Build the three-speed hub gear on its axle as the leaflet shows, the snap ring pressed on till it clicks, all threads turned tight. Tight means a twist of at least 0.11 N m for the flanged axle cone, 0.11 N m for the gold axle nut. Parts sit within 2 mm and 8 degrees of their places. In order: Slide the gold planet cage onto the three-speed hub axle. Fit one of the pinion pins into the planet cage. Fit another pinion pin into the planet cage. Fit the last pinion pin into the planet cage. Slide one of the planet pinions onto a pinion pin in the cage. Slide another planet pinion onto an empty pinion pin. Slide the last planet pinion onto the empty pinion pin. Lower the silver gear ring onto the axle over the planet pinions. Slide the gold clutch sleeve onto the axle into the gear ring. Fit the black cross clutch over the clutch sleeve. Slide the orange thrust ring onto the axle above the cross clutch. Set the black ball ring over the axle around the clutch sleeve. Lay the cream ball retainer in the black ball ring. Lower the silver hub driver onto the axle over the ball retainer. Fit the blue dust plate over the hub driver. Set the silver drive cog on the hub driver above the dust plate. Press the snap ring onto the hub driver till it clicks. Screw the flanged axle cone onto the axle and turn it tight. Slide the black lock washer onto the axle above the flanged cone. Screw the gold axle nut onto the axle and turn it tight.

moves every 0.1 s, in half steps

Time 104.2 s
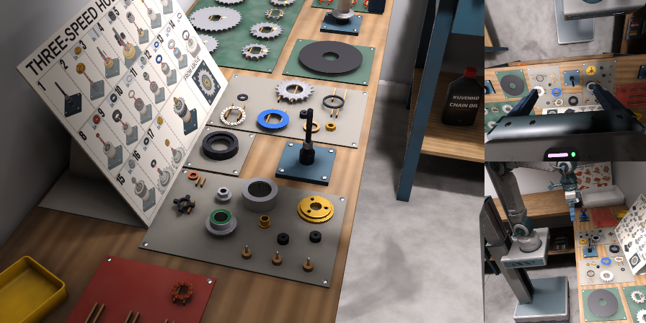C540 R547588440500600500473500404110e615524385

R500500500500500500460
R498502497500498500460
R493504490500496500463
R489522481500494500500
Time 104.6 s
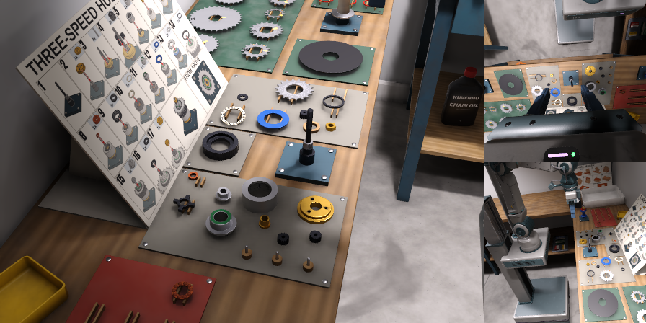C540 R546589439500600500474500403061e615524385

R483550473500492500500
R478572466500492500500
R473584463500492500500
R474590460500492500500
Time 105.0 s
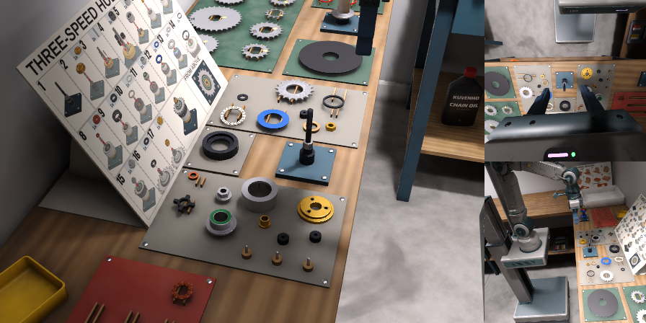C540 R541605431500600500480500402061e613524386

R474592460500492500500
R474590460500490500500
R474590460500490500500
R474592460500492500500
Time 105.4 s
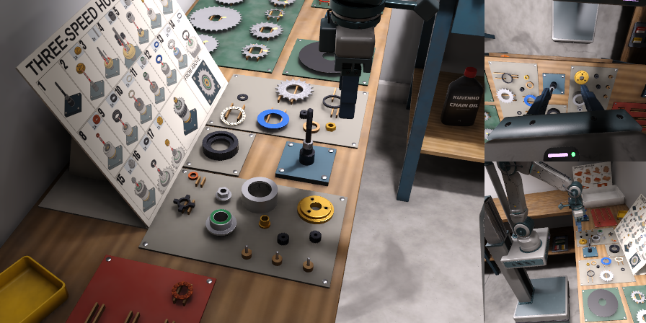C540 R535625422501600500487500401061e606525388

R474592460500492503500
R473590458500490503500
R474588460500492500500
R477580465500492500500
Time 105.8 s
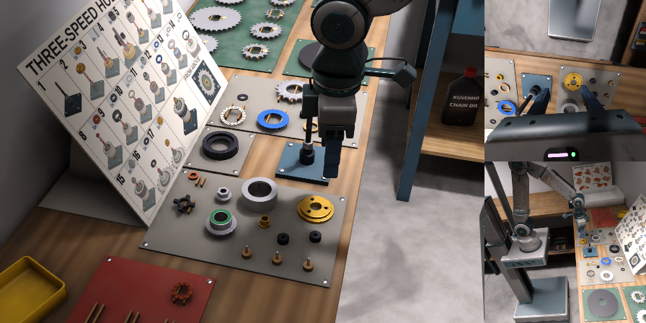C540 R530643415500600500493500400061e593527391

R479566471500492500500
R487548478500494500500
R490534483500494500500
R494520492
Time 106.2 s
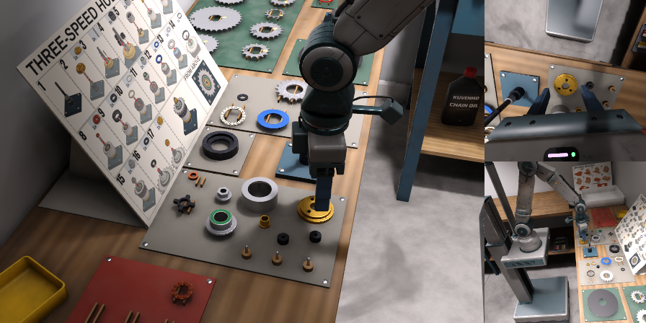C540 R527655409501600500498500400061e583530393

hold
R500502500
hold
R500500500500498500496
R500506500
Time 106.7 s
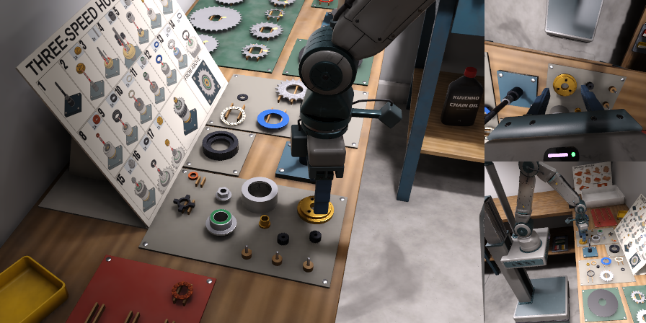C540 R526655409500600500499500400060e582531393

R498518501
R498526501
R498526501
R500522500
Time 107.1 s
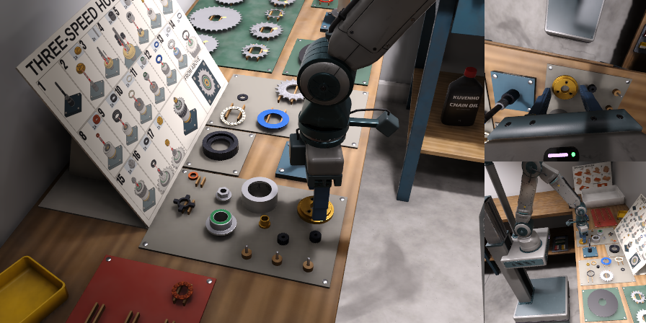C540 R526660409501600500499500400057e578532394

R500518500
R500510500
hold
R500500500
hold
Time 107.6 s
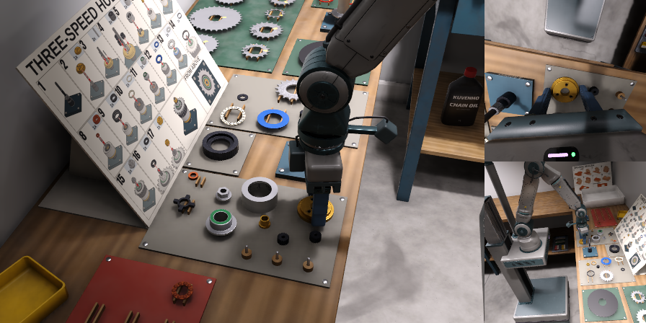C540 R526662409500600500499500400057e576533395

R500500500498500501482
hold
hold
hold
hold
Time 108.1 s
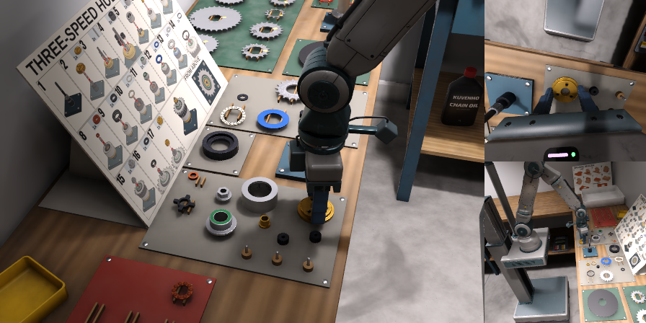C540 R526663409500600500499500400048e577533395

R500494500
R500482500
R500468503
R501458504
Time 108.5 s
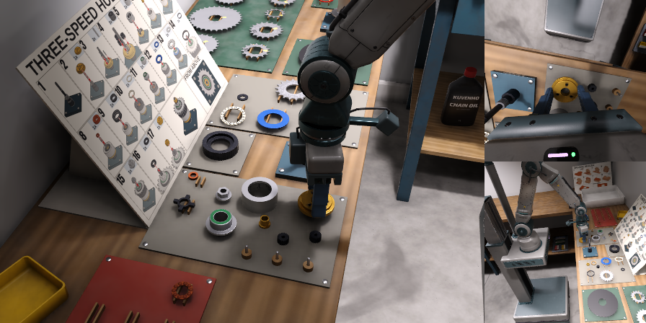C540 R526658410500600500499500400048e579532395

R499444513
R500428524
R499420543
R499422560
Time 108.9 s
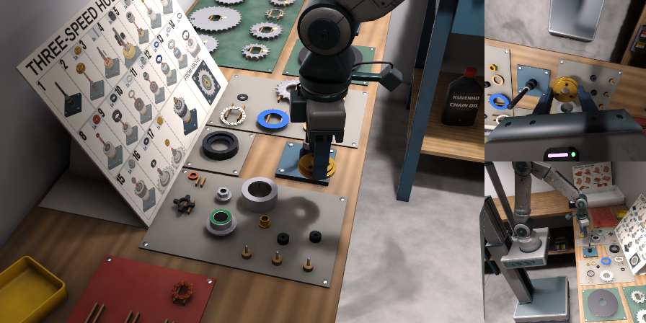C540 R526645415500600500499500400048e589528393

R497428568
R498430573
R499444574
R499466577
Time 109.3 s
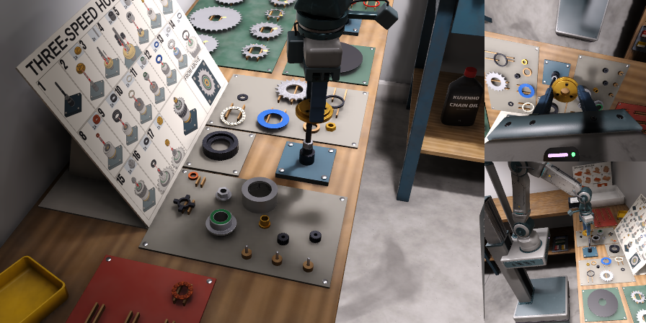C540 R525629432500600499499499400048e593528395

R499510560
R499562530
R500584507
R500576500
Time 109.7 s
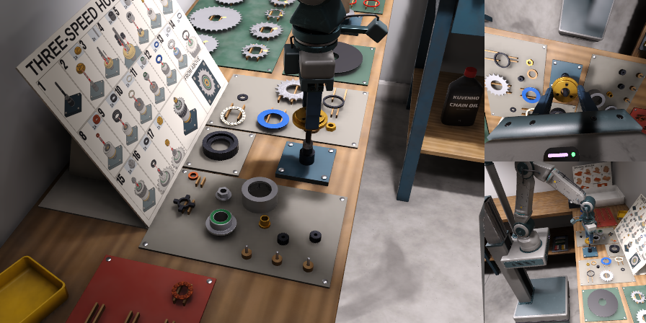C540 R525642438500600500499500400048e586530400

R500554500
R499538498
R499522498
hold
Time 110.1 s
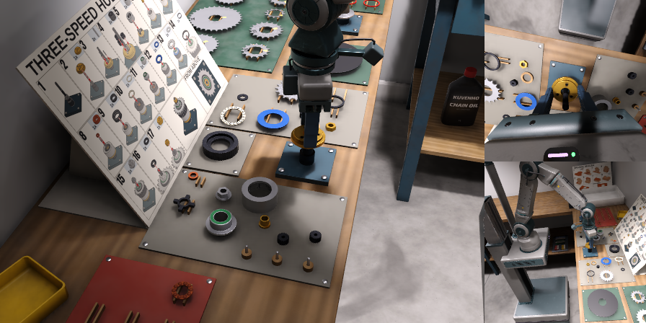C540 R525649438500600500499500400048e581533403

R502500499
hold
hold
R500504500
R502512499
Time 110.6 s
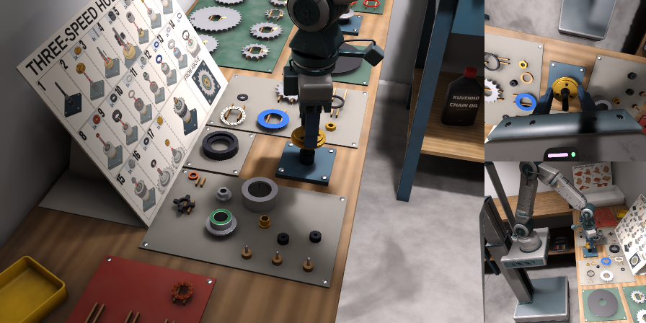C540 R525649438500600500499500400048e581533403

R502516499
R500514500
R500512500
R500510500
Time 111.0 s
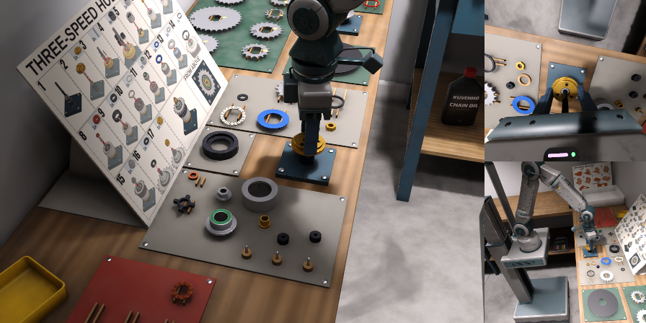C540 R525653438500600500499500400048e579534404

R500508500
R500510500
R502512499
R502510499
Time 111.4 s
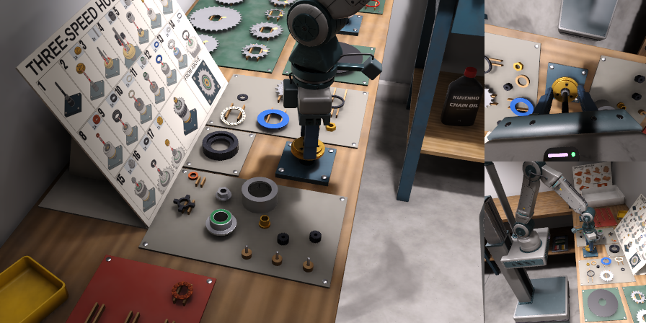C540 R525655438500600500499500400048e578534404

R502506499
R502502499502500499500
hold
R502500499500500500500
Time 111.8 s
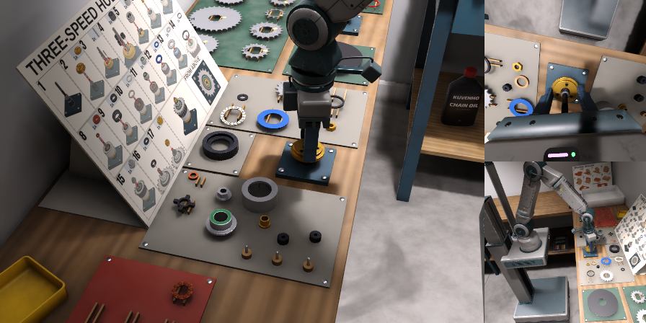C540 R525656438500600501499501400048e577535404

R502500499498500501510
R502500499500500500508
hold
hold
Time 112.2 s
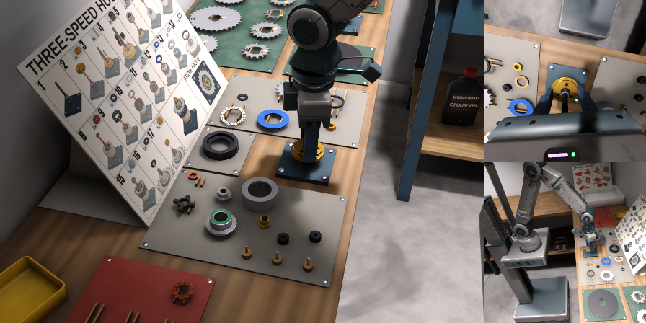C540 R525656438500600501499501400048e577535404

hold
hold
R500500500
R498488501
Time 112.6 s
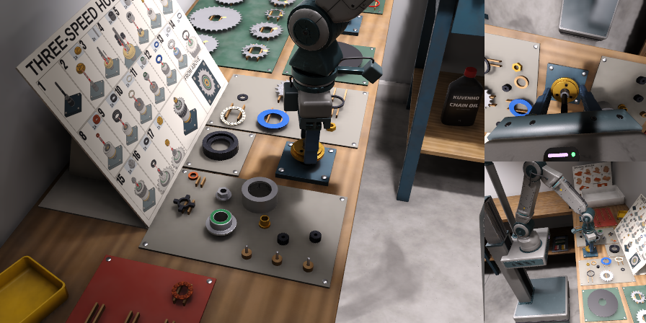C540 R525656438500600501499501400056e577535404

R500470500500498500500
R500446500500496500500
R501426502500496500500
R497414492500494500500
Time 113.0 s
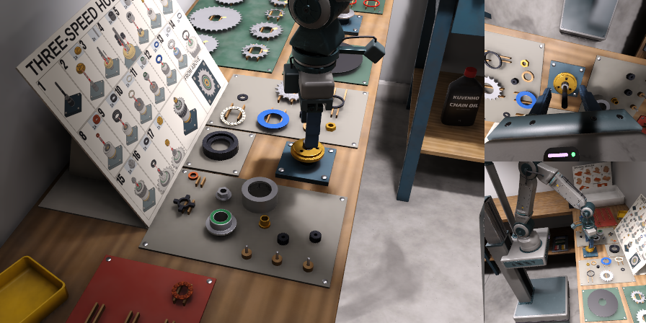C540 R525645438500600501501501400056e583531401

R494408477500494500500
R485436452499494498500
R474482423499494498500
R469520404499494498500
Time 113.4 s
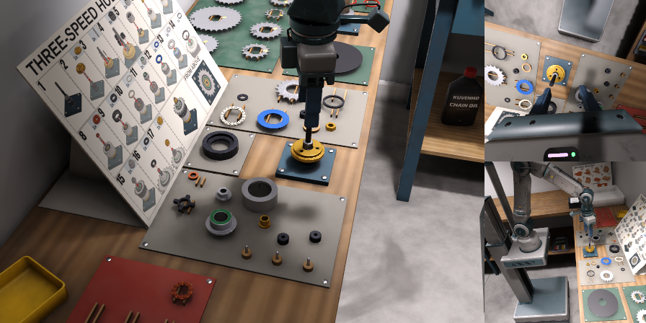C540 R522633428500600500506500400056e590528395

R468536400500494500500
R469540402500494500500
R469540402500494500500
R468540400498494501500
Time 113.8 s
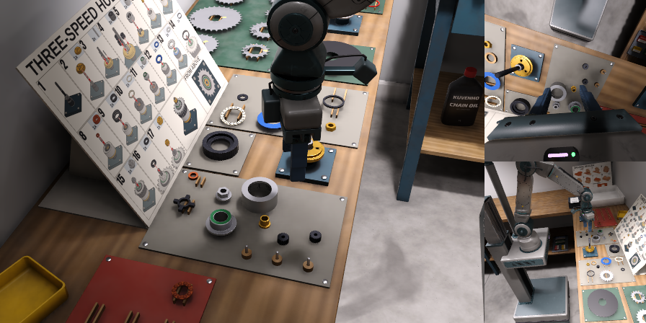C540 R515641407500600501510501401056e584530392

R471540400498494501500
R473536414
R477532430500496500500
R485528452500494500500
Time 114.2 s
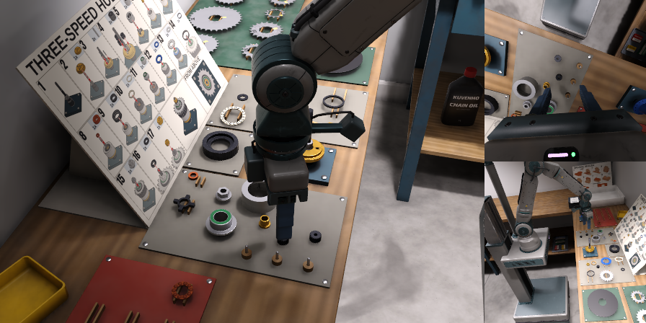C540 R510649388500600501514500401056e576533387

R491524470
R494516485498498501500
R497508495
R500502500
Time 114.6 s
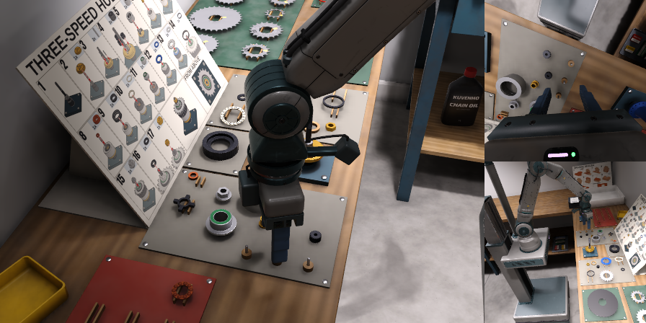C540 R508652383500600500516500401056e573534386

hold
R500500500500500500460
R500508500500500500460
R501520502500500500473
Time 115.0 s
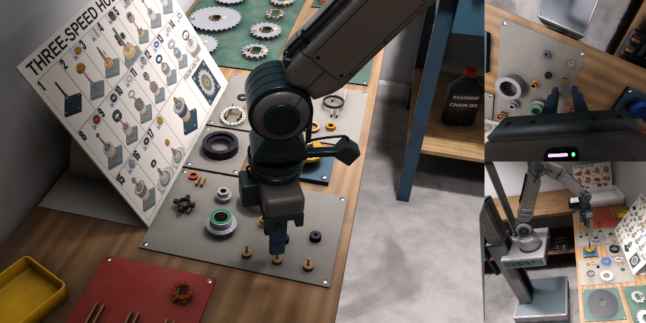C540 R508653383500600500516500401026e572534387

R500528503
R498530501
R500526500
R500518500
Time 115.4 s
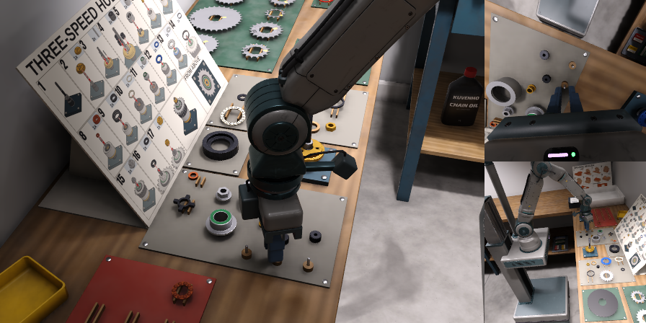C540 R508659384500600500516500401014e568537387

R503510500
hold
R500500500
hold
R500500500500500500486
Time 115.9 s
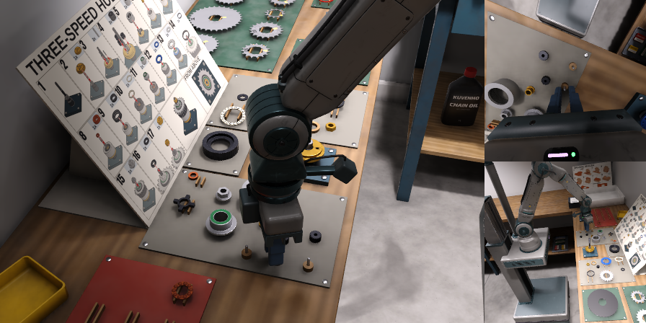C540 R508660384500600500516500401014e568537387

hold
hold
hold
hold
R500494500
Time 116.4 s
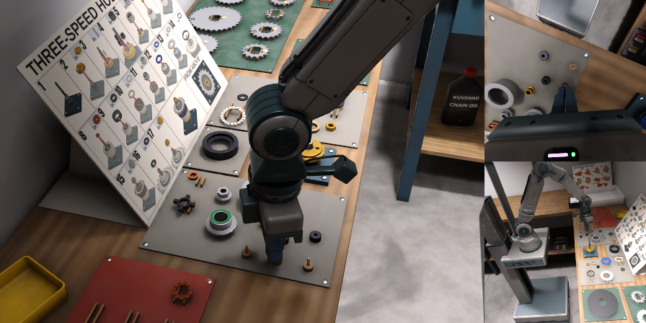C540 R508660384500600500516500401003e568537387

R500484500
R501472504500498500500
R504466512500496500500
R508470536500494500500
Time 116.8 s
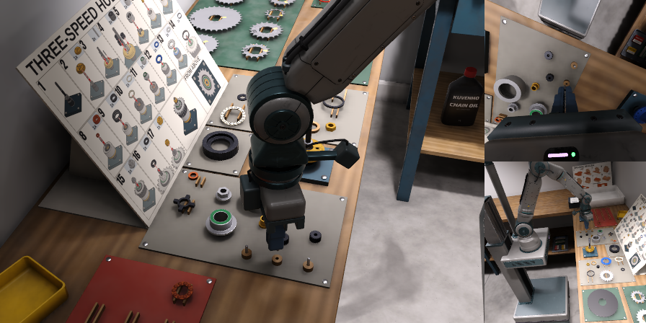C540 R509655386500600500518500402003e571535387

R516480564500492500500
R520486584500490500500
R523488591500490500500
R524488596500490500500
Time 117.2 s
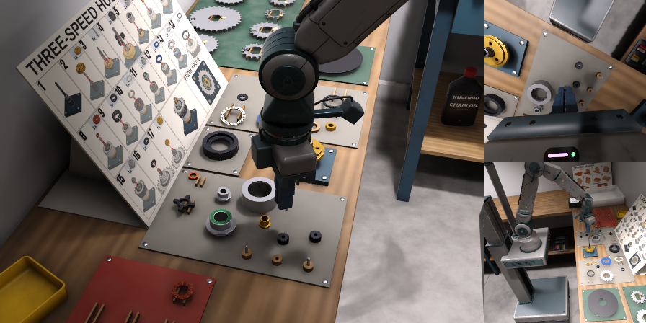C540 R513651404500600500525500403003e576533393

R524488596502490499500
R526488595502490499500
R525488593500490500500
R522490585500492500500
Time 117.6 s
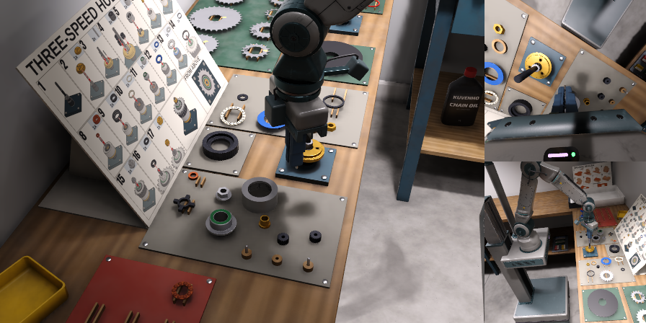C540 R518649424500600500532500405003e580532400

R518492570500492500500
R514494551502492499500
R510496537502494499500
R505498521500496500500
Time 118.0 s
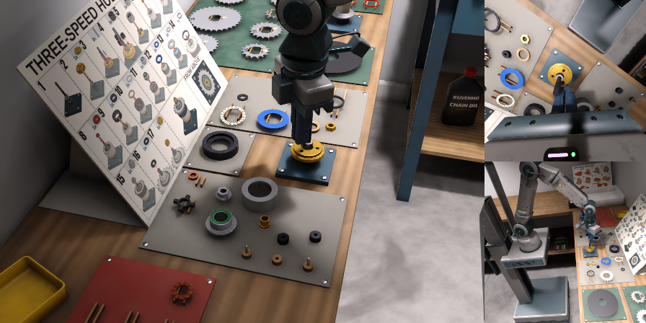C540 R521648434500600500537500407003e581533404

R501500509
hold
hold
R500508500
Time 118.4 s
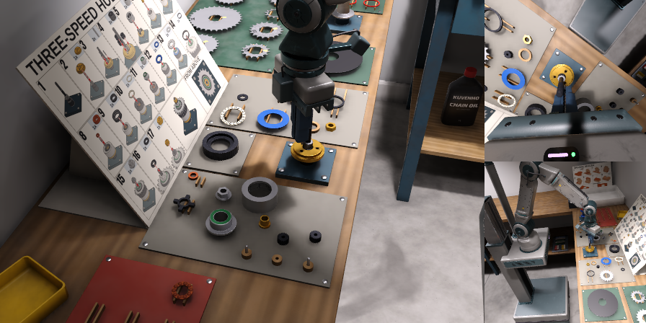C540 R521648435500600500538500407003e581533404

R502514499
R500516500
R500514500
R500512500
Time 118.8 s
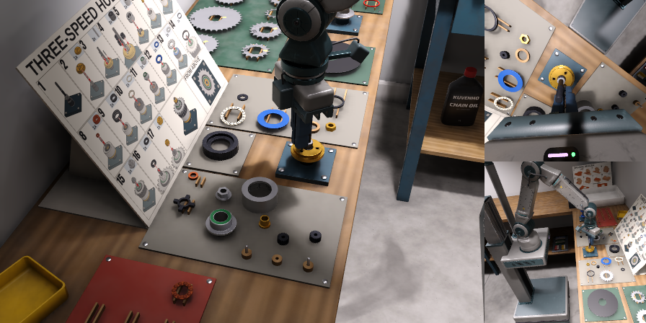C540 R521651435500600500538500407003e580534405

R500510500
R500510500
R500510500
hold
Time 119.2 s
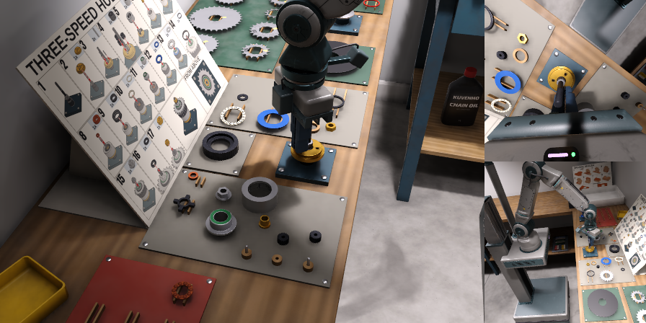C540 R521653435500600500538500407003e579534406

hold
hold
R500500500500500500515
hold
hold
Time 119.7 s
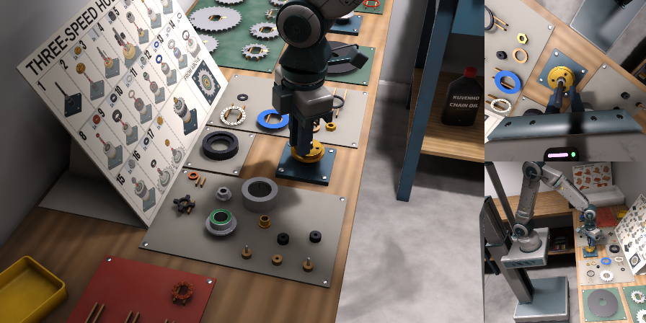C540 R521653435500600500538500407018e578534406

hold
R499490498500506500500
R500472497500514500500
R500468480500524500500
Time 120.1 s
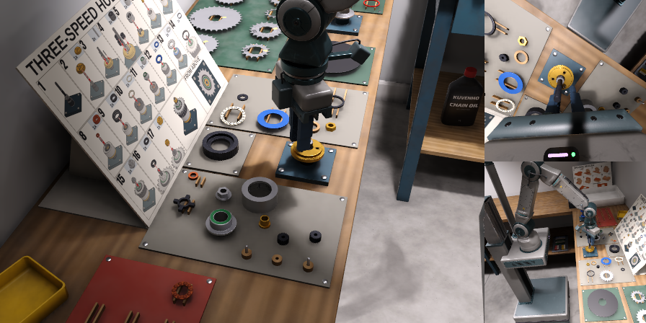C540 R521650434500600500531500405018e580534405

R498480450500534500500
R497496421500542500500
R496506405500544500500
R497510396500546500500
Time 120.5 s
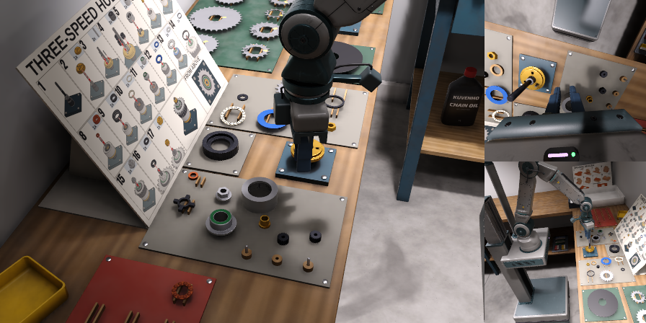C540 R521649417500600500501500400018e582531397

R496510395500546500500
R496510395500546500500
R496510395500546500500
R497510404500544500500
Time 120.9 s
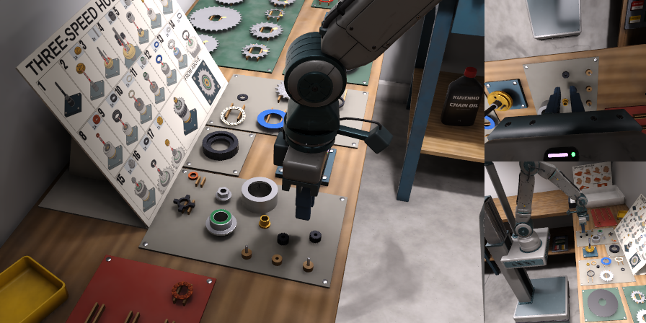C540 R520651394500600501467501406018e582530388

R499508422498540501500
R498506442498536501500
R498504460500534500500
R499502474499524498500
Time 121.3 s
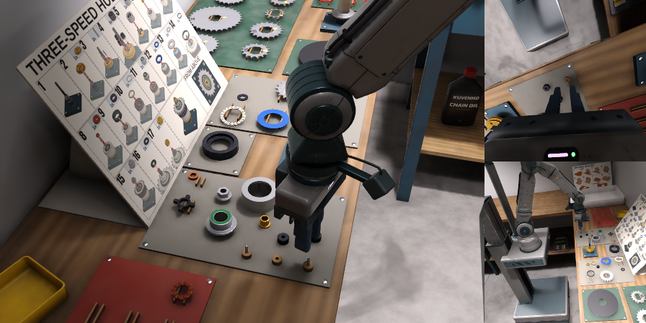C540 R520652382500600501444501417018e581531383

hold
R500500500498502501500
R500500500
hold
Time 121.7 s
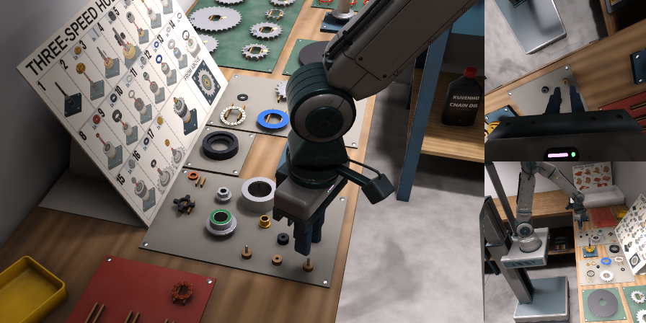C540 R520652382500600500442500419018e581531383

R500506500500504500496
R498520501500508500500
R498528501500512500500
R498530501500512500500
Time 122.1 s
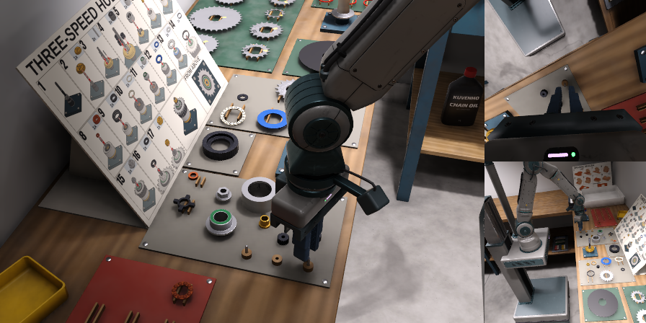C540 R519657382500600500436500423014e578532383

R500526503500508500500
R498518501
R500512500
hold
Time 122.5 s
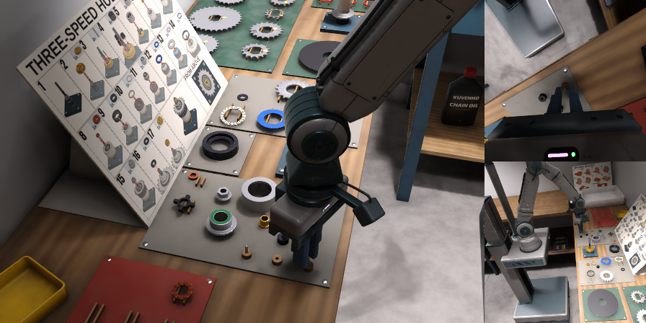C540 R519661382500600500435500424014e575533382

hold
hold
R500500500500500500487
hold
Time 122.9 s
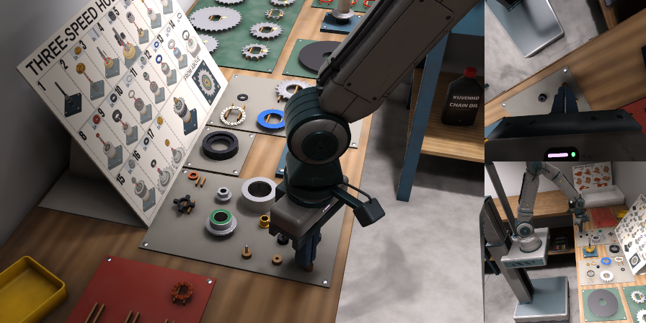C540 R519661382500600500435500424003e574533382

hold
hold
R500494500
R500484500
R501472504500506500500
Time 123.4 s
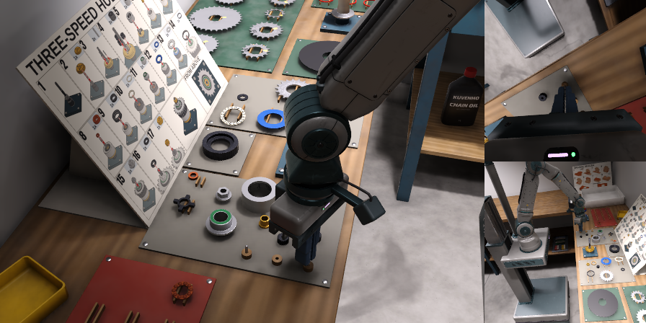C540 R519659382500600500435500424003e576533382

R501464512500516500500
R502460530500524500500
R506460557500530500500
R508458580500534500500
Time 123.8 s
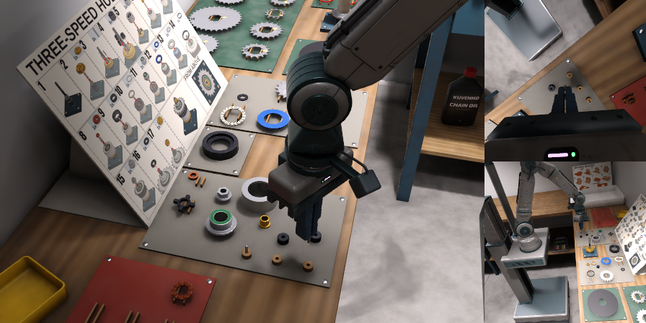C540 R519652386500600500425500433003e582530384

R508458590500534500500
R507458593502534499500
R509456595502534499500
R509456595500534500500
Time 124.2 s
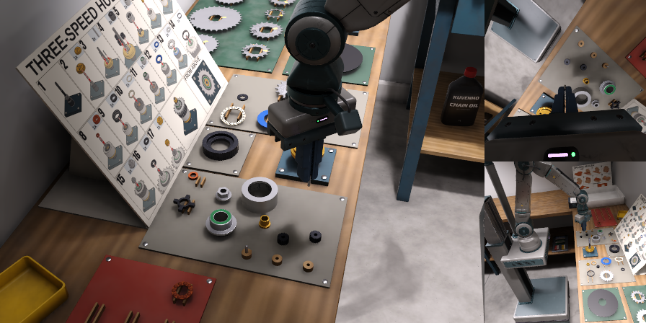C540 R521641408500600500409500458003e588528388

R507456593500534500500
R507458593502534499500
R509458592502534499500
R509460592500536500500
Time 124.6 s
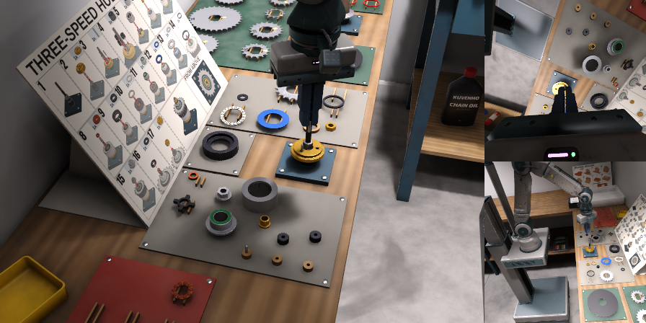C540 R523632428500600500402500482003e589528392

R507464593500536500500
R506500574500534500500
R502554538501532502500
R500584510503526500500
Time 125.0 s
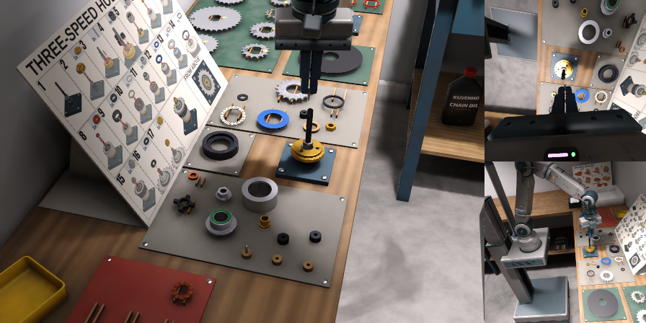C540 R524633443500600500400500508003e584530396

R499578498
R500558497
R502540499
R500524500
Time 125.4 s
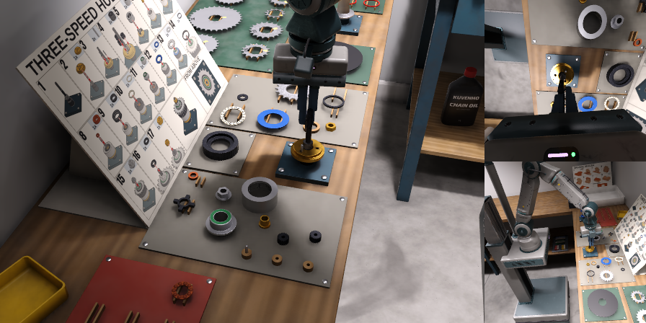C540 R524646443500600501401500513003e577533398

R500510500
hold
hold
hold
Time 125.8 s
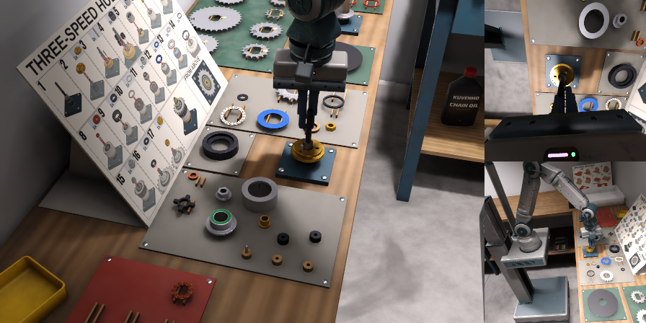C540 R524648443500600501401500513003e577534399

R500508500
R500516500
R500518500498502501500
R500514500
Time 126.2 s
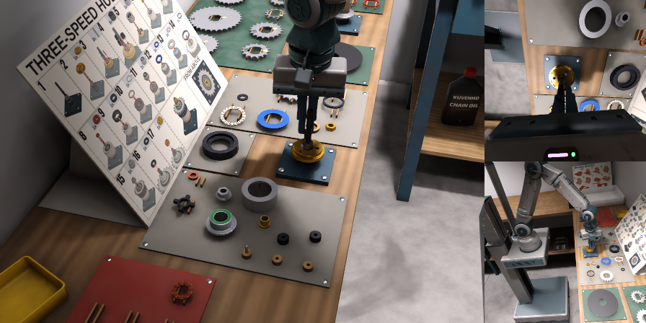C540 R524651443500600500401500514003e575534399

R500510500500500500500
R500510500
R500510500
R500510500
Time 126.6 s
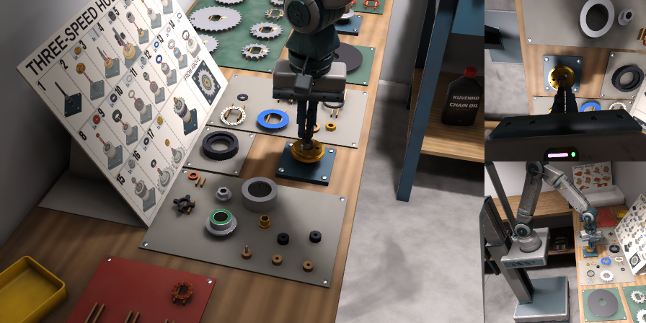C540 R524653443500600500401500514003e574535400

hold
hold
hold
R502500499500500500515
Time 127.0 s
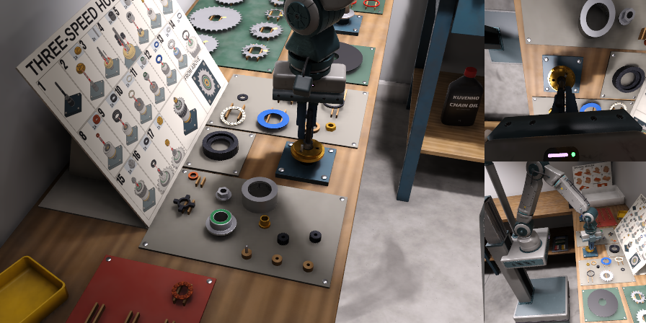C540 R524653443500600500401500514003e573535400

hold
R500500500
hold
R500498500
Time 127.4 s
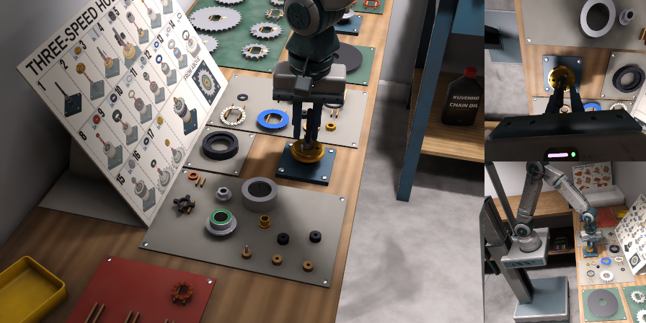C540 R524653443500600500401500514018e574535400

R500484500
R500466500
R500446500
R500428500
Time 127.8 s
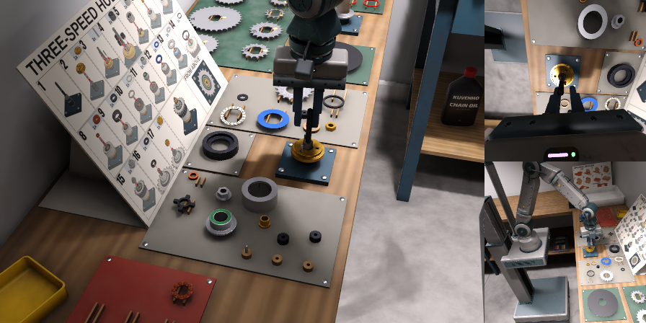C540 R524647443500600500401500514018e577533398

R498416494500504500500
R494412485500510500500
R480442458499516498500
R468484432499520498500
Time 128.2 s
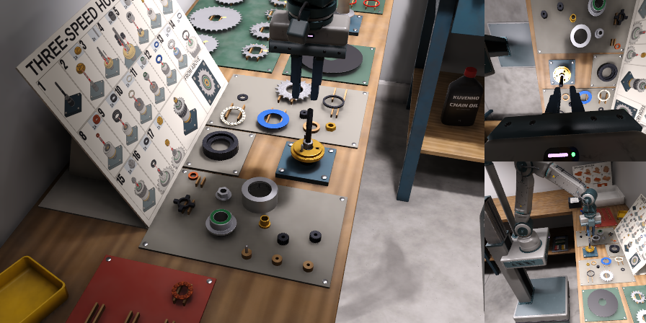C540 R522630437500600500403500522018e586530394

R461520417500522500500
R461536415500522500500
R461542415500522500500
R461542415500522500500
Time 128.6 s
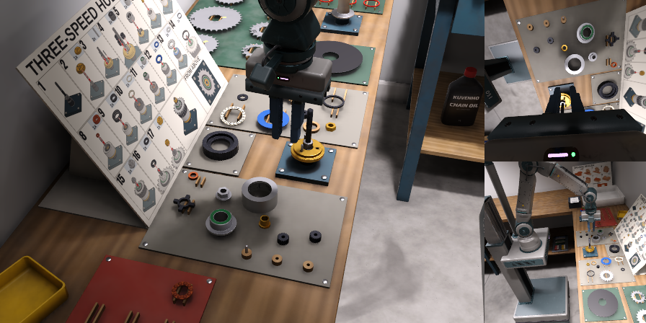C540 R513637418500600500408500538018e581531389

R464540415500522500500
R464540418498520501500
R462542416498520501500
R464540418500522500500
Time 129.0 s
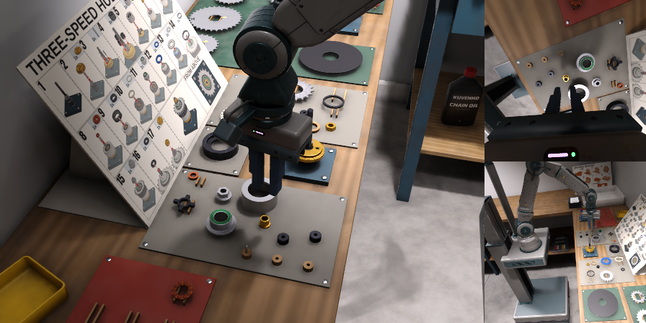C540 R505646400500600500415500552018e574534383

R469534429500520500500
R475528444500518500500
R481520460500516503500
R487512472500514503500
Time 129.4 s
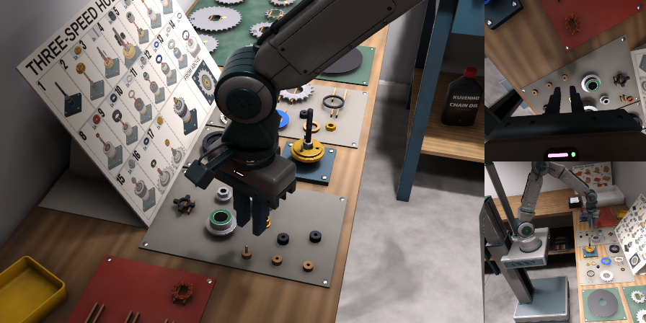C540 R500652389500600500423500563018e568537377

R495506486500508500500
hold
R500500500
hold
R500502500500500500496
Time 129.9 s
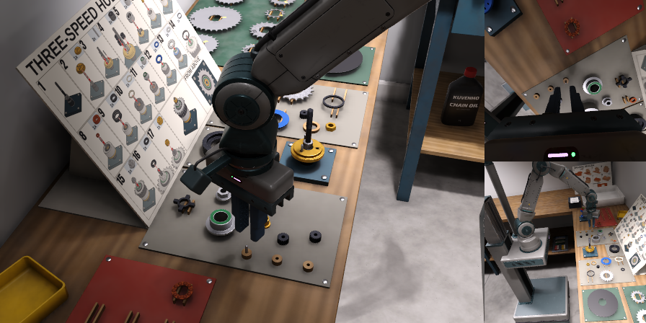C540 R500652388500600500424500565018e567538376

R498512501
R500524503
R500530503
R500530503
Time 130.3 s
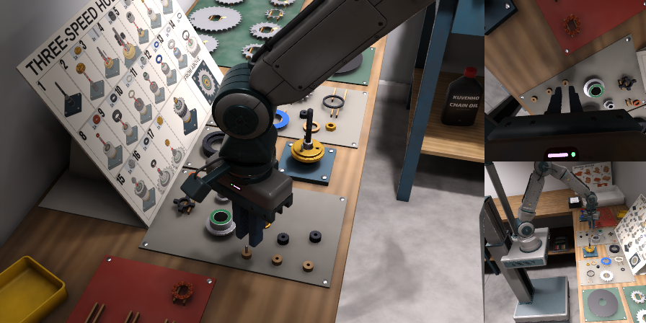C540 R500657388500600500424500565014e564539376

R501524502
R500516500
R500508500
hold
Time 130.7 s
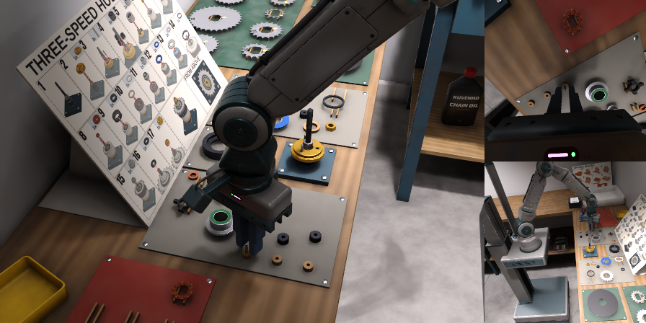C540 R500661388500600500424500565014e562541376

hold
hold
R500500500500500500487
hold
hold
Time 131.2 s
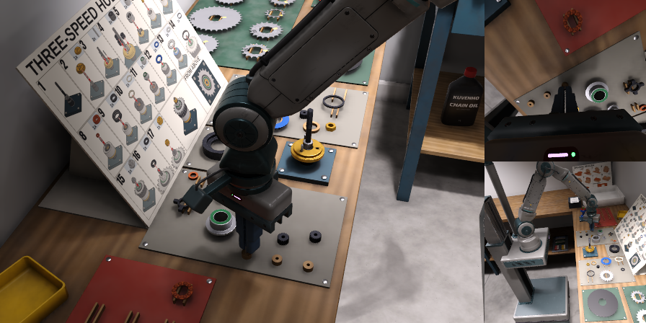C540 R500661388500600500424500565003e562541376

hold
R500494500
R500484500
R502474503500504500500
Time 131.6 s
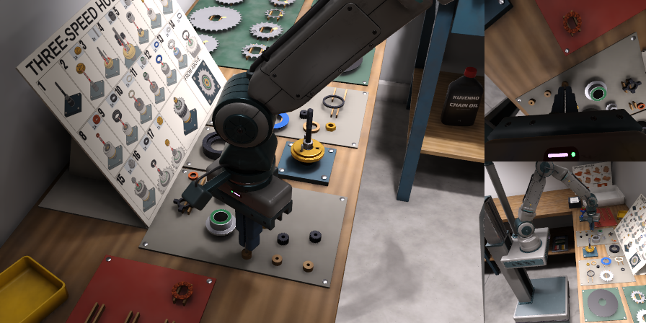C540 R500658388500600500424500565003e563540376

R506464508500510500500
R513458522500516500500
R528456546500520500500
R542456566500522500500
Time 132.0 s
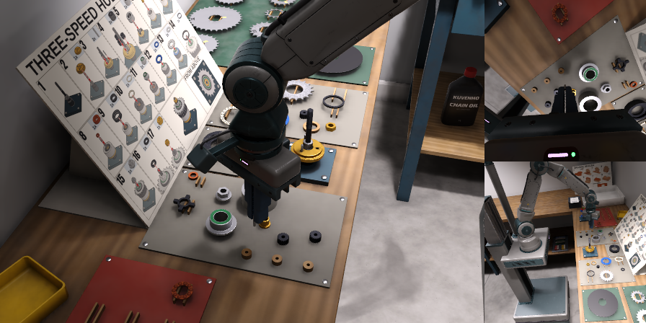C540 R504649395500600500433499574003e569536377

R548452574500522500500
R549450576499522498500
R549452576499522498500
R547452577500522500500
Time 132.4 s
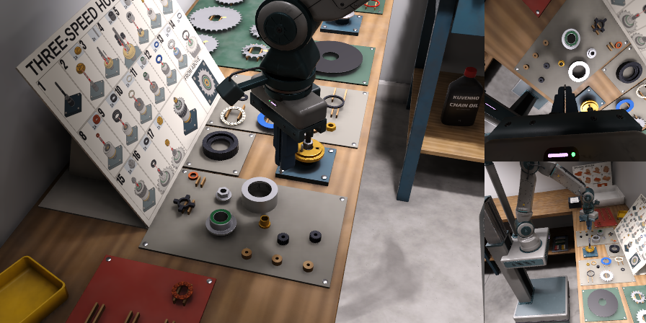C540 R513640410500600500445500583003e580531383

R549450576502522499500
R550450577502522499500
R549452578500522500500
R546460575500524500500
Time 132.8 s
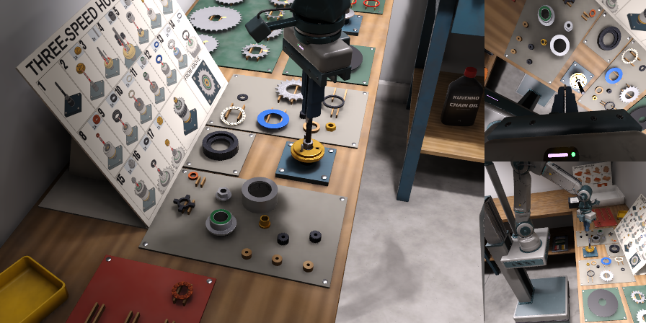C540 R525628429499600500461500592003e590528387

R543476567502524499500
R532512551502522499500
R516560526500520500500
R505586507500516500500
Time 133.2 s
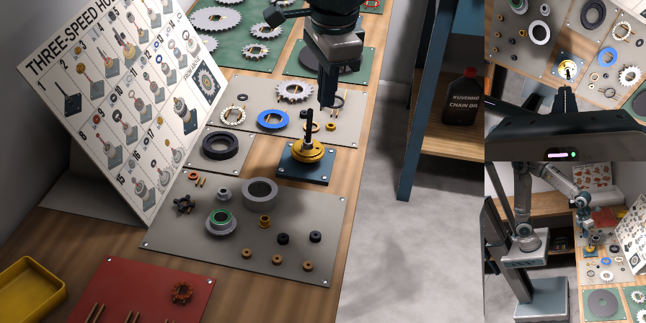C540 R531635437500600500477500597003e589528390

R499580498
R499560498500502500500
R500542500
R500526500
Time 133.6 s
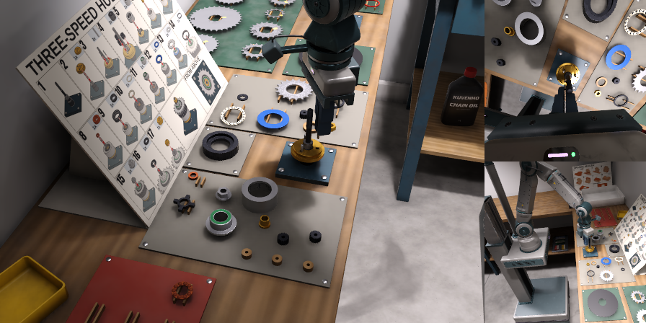C540 R531647437500600500479500598003e580531391

hold
R500502500
hold
hold
R500508500
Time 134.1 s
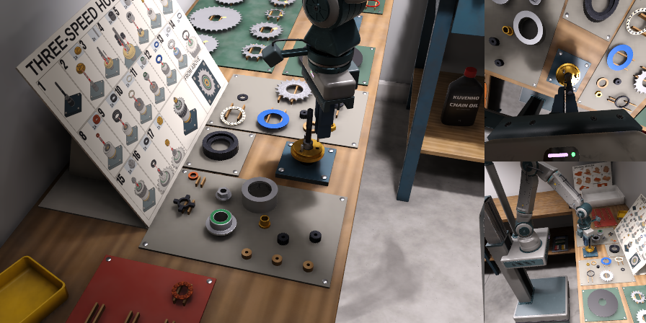C540 R530648437500600500479500598003e579532391

R500516500
R500518500
R500514500
R500512500
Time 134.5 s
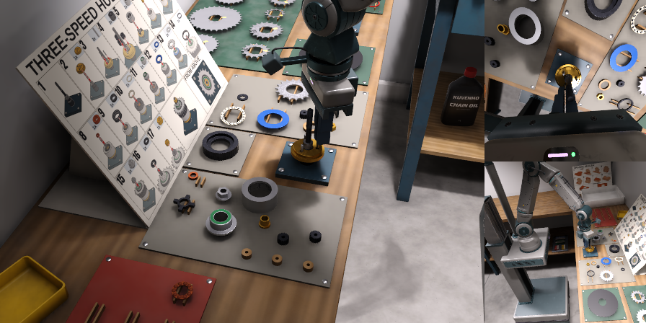C540 R530651437500600500479500598003e577533392

R500510500
R500510500
R500510500
hold
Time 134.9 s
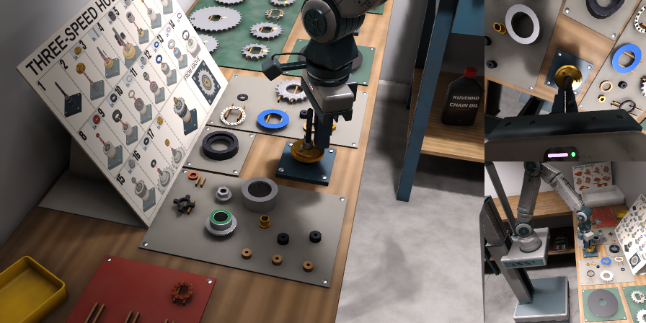C540 R530653437500600500479500598003e575533392

hold
hold
R500500500500502500527
hold
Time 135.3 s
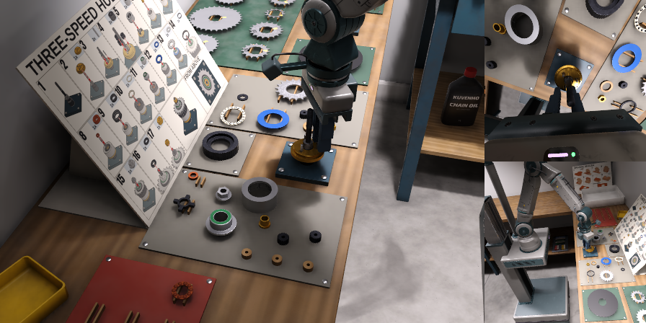C540 R530653437500600500479500598029e575534392

hold
hold
R501492502500496500500
R500476503500488500500
R498470518500480500500
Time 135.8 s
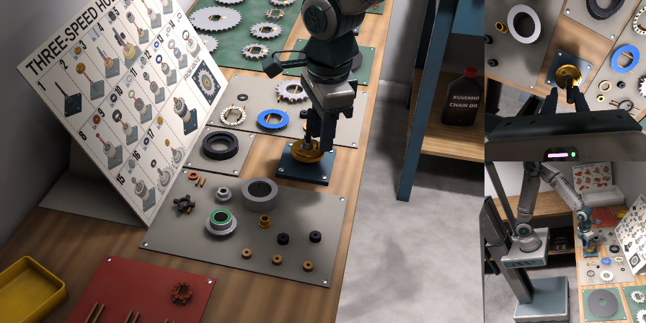C540 R530651438500600500476500597030e577533392

R497480544500472500500
R494496571500468500500
R493508586500466500500
R493514593500464500500
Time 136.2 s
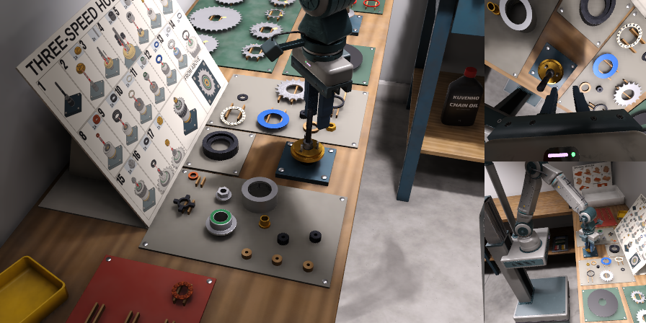C540 R529649451500600500454500589030e573535399

R493516596500464500500
R492514589500466500500
R494512571500468500500
R496514550501472502500
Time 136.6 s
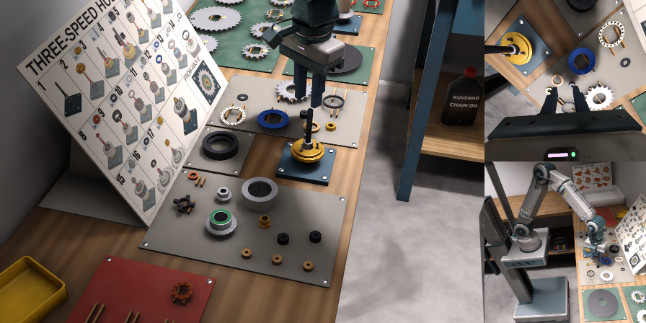C540 R528652469500600500433501574030e567542411

R498518528501476502500
R499516513500484500500
R498508504
hold
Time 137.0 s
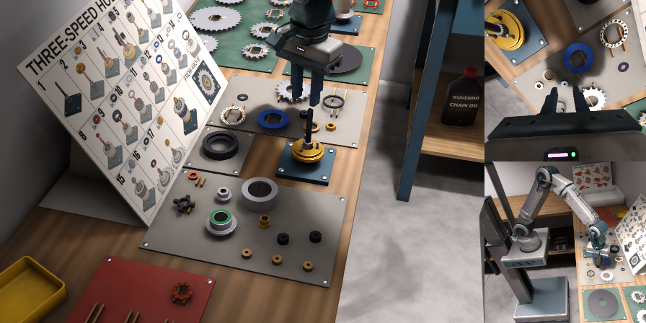C540 R527655473500600500424500566030e566544415

hold
hold
R503512500500500500496
R506524501
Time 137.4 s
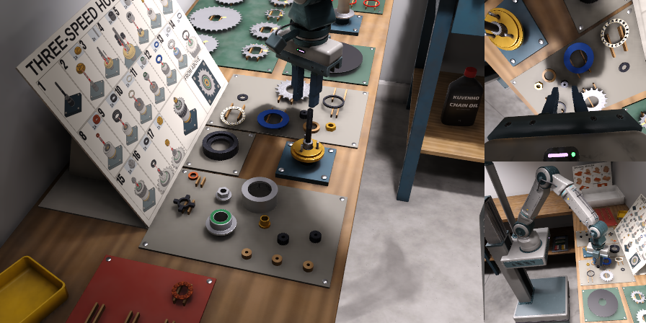C540 R528657473500600500424500566026e566544415

R506530501
R503528500
R500522500
R500516500
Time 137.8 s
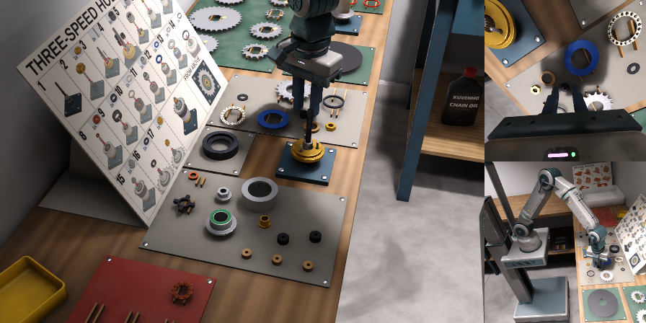C540 R528662474500600500425500566026e564547417

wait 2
R500500500
hold
R500500500500500500485
hold
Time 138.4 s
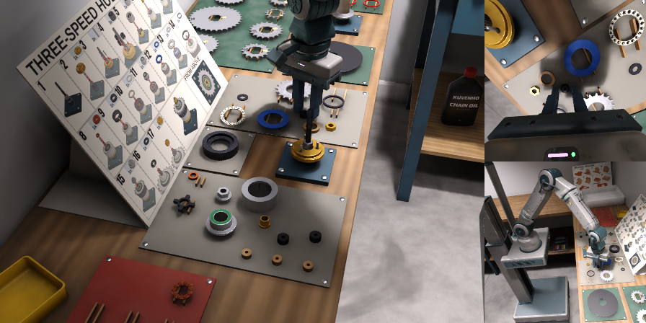C540 R528663474500600500425500566024e563547417

hold
hold
hold
R500490500500502500494
R500478497500508500504
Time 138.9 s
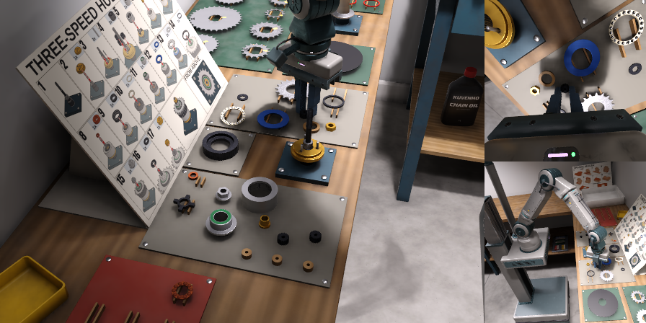C540 R528662474500600500425500566015e564547417

R500464490500514500500
R502456479500520500500
R503446459500524500500
R504438440500526500500
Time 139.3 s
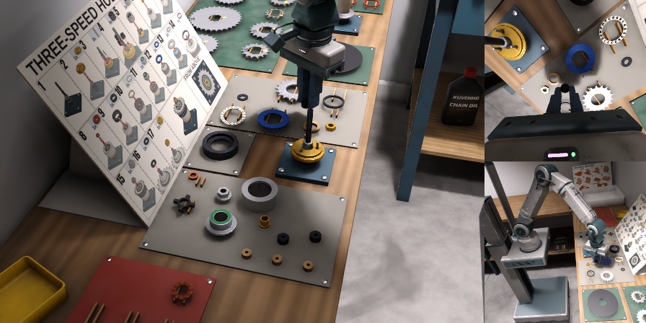C540 R528653469500600500435500576015e567542410

R505430428500528500500
R505426425500528500500
R504424423499528498500
R506424422499528498500
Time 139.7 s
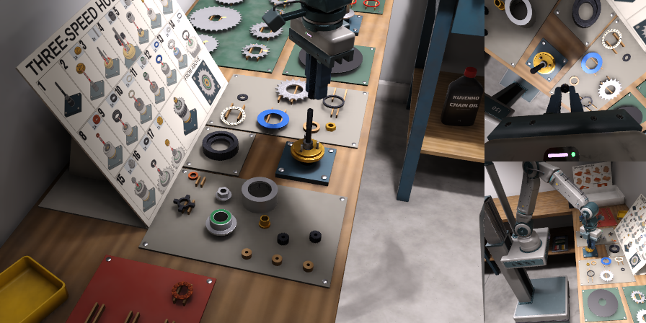C540 R529640455499600500450500586015e579532397

R506426422500528500500
R505438428500528500500
R504500450499528498500
R500564476499526498500
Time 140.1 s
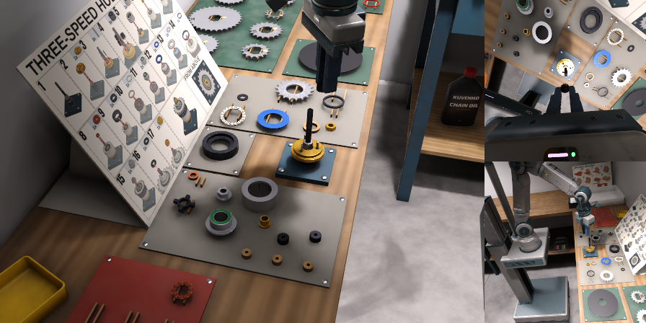C540 R530626439499600500469499595015e591527390

R498586494499518498500
R500570500
R500550500
R500534500
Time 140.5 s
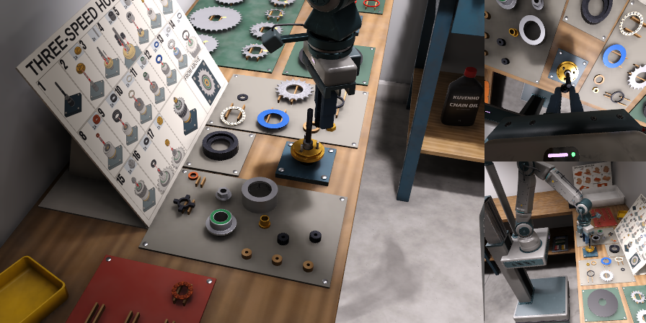C540 R530643437500600500479500598015e582530391

R500518500
hold
hold
R500510500
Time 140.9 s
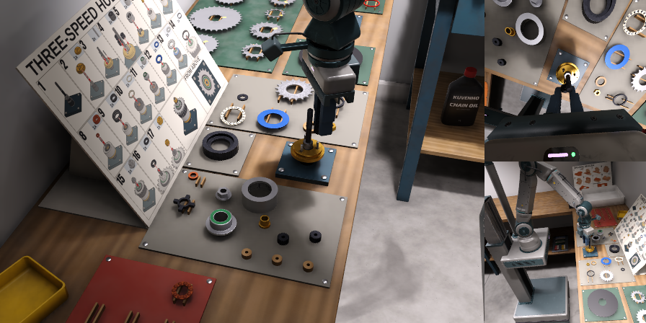C540 R530645437500600500479500598015e581531391

R500522500501500502500
R500524500
R500518500
R502514499
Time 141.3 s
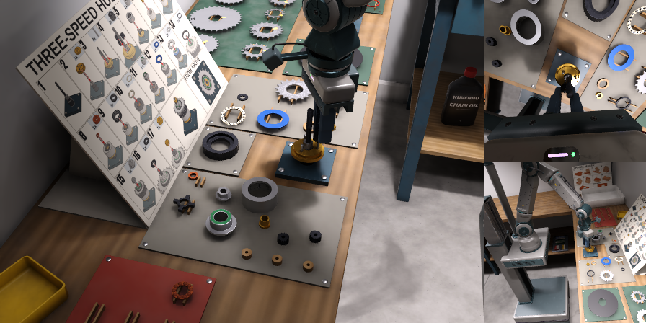C540 R530650437500600500479500598015e578532392

R499514498
R499514498
R500514500
R501512502
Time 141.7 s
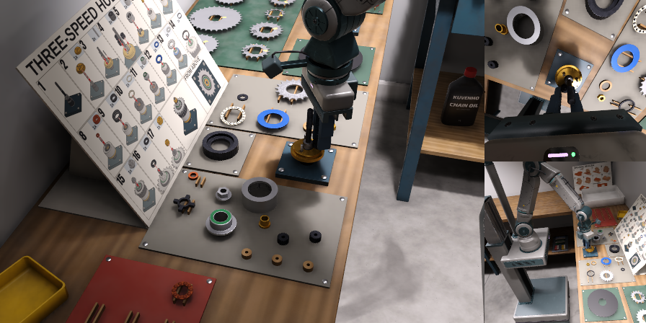C540 R530653437500600500479500598015e576533392

R500510500
R500506500
hold
R500502500
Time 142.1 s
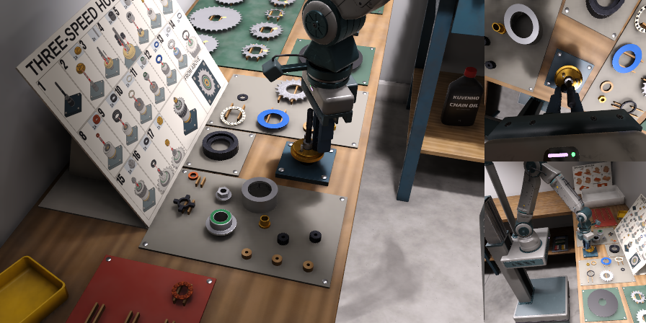C540 R530654437499600500479500598015e575533393

hold
hold
R500502500500500500514
hold
hold
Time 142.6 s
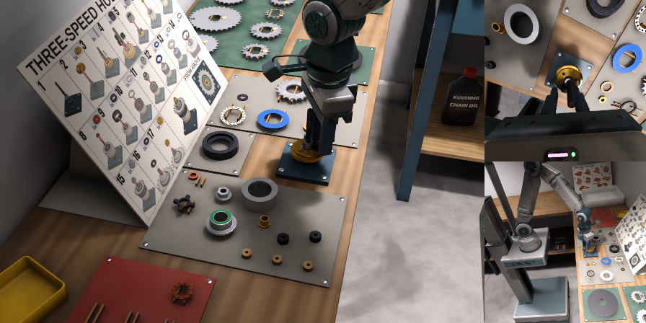C540 R530654437499600500479500598029e575534393

hold
R500490500500498500500
R500474500500494500500
R500456500500490500500
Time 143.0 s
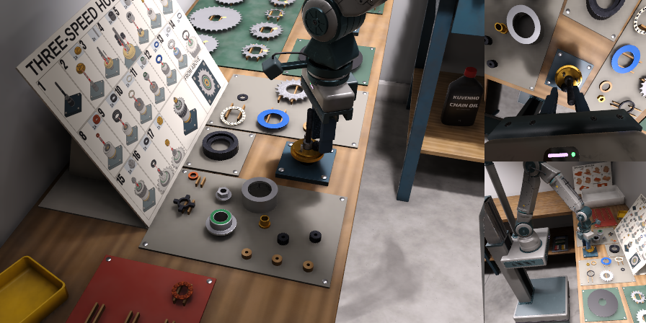C540 R530652437500600500477500597029e577533392

R500438500500486500500
R500422500499482498500
R500410497500482500500
R498426480500482500500
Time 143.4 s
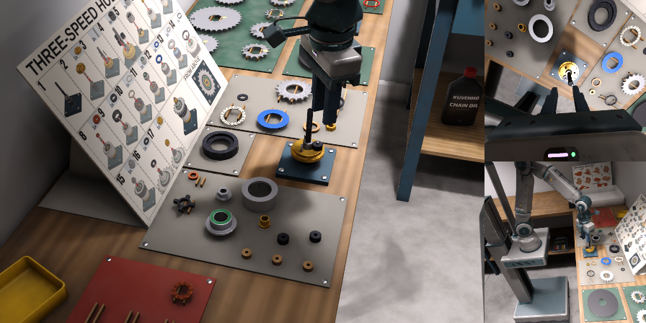C540 R530636437499600500465500594029e588529390

R494462450500482500500
R490504428499480498500
R490538421499480498500
R490554421500482500500
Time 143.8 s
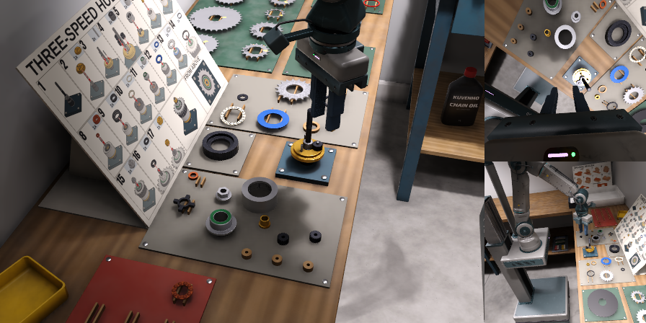C540 R529634424500600500452500588029e593527388

R490558421500482500500
R491558423500482500500
R490558424500482500500
R492554430500482500500
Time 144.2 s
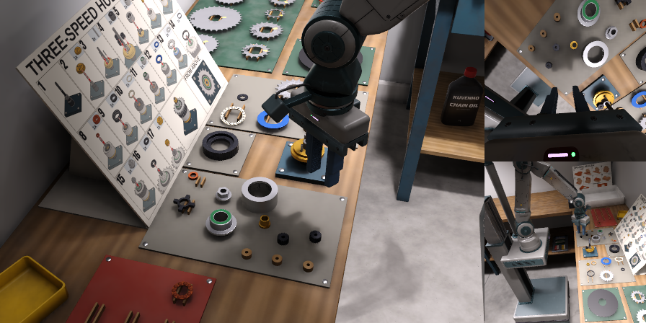C540 R527647407500600500441500581029e587528384

R494544440500482500500
R496532456498484501500
R498522470498486501500
R497512482
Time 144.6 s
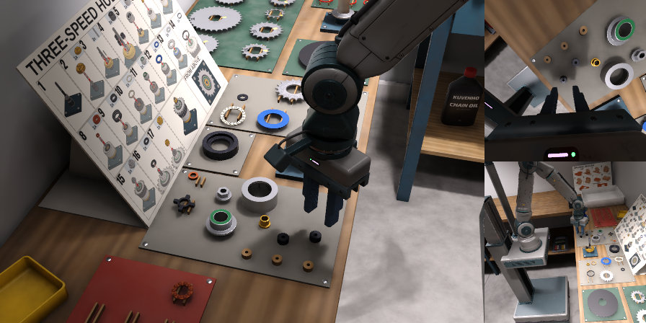C540 R526655397500600500431500573029e582530381

R499504491500496500500
hold
hold
R500500503
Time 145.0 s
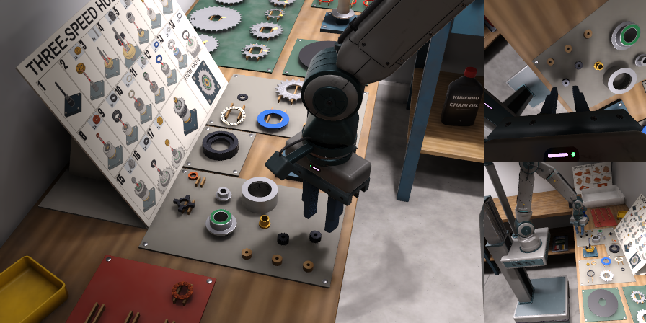C540 R526655395500600500430500572029e582530381

hold
R498508501500500500496
R498520501
R500528500
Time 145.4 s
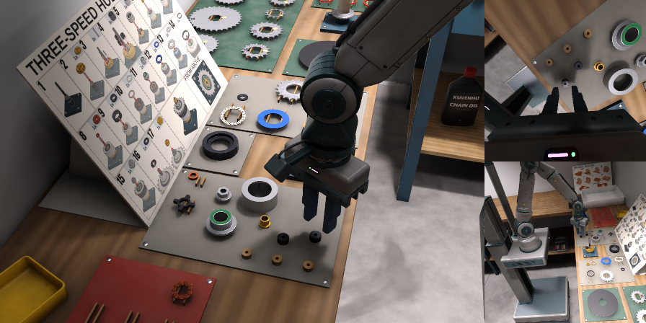C540 R525657396500600500430500572025e580531381

R500528500
R500524500
R500520500
R500512500
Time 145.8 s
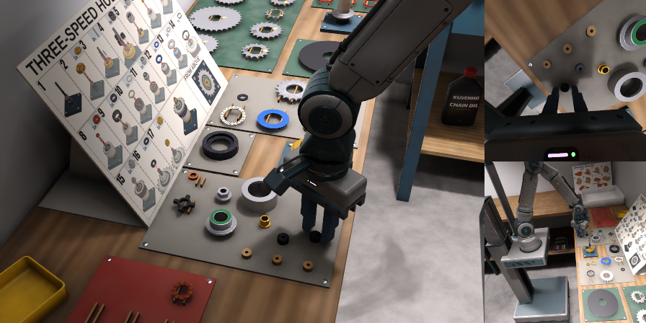C540 R525663396500600500430500572025e575533381

hold
R500500500
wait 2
R501500502500500500485
hold
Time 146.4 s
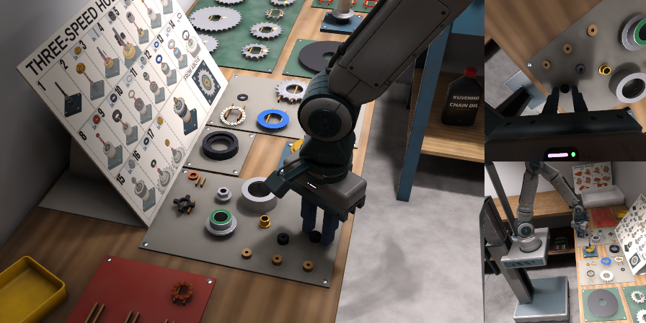C540 R525663396500600500430500572015e575533381

R500500500
hold
R500494500500498500494
R500484500500496500500
R501472504500492500500
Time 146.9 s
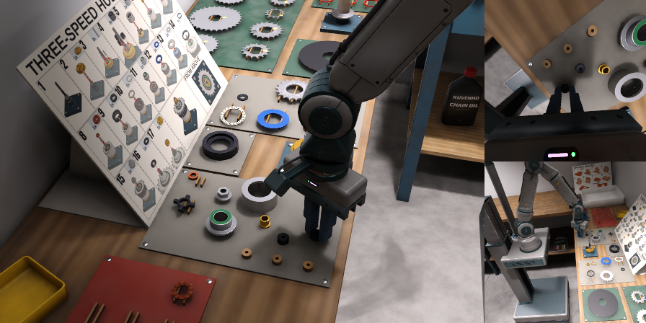C540 R525662396500600500429500571015e576533381

R500464514500486500500
R499456533500480500500
R498450556500478500500
R498446573500478500500
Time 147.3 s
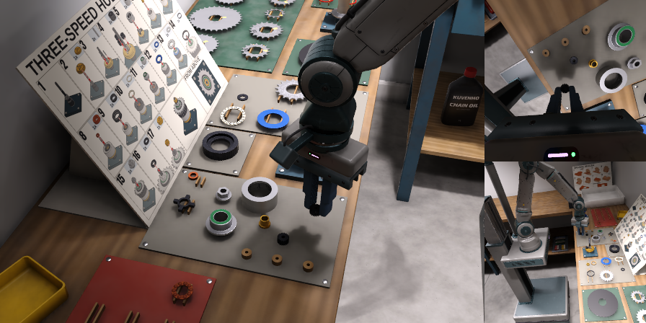C540 R525653403500600500420499560015e583530384

R499442582500476500500
R499438584500476500500
R500438586500476500500
R499440584500476500500
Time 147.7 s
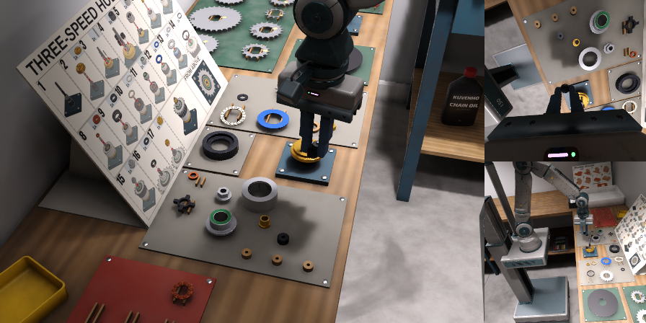C540 R525641418499600500412499547015e588528389

R499440584500476500500
R499440584500476500500
R497444586500476500500
R499482567502476499500
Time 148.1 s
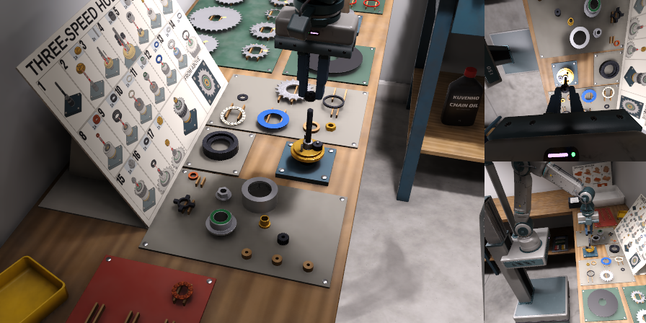C540 R525627439499600499404499528015e589528393

R498546536502476499500
R500582510500482500500
R498580501500490500500
R500558500
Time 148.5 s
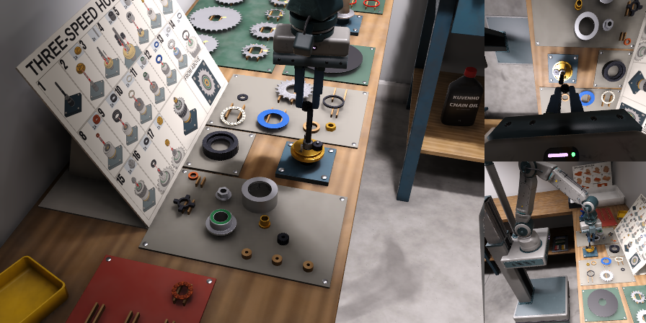C540 R524639444500600499401500516015e581532397

R502542499
R502526499
hold
hold
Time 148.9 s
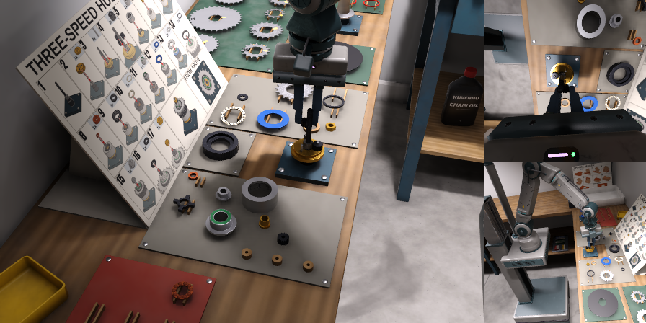C540 R524646444500600500401500515015e578533398

hold
R500500500
R500502500
R500510500
R502520499
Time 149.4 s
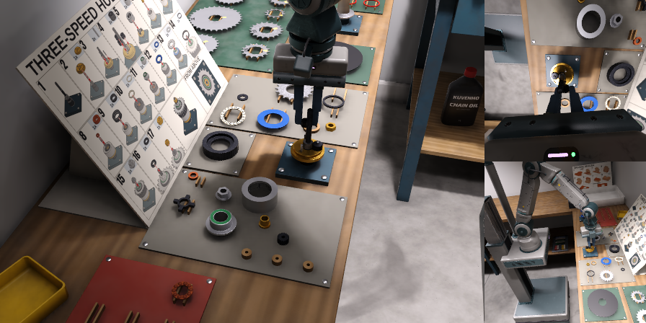C540 R524646444500600500401500515015e577533398

R500522500
R500520500
R500514500
R500512500
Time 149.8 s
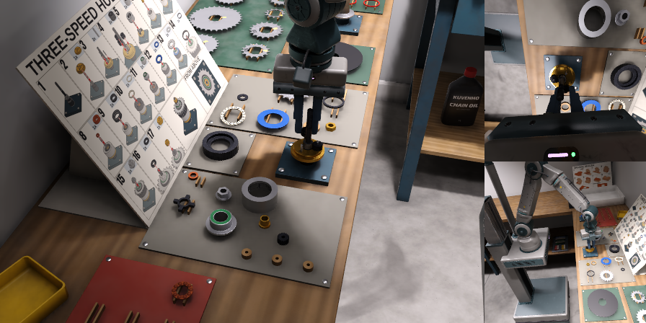C540 R525651443500600500401500515015e575535399

R500512500
R500514500
R500514500
R500512500
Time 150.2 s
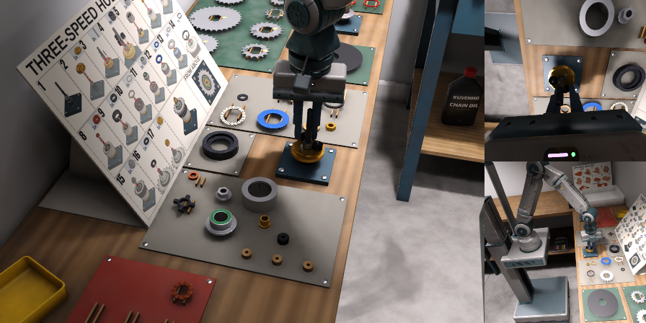C540 R525653444500600500401500515015e573536400

hold
hold
hold
R500502500500500500514
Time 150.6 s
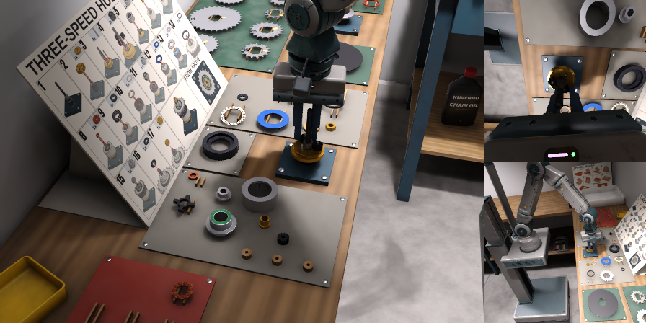C540 R525654444500600500401500515015e573536400

hold
hold
hold
R500492500500498500500
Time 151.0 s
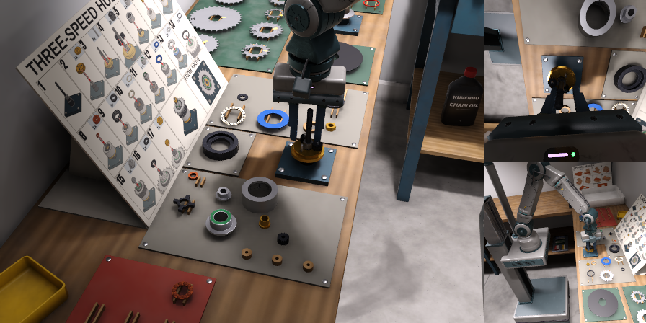C540 R524654443500600500401500515029e573536400

R500476500500490500500
R500456500500482500500
R500436500500476500500
R499420496500470500500
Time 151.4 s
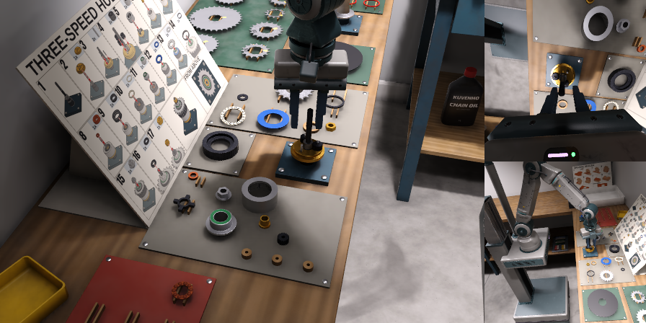C540 R524646443500600500400500504029e578533399

R498410487500466500500
R491424470500466500500
R481470440500466500500
R476516414500466500500
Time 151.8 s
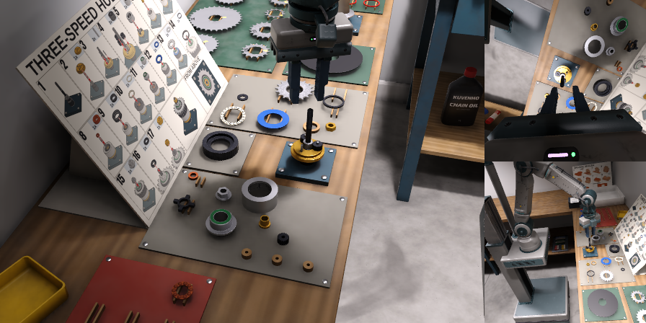C540 R523631436499600500402499478029e587529394

R474540408500466500500
R475546410500466500500
R476550411500466500500
R475550410500464500500
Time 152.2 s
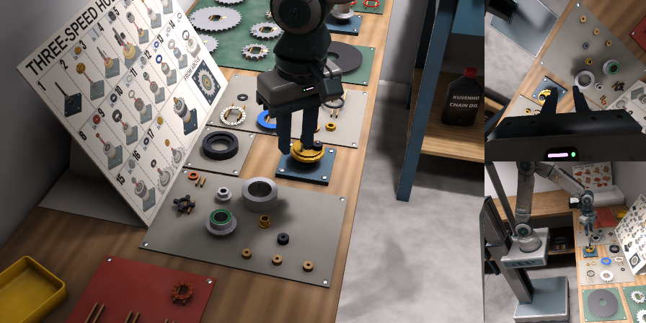C540 R517641417500600500411500454029e583530391

R475548410500466500500
R478546417500466500500
R481540432500468500500
R487534450500472500500
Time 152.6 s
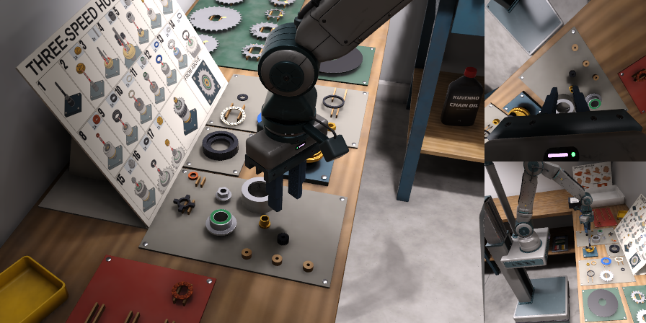C540 R513650401500600501424500435029e576533387

R491528470498478501500
R496520483498484501500
R498510494
R499504498500498500500
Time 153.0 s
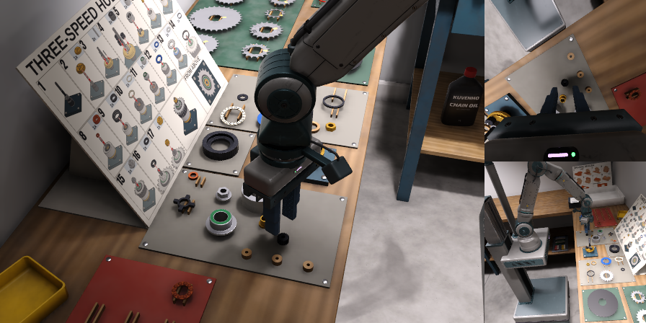C540 R511655394500600500434500424029e573534387

R500500500
hold
hold
R501512502500494500496
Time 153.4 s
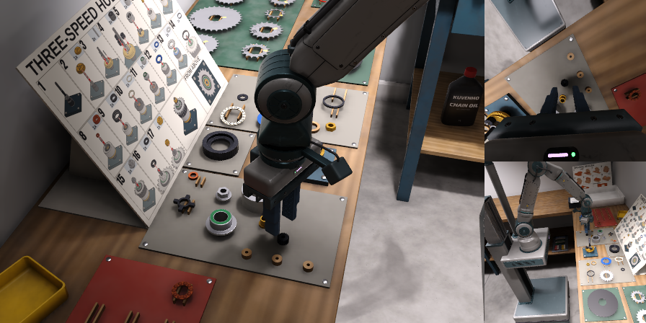C540 R511655394500600500434500424029e573534387

R498526501500488500500
R498532501500488500500
R500528500500490500500
R501522502
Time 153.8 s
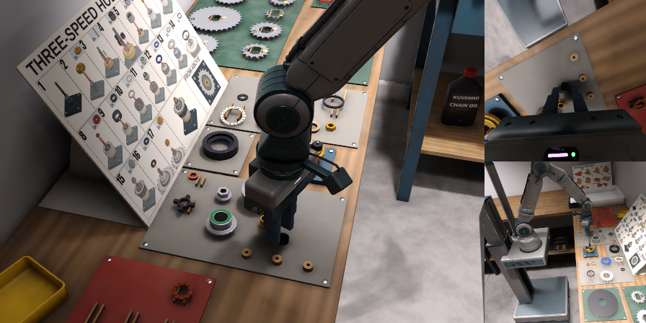C540 R511661395500600500441500419025e569536388

R500514500500498500500
R500508500
hold
hold
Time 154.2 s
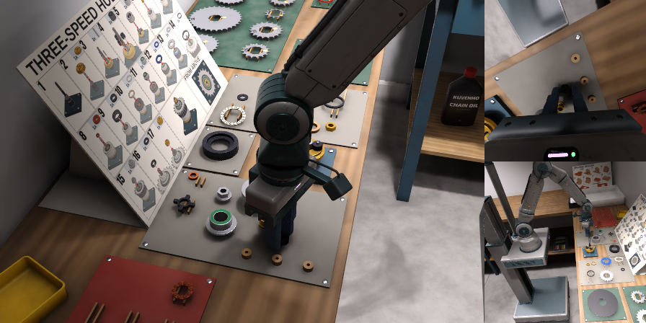C540 R511663395500600500442500419025e567537388

hold
R500498500500500500485
hold
R500500500
hold
R500494500500498500500
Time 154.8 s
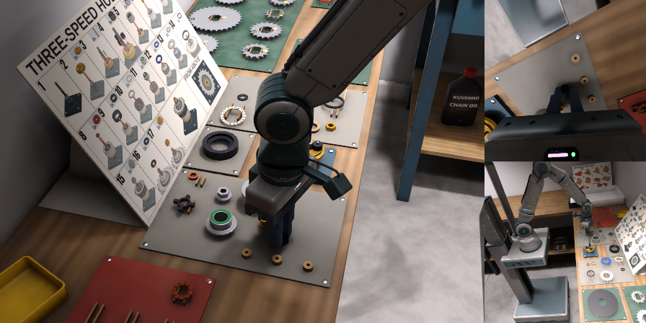C540 R511663395500600500442500419015e567537388

R500484500500494500494
R502476506500484500504
R503470515500472500500
R508468536500462500500
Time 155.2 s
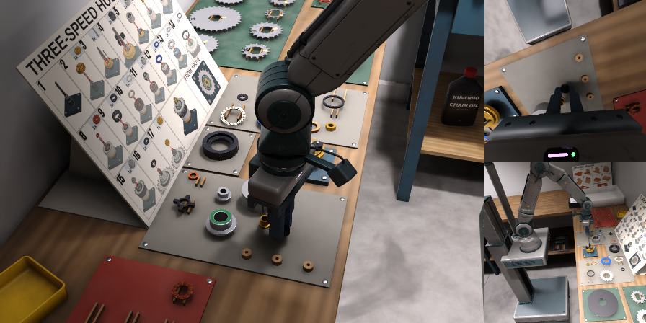C540 R511659396500600500452500412015e571535389

R516472560500456500500
R521474581500454500500
R522474590500454500500
R523472591500452500500
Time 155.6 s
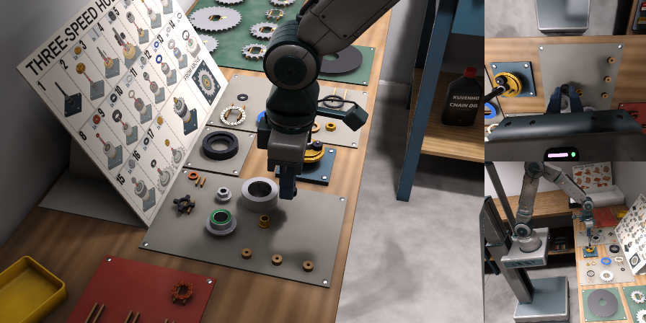C540 R515653412499600500483500401015e577533396

R523472591500450500500
R520474584500452500500
R517478569500456500500
R513484550500460500500
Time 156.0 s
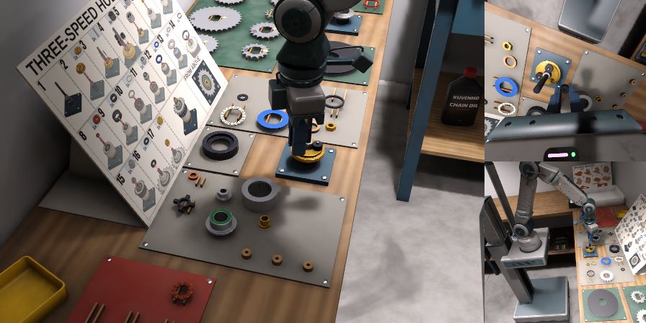C540 R520647429500600499518499402015e582532403

R508488536501464502500
R506494523502474499500
R503498510
R500500503500498500500
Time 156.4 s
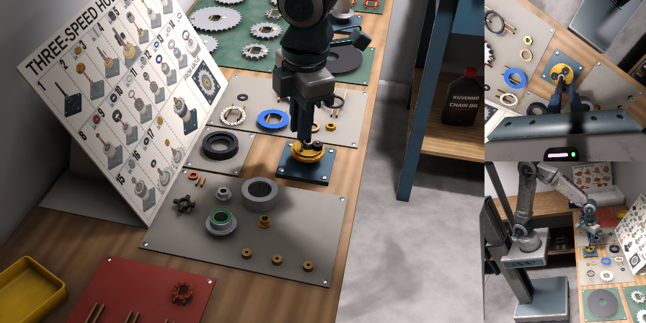C540 R521646435500600500537500407015e583532405

hold
hold
R499510498
R499520498
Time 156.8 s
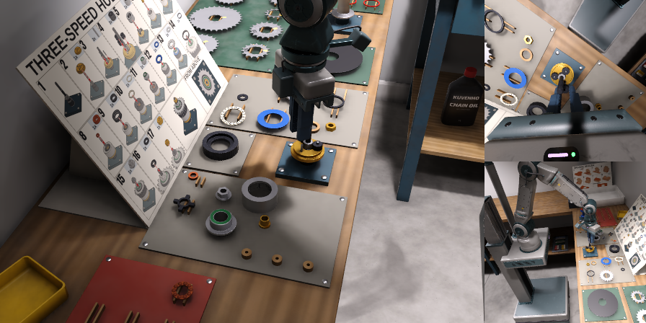C540 R521646435499600500536500407015e583532405

R500524500
R500520500
R500514500
R500512500
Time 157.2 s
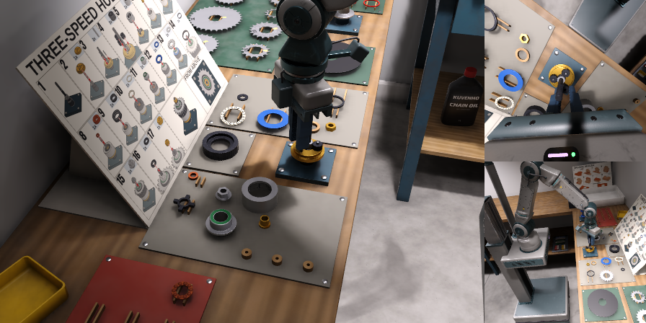C540 R521650435499600500536500407015e581534406

R500512500
R500514500
R500514500
R500512500
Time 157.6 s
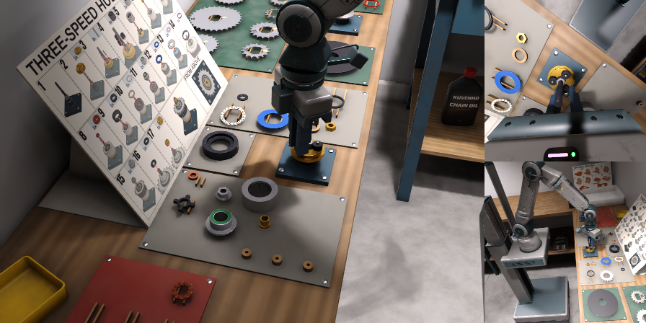C540 R521654435500600500536500407015e579535407

hold
R500502500
hold
hold
R500502500502500499540
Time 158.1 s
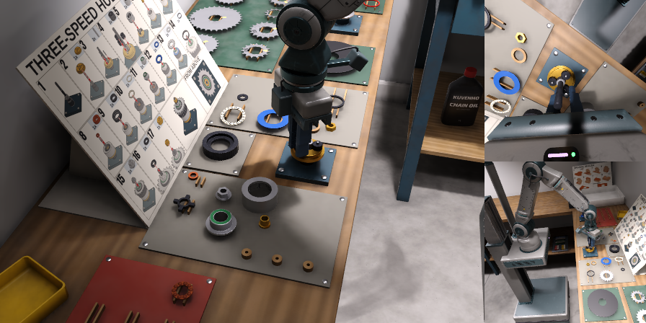C540 R521654435500600500536500407018e579535407

R500502500502500499540
R500502500500500500538
hold
hold
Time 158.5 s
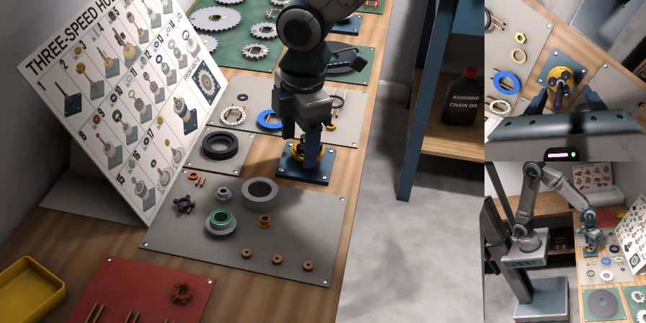C540 R521655435500600500536500407071e578535407

hold
R500490500500498500500
R500474500500494500500
R489470488500488500500
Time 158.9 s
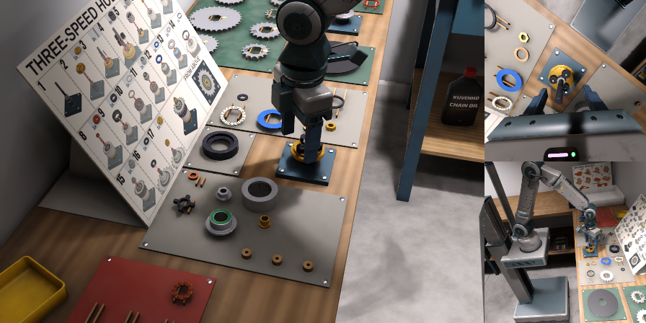C540 R521651435500600500539500408071e580534407

R474480470500484500500
R457494450500480500500
R446504438500478500500
R446508438500480500500
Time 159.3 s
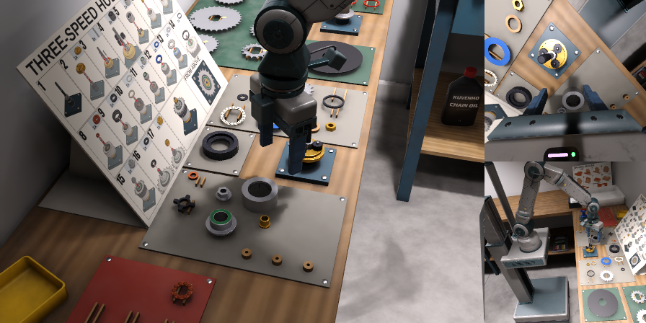C540 R511650423500600500553500415071e577535404

R456508448500482500500
R468506462500482500500
R477504472500484500500
R484502482500490500500
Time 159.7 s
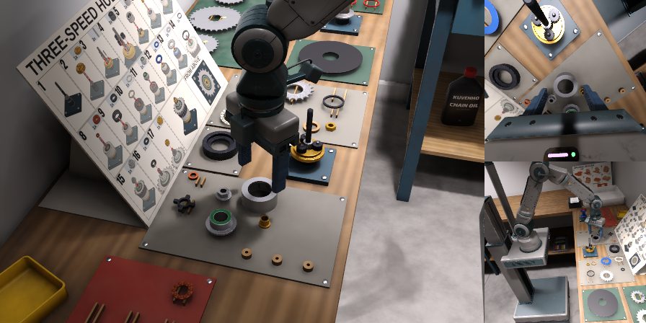C540 R504651416500600500562500422071e572537403

hold
hold
R501500502
hold
R500504500500500500496
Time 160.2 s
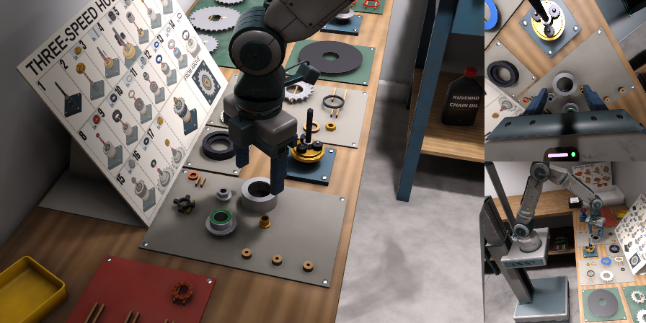C540 R504651415500600500563500422071e571537403

R501512502
R502524503
R502532503
R501534502
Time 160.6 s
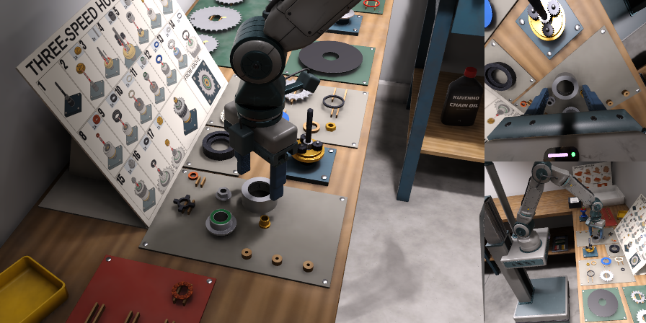C540 R504656416500600500563500422067e569539404

R500526500
R500518500
R500512500
R500508500
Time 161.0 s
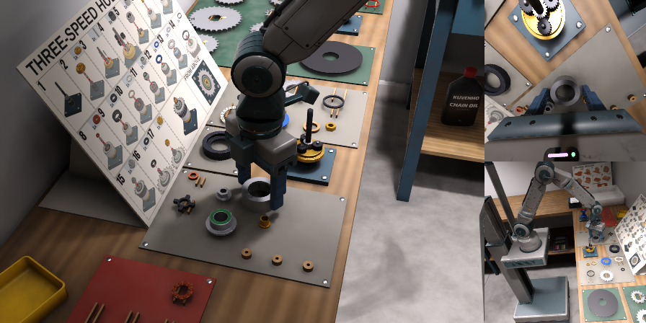C540 R504660416500600500563500422067e566540405

hold
hold
hold
R500500500498500501482
hold
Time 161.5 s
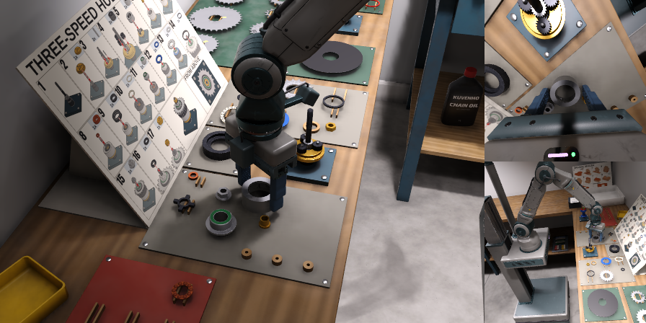C540 R504661416500600500563500422058e566541405

R500500500500500500500
hold
R500494500
R500484500
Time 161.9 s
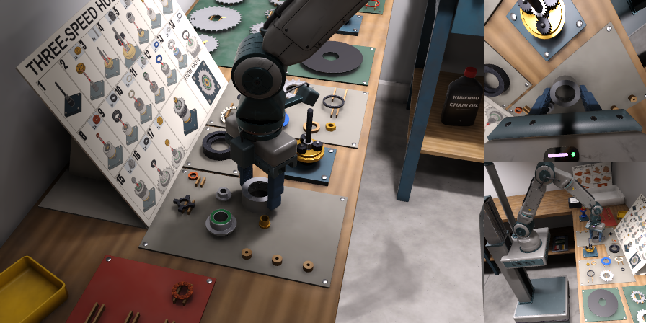C540 R504661416500600500563500422057e566540405

R500470500500498500490
R501460502500496500500
R507446507
R513428515500496500500
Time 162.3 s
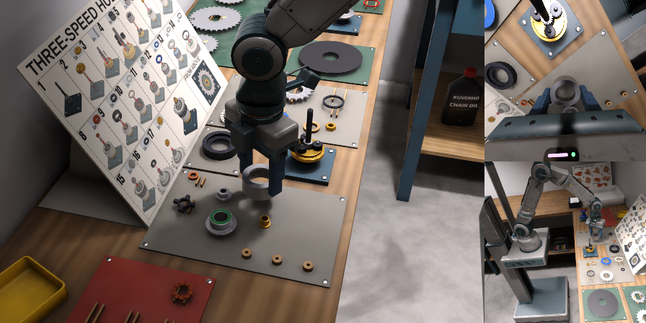C540 R505652416500600500564500424057e571537403

R524422527500496500500
R539424541500496500500
R549430551
R552436556500496500500
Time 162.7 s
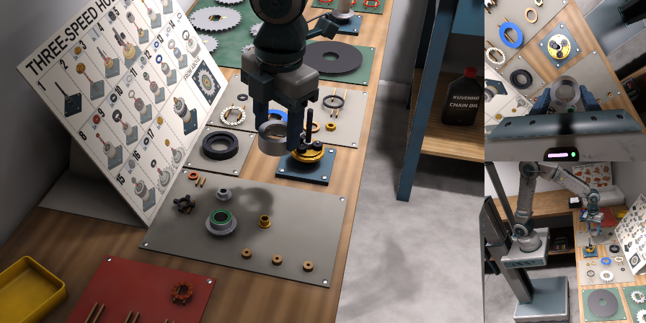C540 R512636424499600500567500425057e584531401

R555446559
R557456563500496500500
R547492552500496500500
R528548532502496499500
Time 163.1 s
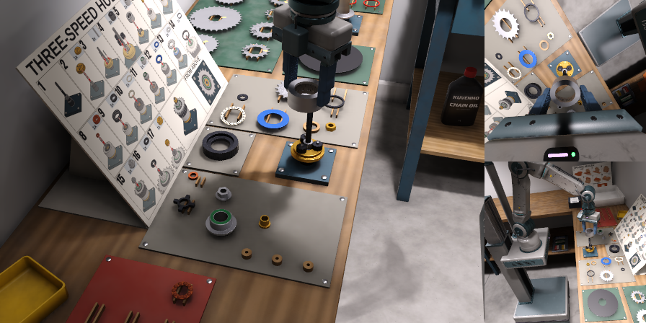C540 R524628437499600500569501427057e593528400

R509580513
R502574503
R502554499
R502538499
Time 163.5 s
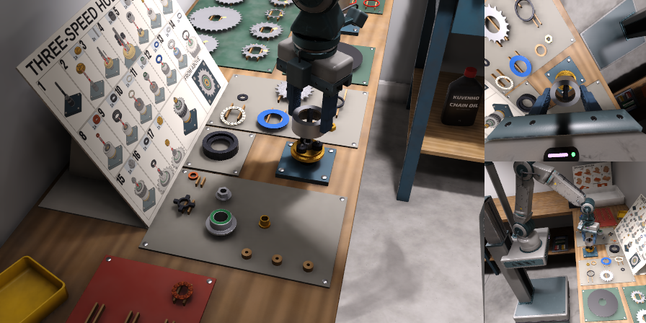C540 R525643438500600500570501428057e587531405

R500524500
hold
hold
hold
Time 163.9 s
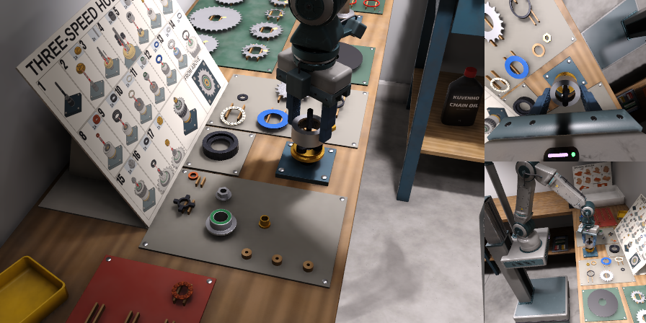C540 R525646438500600501570501428057e585532407

hold
R502506499
R502512499
R500514500
R500512500
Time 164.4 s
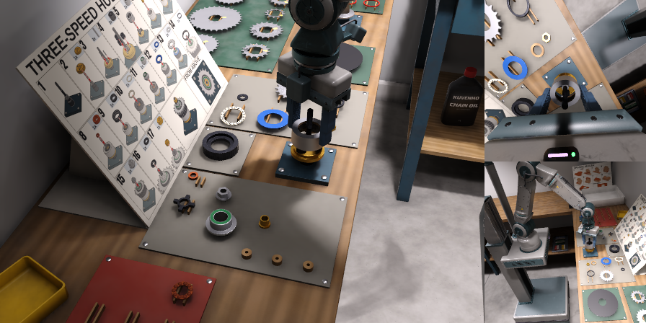C540 R525649438500600501569501428057e585532407

R502510499
R502510499
R500510500
R500510500
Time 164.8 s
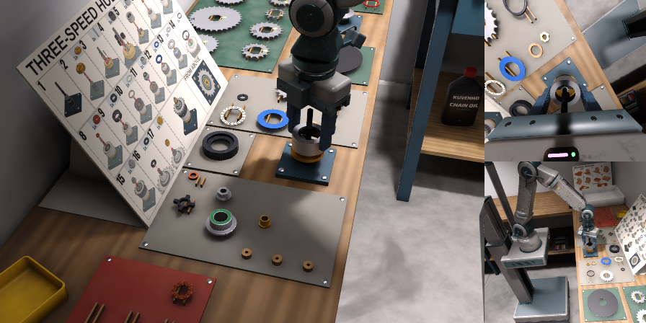C540 R525651438500600501569501428057e583533408

R500508500
R500508500
hold
hold
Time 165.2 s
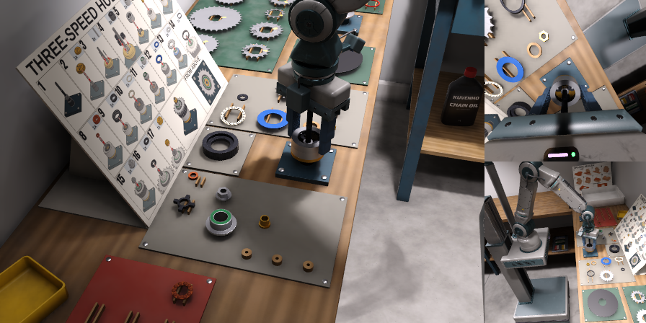C540 R525653438500600500569501428057e582534409

hold
R500500500500498500510
R500500500499498498509
hold
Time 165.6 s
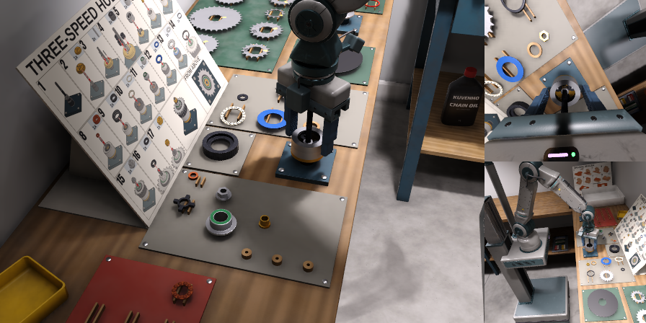C540 R525653438500600500570500429066e582534409

hold
R500494500
R500478500500498500500
R497462492500496500500
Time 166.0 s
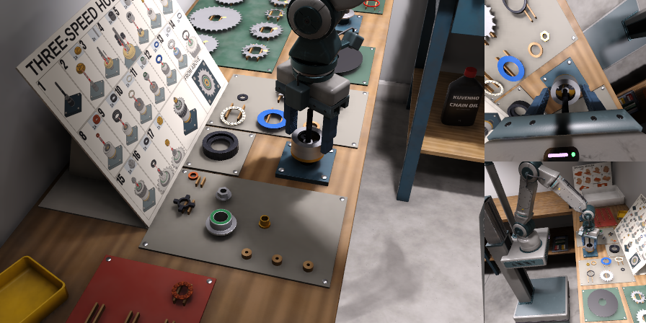C540 R525651438500600500571500429066e583533408

R490452480501494502500
R479464461500494500500
R467490440500492500500
R459516429500492500500
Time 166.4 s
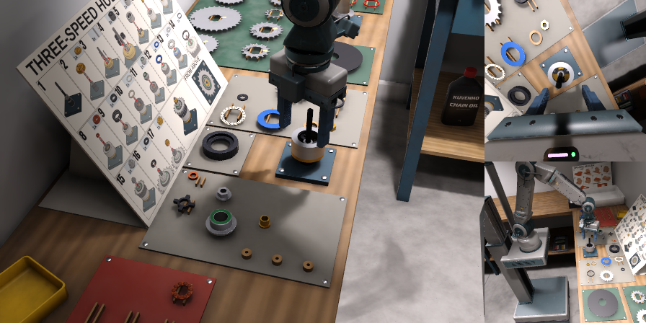C540 R521644430500600500574500433066e585531404

R457526423500492500500
R459528421498492501500
R458528424498492501500
R462526429500492500500
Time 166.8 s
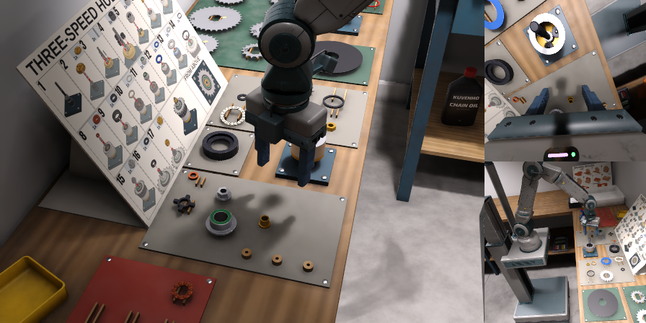C540 R512650414500600500578500437066e578534401

R468522442500494500500
R476516456500494500500
R482512468500494500500
R489508481
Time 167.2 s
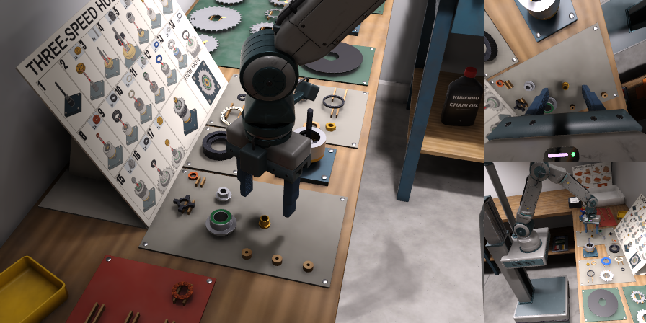C540 R506654403500600500581500441066e571536399

R496502491498498501500
hold
R501500502
hold
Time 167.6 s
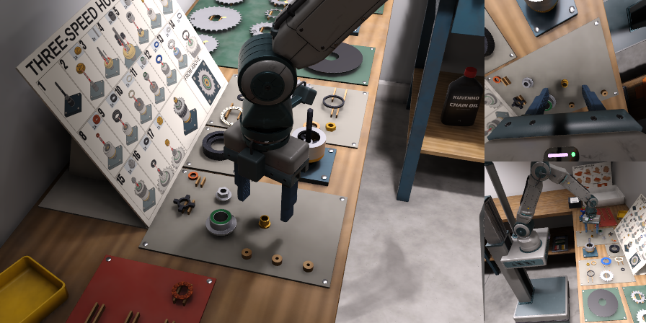C540 R506654402500600500581500442066e571537399

R501506502500500500460
R501516502500500500460
R501524502500500500479
R501526502
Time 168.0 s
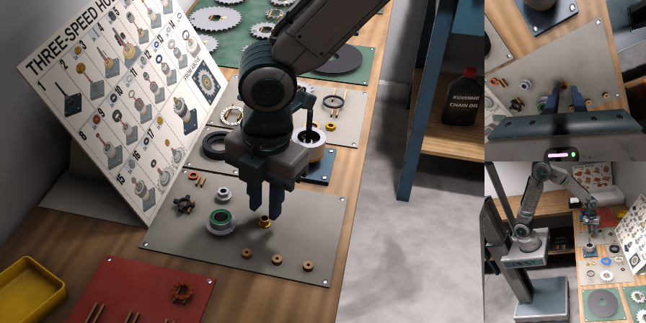C540 R506657402500600500581500442024e569538400

R500522503
R500516500
R500510500
R500504500
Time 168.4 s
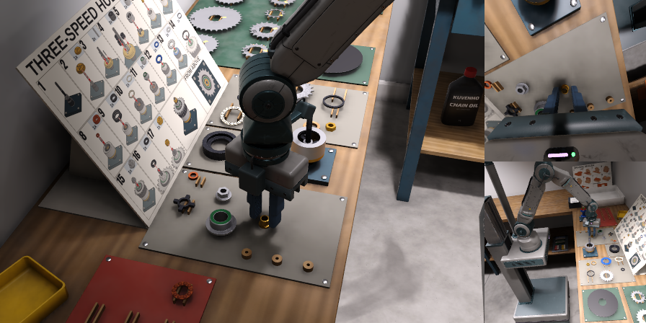C540 R506661402500600500581500442024e567539401

hold
hold
R500500500500500500485
hold
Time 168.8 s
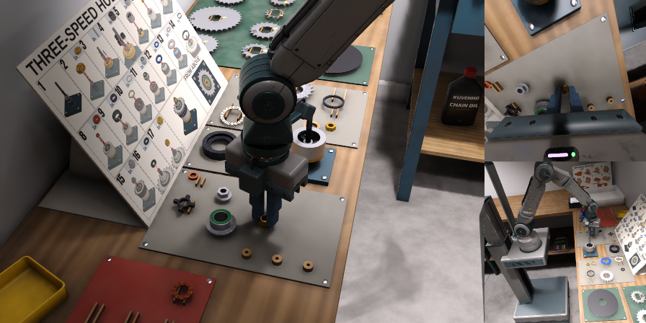C540 R506661403500600500581500442015e567539401

hold
hold
R500494500
R500486500500498500495
R502474503500498500504
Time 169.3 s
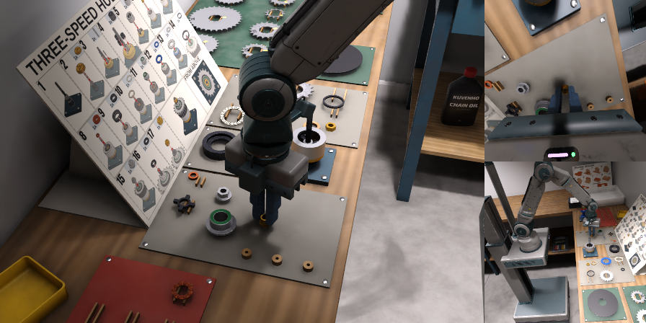C540 R506660402500600500582500442013e568539400

R505466511500496500500
R512458523500494500500
R523452543500494500500
R535448559500494500500
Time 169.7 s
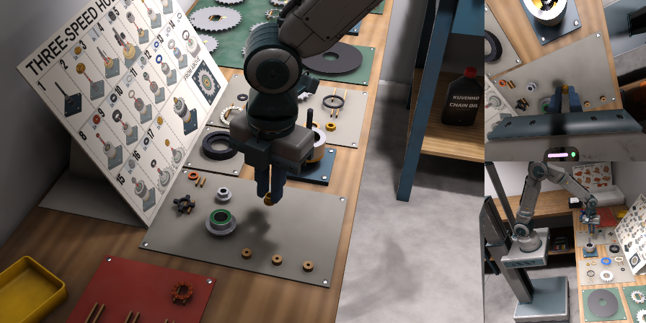C540 R509651408499600500584500445013e575535401

R538444567500492500500
R537442569502492499500
R537442569500492497500
R538442571499492498500
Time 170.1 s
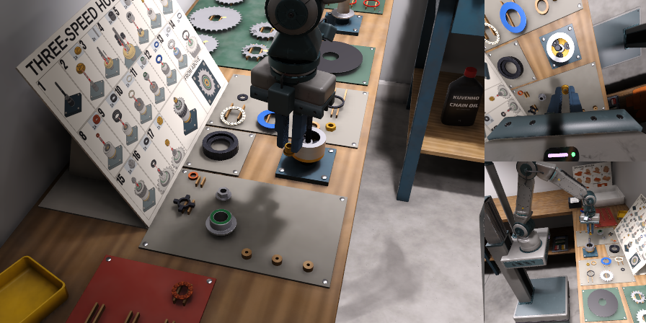C540 R517639422500600500587500450013e586530401

R538442571500492500500
R535450563500494500500
R527466552502494499500
R520488538502494499500
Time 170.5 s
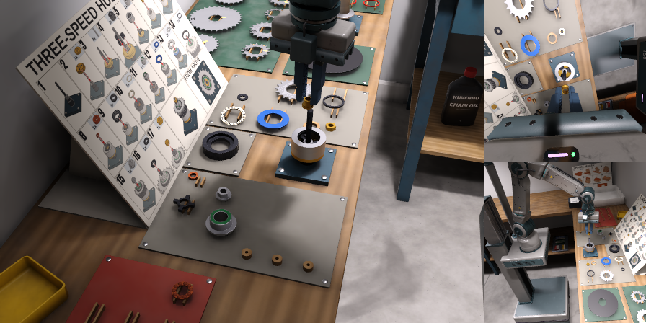C540 R523629435500600500589500454013e593528401

R510510517500496500500
R503518505500498500500
R500512500
hold
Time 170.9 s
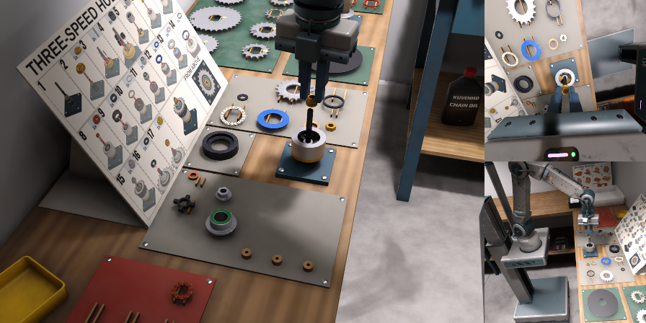C540 R525631438500600500590500457013e593529402

hold
R500508500
R500514500
R500514500
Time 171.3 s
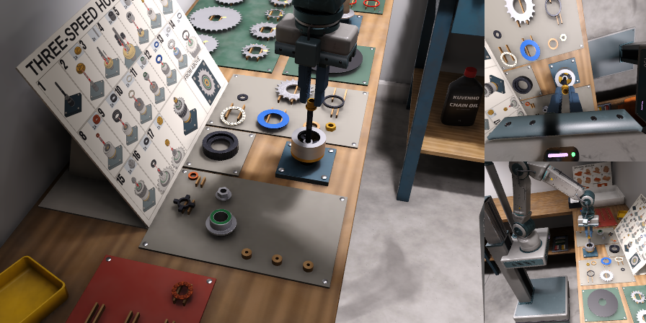C540 R525633438500600500590500457013e592529403

R500512500
R500514500
R500520500
R500530500
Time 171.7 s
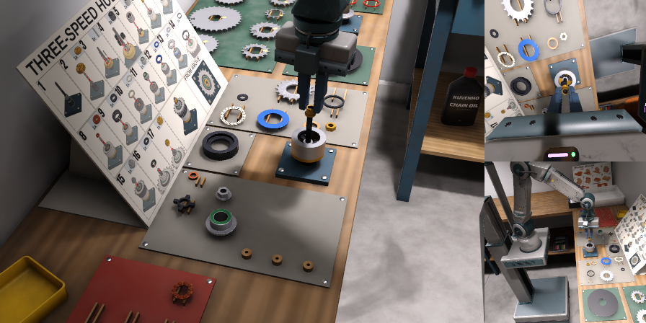C540 R525636438500600500590500457013e591530404

R500540500
R500546500
R500546500
R500536500
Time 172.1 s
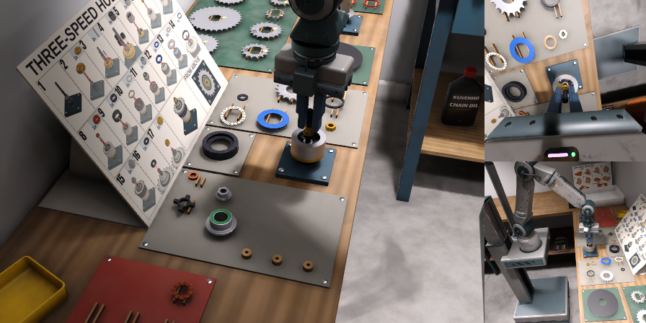C540 R525646438500600500590500456013e587532407

R500526500
R500516500
R500512500
hold
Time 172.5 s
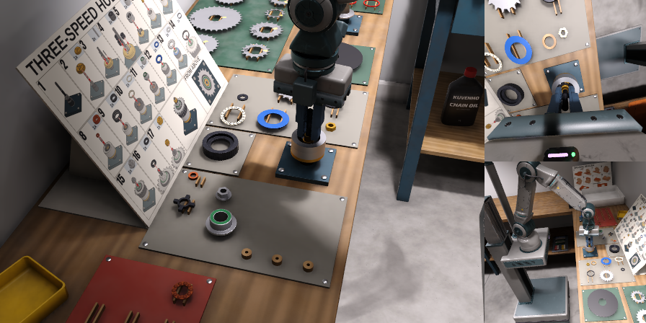C540 R525649438500600500590500457013e585533409

hold
hold
R500500500500500500535
hold
hold
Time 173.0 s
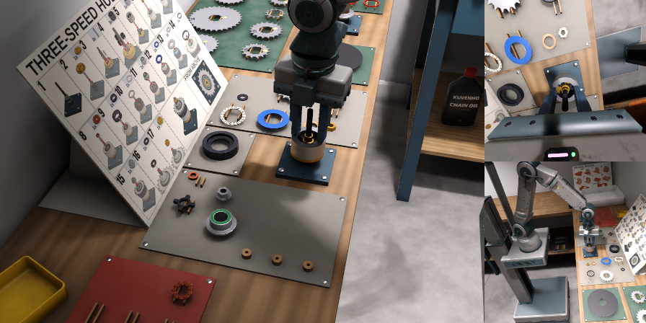C540 R525649438500600500590500457047e585533409

hold
R500490500
R500476500500498500500
R487472492500496500500
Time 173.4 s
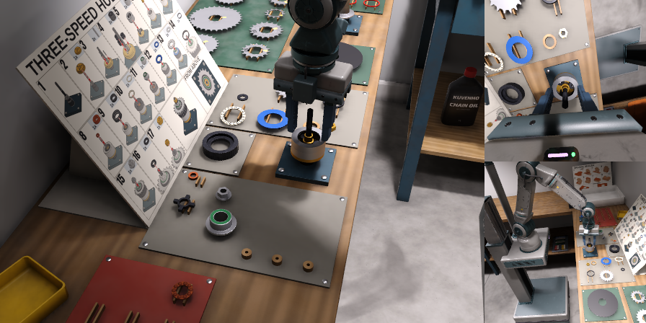C540 R525647438500600500590500457048e586532408

R460482479500496500500
R438498468500496500500
R423510461500494500500
R417516456500494500500
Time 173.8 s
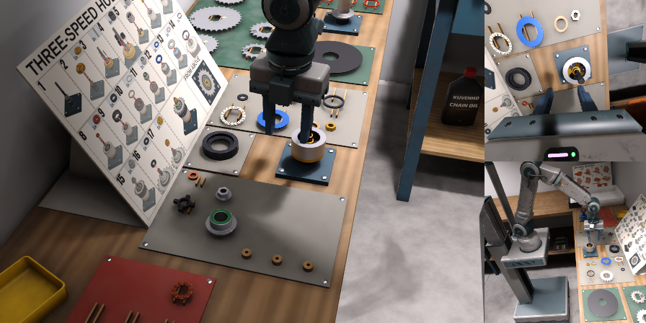C540 R514646432500600500592500460048e580535408

R414518456500494500500
R417518456
R417518456500496503500
R415516457500494503500
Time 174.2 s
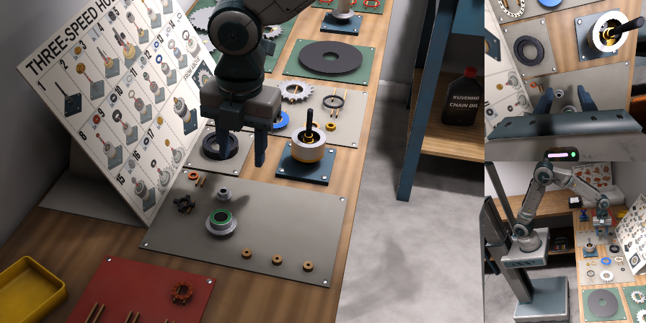C540 R495650422500600500593500464048e567541409

R415516457500494500500
R424516459500494500500
R438514465500494500500
R454510476
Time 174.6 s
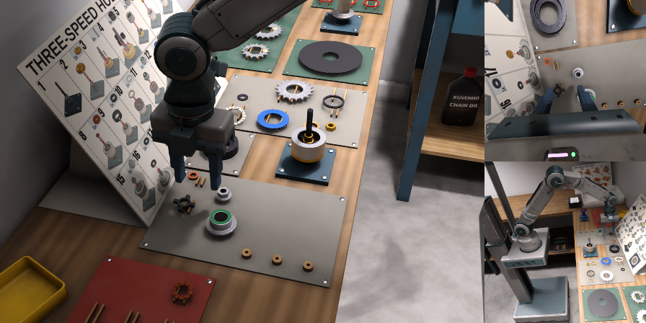C540 R479653414501600500595499468048e555550407

R467506484500496503500
R480504490
R492500496
R499500498500500500500
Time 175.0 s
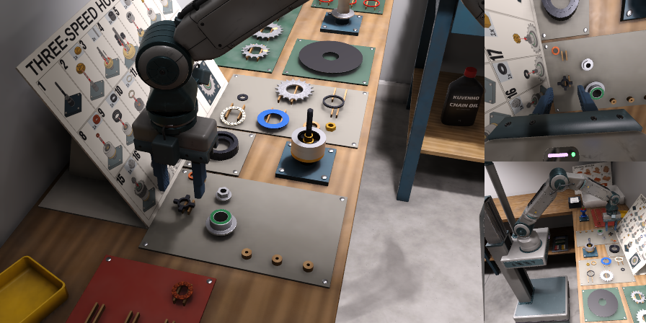C540 R474654411500600500595500470048e551553406

R500500500
hold
R501506502500500500497
R502518503500502500500
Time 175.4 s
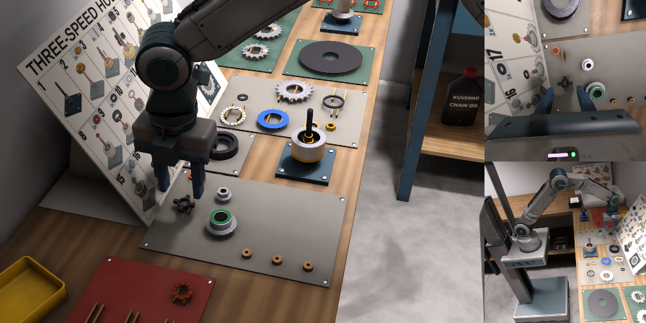C540 R474655411500600500595500470045e551553407

R502526503500504500500
R502526503
R501522502500502500500
R500516503
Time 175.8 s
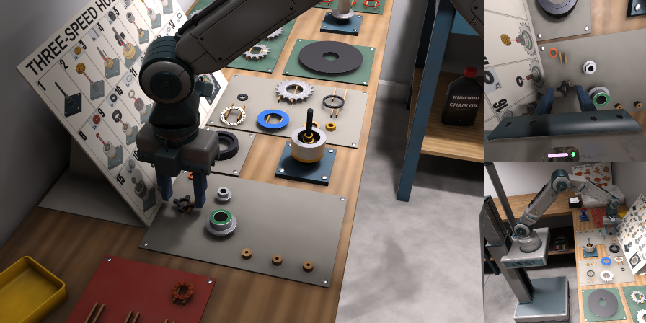C540 R475660412500600500595500468045e549555407

R500510500
hold
R500502500
hold
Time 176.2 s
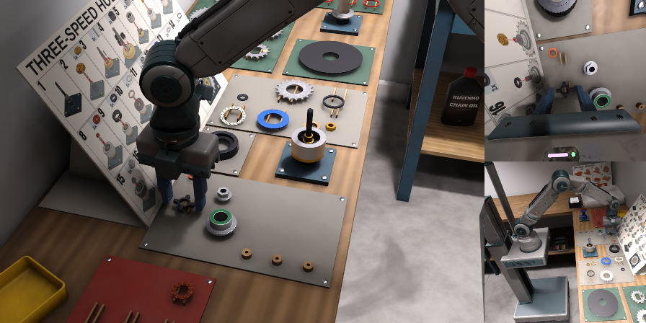C540 R474661412500600500595500468045e549555407

hold
R500498500500500500485
hold
R500500500500500500493
hold
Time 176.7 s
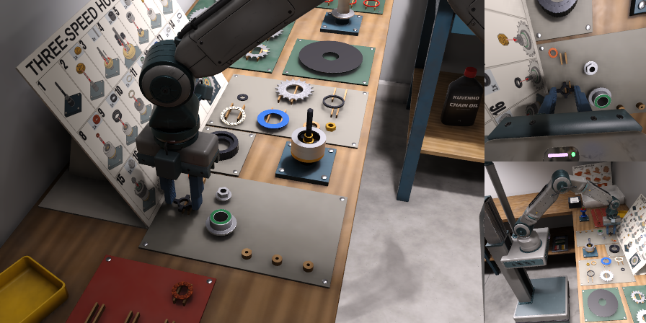C540 R474661412500600500595500468034e549555407

R500494500
R500484500500500500504
R507474503
R515466507500498500500
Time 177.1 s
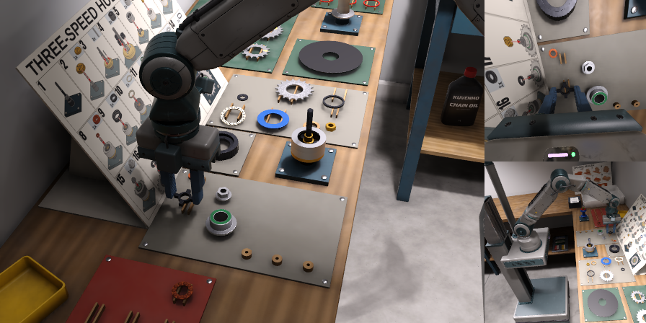C540 R475657412500600500595500468034e550554407

R532460517
R554460528500498500500
R570458536500498500500
R579456539
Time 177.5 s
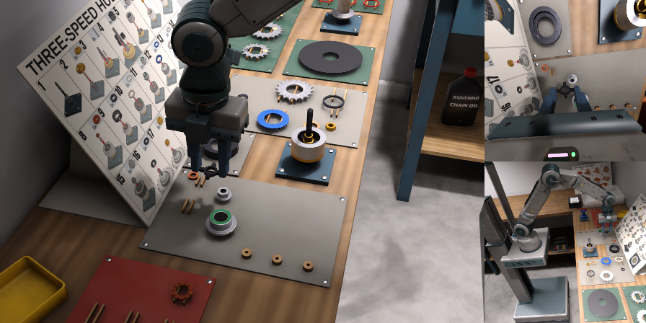C540 R487648419499600500595501469034e560546408

R581456541499498498500
R582456542499496498500
R582454542
R582454540502498499500
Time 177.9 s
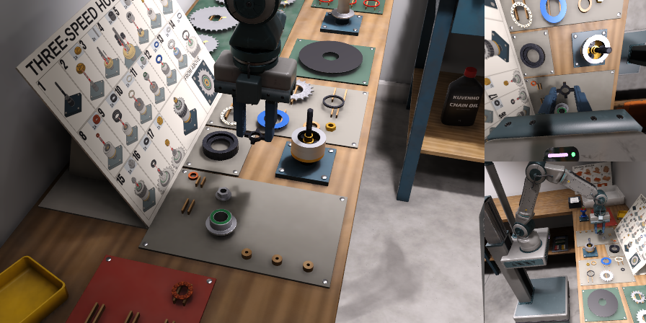C540 R505639428499600500596500471034e576536408

R582454540502498499500
R582454542
R574464538499498498500
R561478530499496498500
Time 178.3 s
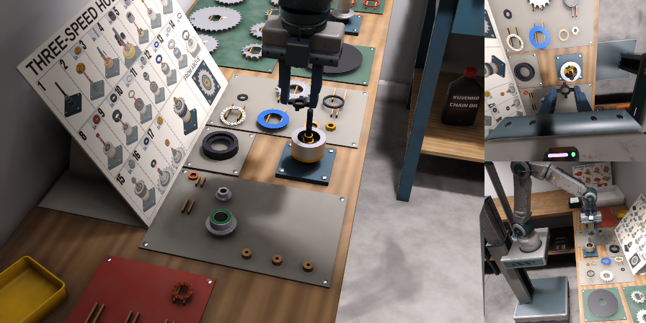C540 R522630436500600500596500473034e590530403

R538496519
R517514510
R502520503
hold
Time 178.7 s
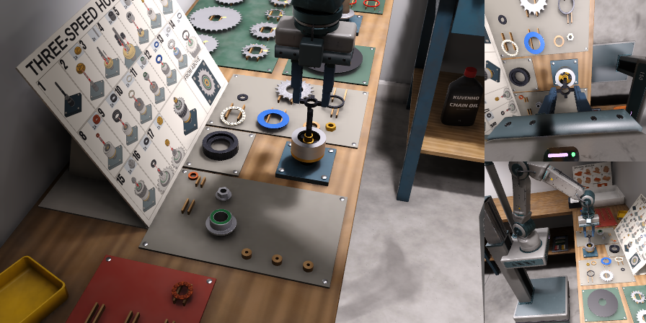C540 R525632438500600500596500474034e593529403

R500502500
hold
hold
R500506500
R500512500
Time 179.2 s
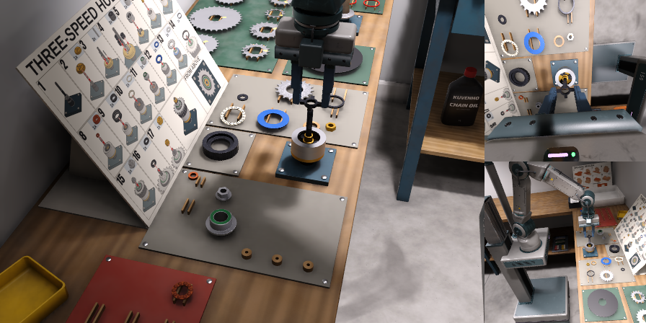C540 R525633438500600500596500474034e592529403

R501514502
R501512502
R500514500
R499518498
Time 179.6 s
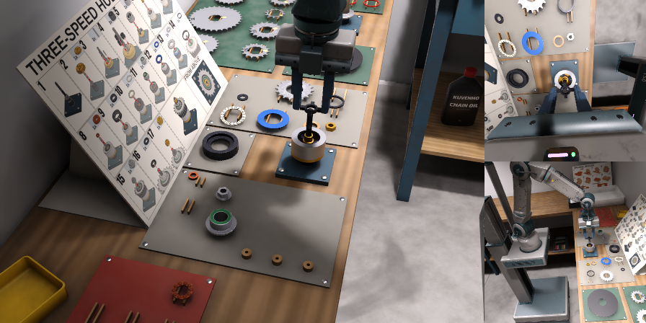C540 R525636438500600500596500473034e591530405

R500526500
R500532500
R500536500
R500536500
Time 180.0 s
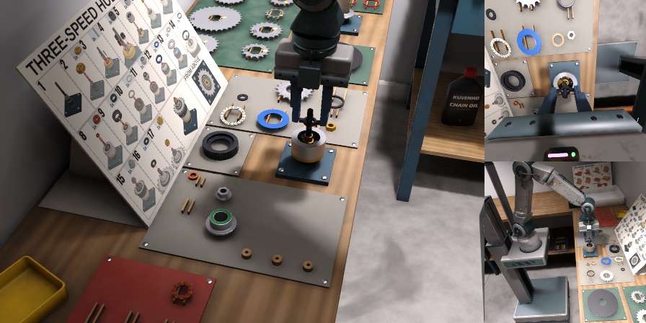C540 R525642438500600500596500473034e588531407

R500528500
R502520499
R500514500
R500510500
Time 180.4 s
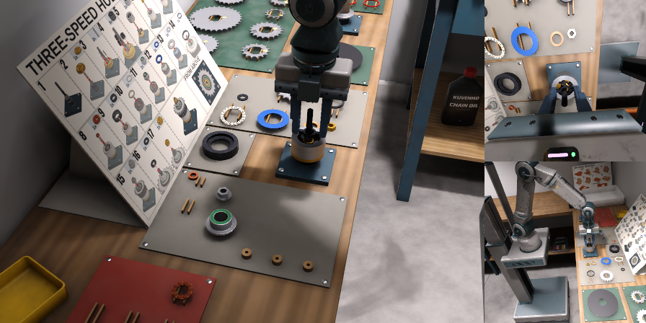C540 R525647438500600500596500473034e586532409

R500510500
R500510500
R500506500
hold
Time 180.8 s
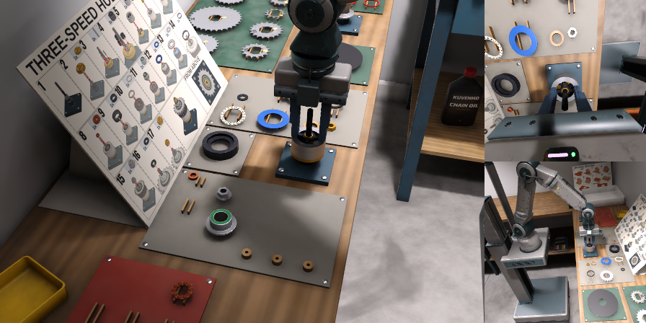C540 R525649438500600500596500473034e585533410

hold
R500500500500500500510
R500500500500500500509
hold
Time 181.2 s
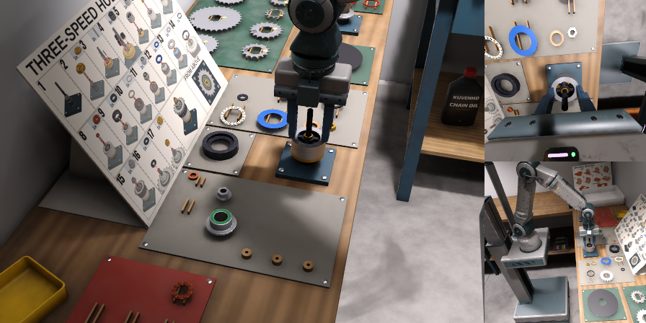C540 R525649438500600500596500473043e585533410

hold
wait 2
R500480500500494500500
R500458500500486500500
R500436500501478502500
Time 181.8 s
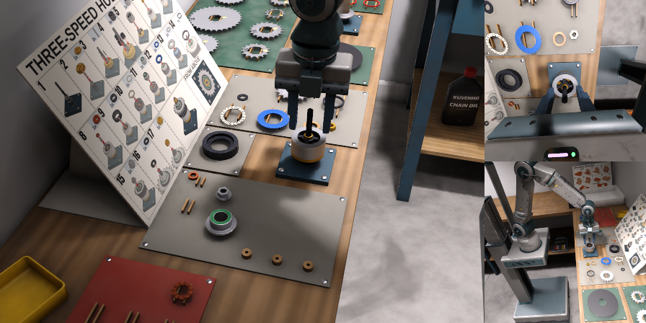C540 R525643438500600500598500480043e587532408

R492426499500474500500
R462440495500472500500
R427466491500470500500
R406506486500468500500
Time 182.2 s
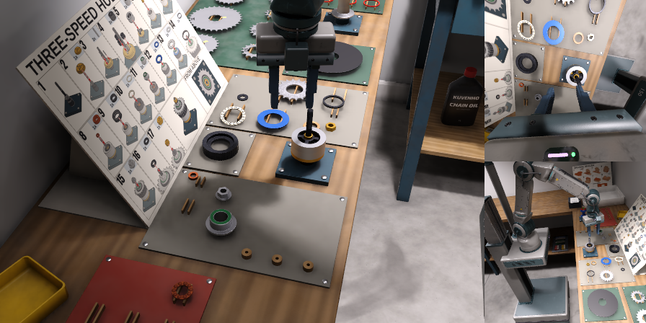C540 R515633437500600500600500502043e588531407

R401536485500468500500
R401548485500470500500
R401550485500470500500
R400550483500470500500
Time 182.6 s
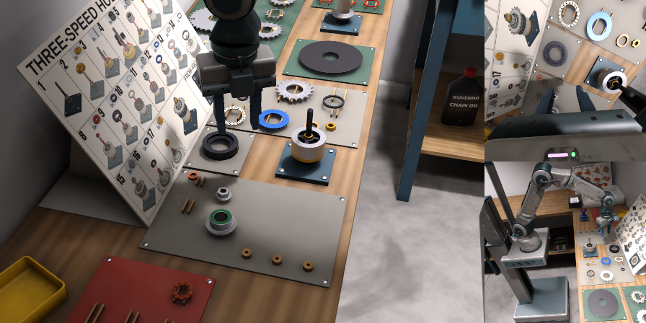C540 R493643433501600500597499525043e571541415

R402550484500470500500
R420548488500472503500
R445544492500474503500
R468538496501478502500
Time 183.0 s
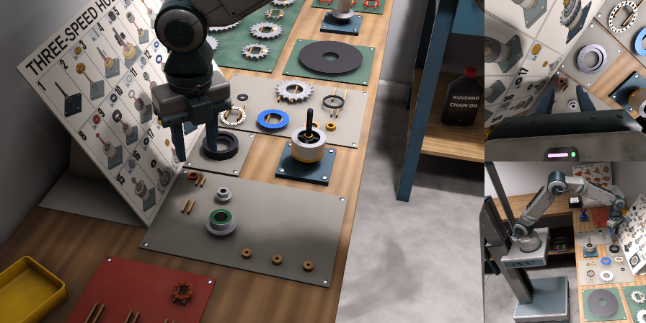C540 R478653431500600500590500544043e557553419

R483530497501484502500
R493518497
hold
hold
hold
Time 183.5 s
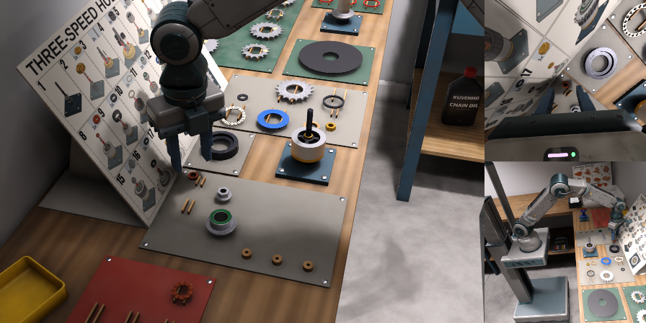C540 R477656430500600500587500549043e554556420

R501512502500484500484
R501524502500468500500
R500530500499464498500
R500528500500470500500
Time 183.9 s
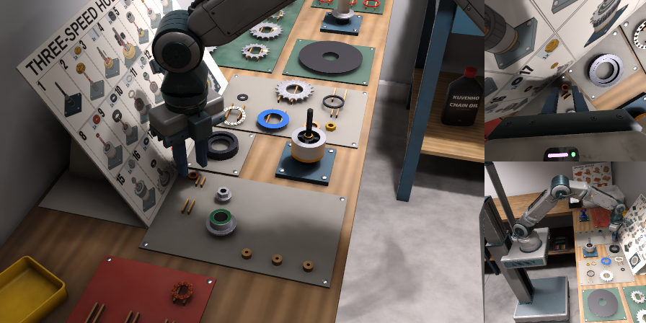C540 R477660430500600500577500564027e553559422

R500522500500482500500
R501516502
R500508500
R500502500
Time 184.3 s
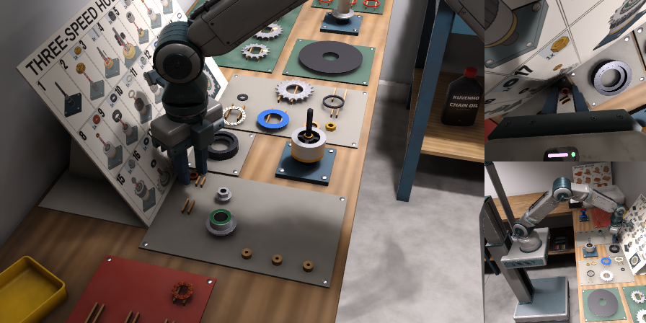C540 R477664431500600500572500570027e552561424

hold
hold
R500500500500500500485
hold
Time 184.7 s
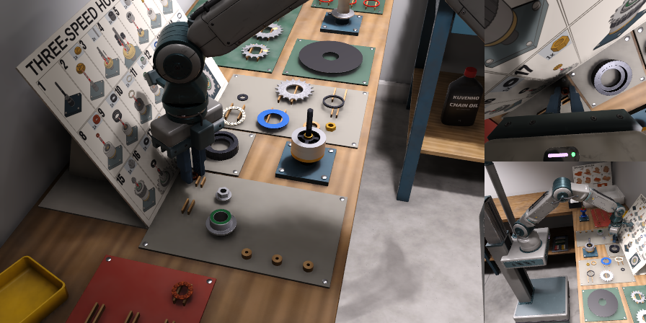C540 R477664430500600500572500570016e552560424

hold
hold
R500494500500500500494
R500482500500502500500
R504470502500504500500
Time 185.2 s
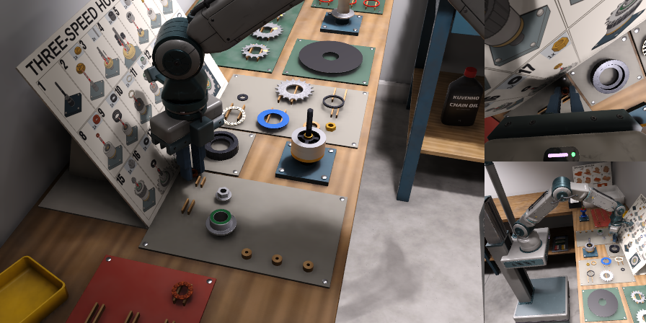C540 R477662430500600500572500569016e553560423

R511460502500506500500
R531454505500508500500
R557448508500510500500
R580446512500512500500
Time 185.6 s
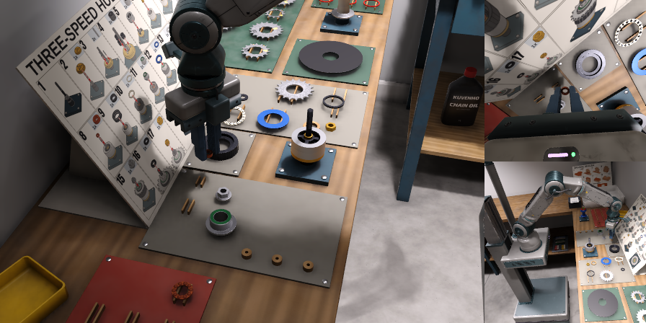C540 R486651432500600500577500564016e560552422

R591446514500512500500
R594446514499510498500
R594446514499510498500
R594446514499512498500
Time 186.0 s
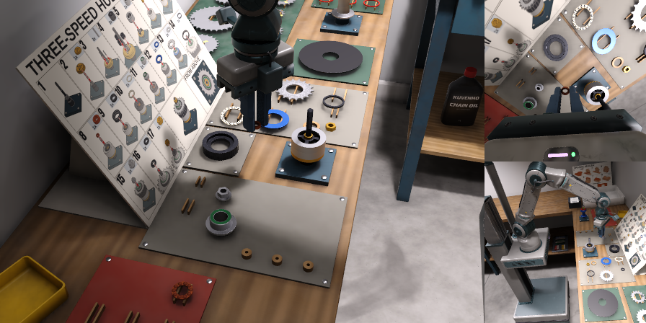C540 R506640435500600500582500557016e578539417

R594446514500510500500
R586452514500510500500
R573466512499510498500
R550488508499508498500
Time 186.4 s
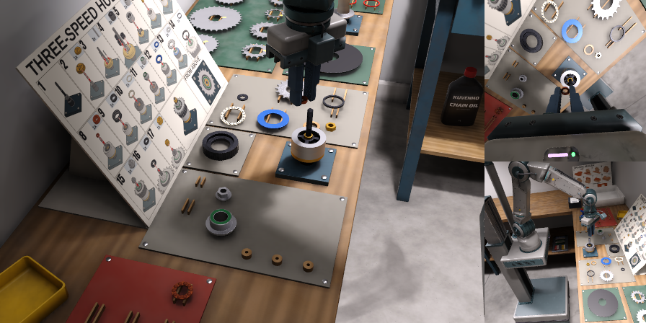C540 R523631438499600500586501551016e593530408

R526510506500506497500
R510518503502504499500
R503512500500502500500
hold
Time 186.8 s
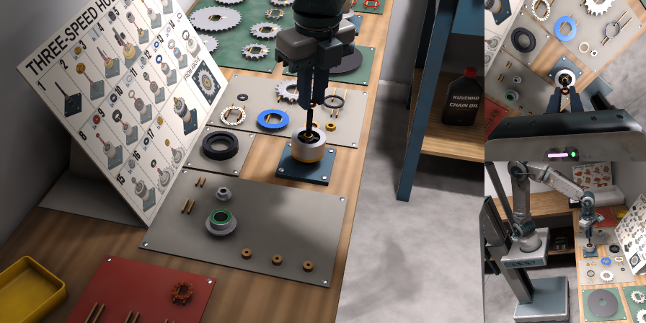C540 R525633438500600500587500549016e594530407

hold
hold
R499506498
R500512500
R500514500
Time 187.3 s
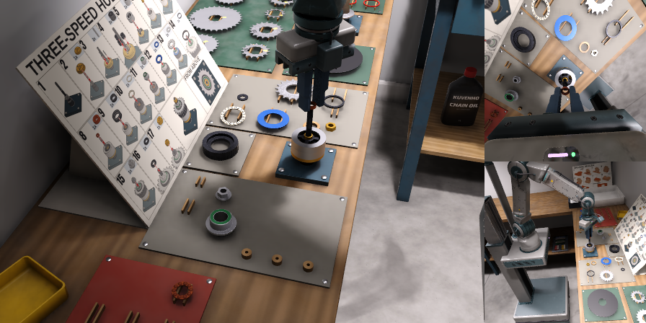C540 R525635438500600500587500549016e594530408

R500512500
R500512500
R500514500
R500522500
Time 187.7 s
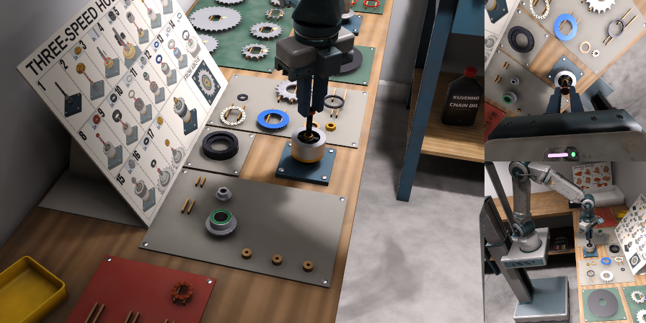C540 R525637438500600500587500549016e593530409

R500530500
R500536500
R500536500
R500528500
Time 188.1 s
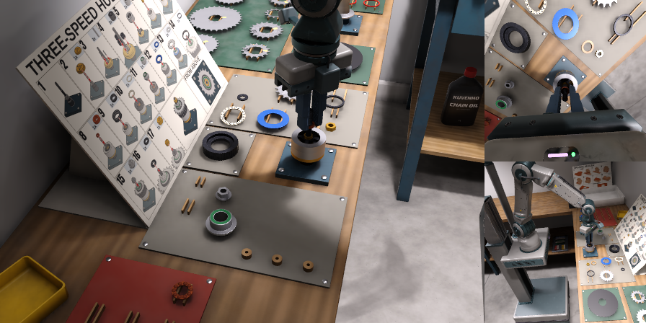C540 R525645438500600500587500549016e590532412

R502520499
R500514500
R500510500
hold
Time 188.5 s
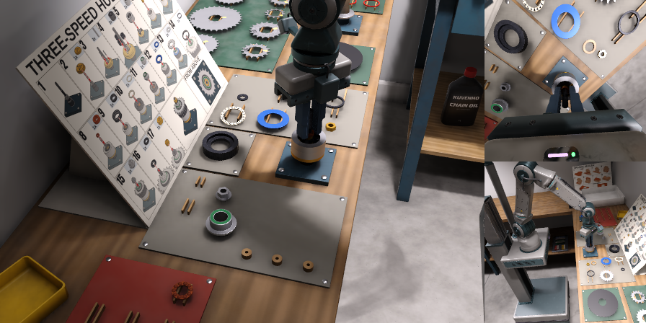C540 R525648438500600500587500549016e588533414

hold
R501500502
hold
R500500500
hold
R500500500500500500540
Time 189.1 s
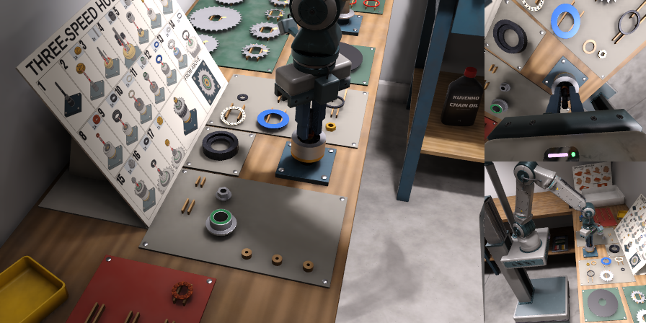C540 R525648438500600500587500549016e588533414

R500500500500500500540
R500500500500500500540
R500500500500500500525
hold
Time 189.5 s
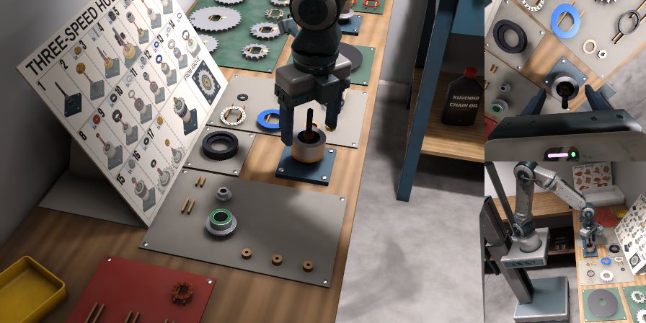C540 R525648438500600500587500549077e588533414

hold
R500490500
R498472501500502500500
R482470506
R452488512500504500500
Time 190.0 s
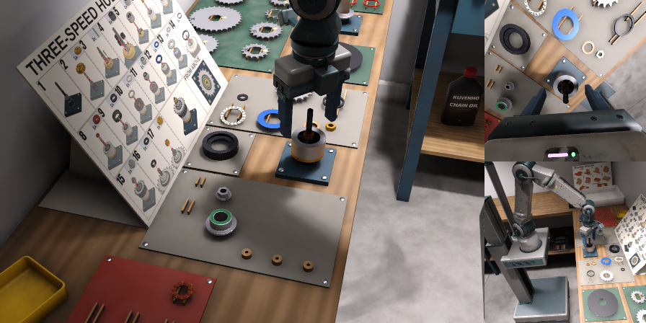C540 R524644439500600500588500548077e589533413

R424508520500504500500
R407518525500506500500
R401522526500506500500
R399524528500504500500
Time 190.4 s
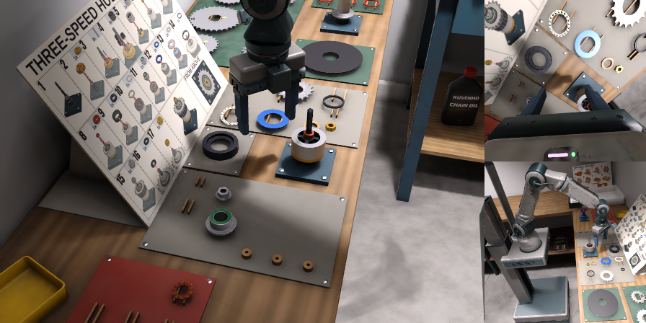C540 R508646443500600500589500545077e576541421

R410522525500504500500
R425518519500504500500
R449518514501504502500
R470522509501504502500
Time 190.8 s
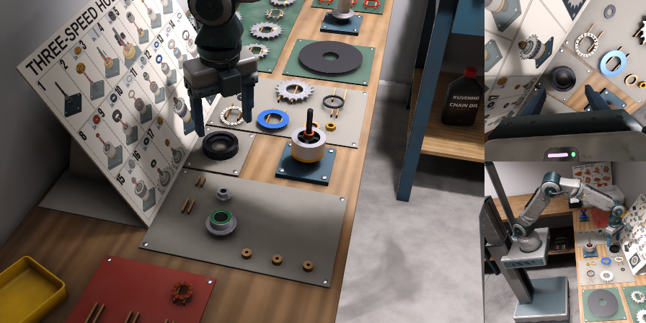C540 R489651448501600500591499542077e564552426

R487518502
R496508501
hold
hold
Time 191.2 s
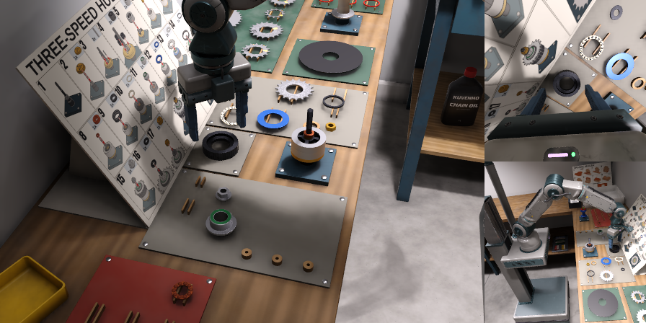C540 R487654448500600500591500541077e562554427

hold
R501512502500500500496
R505526504
R505532504
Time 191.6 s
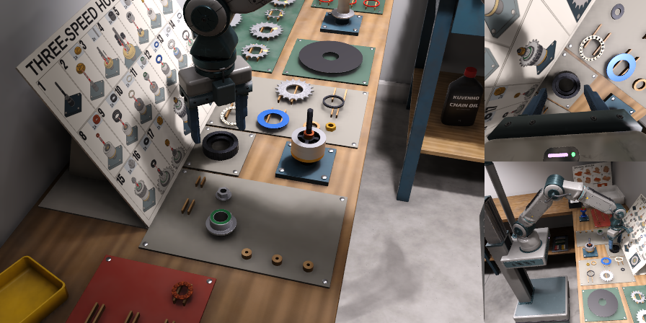C540 R487655449500600500591500541073e561555428

R504528502
R500522500
R500516500
R500508500
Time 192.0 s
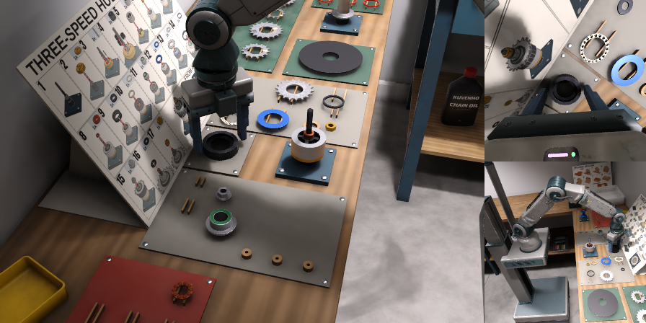C540 R488661449500600500591500541073e560557429

hold
R500500500
hold
R500500500500500500481
hold
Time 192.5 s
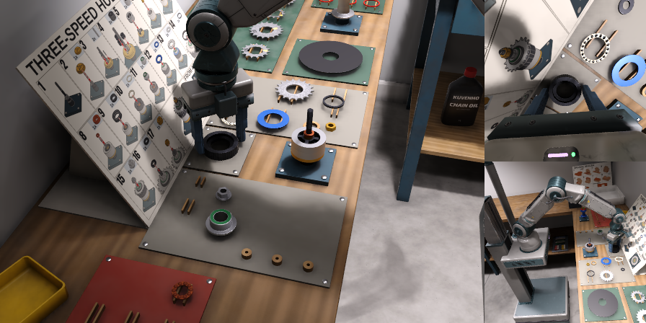C540 R488662449500600500591500541068e560557429

hold
hold
R500498500
R500488500
R500476500
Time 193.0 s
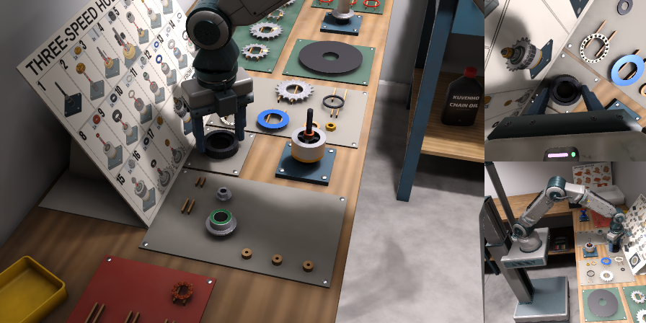C540 R488660449500600500591500541063e560556429

R504462499500502500500
R512452496500504500500
R531440492500504500500
R553432484500504500500
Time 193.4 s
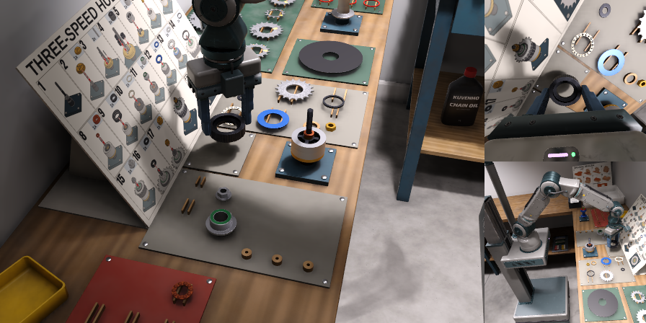C540 R493649448500600500592500539063e565551426

R568428478
R579430476500504500500
R581432476
R583434475500504500500
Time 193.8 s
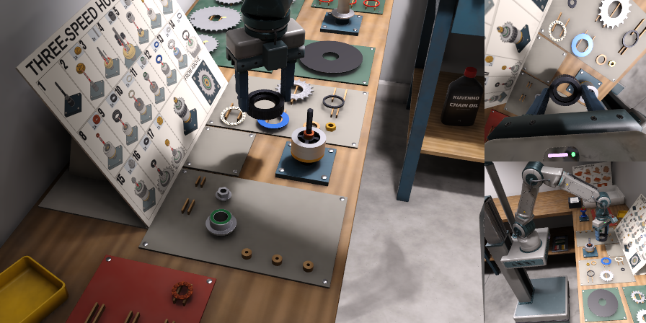C540 R509635443499600500593500537063e581537417

R583434475499504498500
R580444477499504498500
R560496481
R538552488500504500500
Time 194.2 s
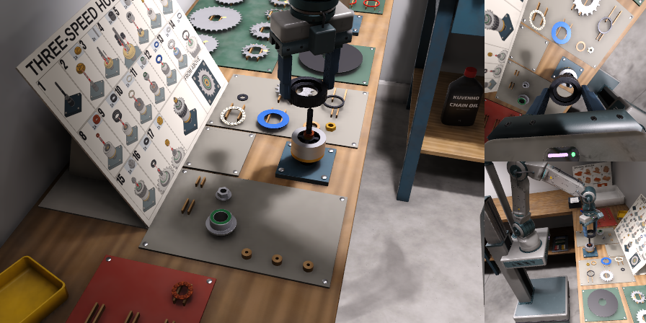C540 R524629438500600500594500534063e594529406

R517576496
R504568499
R502548499
R500532500
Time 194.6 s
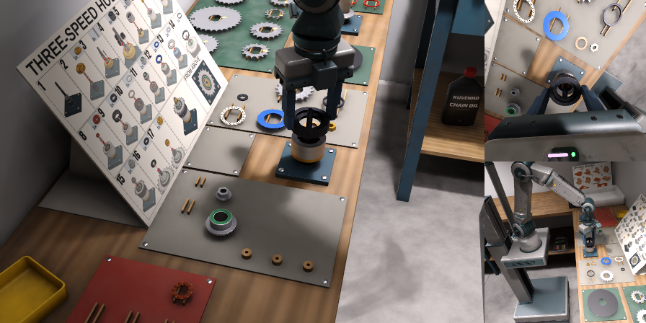C540 R525642438500600500594500533063e591531410

R500516500
hold
R500498500
hold
R500500500
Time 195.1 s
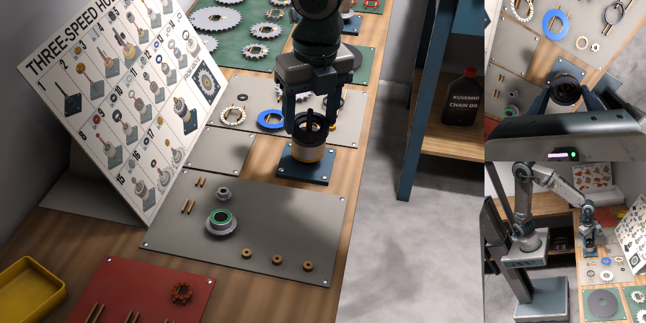C540 R525644438500600500594500533063e590532411

R500506500
R500514500
R500514500
R500512500
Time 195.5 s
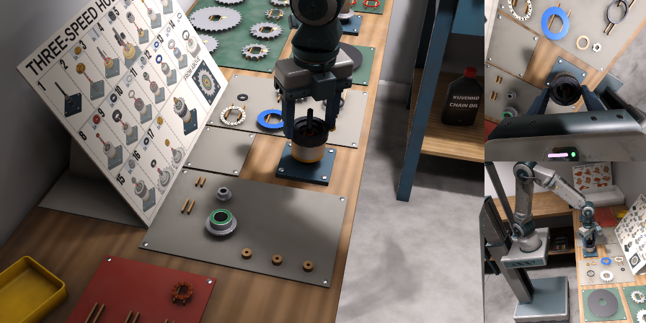C540 R525647438500600500594500533063e589533412

R500510500
R500508500
R500504500
hold
hold
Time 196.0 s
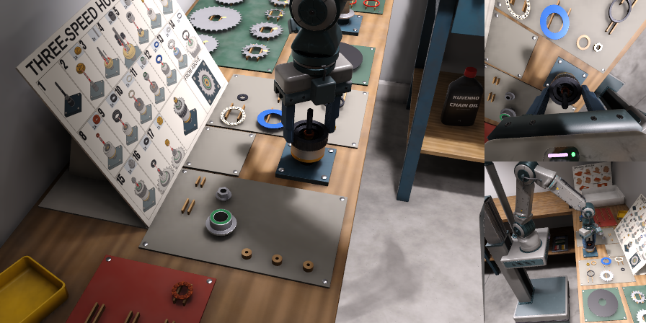C540 R525648438500600500594500533063e588533413

R500500500500500500510
R500500500500500500508
hold
hold
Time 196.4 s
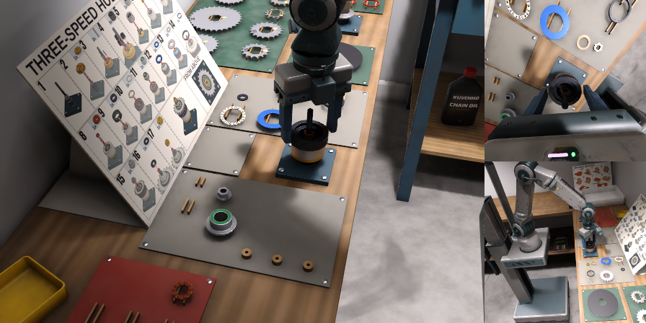C540 R525648438500600500594500533071e588533413

R500492500
R501474502503500500500
R493464510506502498500
R476464525508504497500
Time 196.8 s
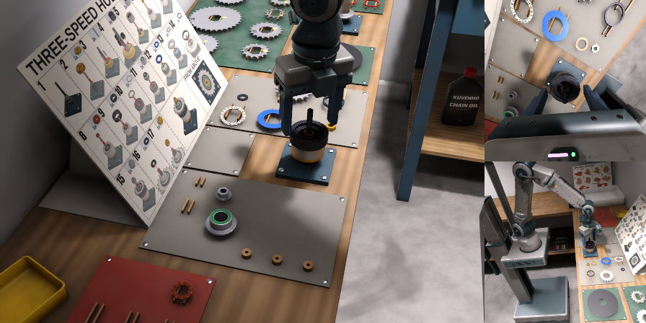C540 R525644439500600502595499532071e589532411

R454484543509504499500
R442510556509504499500
R434530562509504499500
R430536564509504499500
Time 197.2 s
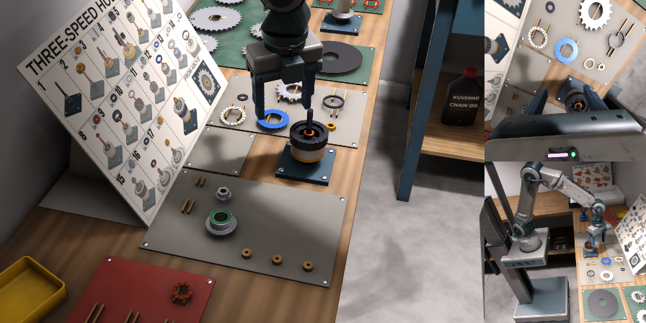C540 R513644450502600509596496529071e580538417

R433534565510504500500
R433532565512504499500
R439530559510504497500
R448526547509502499500
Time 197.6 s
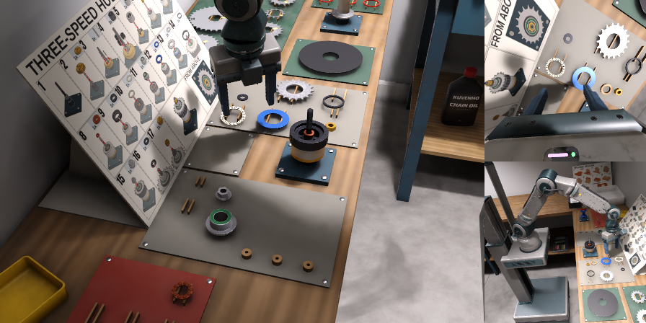C540 R499652463504599515596492526071e567549425

R462518537508502501500
R474512526507502500500
R483508517506502498500
hold
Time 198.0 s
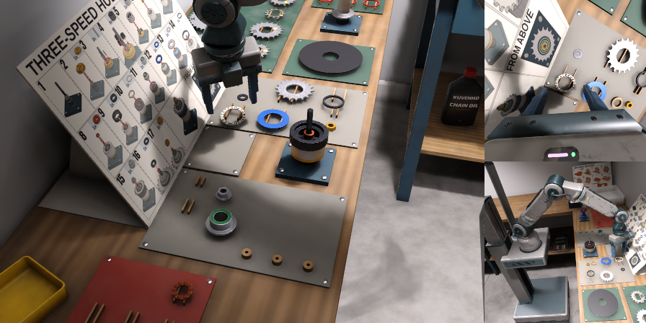C540 R492655469505598520597490524071e560555427

R498500501501500502500
hold
hold
R503512505500490497486
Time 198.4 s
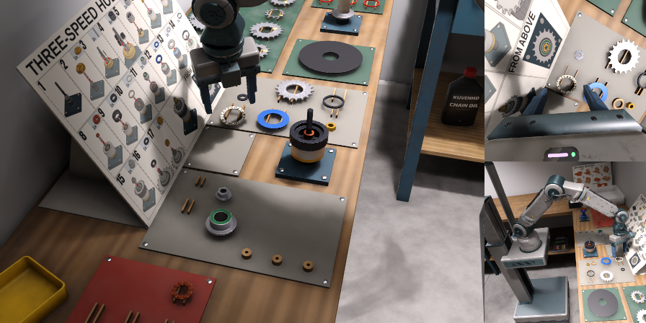C540 R492655470504598521597491524071e560555427

R504522509500480497500
R504528509500478497500
R503526508500480497500
R502520506500486497500
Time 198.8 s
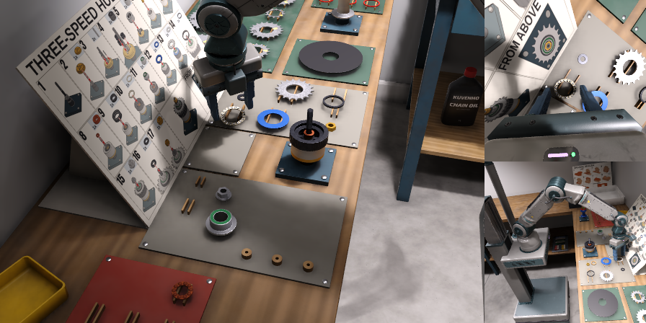C540 R493660471504598522592488538057e560557430

R501514504
hold
hold
hold
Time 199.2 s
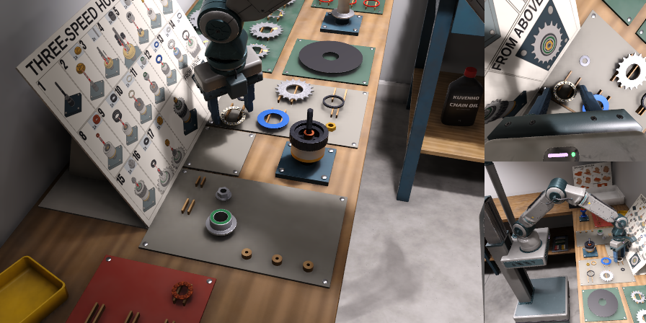C540 R493662472504598522591488540057e560558430

R500500500500500500483
hold
hold
hold
R500494500498502501500
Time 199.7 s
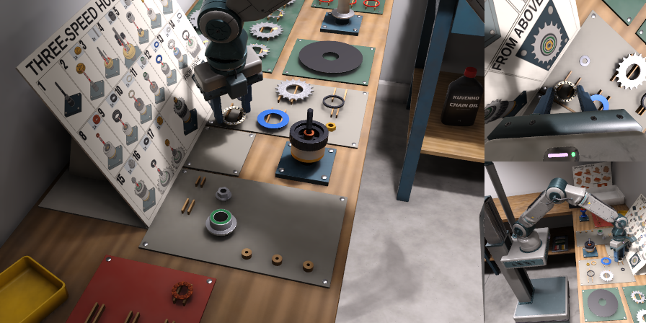C540 R493662472504598522591488540046e560558430

R500484500498502501490
R504472495496502501500
R511464487496502501500
R524456475493502500500
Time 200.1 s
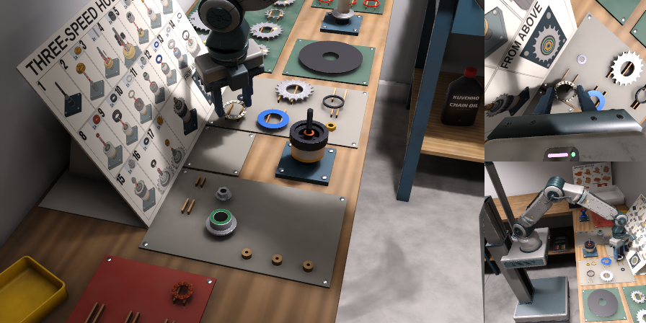C540 R494657471503598519591489539046e562555430

R540450457491502501500
R554444444491504501500
R561440437491504501500
R564438435491504501500
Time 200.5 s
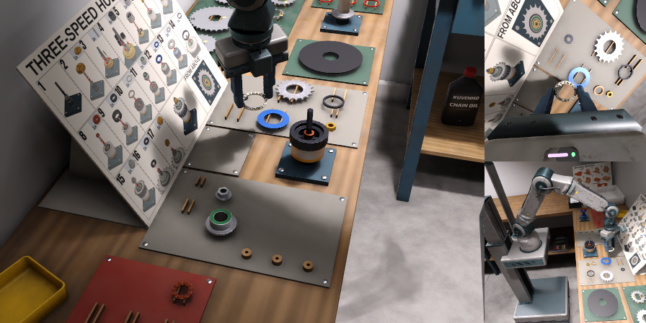C540 R505645460502599513592493537046e574543423

R564438435491504501500
R564440435490504500500
R564440435490504500500
R556460441488504501500
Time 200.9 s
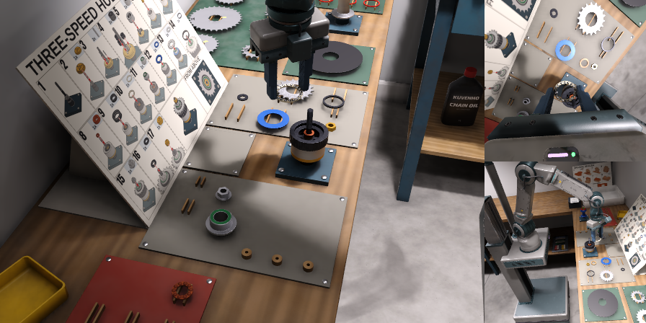C540 R518632446501600507594496535046e589532411

R544496451490502503500
R528532470491502501500
R512554486493502500500
R502554496496502501500
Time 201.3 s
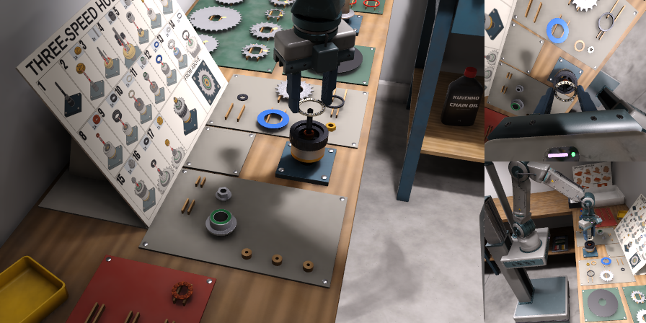C540 R525636439500600501594500534046e593530408

R500544500
R500526500
hold
R500502500
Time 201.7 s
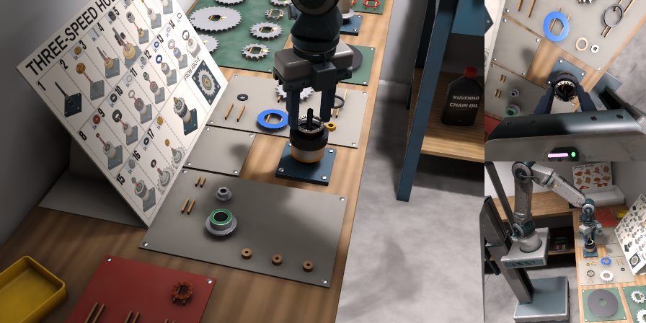C540 R525643439500600500594500533046e590532411

hold
hold
R500506500
R500510500
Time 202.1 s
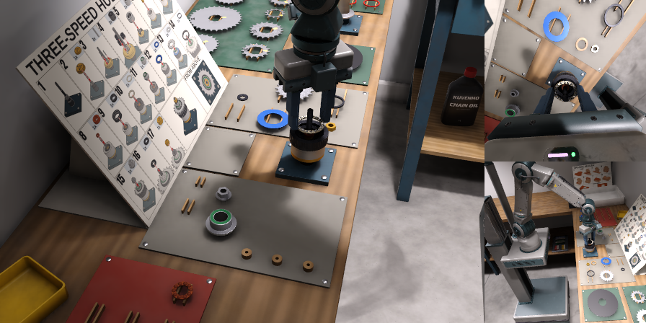C540 R525643439500600500594500533046e590532411

R500512500
R500510500
R500510500
R500508500
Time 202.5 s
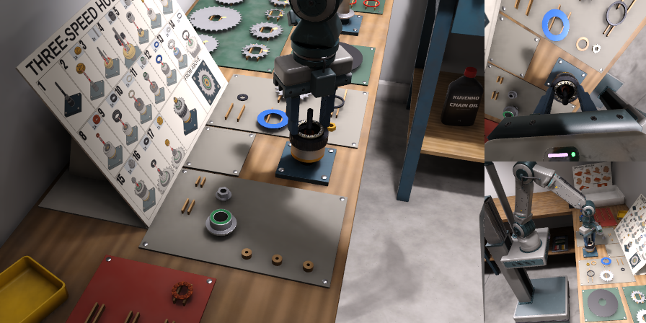C540 R525646439500600500594500533046e589533412

hold
hold
hold
R501500502500500500510
hold
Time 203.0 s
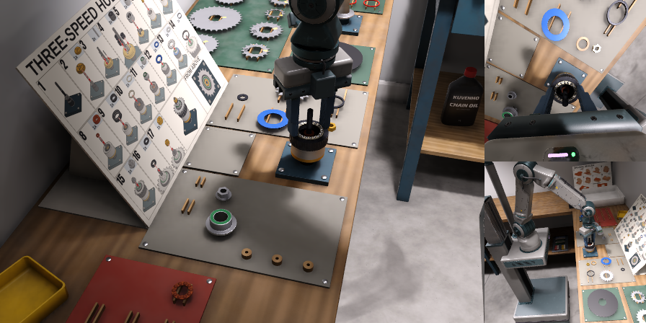C540 R525646439500600500594500533051e589533413

R500500500
hold
hold
hold
R500482500
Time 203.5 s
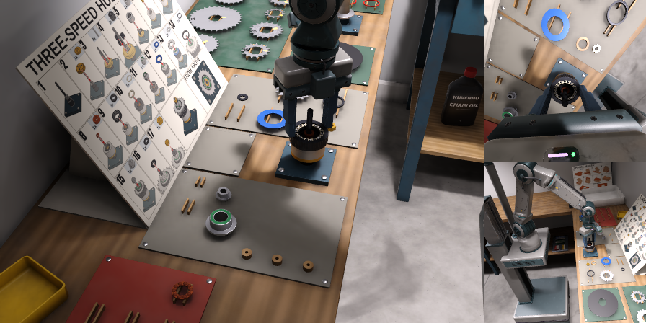C540 R525646439500600500594500533056e589533413

R500460500500502500500
R498438497
R491428491500502500500
R470448468500504500500
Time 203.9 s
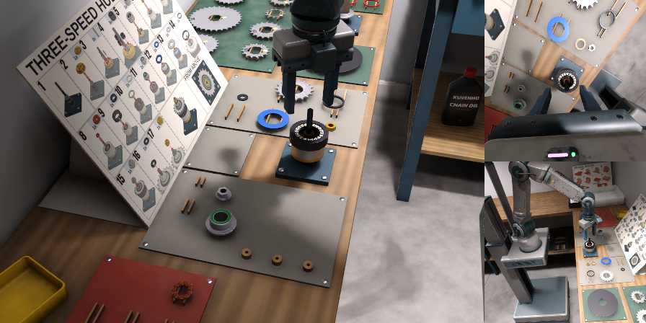C540 R524634438499600500595500532056e593530407

R447482442
R433516430499504498500
R433536430
R434546429500504500500
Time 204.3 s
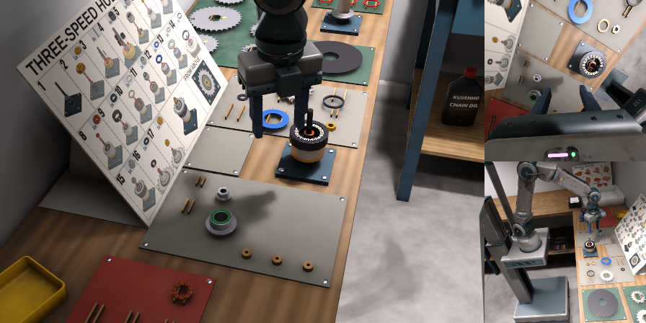C540 R510637423500600500596500529056e585532408

R433548427
R433548427501502502500
R434546432500504500500
R443538440
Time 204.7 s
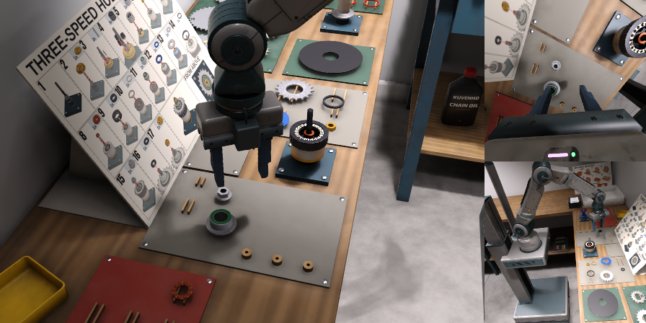C540 R497646409501600500596499527056e570539408

R455530451498502501500
R470520465500502503500
R479514478
R489508488500502500500
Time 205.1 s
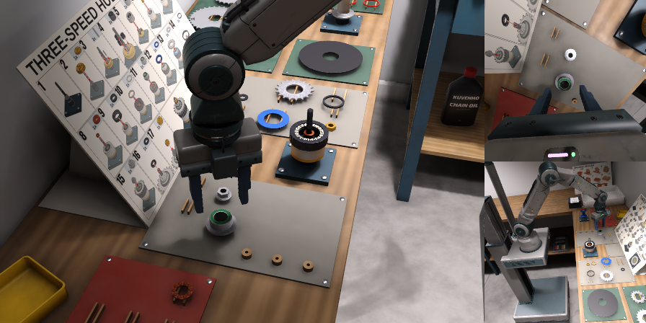C540 R489651400500600500597500525056e563543406

hold
hold
hold
hold
R500514503500500500488
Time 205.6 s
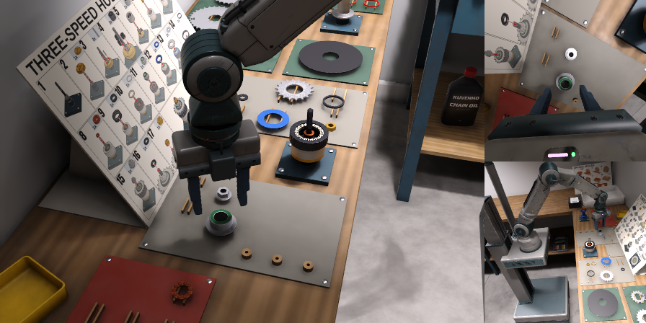C540 R489651400500600500597500525056e562544406

R501528504
R501534504
R501530502
R502524499
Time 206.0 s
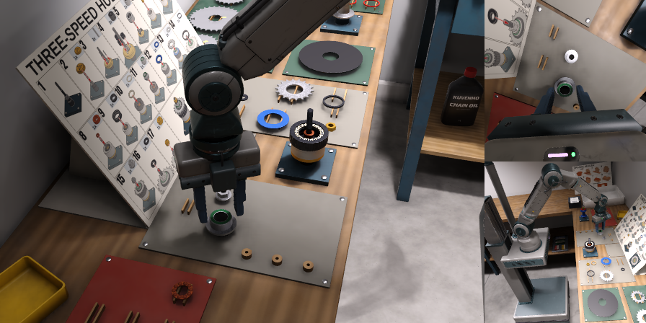C540 R489657401500600500597500524044e559546407

R500518500
R500510500
hold
hold
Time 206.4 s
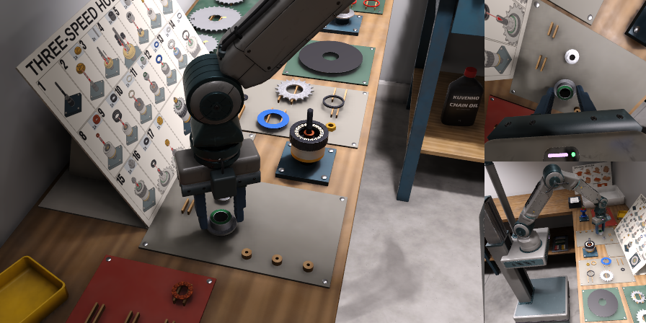C540 R489660401500600500597500525044e558547407

R500500500500500500484
hold
hold
hold
R500498500500500500491
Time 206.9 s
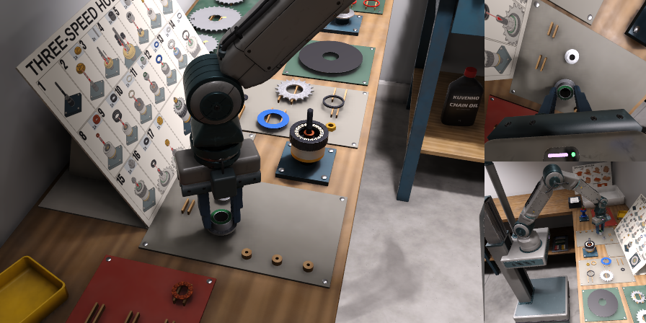C540 R489660401500600500597500525034e558547407

R500488500
R501476502
R507466507500502500500
R516460516
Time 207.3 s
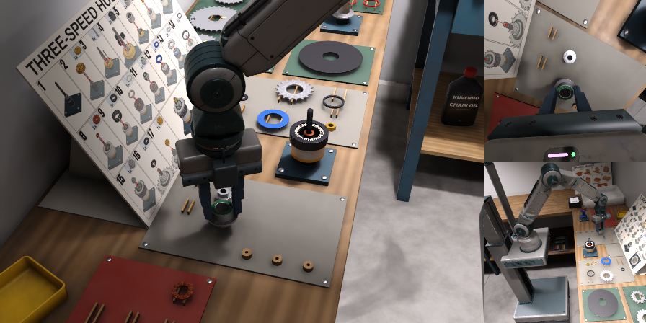C540 R490655402500600500597500524033e561545407

R532452534500502500500
R548448550500504500500
R557444560
R561442562500502500500
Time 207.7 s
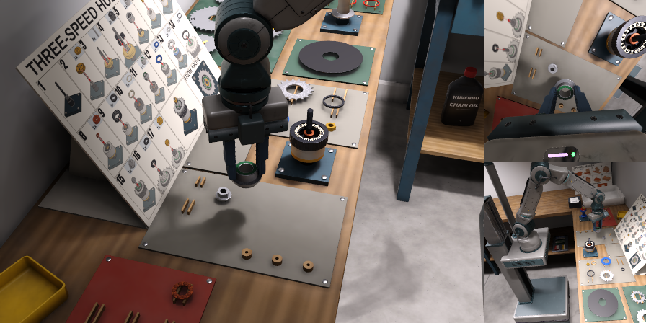C540 R501644413500600500598500522033e572538408

R561442562500502500500
R560442563500504500500
R560442563
R561440565502504499500
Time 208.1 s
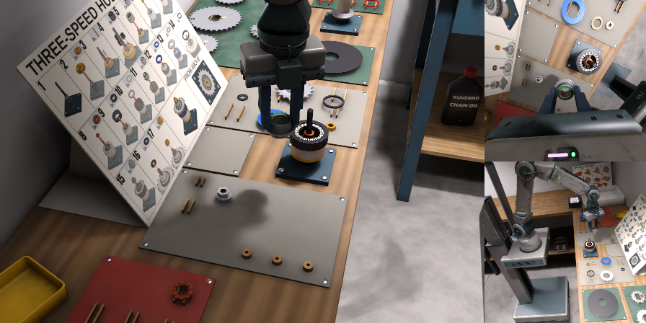C540 R514631426499600500598501520033e587531406

R561440565
R557450560500504500500
R543498543
R526546526499502498500
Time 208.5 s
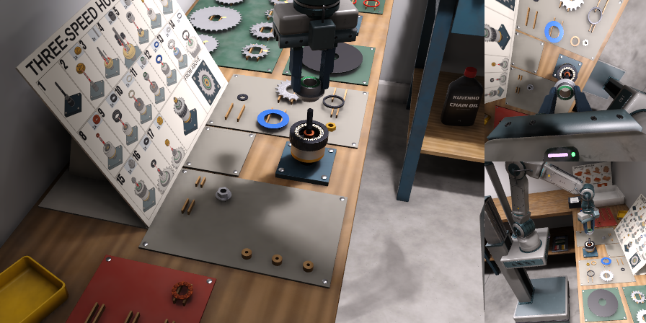C540 R525626437499600500598501517033e596528403

R509568513499502498500
R502564506
R500548500
R499532498
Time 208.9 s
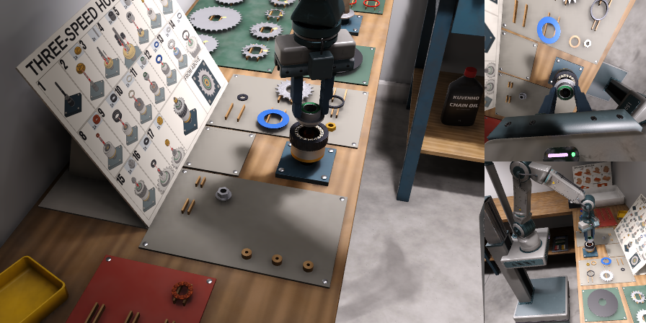C540 R525639438500600500599500517033e592530408

R502516499
R500504500
hold
hold
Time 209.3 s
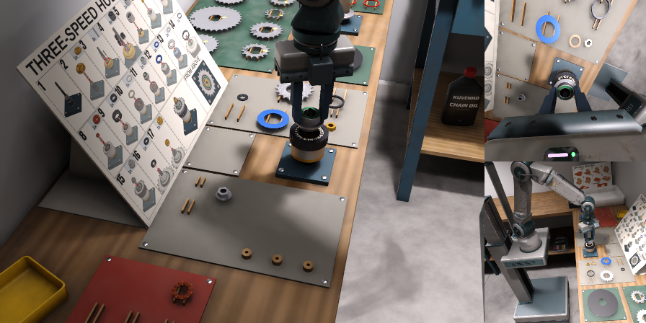C540 R525640438500600500599500517033e591531409

R500506500
R502512499
R500514500
R500510500
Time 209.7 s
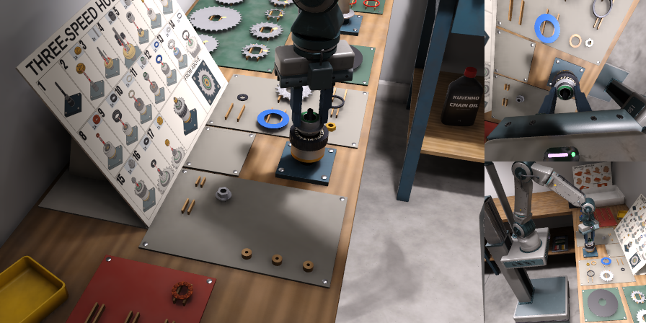C540 R525642438500600500599500517033e590531410

R500510500
R500510497
R499510498
R500508500
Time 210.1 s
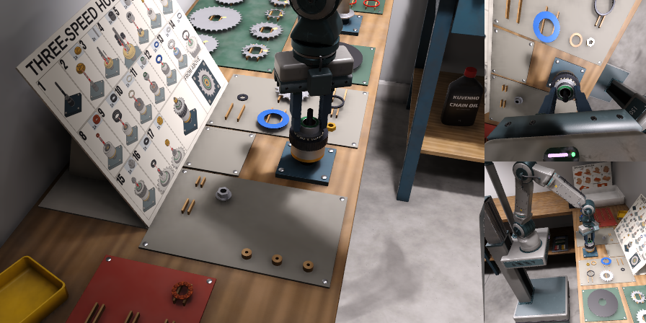C540 R525645438500600500599500517033e589532411

hold
hold
hold
R500500500501502502540
hold
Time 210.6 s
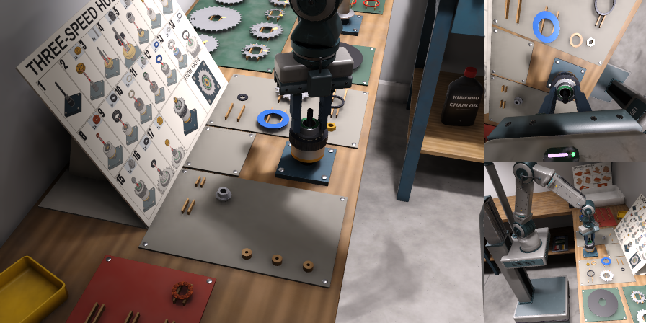C540 R525645438499600500599501516045e589532411

R500500500502500499500
hold
R500490500500500500500
R500474500
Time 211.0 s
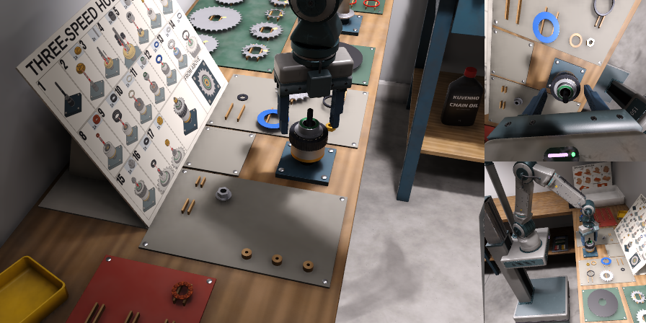C540 R525644438500600501599500516073e589532410

R495468511500502500500
R488472531500504500500
R477494553499506498500
R467524568
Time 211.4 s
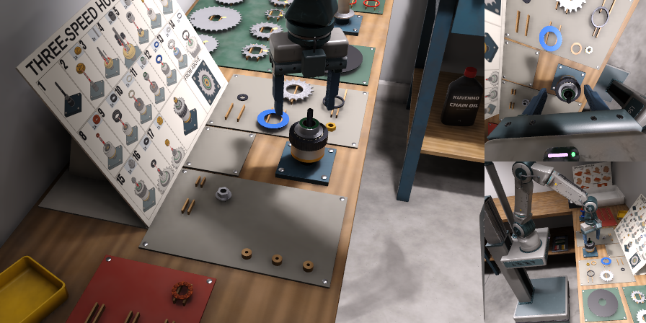C540 R522639444500600500599500513073e589533412

R463546576500504500500
R464550577501506502500
R470544571
R475536557500504500500
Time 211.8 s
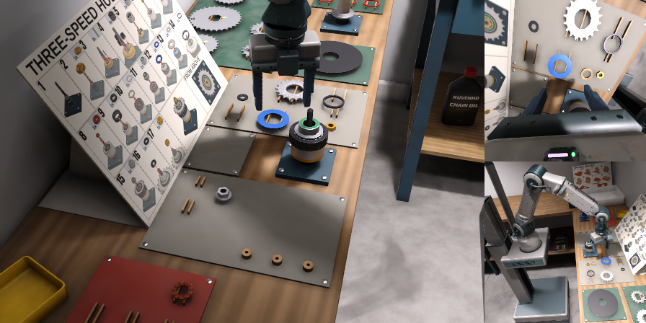C540 R515649460500600500599500510073e579542425

R480528544500504500500
R485520530501504502500
R491512519
hold
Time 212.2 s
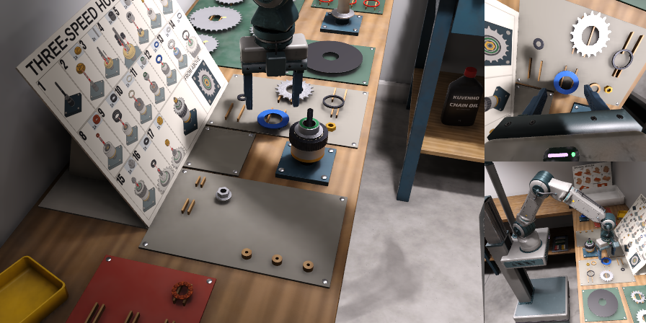C540 R511654467500600500600500508073e575547431

R501500502500500500500
hold
R500500500
R500508500500500500496
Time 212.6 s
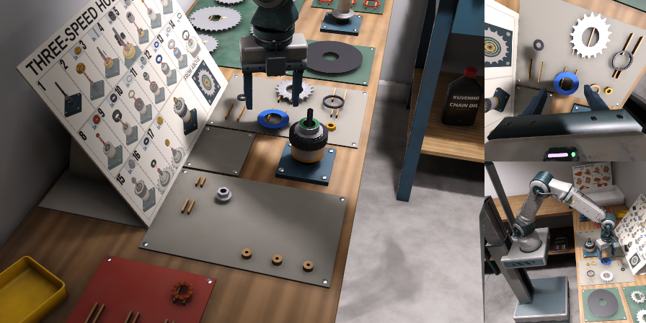C540 R511654468500600500600500508073e575547431

R503520500
R506528501
R506530501
R503528500
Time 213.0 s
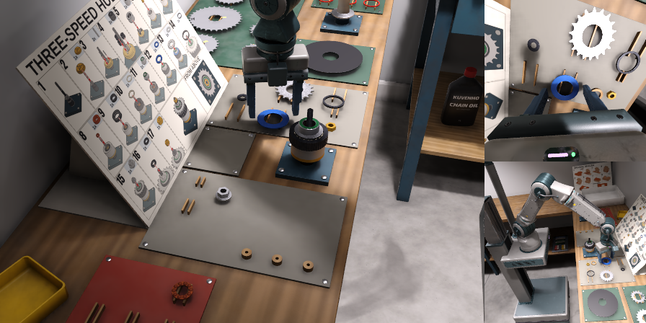C540 R512660468500600500600500508069e574549432

R502522499
R500512500
R500504500
hold
hold
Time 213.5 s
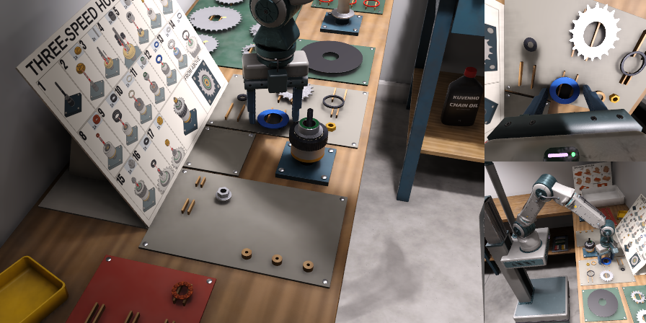C540 R512662468500600500600500508069e573550433

R500500500500500500482
hold
hold
hold
R500494500
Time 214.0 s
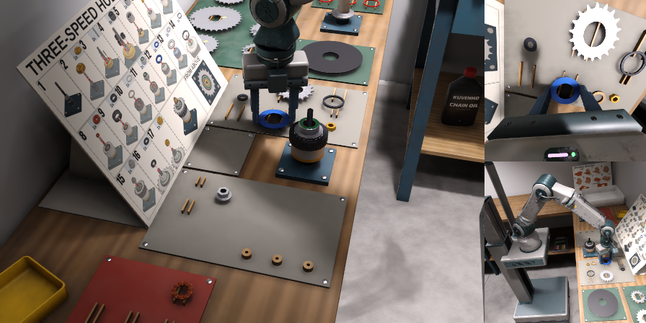C540 R512662468500600500600500508057e573550433

R500484500500500500493
R500470500500500500504
R500460497
R503446490
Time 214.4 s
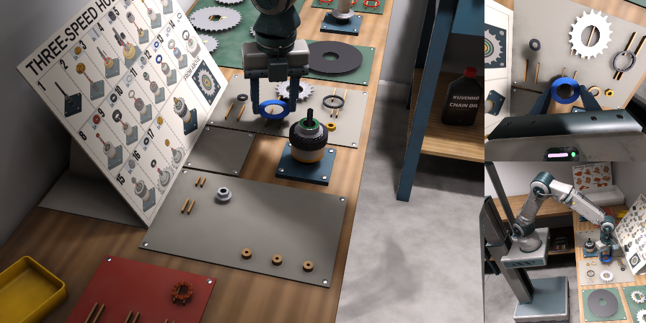C540 R512655467500600500600500508057e575548432

R508430480
R518424463
R527430444
R529436430
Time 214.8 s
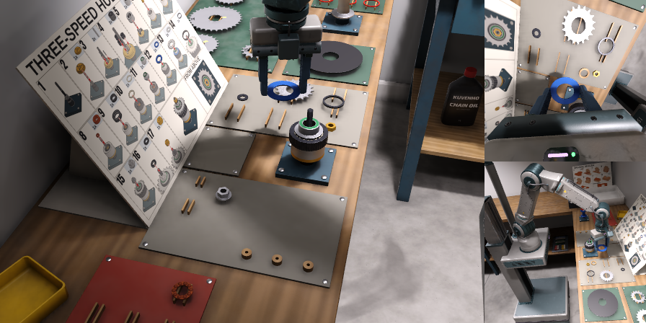C540 R517640458500600500600500508057e582539423

R531440424
R534452420
R535468418
R528498436
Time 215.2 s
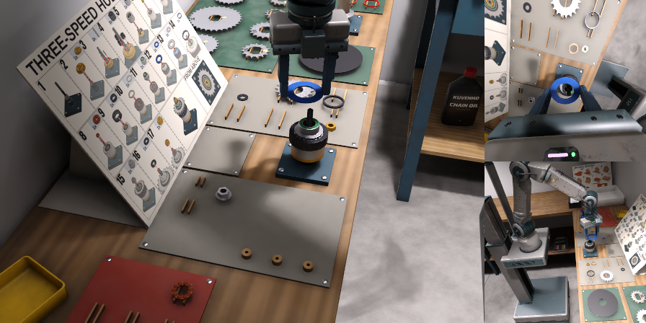C540 R524631441500600500600500508057e592530408

R516532464
R503548488
R500540497
R500524500
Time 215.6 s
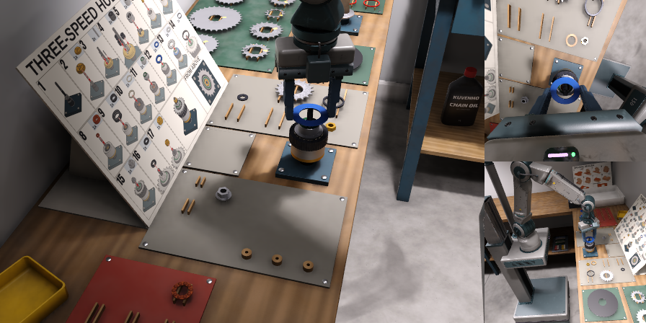C540 R525640438500600500600500508057e591531408

R500510500
hold
hold
R500506500
R501514502
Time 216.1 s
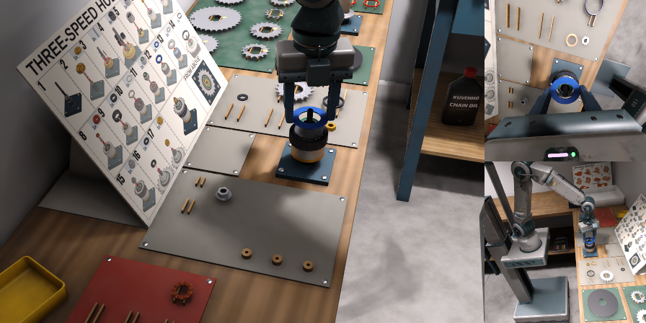C540 R525640438500600500600500508057e590531409

R501516502
R500514500
R500514500
R500514500
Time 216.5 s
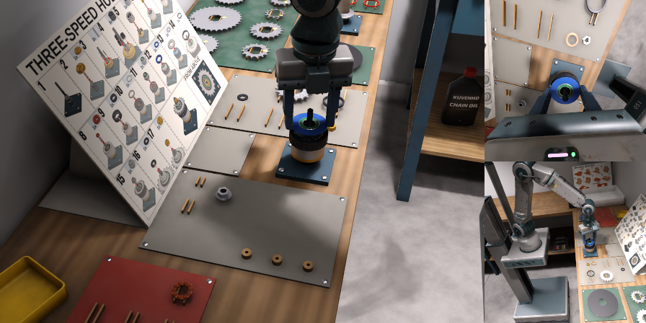C540 R525644438500600500600500508057e589532410

R500512500
R500510500
hold
R500502500
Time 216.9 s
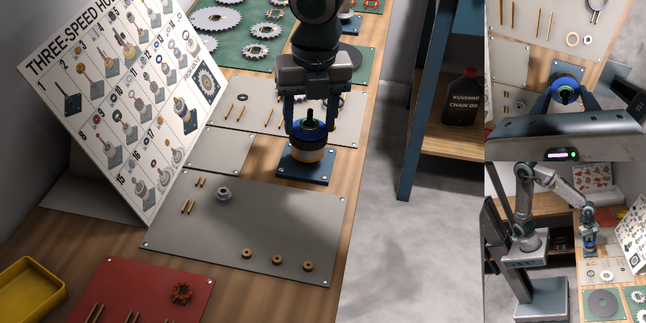C540 R525646438500600500600500508057e588532411

hold
hold
R500500500500500500534
hold
hold
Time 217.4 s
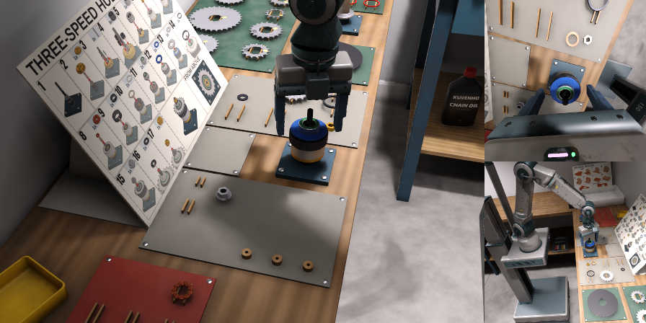C540 R525646438500600500600500508091e588532411

hold
R500490503
R500472503500502500500
R501472522
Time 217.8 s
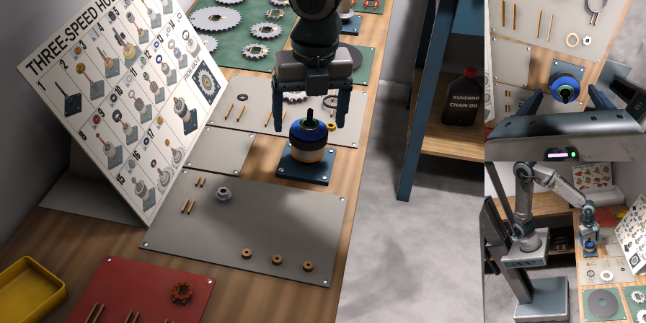C540 R525644439500600500600500507091e589532410

R500490552500502500500
R499510582500502500500
R499522599500502500500
R498526604500504500500
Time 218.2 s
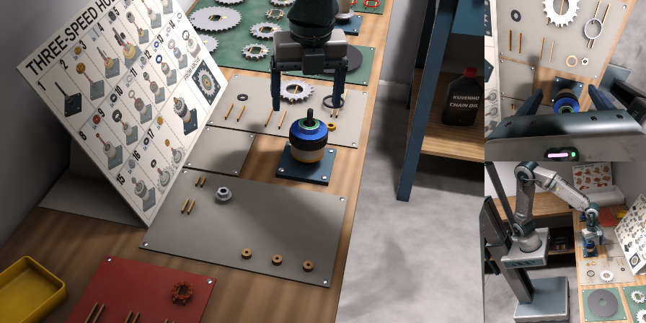C540 R525644454500600500600500506091e587535418

R498528607
R498528607
R499526606501502502500
R500524596501504502500
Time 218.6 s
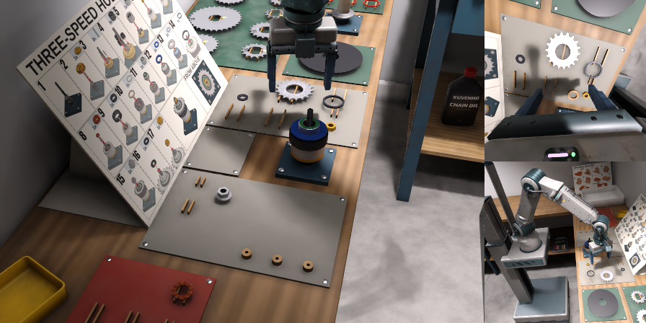C540 R524650477500600500600500504091e583544432

R500520579
R500514559502502499500
R499510543
R499506526500502500500
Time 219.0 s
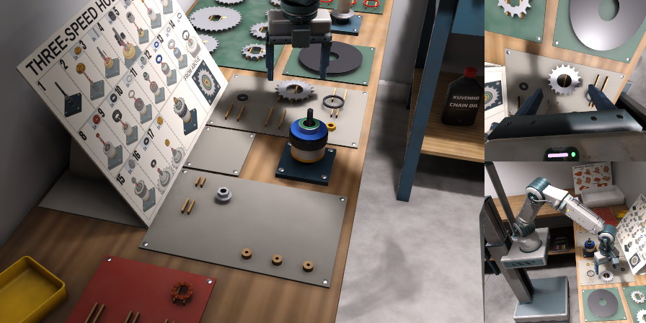C540 R524654491500600500600500502091e581551440

hold
hold
hold
hold
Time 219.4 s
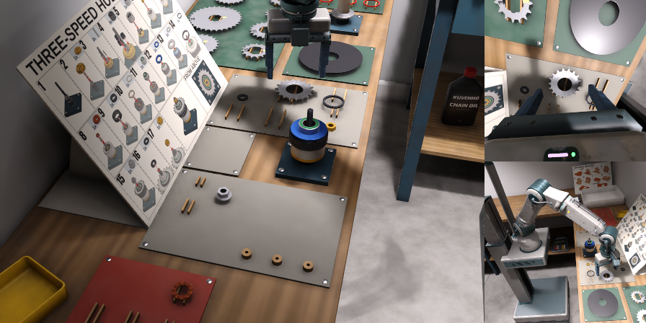C540 R524654492500600500600500501091e581552441

R500514500500500500496
R499528498
R499534498
R500530500
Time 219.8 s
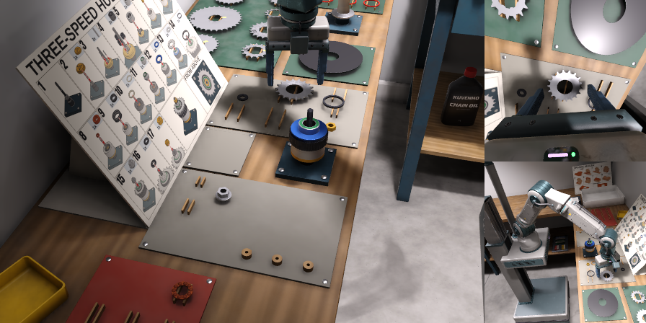C540 R524659492500600500600500501087e580553442

R500522500
R500516500
hold
R500502500
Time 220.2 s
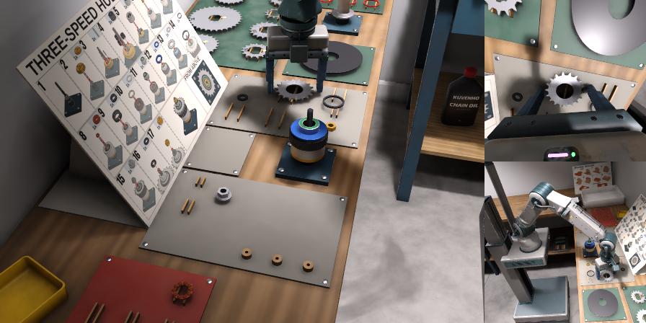C540 R524662492500600500600500501087e579555444

hold
hold
R500500500500500500482
hold
hold
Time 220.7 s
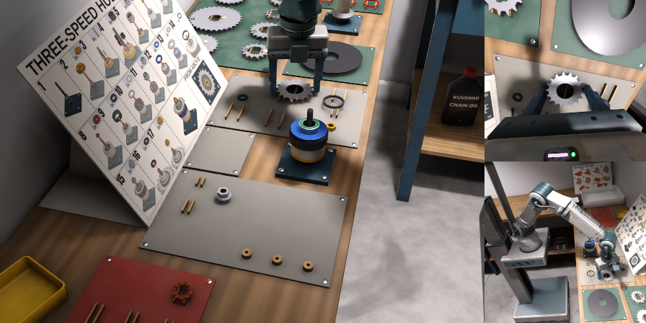C540 R524662492500600500600500501075e579555444

hold
R500494500
R500484500500500500490
R499474496500504500500
R500466486500506500500
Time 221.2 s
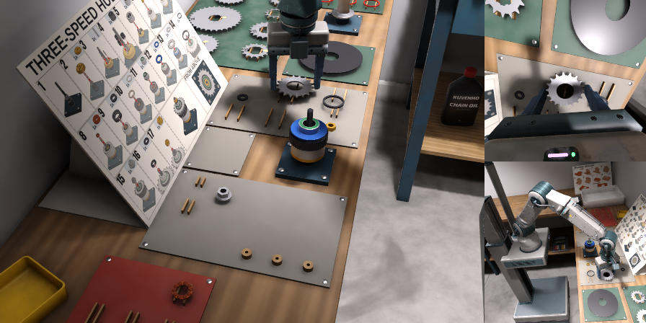C540 R524659492500600500600500500075e580554442

R501460467500508500500
R501456443500510500500
R501452426500510500500
R502450417500510500500
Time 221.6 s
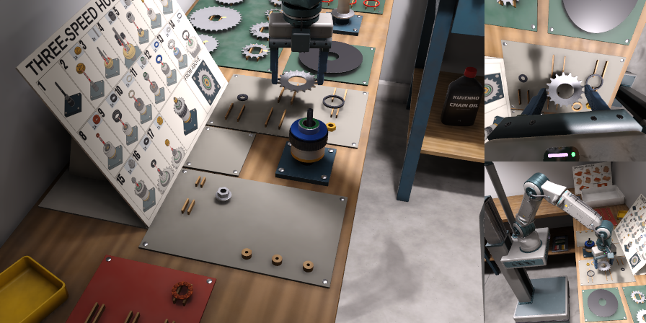C540 R524650481500600500600500493075e582545433

R503450414500510500500
R502450413499510498500
R500450414499510498500
R501450416500510500500
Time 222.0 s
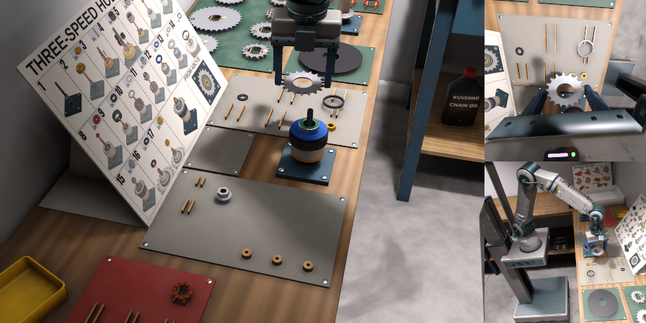C540 R525639462500600500599500486075e587536419

R502450413500510500500
R502450413499510498500
R500464421499510498500
R501492433500510500500
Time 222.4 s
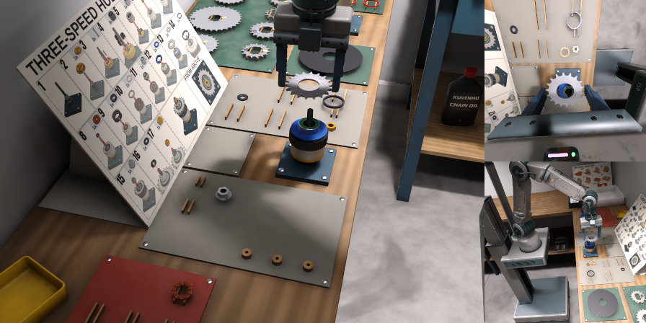C540 R525630444500600501598500478075e593530406

R502522454498510501500
R499544478498508501500
R499548496
R500540500500502500500
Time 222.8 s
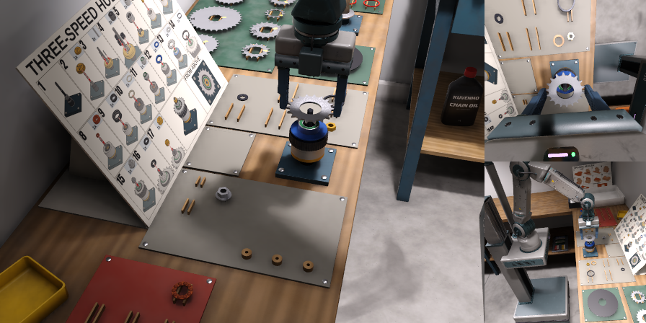C540 R525637438500600500596500473075e591530406

R500524500
hold
R501502502
hold
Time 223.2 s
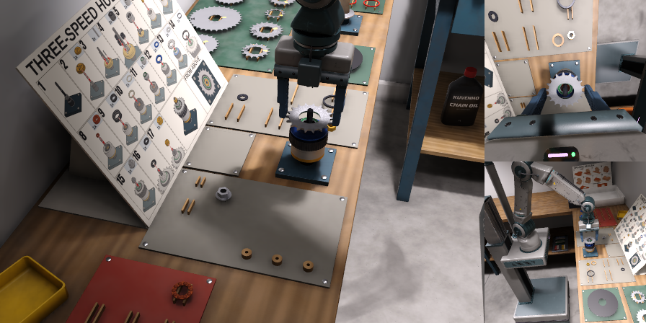C540 R525640438500600500596501472075e590531407

hold
R500506500
R500512500
R500514500
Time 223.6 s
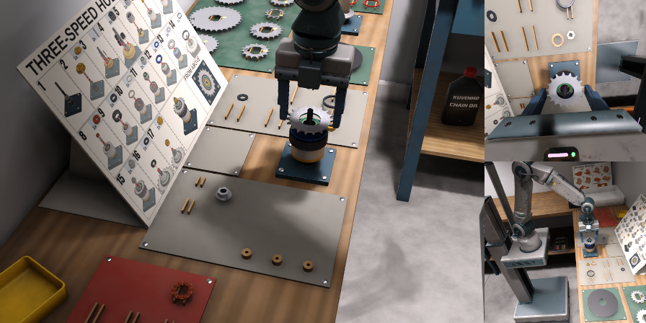C540 R525641438500600500596500472075e589531408

R500510500
R500510500
R501510502
R501512502
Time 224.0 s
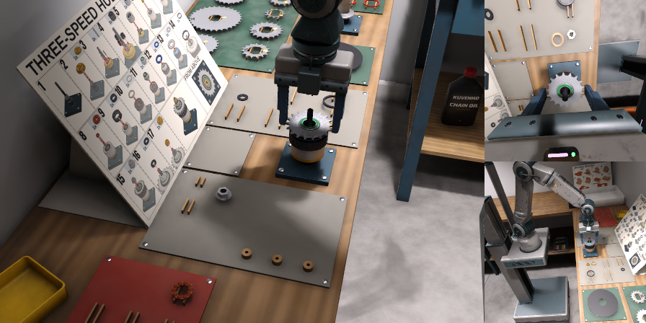C540 R525644438500600500596500472075e588532409

R500510500
hold
hold
R500500500500500500511
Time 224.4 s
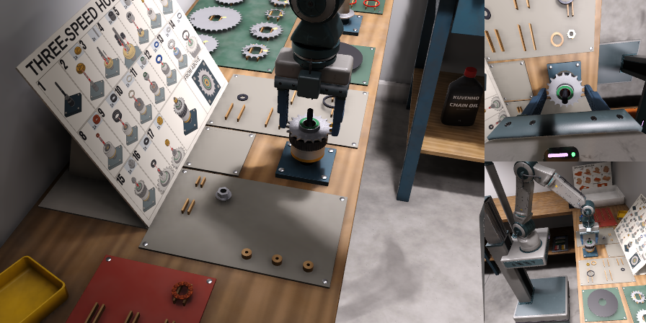C540 R525645438500600500596500472075e588532409

hold
hold
hold
R500498500
R501484502500502500500
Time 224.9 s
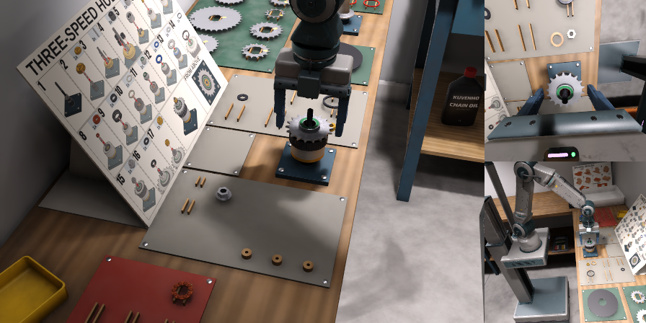C540 R525645438500600500596500472086e588532409

R503470508500504500500
R513478528500506500500
R524500554500506500500
R530518577500508500500
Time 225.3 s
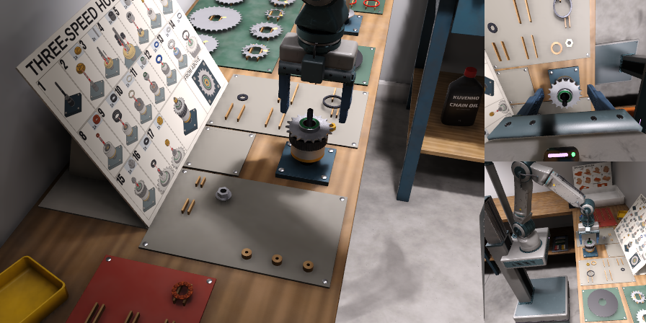C540 R528642444500600500595500469086e590531409

R534526586500508500500
R537528589500508500500
R538528588500508500500
R537528589500508500500
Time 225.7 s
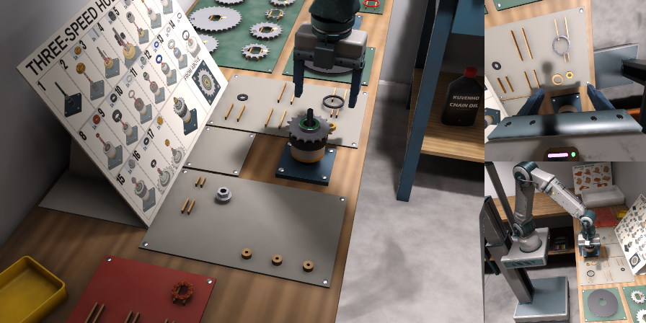C540 R535648463500600500593500463086e589535419

R534528586500506500500
R531526574500506500500
R525522556502506499500
R514522534502506499500
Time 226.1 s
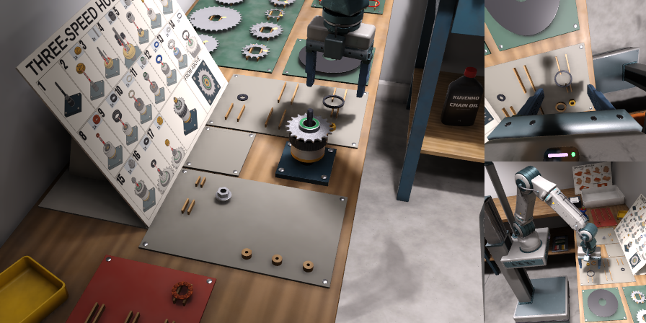C540 R542653479500600500591500458086e589540429

R507522517
R503514508500502500500
hold
hold
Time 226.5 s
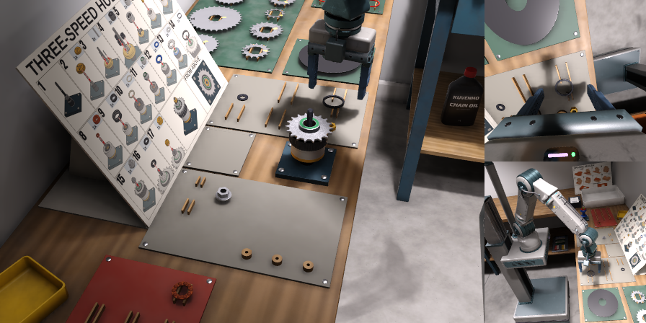C540 R543656481500600500590500457086e588541431

hold
R496508498501500502466
R496516498
R496520498500500500500
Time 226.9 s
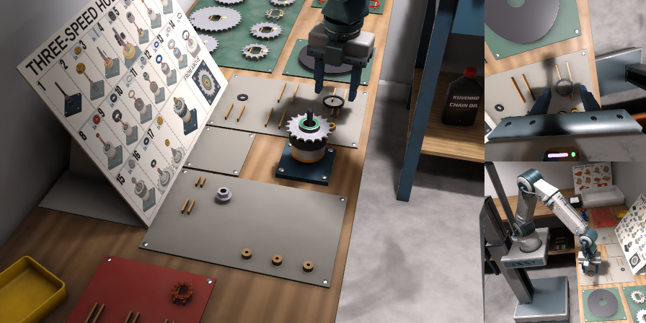C540 R542658481500600500590500457052e588542432

R497520500
R499516498
R500510500
R500504500
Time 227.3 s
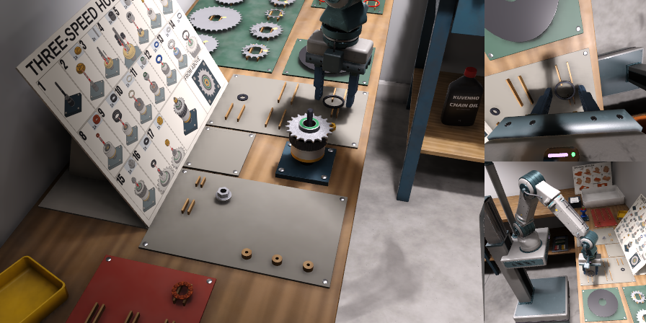C540 R542661481500600500590500457052e586543433

R500502500
hold
hold
R500500500500500500481
hold
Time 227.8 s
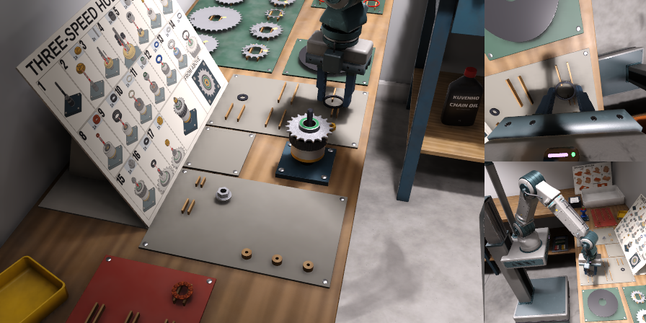C540 R542662481500600500590500457041e586544433

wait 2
R500498500
R500490500500500500490
R499478498
R499466496500498500500
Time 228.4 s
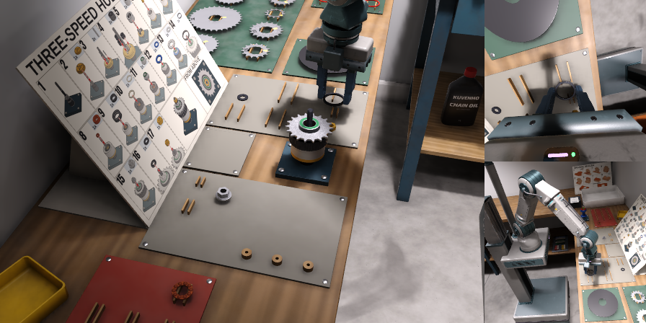C540 R542659481500600500590500457040e587543432

R496458491
R489450471500498500500
R480446451500496500500
R474446433500496500500
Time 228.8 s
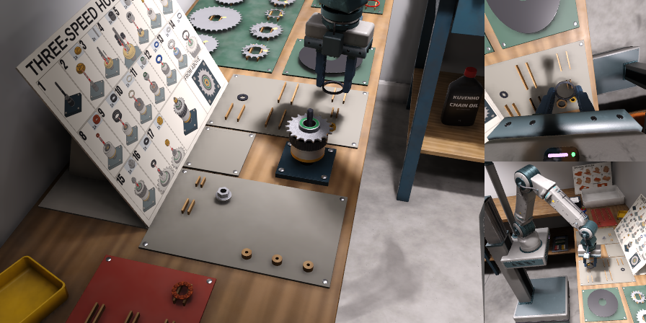C540 R540649475500600500591501459040e590538425

R470452423500496500500
R469454422500496500500
R467454420
R467452420499496498500
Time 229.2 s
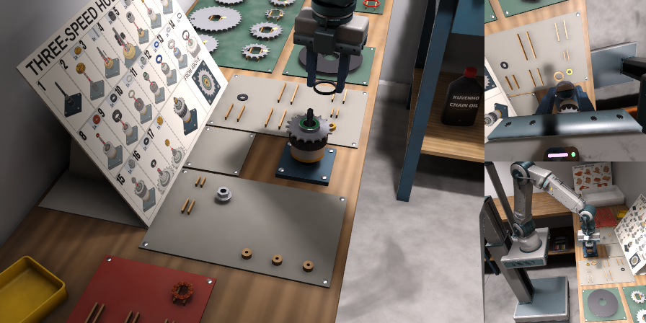C540 R533639458499600501592501461040e592532413

R469456419
R467464420500496500500
R468478424
R481512450498498501500
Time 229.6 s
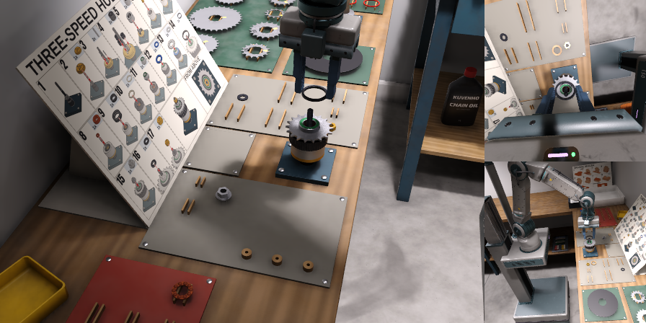C540 R527631443500600501593501463040e594529404

R492542479497498500500
R498544497
R500532500
R502516499
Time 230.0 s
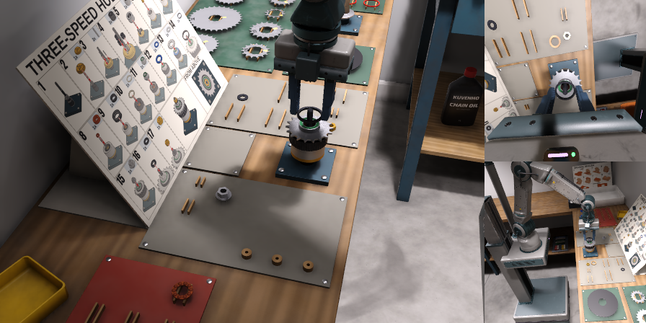C540 R525639438500600500593500464040e590530406

hold
hold
hold
R500506503
R498514504
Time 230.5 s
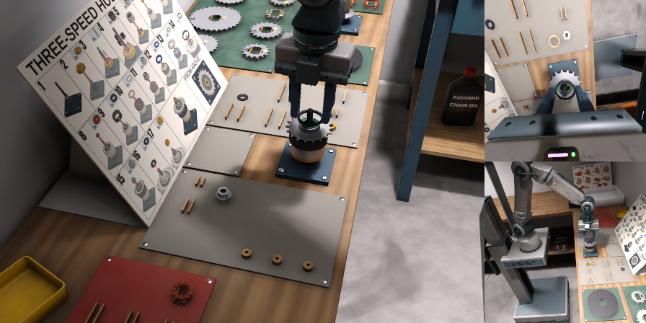C540 R525640438500600500593500464040e590531407

R498516501
R500512500
R500510500501498502500
R500510500
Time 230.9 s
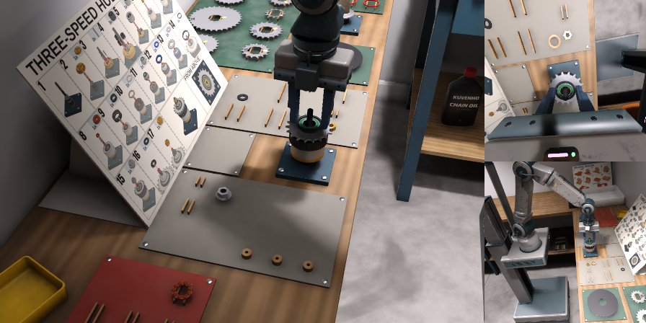C540 R525643438500600500594500465040e589531408

R500506500500500500500
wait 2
R500504500
R500508500
R500510500
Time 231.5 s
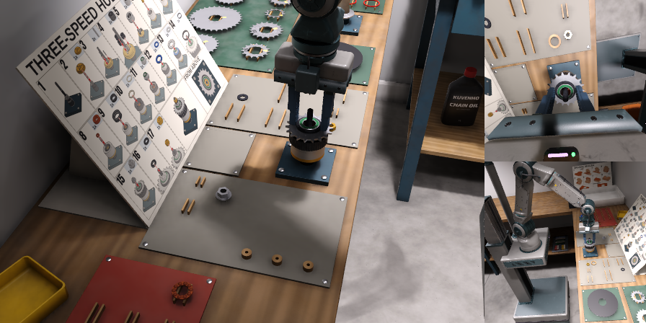C540 R525644438499600500594501465040e588532408

R500514500
R500516500
R500520500
hold
R500518500
R500514500
R500508500
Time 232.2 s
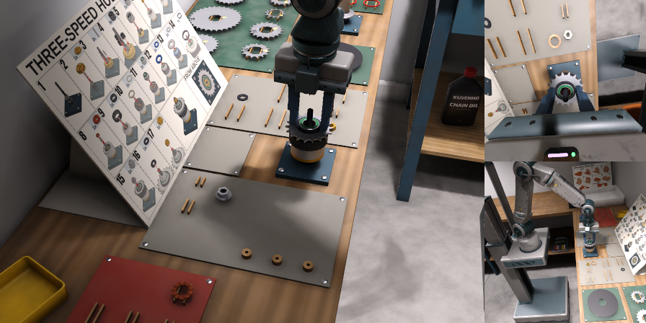C540 R525644438499600500594501465040e588532408

R500504500
R500500500
R500498500
R500496500
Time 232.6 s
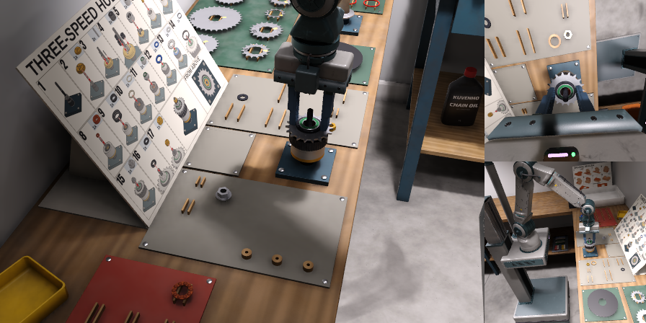C540 R525644438500600500594500465040e588532408

hold
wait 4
R500502500
R500504500
hold
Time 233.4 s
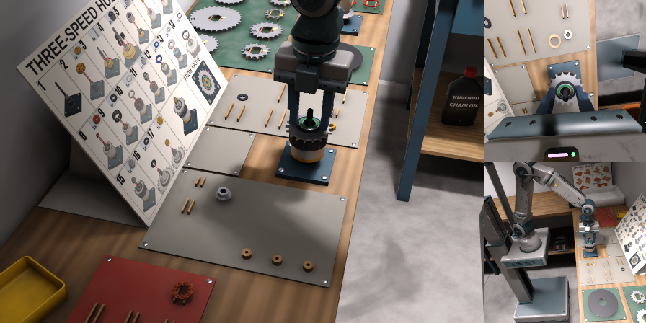C540 R525644438500600500594500465040e588532408

hold
hold
R500500500500500500510
R500500500500500500507
hold
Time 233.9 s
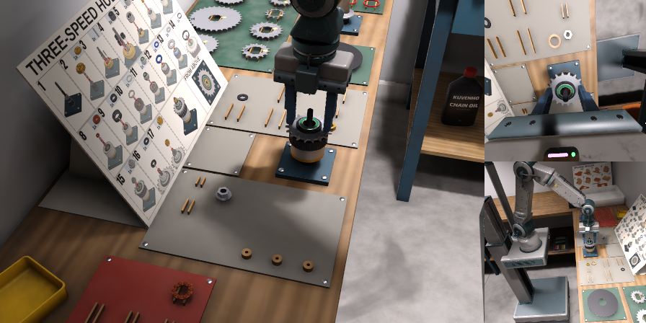C540 R525644438500600500594500465050e588532408

hold
R502498499
R502492499
R500492500
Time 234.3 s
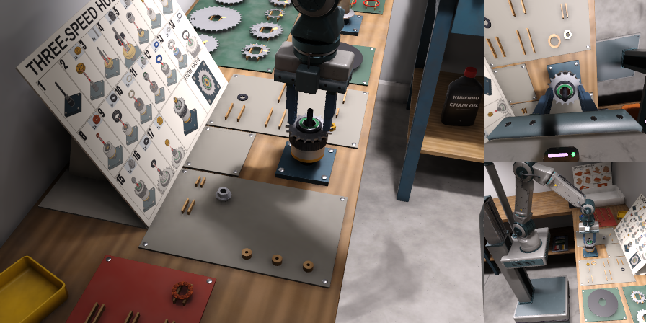C540 R525643438500600500594500465047e589531408

hold
R500500500
hold
hold
R500500500500500500489
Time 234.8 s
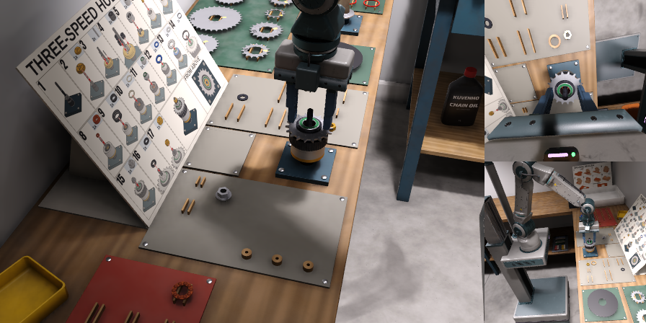C540 R525643438500600500594500465047e589531408

hold
hold
hold
R500502500
R500504500
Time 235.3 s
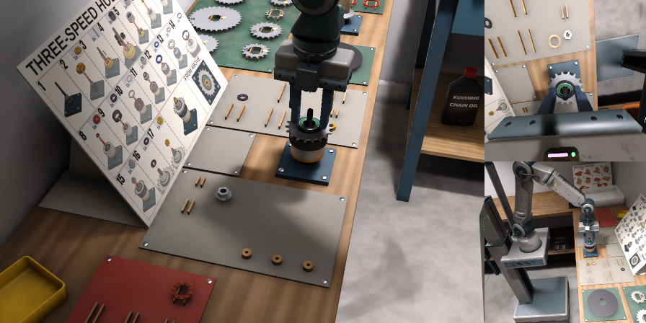C540 R525643438500600500594500465036e589531408

R500508500
R500508500
R500512500
R500516500
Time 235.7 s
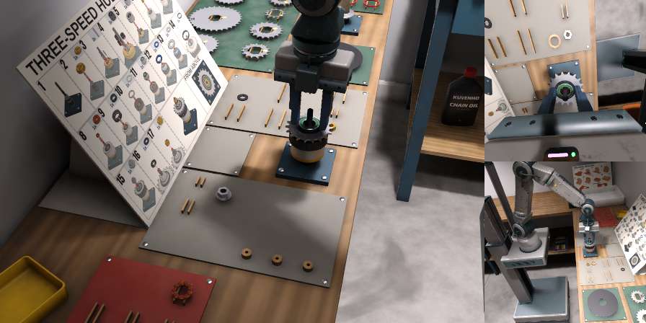C540 R525643438499600500594501465036e588531408

R500518500
R500522500
R500524500
hold
R500522500
R500514500
R500506500
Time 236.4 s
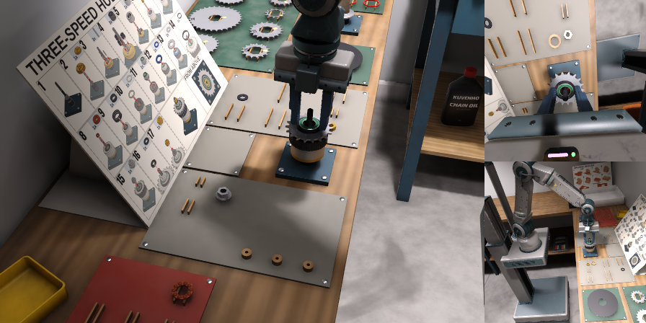C540 R525643438499600500594501465036e588531408

R500500500
R500496500
hold
R500496500
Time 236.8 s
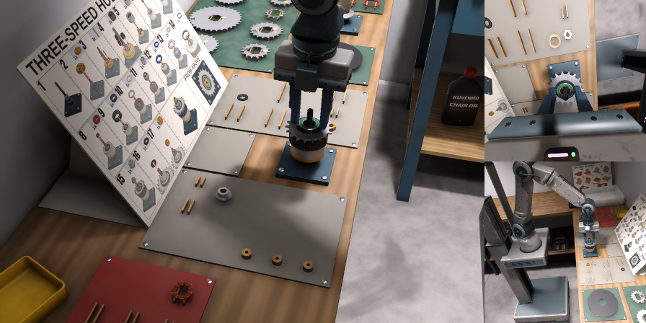C540 R525643438500600500594500465036e589531408

hold
hold
R500500500500500500513
hold
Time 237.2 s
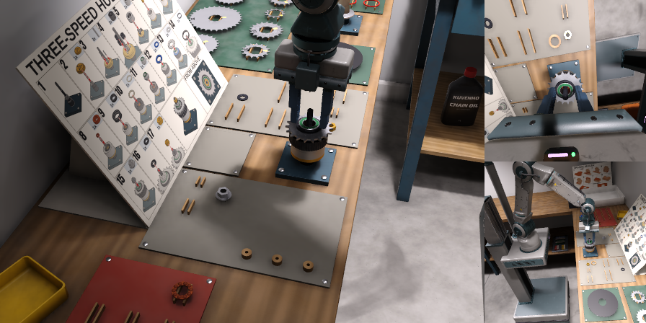C540 R525642438500600500594500465049e589531408

hold
hold
R500504500
R500510500
R500510500
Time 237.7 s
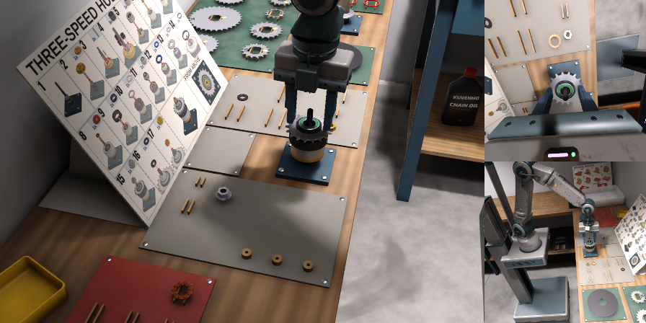C540 R525643438500600500594500465049e588531408

hold
hold
hold
R500500500500500500460
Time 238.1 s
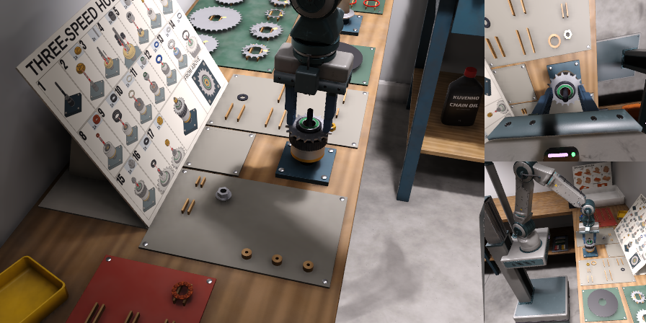C540 R525644438500600500594500465049e588532408

R500500500500500500460
R500500500500500500460
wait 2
R500496500
R500494500
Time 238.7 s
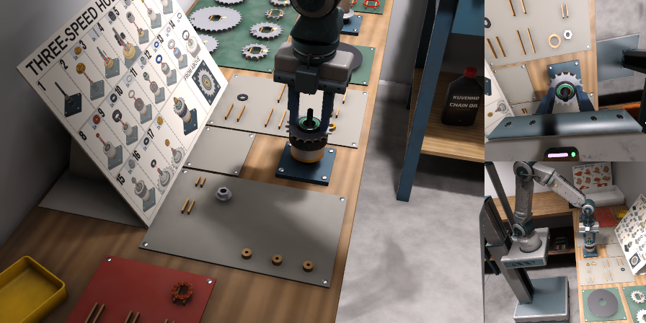C540 R525643438500600500594500465040e588532408

hold
hold
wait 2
R500502500
R500504500
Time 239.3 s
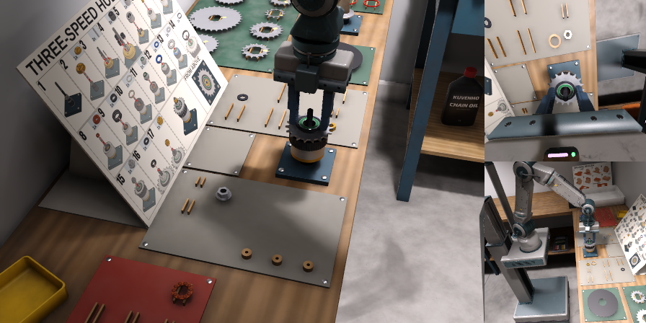C540 R525643438500600500594500465040e588531408

R502504499
hold
R500500500
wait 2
R500500500500500500510
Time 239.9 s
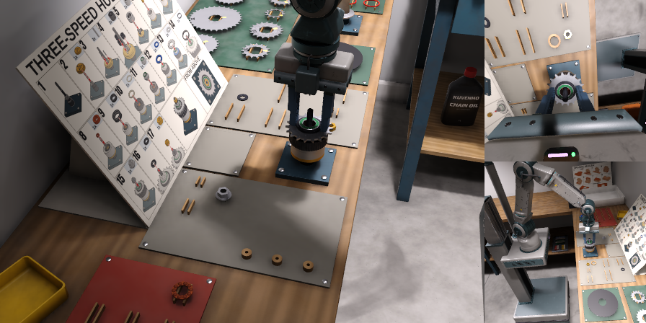C540 R525644438500600500594500465040e588532408

R500500500500500500507
hold
hold
R500498500
R500492500
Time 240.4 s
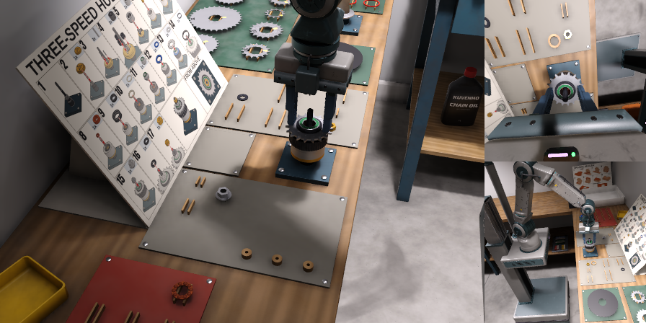C540 R525644438500600500594500465047e588532408

R500490500
hold
hold
hold
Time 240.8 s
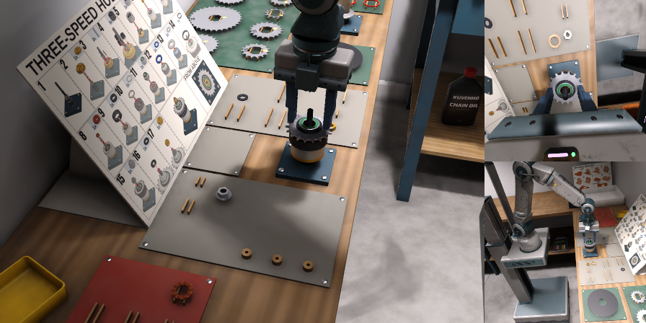C540 R525643438500600500594500465047e589531408

R500500500500500500489
hold
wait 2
R500502500
R500504500
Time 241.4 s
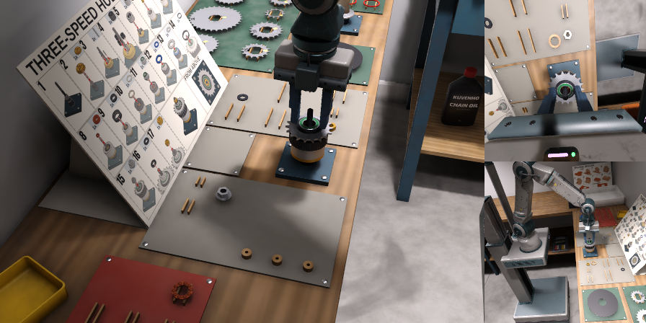C540 R525643438500600500594500465036e589531408

R500508500
R500508500
R500512500
R500516500
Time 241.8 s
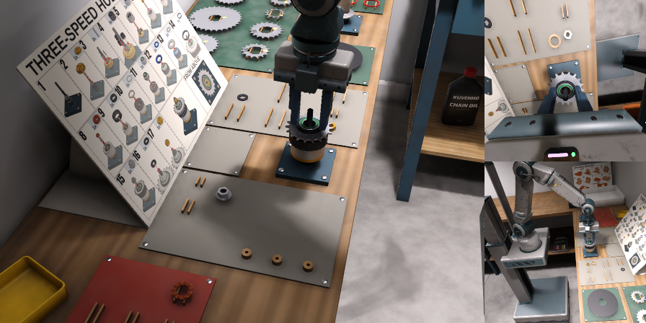C540 R525643438500600500594501465036e588531408

R500522500
R500530500
R502534499
hold
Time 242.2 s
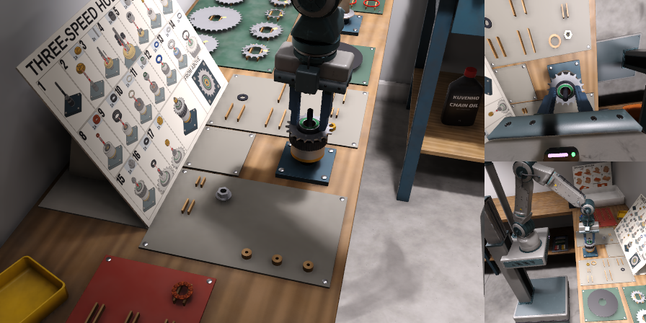C540 R525644438499600501594501465036e588531408

R502526499
R502516499
R502506499
R502496499
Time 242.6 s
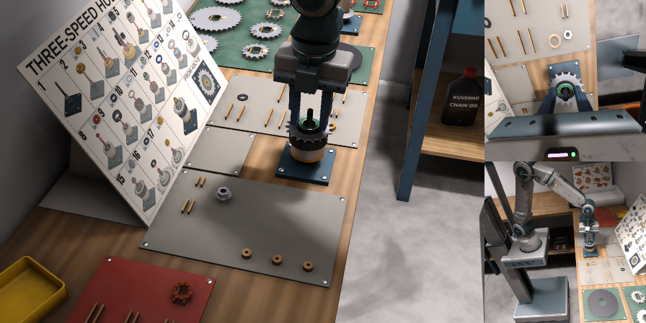C540 R525643438500600500594500465036e588532408

R502494499
R500494500
hold
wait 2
R500500500500500500513
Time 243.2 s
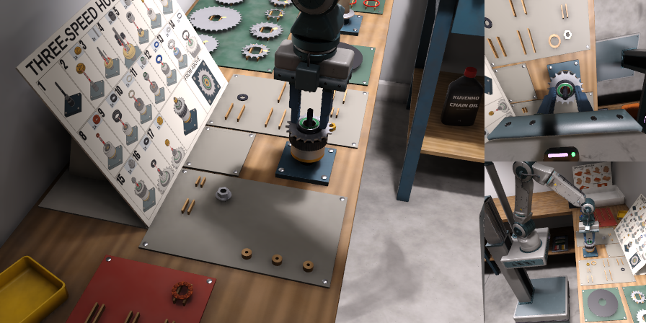C540 R525643438500600500594500465036e589531408

hold
hold
hold
R500504500
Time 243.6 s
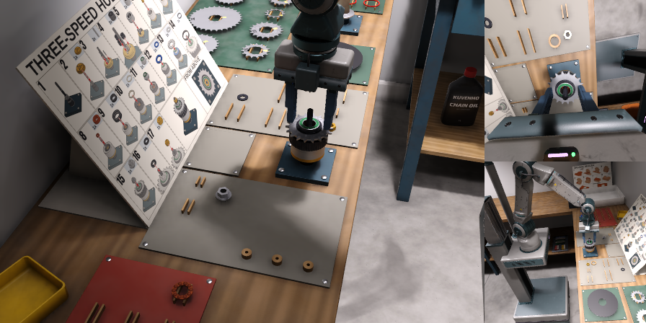C540 R525643438500600500594500465049e589531408

R500508500
R500510500
hold
hold
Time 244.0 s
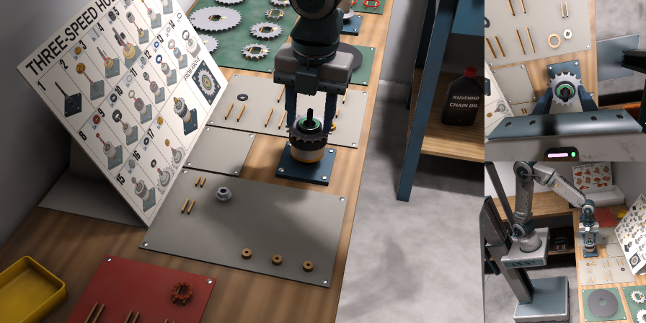C540 R525644438500600500594500465049e588532408

hold
R500500500500500500460
R500500500500500500460
R500500500500500500460
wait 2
R500500500500500500490
R500498500500500500490
R500496500500500500490
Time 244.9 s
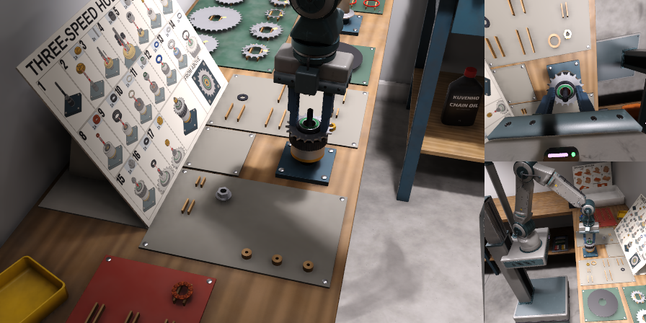C540 R525644438500600500594500465040e588532408

R500494500
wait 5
R501498502
R501500502
R501502502
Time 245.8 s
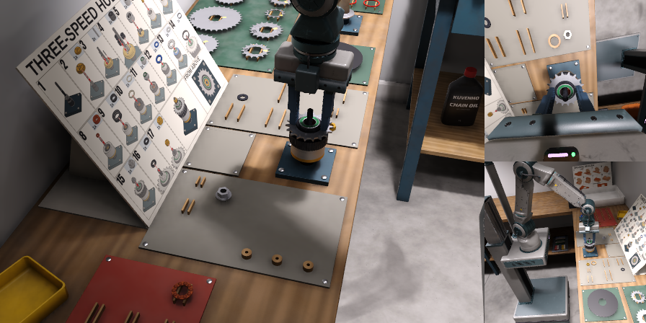C540 R525643438500600500594500465040e588531408

R500504500
hold
hold
R500500500500500500511
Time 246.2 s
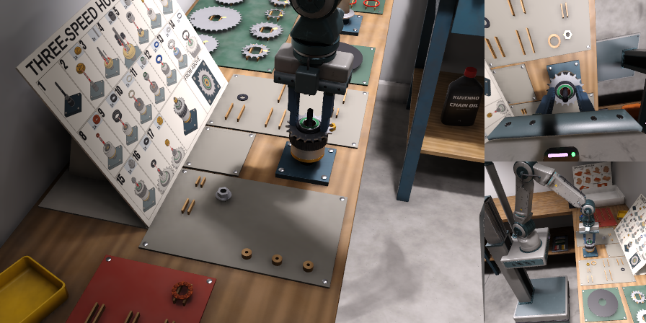C540 R525644438500600500594500465040e588532408

hold
hold
hold
R500496500
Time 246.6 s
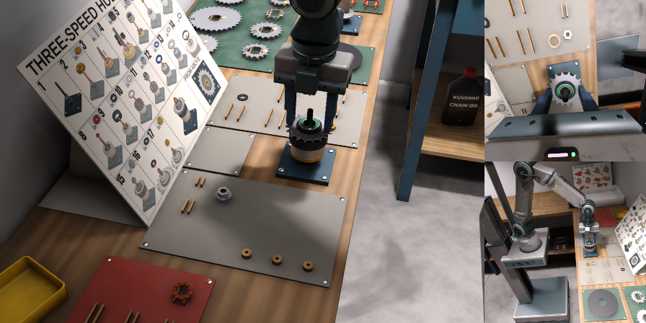C540 R525644438500600500594500465051e588532408

R500482500
R496470498500498500500
R478472486500496500500
R457482474500494500500
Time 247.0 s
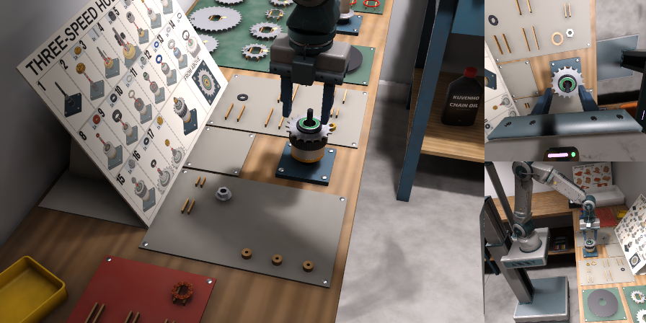C540 R522639436500600500594500466051e589531407

R437502464500494500500
R427518456500496500500
R420528454500496500500
R419528452500494500500
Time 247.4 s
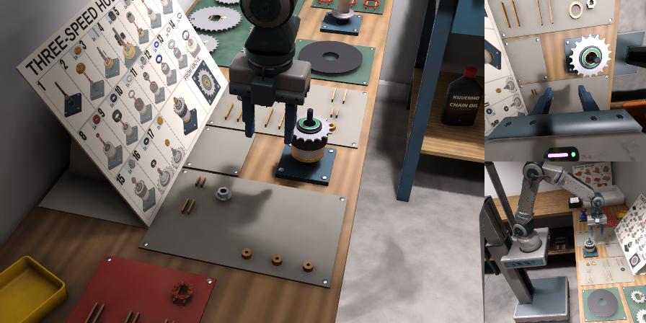C540 R506643427500600500595500470051e579535409

R422528453501494502500
R425528453501496502500
R439530463500496500500
R457532474498496501500
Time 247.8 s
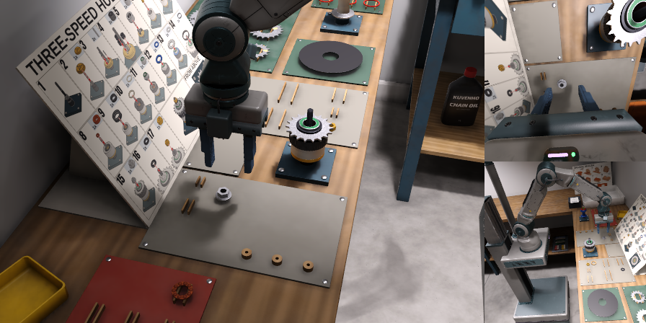C540 R493648419501600501596500473051e566542409

R476532487498496501500
R491526494
R497516500
R500504500
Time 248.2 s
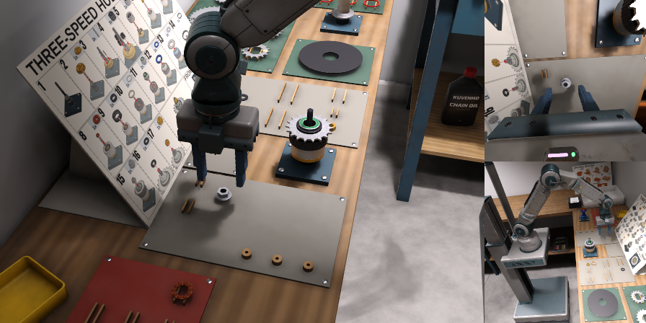C540 R489654417500600500597500475051e562545410

hold
hold
R503512500500500500475
R502526503500502500500
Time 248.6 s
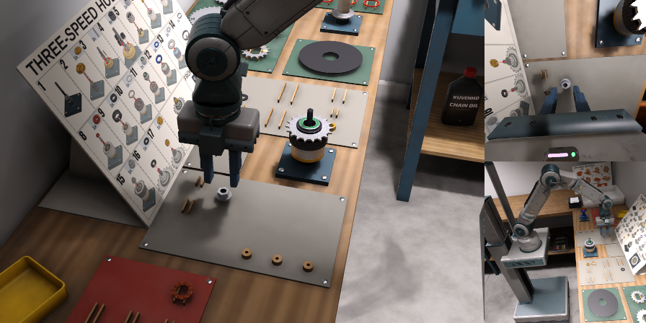C540 R490655417500600500597500475026e561546410

R502532503500504500500
R501528502500504500500
R500520500
R500514500
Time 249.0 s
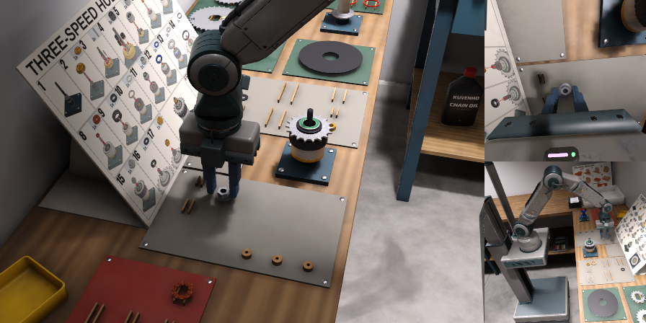C540 R490661417500600500596500473026e559548411

R500508500
hold
hold
hold
R500498500501500502484
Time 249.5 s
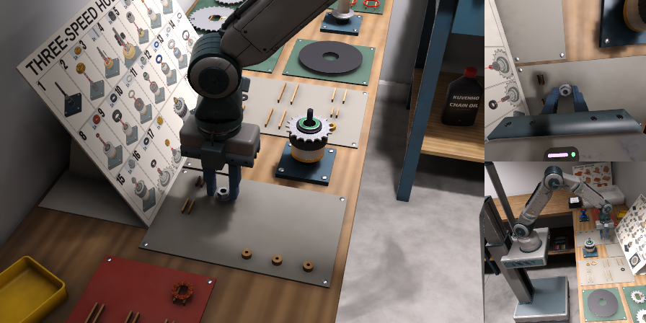C540 R490661417500600500596500473026e558548411

hold
R500500500
hold
R500496500
R500486500500496500500
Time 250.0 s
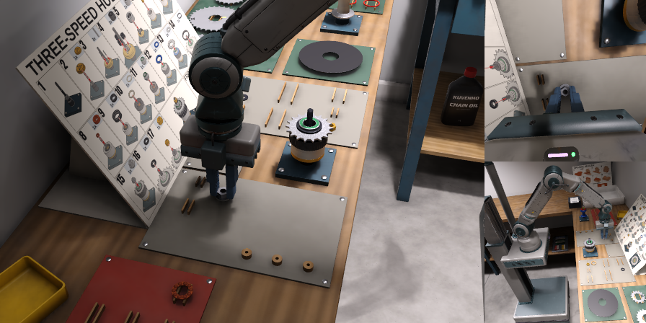C540 R490661417499600500596501473016e559548411

R503472500500488500490
R508462504500482500500
R521454512499476498500
R539448524499472498500
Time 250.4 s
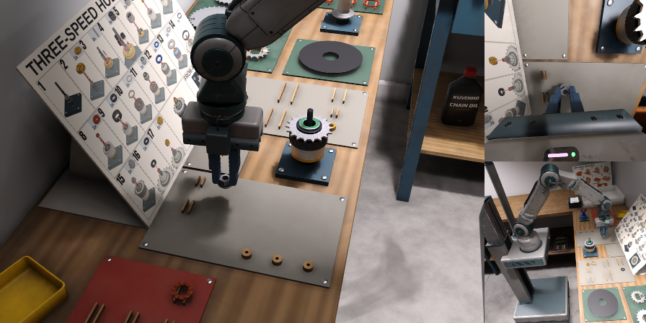C540 R492654418500600500599500485016e564544411

R557446535500472500500
R567446538500472500500
R569446539500470500500
R569446542500470500500
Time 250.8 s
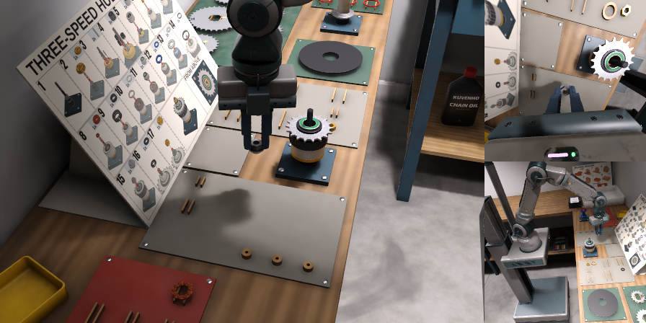C540 R503643425499600500600501504016e578536411

R572444542502470499500
R571444540500470497500
R564454538499470498500
R554468530499472498500
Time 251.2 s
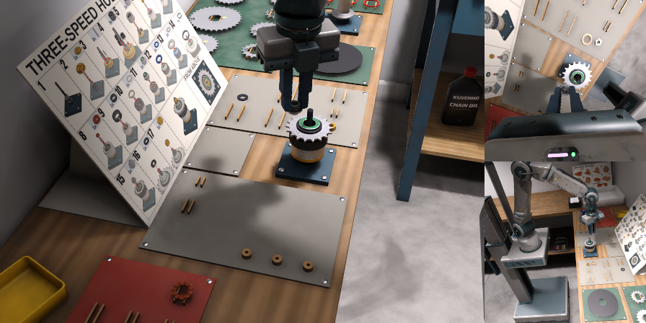C540 R520630435500600500596500529016e592530407

R538488522500476500500
R521508512500482500500
R506518505500490500500
hold
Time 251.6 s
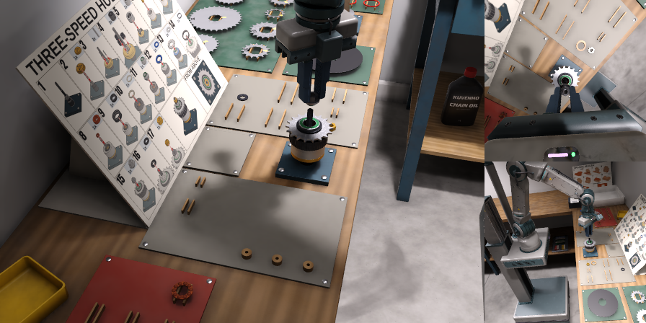C540 R525631438500600500591500542016e595529406

R500502500
hold
hold
R500506500
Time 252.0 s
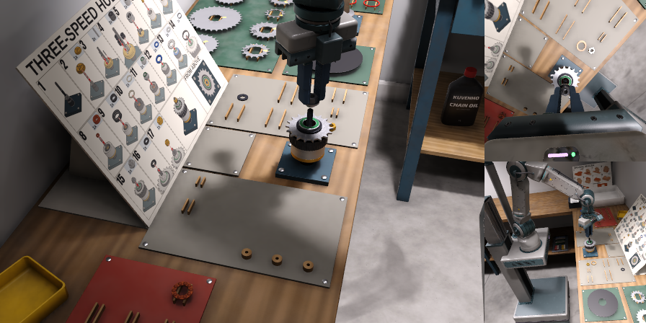C540 R525631438500600500591500542016e595529406

R500512500
R500514500
R500510500
R500510500
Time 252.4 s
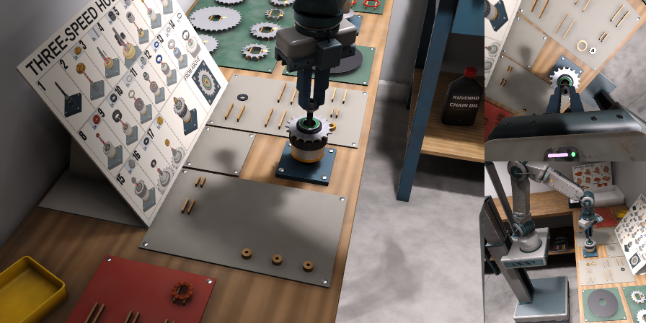C540 R525633438500600500591500542016e594530407

R500514500
R500520500
R502522499
R500520500
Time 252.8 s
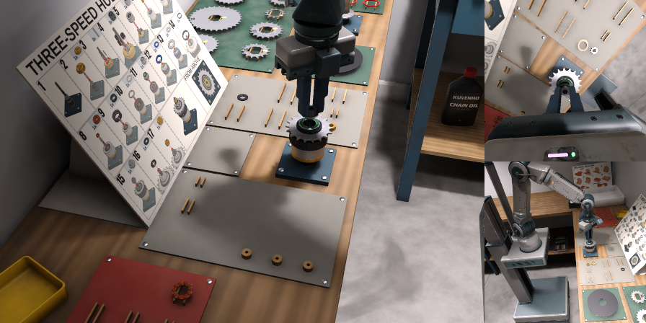C540 R525637438500600500591500542016e593530409

R500516500
R500514500
R500510500
R500506500
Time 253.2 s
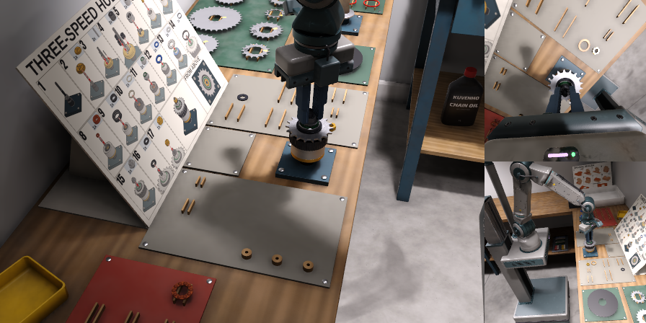C540 R525640438499600500591500542016e592531410

hold
hold
R500502500500544500500
R500502500500590500500
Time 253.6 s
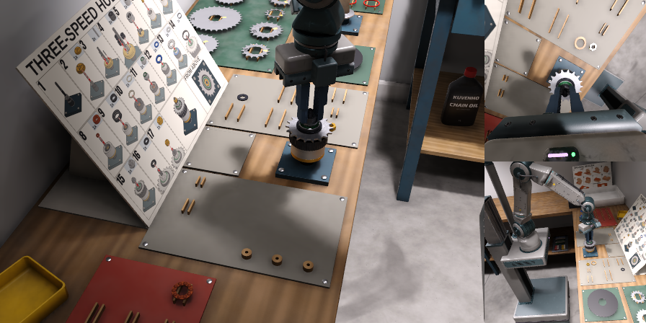C540 R525640438499600500598501521016e592531410

R500502500500608500500
R500502500500610500500
R500502500500612500500
R500502500500610500500
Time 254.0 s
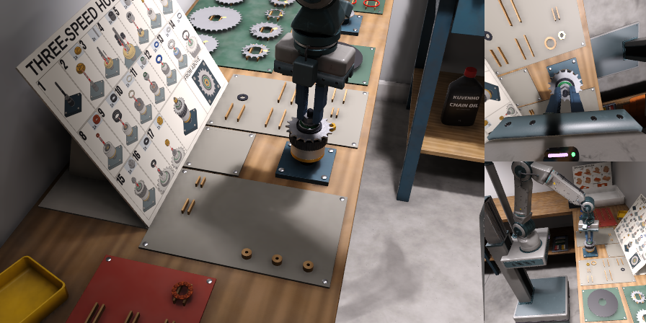C540 R525640438500600500583501444016e590531407

R500502500500610500500
R501502502500610500500
R501502502500612500500
R501502502500612500500
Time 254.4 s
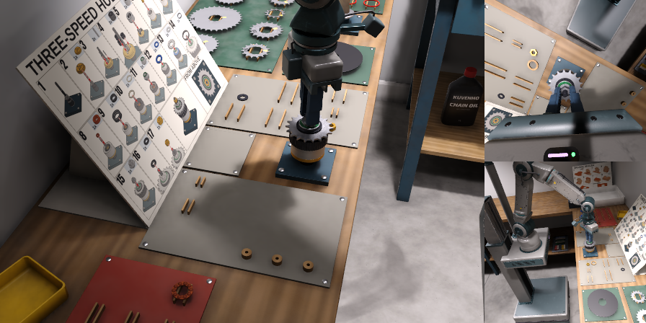C540 R525640438500600501516501401016e588530404

R501502502500610500500
R501502502500610500500
R501502502500610500500
R503500500500612500500
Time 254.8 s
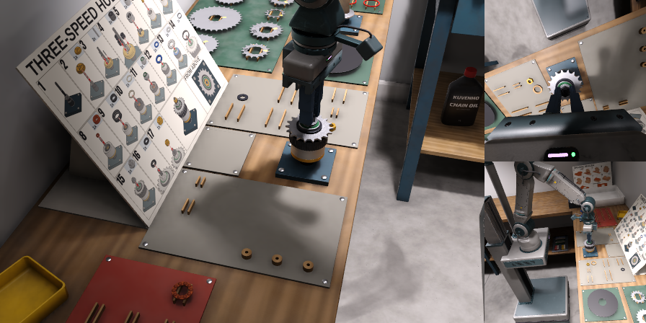C540 R525640438500600500439500420016e586530402

R503500500500612500500
R503500500500610500500
R503500500500610500500
R503500500500610500500
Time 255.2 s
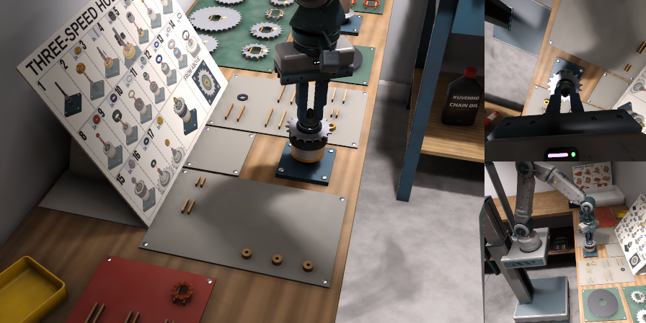C540 R525640438500600500401500490016e585531399

R503500500500610500500
R503500500500610500500e498500494
R502500499500610500500
R502500499500610500500
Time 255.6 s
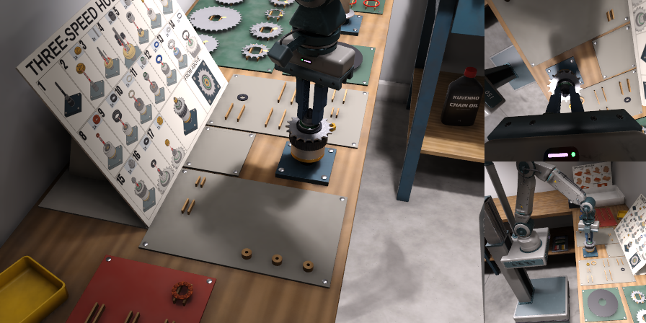C540 R525640438500600500425500566016e584531398

R502500499502610499500
R502500499502608499500
R502500499500608500500
R502500499500602500500
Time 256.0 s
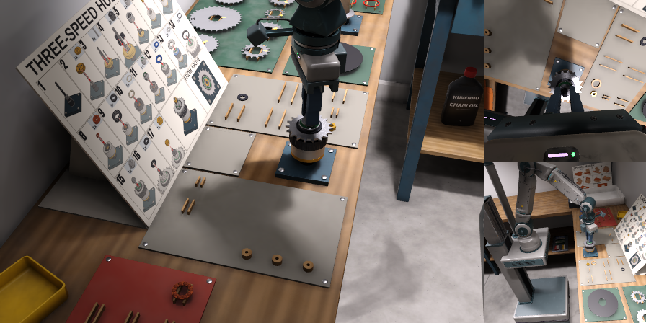C540 R525640438500600500495500600016e582531395

R502500499500566500500
hold
hold
hold
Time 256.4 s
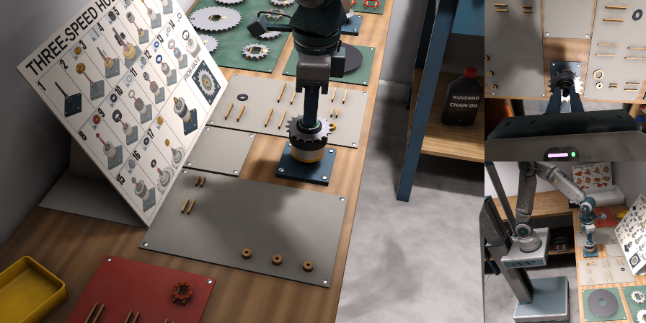C540 R525641438500600500515500599016e582531394

R502500499500500500510
hold
hold
hold
R498500501500472500500
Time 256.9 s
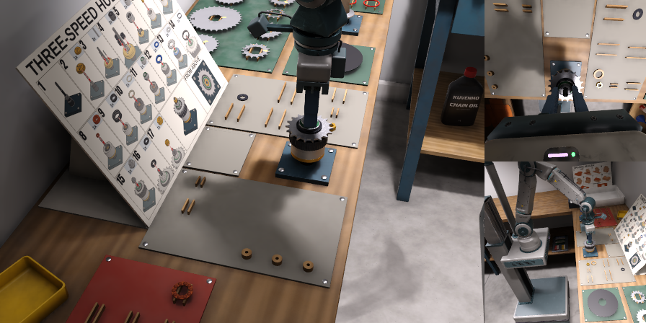C540 R525641438500600500515500599026e582531394

R498500501500426500500
R500500503500394500500
R500500500500384500500
R500500500500384500500
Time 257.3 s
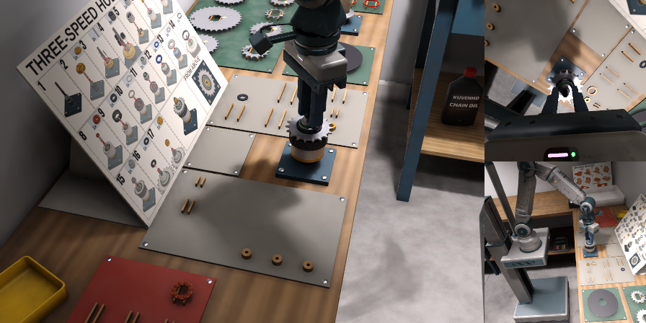C540 R525641438500600500449500586026e583531396

R500500500500384500500
R500498500500382500500
R500500500500382500500
R500500500500382500500
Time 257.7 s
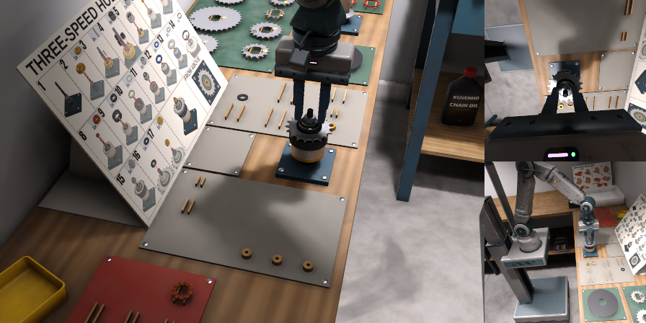C540 R525640438500600500401500517026e585530398

R500500500500382500500
R500500500500384500500
R500500500500384500500
R500500500499382498500
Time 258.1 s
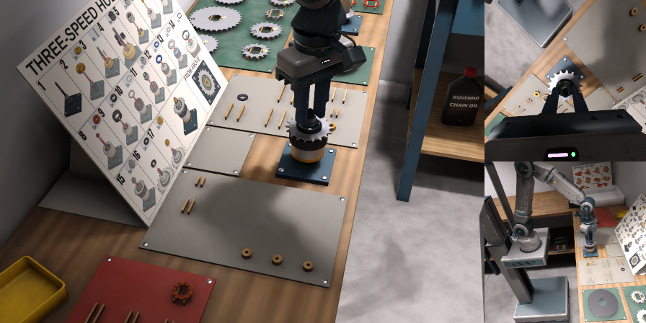C540 R525641438499600500424500435026e586530401

R500500500499382498500
R500500500500384500500
R500500500500384500500
R500500500500382500500
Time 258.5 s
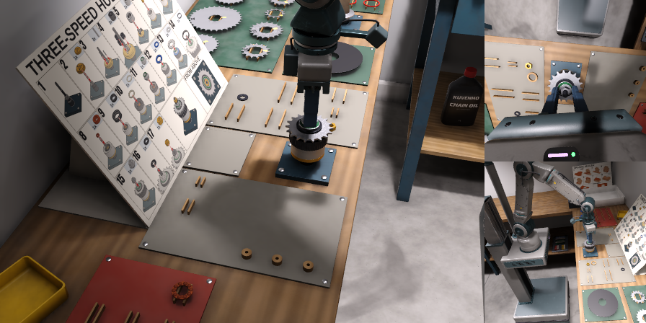C540 R525640438500600500501500400026e588531403

R500500500500382500500
R500500500500384500500
R502500499500384500500e511500519
R500500500500382500500
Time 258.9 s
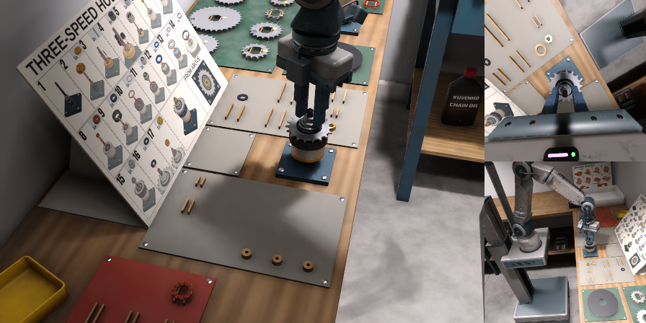C540 R525641438500600500577500436026e589531407

R501500502500382500500
R500500500500382500500
R500500500500384500500
R500500500500410500500
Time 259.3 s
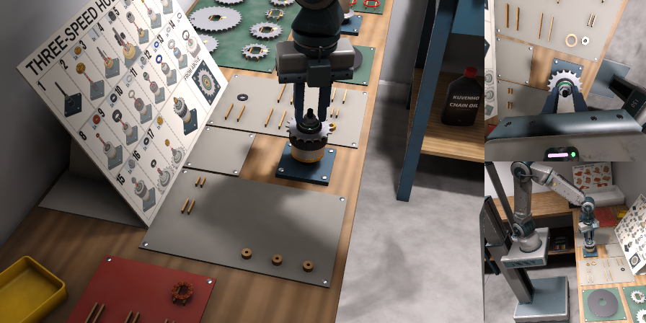C540 R525641438500600500598500518026e591531410

R500500500500456500500
R500500500500488500500
hold
hold
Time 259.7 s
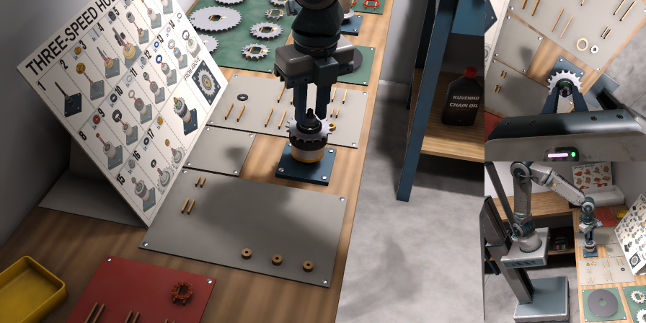C540 R525641438500600500593500537026e592531411

R500500500500500500484
hold
hold
hold
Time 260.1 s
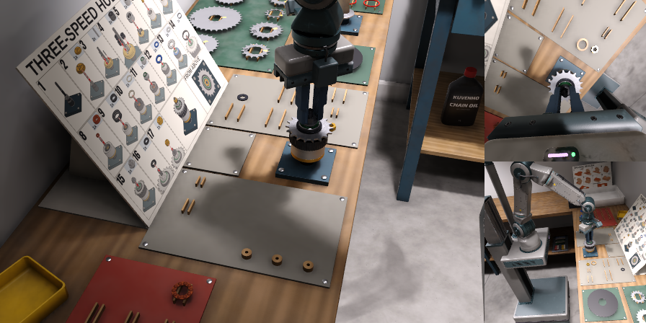C540 R525641438500600500593500538016e592531411

R500500500500528500500
R500500500500574500500
R500500500500606500500
R500500500500614500500
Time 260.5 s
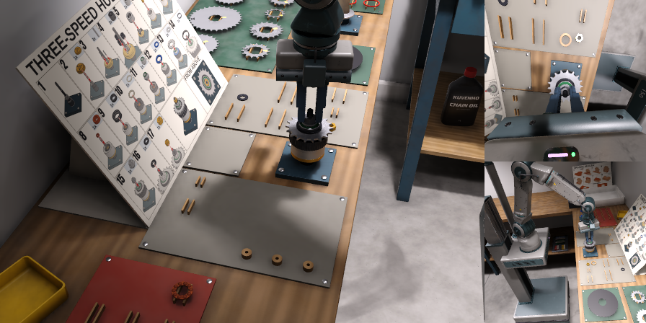C540 R525641438500600500598500481016e590531409

R500500500500616500500
R502500499500618500500
R502500499500618500500
R502500499500616500500
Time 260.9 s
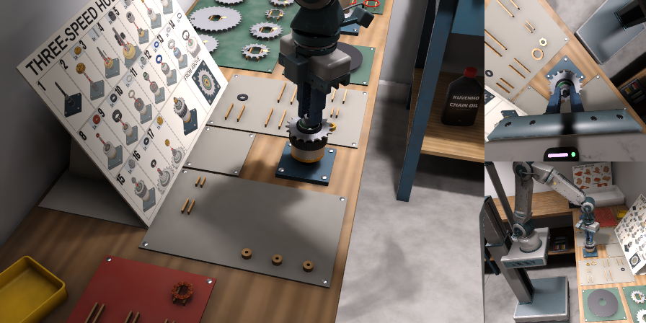C540 R525641438500600500549500413016e589531406

R502500499500616500500
R502500499500618500500
R502500499500618500500
R502500499500618500500
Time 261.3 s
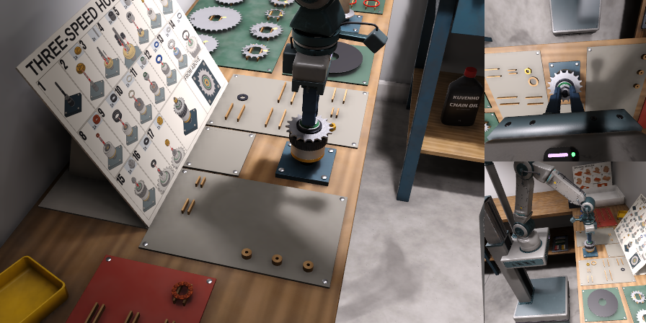C540 R525641438500600500465500406016e587530403

R502500499500616500500
R502500499500616500500
R502500499500618500500
R502500499500618500500
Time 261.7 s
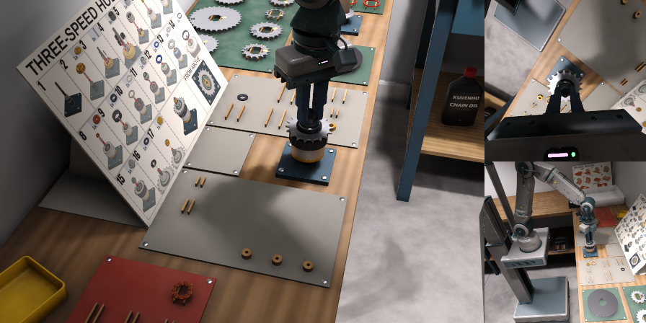C540 R525641438500600500406500467016e586530400

R502500499500616500500
R502500499500616500500
R502500499500618500500
R502500499500618500500
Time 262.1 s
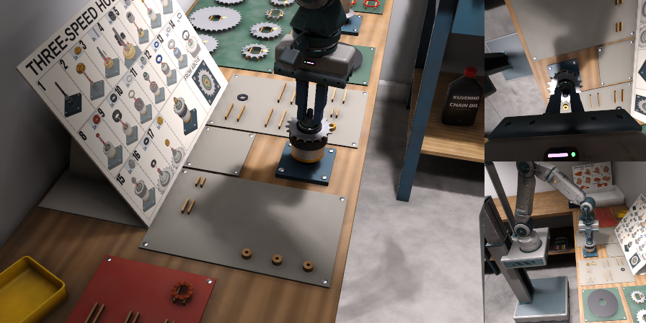C540 R525641438499600500414499551016e584530397

R502500499500618500500
R502500499500616500500e495502493
R502500499500616500500
R502500499500618500500
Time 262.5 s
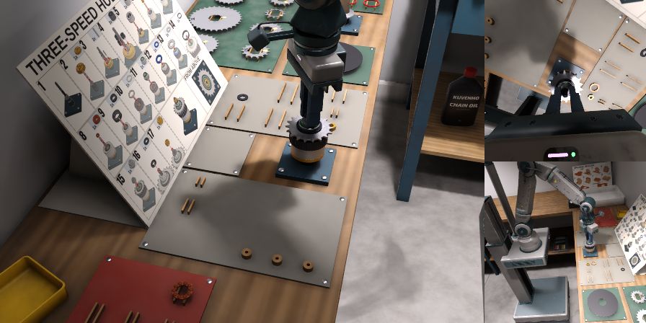C540 R525641438500600500483500599016e583531395

R502500499500592500500
R502500499500544500500
R502500499500512500500
hold
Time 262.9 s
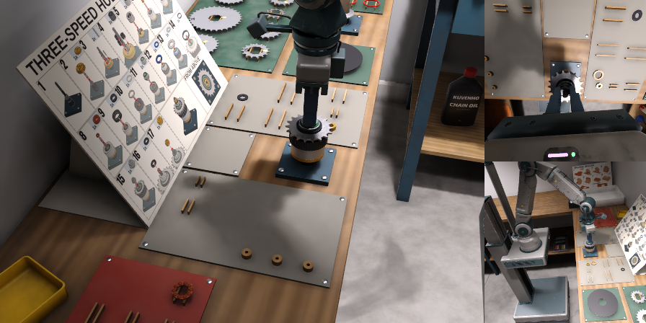C540 R525641438500600500515500599016e582531394

hold
R502500499500498500510
hold
hold
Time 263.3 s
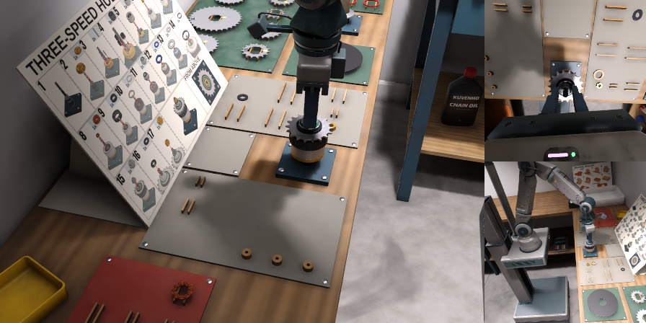C540 R525641438500600500515500599026e582531394

hold
R500500503500474500500
R501500502500428500500
R500500500500394500500
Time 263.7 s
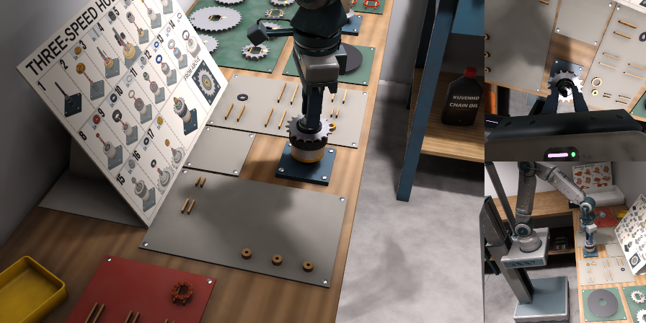C540 R525641438500600500480500598026e582531395

R500500500500384500500
R500500500500382500500
R500500500500382500500
R500500500500384500500
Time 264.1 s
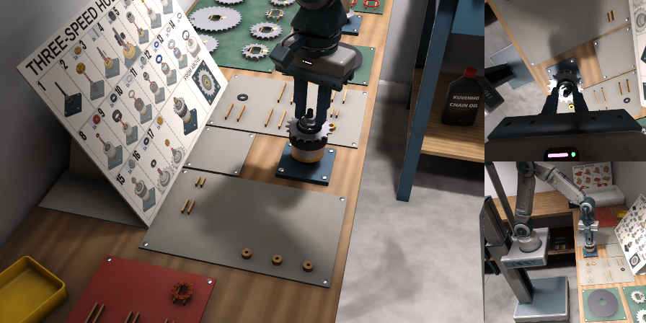C540 R525641438499600500412499547026e584530397

R500500500500384500500
R500500500500382500500
R500500500502382499500
R500500500502382499500
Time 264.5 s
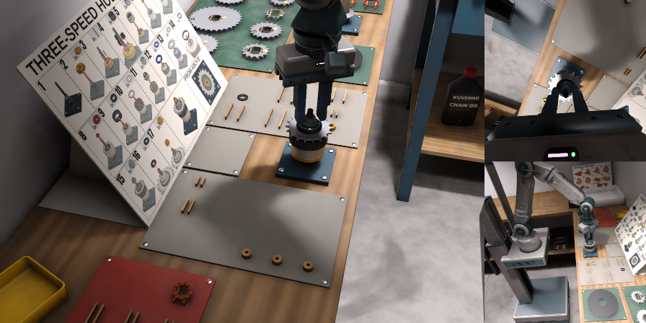C540 R525641438500600501407500463026e586530400

R500500500499384498500
R500498500499384498500
R500500500500382500500
R500500500500382500500
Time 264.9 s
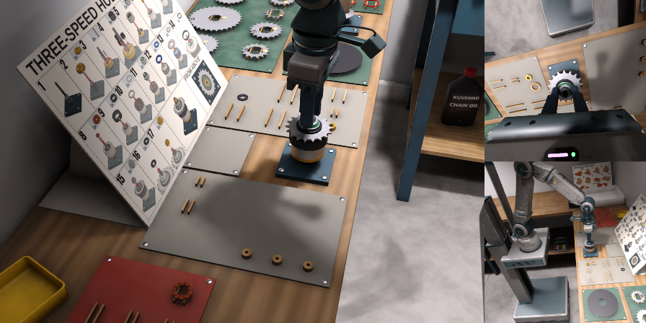C540 R525641438500600500469500405026e587530402

R500500500500384500500
R500500500500384500500
R500500500500382500500
R500500500500382500500
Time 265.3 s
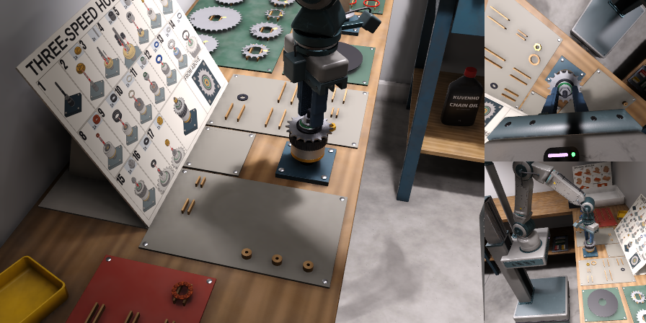C540 R525641438500600500553500415026e588531405

R500500500500382500500
R500500500500384500500
R500500500500384500500e511502519
R500500500500382500500
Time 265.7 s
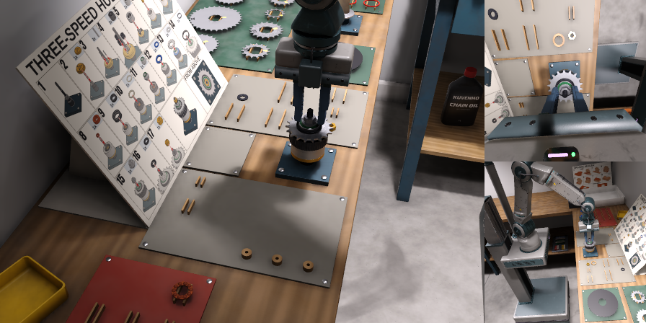C540 R525641438500600500599500485026e590531408

R500498500500382500500
R500498500500410500500
R500500500500456500500
R500502500500488500500
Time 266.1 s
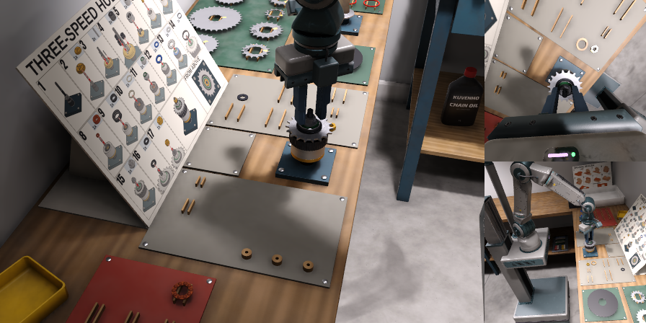C540 R525641438500600500593500537026e592531411

hold
R500500500
R500498500500500500484
hold
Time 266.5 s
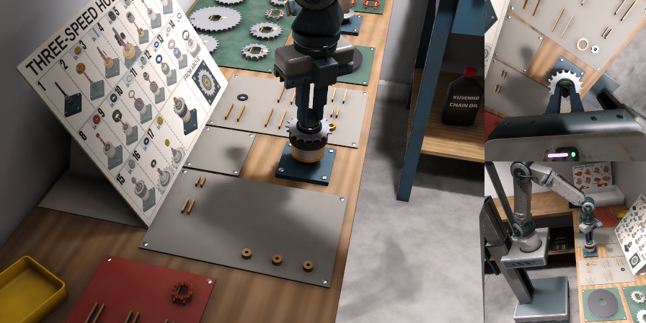C540 R525641438500600500593500538016e592531411

hold
hold
R500500500500528500500
R500500500500574500490
R500500500500606500500
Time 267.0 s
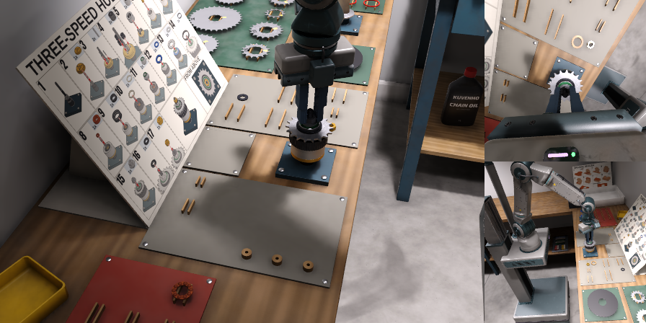C540 R525641438500600500599500513016e591531410

R500500500500614500500
R500500500500616500500
R501500502500618500500
R503500500500618500500
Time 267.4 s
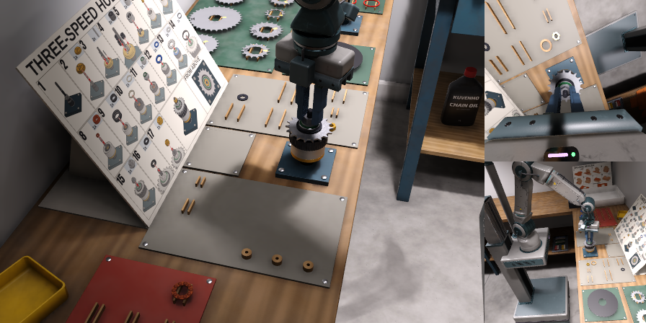C540 R525641438500600500581500442016e589531407

R503500500500616500500
R502500499500616500500
R502500499500618500500
R502500499500618500500
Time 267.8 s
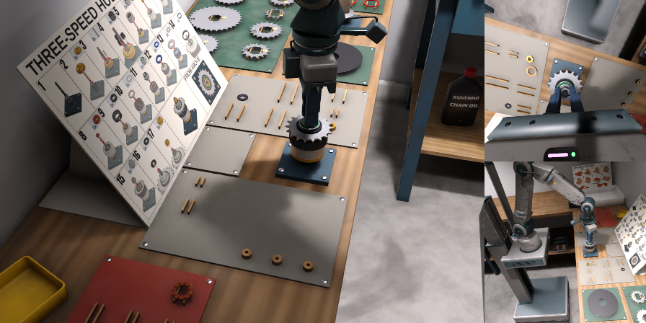C540 R525641438500600500497500400016e588531404

R502500499500618500500
R502500499500618500500
R502500499500616500500
R502500499500616500500
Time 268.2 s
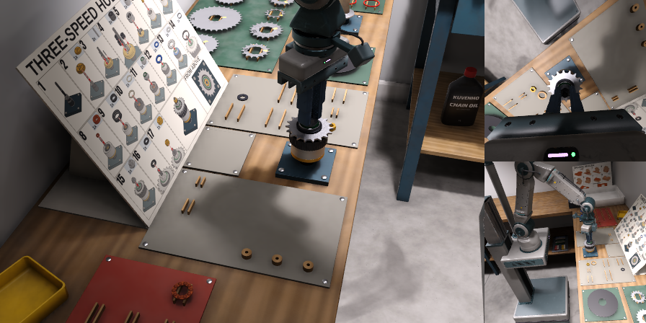C540 R525641438500600500421500438016e586530401

R502500499500618500500
R502500499500618500500
R502500499500616500500
R502500499500616500500
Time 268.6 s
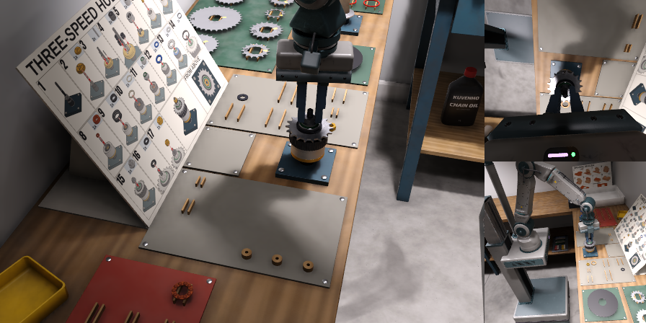C540 R525641438500600500402500520016e584531398

R502500499500618500500
R502500499500618500500
R502500499500618500500
R502500499500618500500e495500493
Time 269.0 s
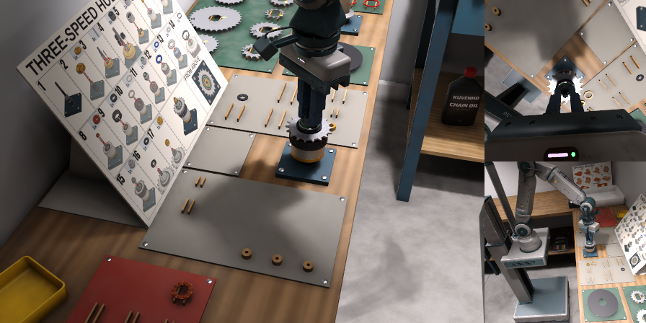C540 R525641438500600500444500583016e582531395

R502500499500616500500
R500500500500590500500
R500500500500544500500
R500500500500512500500
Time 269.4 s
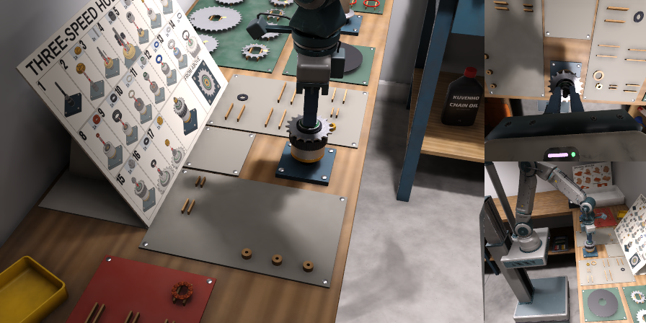C540 R525641438500600500514500599016e581531394

hold
hold
R500500500500500500510
hold
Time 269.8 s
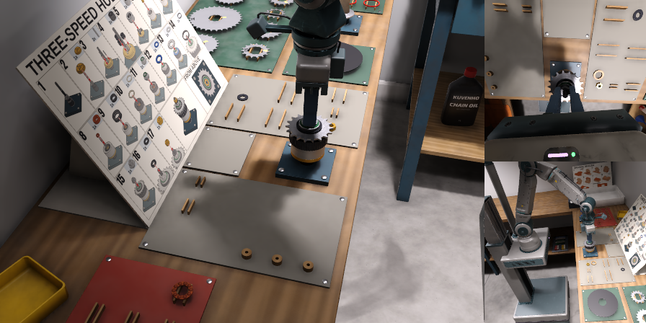C540 R525641438500600500515500599026e581531394

hold
hold
R501500502500474500500
R501500502500426500500
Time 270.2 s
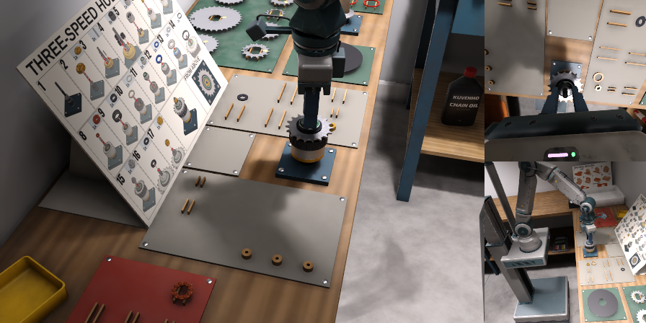C540 R525641438500600500507500600026e582531394

R500500500500394500500
R500500497500384500500
R500500500500384500500
R501498502500384500500
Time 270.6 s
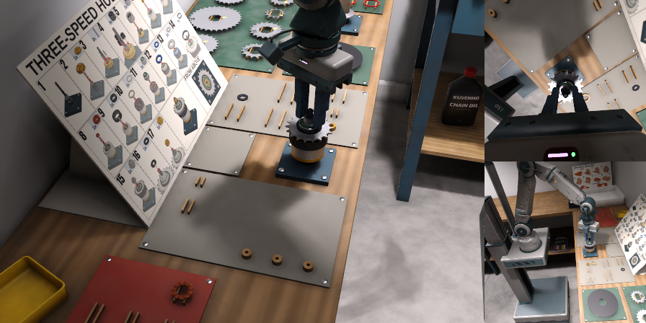C540 R525641438500600500432500573026e583531397

R500500500500382500500
R500500500500382500500
R500500500500384500500
R500500500499384498500
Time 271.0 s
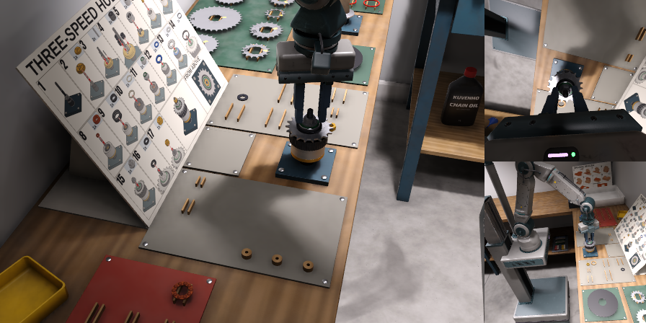C540 R525641438500600500401500484026e585530399

R500500500499382498500
R500500500500382500500
R500500500500382500500
R500500500500384500500
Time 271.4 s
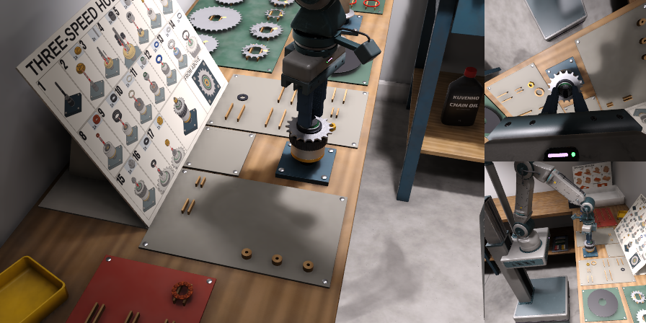C540 R525641438500600500440500420026e587530402

R500500500500384500500
R500500500500382500500
R500500500500382500500
R500500500500382500500
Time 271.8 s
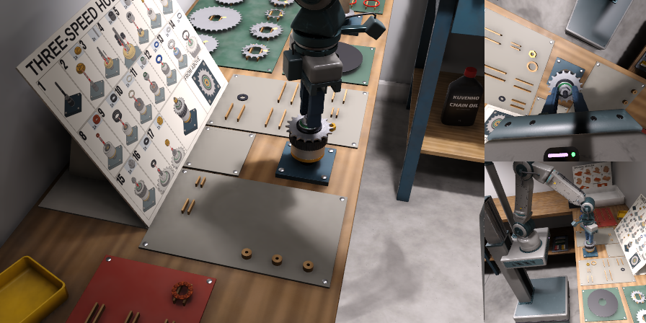C540 R525641438500600500533500406026e588530404

R500500500500384500500
R500500500500384500500
R500500500500382500500
R500500500500382500500
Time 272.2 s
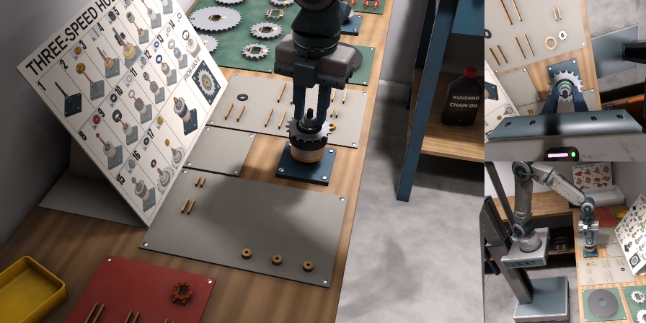C540 R525641438500600500594500465026e589531407

R500500500500384500500
R500500500500384500500
R500498500500408500500e512502516
R500500500500454500500
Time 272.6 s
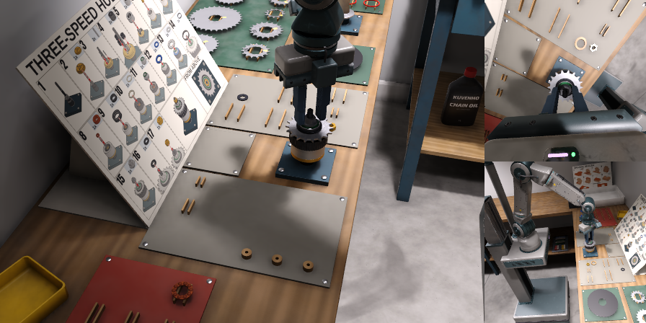C540 R525641438500600500593500536026e591531411

R500500500
hold
hold
R500500500500500500484
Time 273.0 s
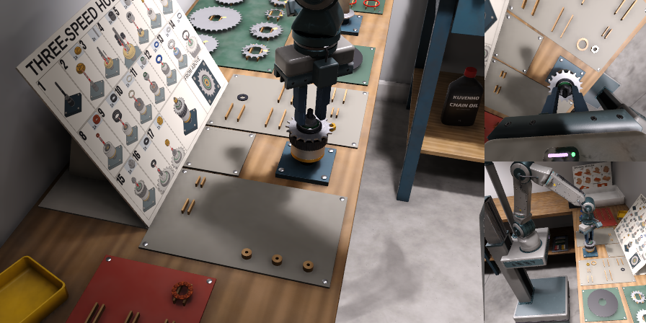C540 R525641438500600500593500537024e592531411

R500500500
hold
hold
R500500500500528500500
R500500500500574500500
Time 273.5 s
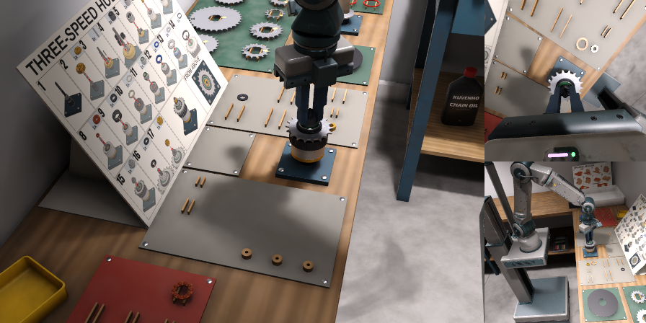C540 R525641438500600500595500530016e591531411

R500500500500604500500
R500500500500614500500
R500500500500618500500
R500500500500618500500
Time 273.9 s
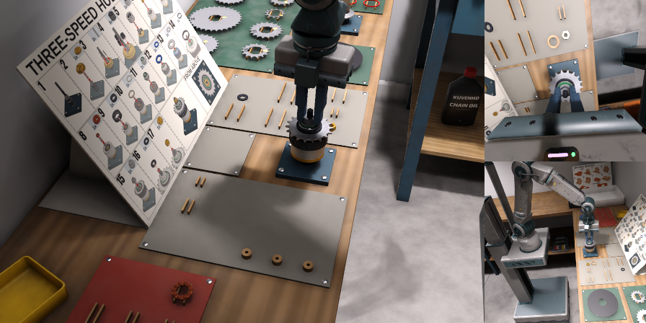C540 R525641438500600500587500451016e590531407

R502500499500618500500
R502500499500616500500
R502500499500616500500
R503500500500618500500
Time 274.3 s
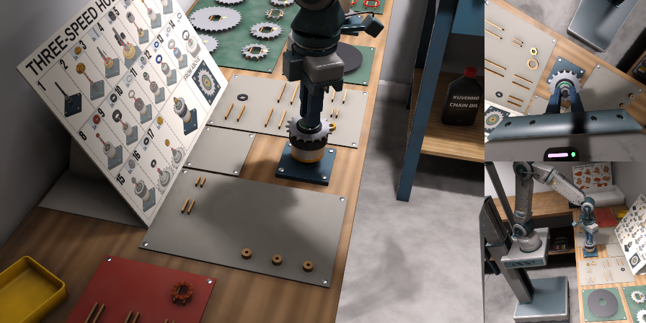C540 R525641438500600500519500402016e588531404

R503500500500618500500
R502500499500618500500
R502500499500618500500
R502500499500616500500
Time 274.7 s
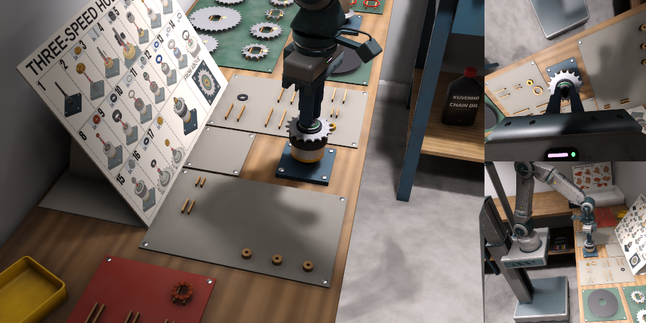C540 R525641438500600500436500423016e586530401

R502500499500616500500
R502500499500618500500
R502500499500618500500
R502500499500616500500
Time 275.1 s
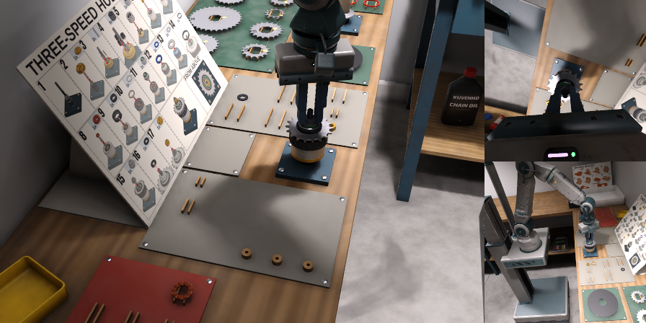C540 R525641438500600501401500488016e585531399

R502500499500616500500
R502500499500618500500
R502500499500618500500
R502500499500618500500
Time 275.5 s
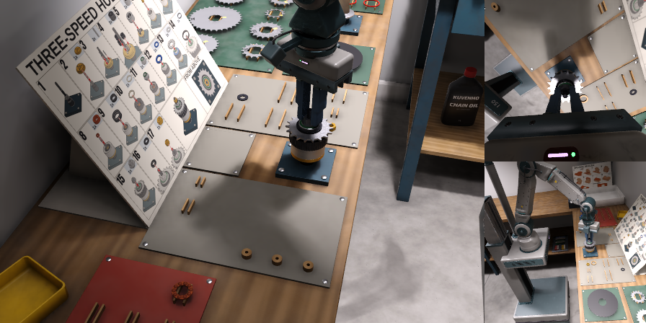C540 R525641438500600500435500576016e583531396

R502500499500618500500e495500493
R502500499501616502500
R502500499501590502500
R502500499500546500500
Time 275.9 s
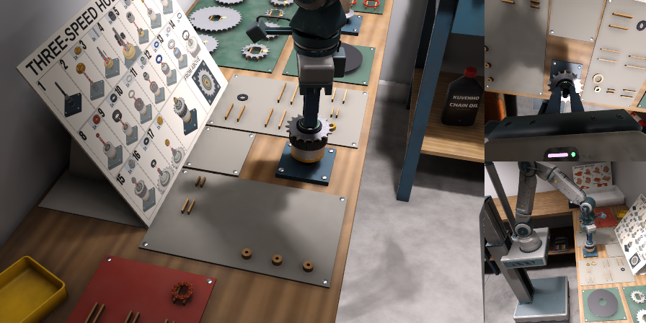C540 R525641438500600500509500600016e582531394

hold
hold
R502500499500498500510
hold
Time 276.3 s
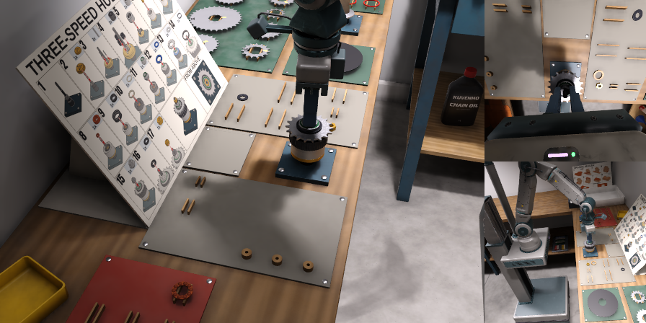C540 R525641438500600500515500599025e582531394

R501500502
hold
R500500500500492500500
R500500500500452500500
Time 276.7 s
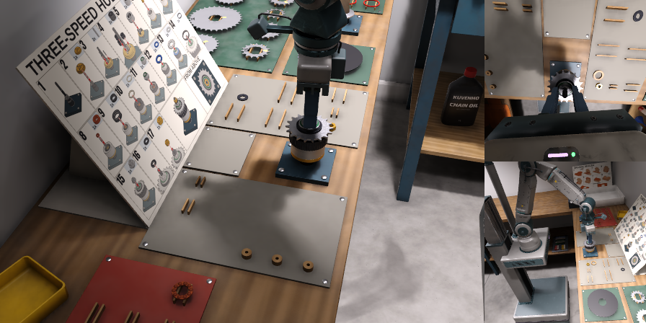C540 R525641438500600500512500599026e582531394

R500500500500408500500
R500500500500388500500
R500500500500384500500
R500500500500382500500
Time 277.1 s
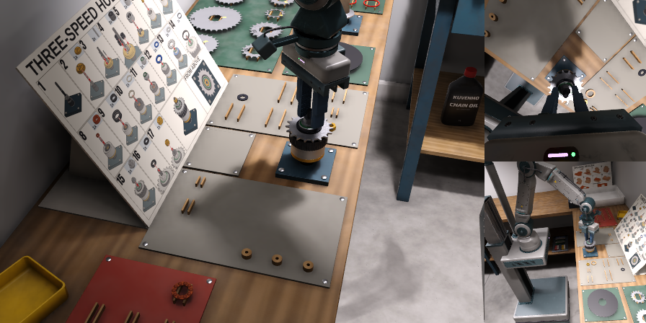C540 R525641438500600500441499580026e583531397

R500500500500382500500
R500500500500382500500
R500500500502382499500
R500500500502384499500
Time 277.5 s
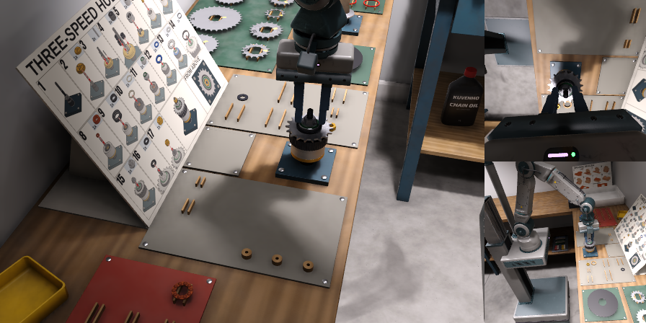C540 R525641438500600501400499505026e585530399

R500500500499384498500
R500500500499382498500
R500500500500382500500
R500500500500384500500
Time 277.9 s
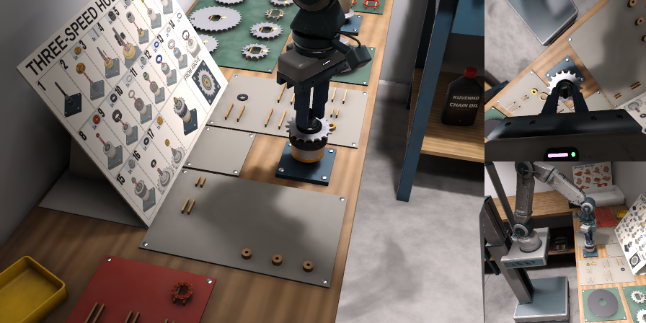C540 R525641438500600500432500427026e586530402

R500500500500384500500
R500500500500382500500
R500500500500382500500
R501498502500384500500
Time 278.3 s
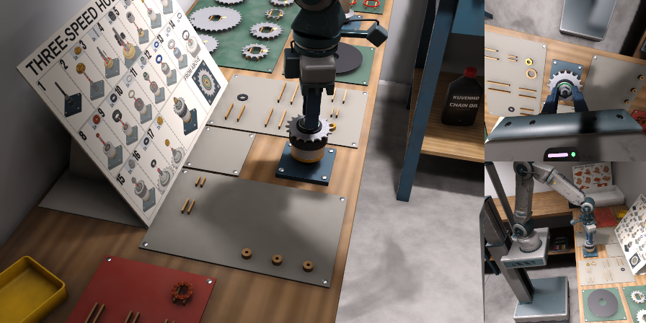C540 R525641438500600500512500401026e588530404

R500500500500384500500
R500500500500382500500
R500500500500382500500
R500500500500384500500
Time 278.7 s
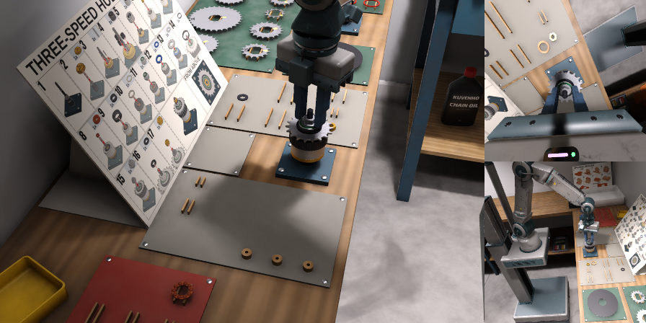C540 R525641438500600500584500445026e589531407

R500500500502384499500
R500500500500382500500
R501500502500390500500
R501500502500432500500e510502515
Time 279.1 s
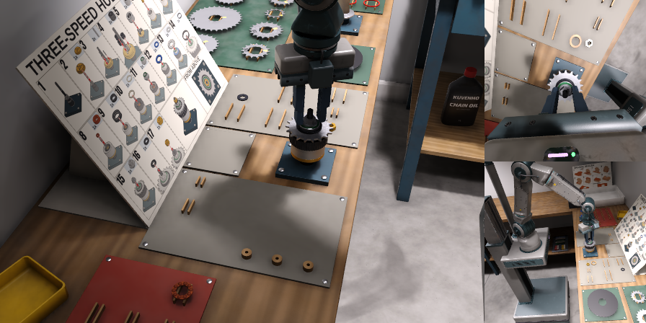C540 R525641438500600500596500527026e591531410

R500500500500476500500
R500500500500496500500
hold
R500500500500500500484
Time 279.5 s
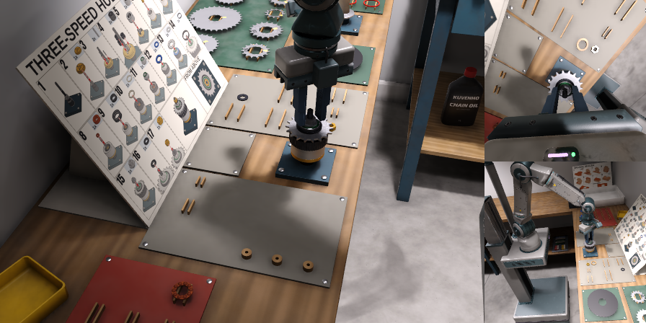C540 R525641438500600500593500538026e592531411

hold
hold
hold
R500500500500510500500
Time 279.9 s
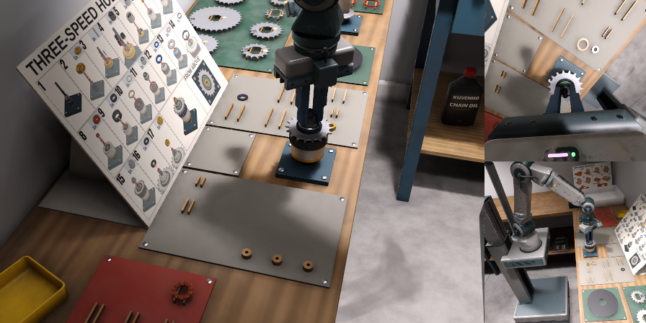C540 R525641438500600500593500537016e591531411

R500500500500550500490
R500500500500592500500
R500500500500612500500
R500500500500616500500
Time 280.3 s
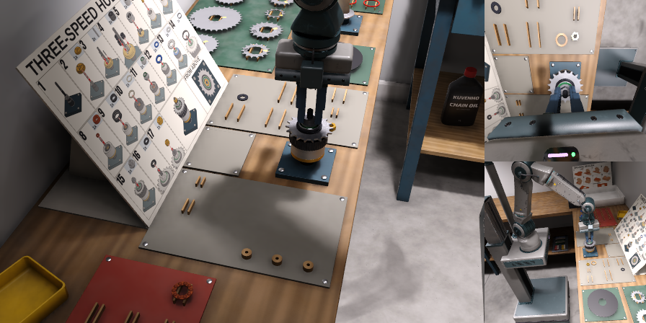C540 R525641438500600500596500471016e590531409

R500500500500618500500
R500500500500618500500
R503500500500618500500
R503500500500618500500
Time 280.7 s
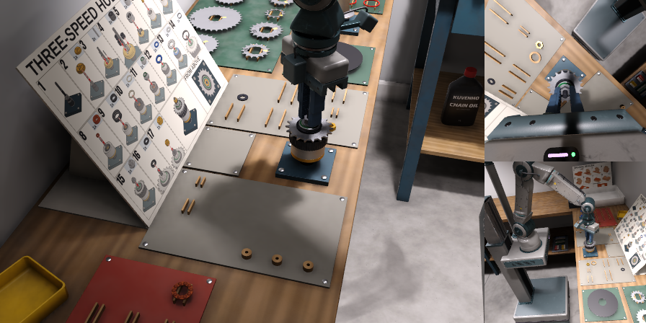C540 R525641438500600500539500408016e588531406

R503500500500618500500
R502500499500618500500
R502500499500618500500
R502500499500618500500
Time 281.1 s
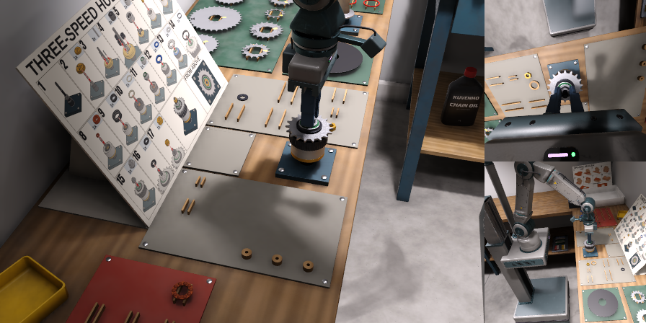C540 R525641438500600500454500411016e587531403

R502500499500618500500
R502500499500618500500
R502500499500618500500
R502500499500616500500
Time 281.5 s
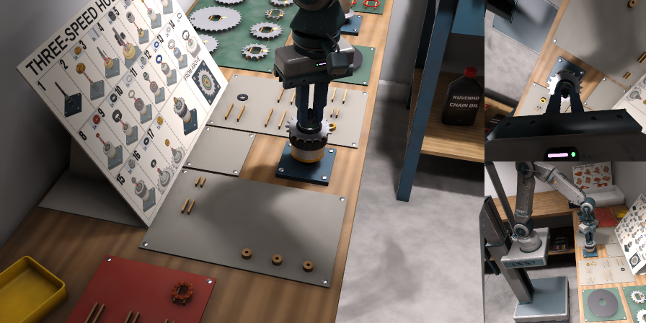C540 R525641438500600500402500479016e585531400

R502500499500616500500
R502500499500618500500
R502500499500618500500
R502500499500610500500
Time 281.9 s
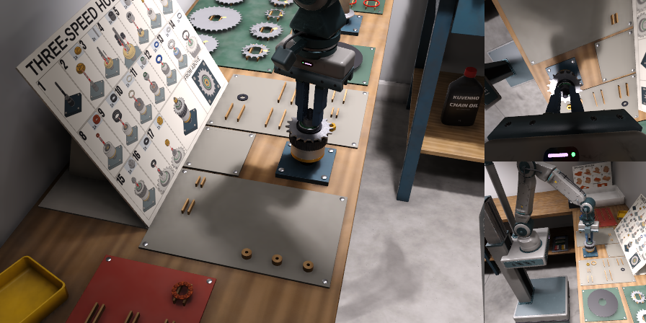C540 R525641438500600500420500560016e583531397

R502500499500570500500
hold
R502500499500506500500
hold
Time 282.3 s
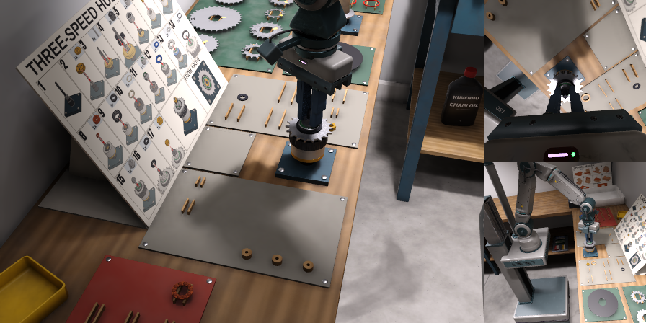C540 R525641438499600500434499575016e583531396

hold
R503500500500500500520
hold
hold
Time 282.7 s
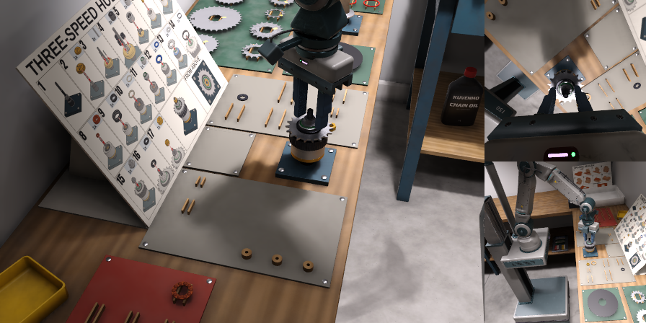C540 R525641438499600500434499575036e583531396

hold
R498496501
R500480500500498497500
R498464504502494496500
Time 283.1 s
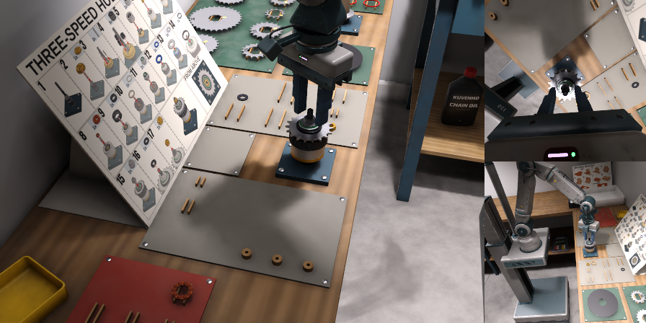C540 R525639438501600501434500575036e584530396

R491454519502492496500
R481456538502490496500
R466486563504488495500
R456524580505488497500e438534544
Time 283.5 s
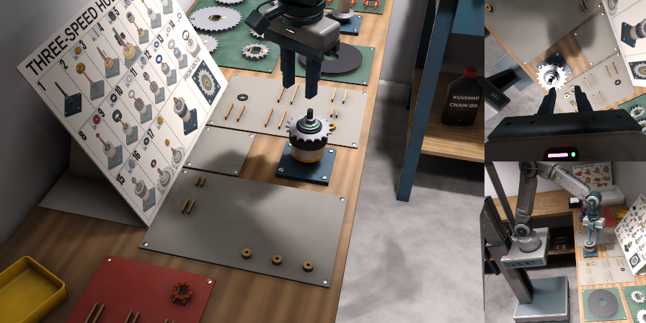C540 R520633448504600503428500569036e581532398

R451546586505488497500e429544556
R454548587505488497500
R453548585507488495500
R453548585507486495500
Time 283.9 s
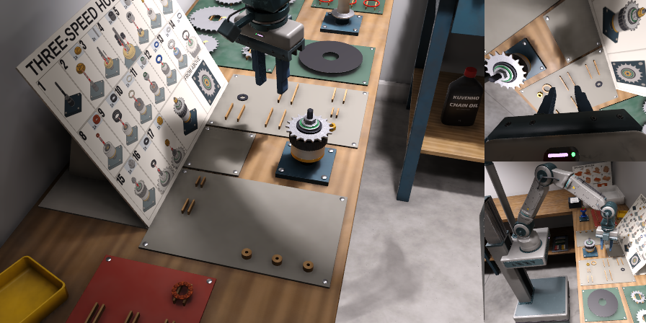C540 R510643467507599507422501563036e566542409

R454548587505486497500
R454546584506488498500
R460540571506488498500
R468532555506490498500
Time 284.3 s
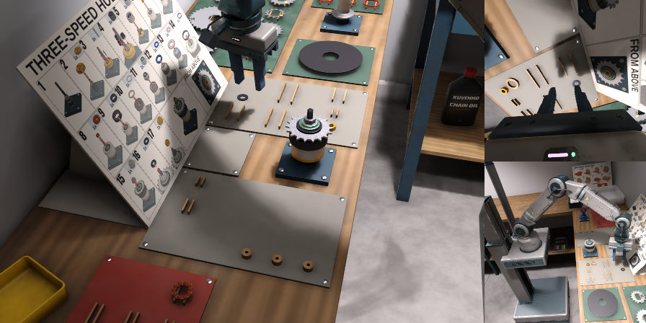C540 R501652483509599511417501555036e554556420

R477522541504490499500
R485516530503492498500
R492508516
hold
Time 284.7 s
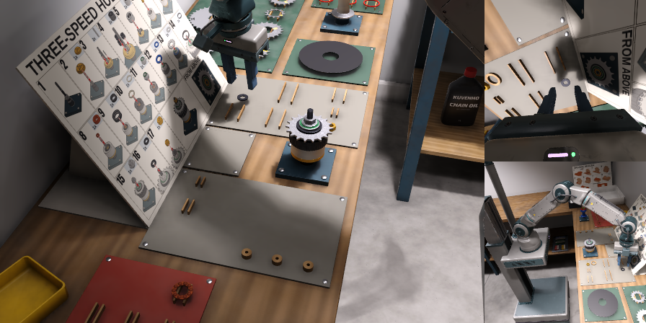C540 R498655489509599514414501551036e550563424

hold
hold
R501514502492498506496
R500526503485498510500
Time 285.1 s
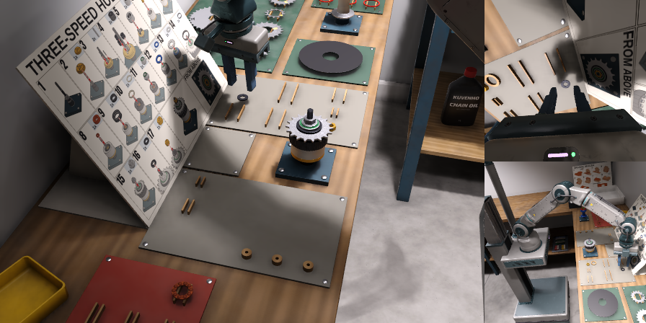C540 R498657489507599510414501551032e551563425

R502532506482500513500
R500530500484500512500
R499524498489500508500
R500516500
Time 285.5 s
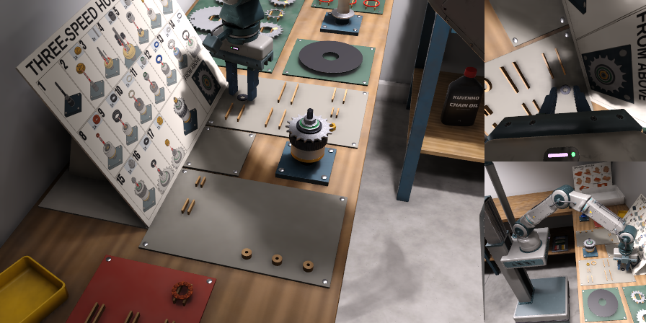C540 R498663489500600500414500551032e553566432

R500508500
hold
hold
hold
R500500500500500500485
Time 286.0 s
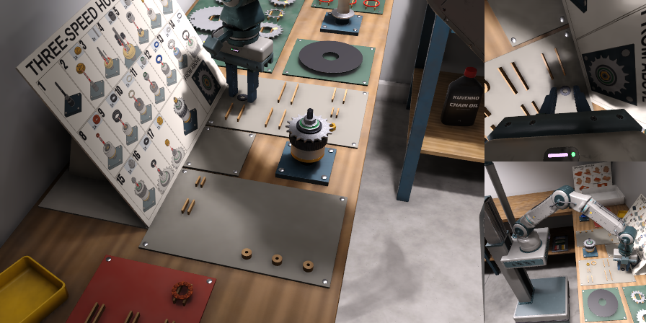C540 R498664489500600500414500551032e553566433

hold
hold
R500500500500500500496
R500494500500498500500
R500484500500494500500
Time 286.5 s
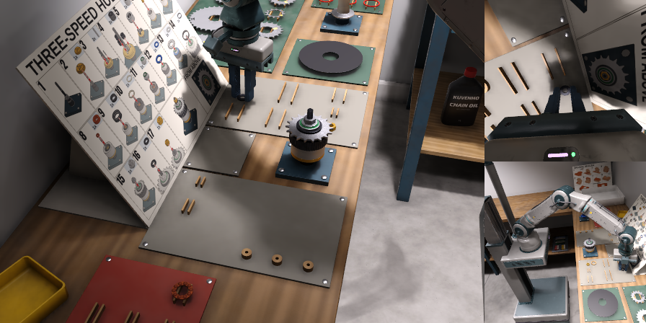C540 R498663489500600500414500550020e553566433

R504472495500488500500
R508464487500482500500
R518462467500476500500
R528458446500472500500
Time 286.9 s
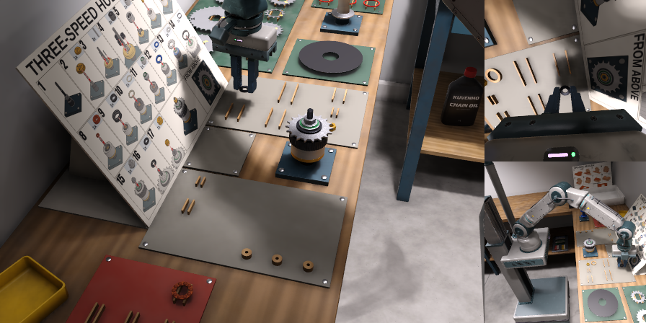C540 R500657486500600500408500539020e557560430

R537454427500470500500
R542452421499468498500
R545452419499468498500
R544452417499468498500
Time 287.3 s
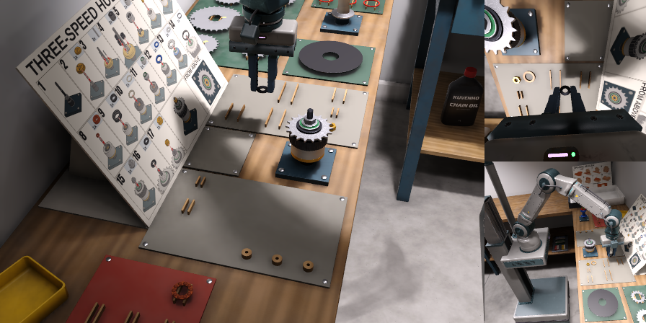C540 R508647470500600500401499516020e567545419

R544452417500468500500
R542452418500468500500
R544452420499468498500
R544452420499468498500
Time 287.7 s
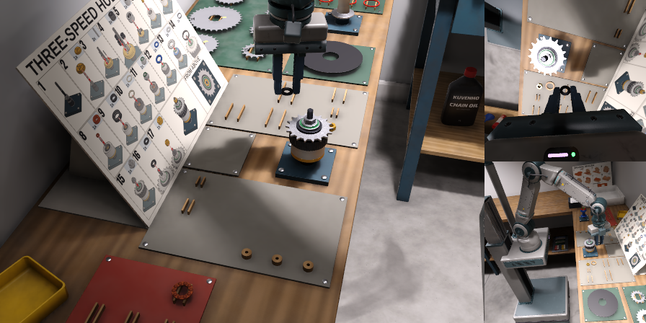C540 R518636452499600501400499492020e581534407

R540460425499470498500
R532474438499472498500
R521494460499476498500
R510514483500482500500
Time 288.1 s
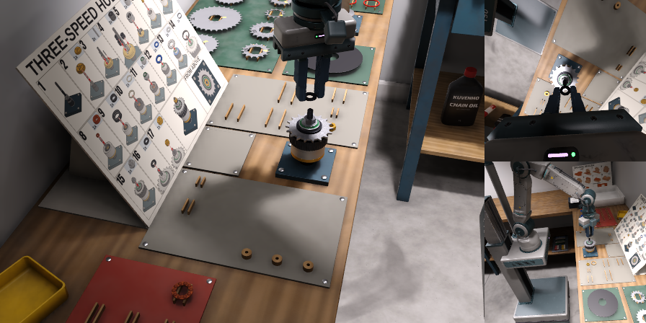C540 R525631439500600500404500471020e591529399

R502520496500490500500
hold
hold
hold
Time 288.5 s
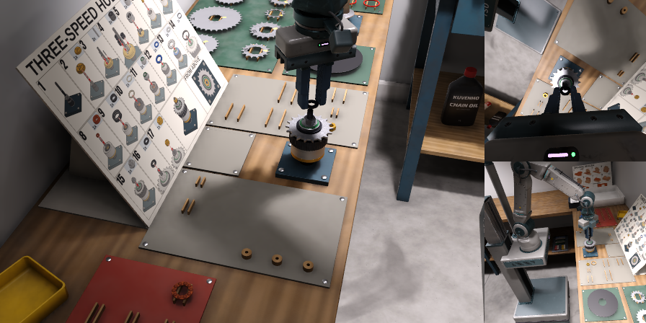C540 R525633438500600500406500467020e590529400

hold
R498506501
R500512500
R500514500
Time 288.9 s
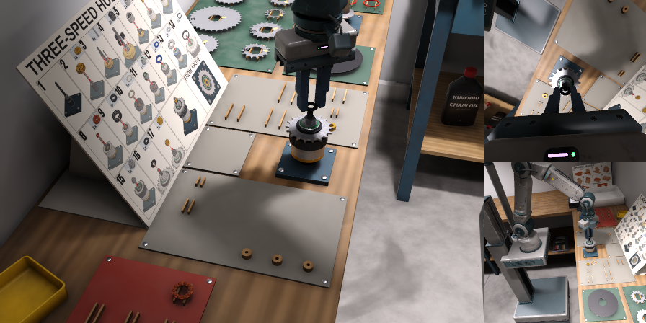C540 R525635438500600500405500467020e589529400

R500510500
R500510500
R500512500
R500514500
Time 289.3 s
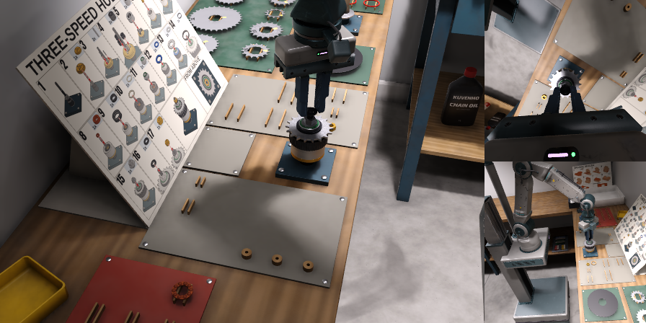C540 R525637438500600500405500467020e588530401

R500514500
R500512500
R500508500
R500504500
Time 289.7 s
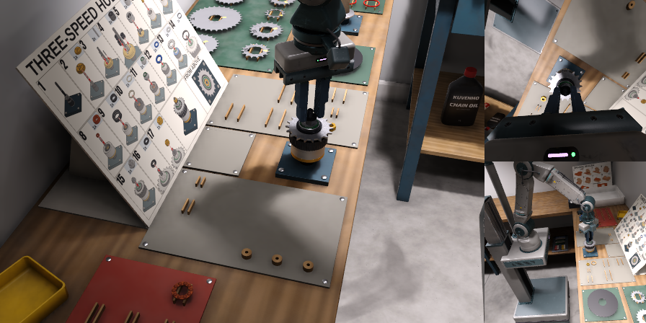C540 R525640438500600500405500467020e587530401

hold
hold
R500500500500498500511
hold
R500500500500500500500
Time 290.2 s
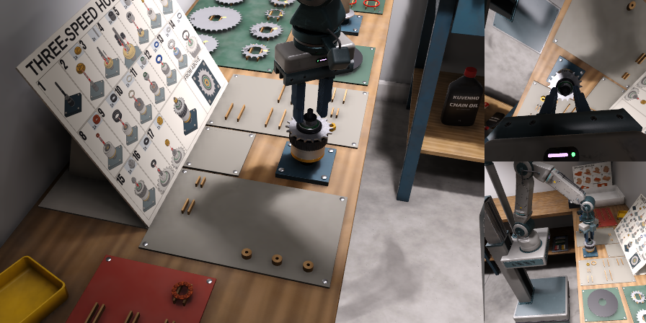C540 R525640438500600500406500467031e587530401

hold
R500492500500494500500
R500476500500484500500
R507466513500474500500
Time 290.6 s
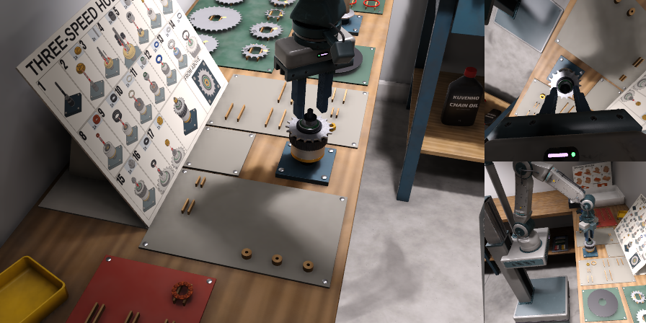C540 R525636438500600500409500459031e588530401

R518468532500464500500
R528482553500456500500
R537500572500452500500
R541514581500450500500
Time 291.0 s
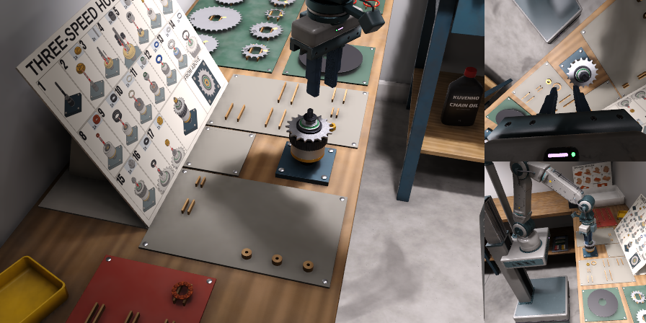C540 R532634451500600500427500432031e591529403

R544522582500450500500
R534538564500450500500
R520566538500450500500e486520549
R506578515502460499500e482522547
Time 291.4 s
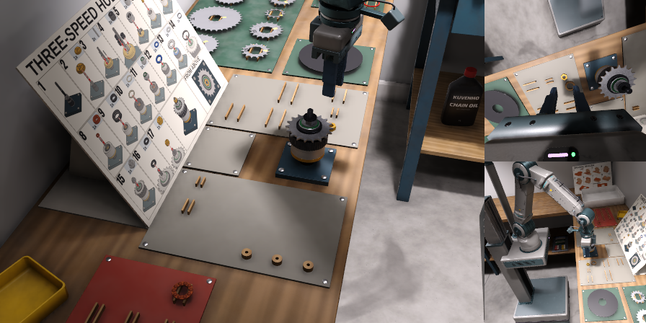C540 R538645463500600500456500410031e589533413

R502570503502480499500e480520534
R500552497
R499538498
R500524500
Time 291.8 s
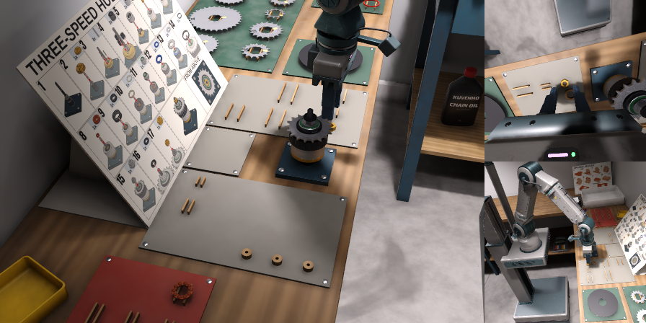C540 R538655463500600500461500408031e585536419

hold
hold
hold
R502512499500498500496
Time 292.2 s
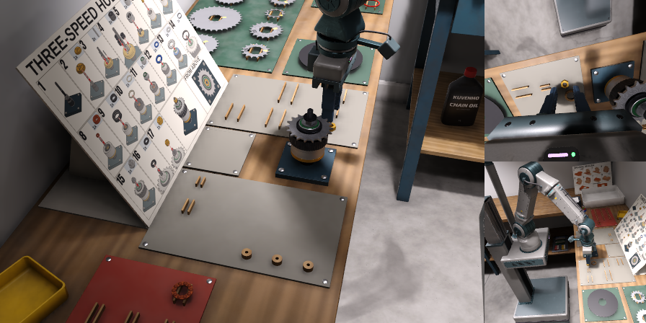C540 R538656463500600500461500408030e585537419

R504524499
R504530499
R504528499500498500500
R502522499
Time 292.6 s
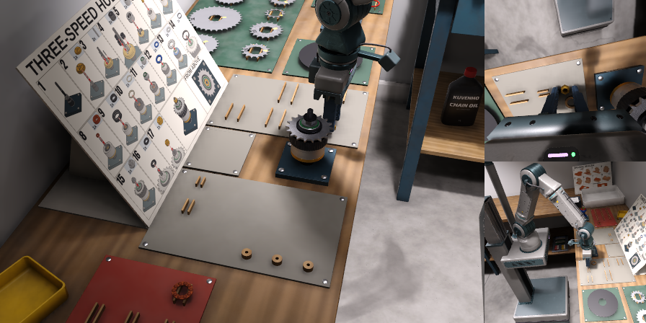C540 R539662462500600500462500407027e583539422

R500516500
hold
hold
hold
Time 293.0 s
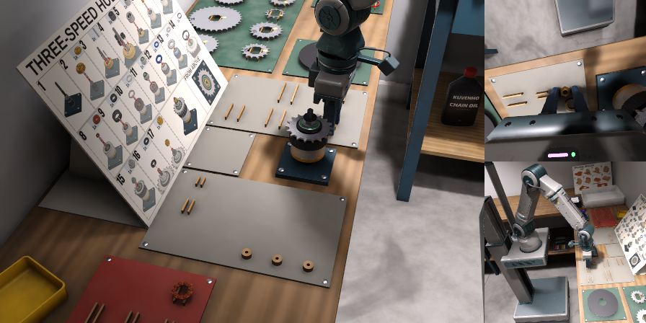C540 R539664463500600500462500407027e582539423

R500500500498500501483
hold
R500500500500500500500
hold
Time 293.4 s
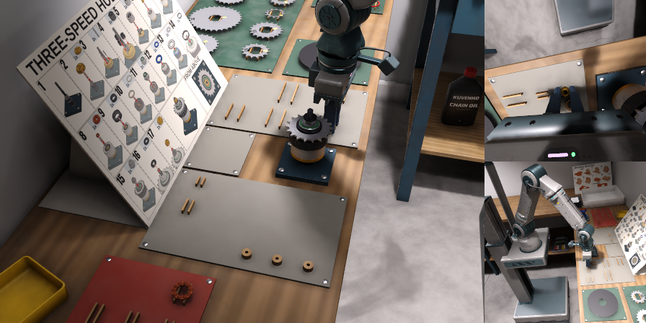C540 R538664463500600500462500407016e582539423

R500496500
R500490500
R500484500500486500500
R500478500500462500500
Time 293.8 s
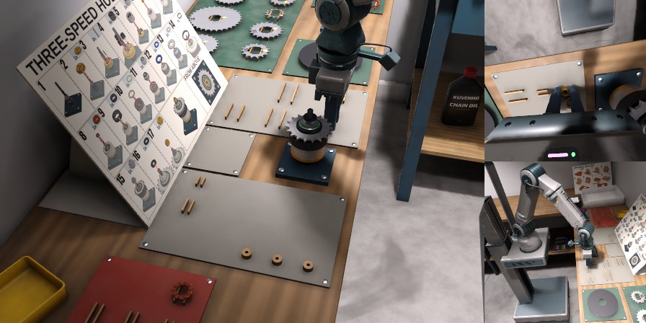C540 R538661462500600500470500405016e583539422

R500468500500442500500
R499456496500428500500
R496448491500420500500
R491446484500416500500
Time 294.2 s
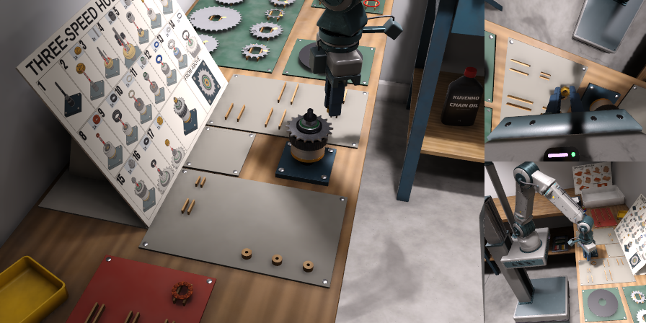C540 R538651461500600500524500403016e589536420

R487448478500414500500
R484452470500414500500
R480458465500414500500
R478462462500414500500
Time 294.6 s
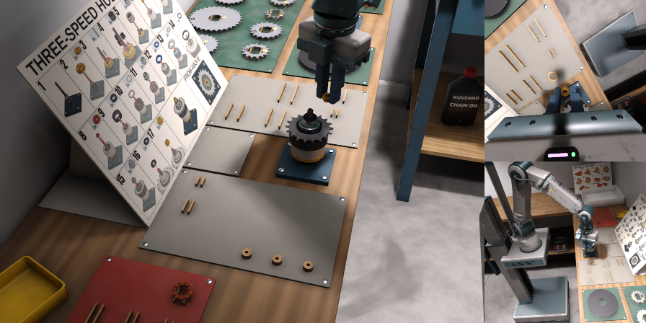C540 R534641454500600500577500437016e594532415

R477464457500416500500
R477464457500416500500
R476466456500414500500
R474468457498414501500
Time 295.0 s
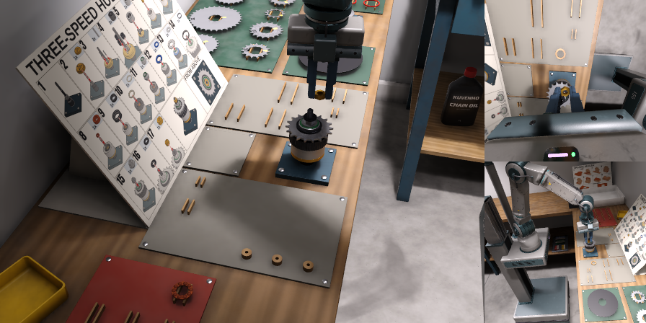C540 R529634445500600501600500495016e596530411

R477476460499418498500
R480488465499426498500
R487500475500446500500
R493510487498474501500
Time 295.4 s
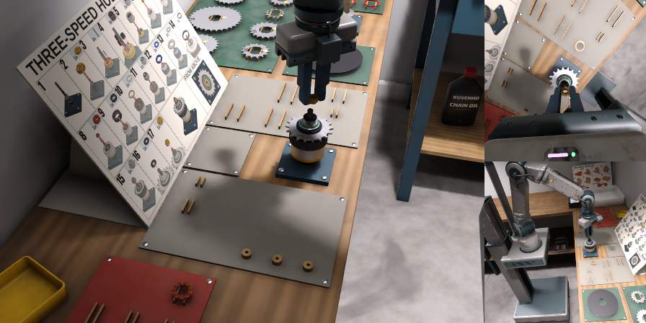C540 R525632438500600500591500541016e597530410

R497512495
R499506498500500500500
R500500500
hold
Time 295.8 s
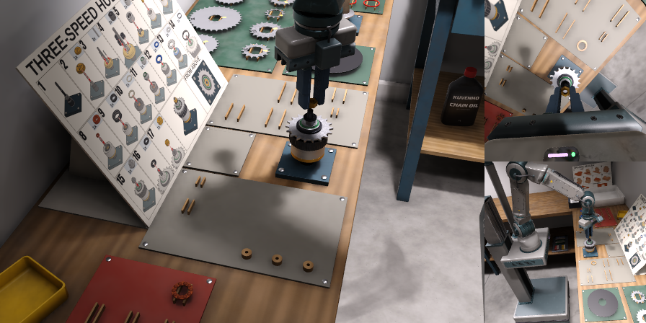C540 R525633438500600500591500542016e596530411

hold
hold
R500506500
R501512502
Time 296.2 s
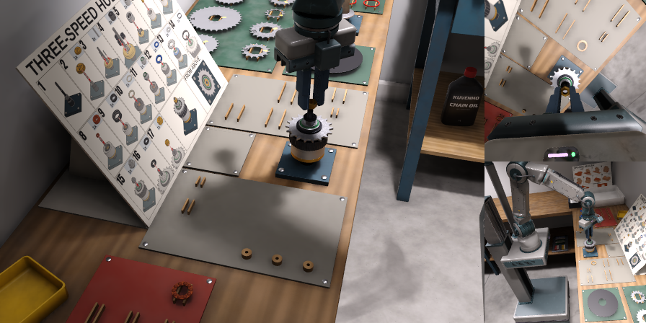C540 R525634438500600500591500542016e596530411

R501514502
R500512500
R500512500
R500512500
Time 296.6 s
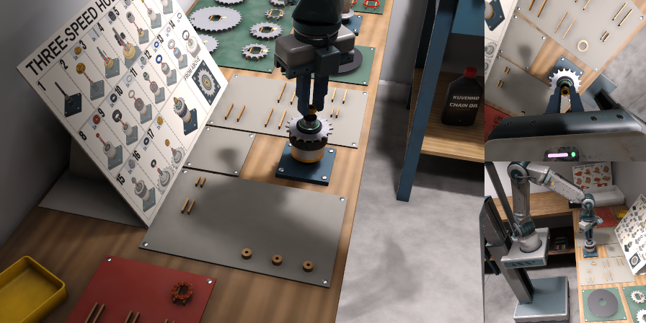C540 R525637438500600500591500542016e595531412

R500512500
R500510500
hold
hold
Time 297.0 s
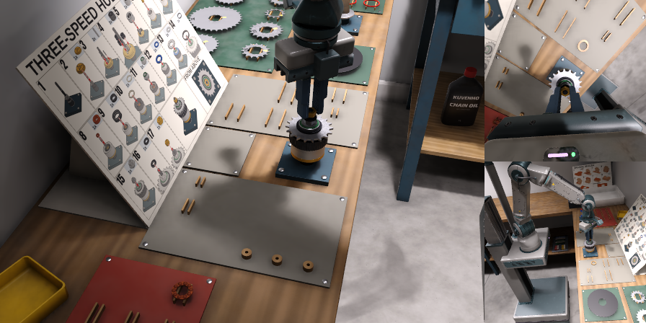C540 R525638438500600500591500542016e594531413

R500504500500544500500
R500502500500590500500
R500502500500608500500
R500502500500610500500
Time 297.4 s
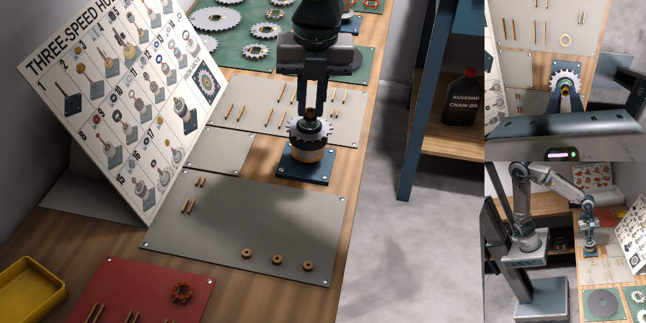C540 R525638438500600500600500491016e593531411

R500502500500610500500
R500502500500612500500
R500502500500612500500
R500502500500610500500e495498493
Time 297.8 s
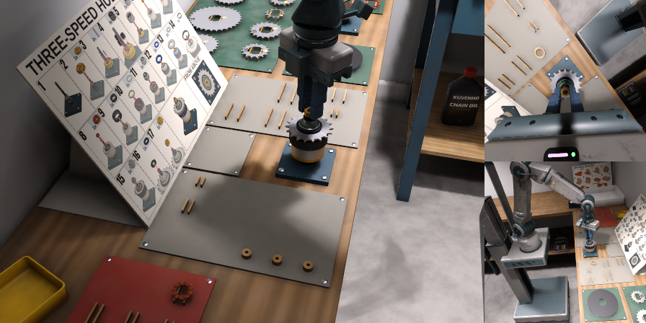C540 R525638438500600500554500416016e592530407

R500502500500610500500
R500502500500610500500
R500502500500610500500
R500502500500610500500
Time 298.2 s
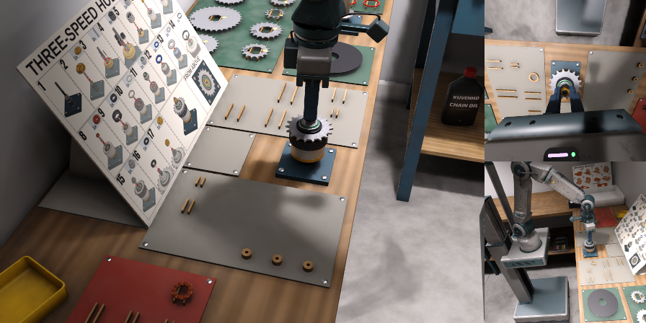C540 R525638438500600500486500401016e590530405

R500502500500610500500
R500502500500610500500
R500502500500610500500
R501502502500612500500
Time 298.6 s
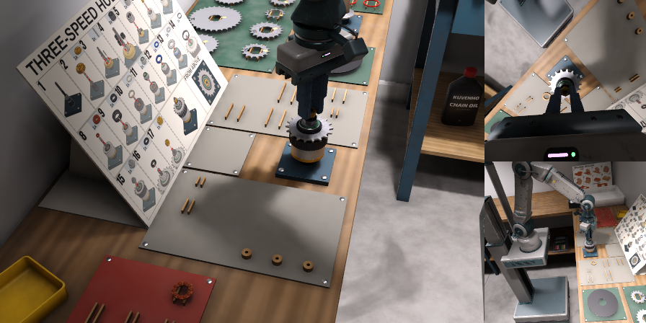C540 R525638438500600500413500451016e589530403

R501502502500612500500
R500502500500610500500
R500500500500610500500
R500500500500610500500
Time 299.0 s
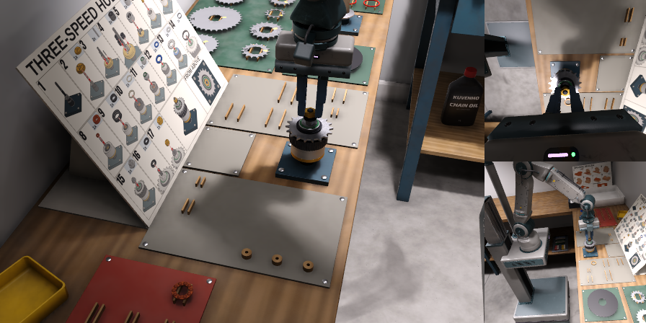C540 R525638438500600500405500530016e588530401

R501500502500610500500
R501500502500610500500
R501500502500610500500
R501500502500608500500e498500497
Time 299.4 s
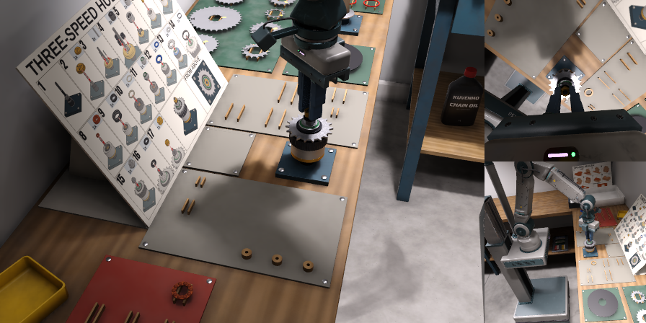C540 R525638438500600500457500590016e586530398

R501500502500608500500
R501500502500602500500
R500500500500564500500
R500500500500524500500
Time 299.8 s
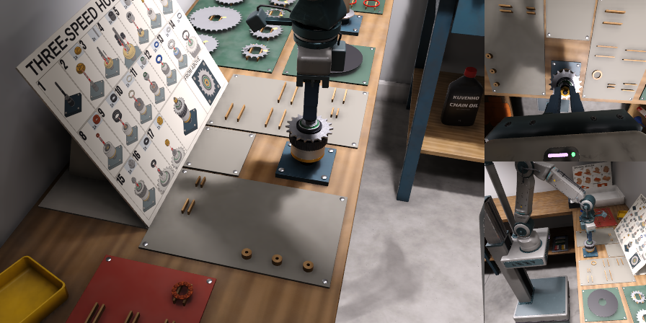C540 R525638438500600500514500599016e585530397

hold
hold
R500500500500500500510
hold
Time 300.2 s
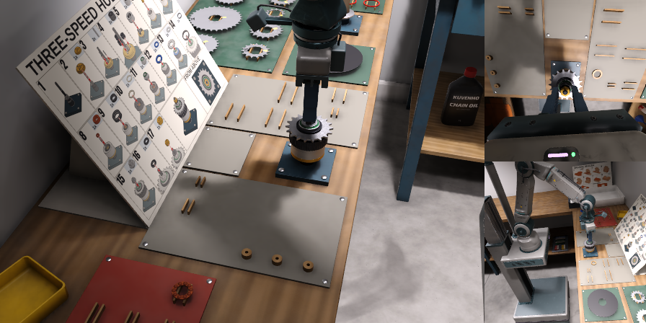C540 R525638438500600500514500599026e585530397

hold
hold
R500500500500492500500
R501500502500452500500
R503500500500408500500
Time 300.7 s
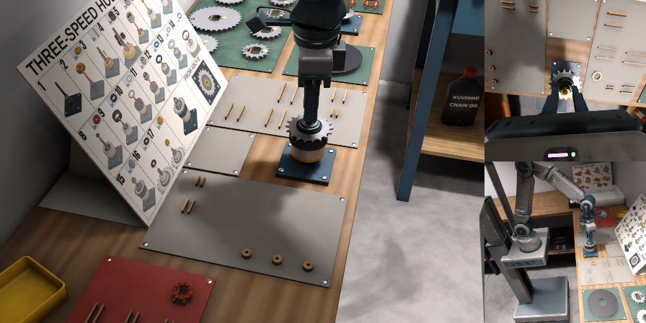C540 R525638438500600500500500600026e586530398

R502500499500386500500
R500500500500382500500
R498500501500382500500
R500500500500384500500
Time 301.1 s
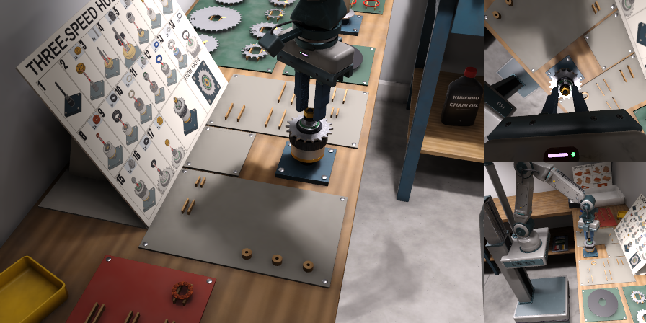C540 R525638438500600500424500565026e587530400

R500500500500384500500
R500500500500382500500
R500500500500382500500
R500500500500384500500
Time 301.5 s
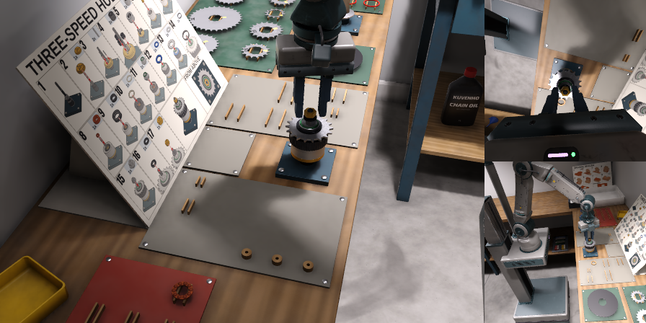C540 R525638438500600500401500484026e588530402

R500498500500384500500
R500500500500382500500
R500500500500382500500e510502517
R500500500500382500500
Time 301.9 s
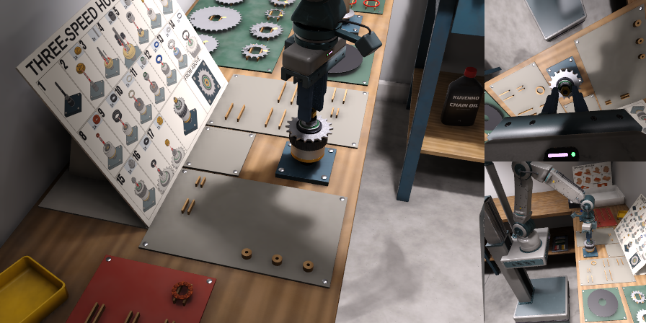C540 R525638438500600500449500414026e590530404

R501500502500384500500
R500500500500384500500
R500500500500382500500
R500500500500382500500
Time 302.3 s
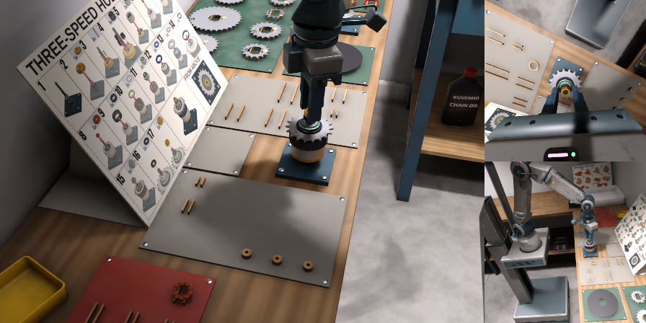C540 R525638438500600500533500406026e591530407

R500500500500384500500
R500500500502384499500
R500500500500382500500
R500500500500382500500
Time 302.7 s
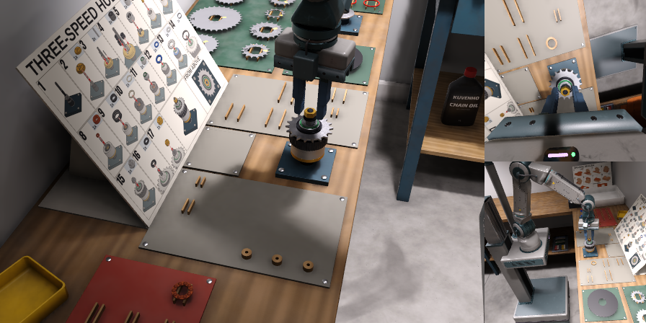C540 R525638438500600500594500465026e593531410

R501500502500384500500
R500500500500392500500e512504521
R500500500500430500500
hold
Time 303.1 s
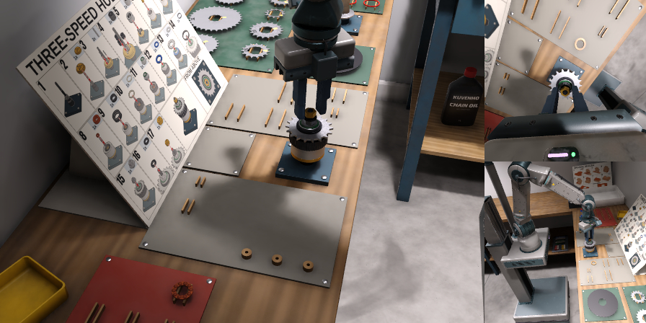C540 R525638438500600500593500536026e595532413

hold
hold
R500500500500500500484
hold
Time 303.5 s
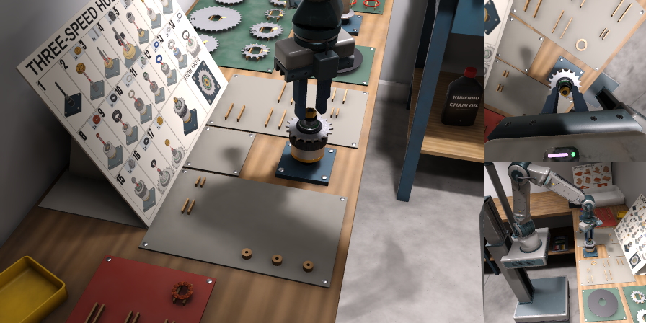C540 R525638438500600500593500537026e595532413

hold
hold
R500500500500508500500
R500500500500548500500
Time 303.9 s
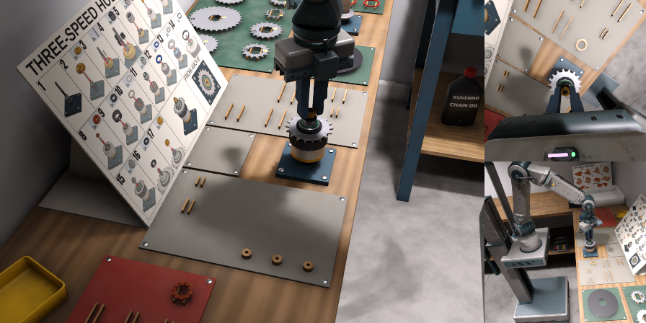C540 R525638438500600500593500536016e594532413

R500500500500592500490
R500500500500614500500
R500500500500618500500
R500500500500616500500
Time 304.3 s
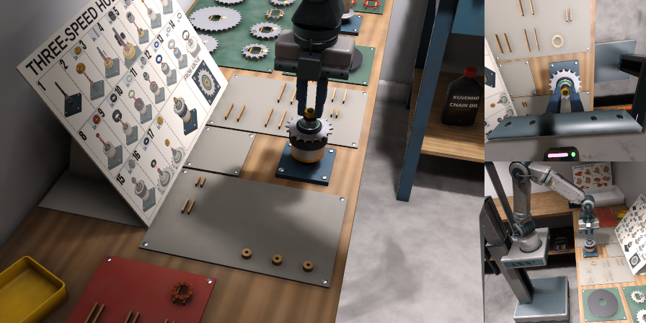C540 R525638438500600500592500461016e593531410

R500500500500616500500
R500500500500618500500
R500500500500618500500
R500500500500618500500
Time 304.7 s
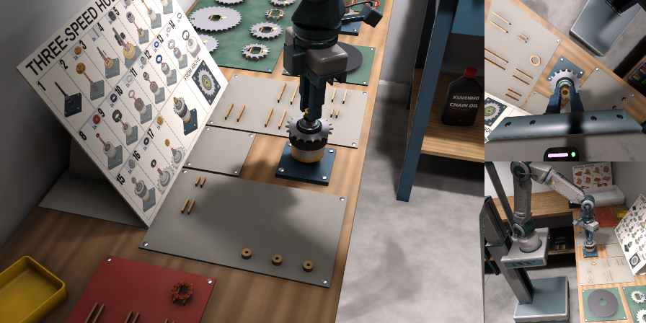C540 R525638438500600500529500404016e591530406

R500500500500616500500
R500500500500616500500
R500500500500618500500
R500500500500618500500
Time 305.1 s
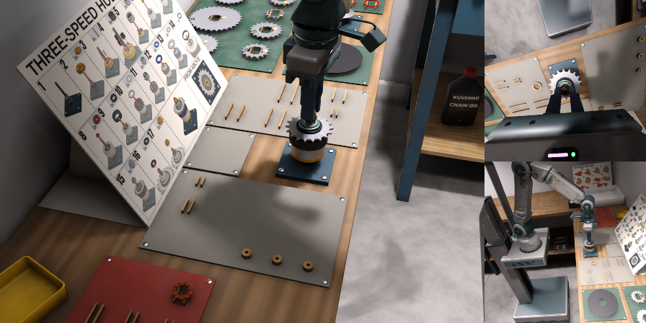C540 R525638438500600500446500416016e589530404

R500500500500618500500
R501500502500616500500
R501500502500616500500
R501500502500618500500e497500495
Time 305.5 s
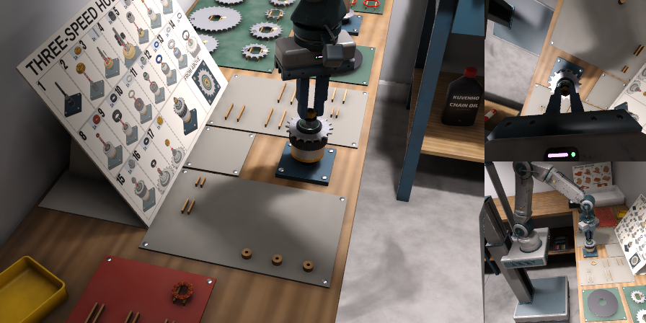C540 R525638438500600500401500487016e588530401

R501500502500618500500
R501500502500618500500
R501500502500618500500
R501500502500618500500
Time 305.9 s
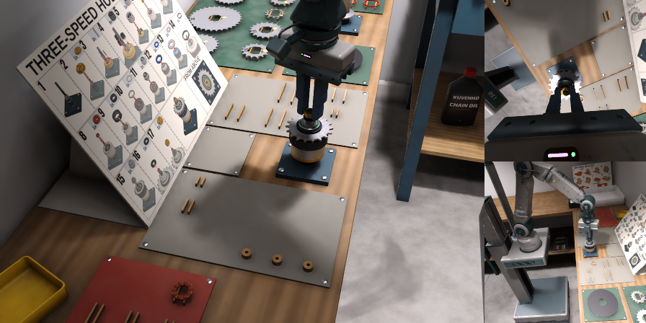C540 R525638438500600500427500568016e587530399

R501500502500616500500
R501500502500616500500
R501500502500610500500
R501500502500570500500
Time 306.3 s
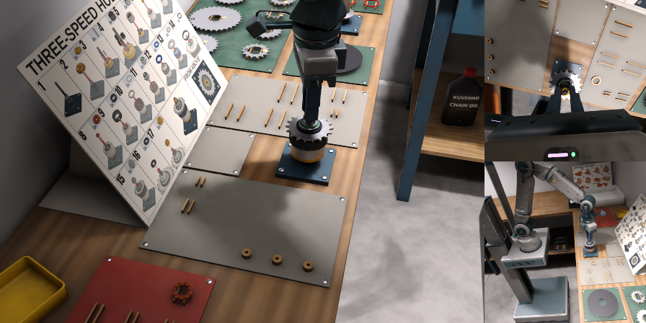C540 R525638438500600500493500600016e585530397

hold
hold
hold
R503500500502500499510
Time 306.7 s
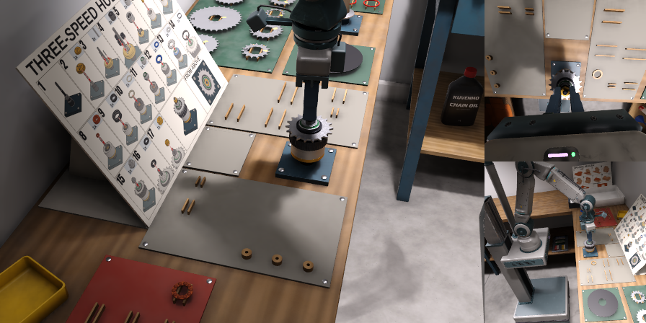C540 R525638438500600500514500599016e585530397

hold
hold
hold
R497500500498474501500
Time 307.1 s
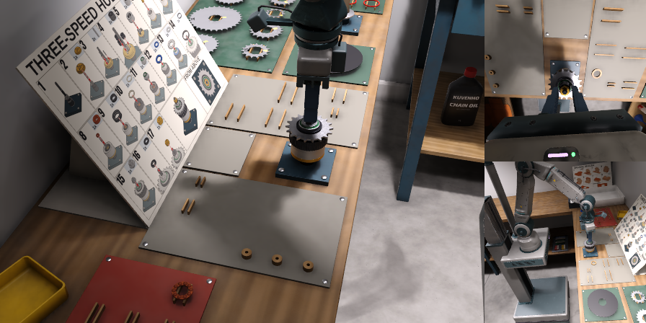C540 R525638438500600501514499599026e585530397

R500500500500428500500
R500500500500394500500
R500500500500384500500
R500498500500382500500
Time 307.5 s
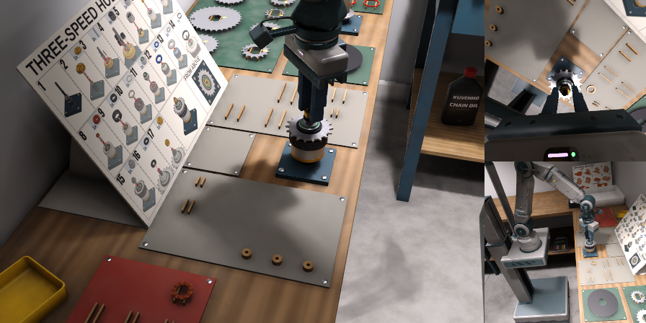C540 R525638438500600500449500586026e586530398

R500500500500382500500
R500500500500382500500
R500500500500384500500e508500519
R500500500500384500500
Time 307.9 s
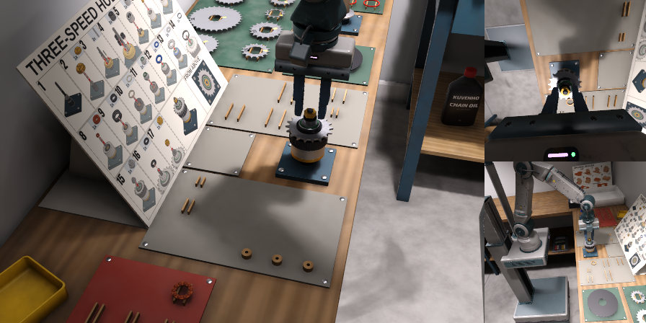C540 R525638438500600500401500516026e588530401

R501500502500382500500
R500500500500382500500
R500500500500384500500
R500500500500384500500
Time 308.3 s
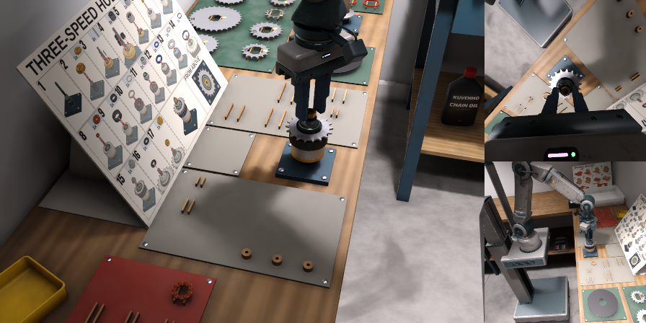C540 R525638438499600500424500435026e589530403

R500500500500382500500
R500500500500382500500
R500500500502382499500
R500500500502384499500
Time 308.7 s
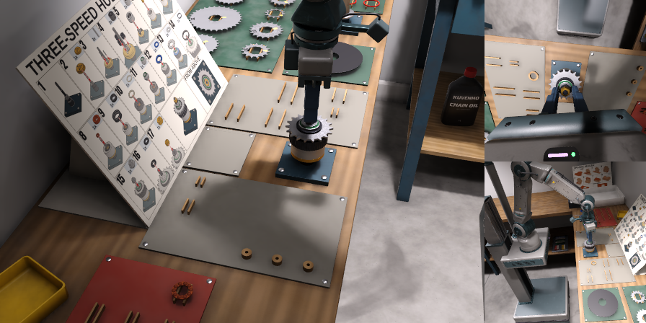C540 R525638438500600500501500400026e590530406

R500500500500384500500
R501500502500384500500
R501500502500382500500
R500500500500382500500
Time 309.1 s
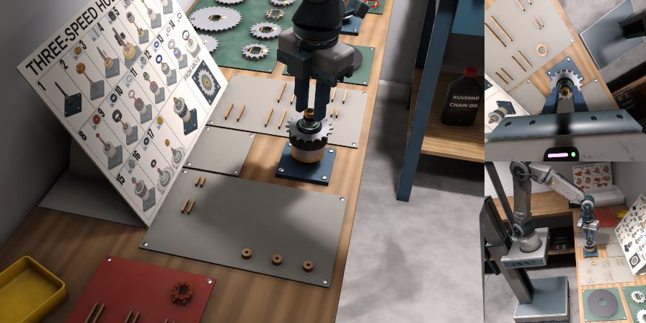C540 R525638438500600500570500428026e592530408

R500500500500384500500e511504522
R500498500500384500500
R500498500500382500500
R500500500500408500500
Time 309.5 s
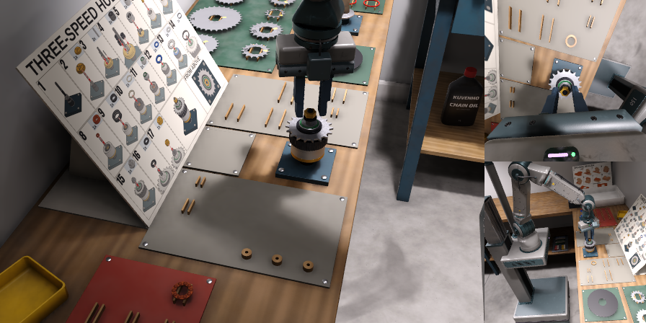C540 R525638438500600500598500518026e594531413

R500502500500456500500
R500500500
hold
R500500500500500500500
R500500500
hold
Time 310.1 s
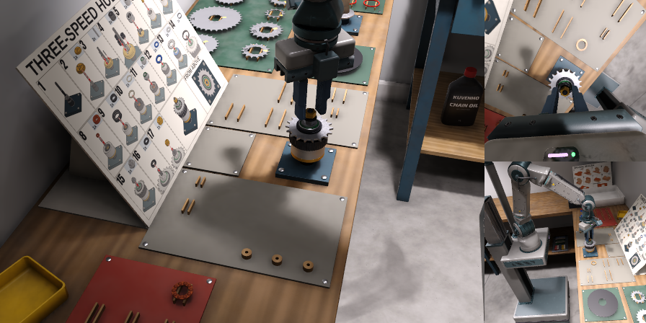C540 R525638438500600500593500537026e594531414

R500500500500500500484
R500500500
hold
hold
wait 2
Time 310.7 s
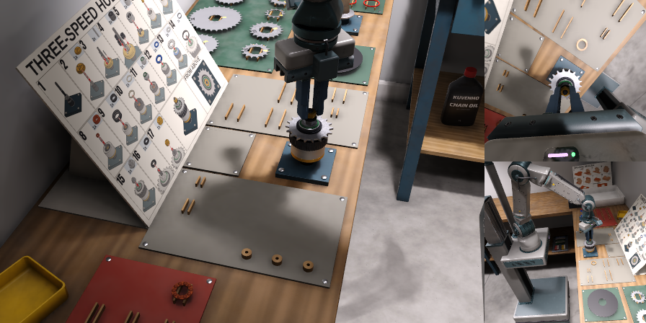C540 R525638438500600500593500537016e594531414

hold
hold
R500500500500526500500
R500500500500572500500
R500500500500606500500
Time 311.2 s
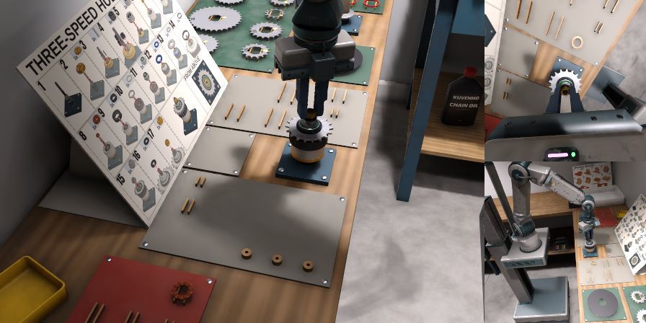C540 R525638438500600500599500514016e594531412

R500500500500616500500
R500500500500618500500
R500500500500618500500
R500500500500616500500
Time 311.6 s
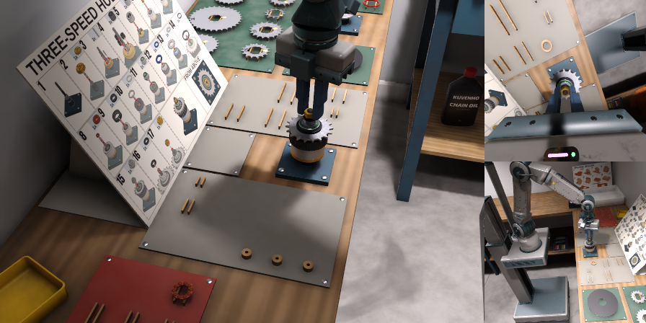C540 R525638438500600500581500442016e592530408

R500500500500616500500
R500500500500618500500
R500500500500618500500
R500500500500616500500
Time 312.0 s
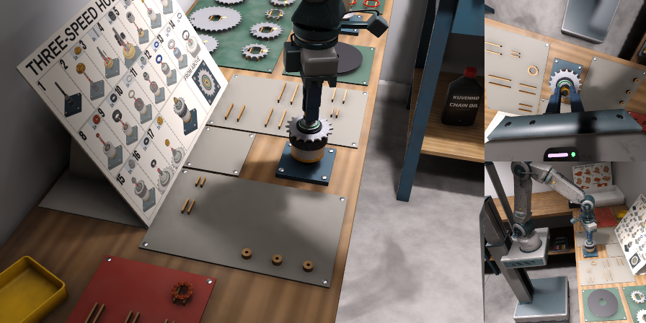C540 R525638438500600500497500400016e590530405

R500500500500616500500
R500500500500618500500
R500500500500618500500
R501500502500618500500
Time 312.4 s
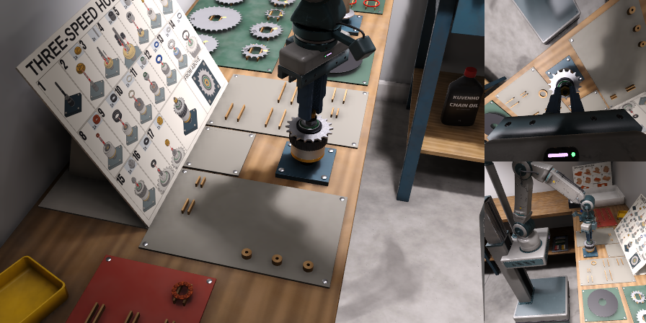C540 R525638438500600500429500430016e589530403

R501500502500616500500e498500497
R501500502500616500500
R501500502500618500500
R500500500500618500500
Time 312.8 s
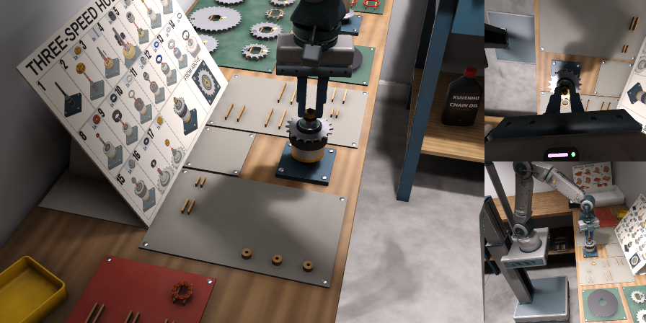C540 R525638438500600500402500520016e588530401

R500500500500618500500
R501500502500618500500
R501500502500616500500
R501500502500616500500
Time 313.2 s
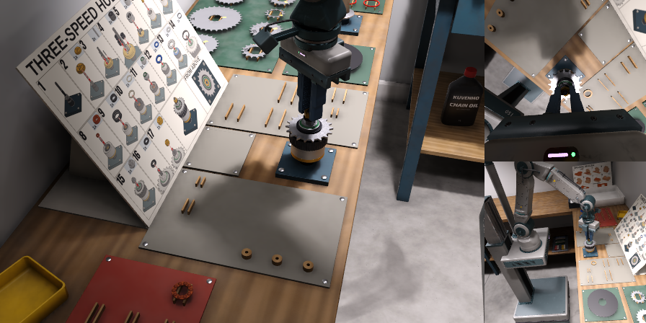C540 R525638438500600500452500588016e586530399

R501500502500618500500
R501500502500592500500
R501500502500546500500
hold
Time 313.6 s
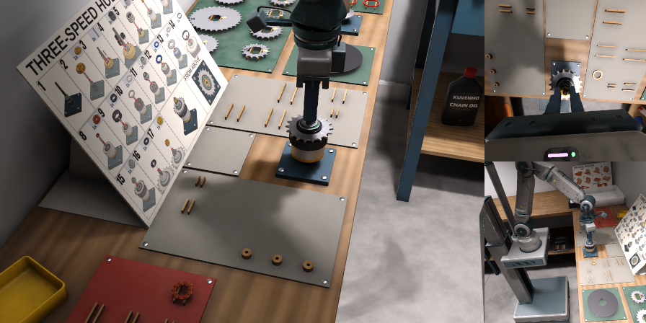C540 R525638438500600500514500599016e585530397

hold
R501500502502498499510
hold
hold
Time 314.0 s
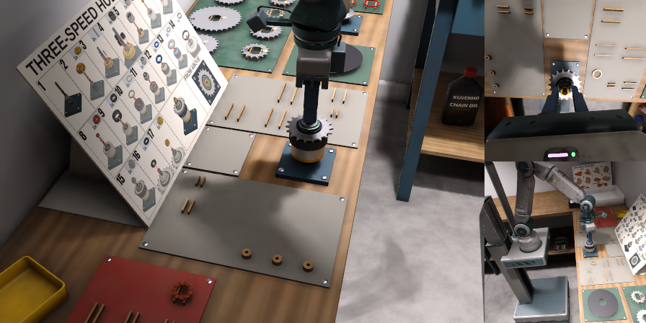C540 R525638438500600500514500599026e585530397

hold
R499500498500492500500
R499500498500452500500
R500500500500408500500
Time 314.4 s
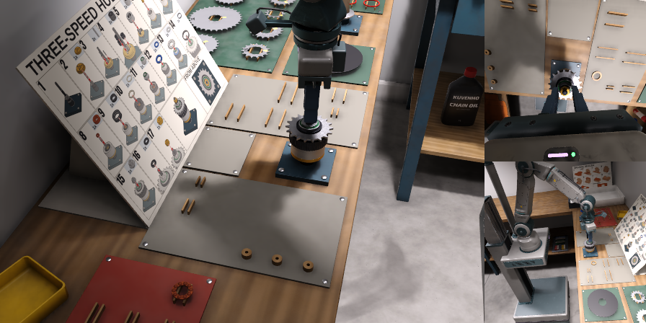C540 R525638438500600500500500600026e585530397

R500500500500386500500
R500500500500384500500
R500500500500384500500
R500498500500382500500
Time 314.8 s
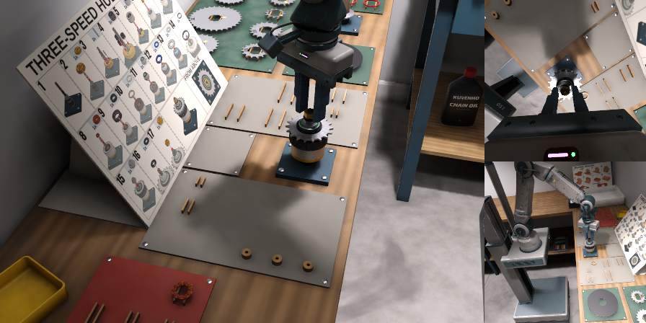C540 R525639438500600501425499566026e586530399

R500498500499382498500
R500500500499382498500
R500502500500382500500e510500517
R502500499500384500500
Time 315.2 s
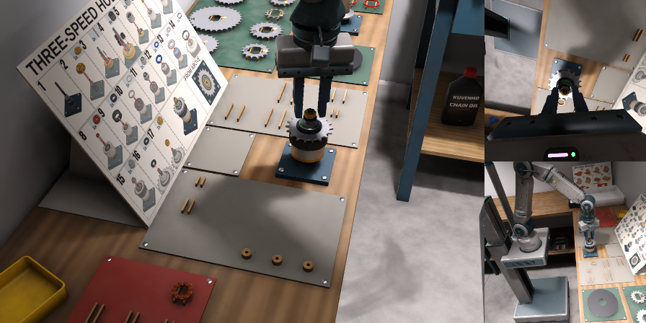C540 R525639438500600500401500484026e588530402

R500498500500384500500
R500500500500382500500
R500500500500382500500
R500500500500384500500
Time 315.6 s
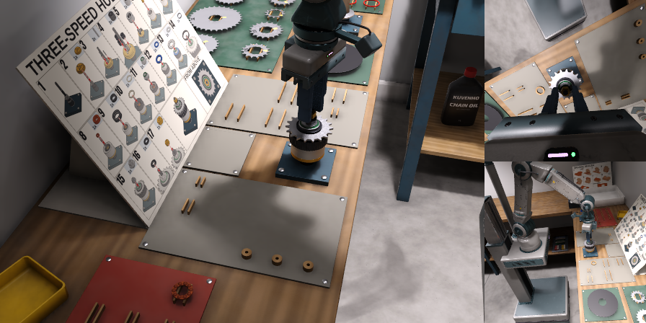C540 R525638438500600500449500414026e590530404

R500500500500384500500
R500500500500382500500
R500500500500382500500
R500500500500382500500
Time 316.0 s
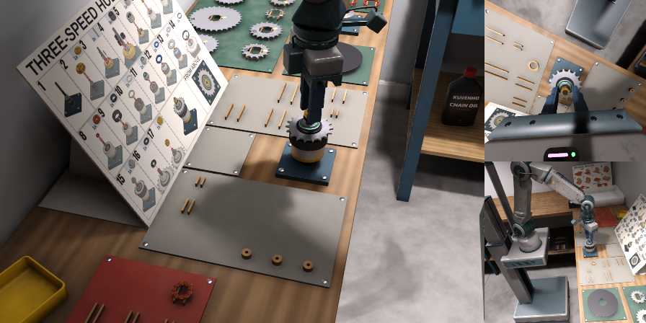C540 R525638438499600500533500406026e591530407

R500500500500384500500
R500500500500384500500
R500500500502382499500
R500500500502382499500e512504521
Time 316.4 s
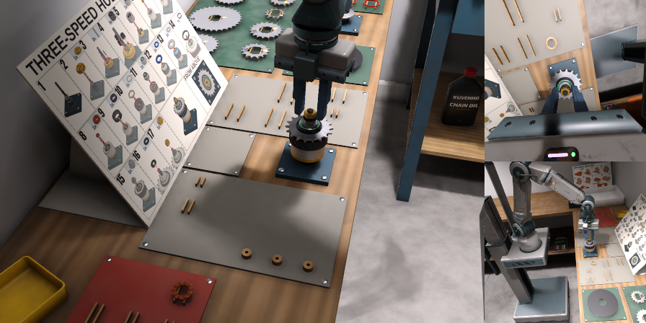C540 R525638438500600500594500465026e592531410

R500500500500382500500
R501500502500392500500
R500500500500432500500
hold
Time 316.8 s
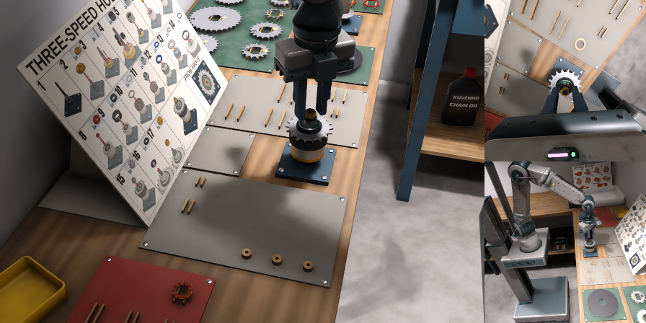C540 R525638438500600500593500536026e594531414

R500500500500496500500
hold
hold
R500500500500500500484
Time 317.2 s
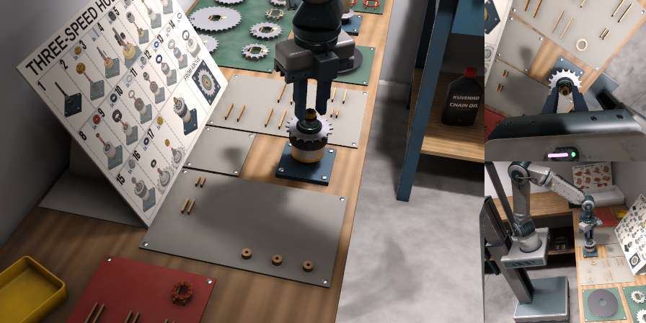C540 R525638438500600500593500538026e594531414

hold
hold
hold
R500498500500510500500
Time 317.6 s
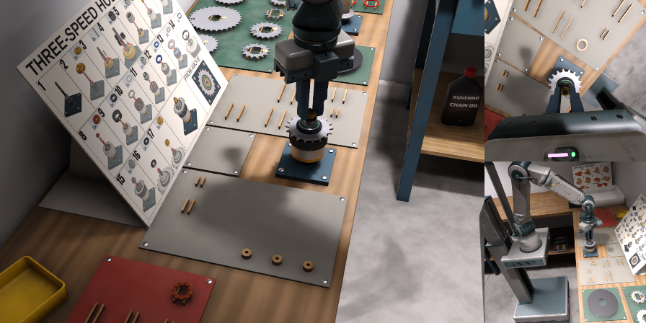C540 R525638438500600500593500537016e594531414

R500500500500550500500
R500500500500592500490
R500500500500612500500
R500500500500616500500
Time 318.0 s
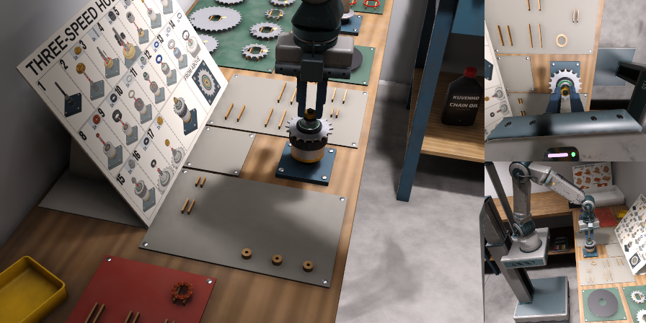C540 R525639438500600500596500471016e593531411

R500500500500616500500
R500500500500618500500
R500500500500618500500
R500500500500618500500
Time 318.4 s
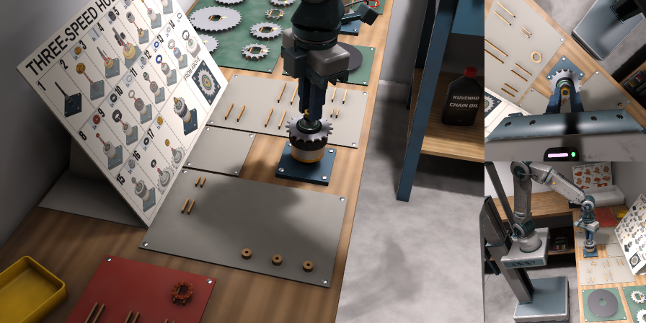C540 R525639438500600500549500413016e591530407

R500500500500616500500
R500500500500616500500
R500500500500618500500
R500500500500618500500
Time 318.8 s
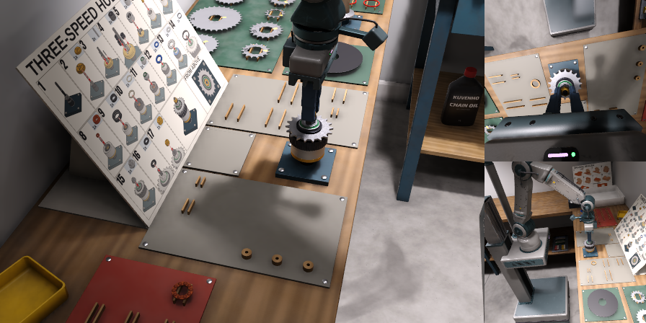C540 R525639438500600500455500411016e589530405

R500500500500616500500
R501500502500616500500
R501500502500618500500
R501500502500618500500
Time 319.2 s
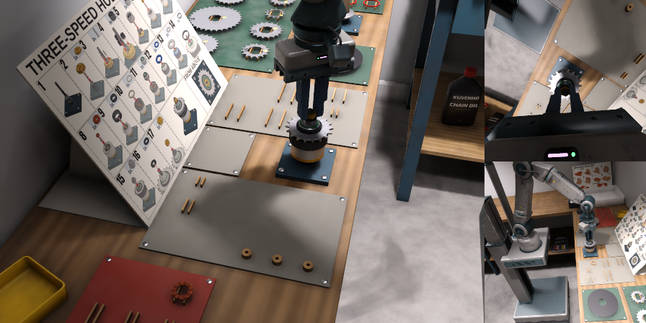C540 R525639438500600500403500477016e588530402

R501500502500618500500e497500495
R501500502500618500500
R501500502500618500500
R500500500500616500500
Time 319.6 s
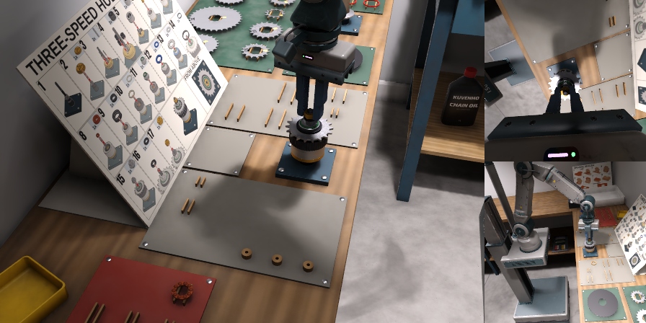C540 R525639438500600500420500560016e587530400

R500500500500616500500
R501500502500618500500
R501500502500618500500
R501500502500610500500
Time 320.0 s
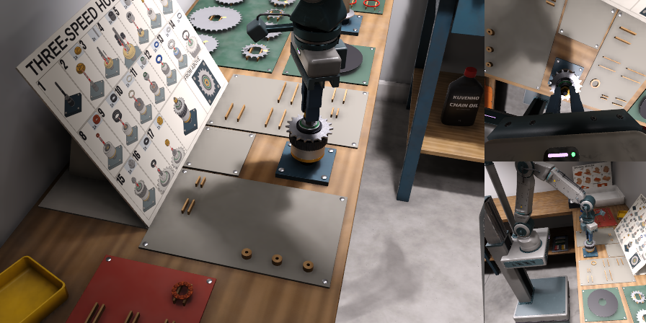C540 R525639438499600500494500600016e585530398

R501500502500568500500
R501500502500524500500
hold
hold
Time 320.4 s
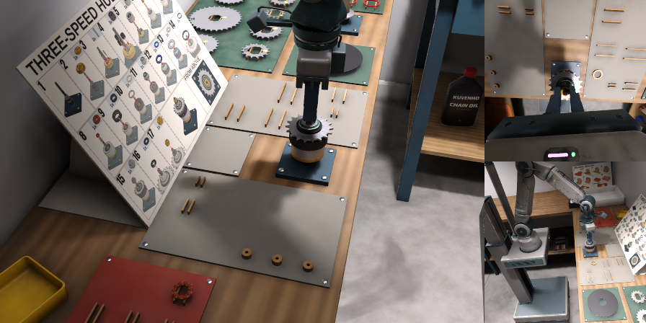C540 R525639438499600500514500599016e585530397

R501500502502500499510
hold
hold
hold
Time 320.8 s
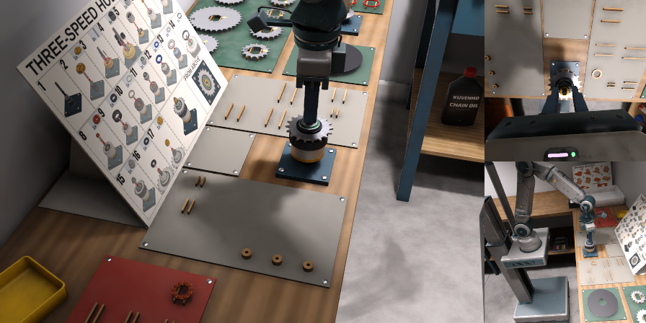C540 R525639439500600501515499599026e585530397

R499500498500490500500
R499500498500450500500
R500500500500408500500
R500498500500388500500
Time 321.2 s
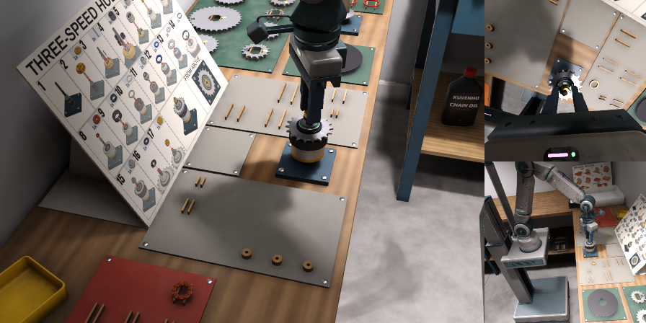C540 R525639438500600501479499598026e585530397

R500498500499384498500
R500500500499382498500
R500500500500382500500
R502500499500384500500
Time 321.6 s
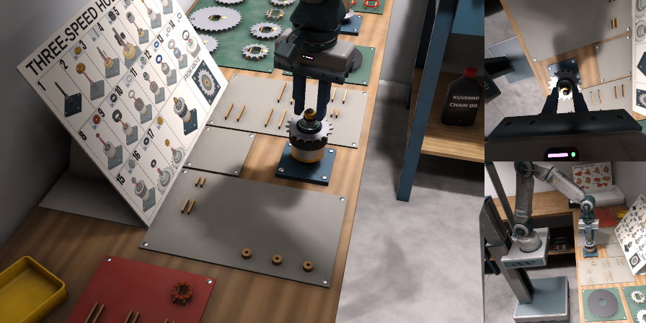C540 R525639438500600501407500537026e587530400

R500500500500384500500e510500517
R500500500500382500500
R501500502500382500500
R500500500499384498500
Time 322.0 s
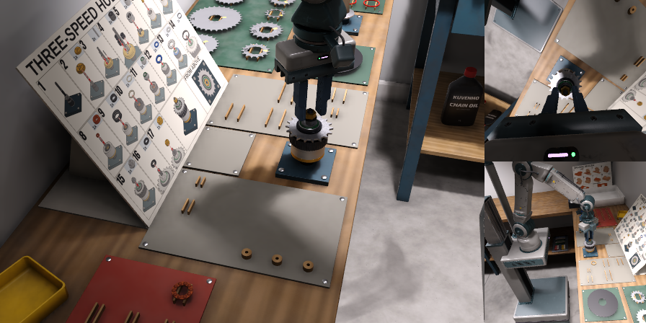C540 R525639438500600501407500463026e589530403

R500500500499384498500
R500500500500382500500
R500500500500382500500
R500500500500382500500
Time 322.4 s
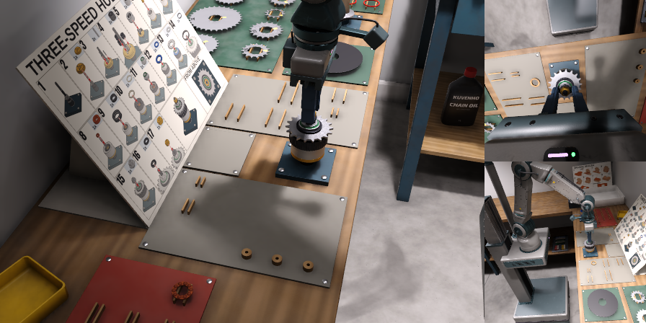C540 R525639438500600500469500405026e590530405

R500500500500384500500
R500500500500384500500
R500500500500382500500
R500500500500382500500
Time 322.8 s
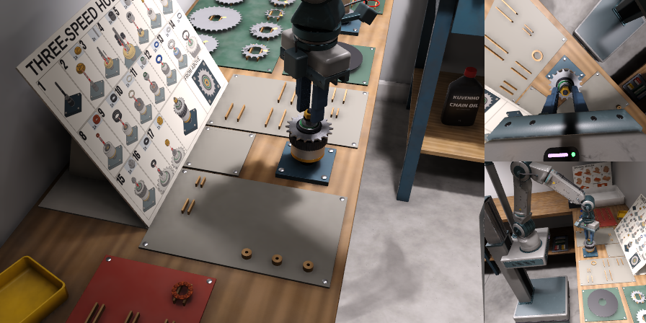C540 R525639438500600500562500421026e591530407

R501500502500384500500
R500500500500384500500e511504522
R500500500500382500500
R500500500500382500500
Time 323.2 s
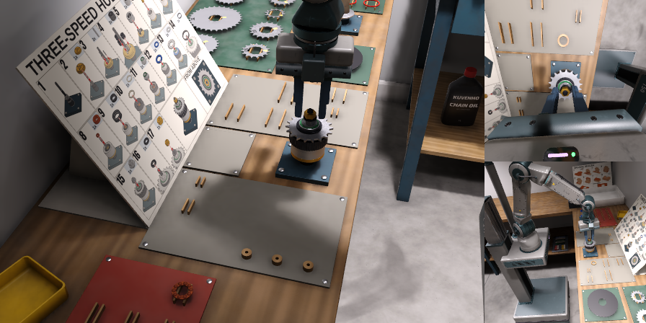C540 R525639438500600500600500497026e593531411

R500500500500390500500
R500500500500432500500
R500498500500476500500
hold
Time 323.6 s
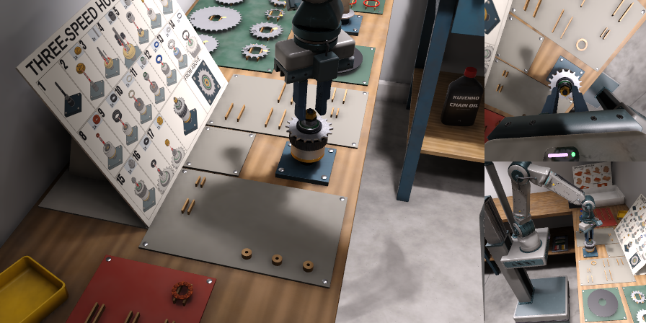C540 R525638438500600500593500537026e594532414

R500500500
R501500502500500500484
R500500500
hold
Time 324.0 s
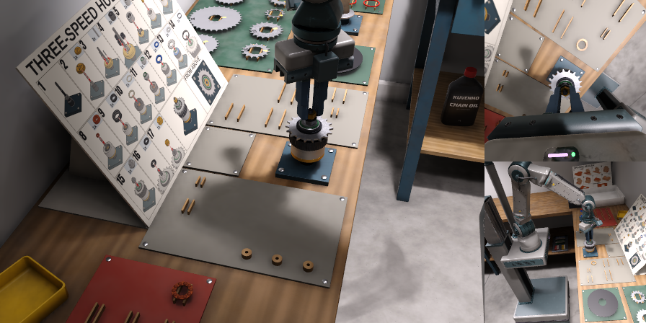C540 R525639438500600500593500538016e594532414

hold
R500500500500508500500
R500500500500546500500
R500500500500586500500
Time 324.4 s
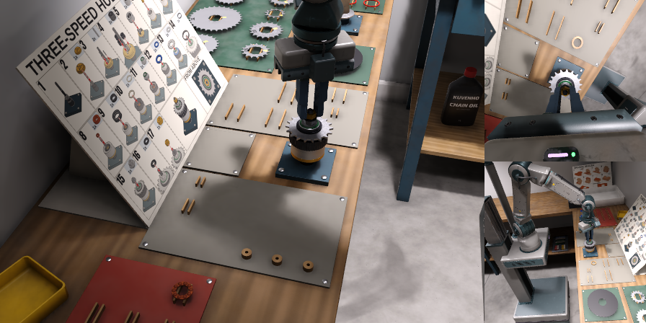C540 R525639438500600500599500515016e594531413

R500500500500606500500
R500500500500610500500
R500500500500610500500
R500500500500610500500
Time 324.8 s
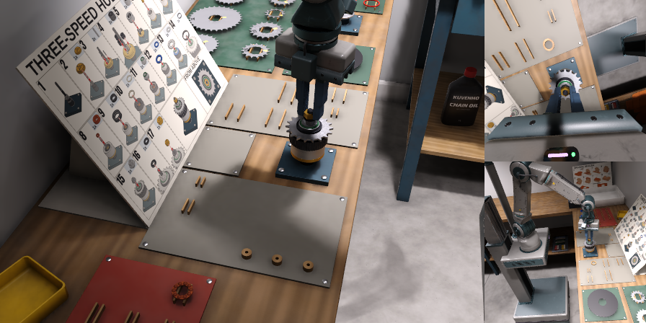C540 R525639438500600500579500439016e592531409

R500500500500610500500
R500500500500610500500
R500500500500610500500
R500500500500610500500
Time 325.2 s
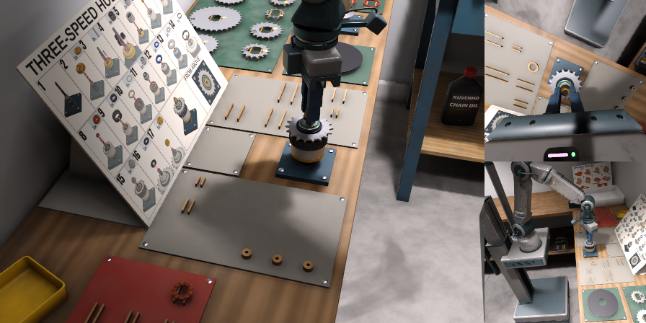C540 R525639438500600500509500400016e590530406

R500500500500610500500
R500500500500610500500
R500500500500610500500
R500500500500610500500
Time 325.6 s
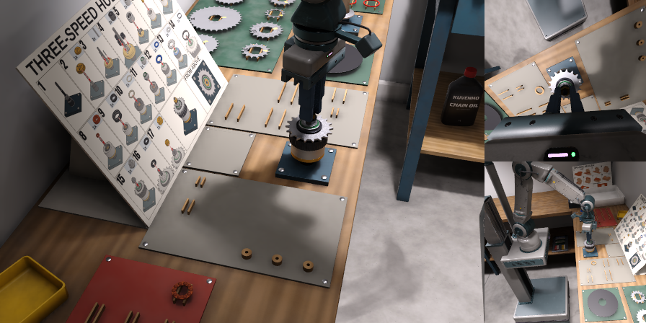C540 R525639438500600500433500425016e589530403

R500500500500610500500
R501500502500610500500
R501500502500610500500e498500497
R501500502500610500500
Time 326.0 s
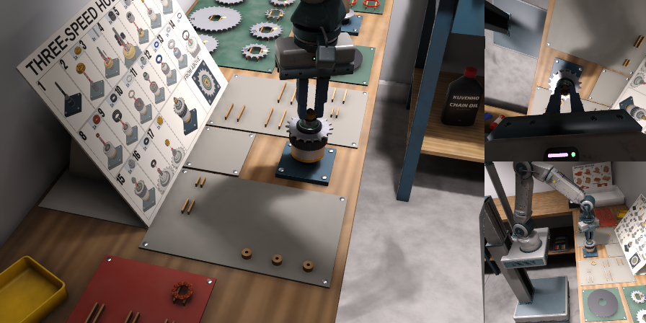C540 R525639438500600500401500488016e588530402

R501500502500610500500
R501500502500610500500
R501500502500610500500
R501500502500602500500
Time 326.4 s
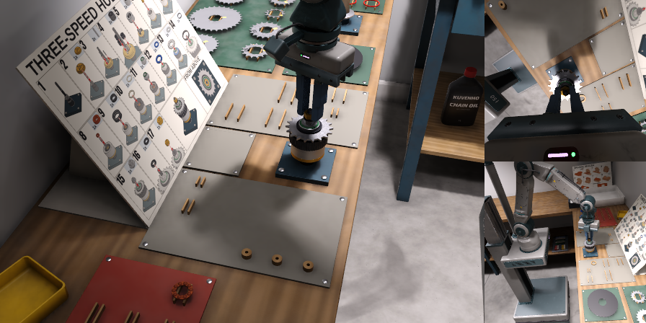C540 R525639438500600500423500564016e587530400

R501500502500564500500
R501500502500524500500
hold
hold
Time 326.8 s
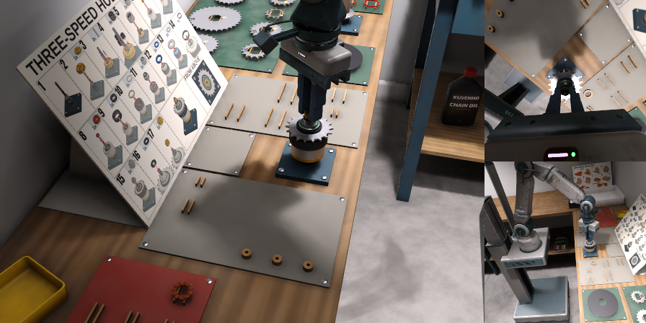C540 R525639438500600500444500583016e586530399

R501500502500502500540
R501500502500500500540
R500500500500500500535
hold
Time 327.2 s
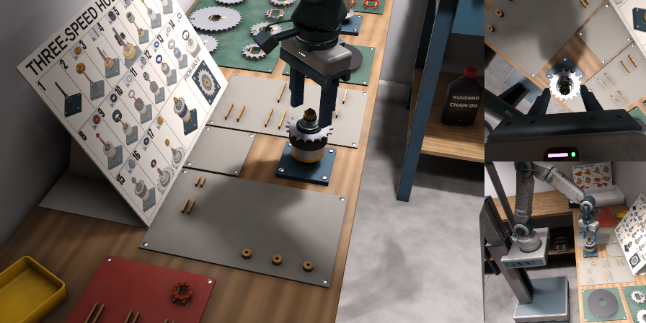C540 R525639438500600500444500583060e586530399

R499496498
R500476500
R504452499
R519428489
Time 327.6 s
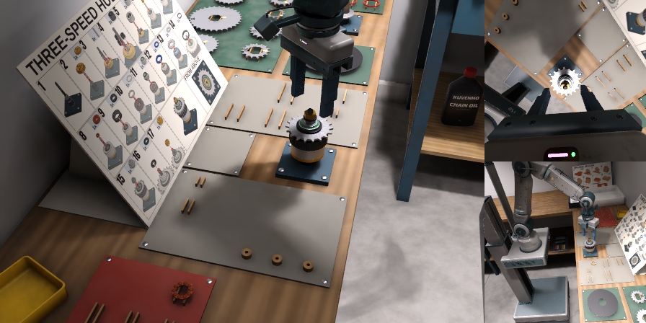C540 R526632438500600500444500583060e589529398

R534416478
R550422470
R559440465
R553458467
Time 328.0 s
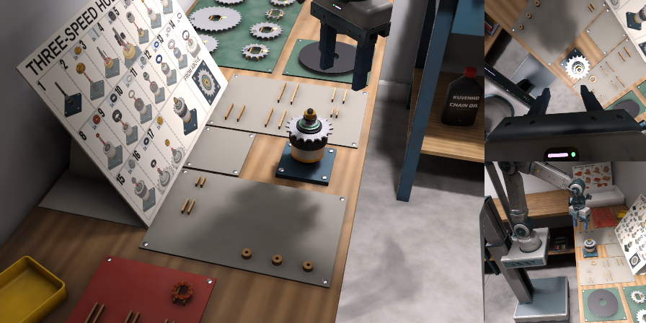C540 R537616432499600500444499583060e605525390

R537472476
R518486487
hold
hold
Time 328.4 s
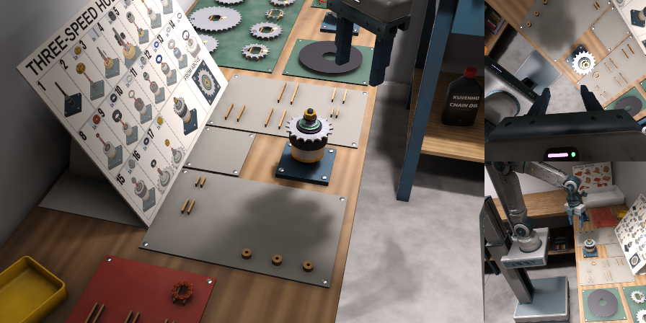C540 R540614429499600500444500583060e611524387

hold
hold
hold
hold
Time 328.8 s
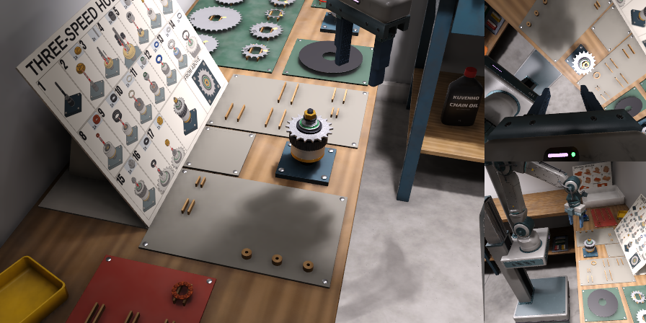C540 R540614429500600500444500583060e611524387

hold
hold
hold
hold
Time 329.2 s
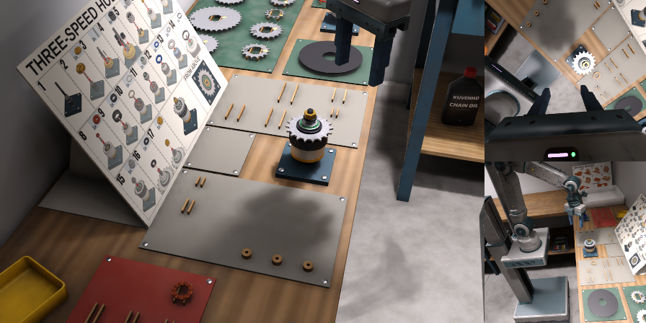C540 R540614429500600500444500583060e611524387

done
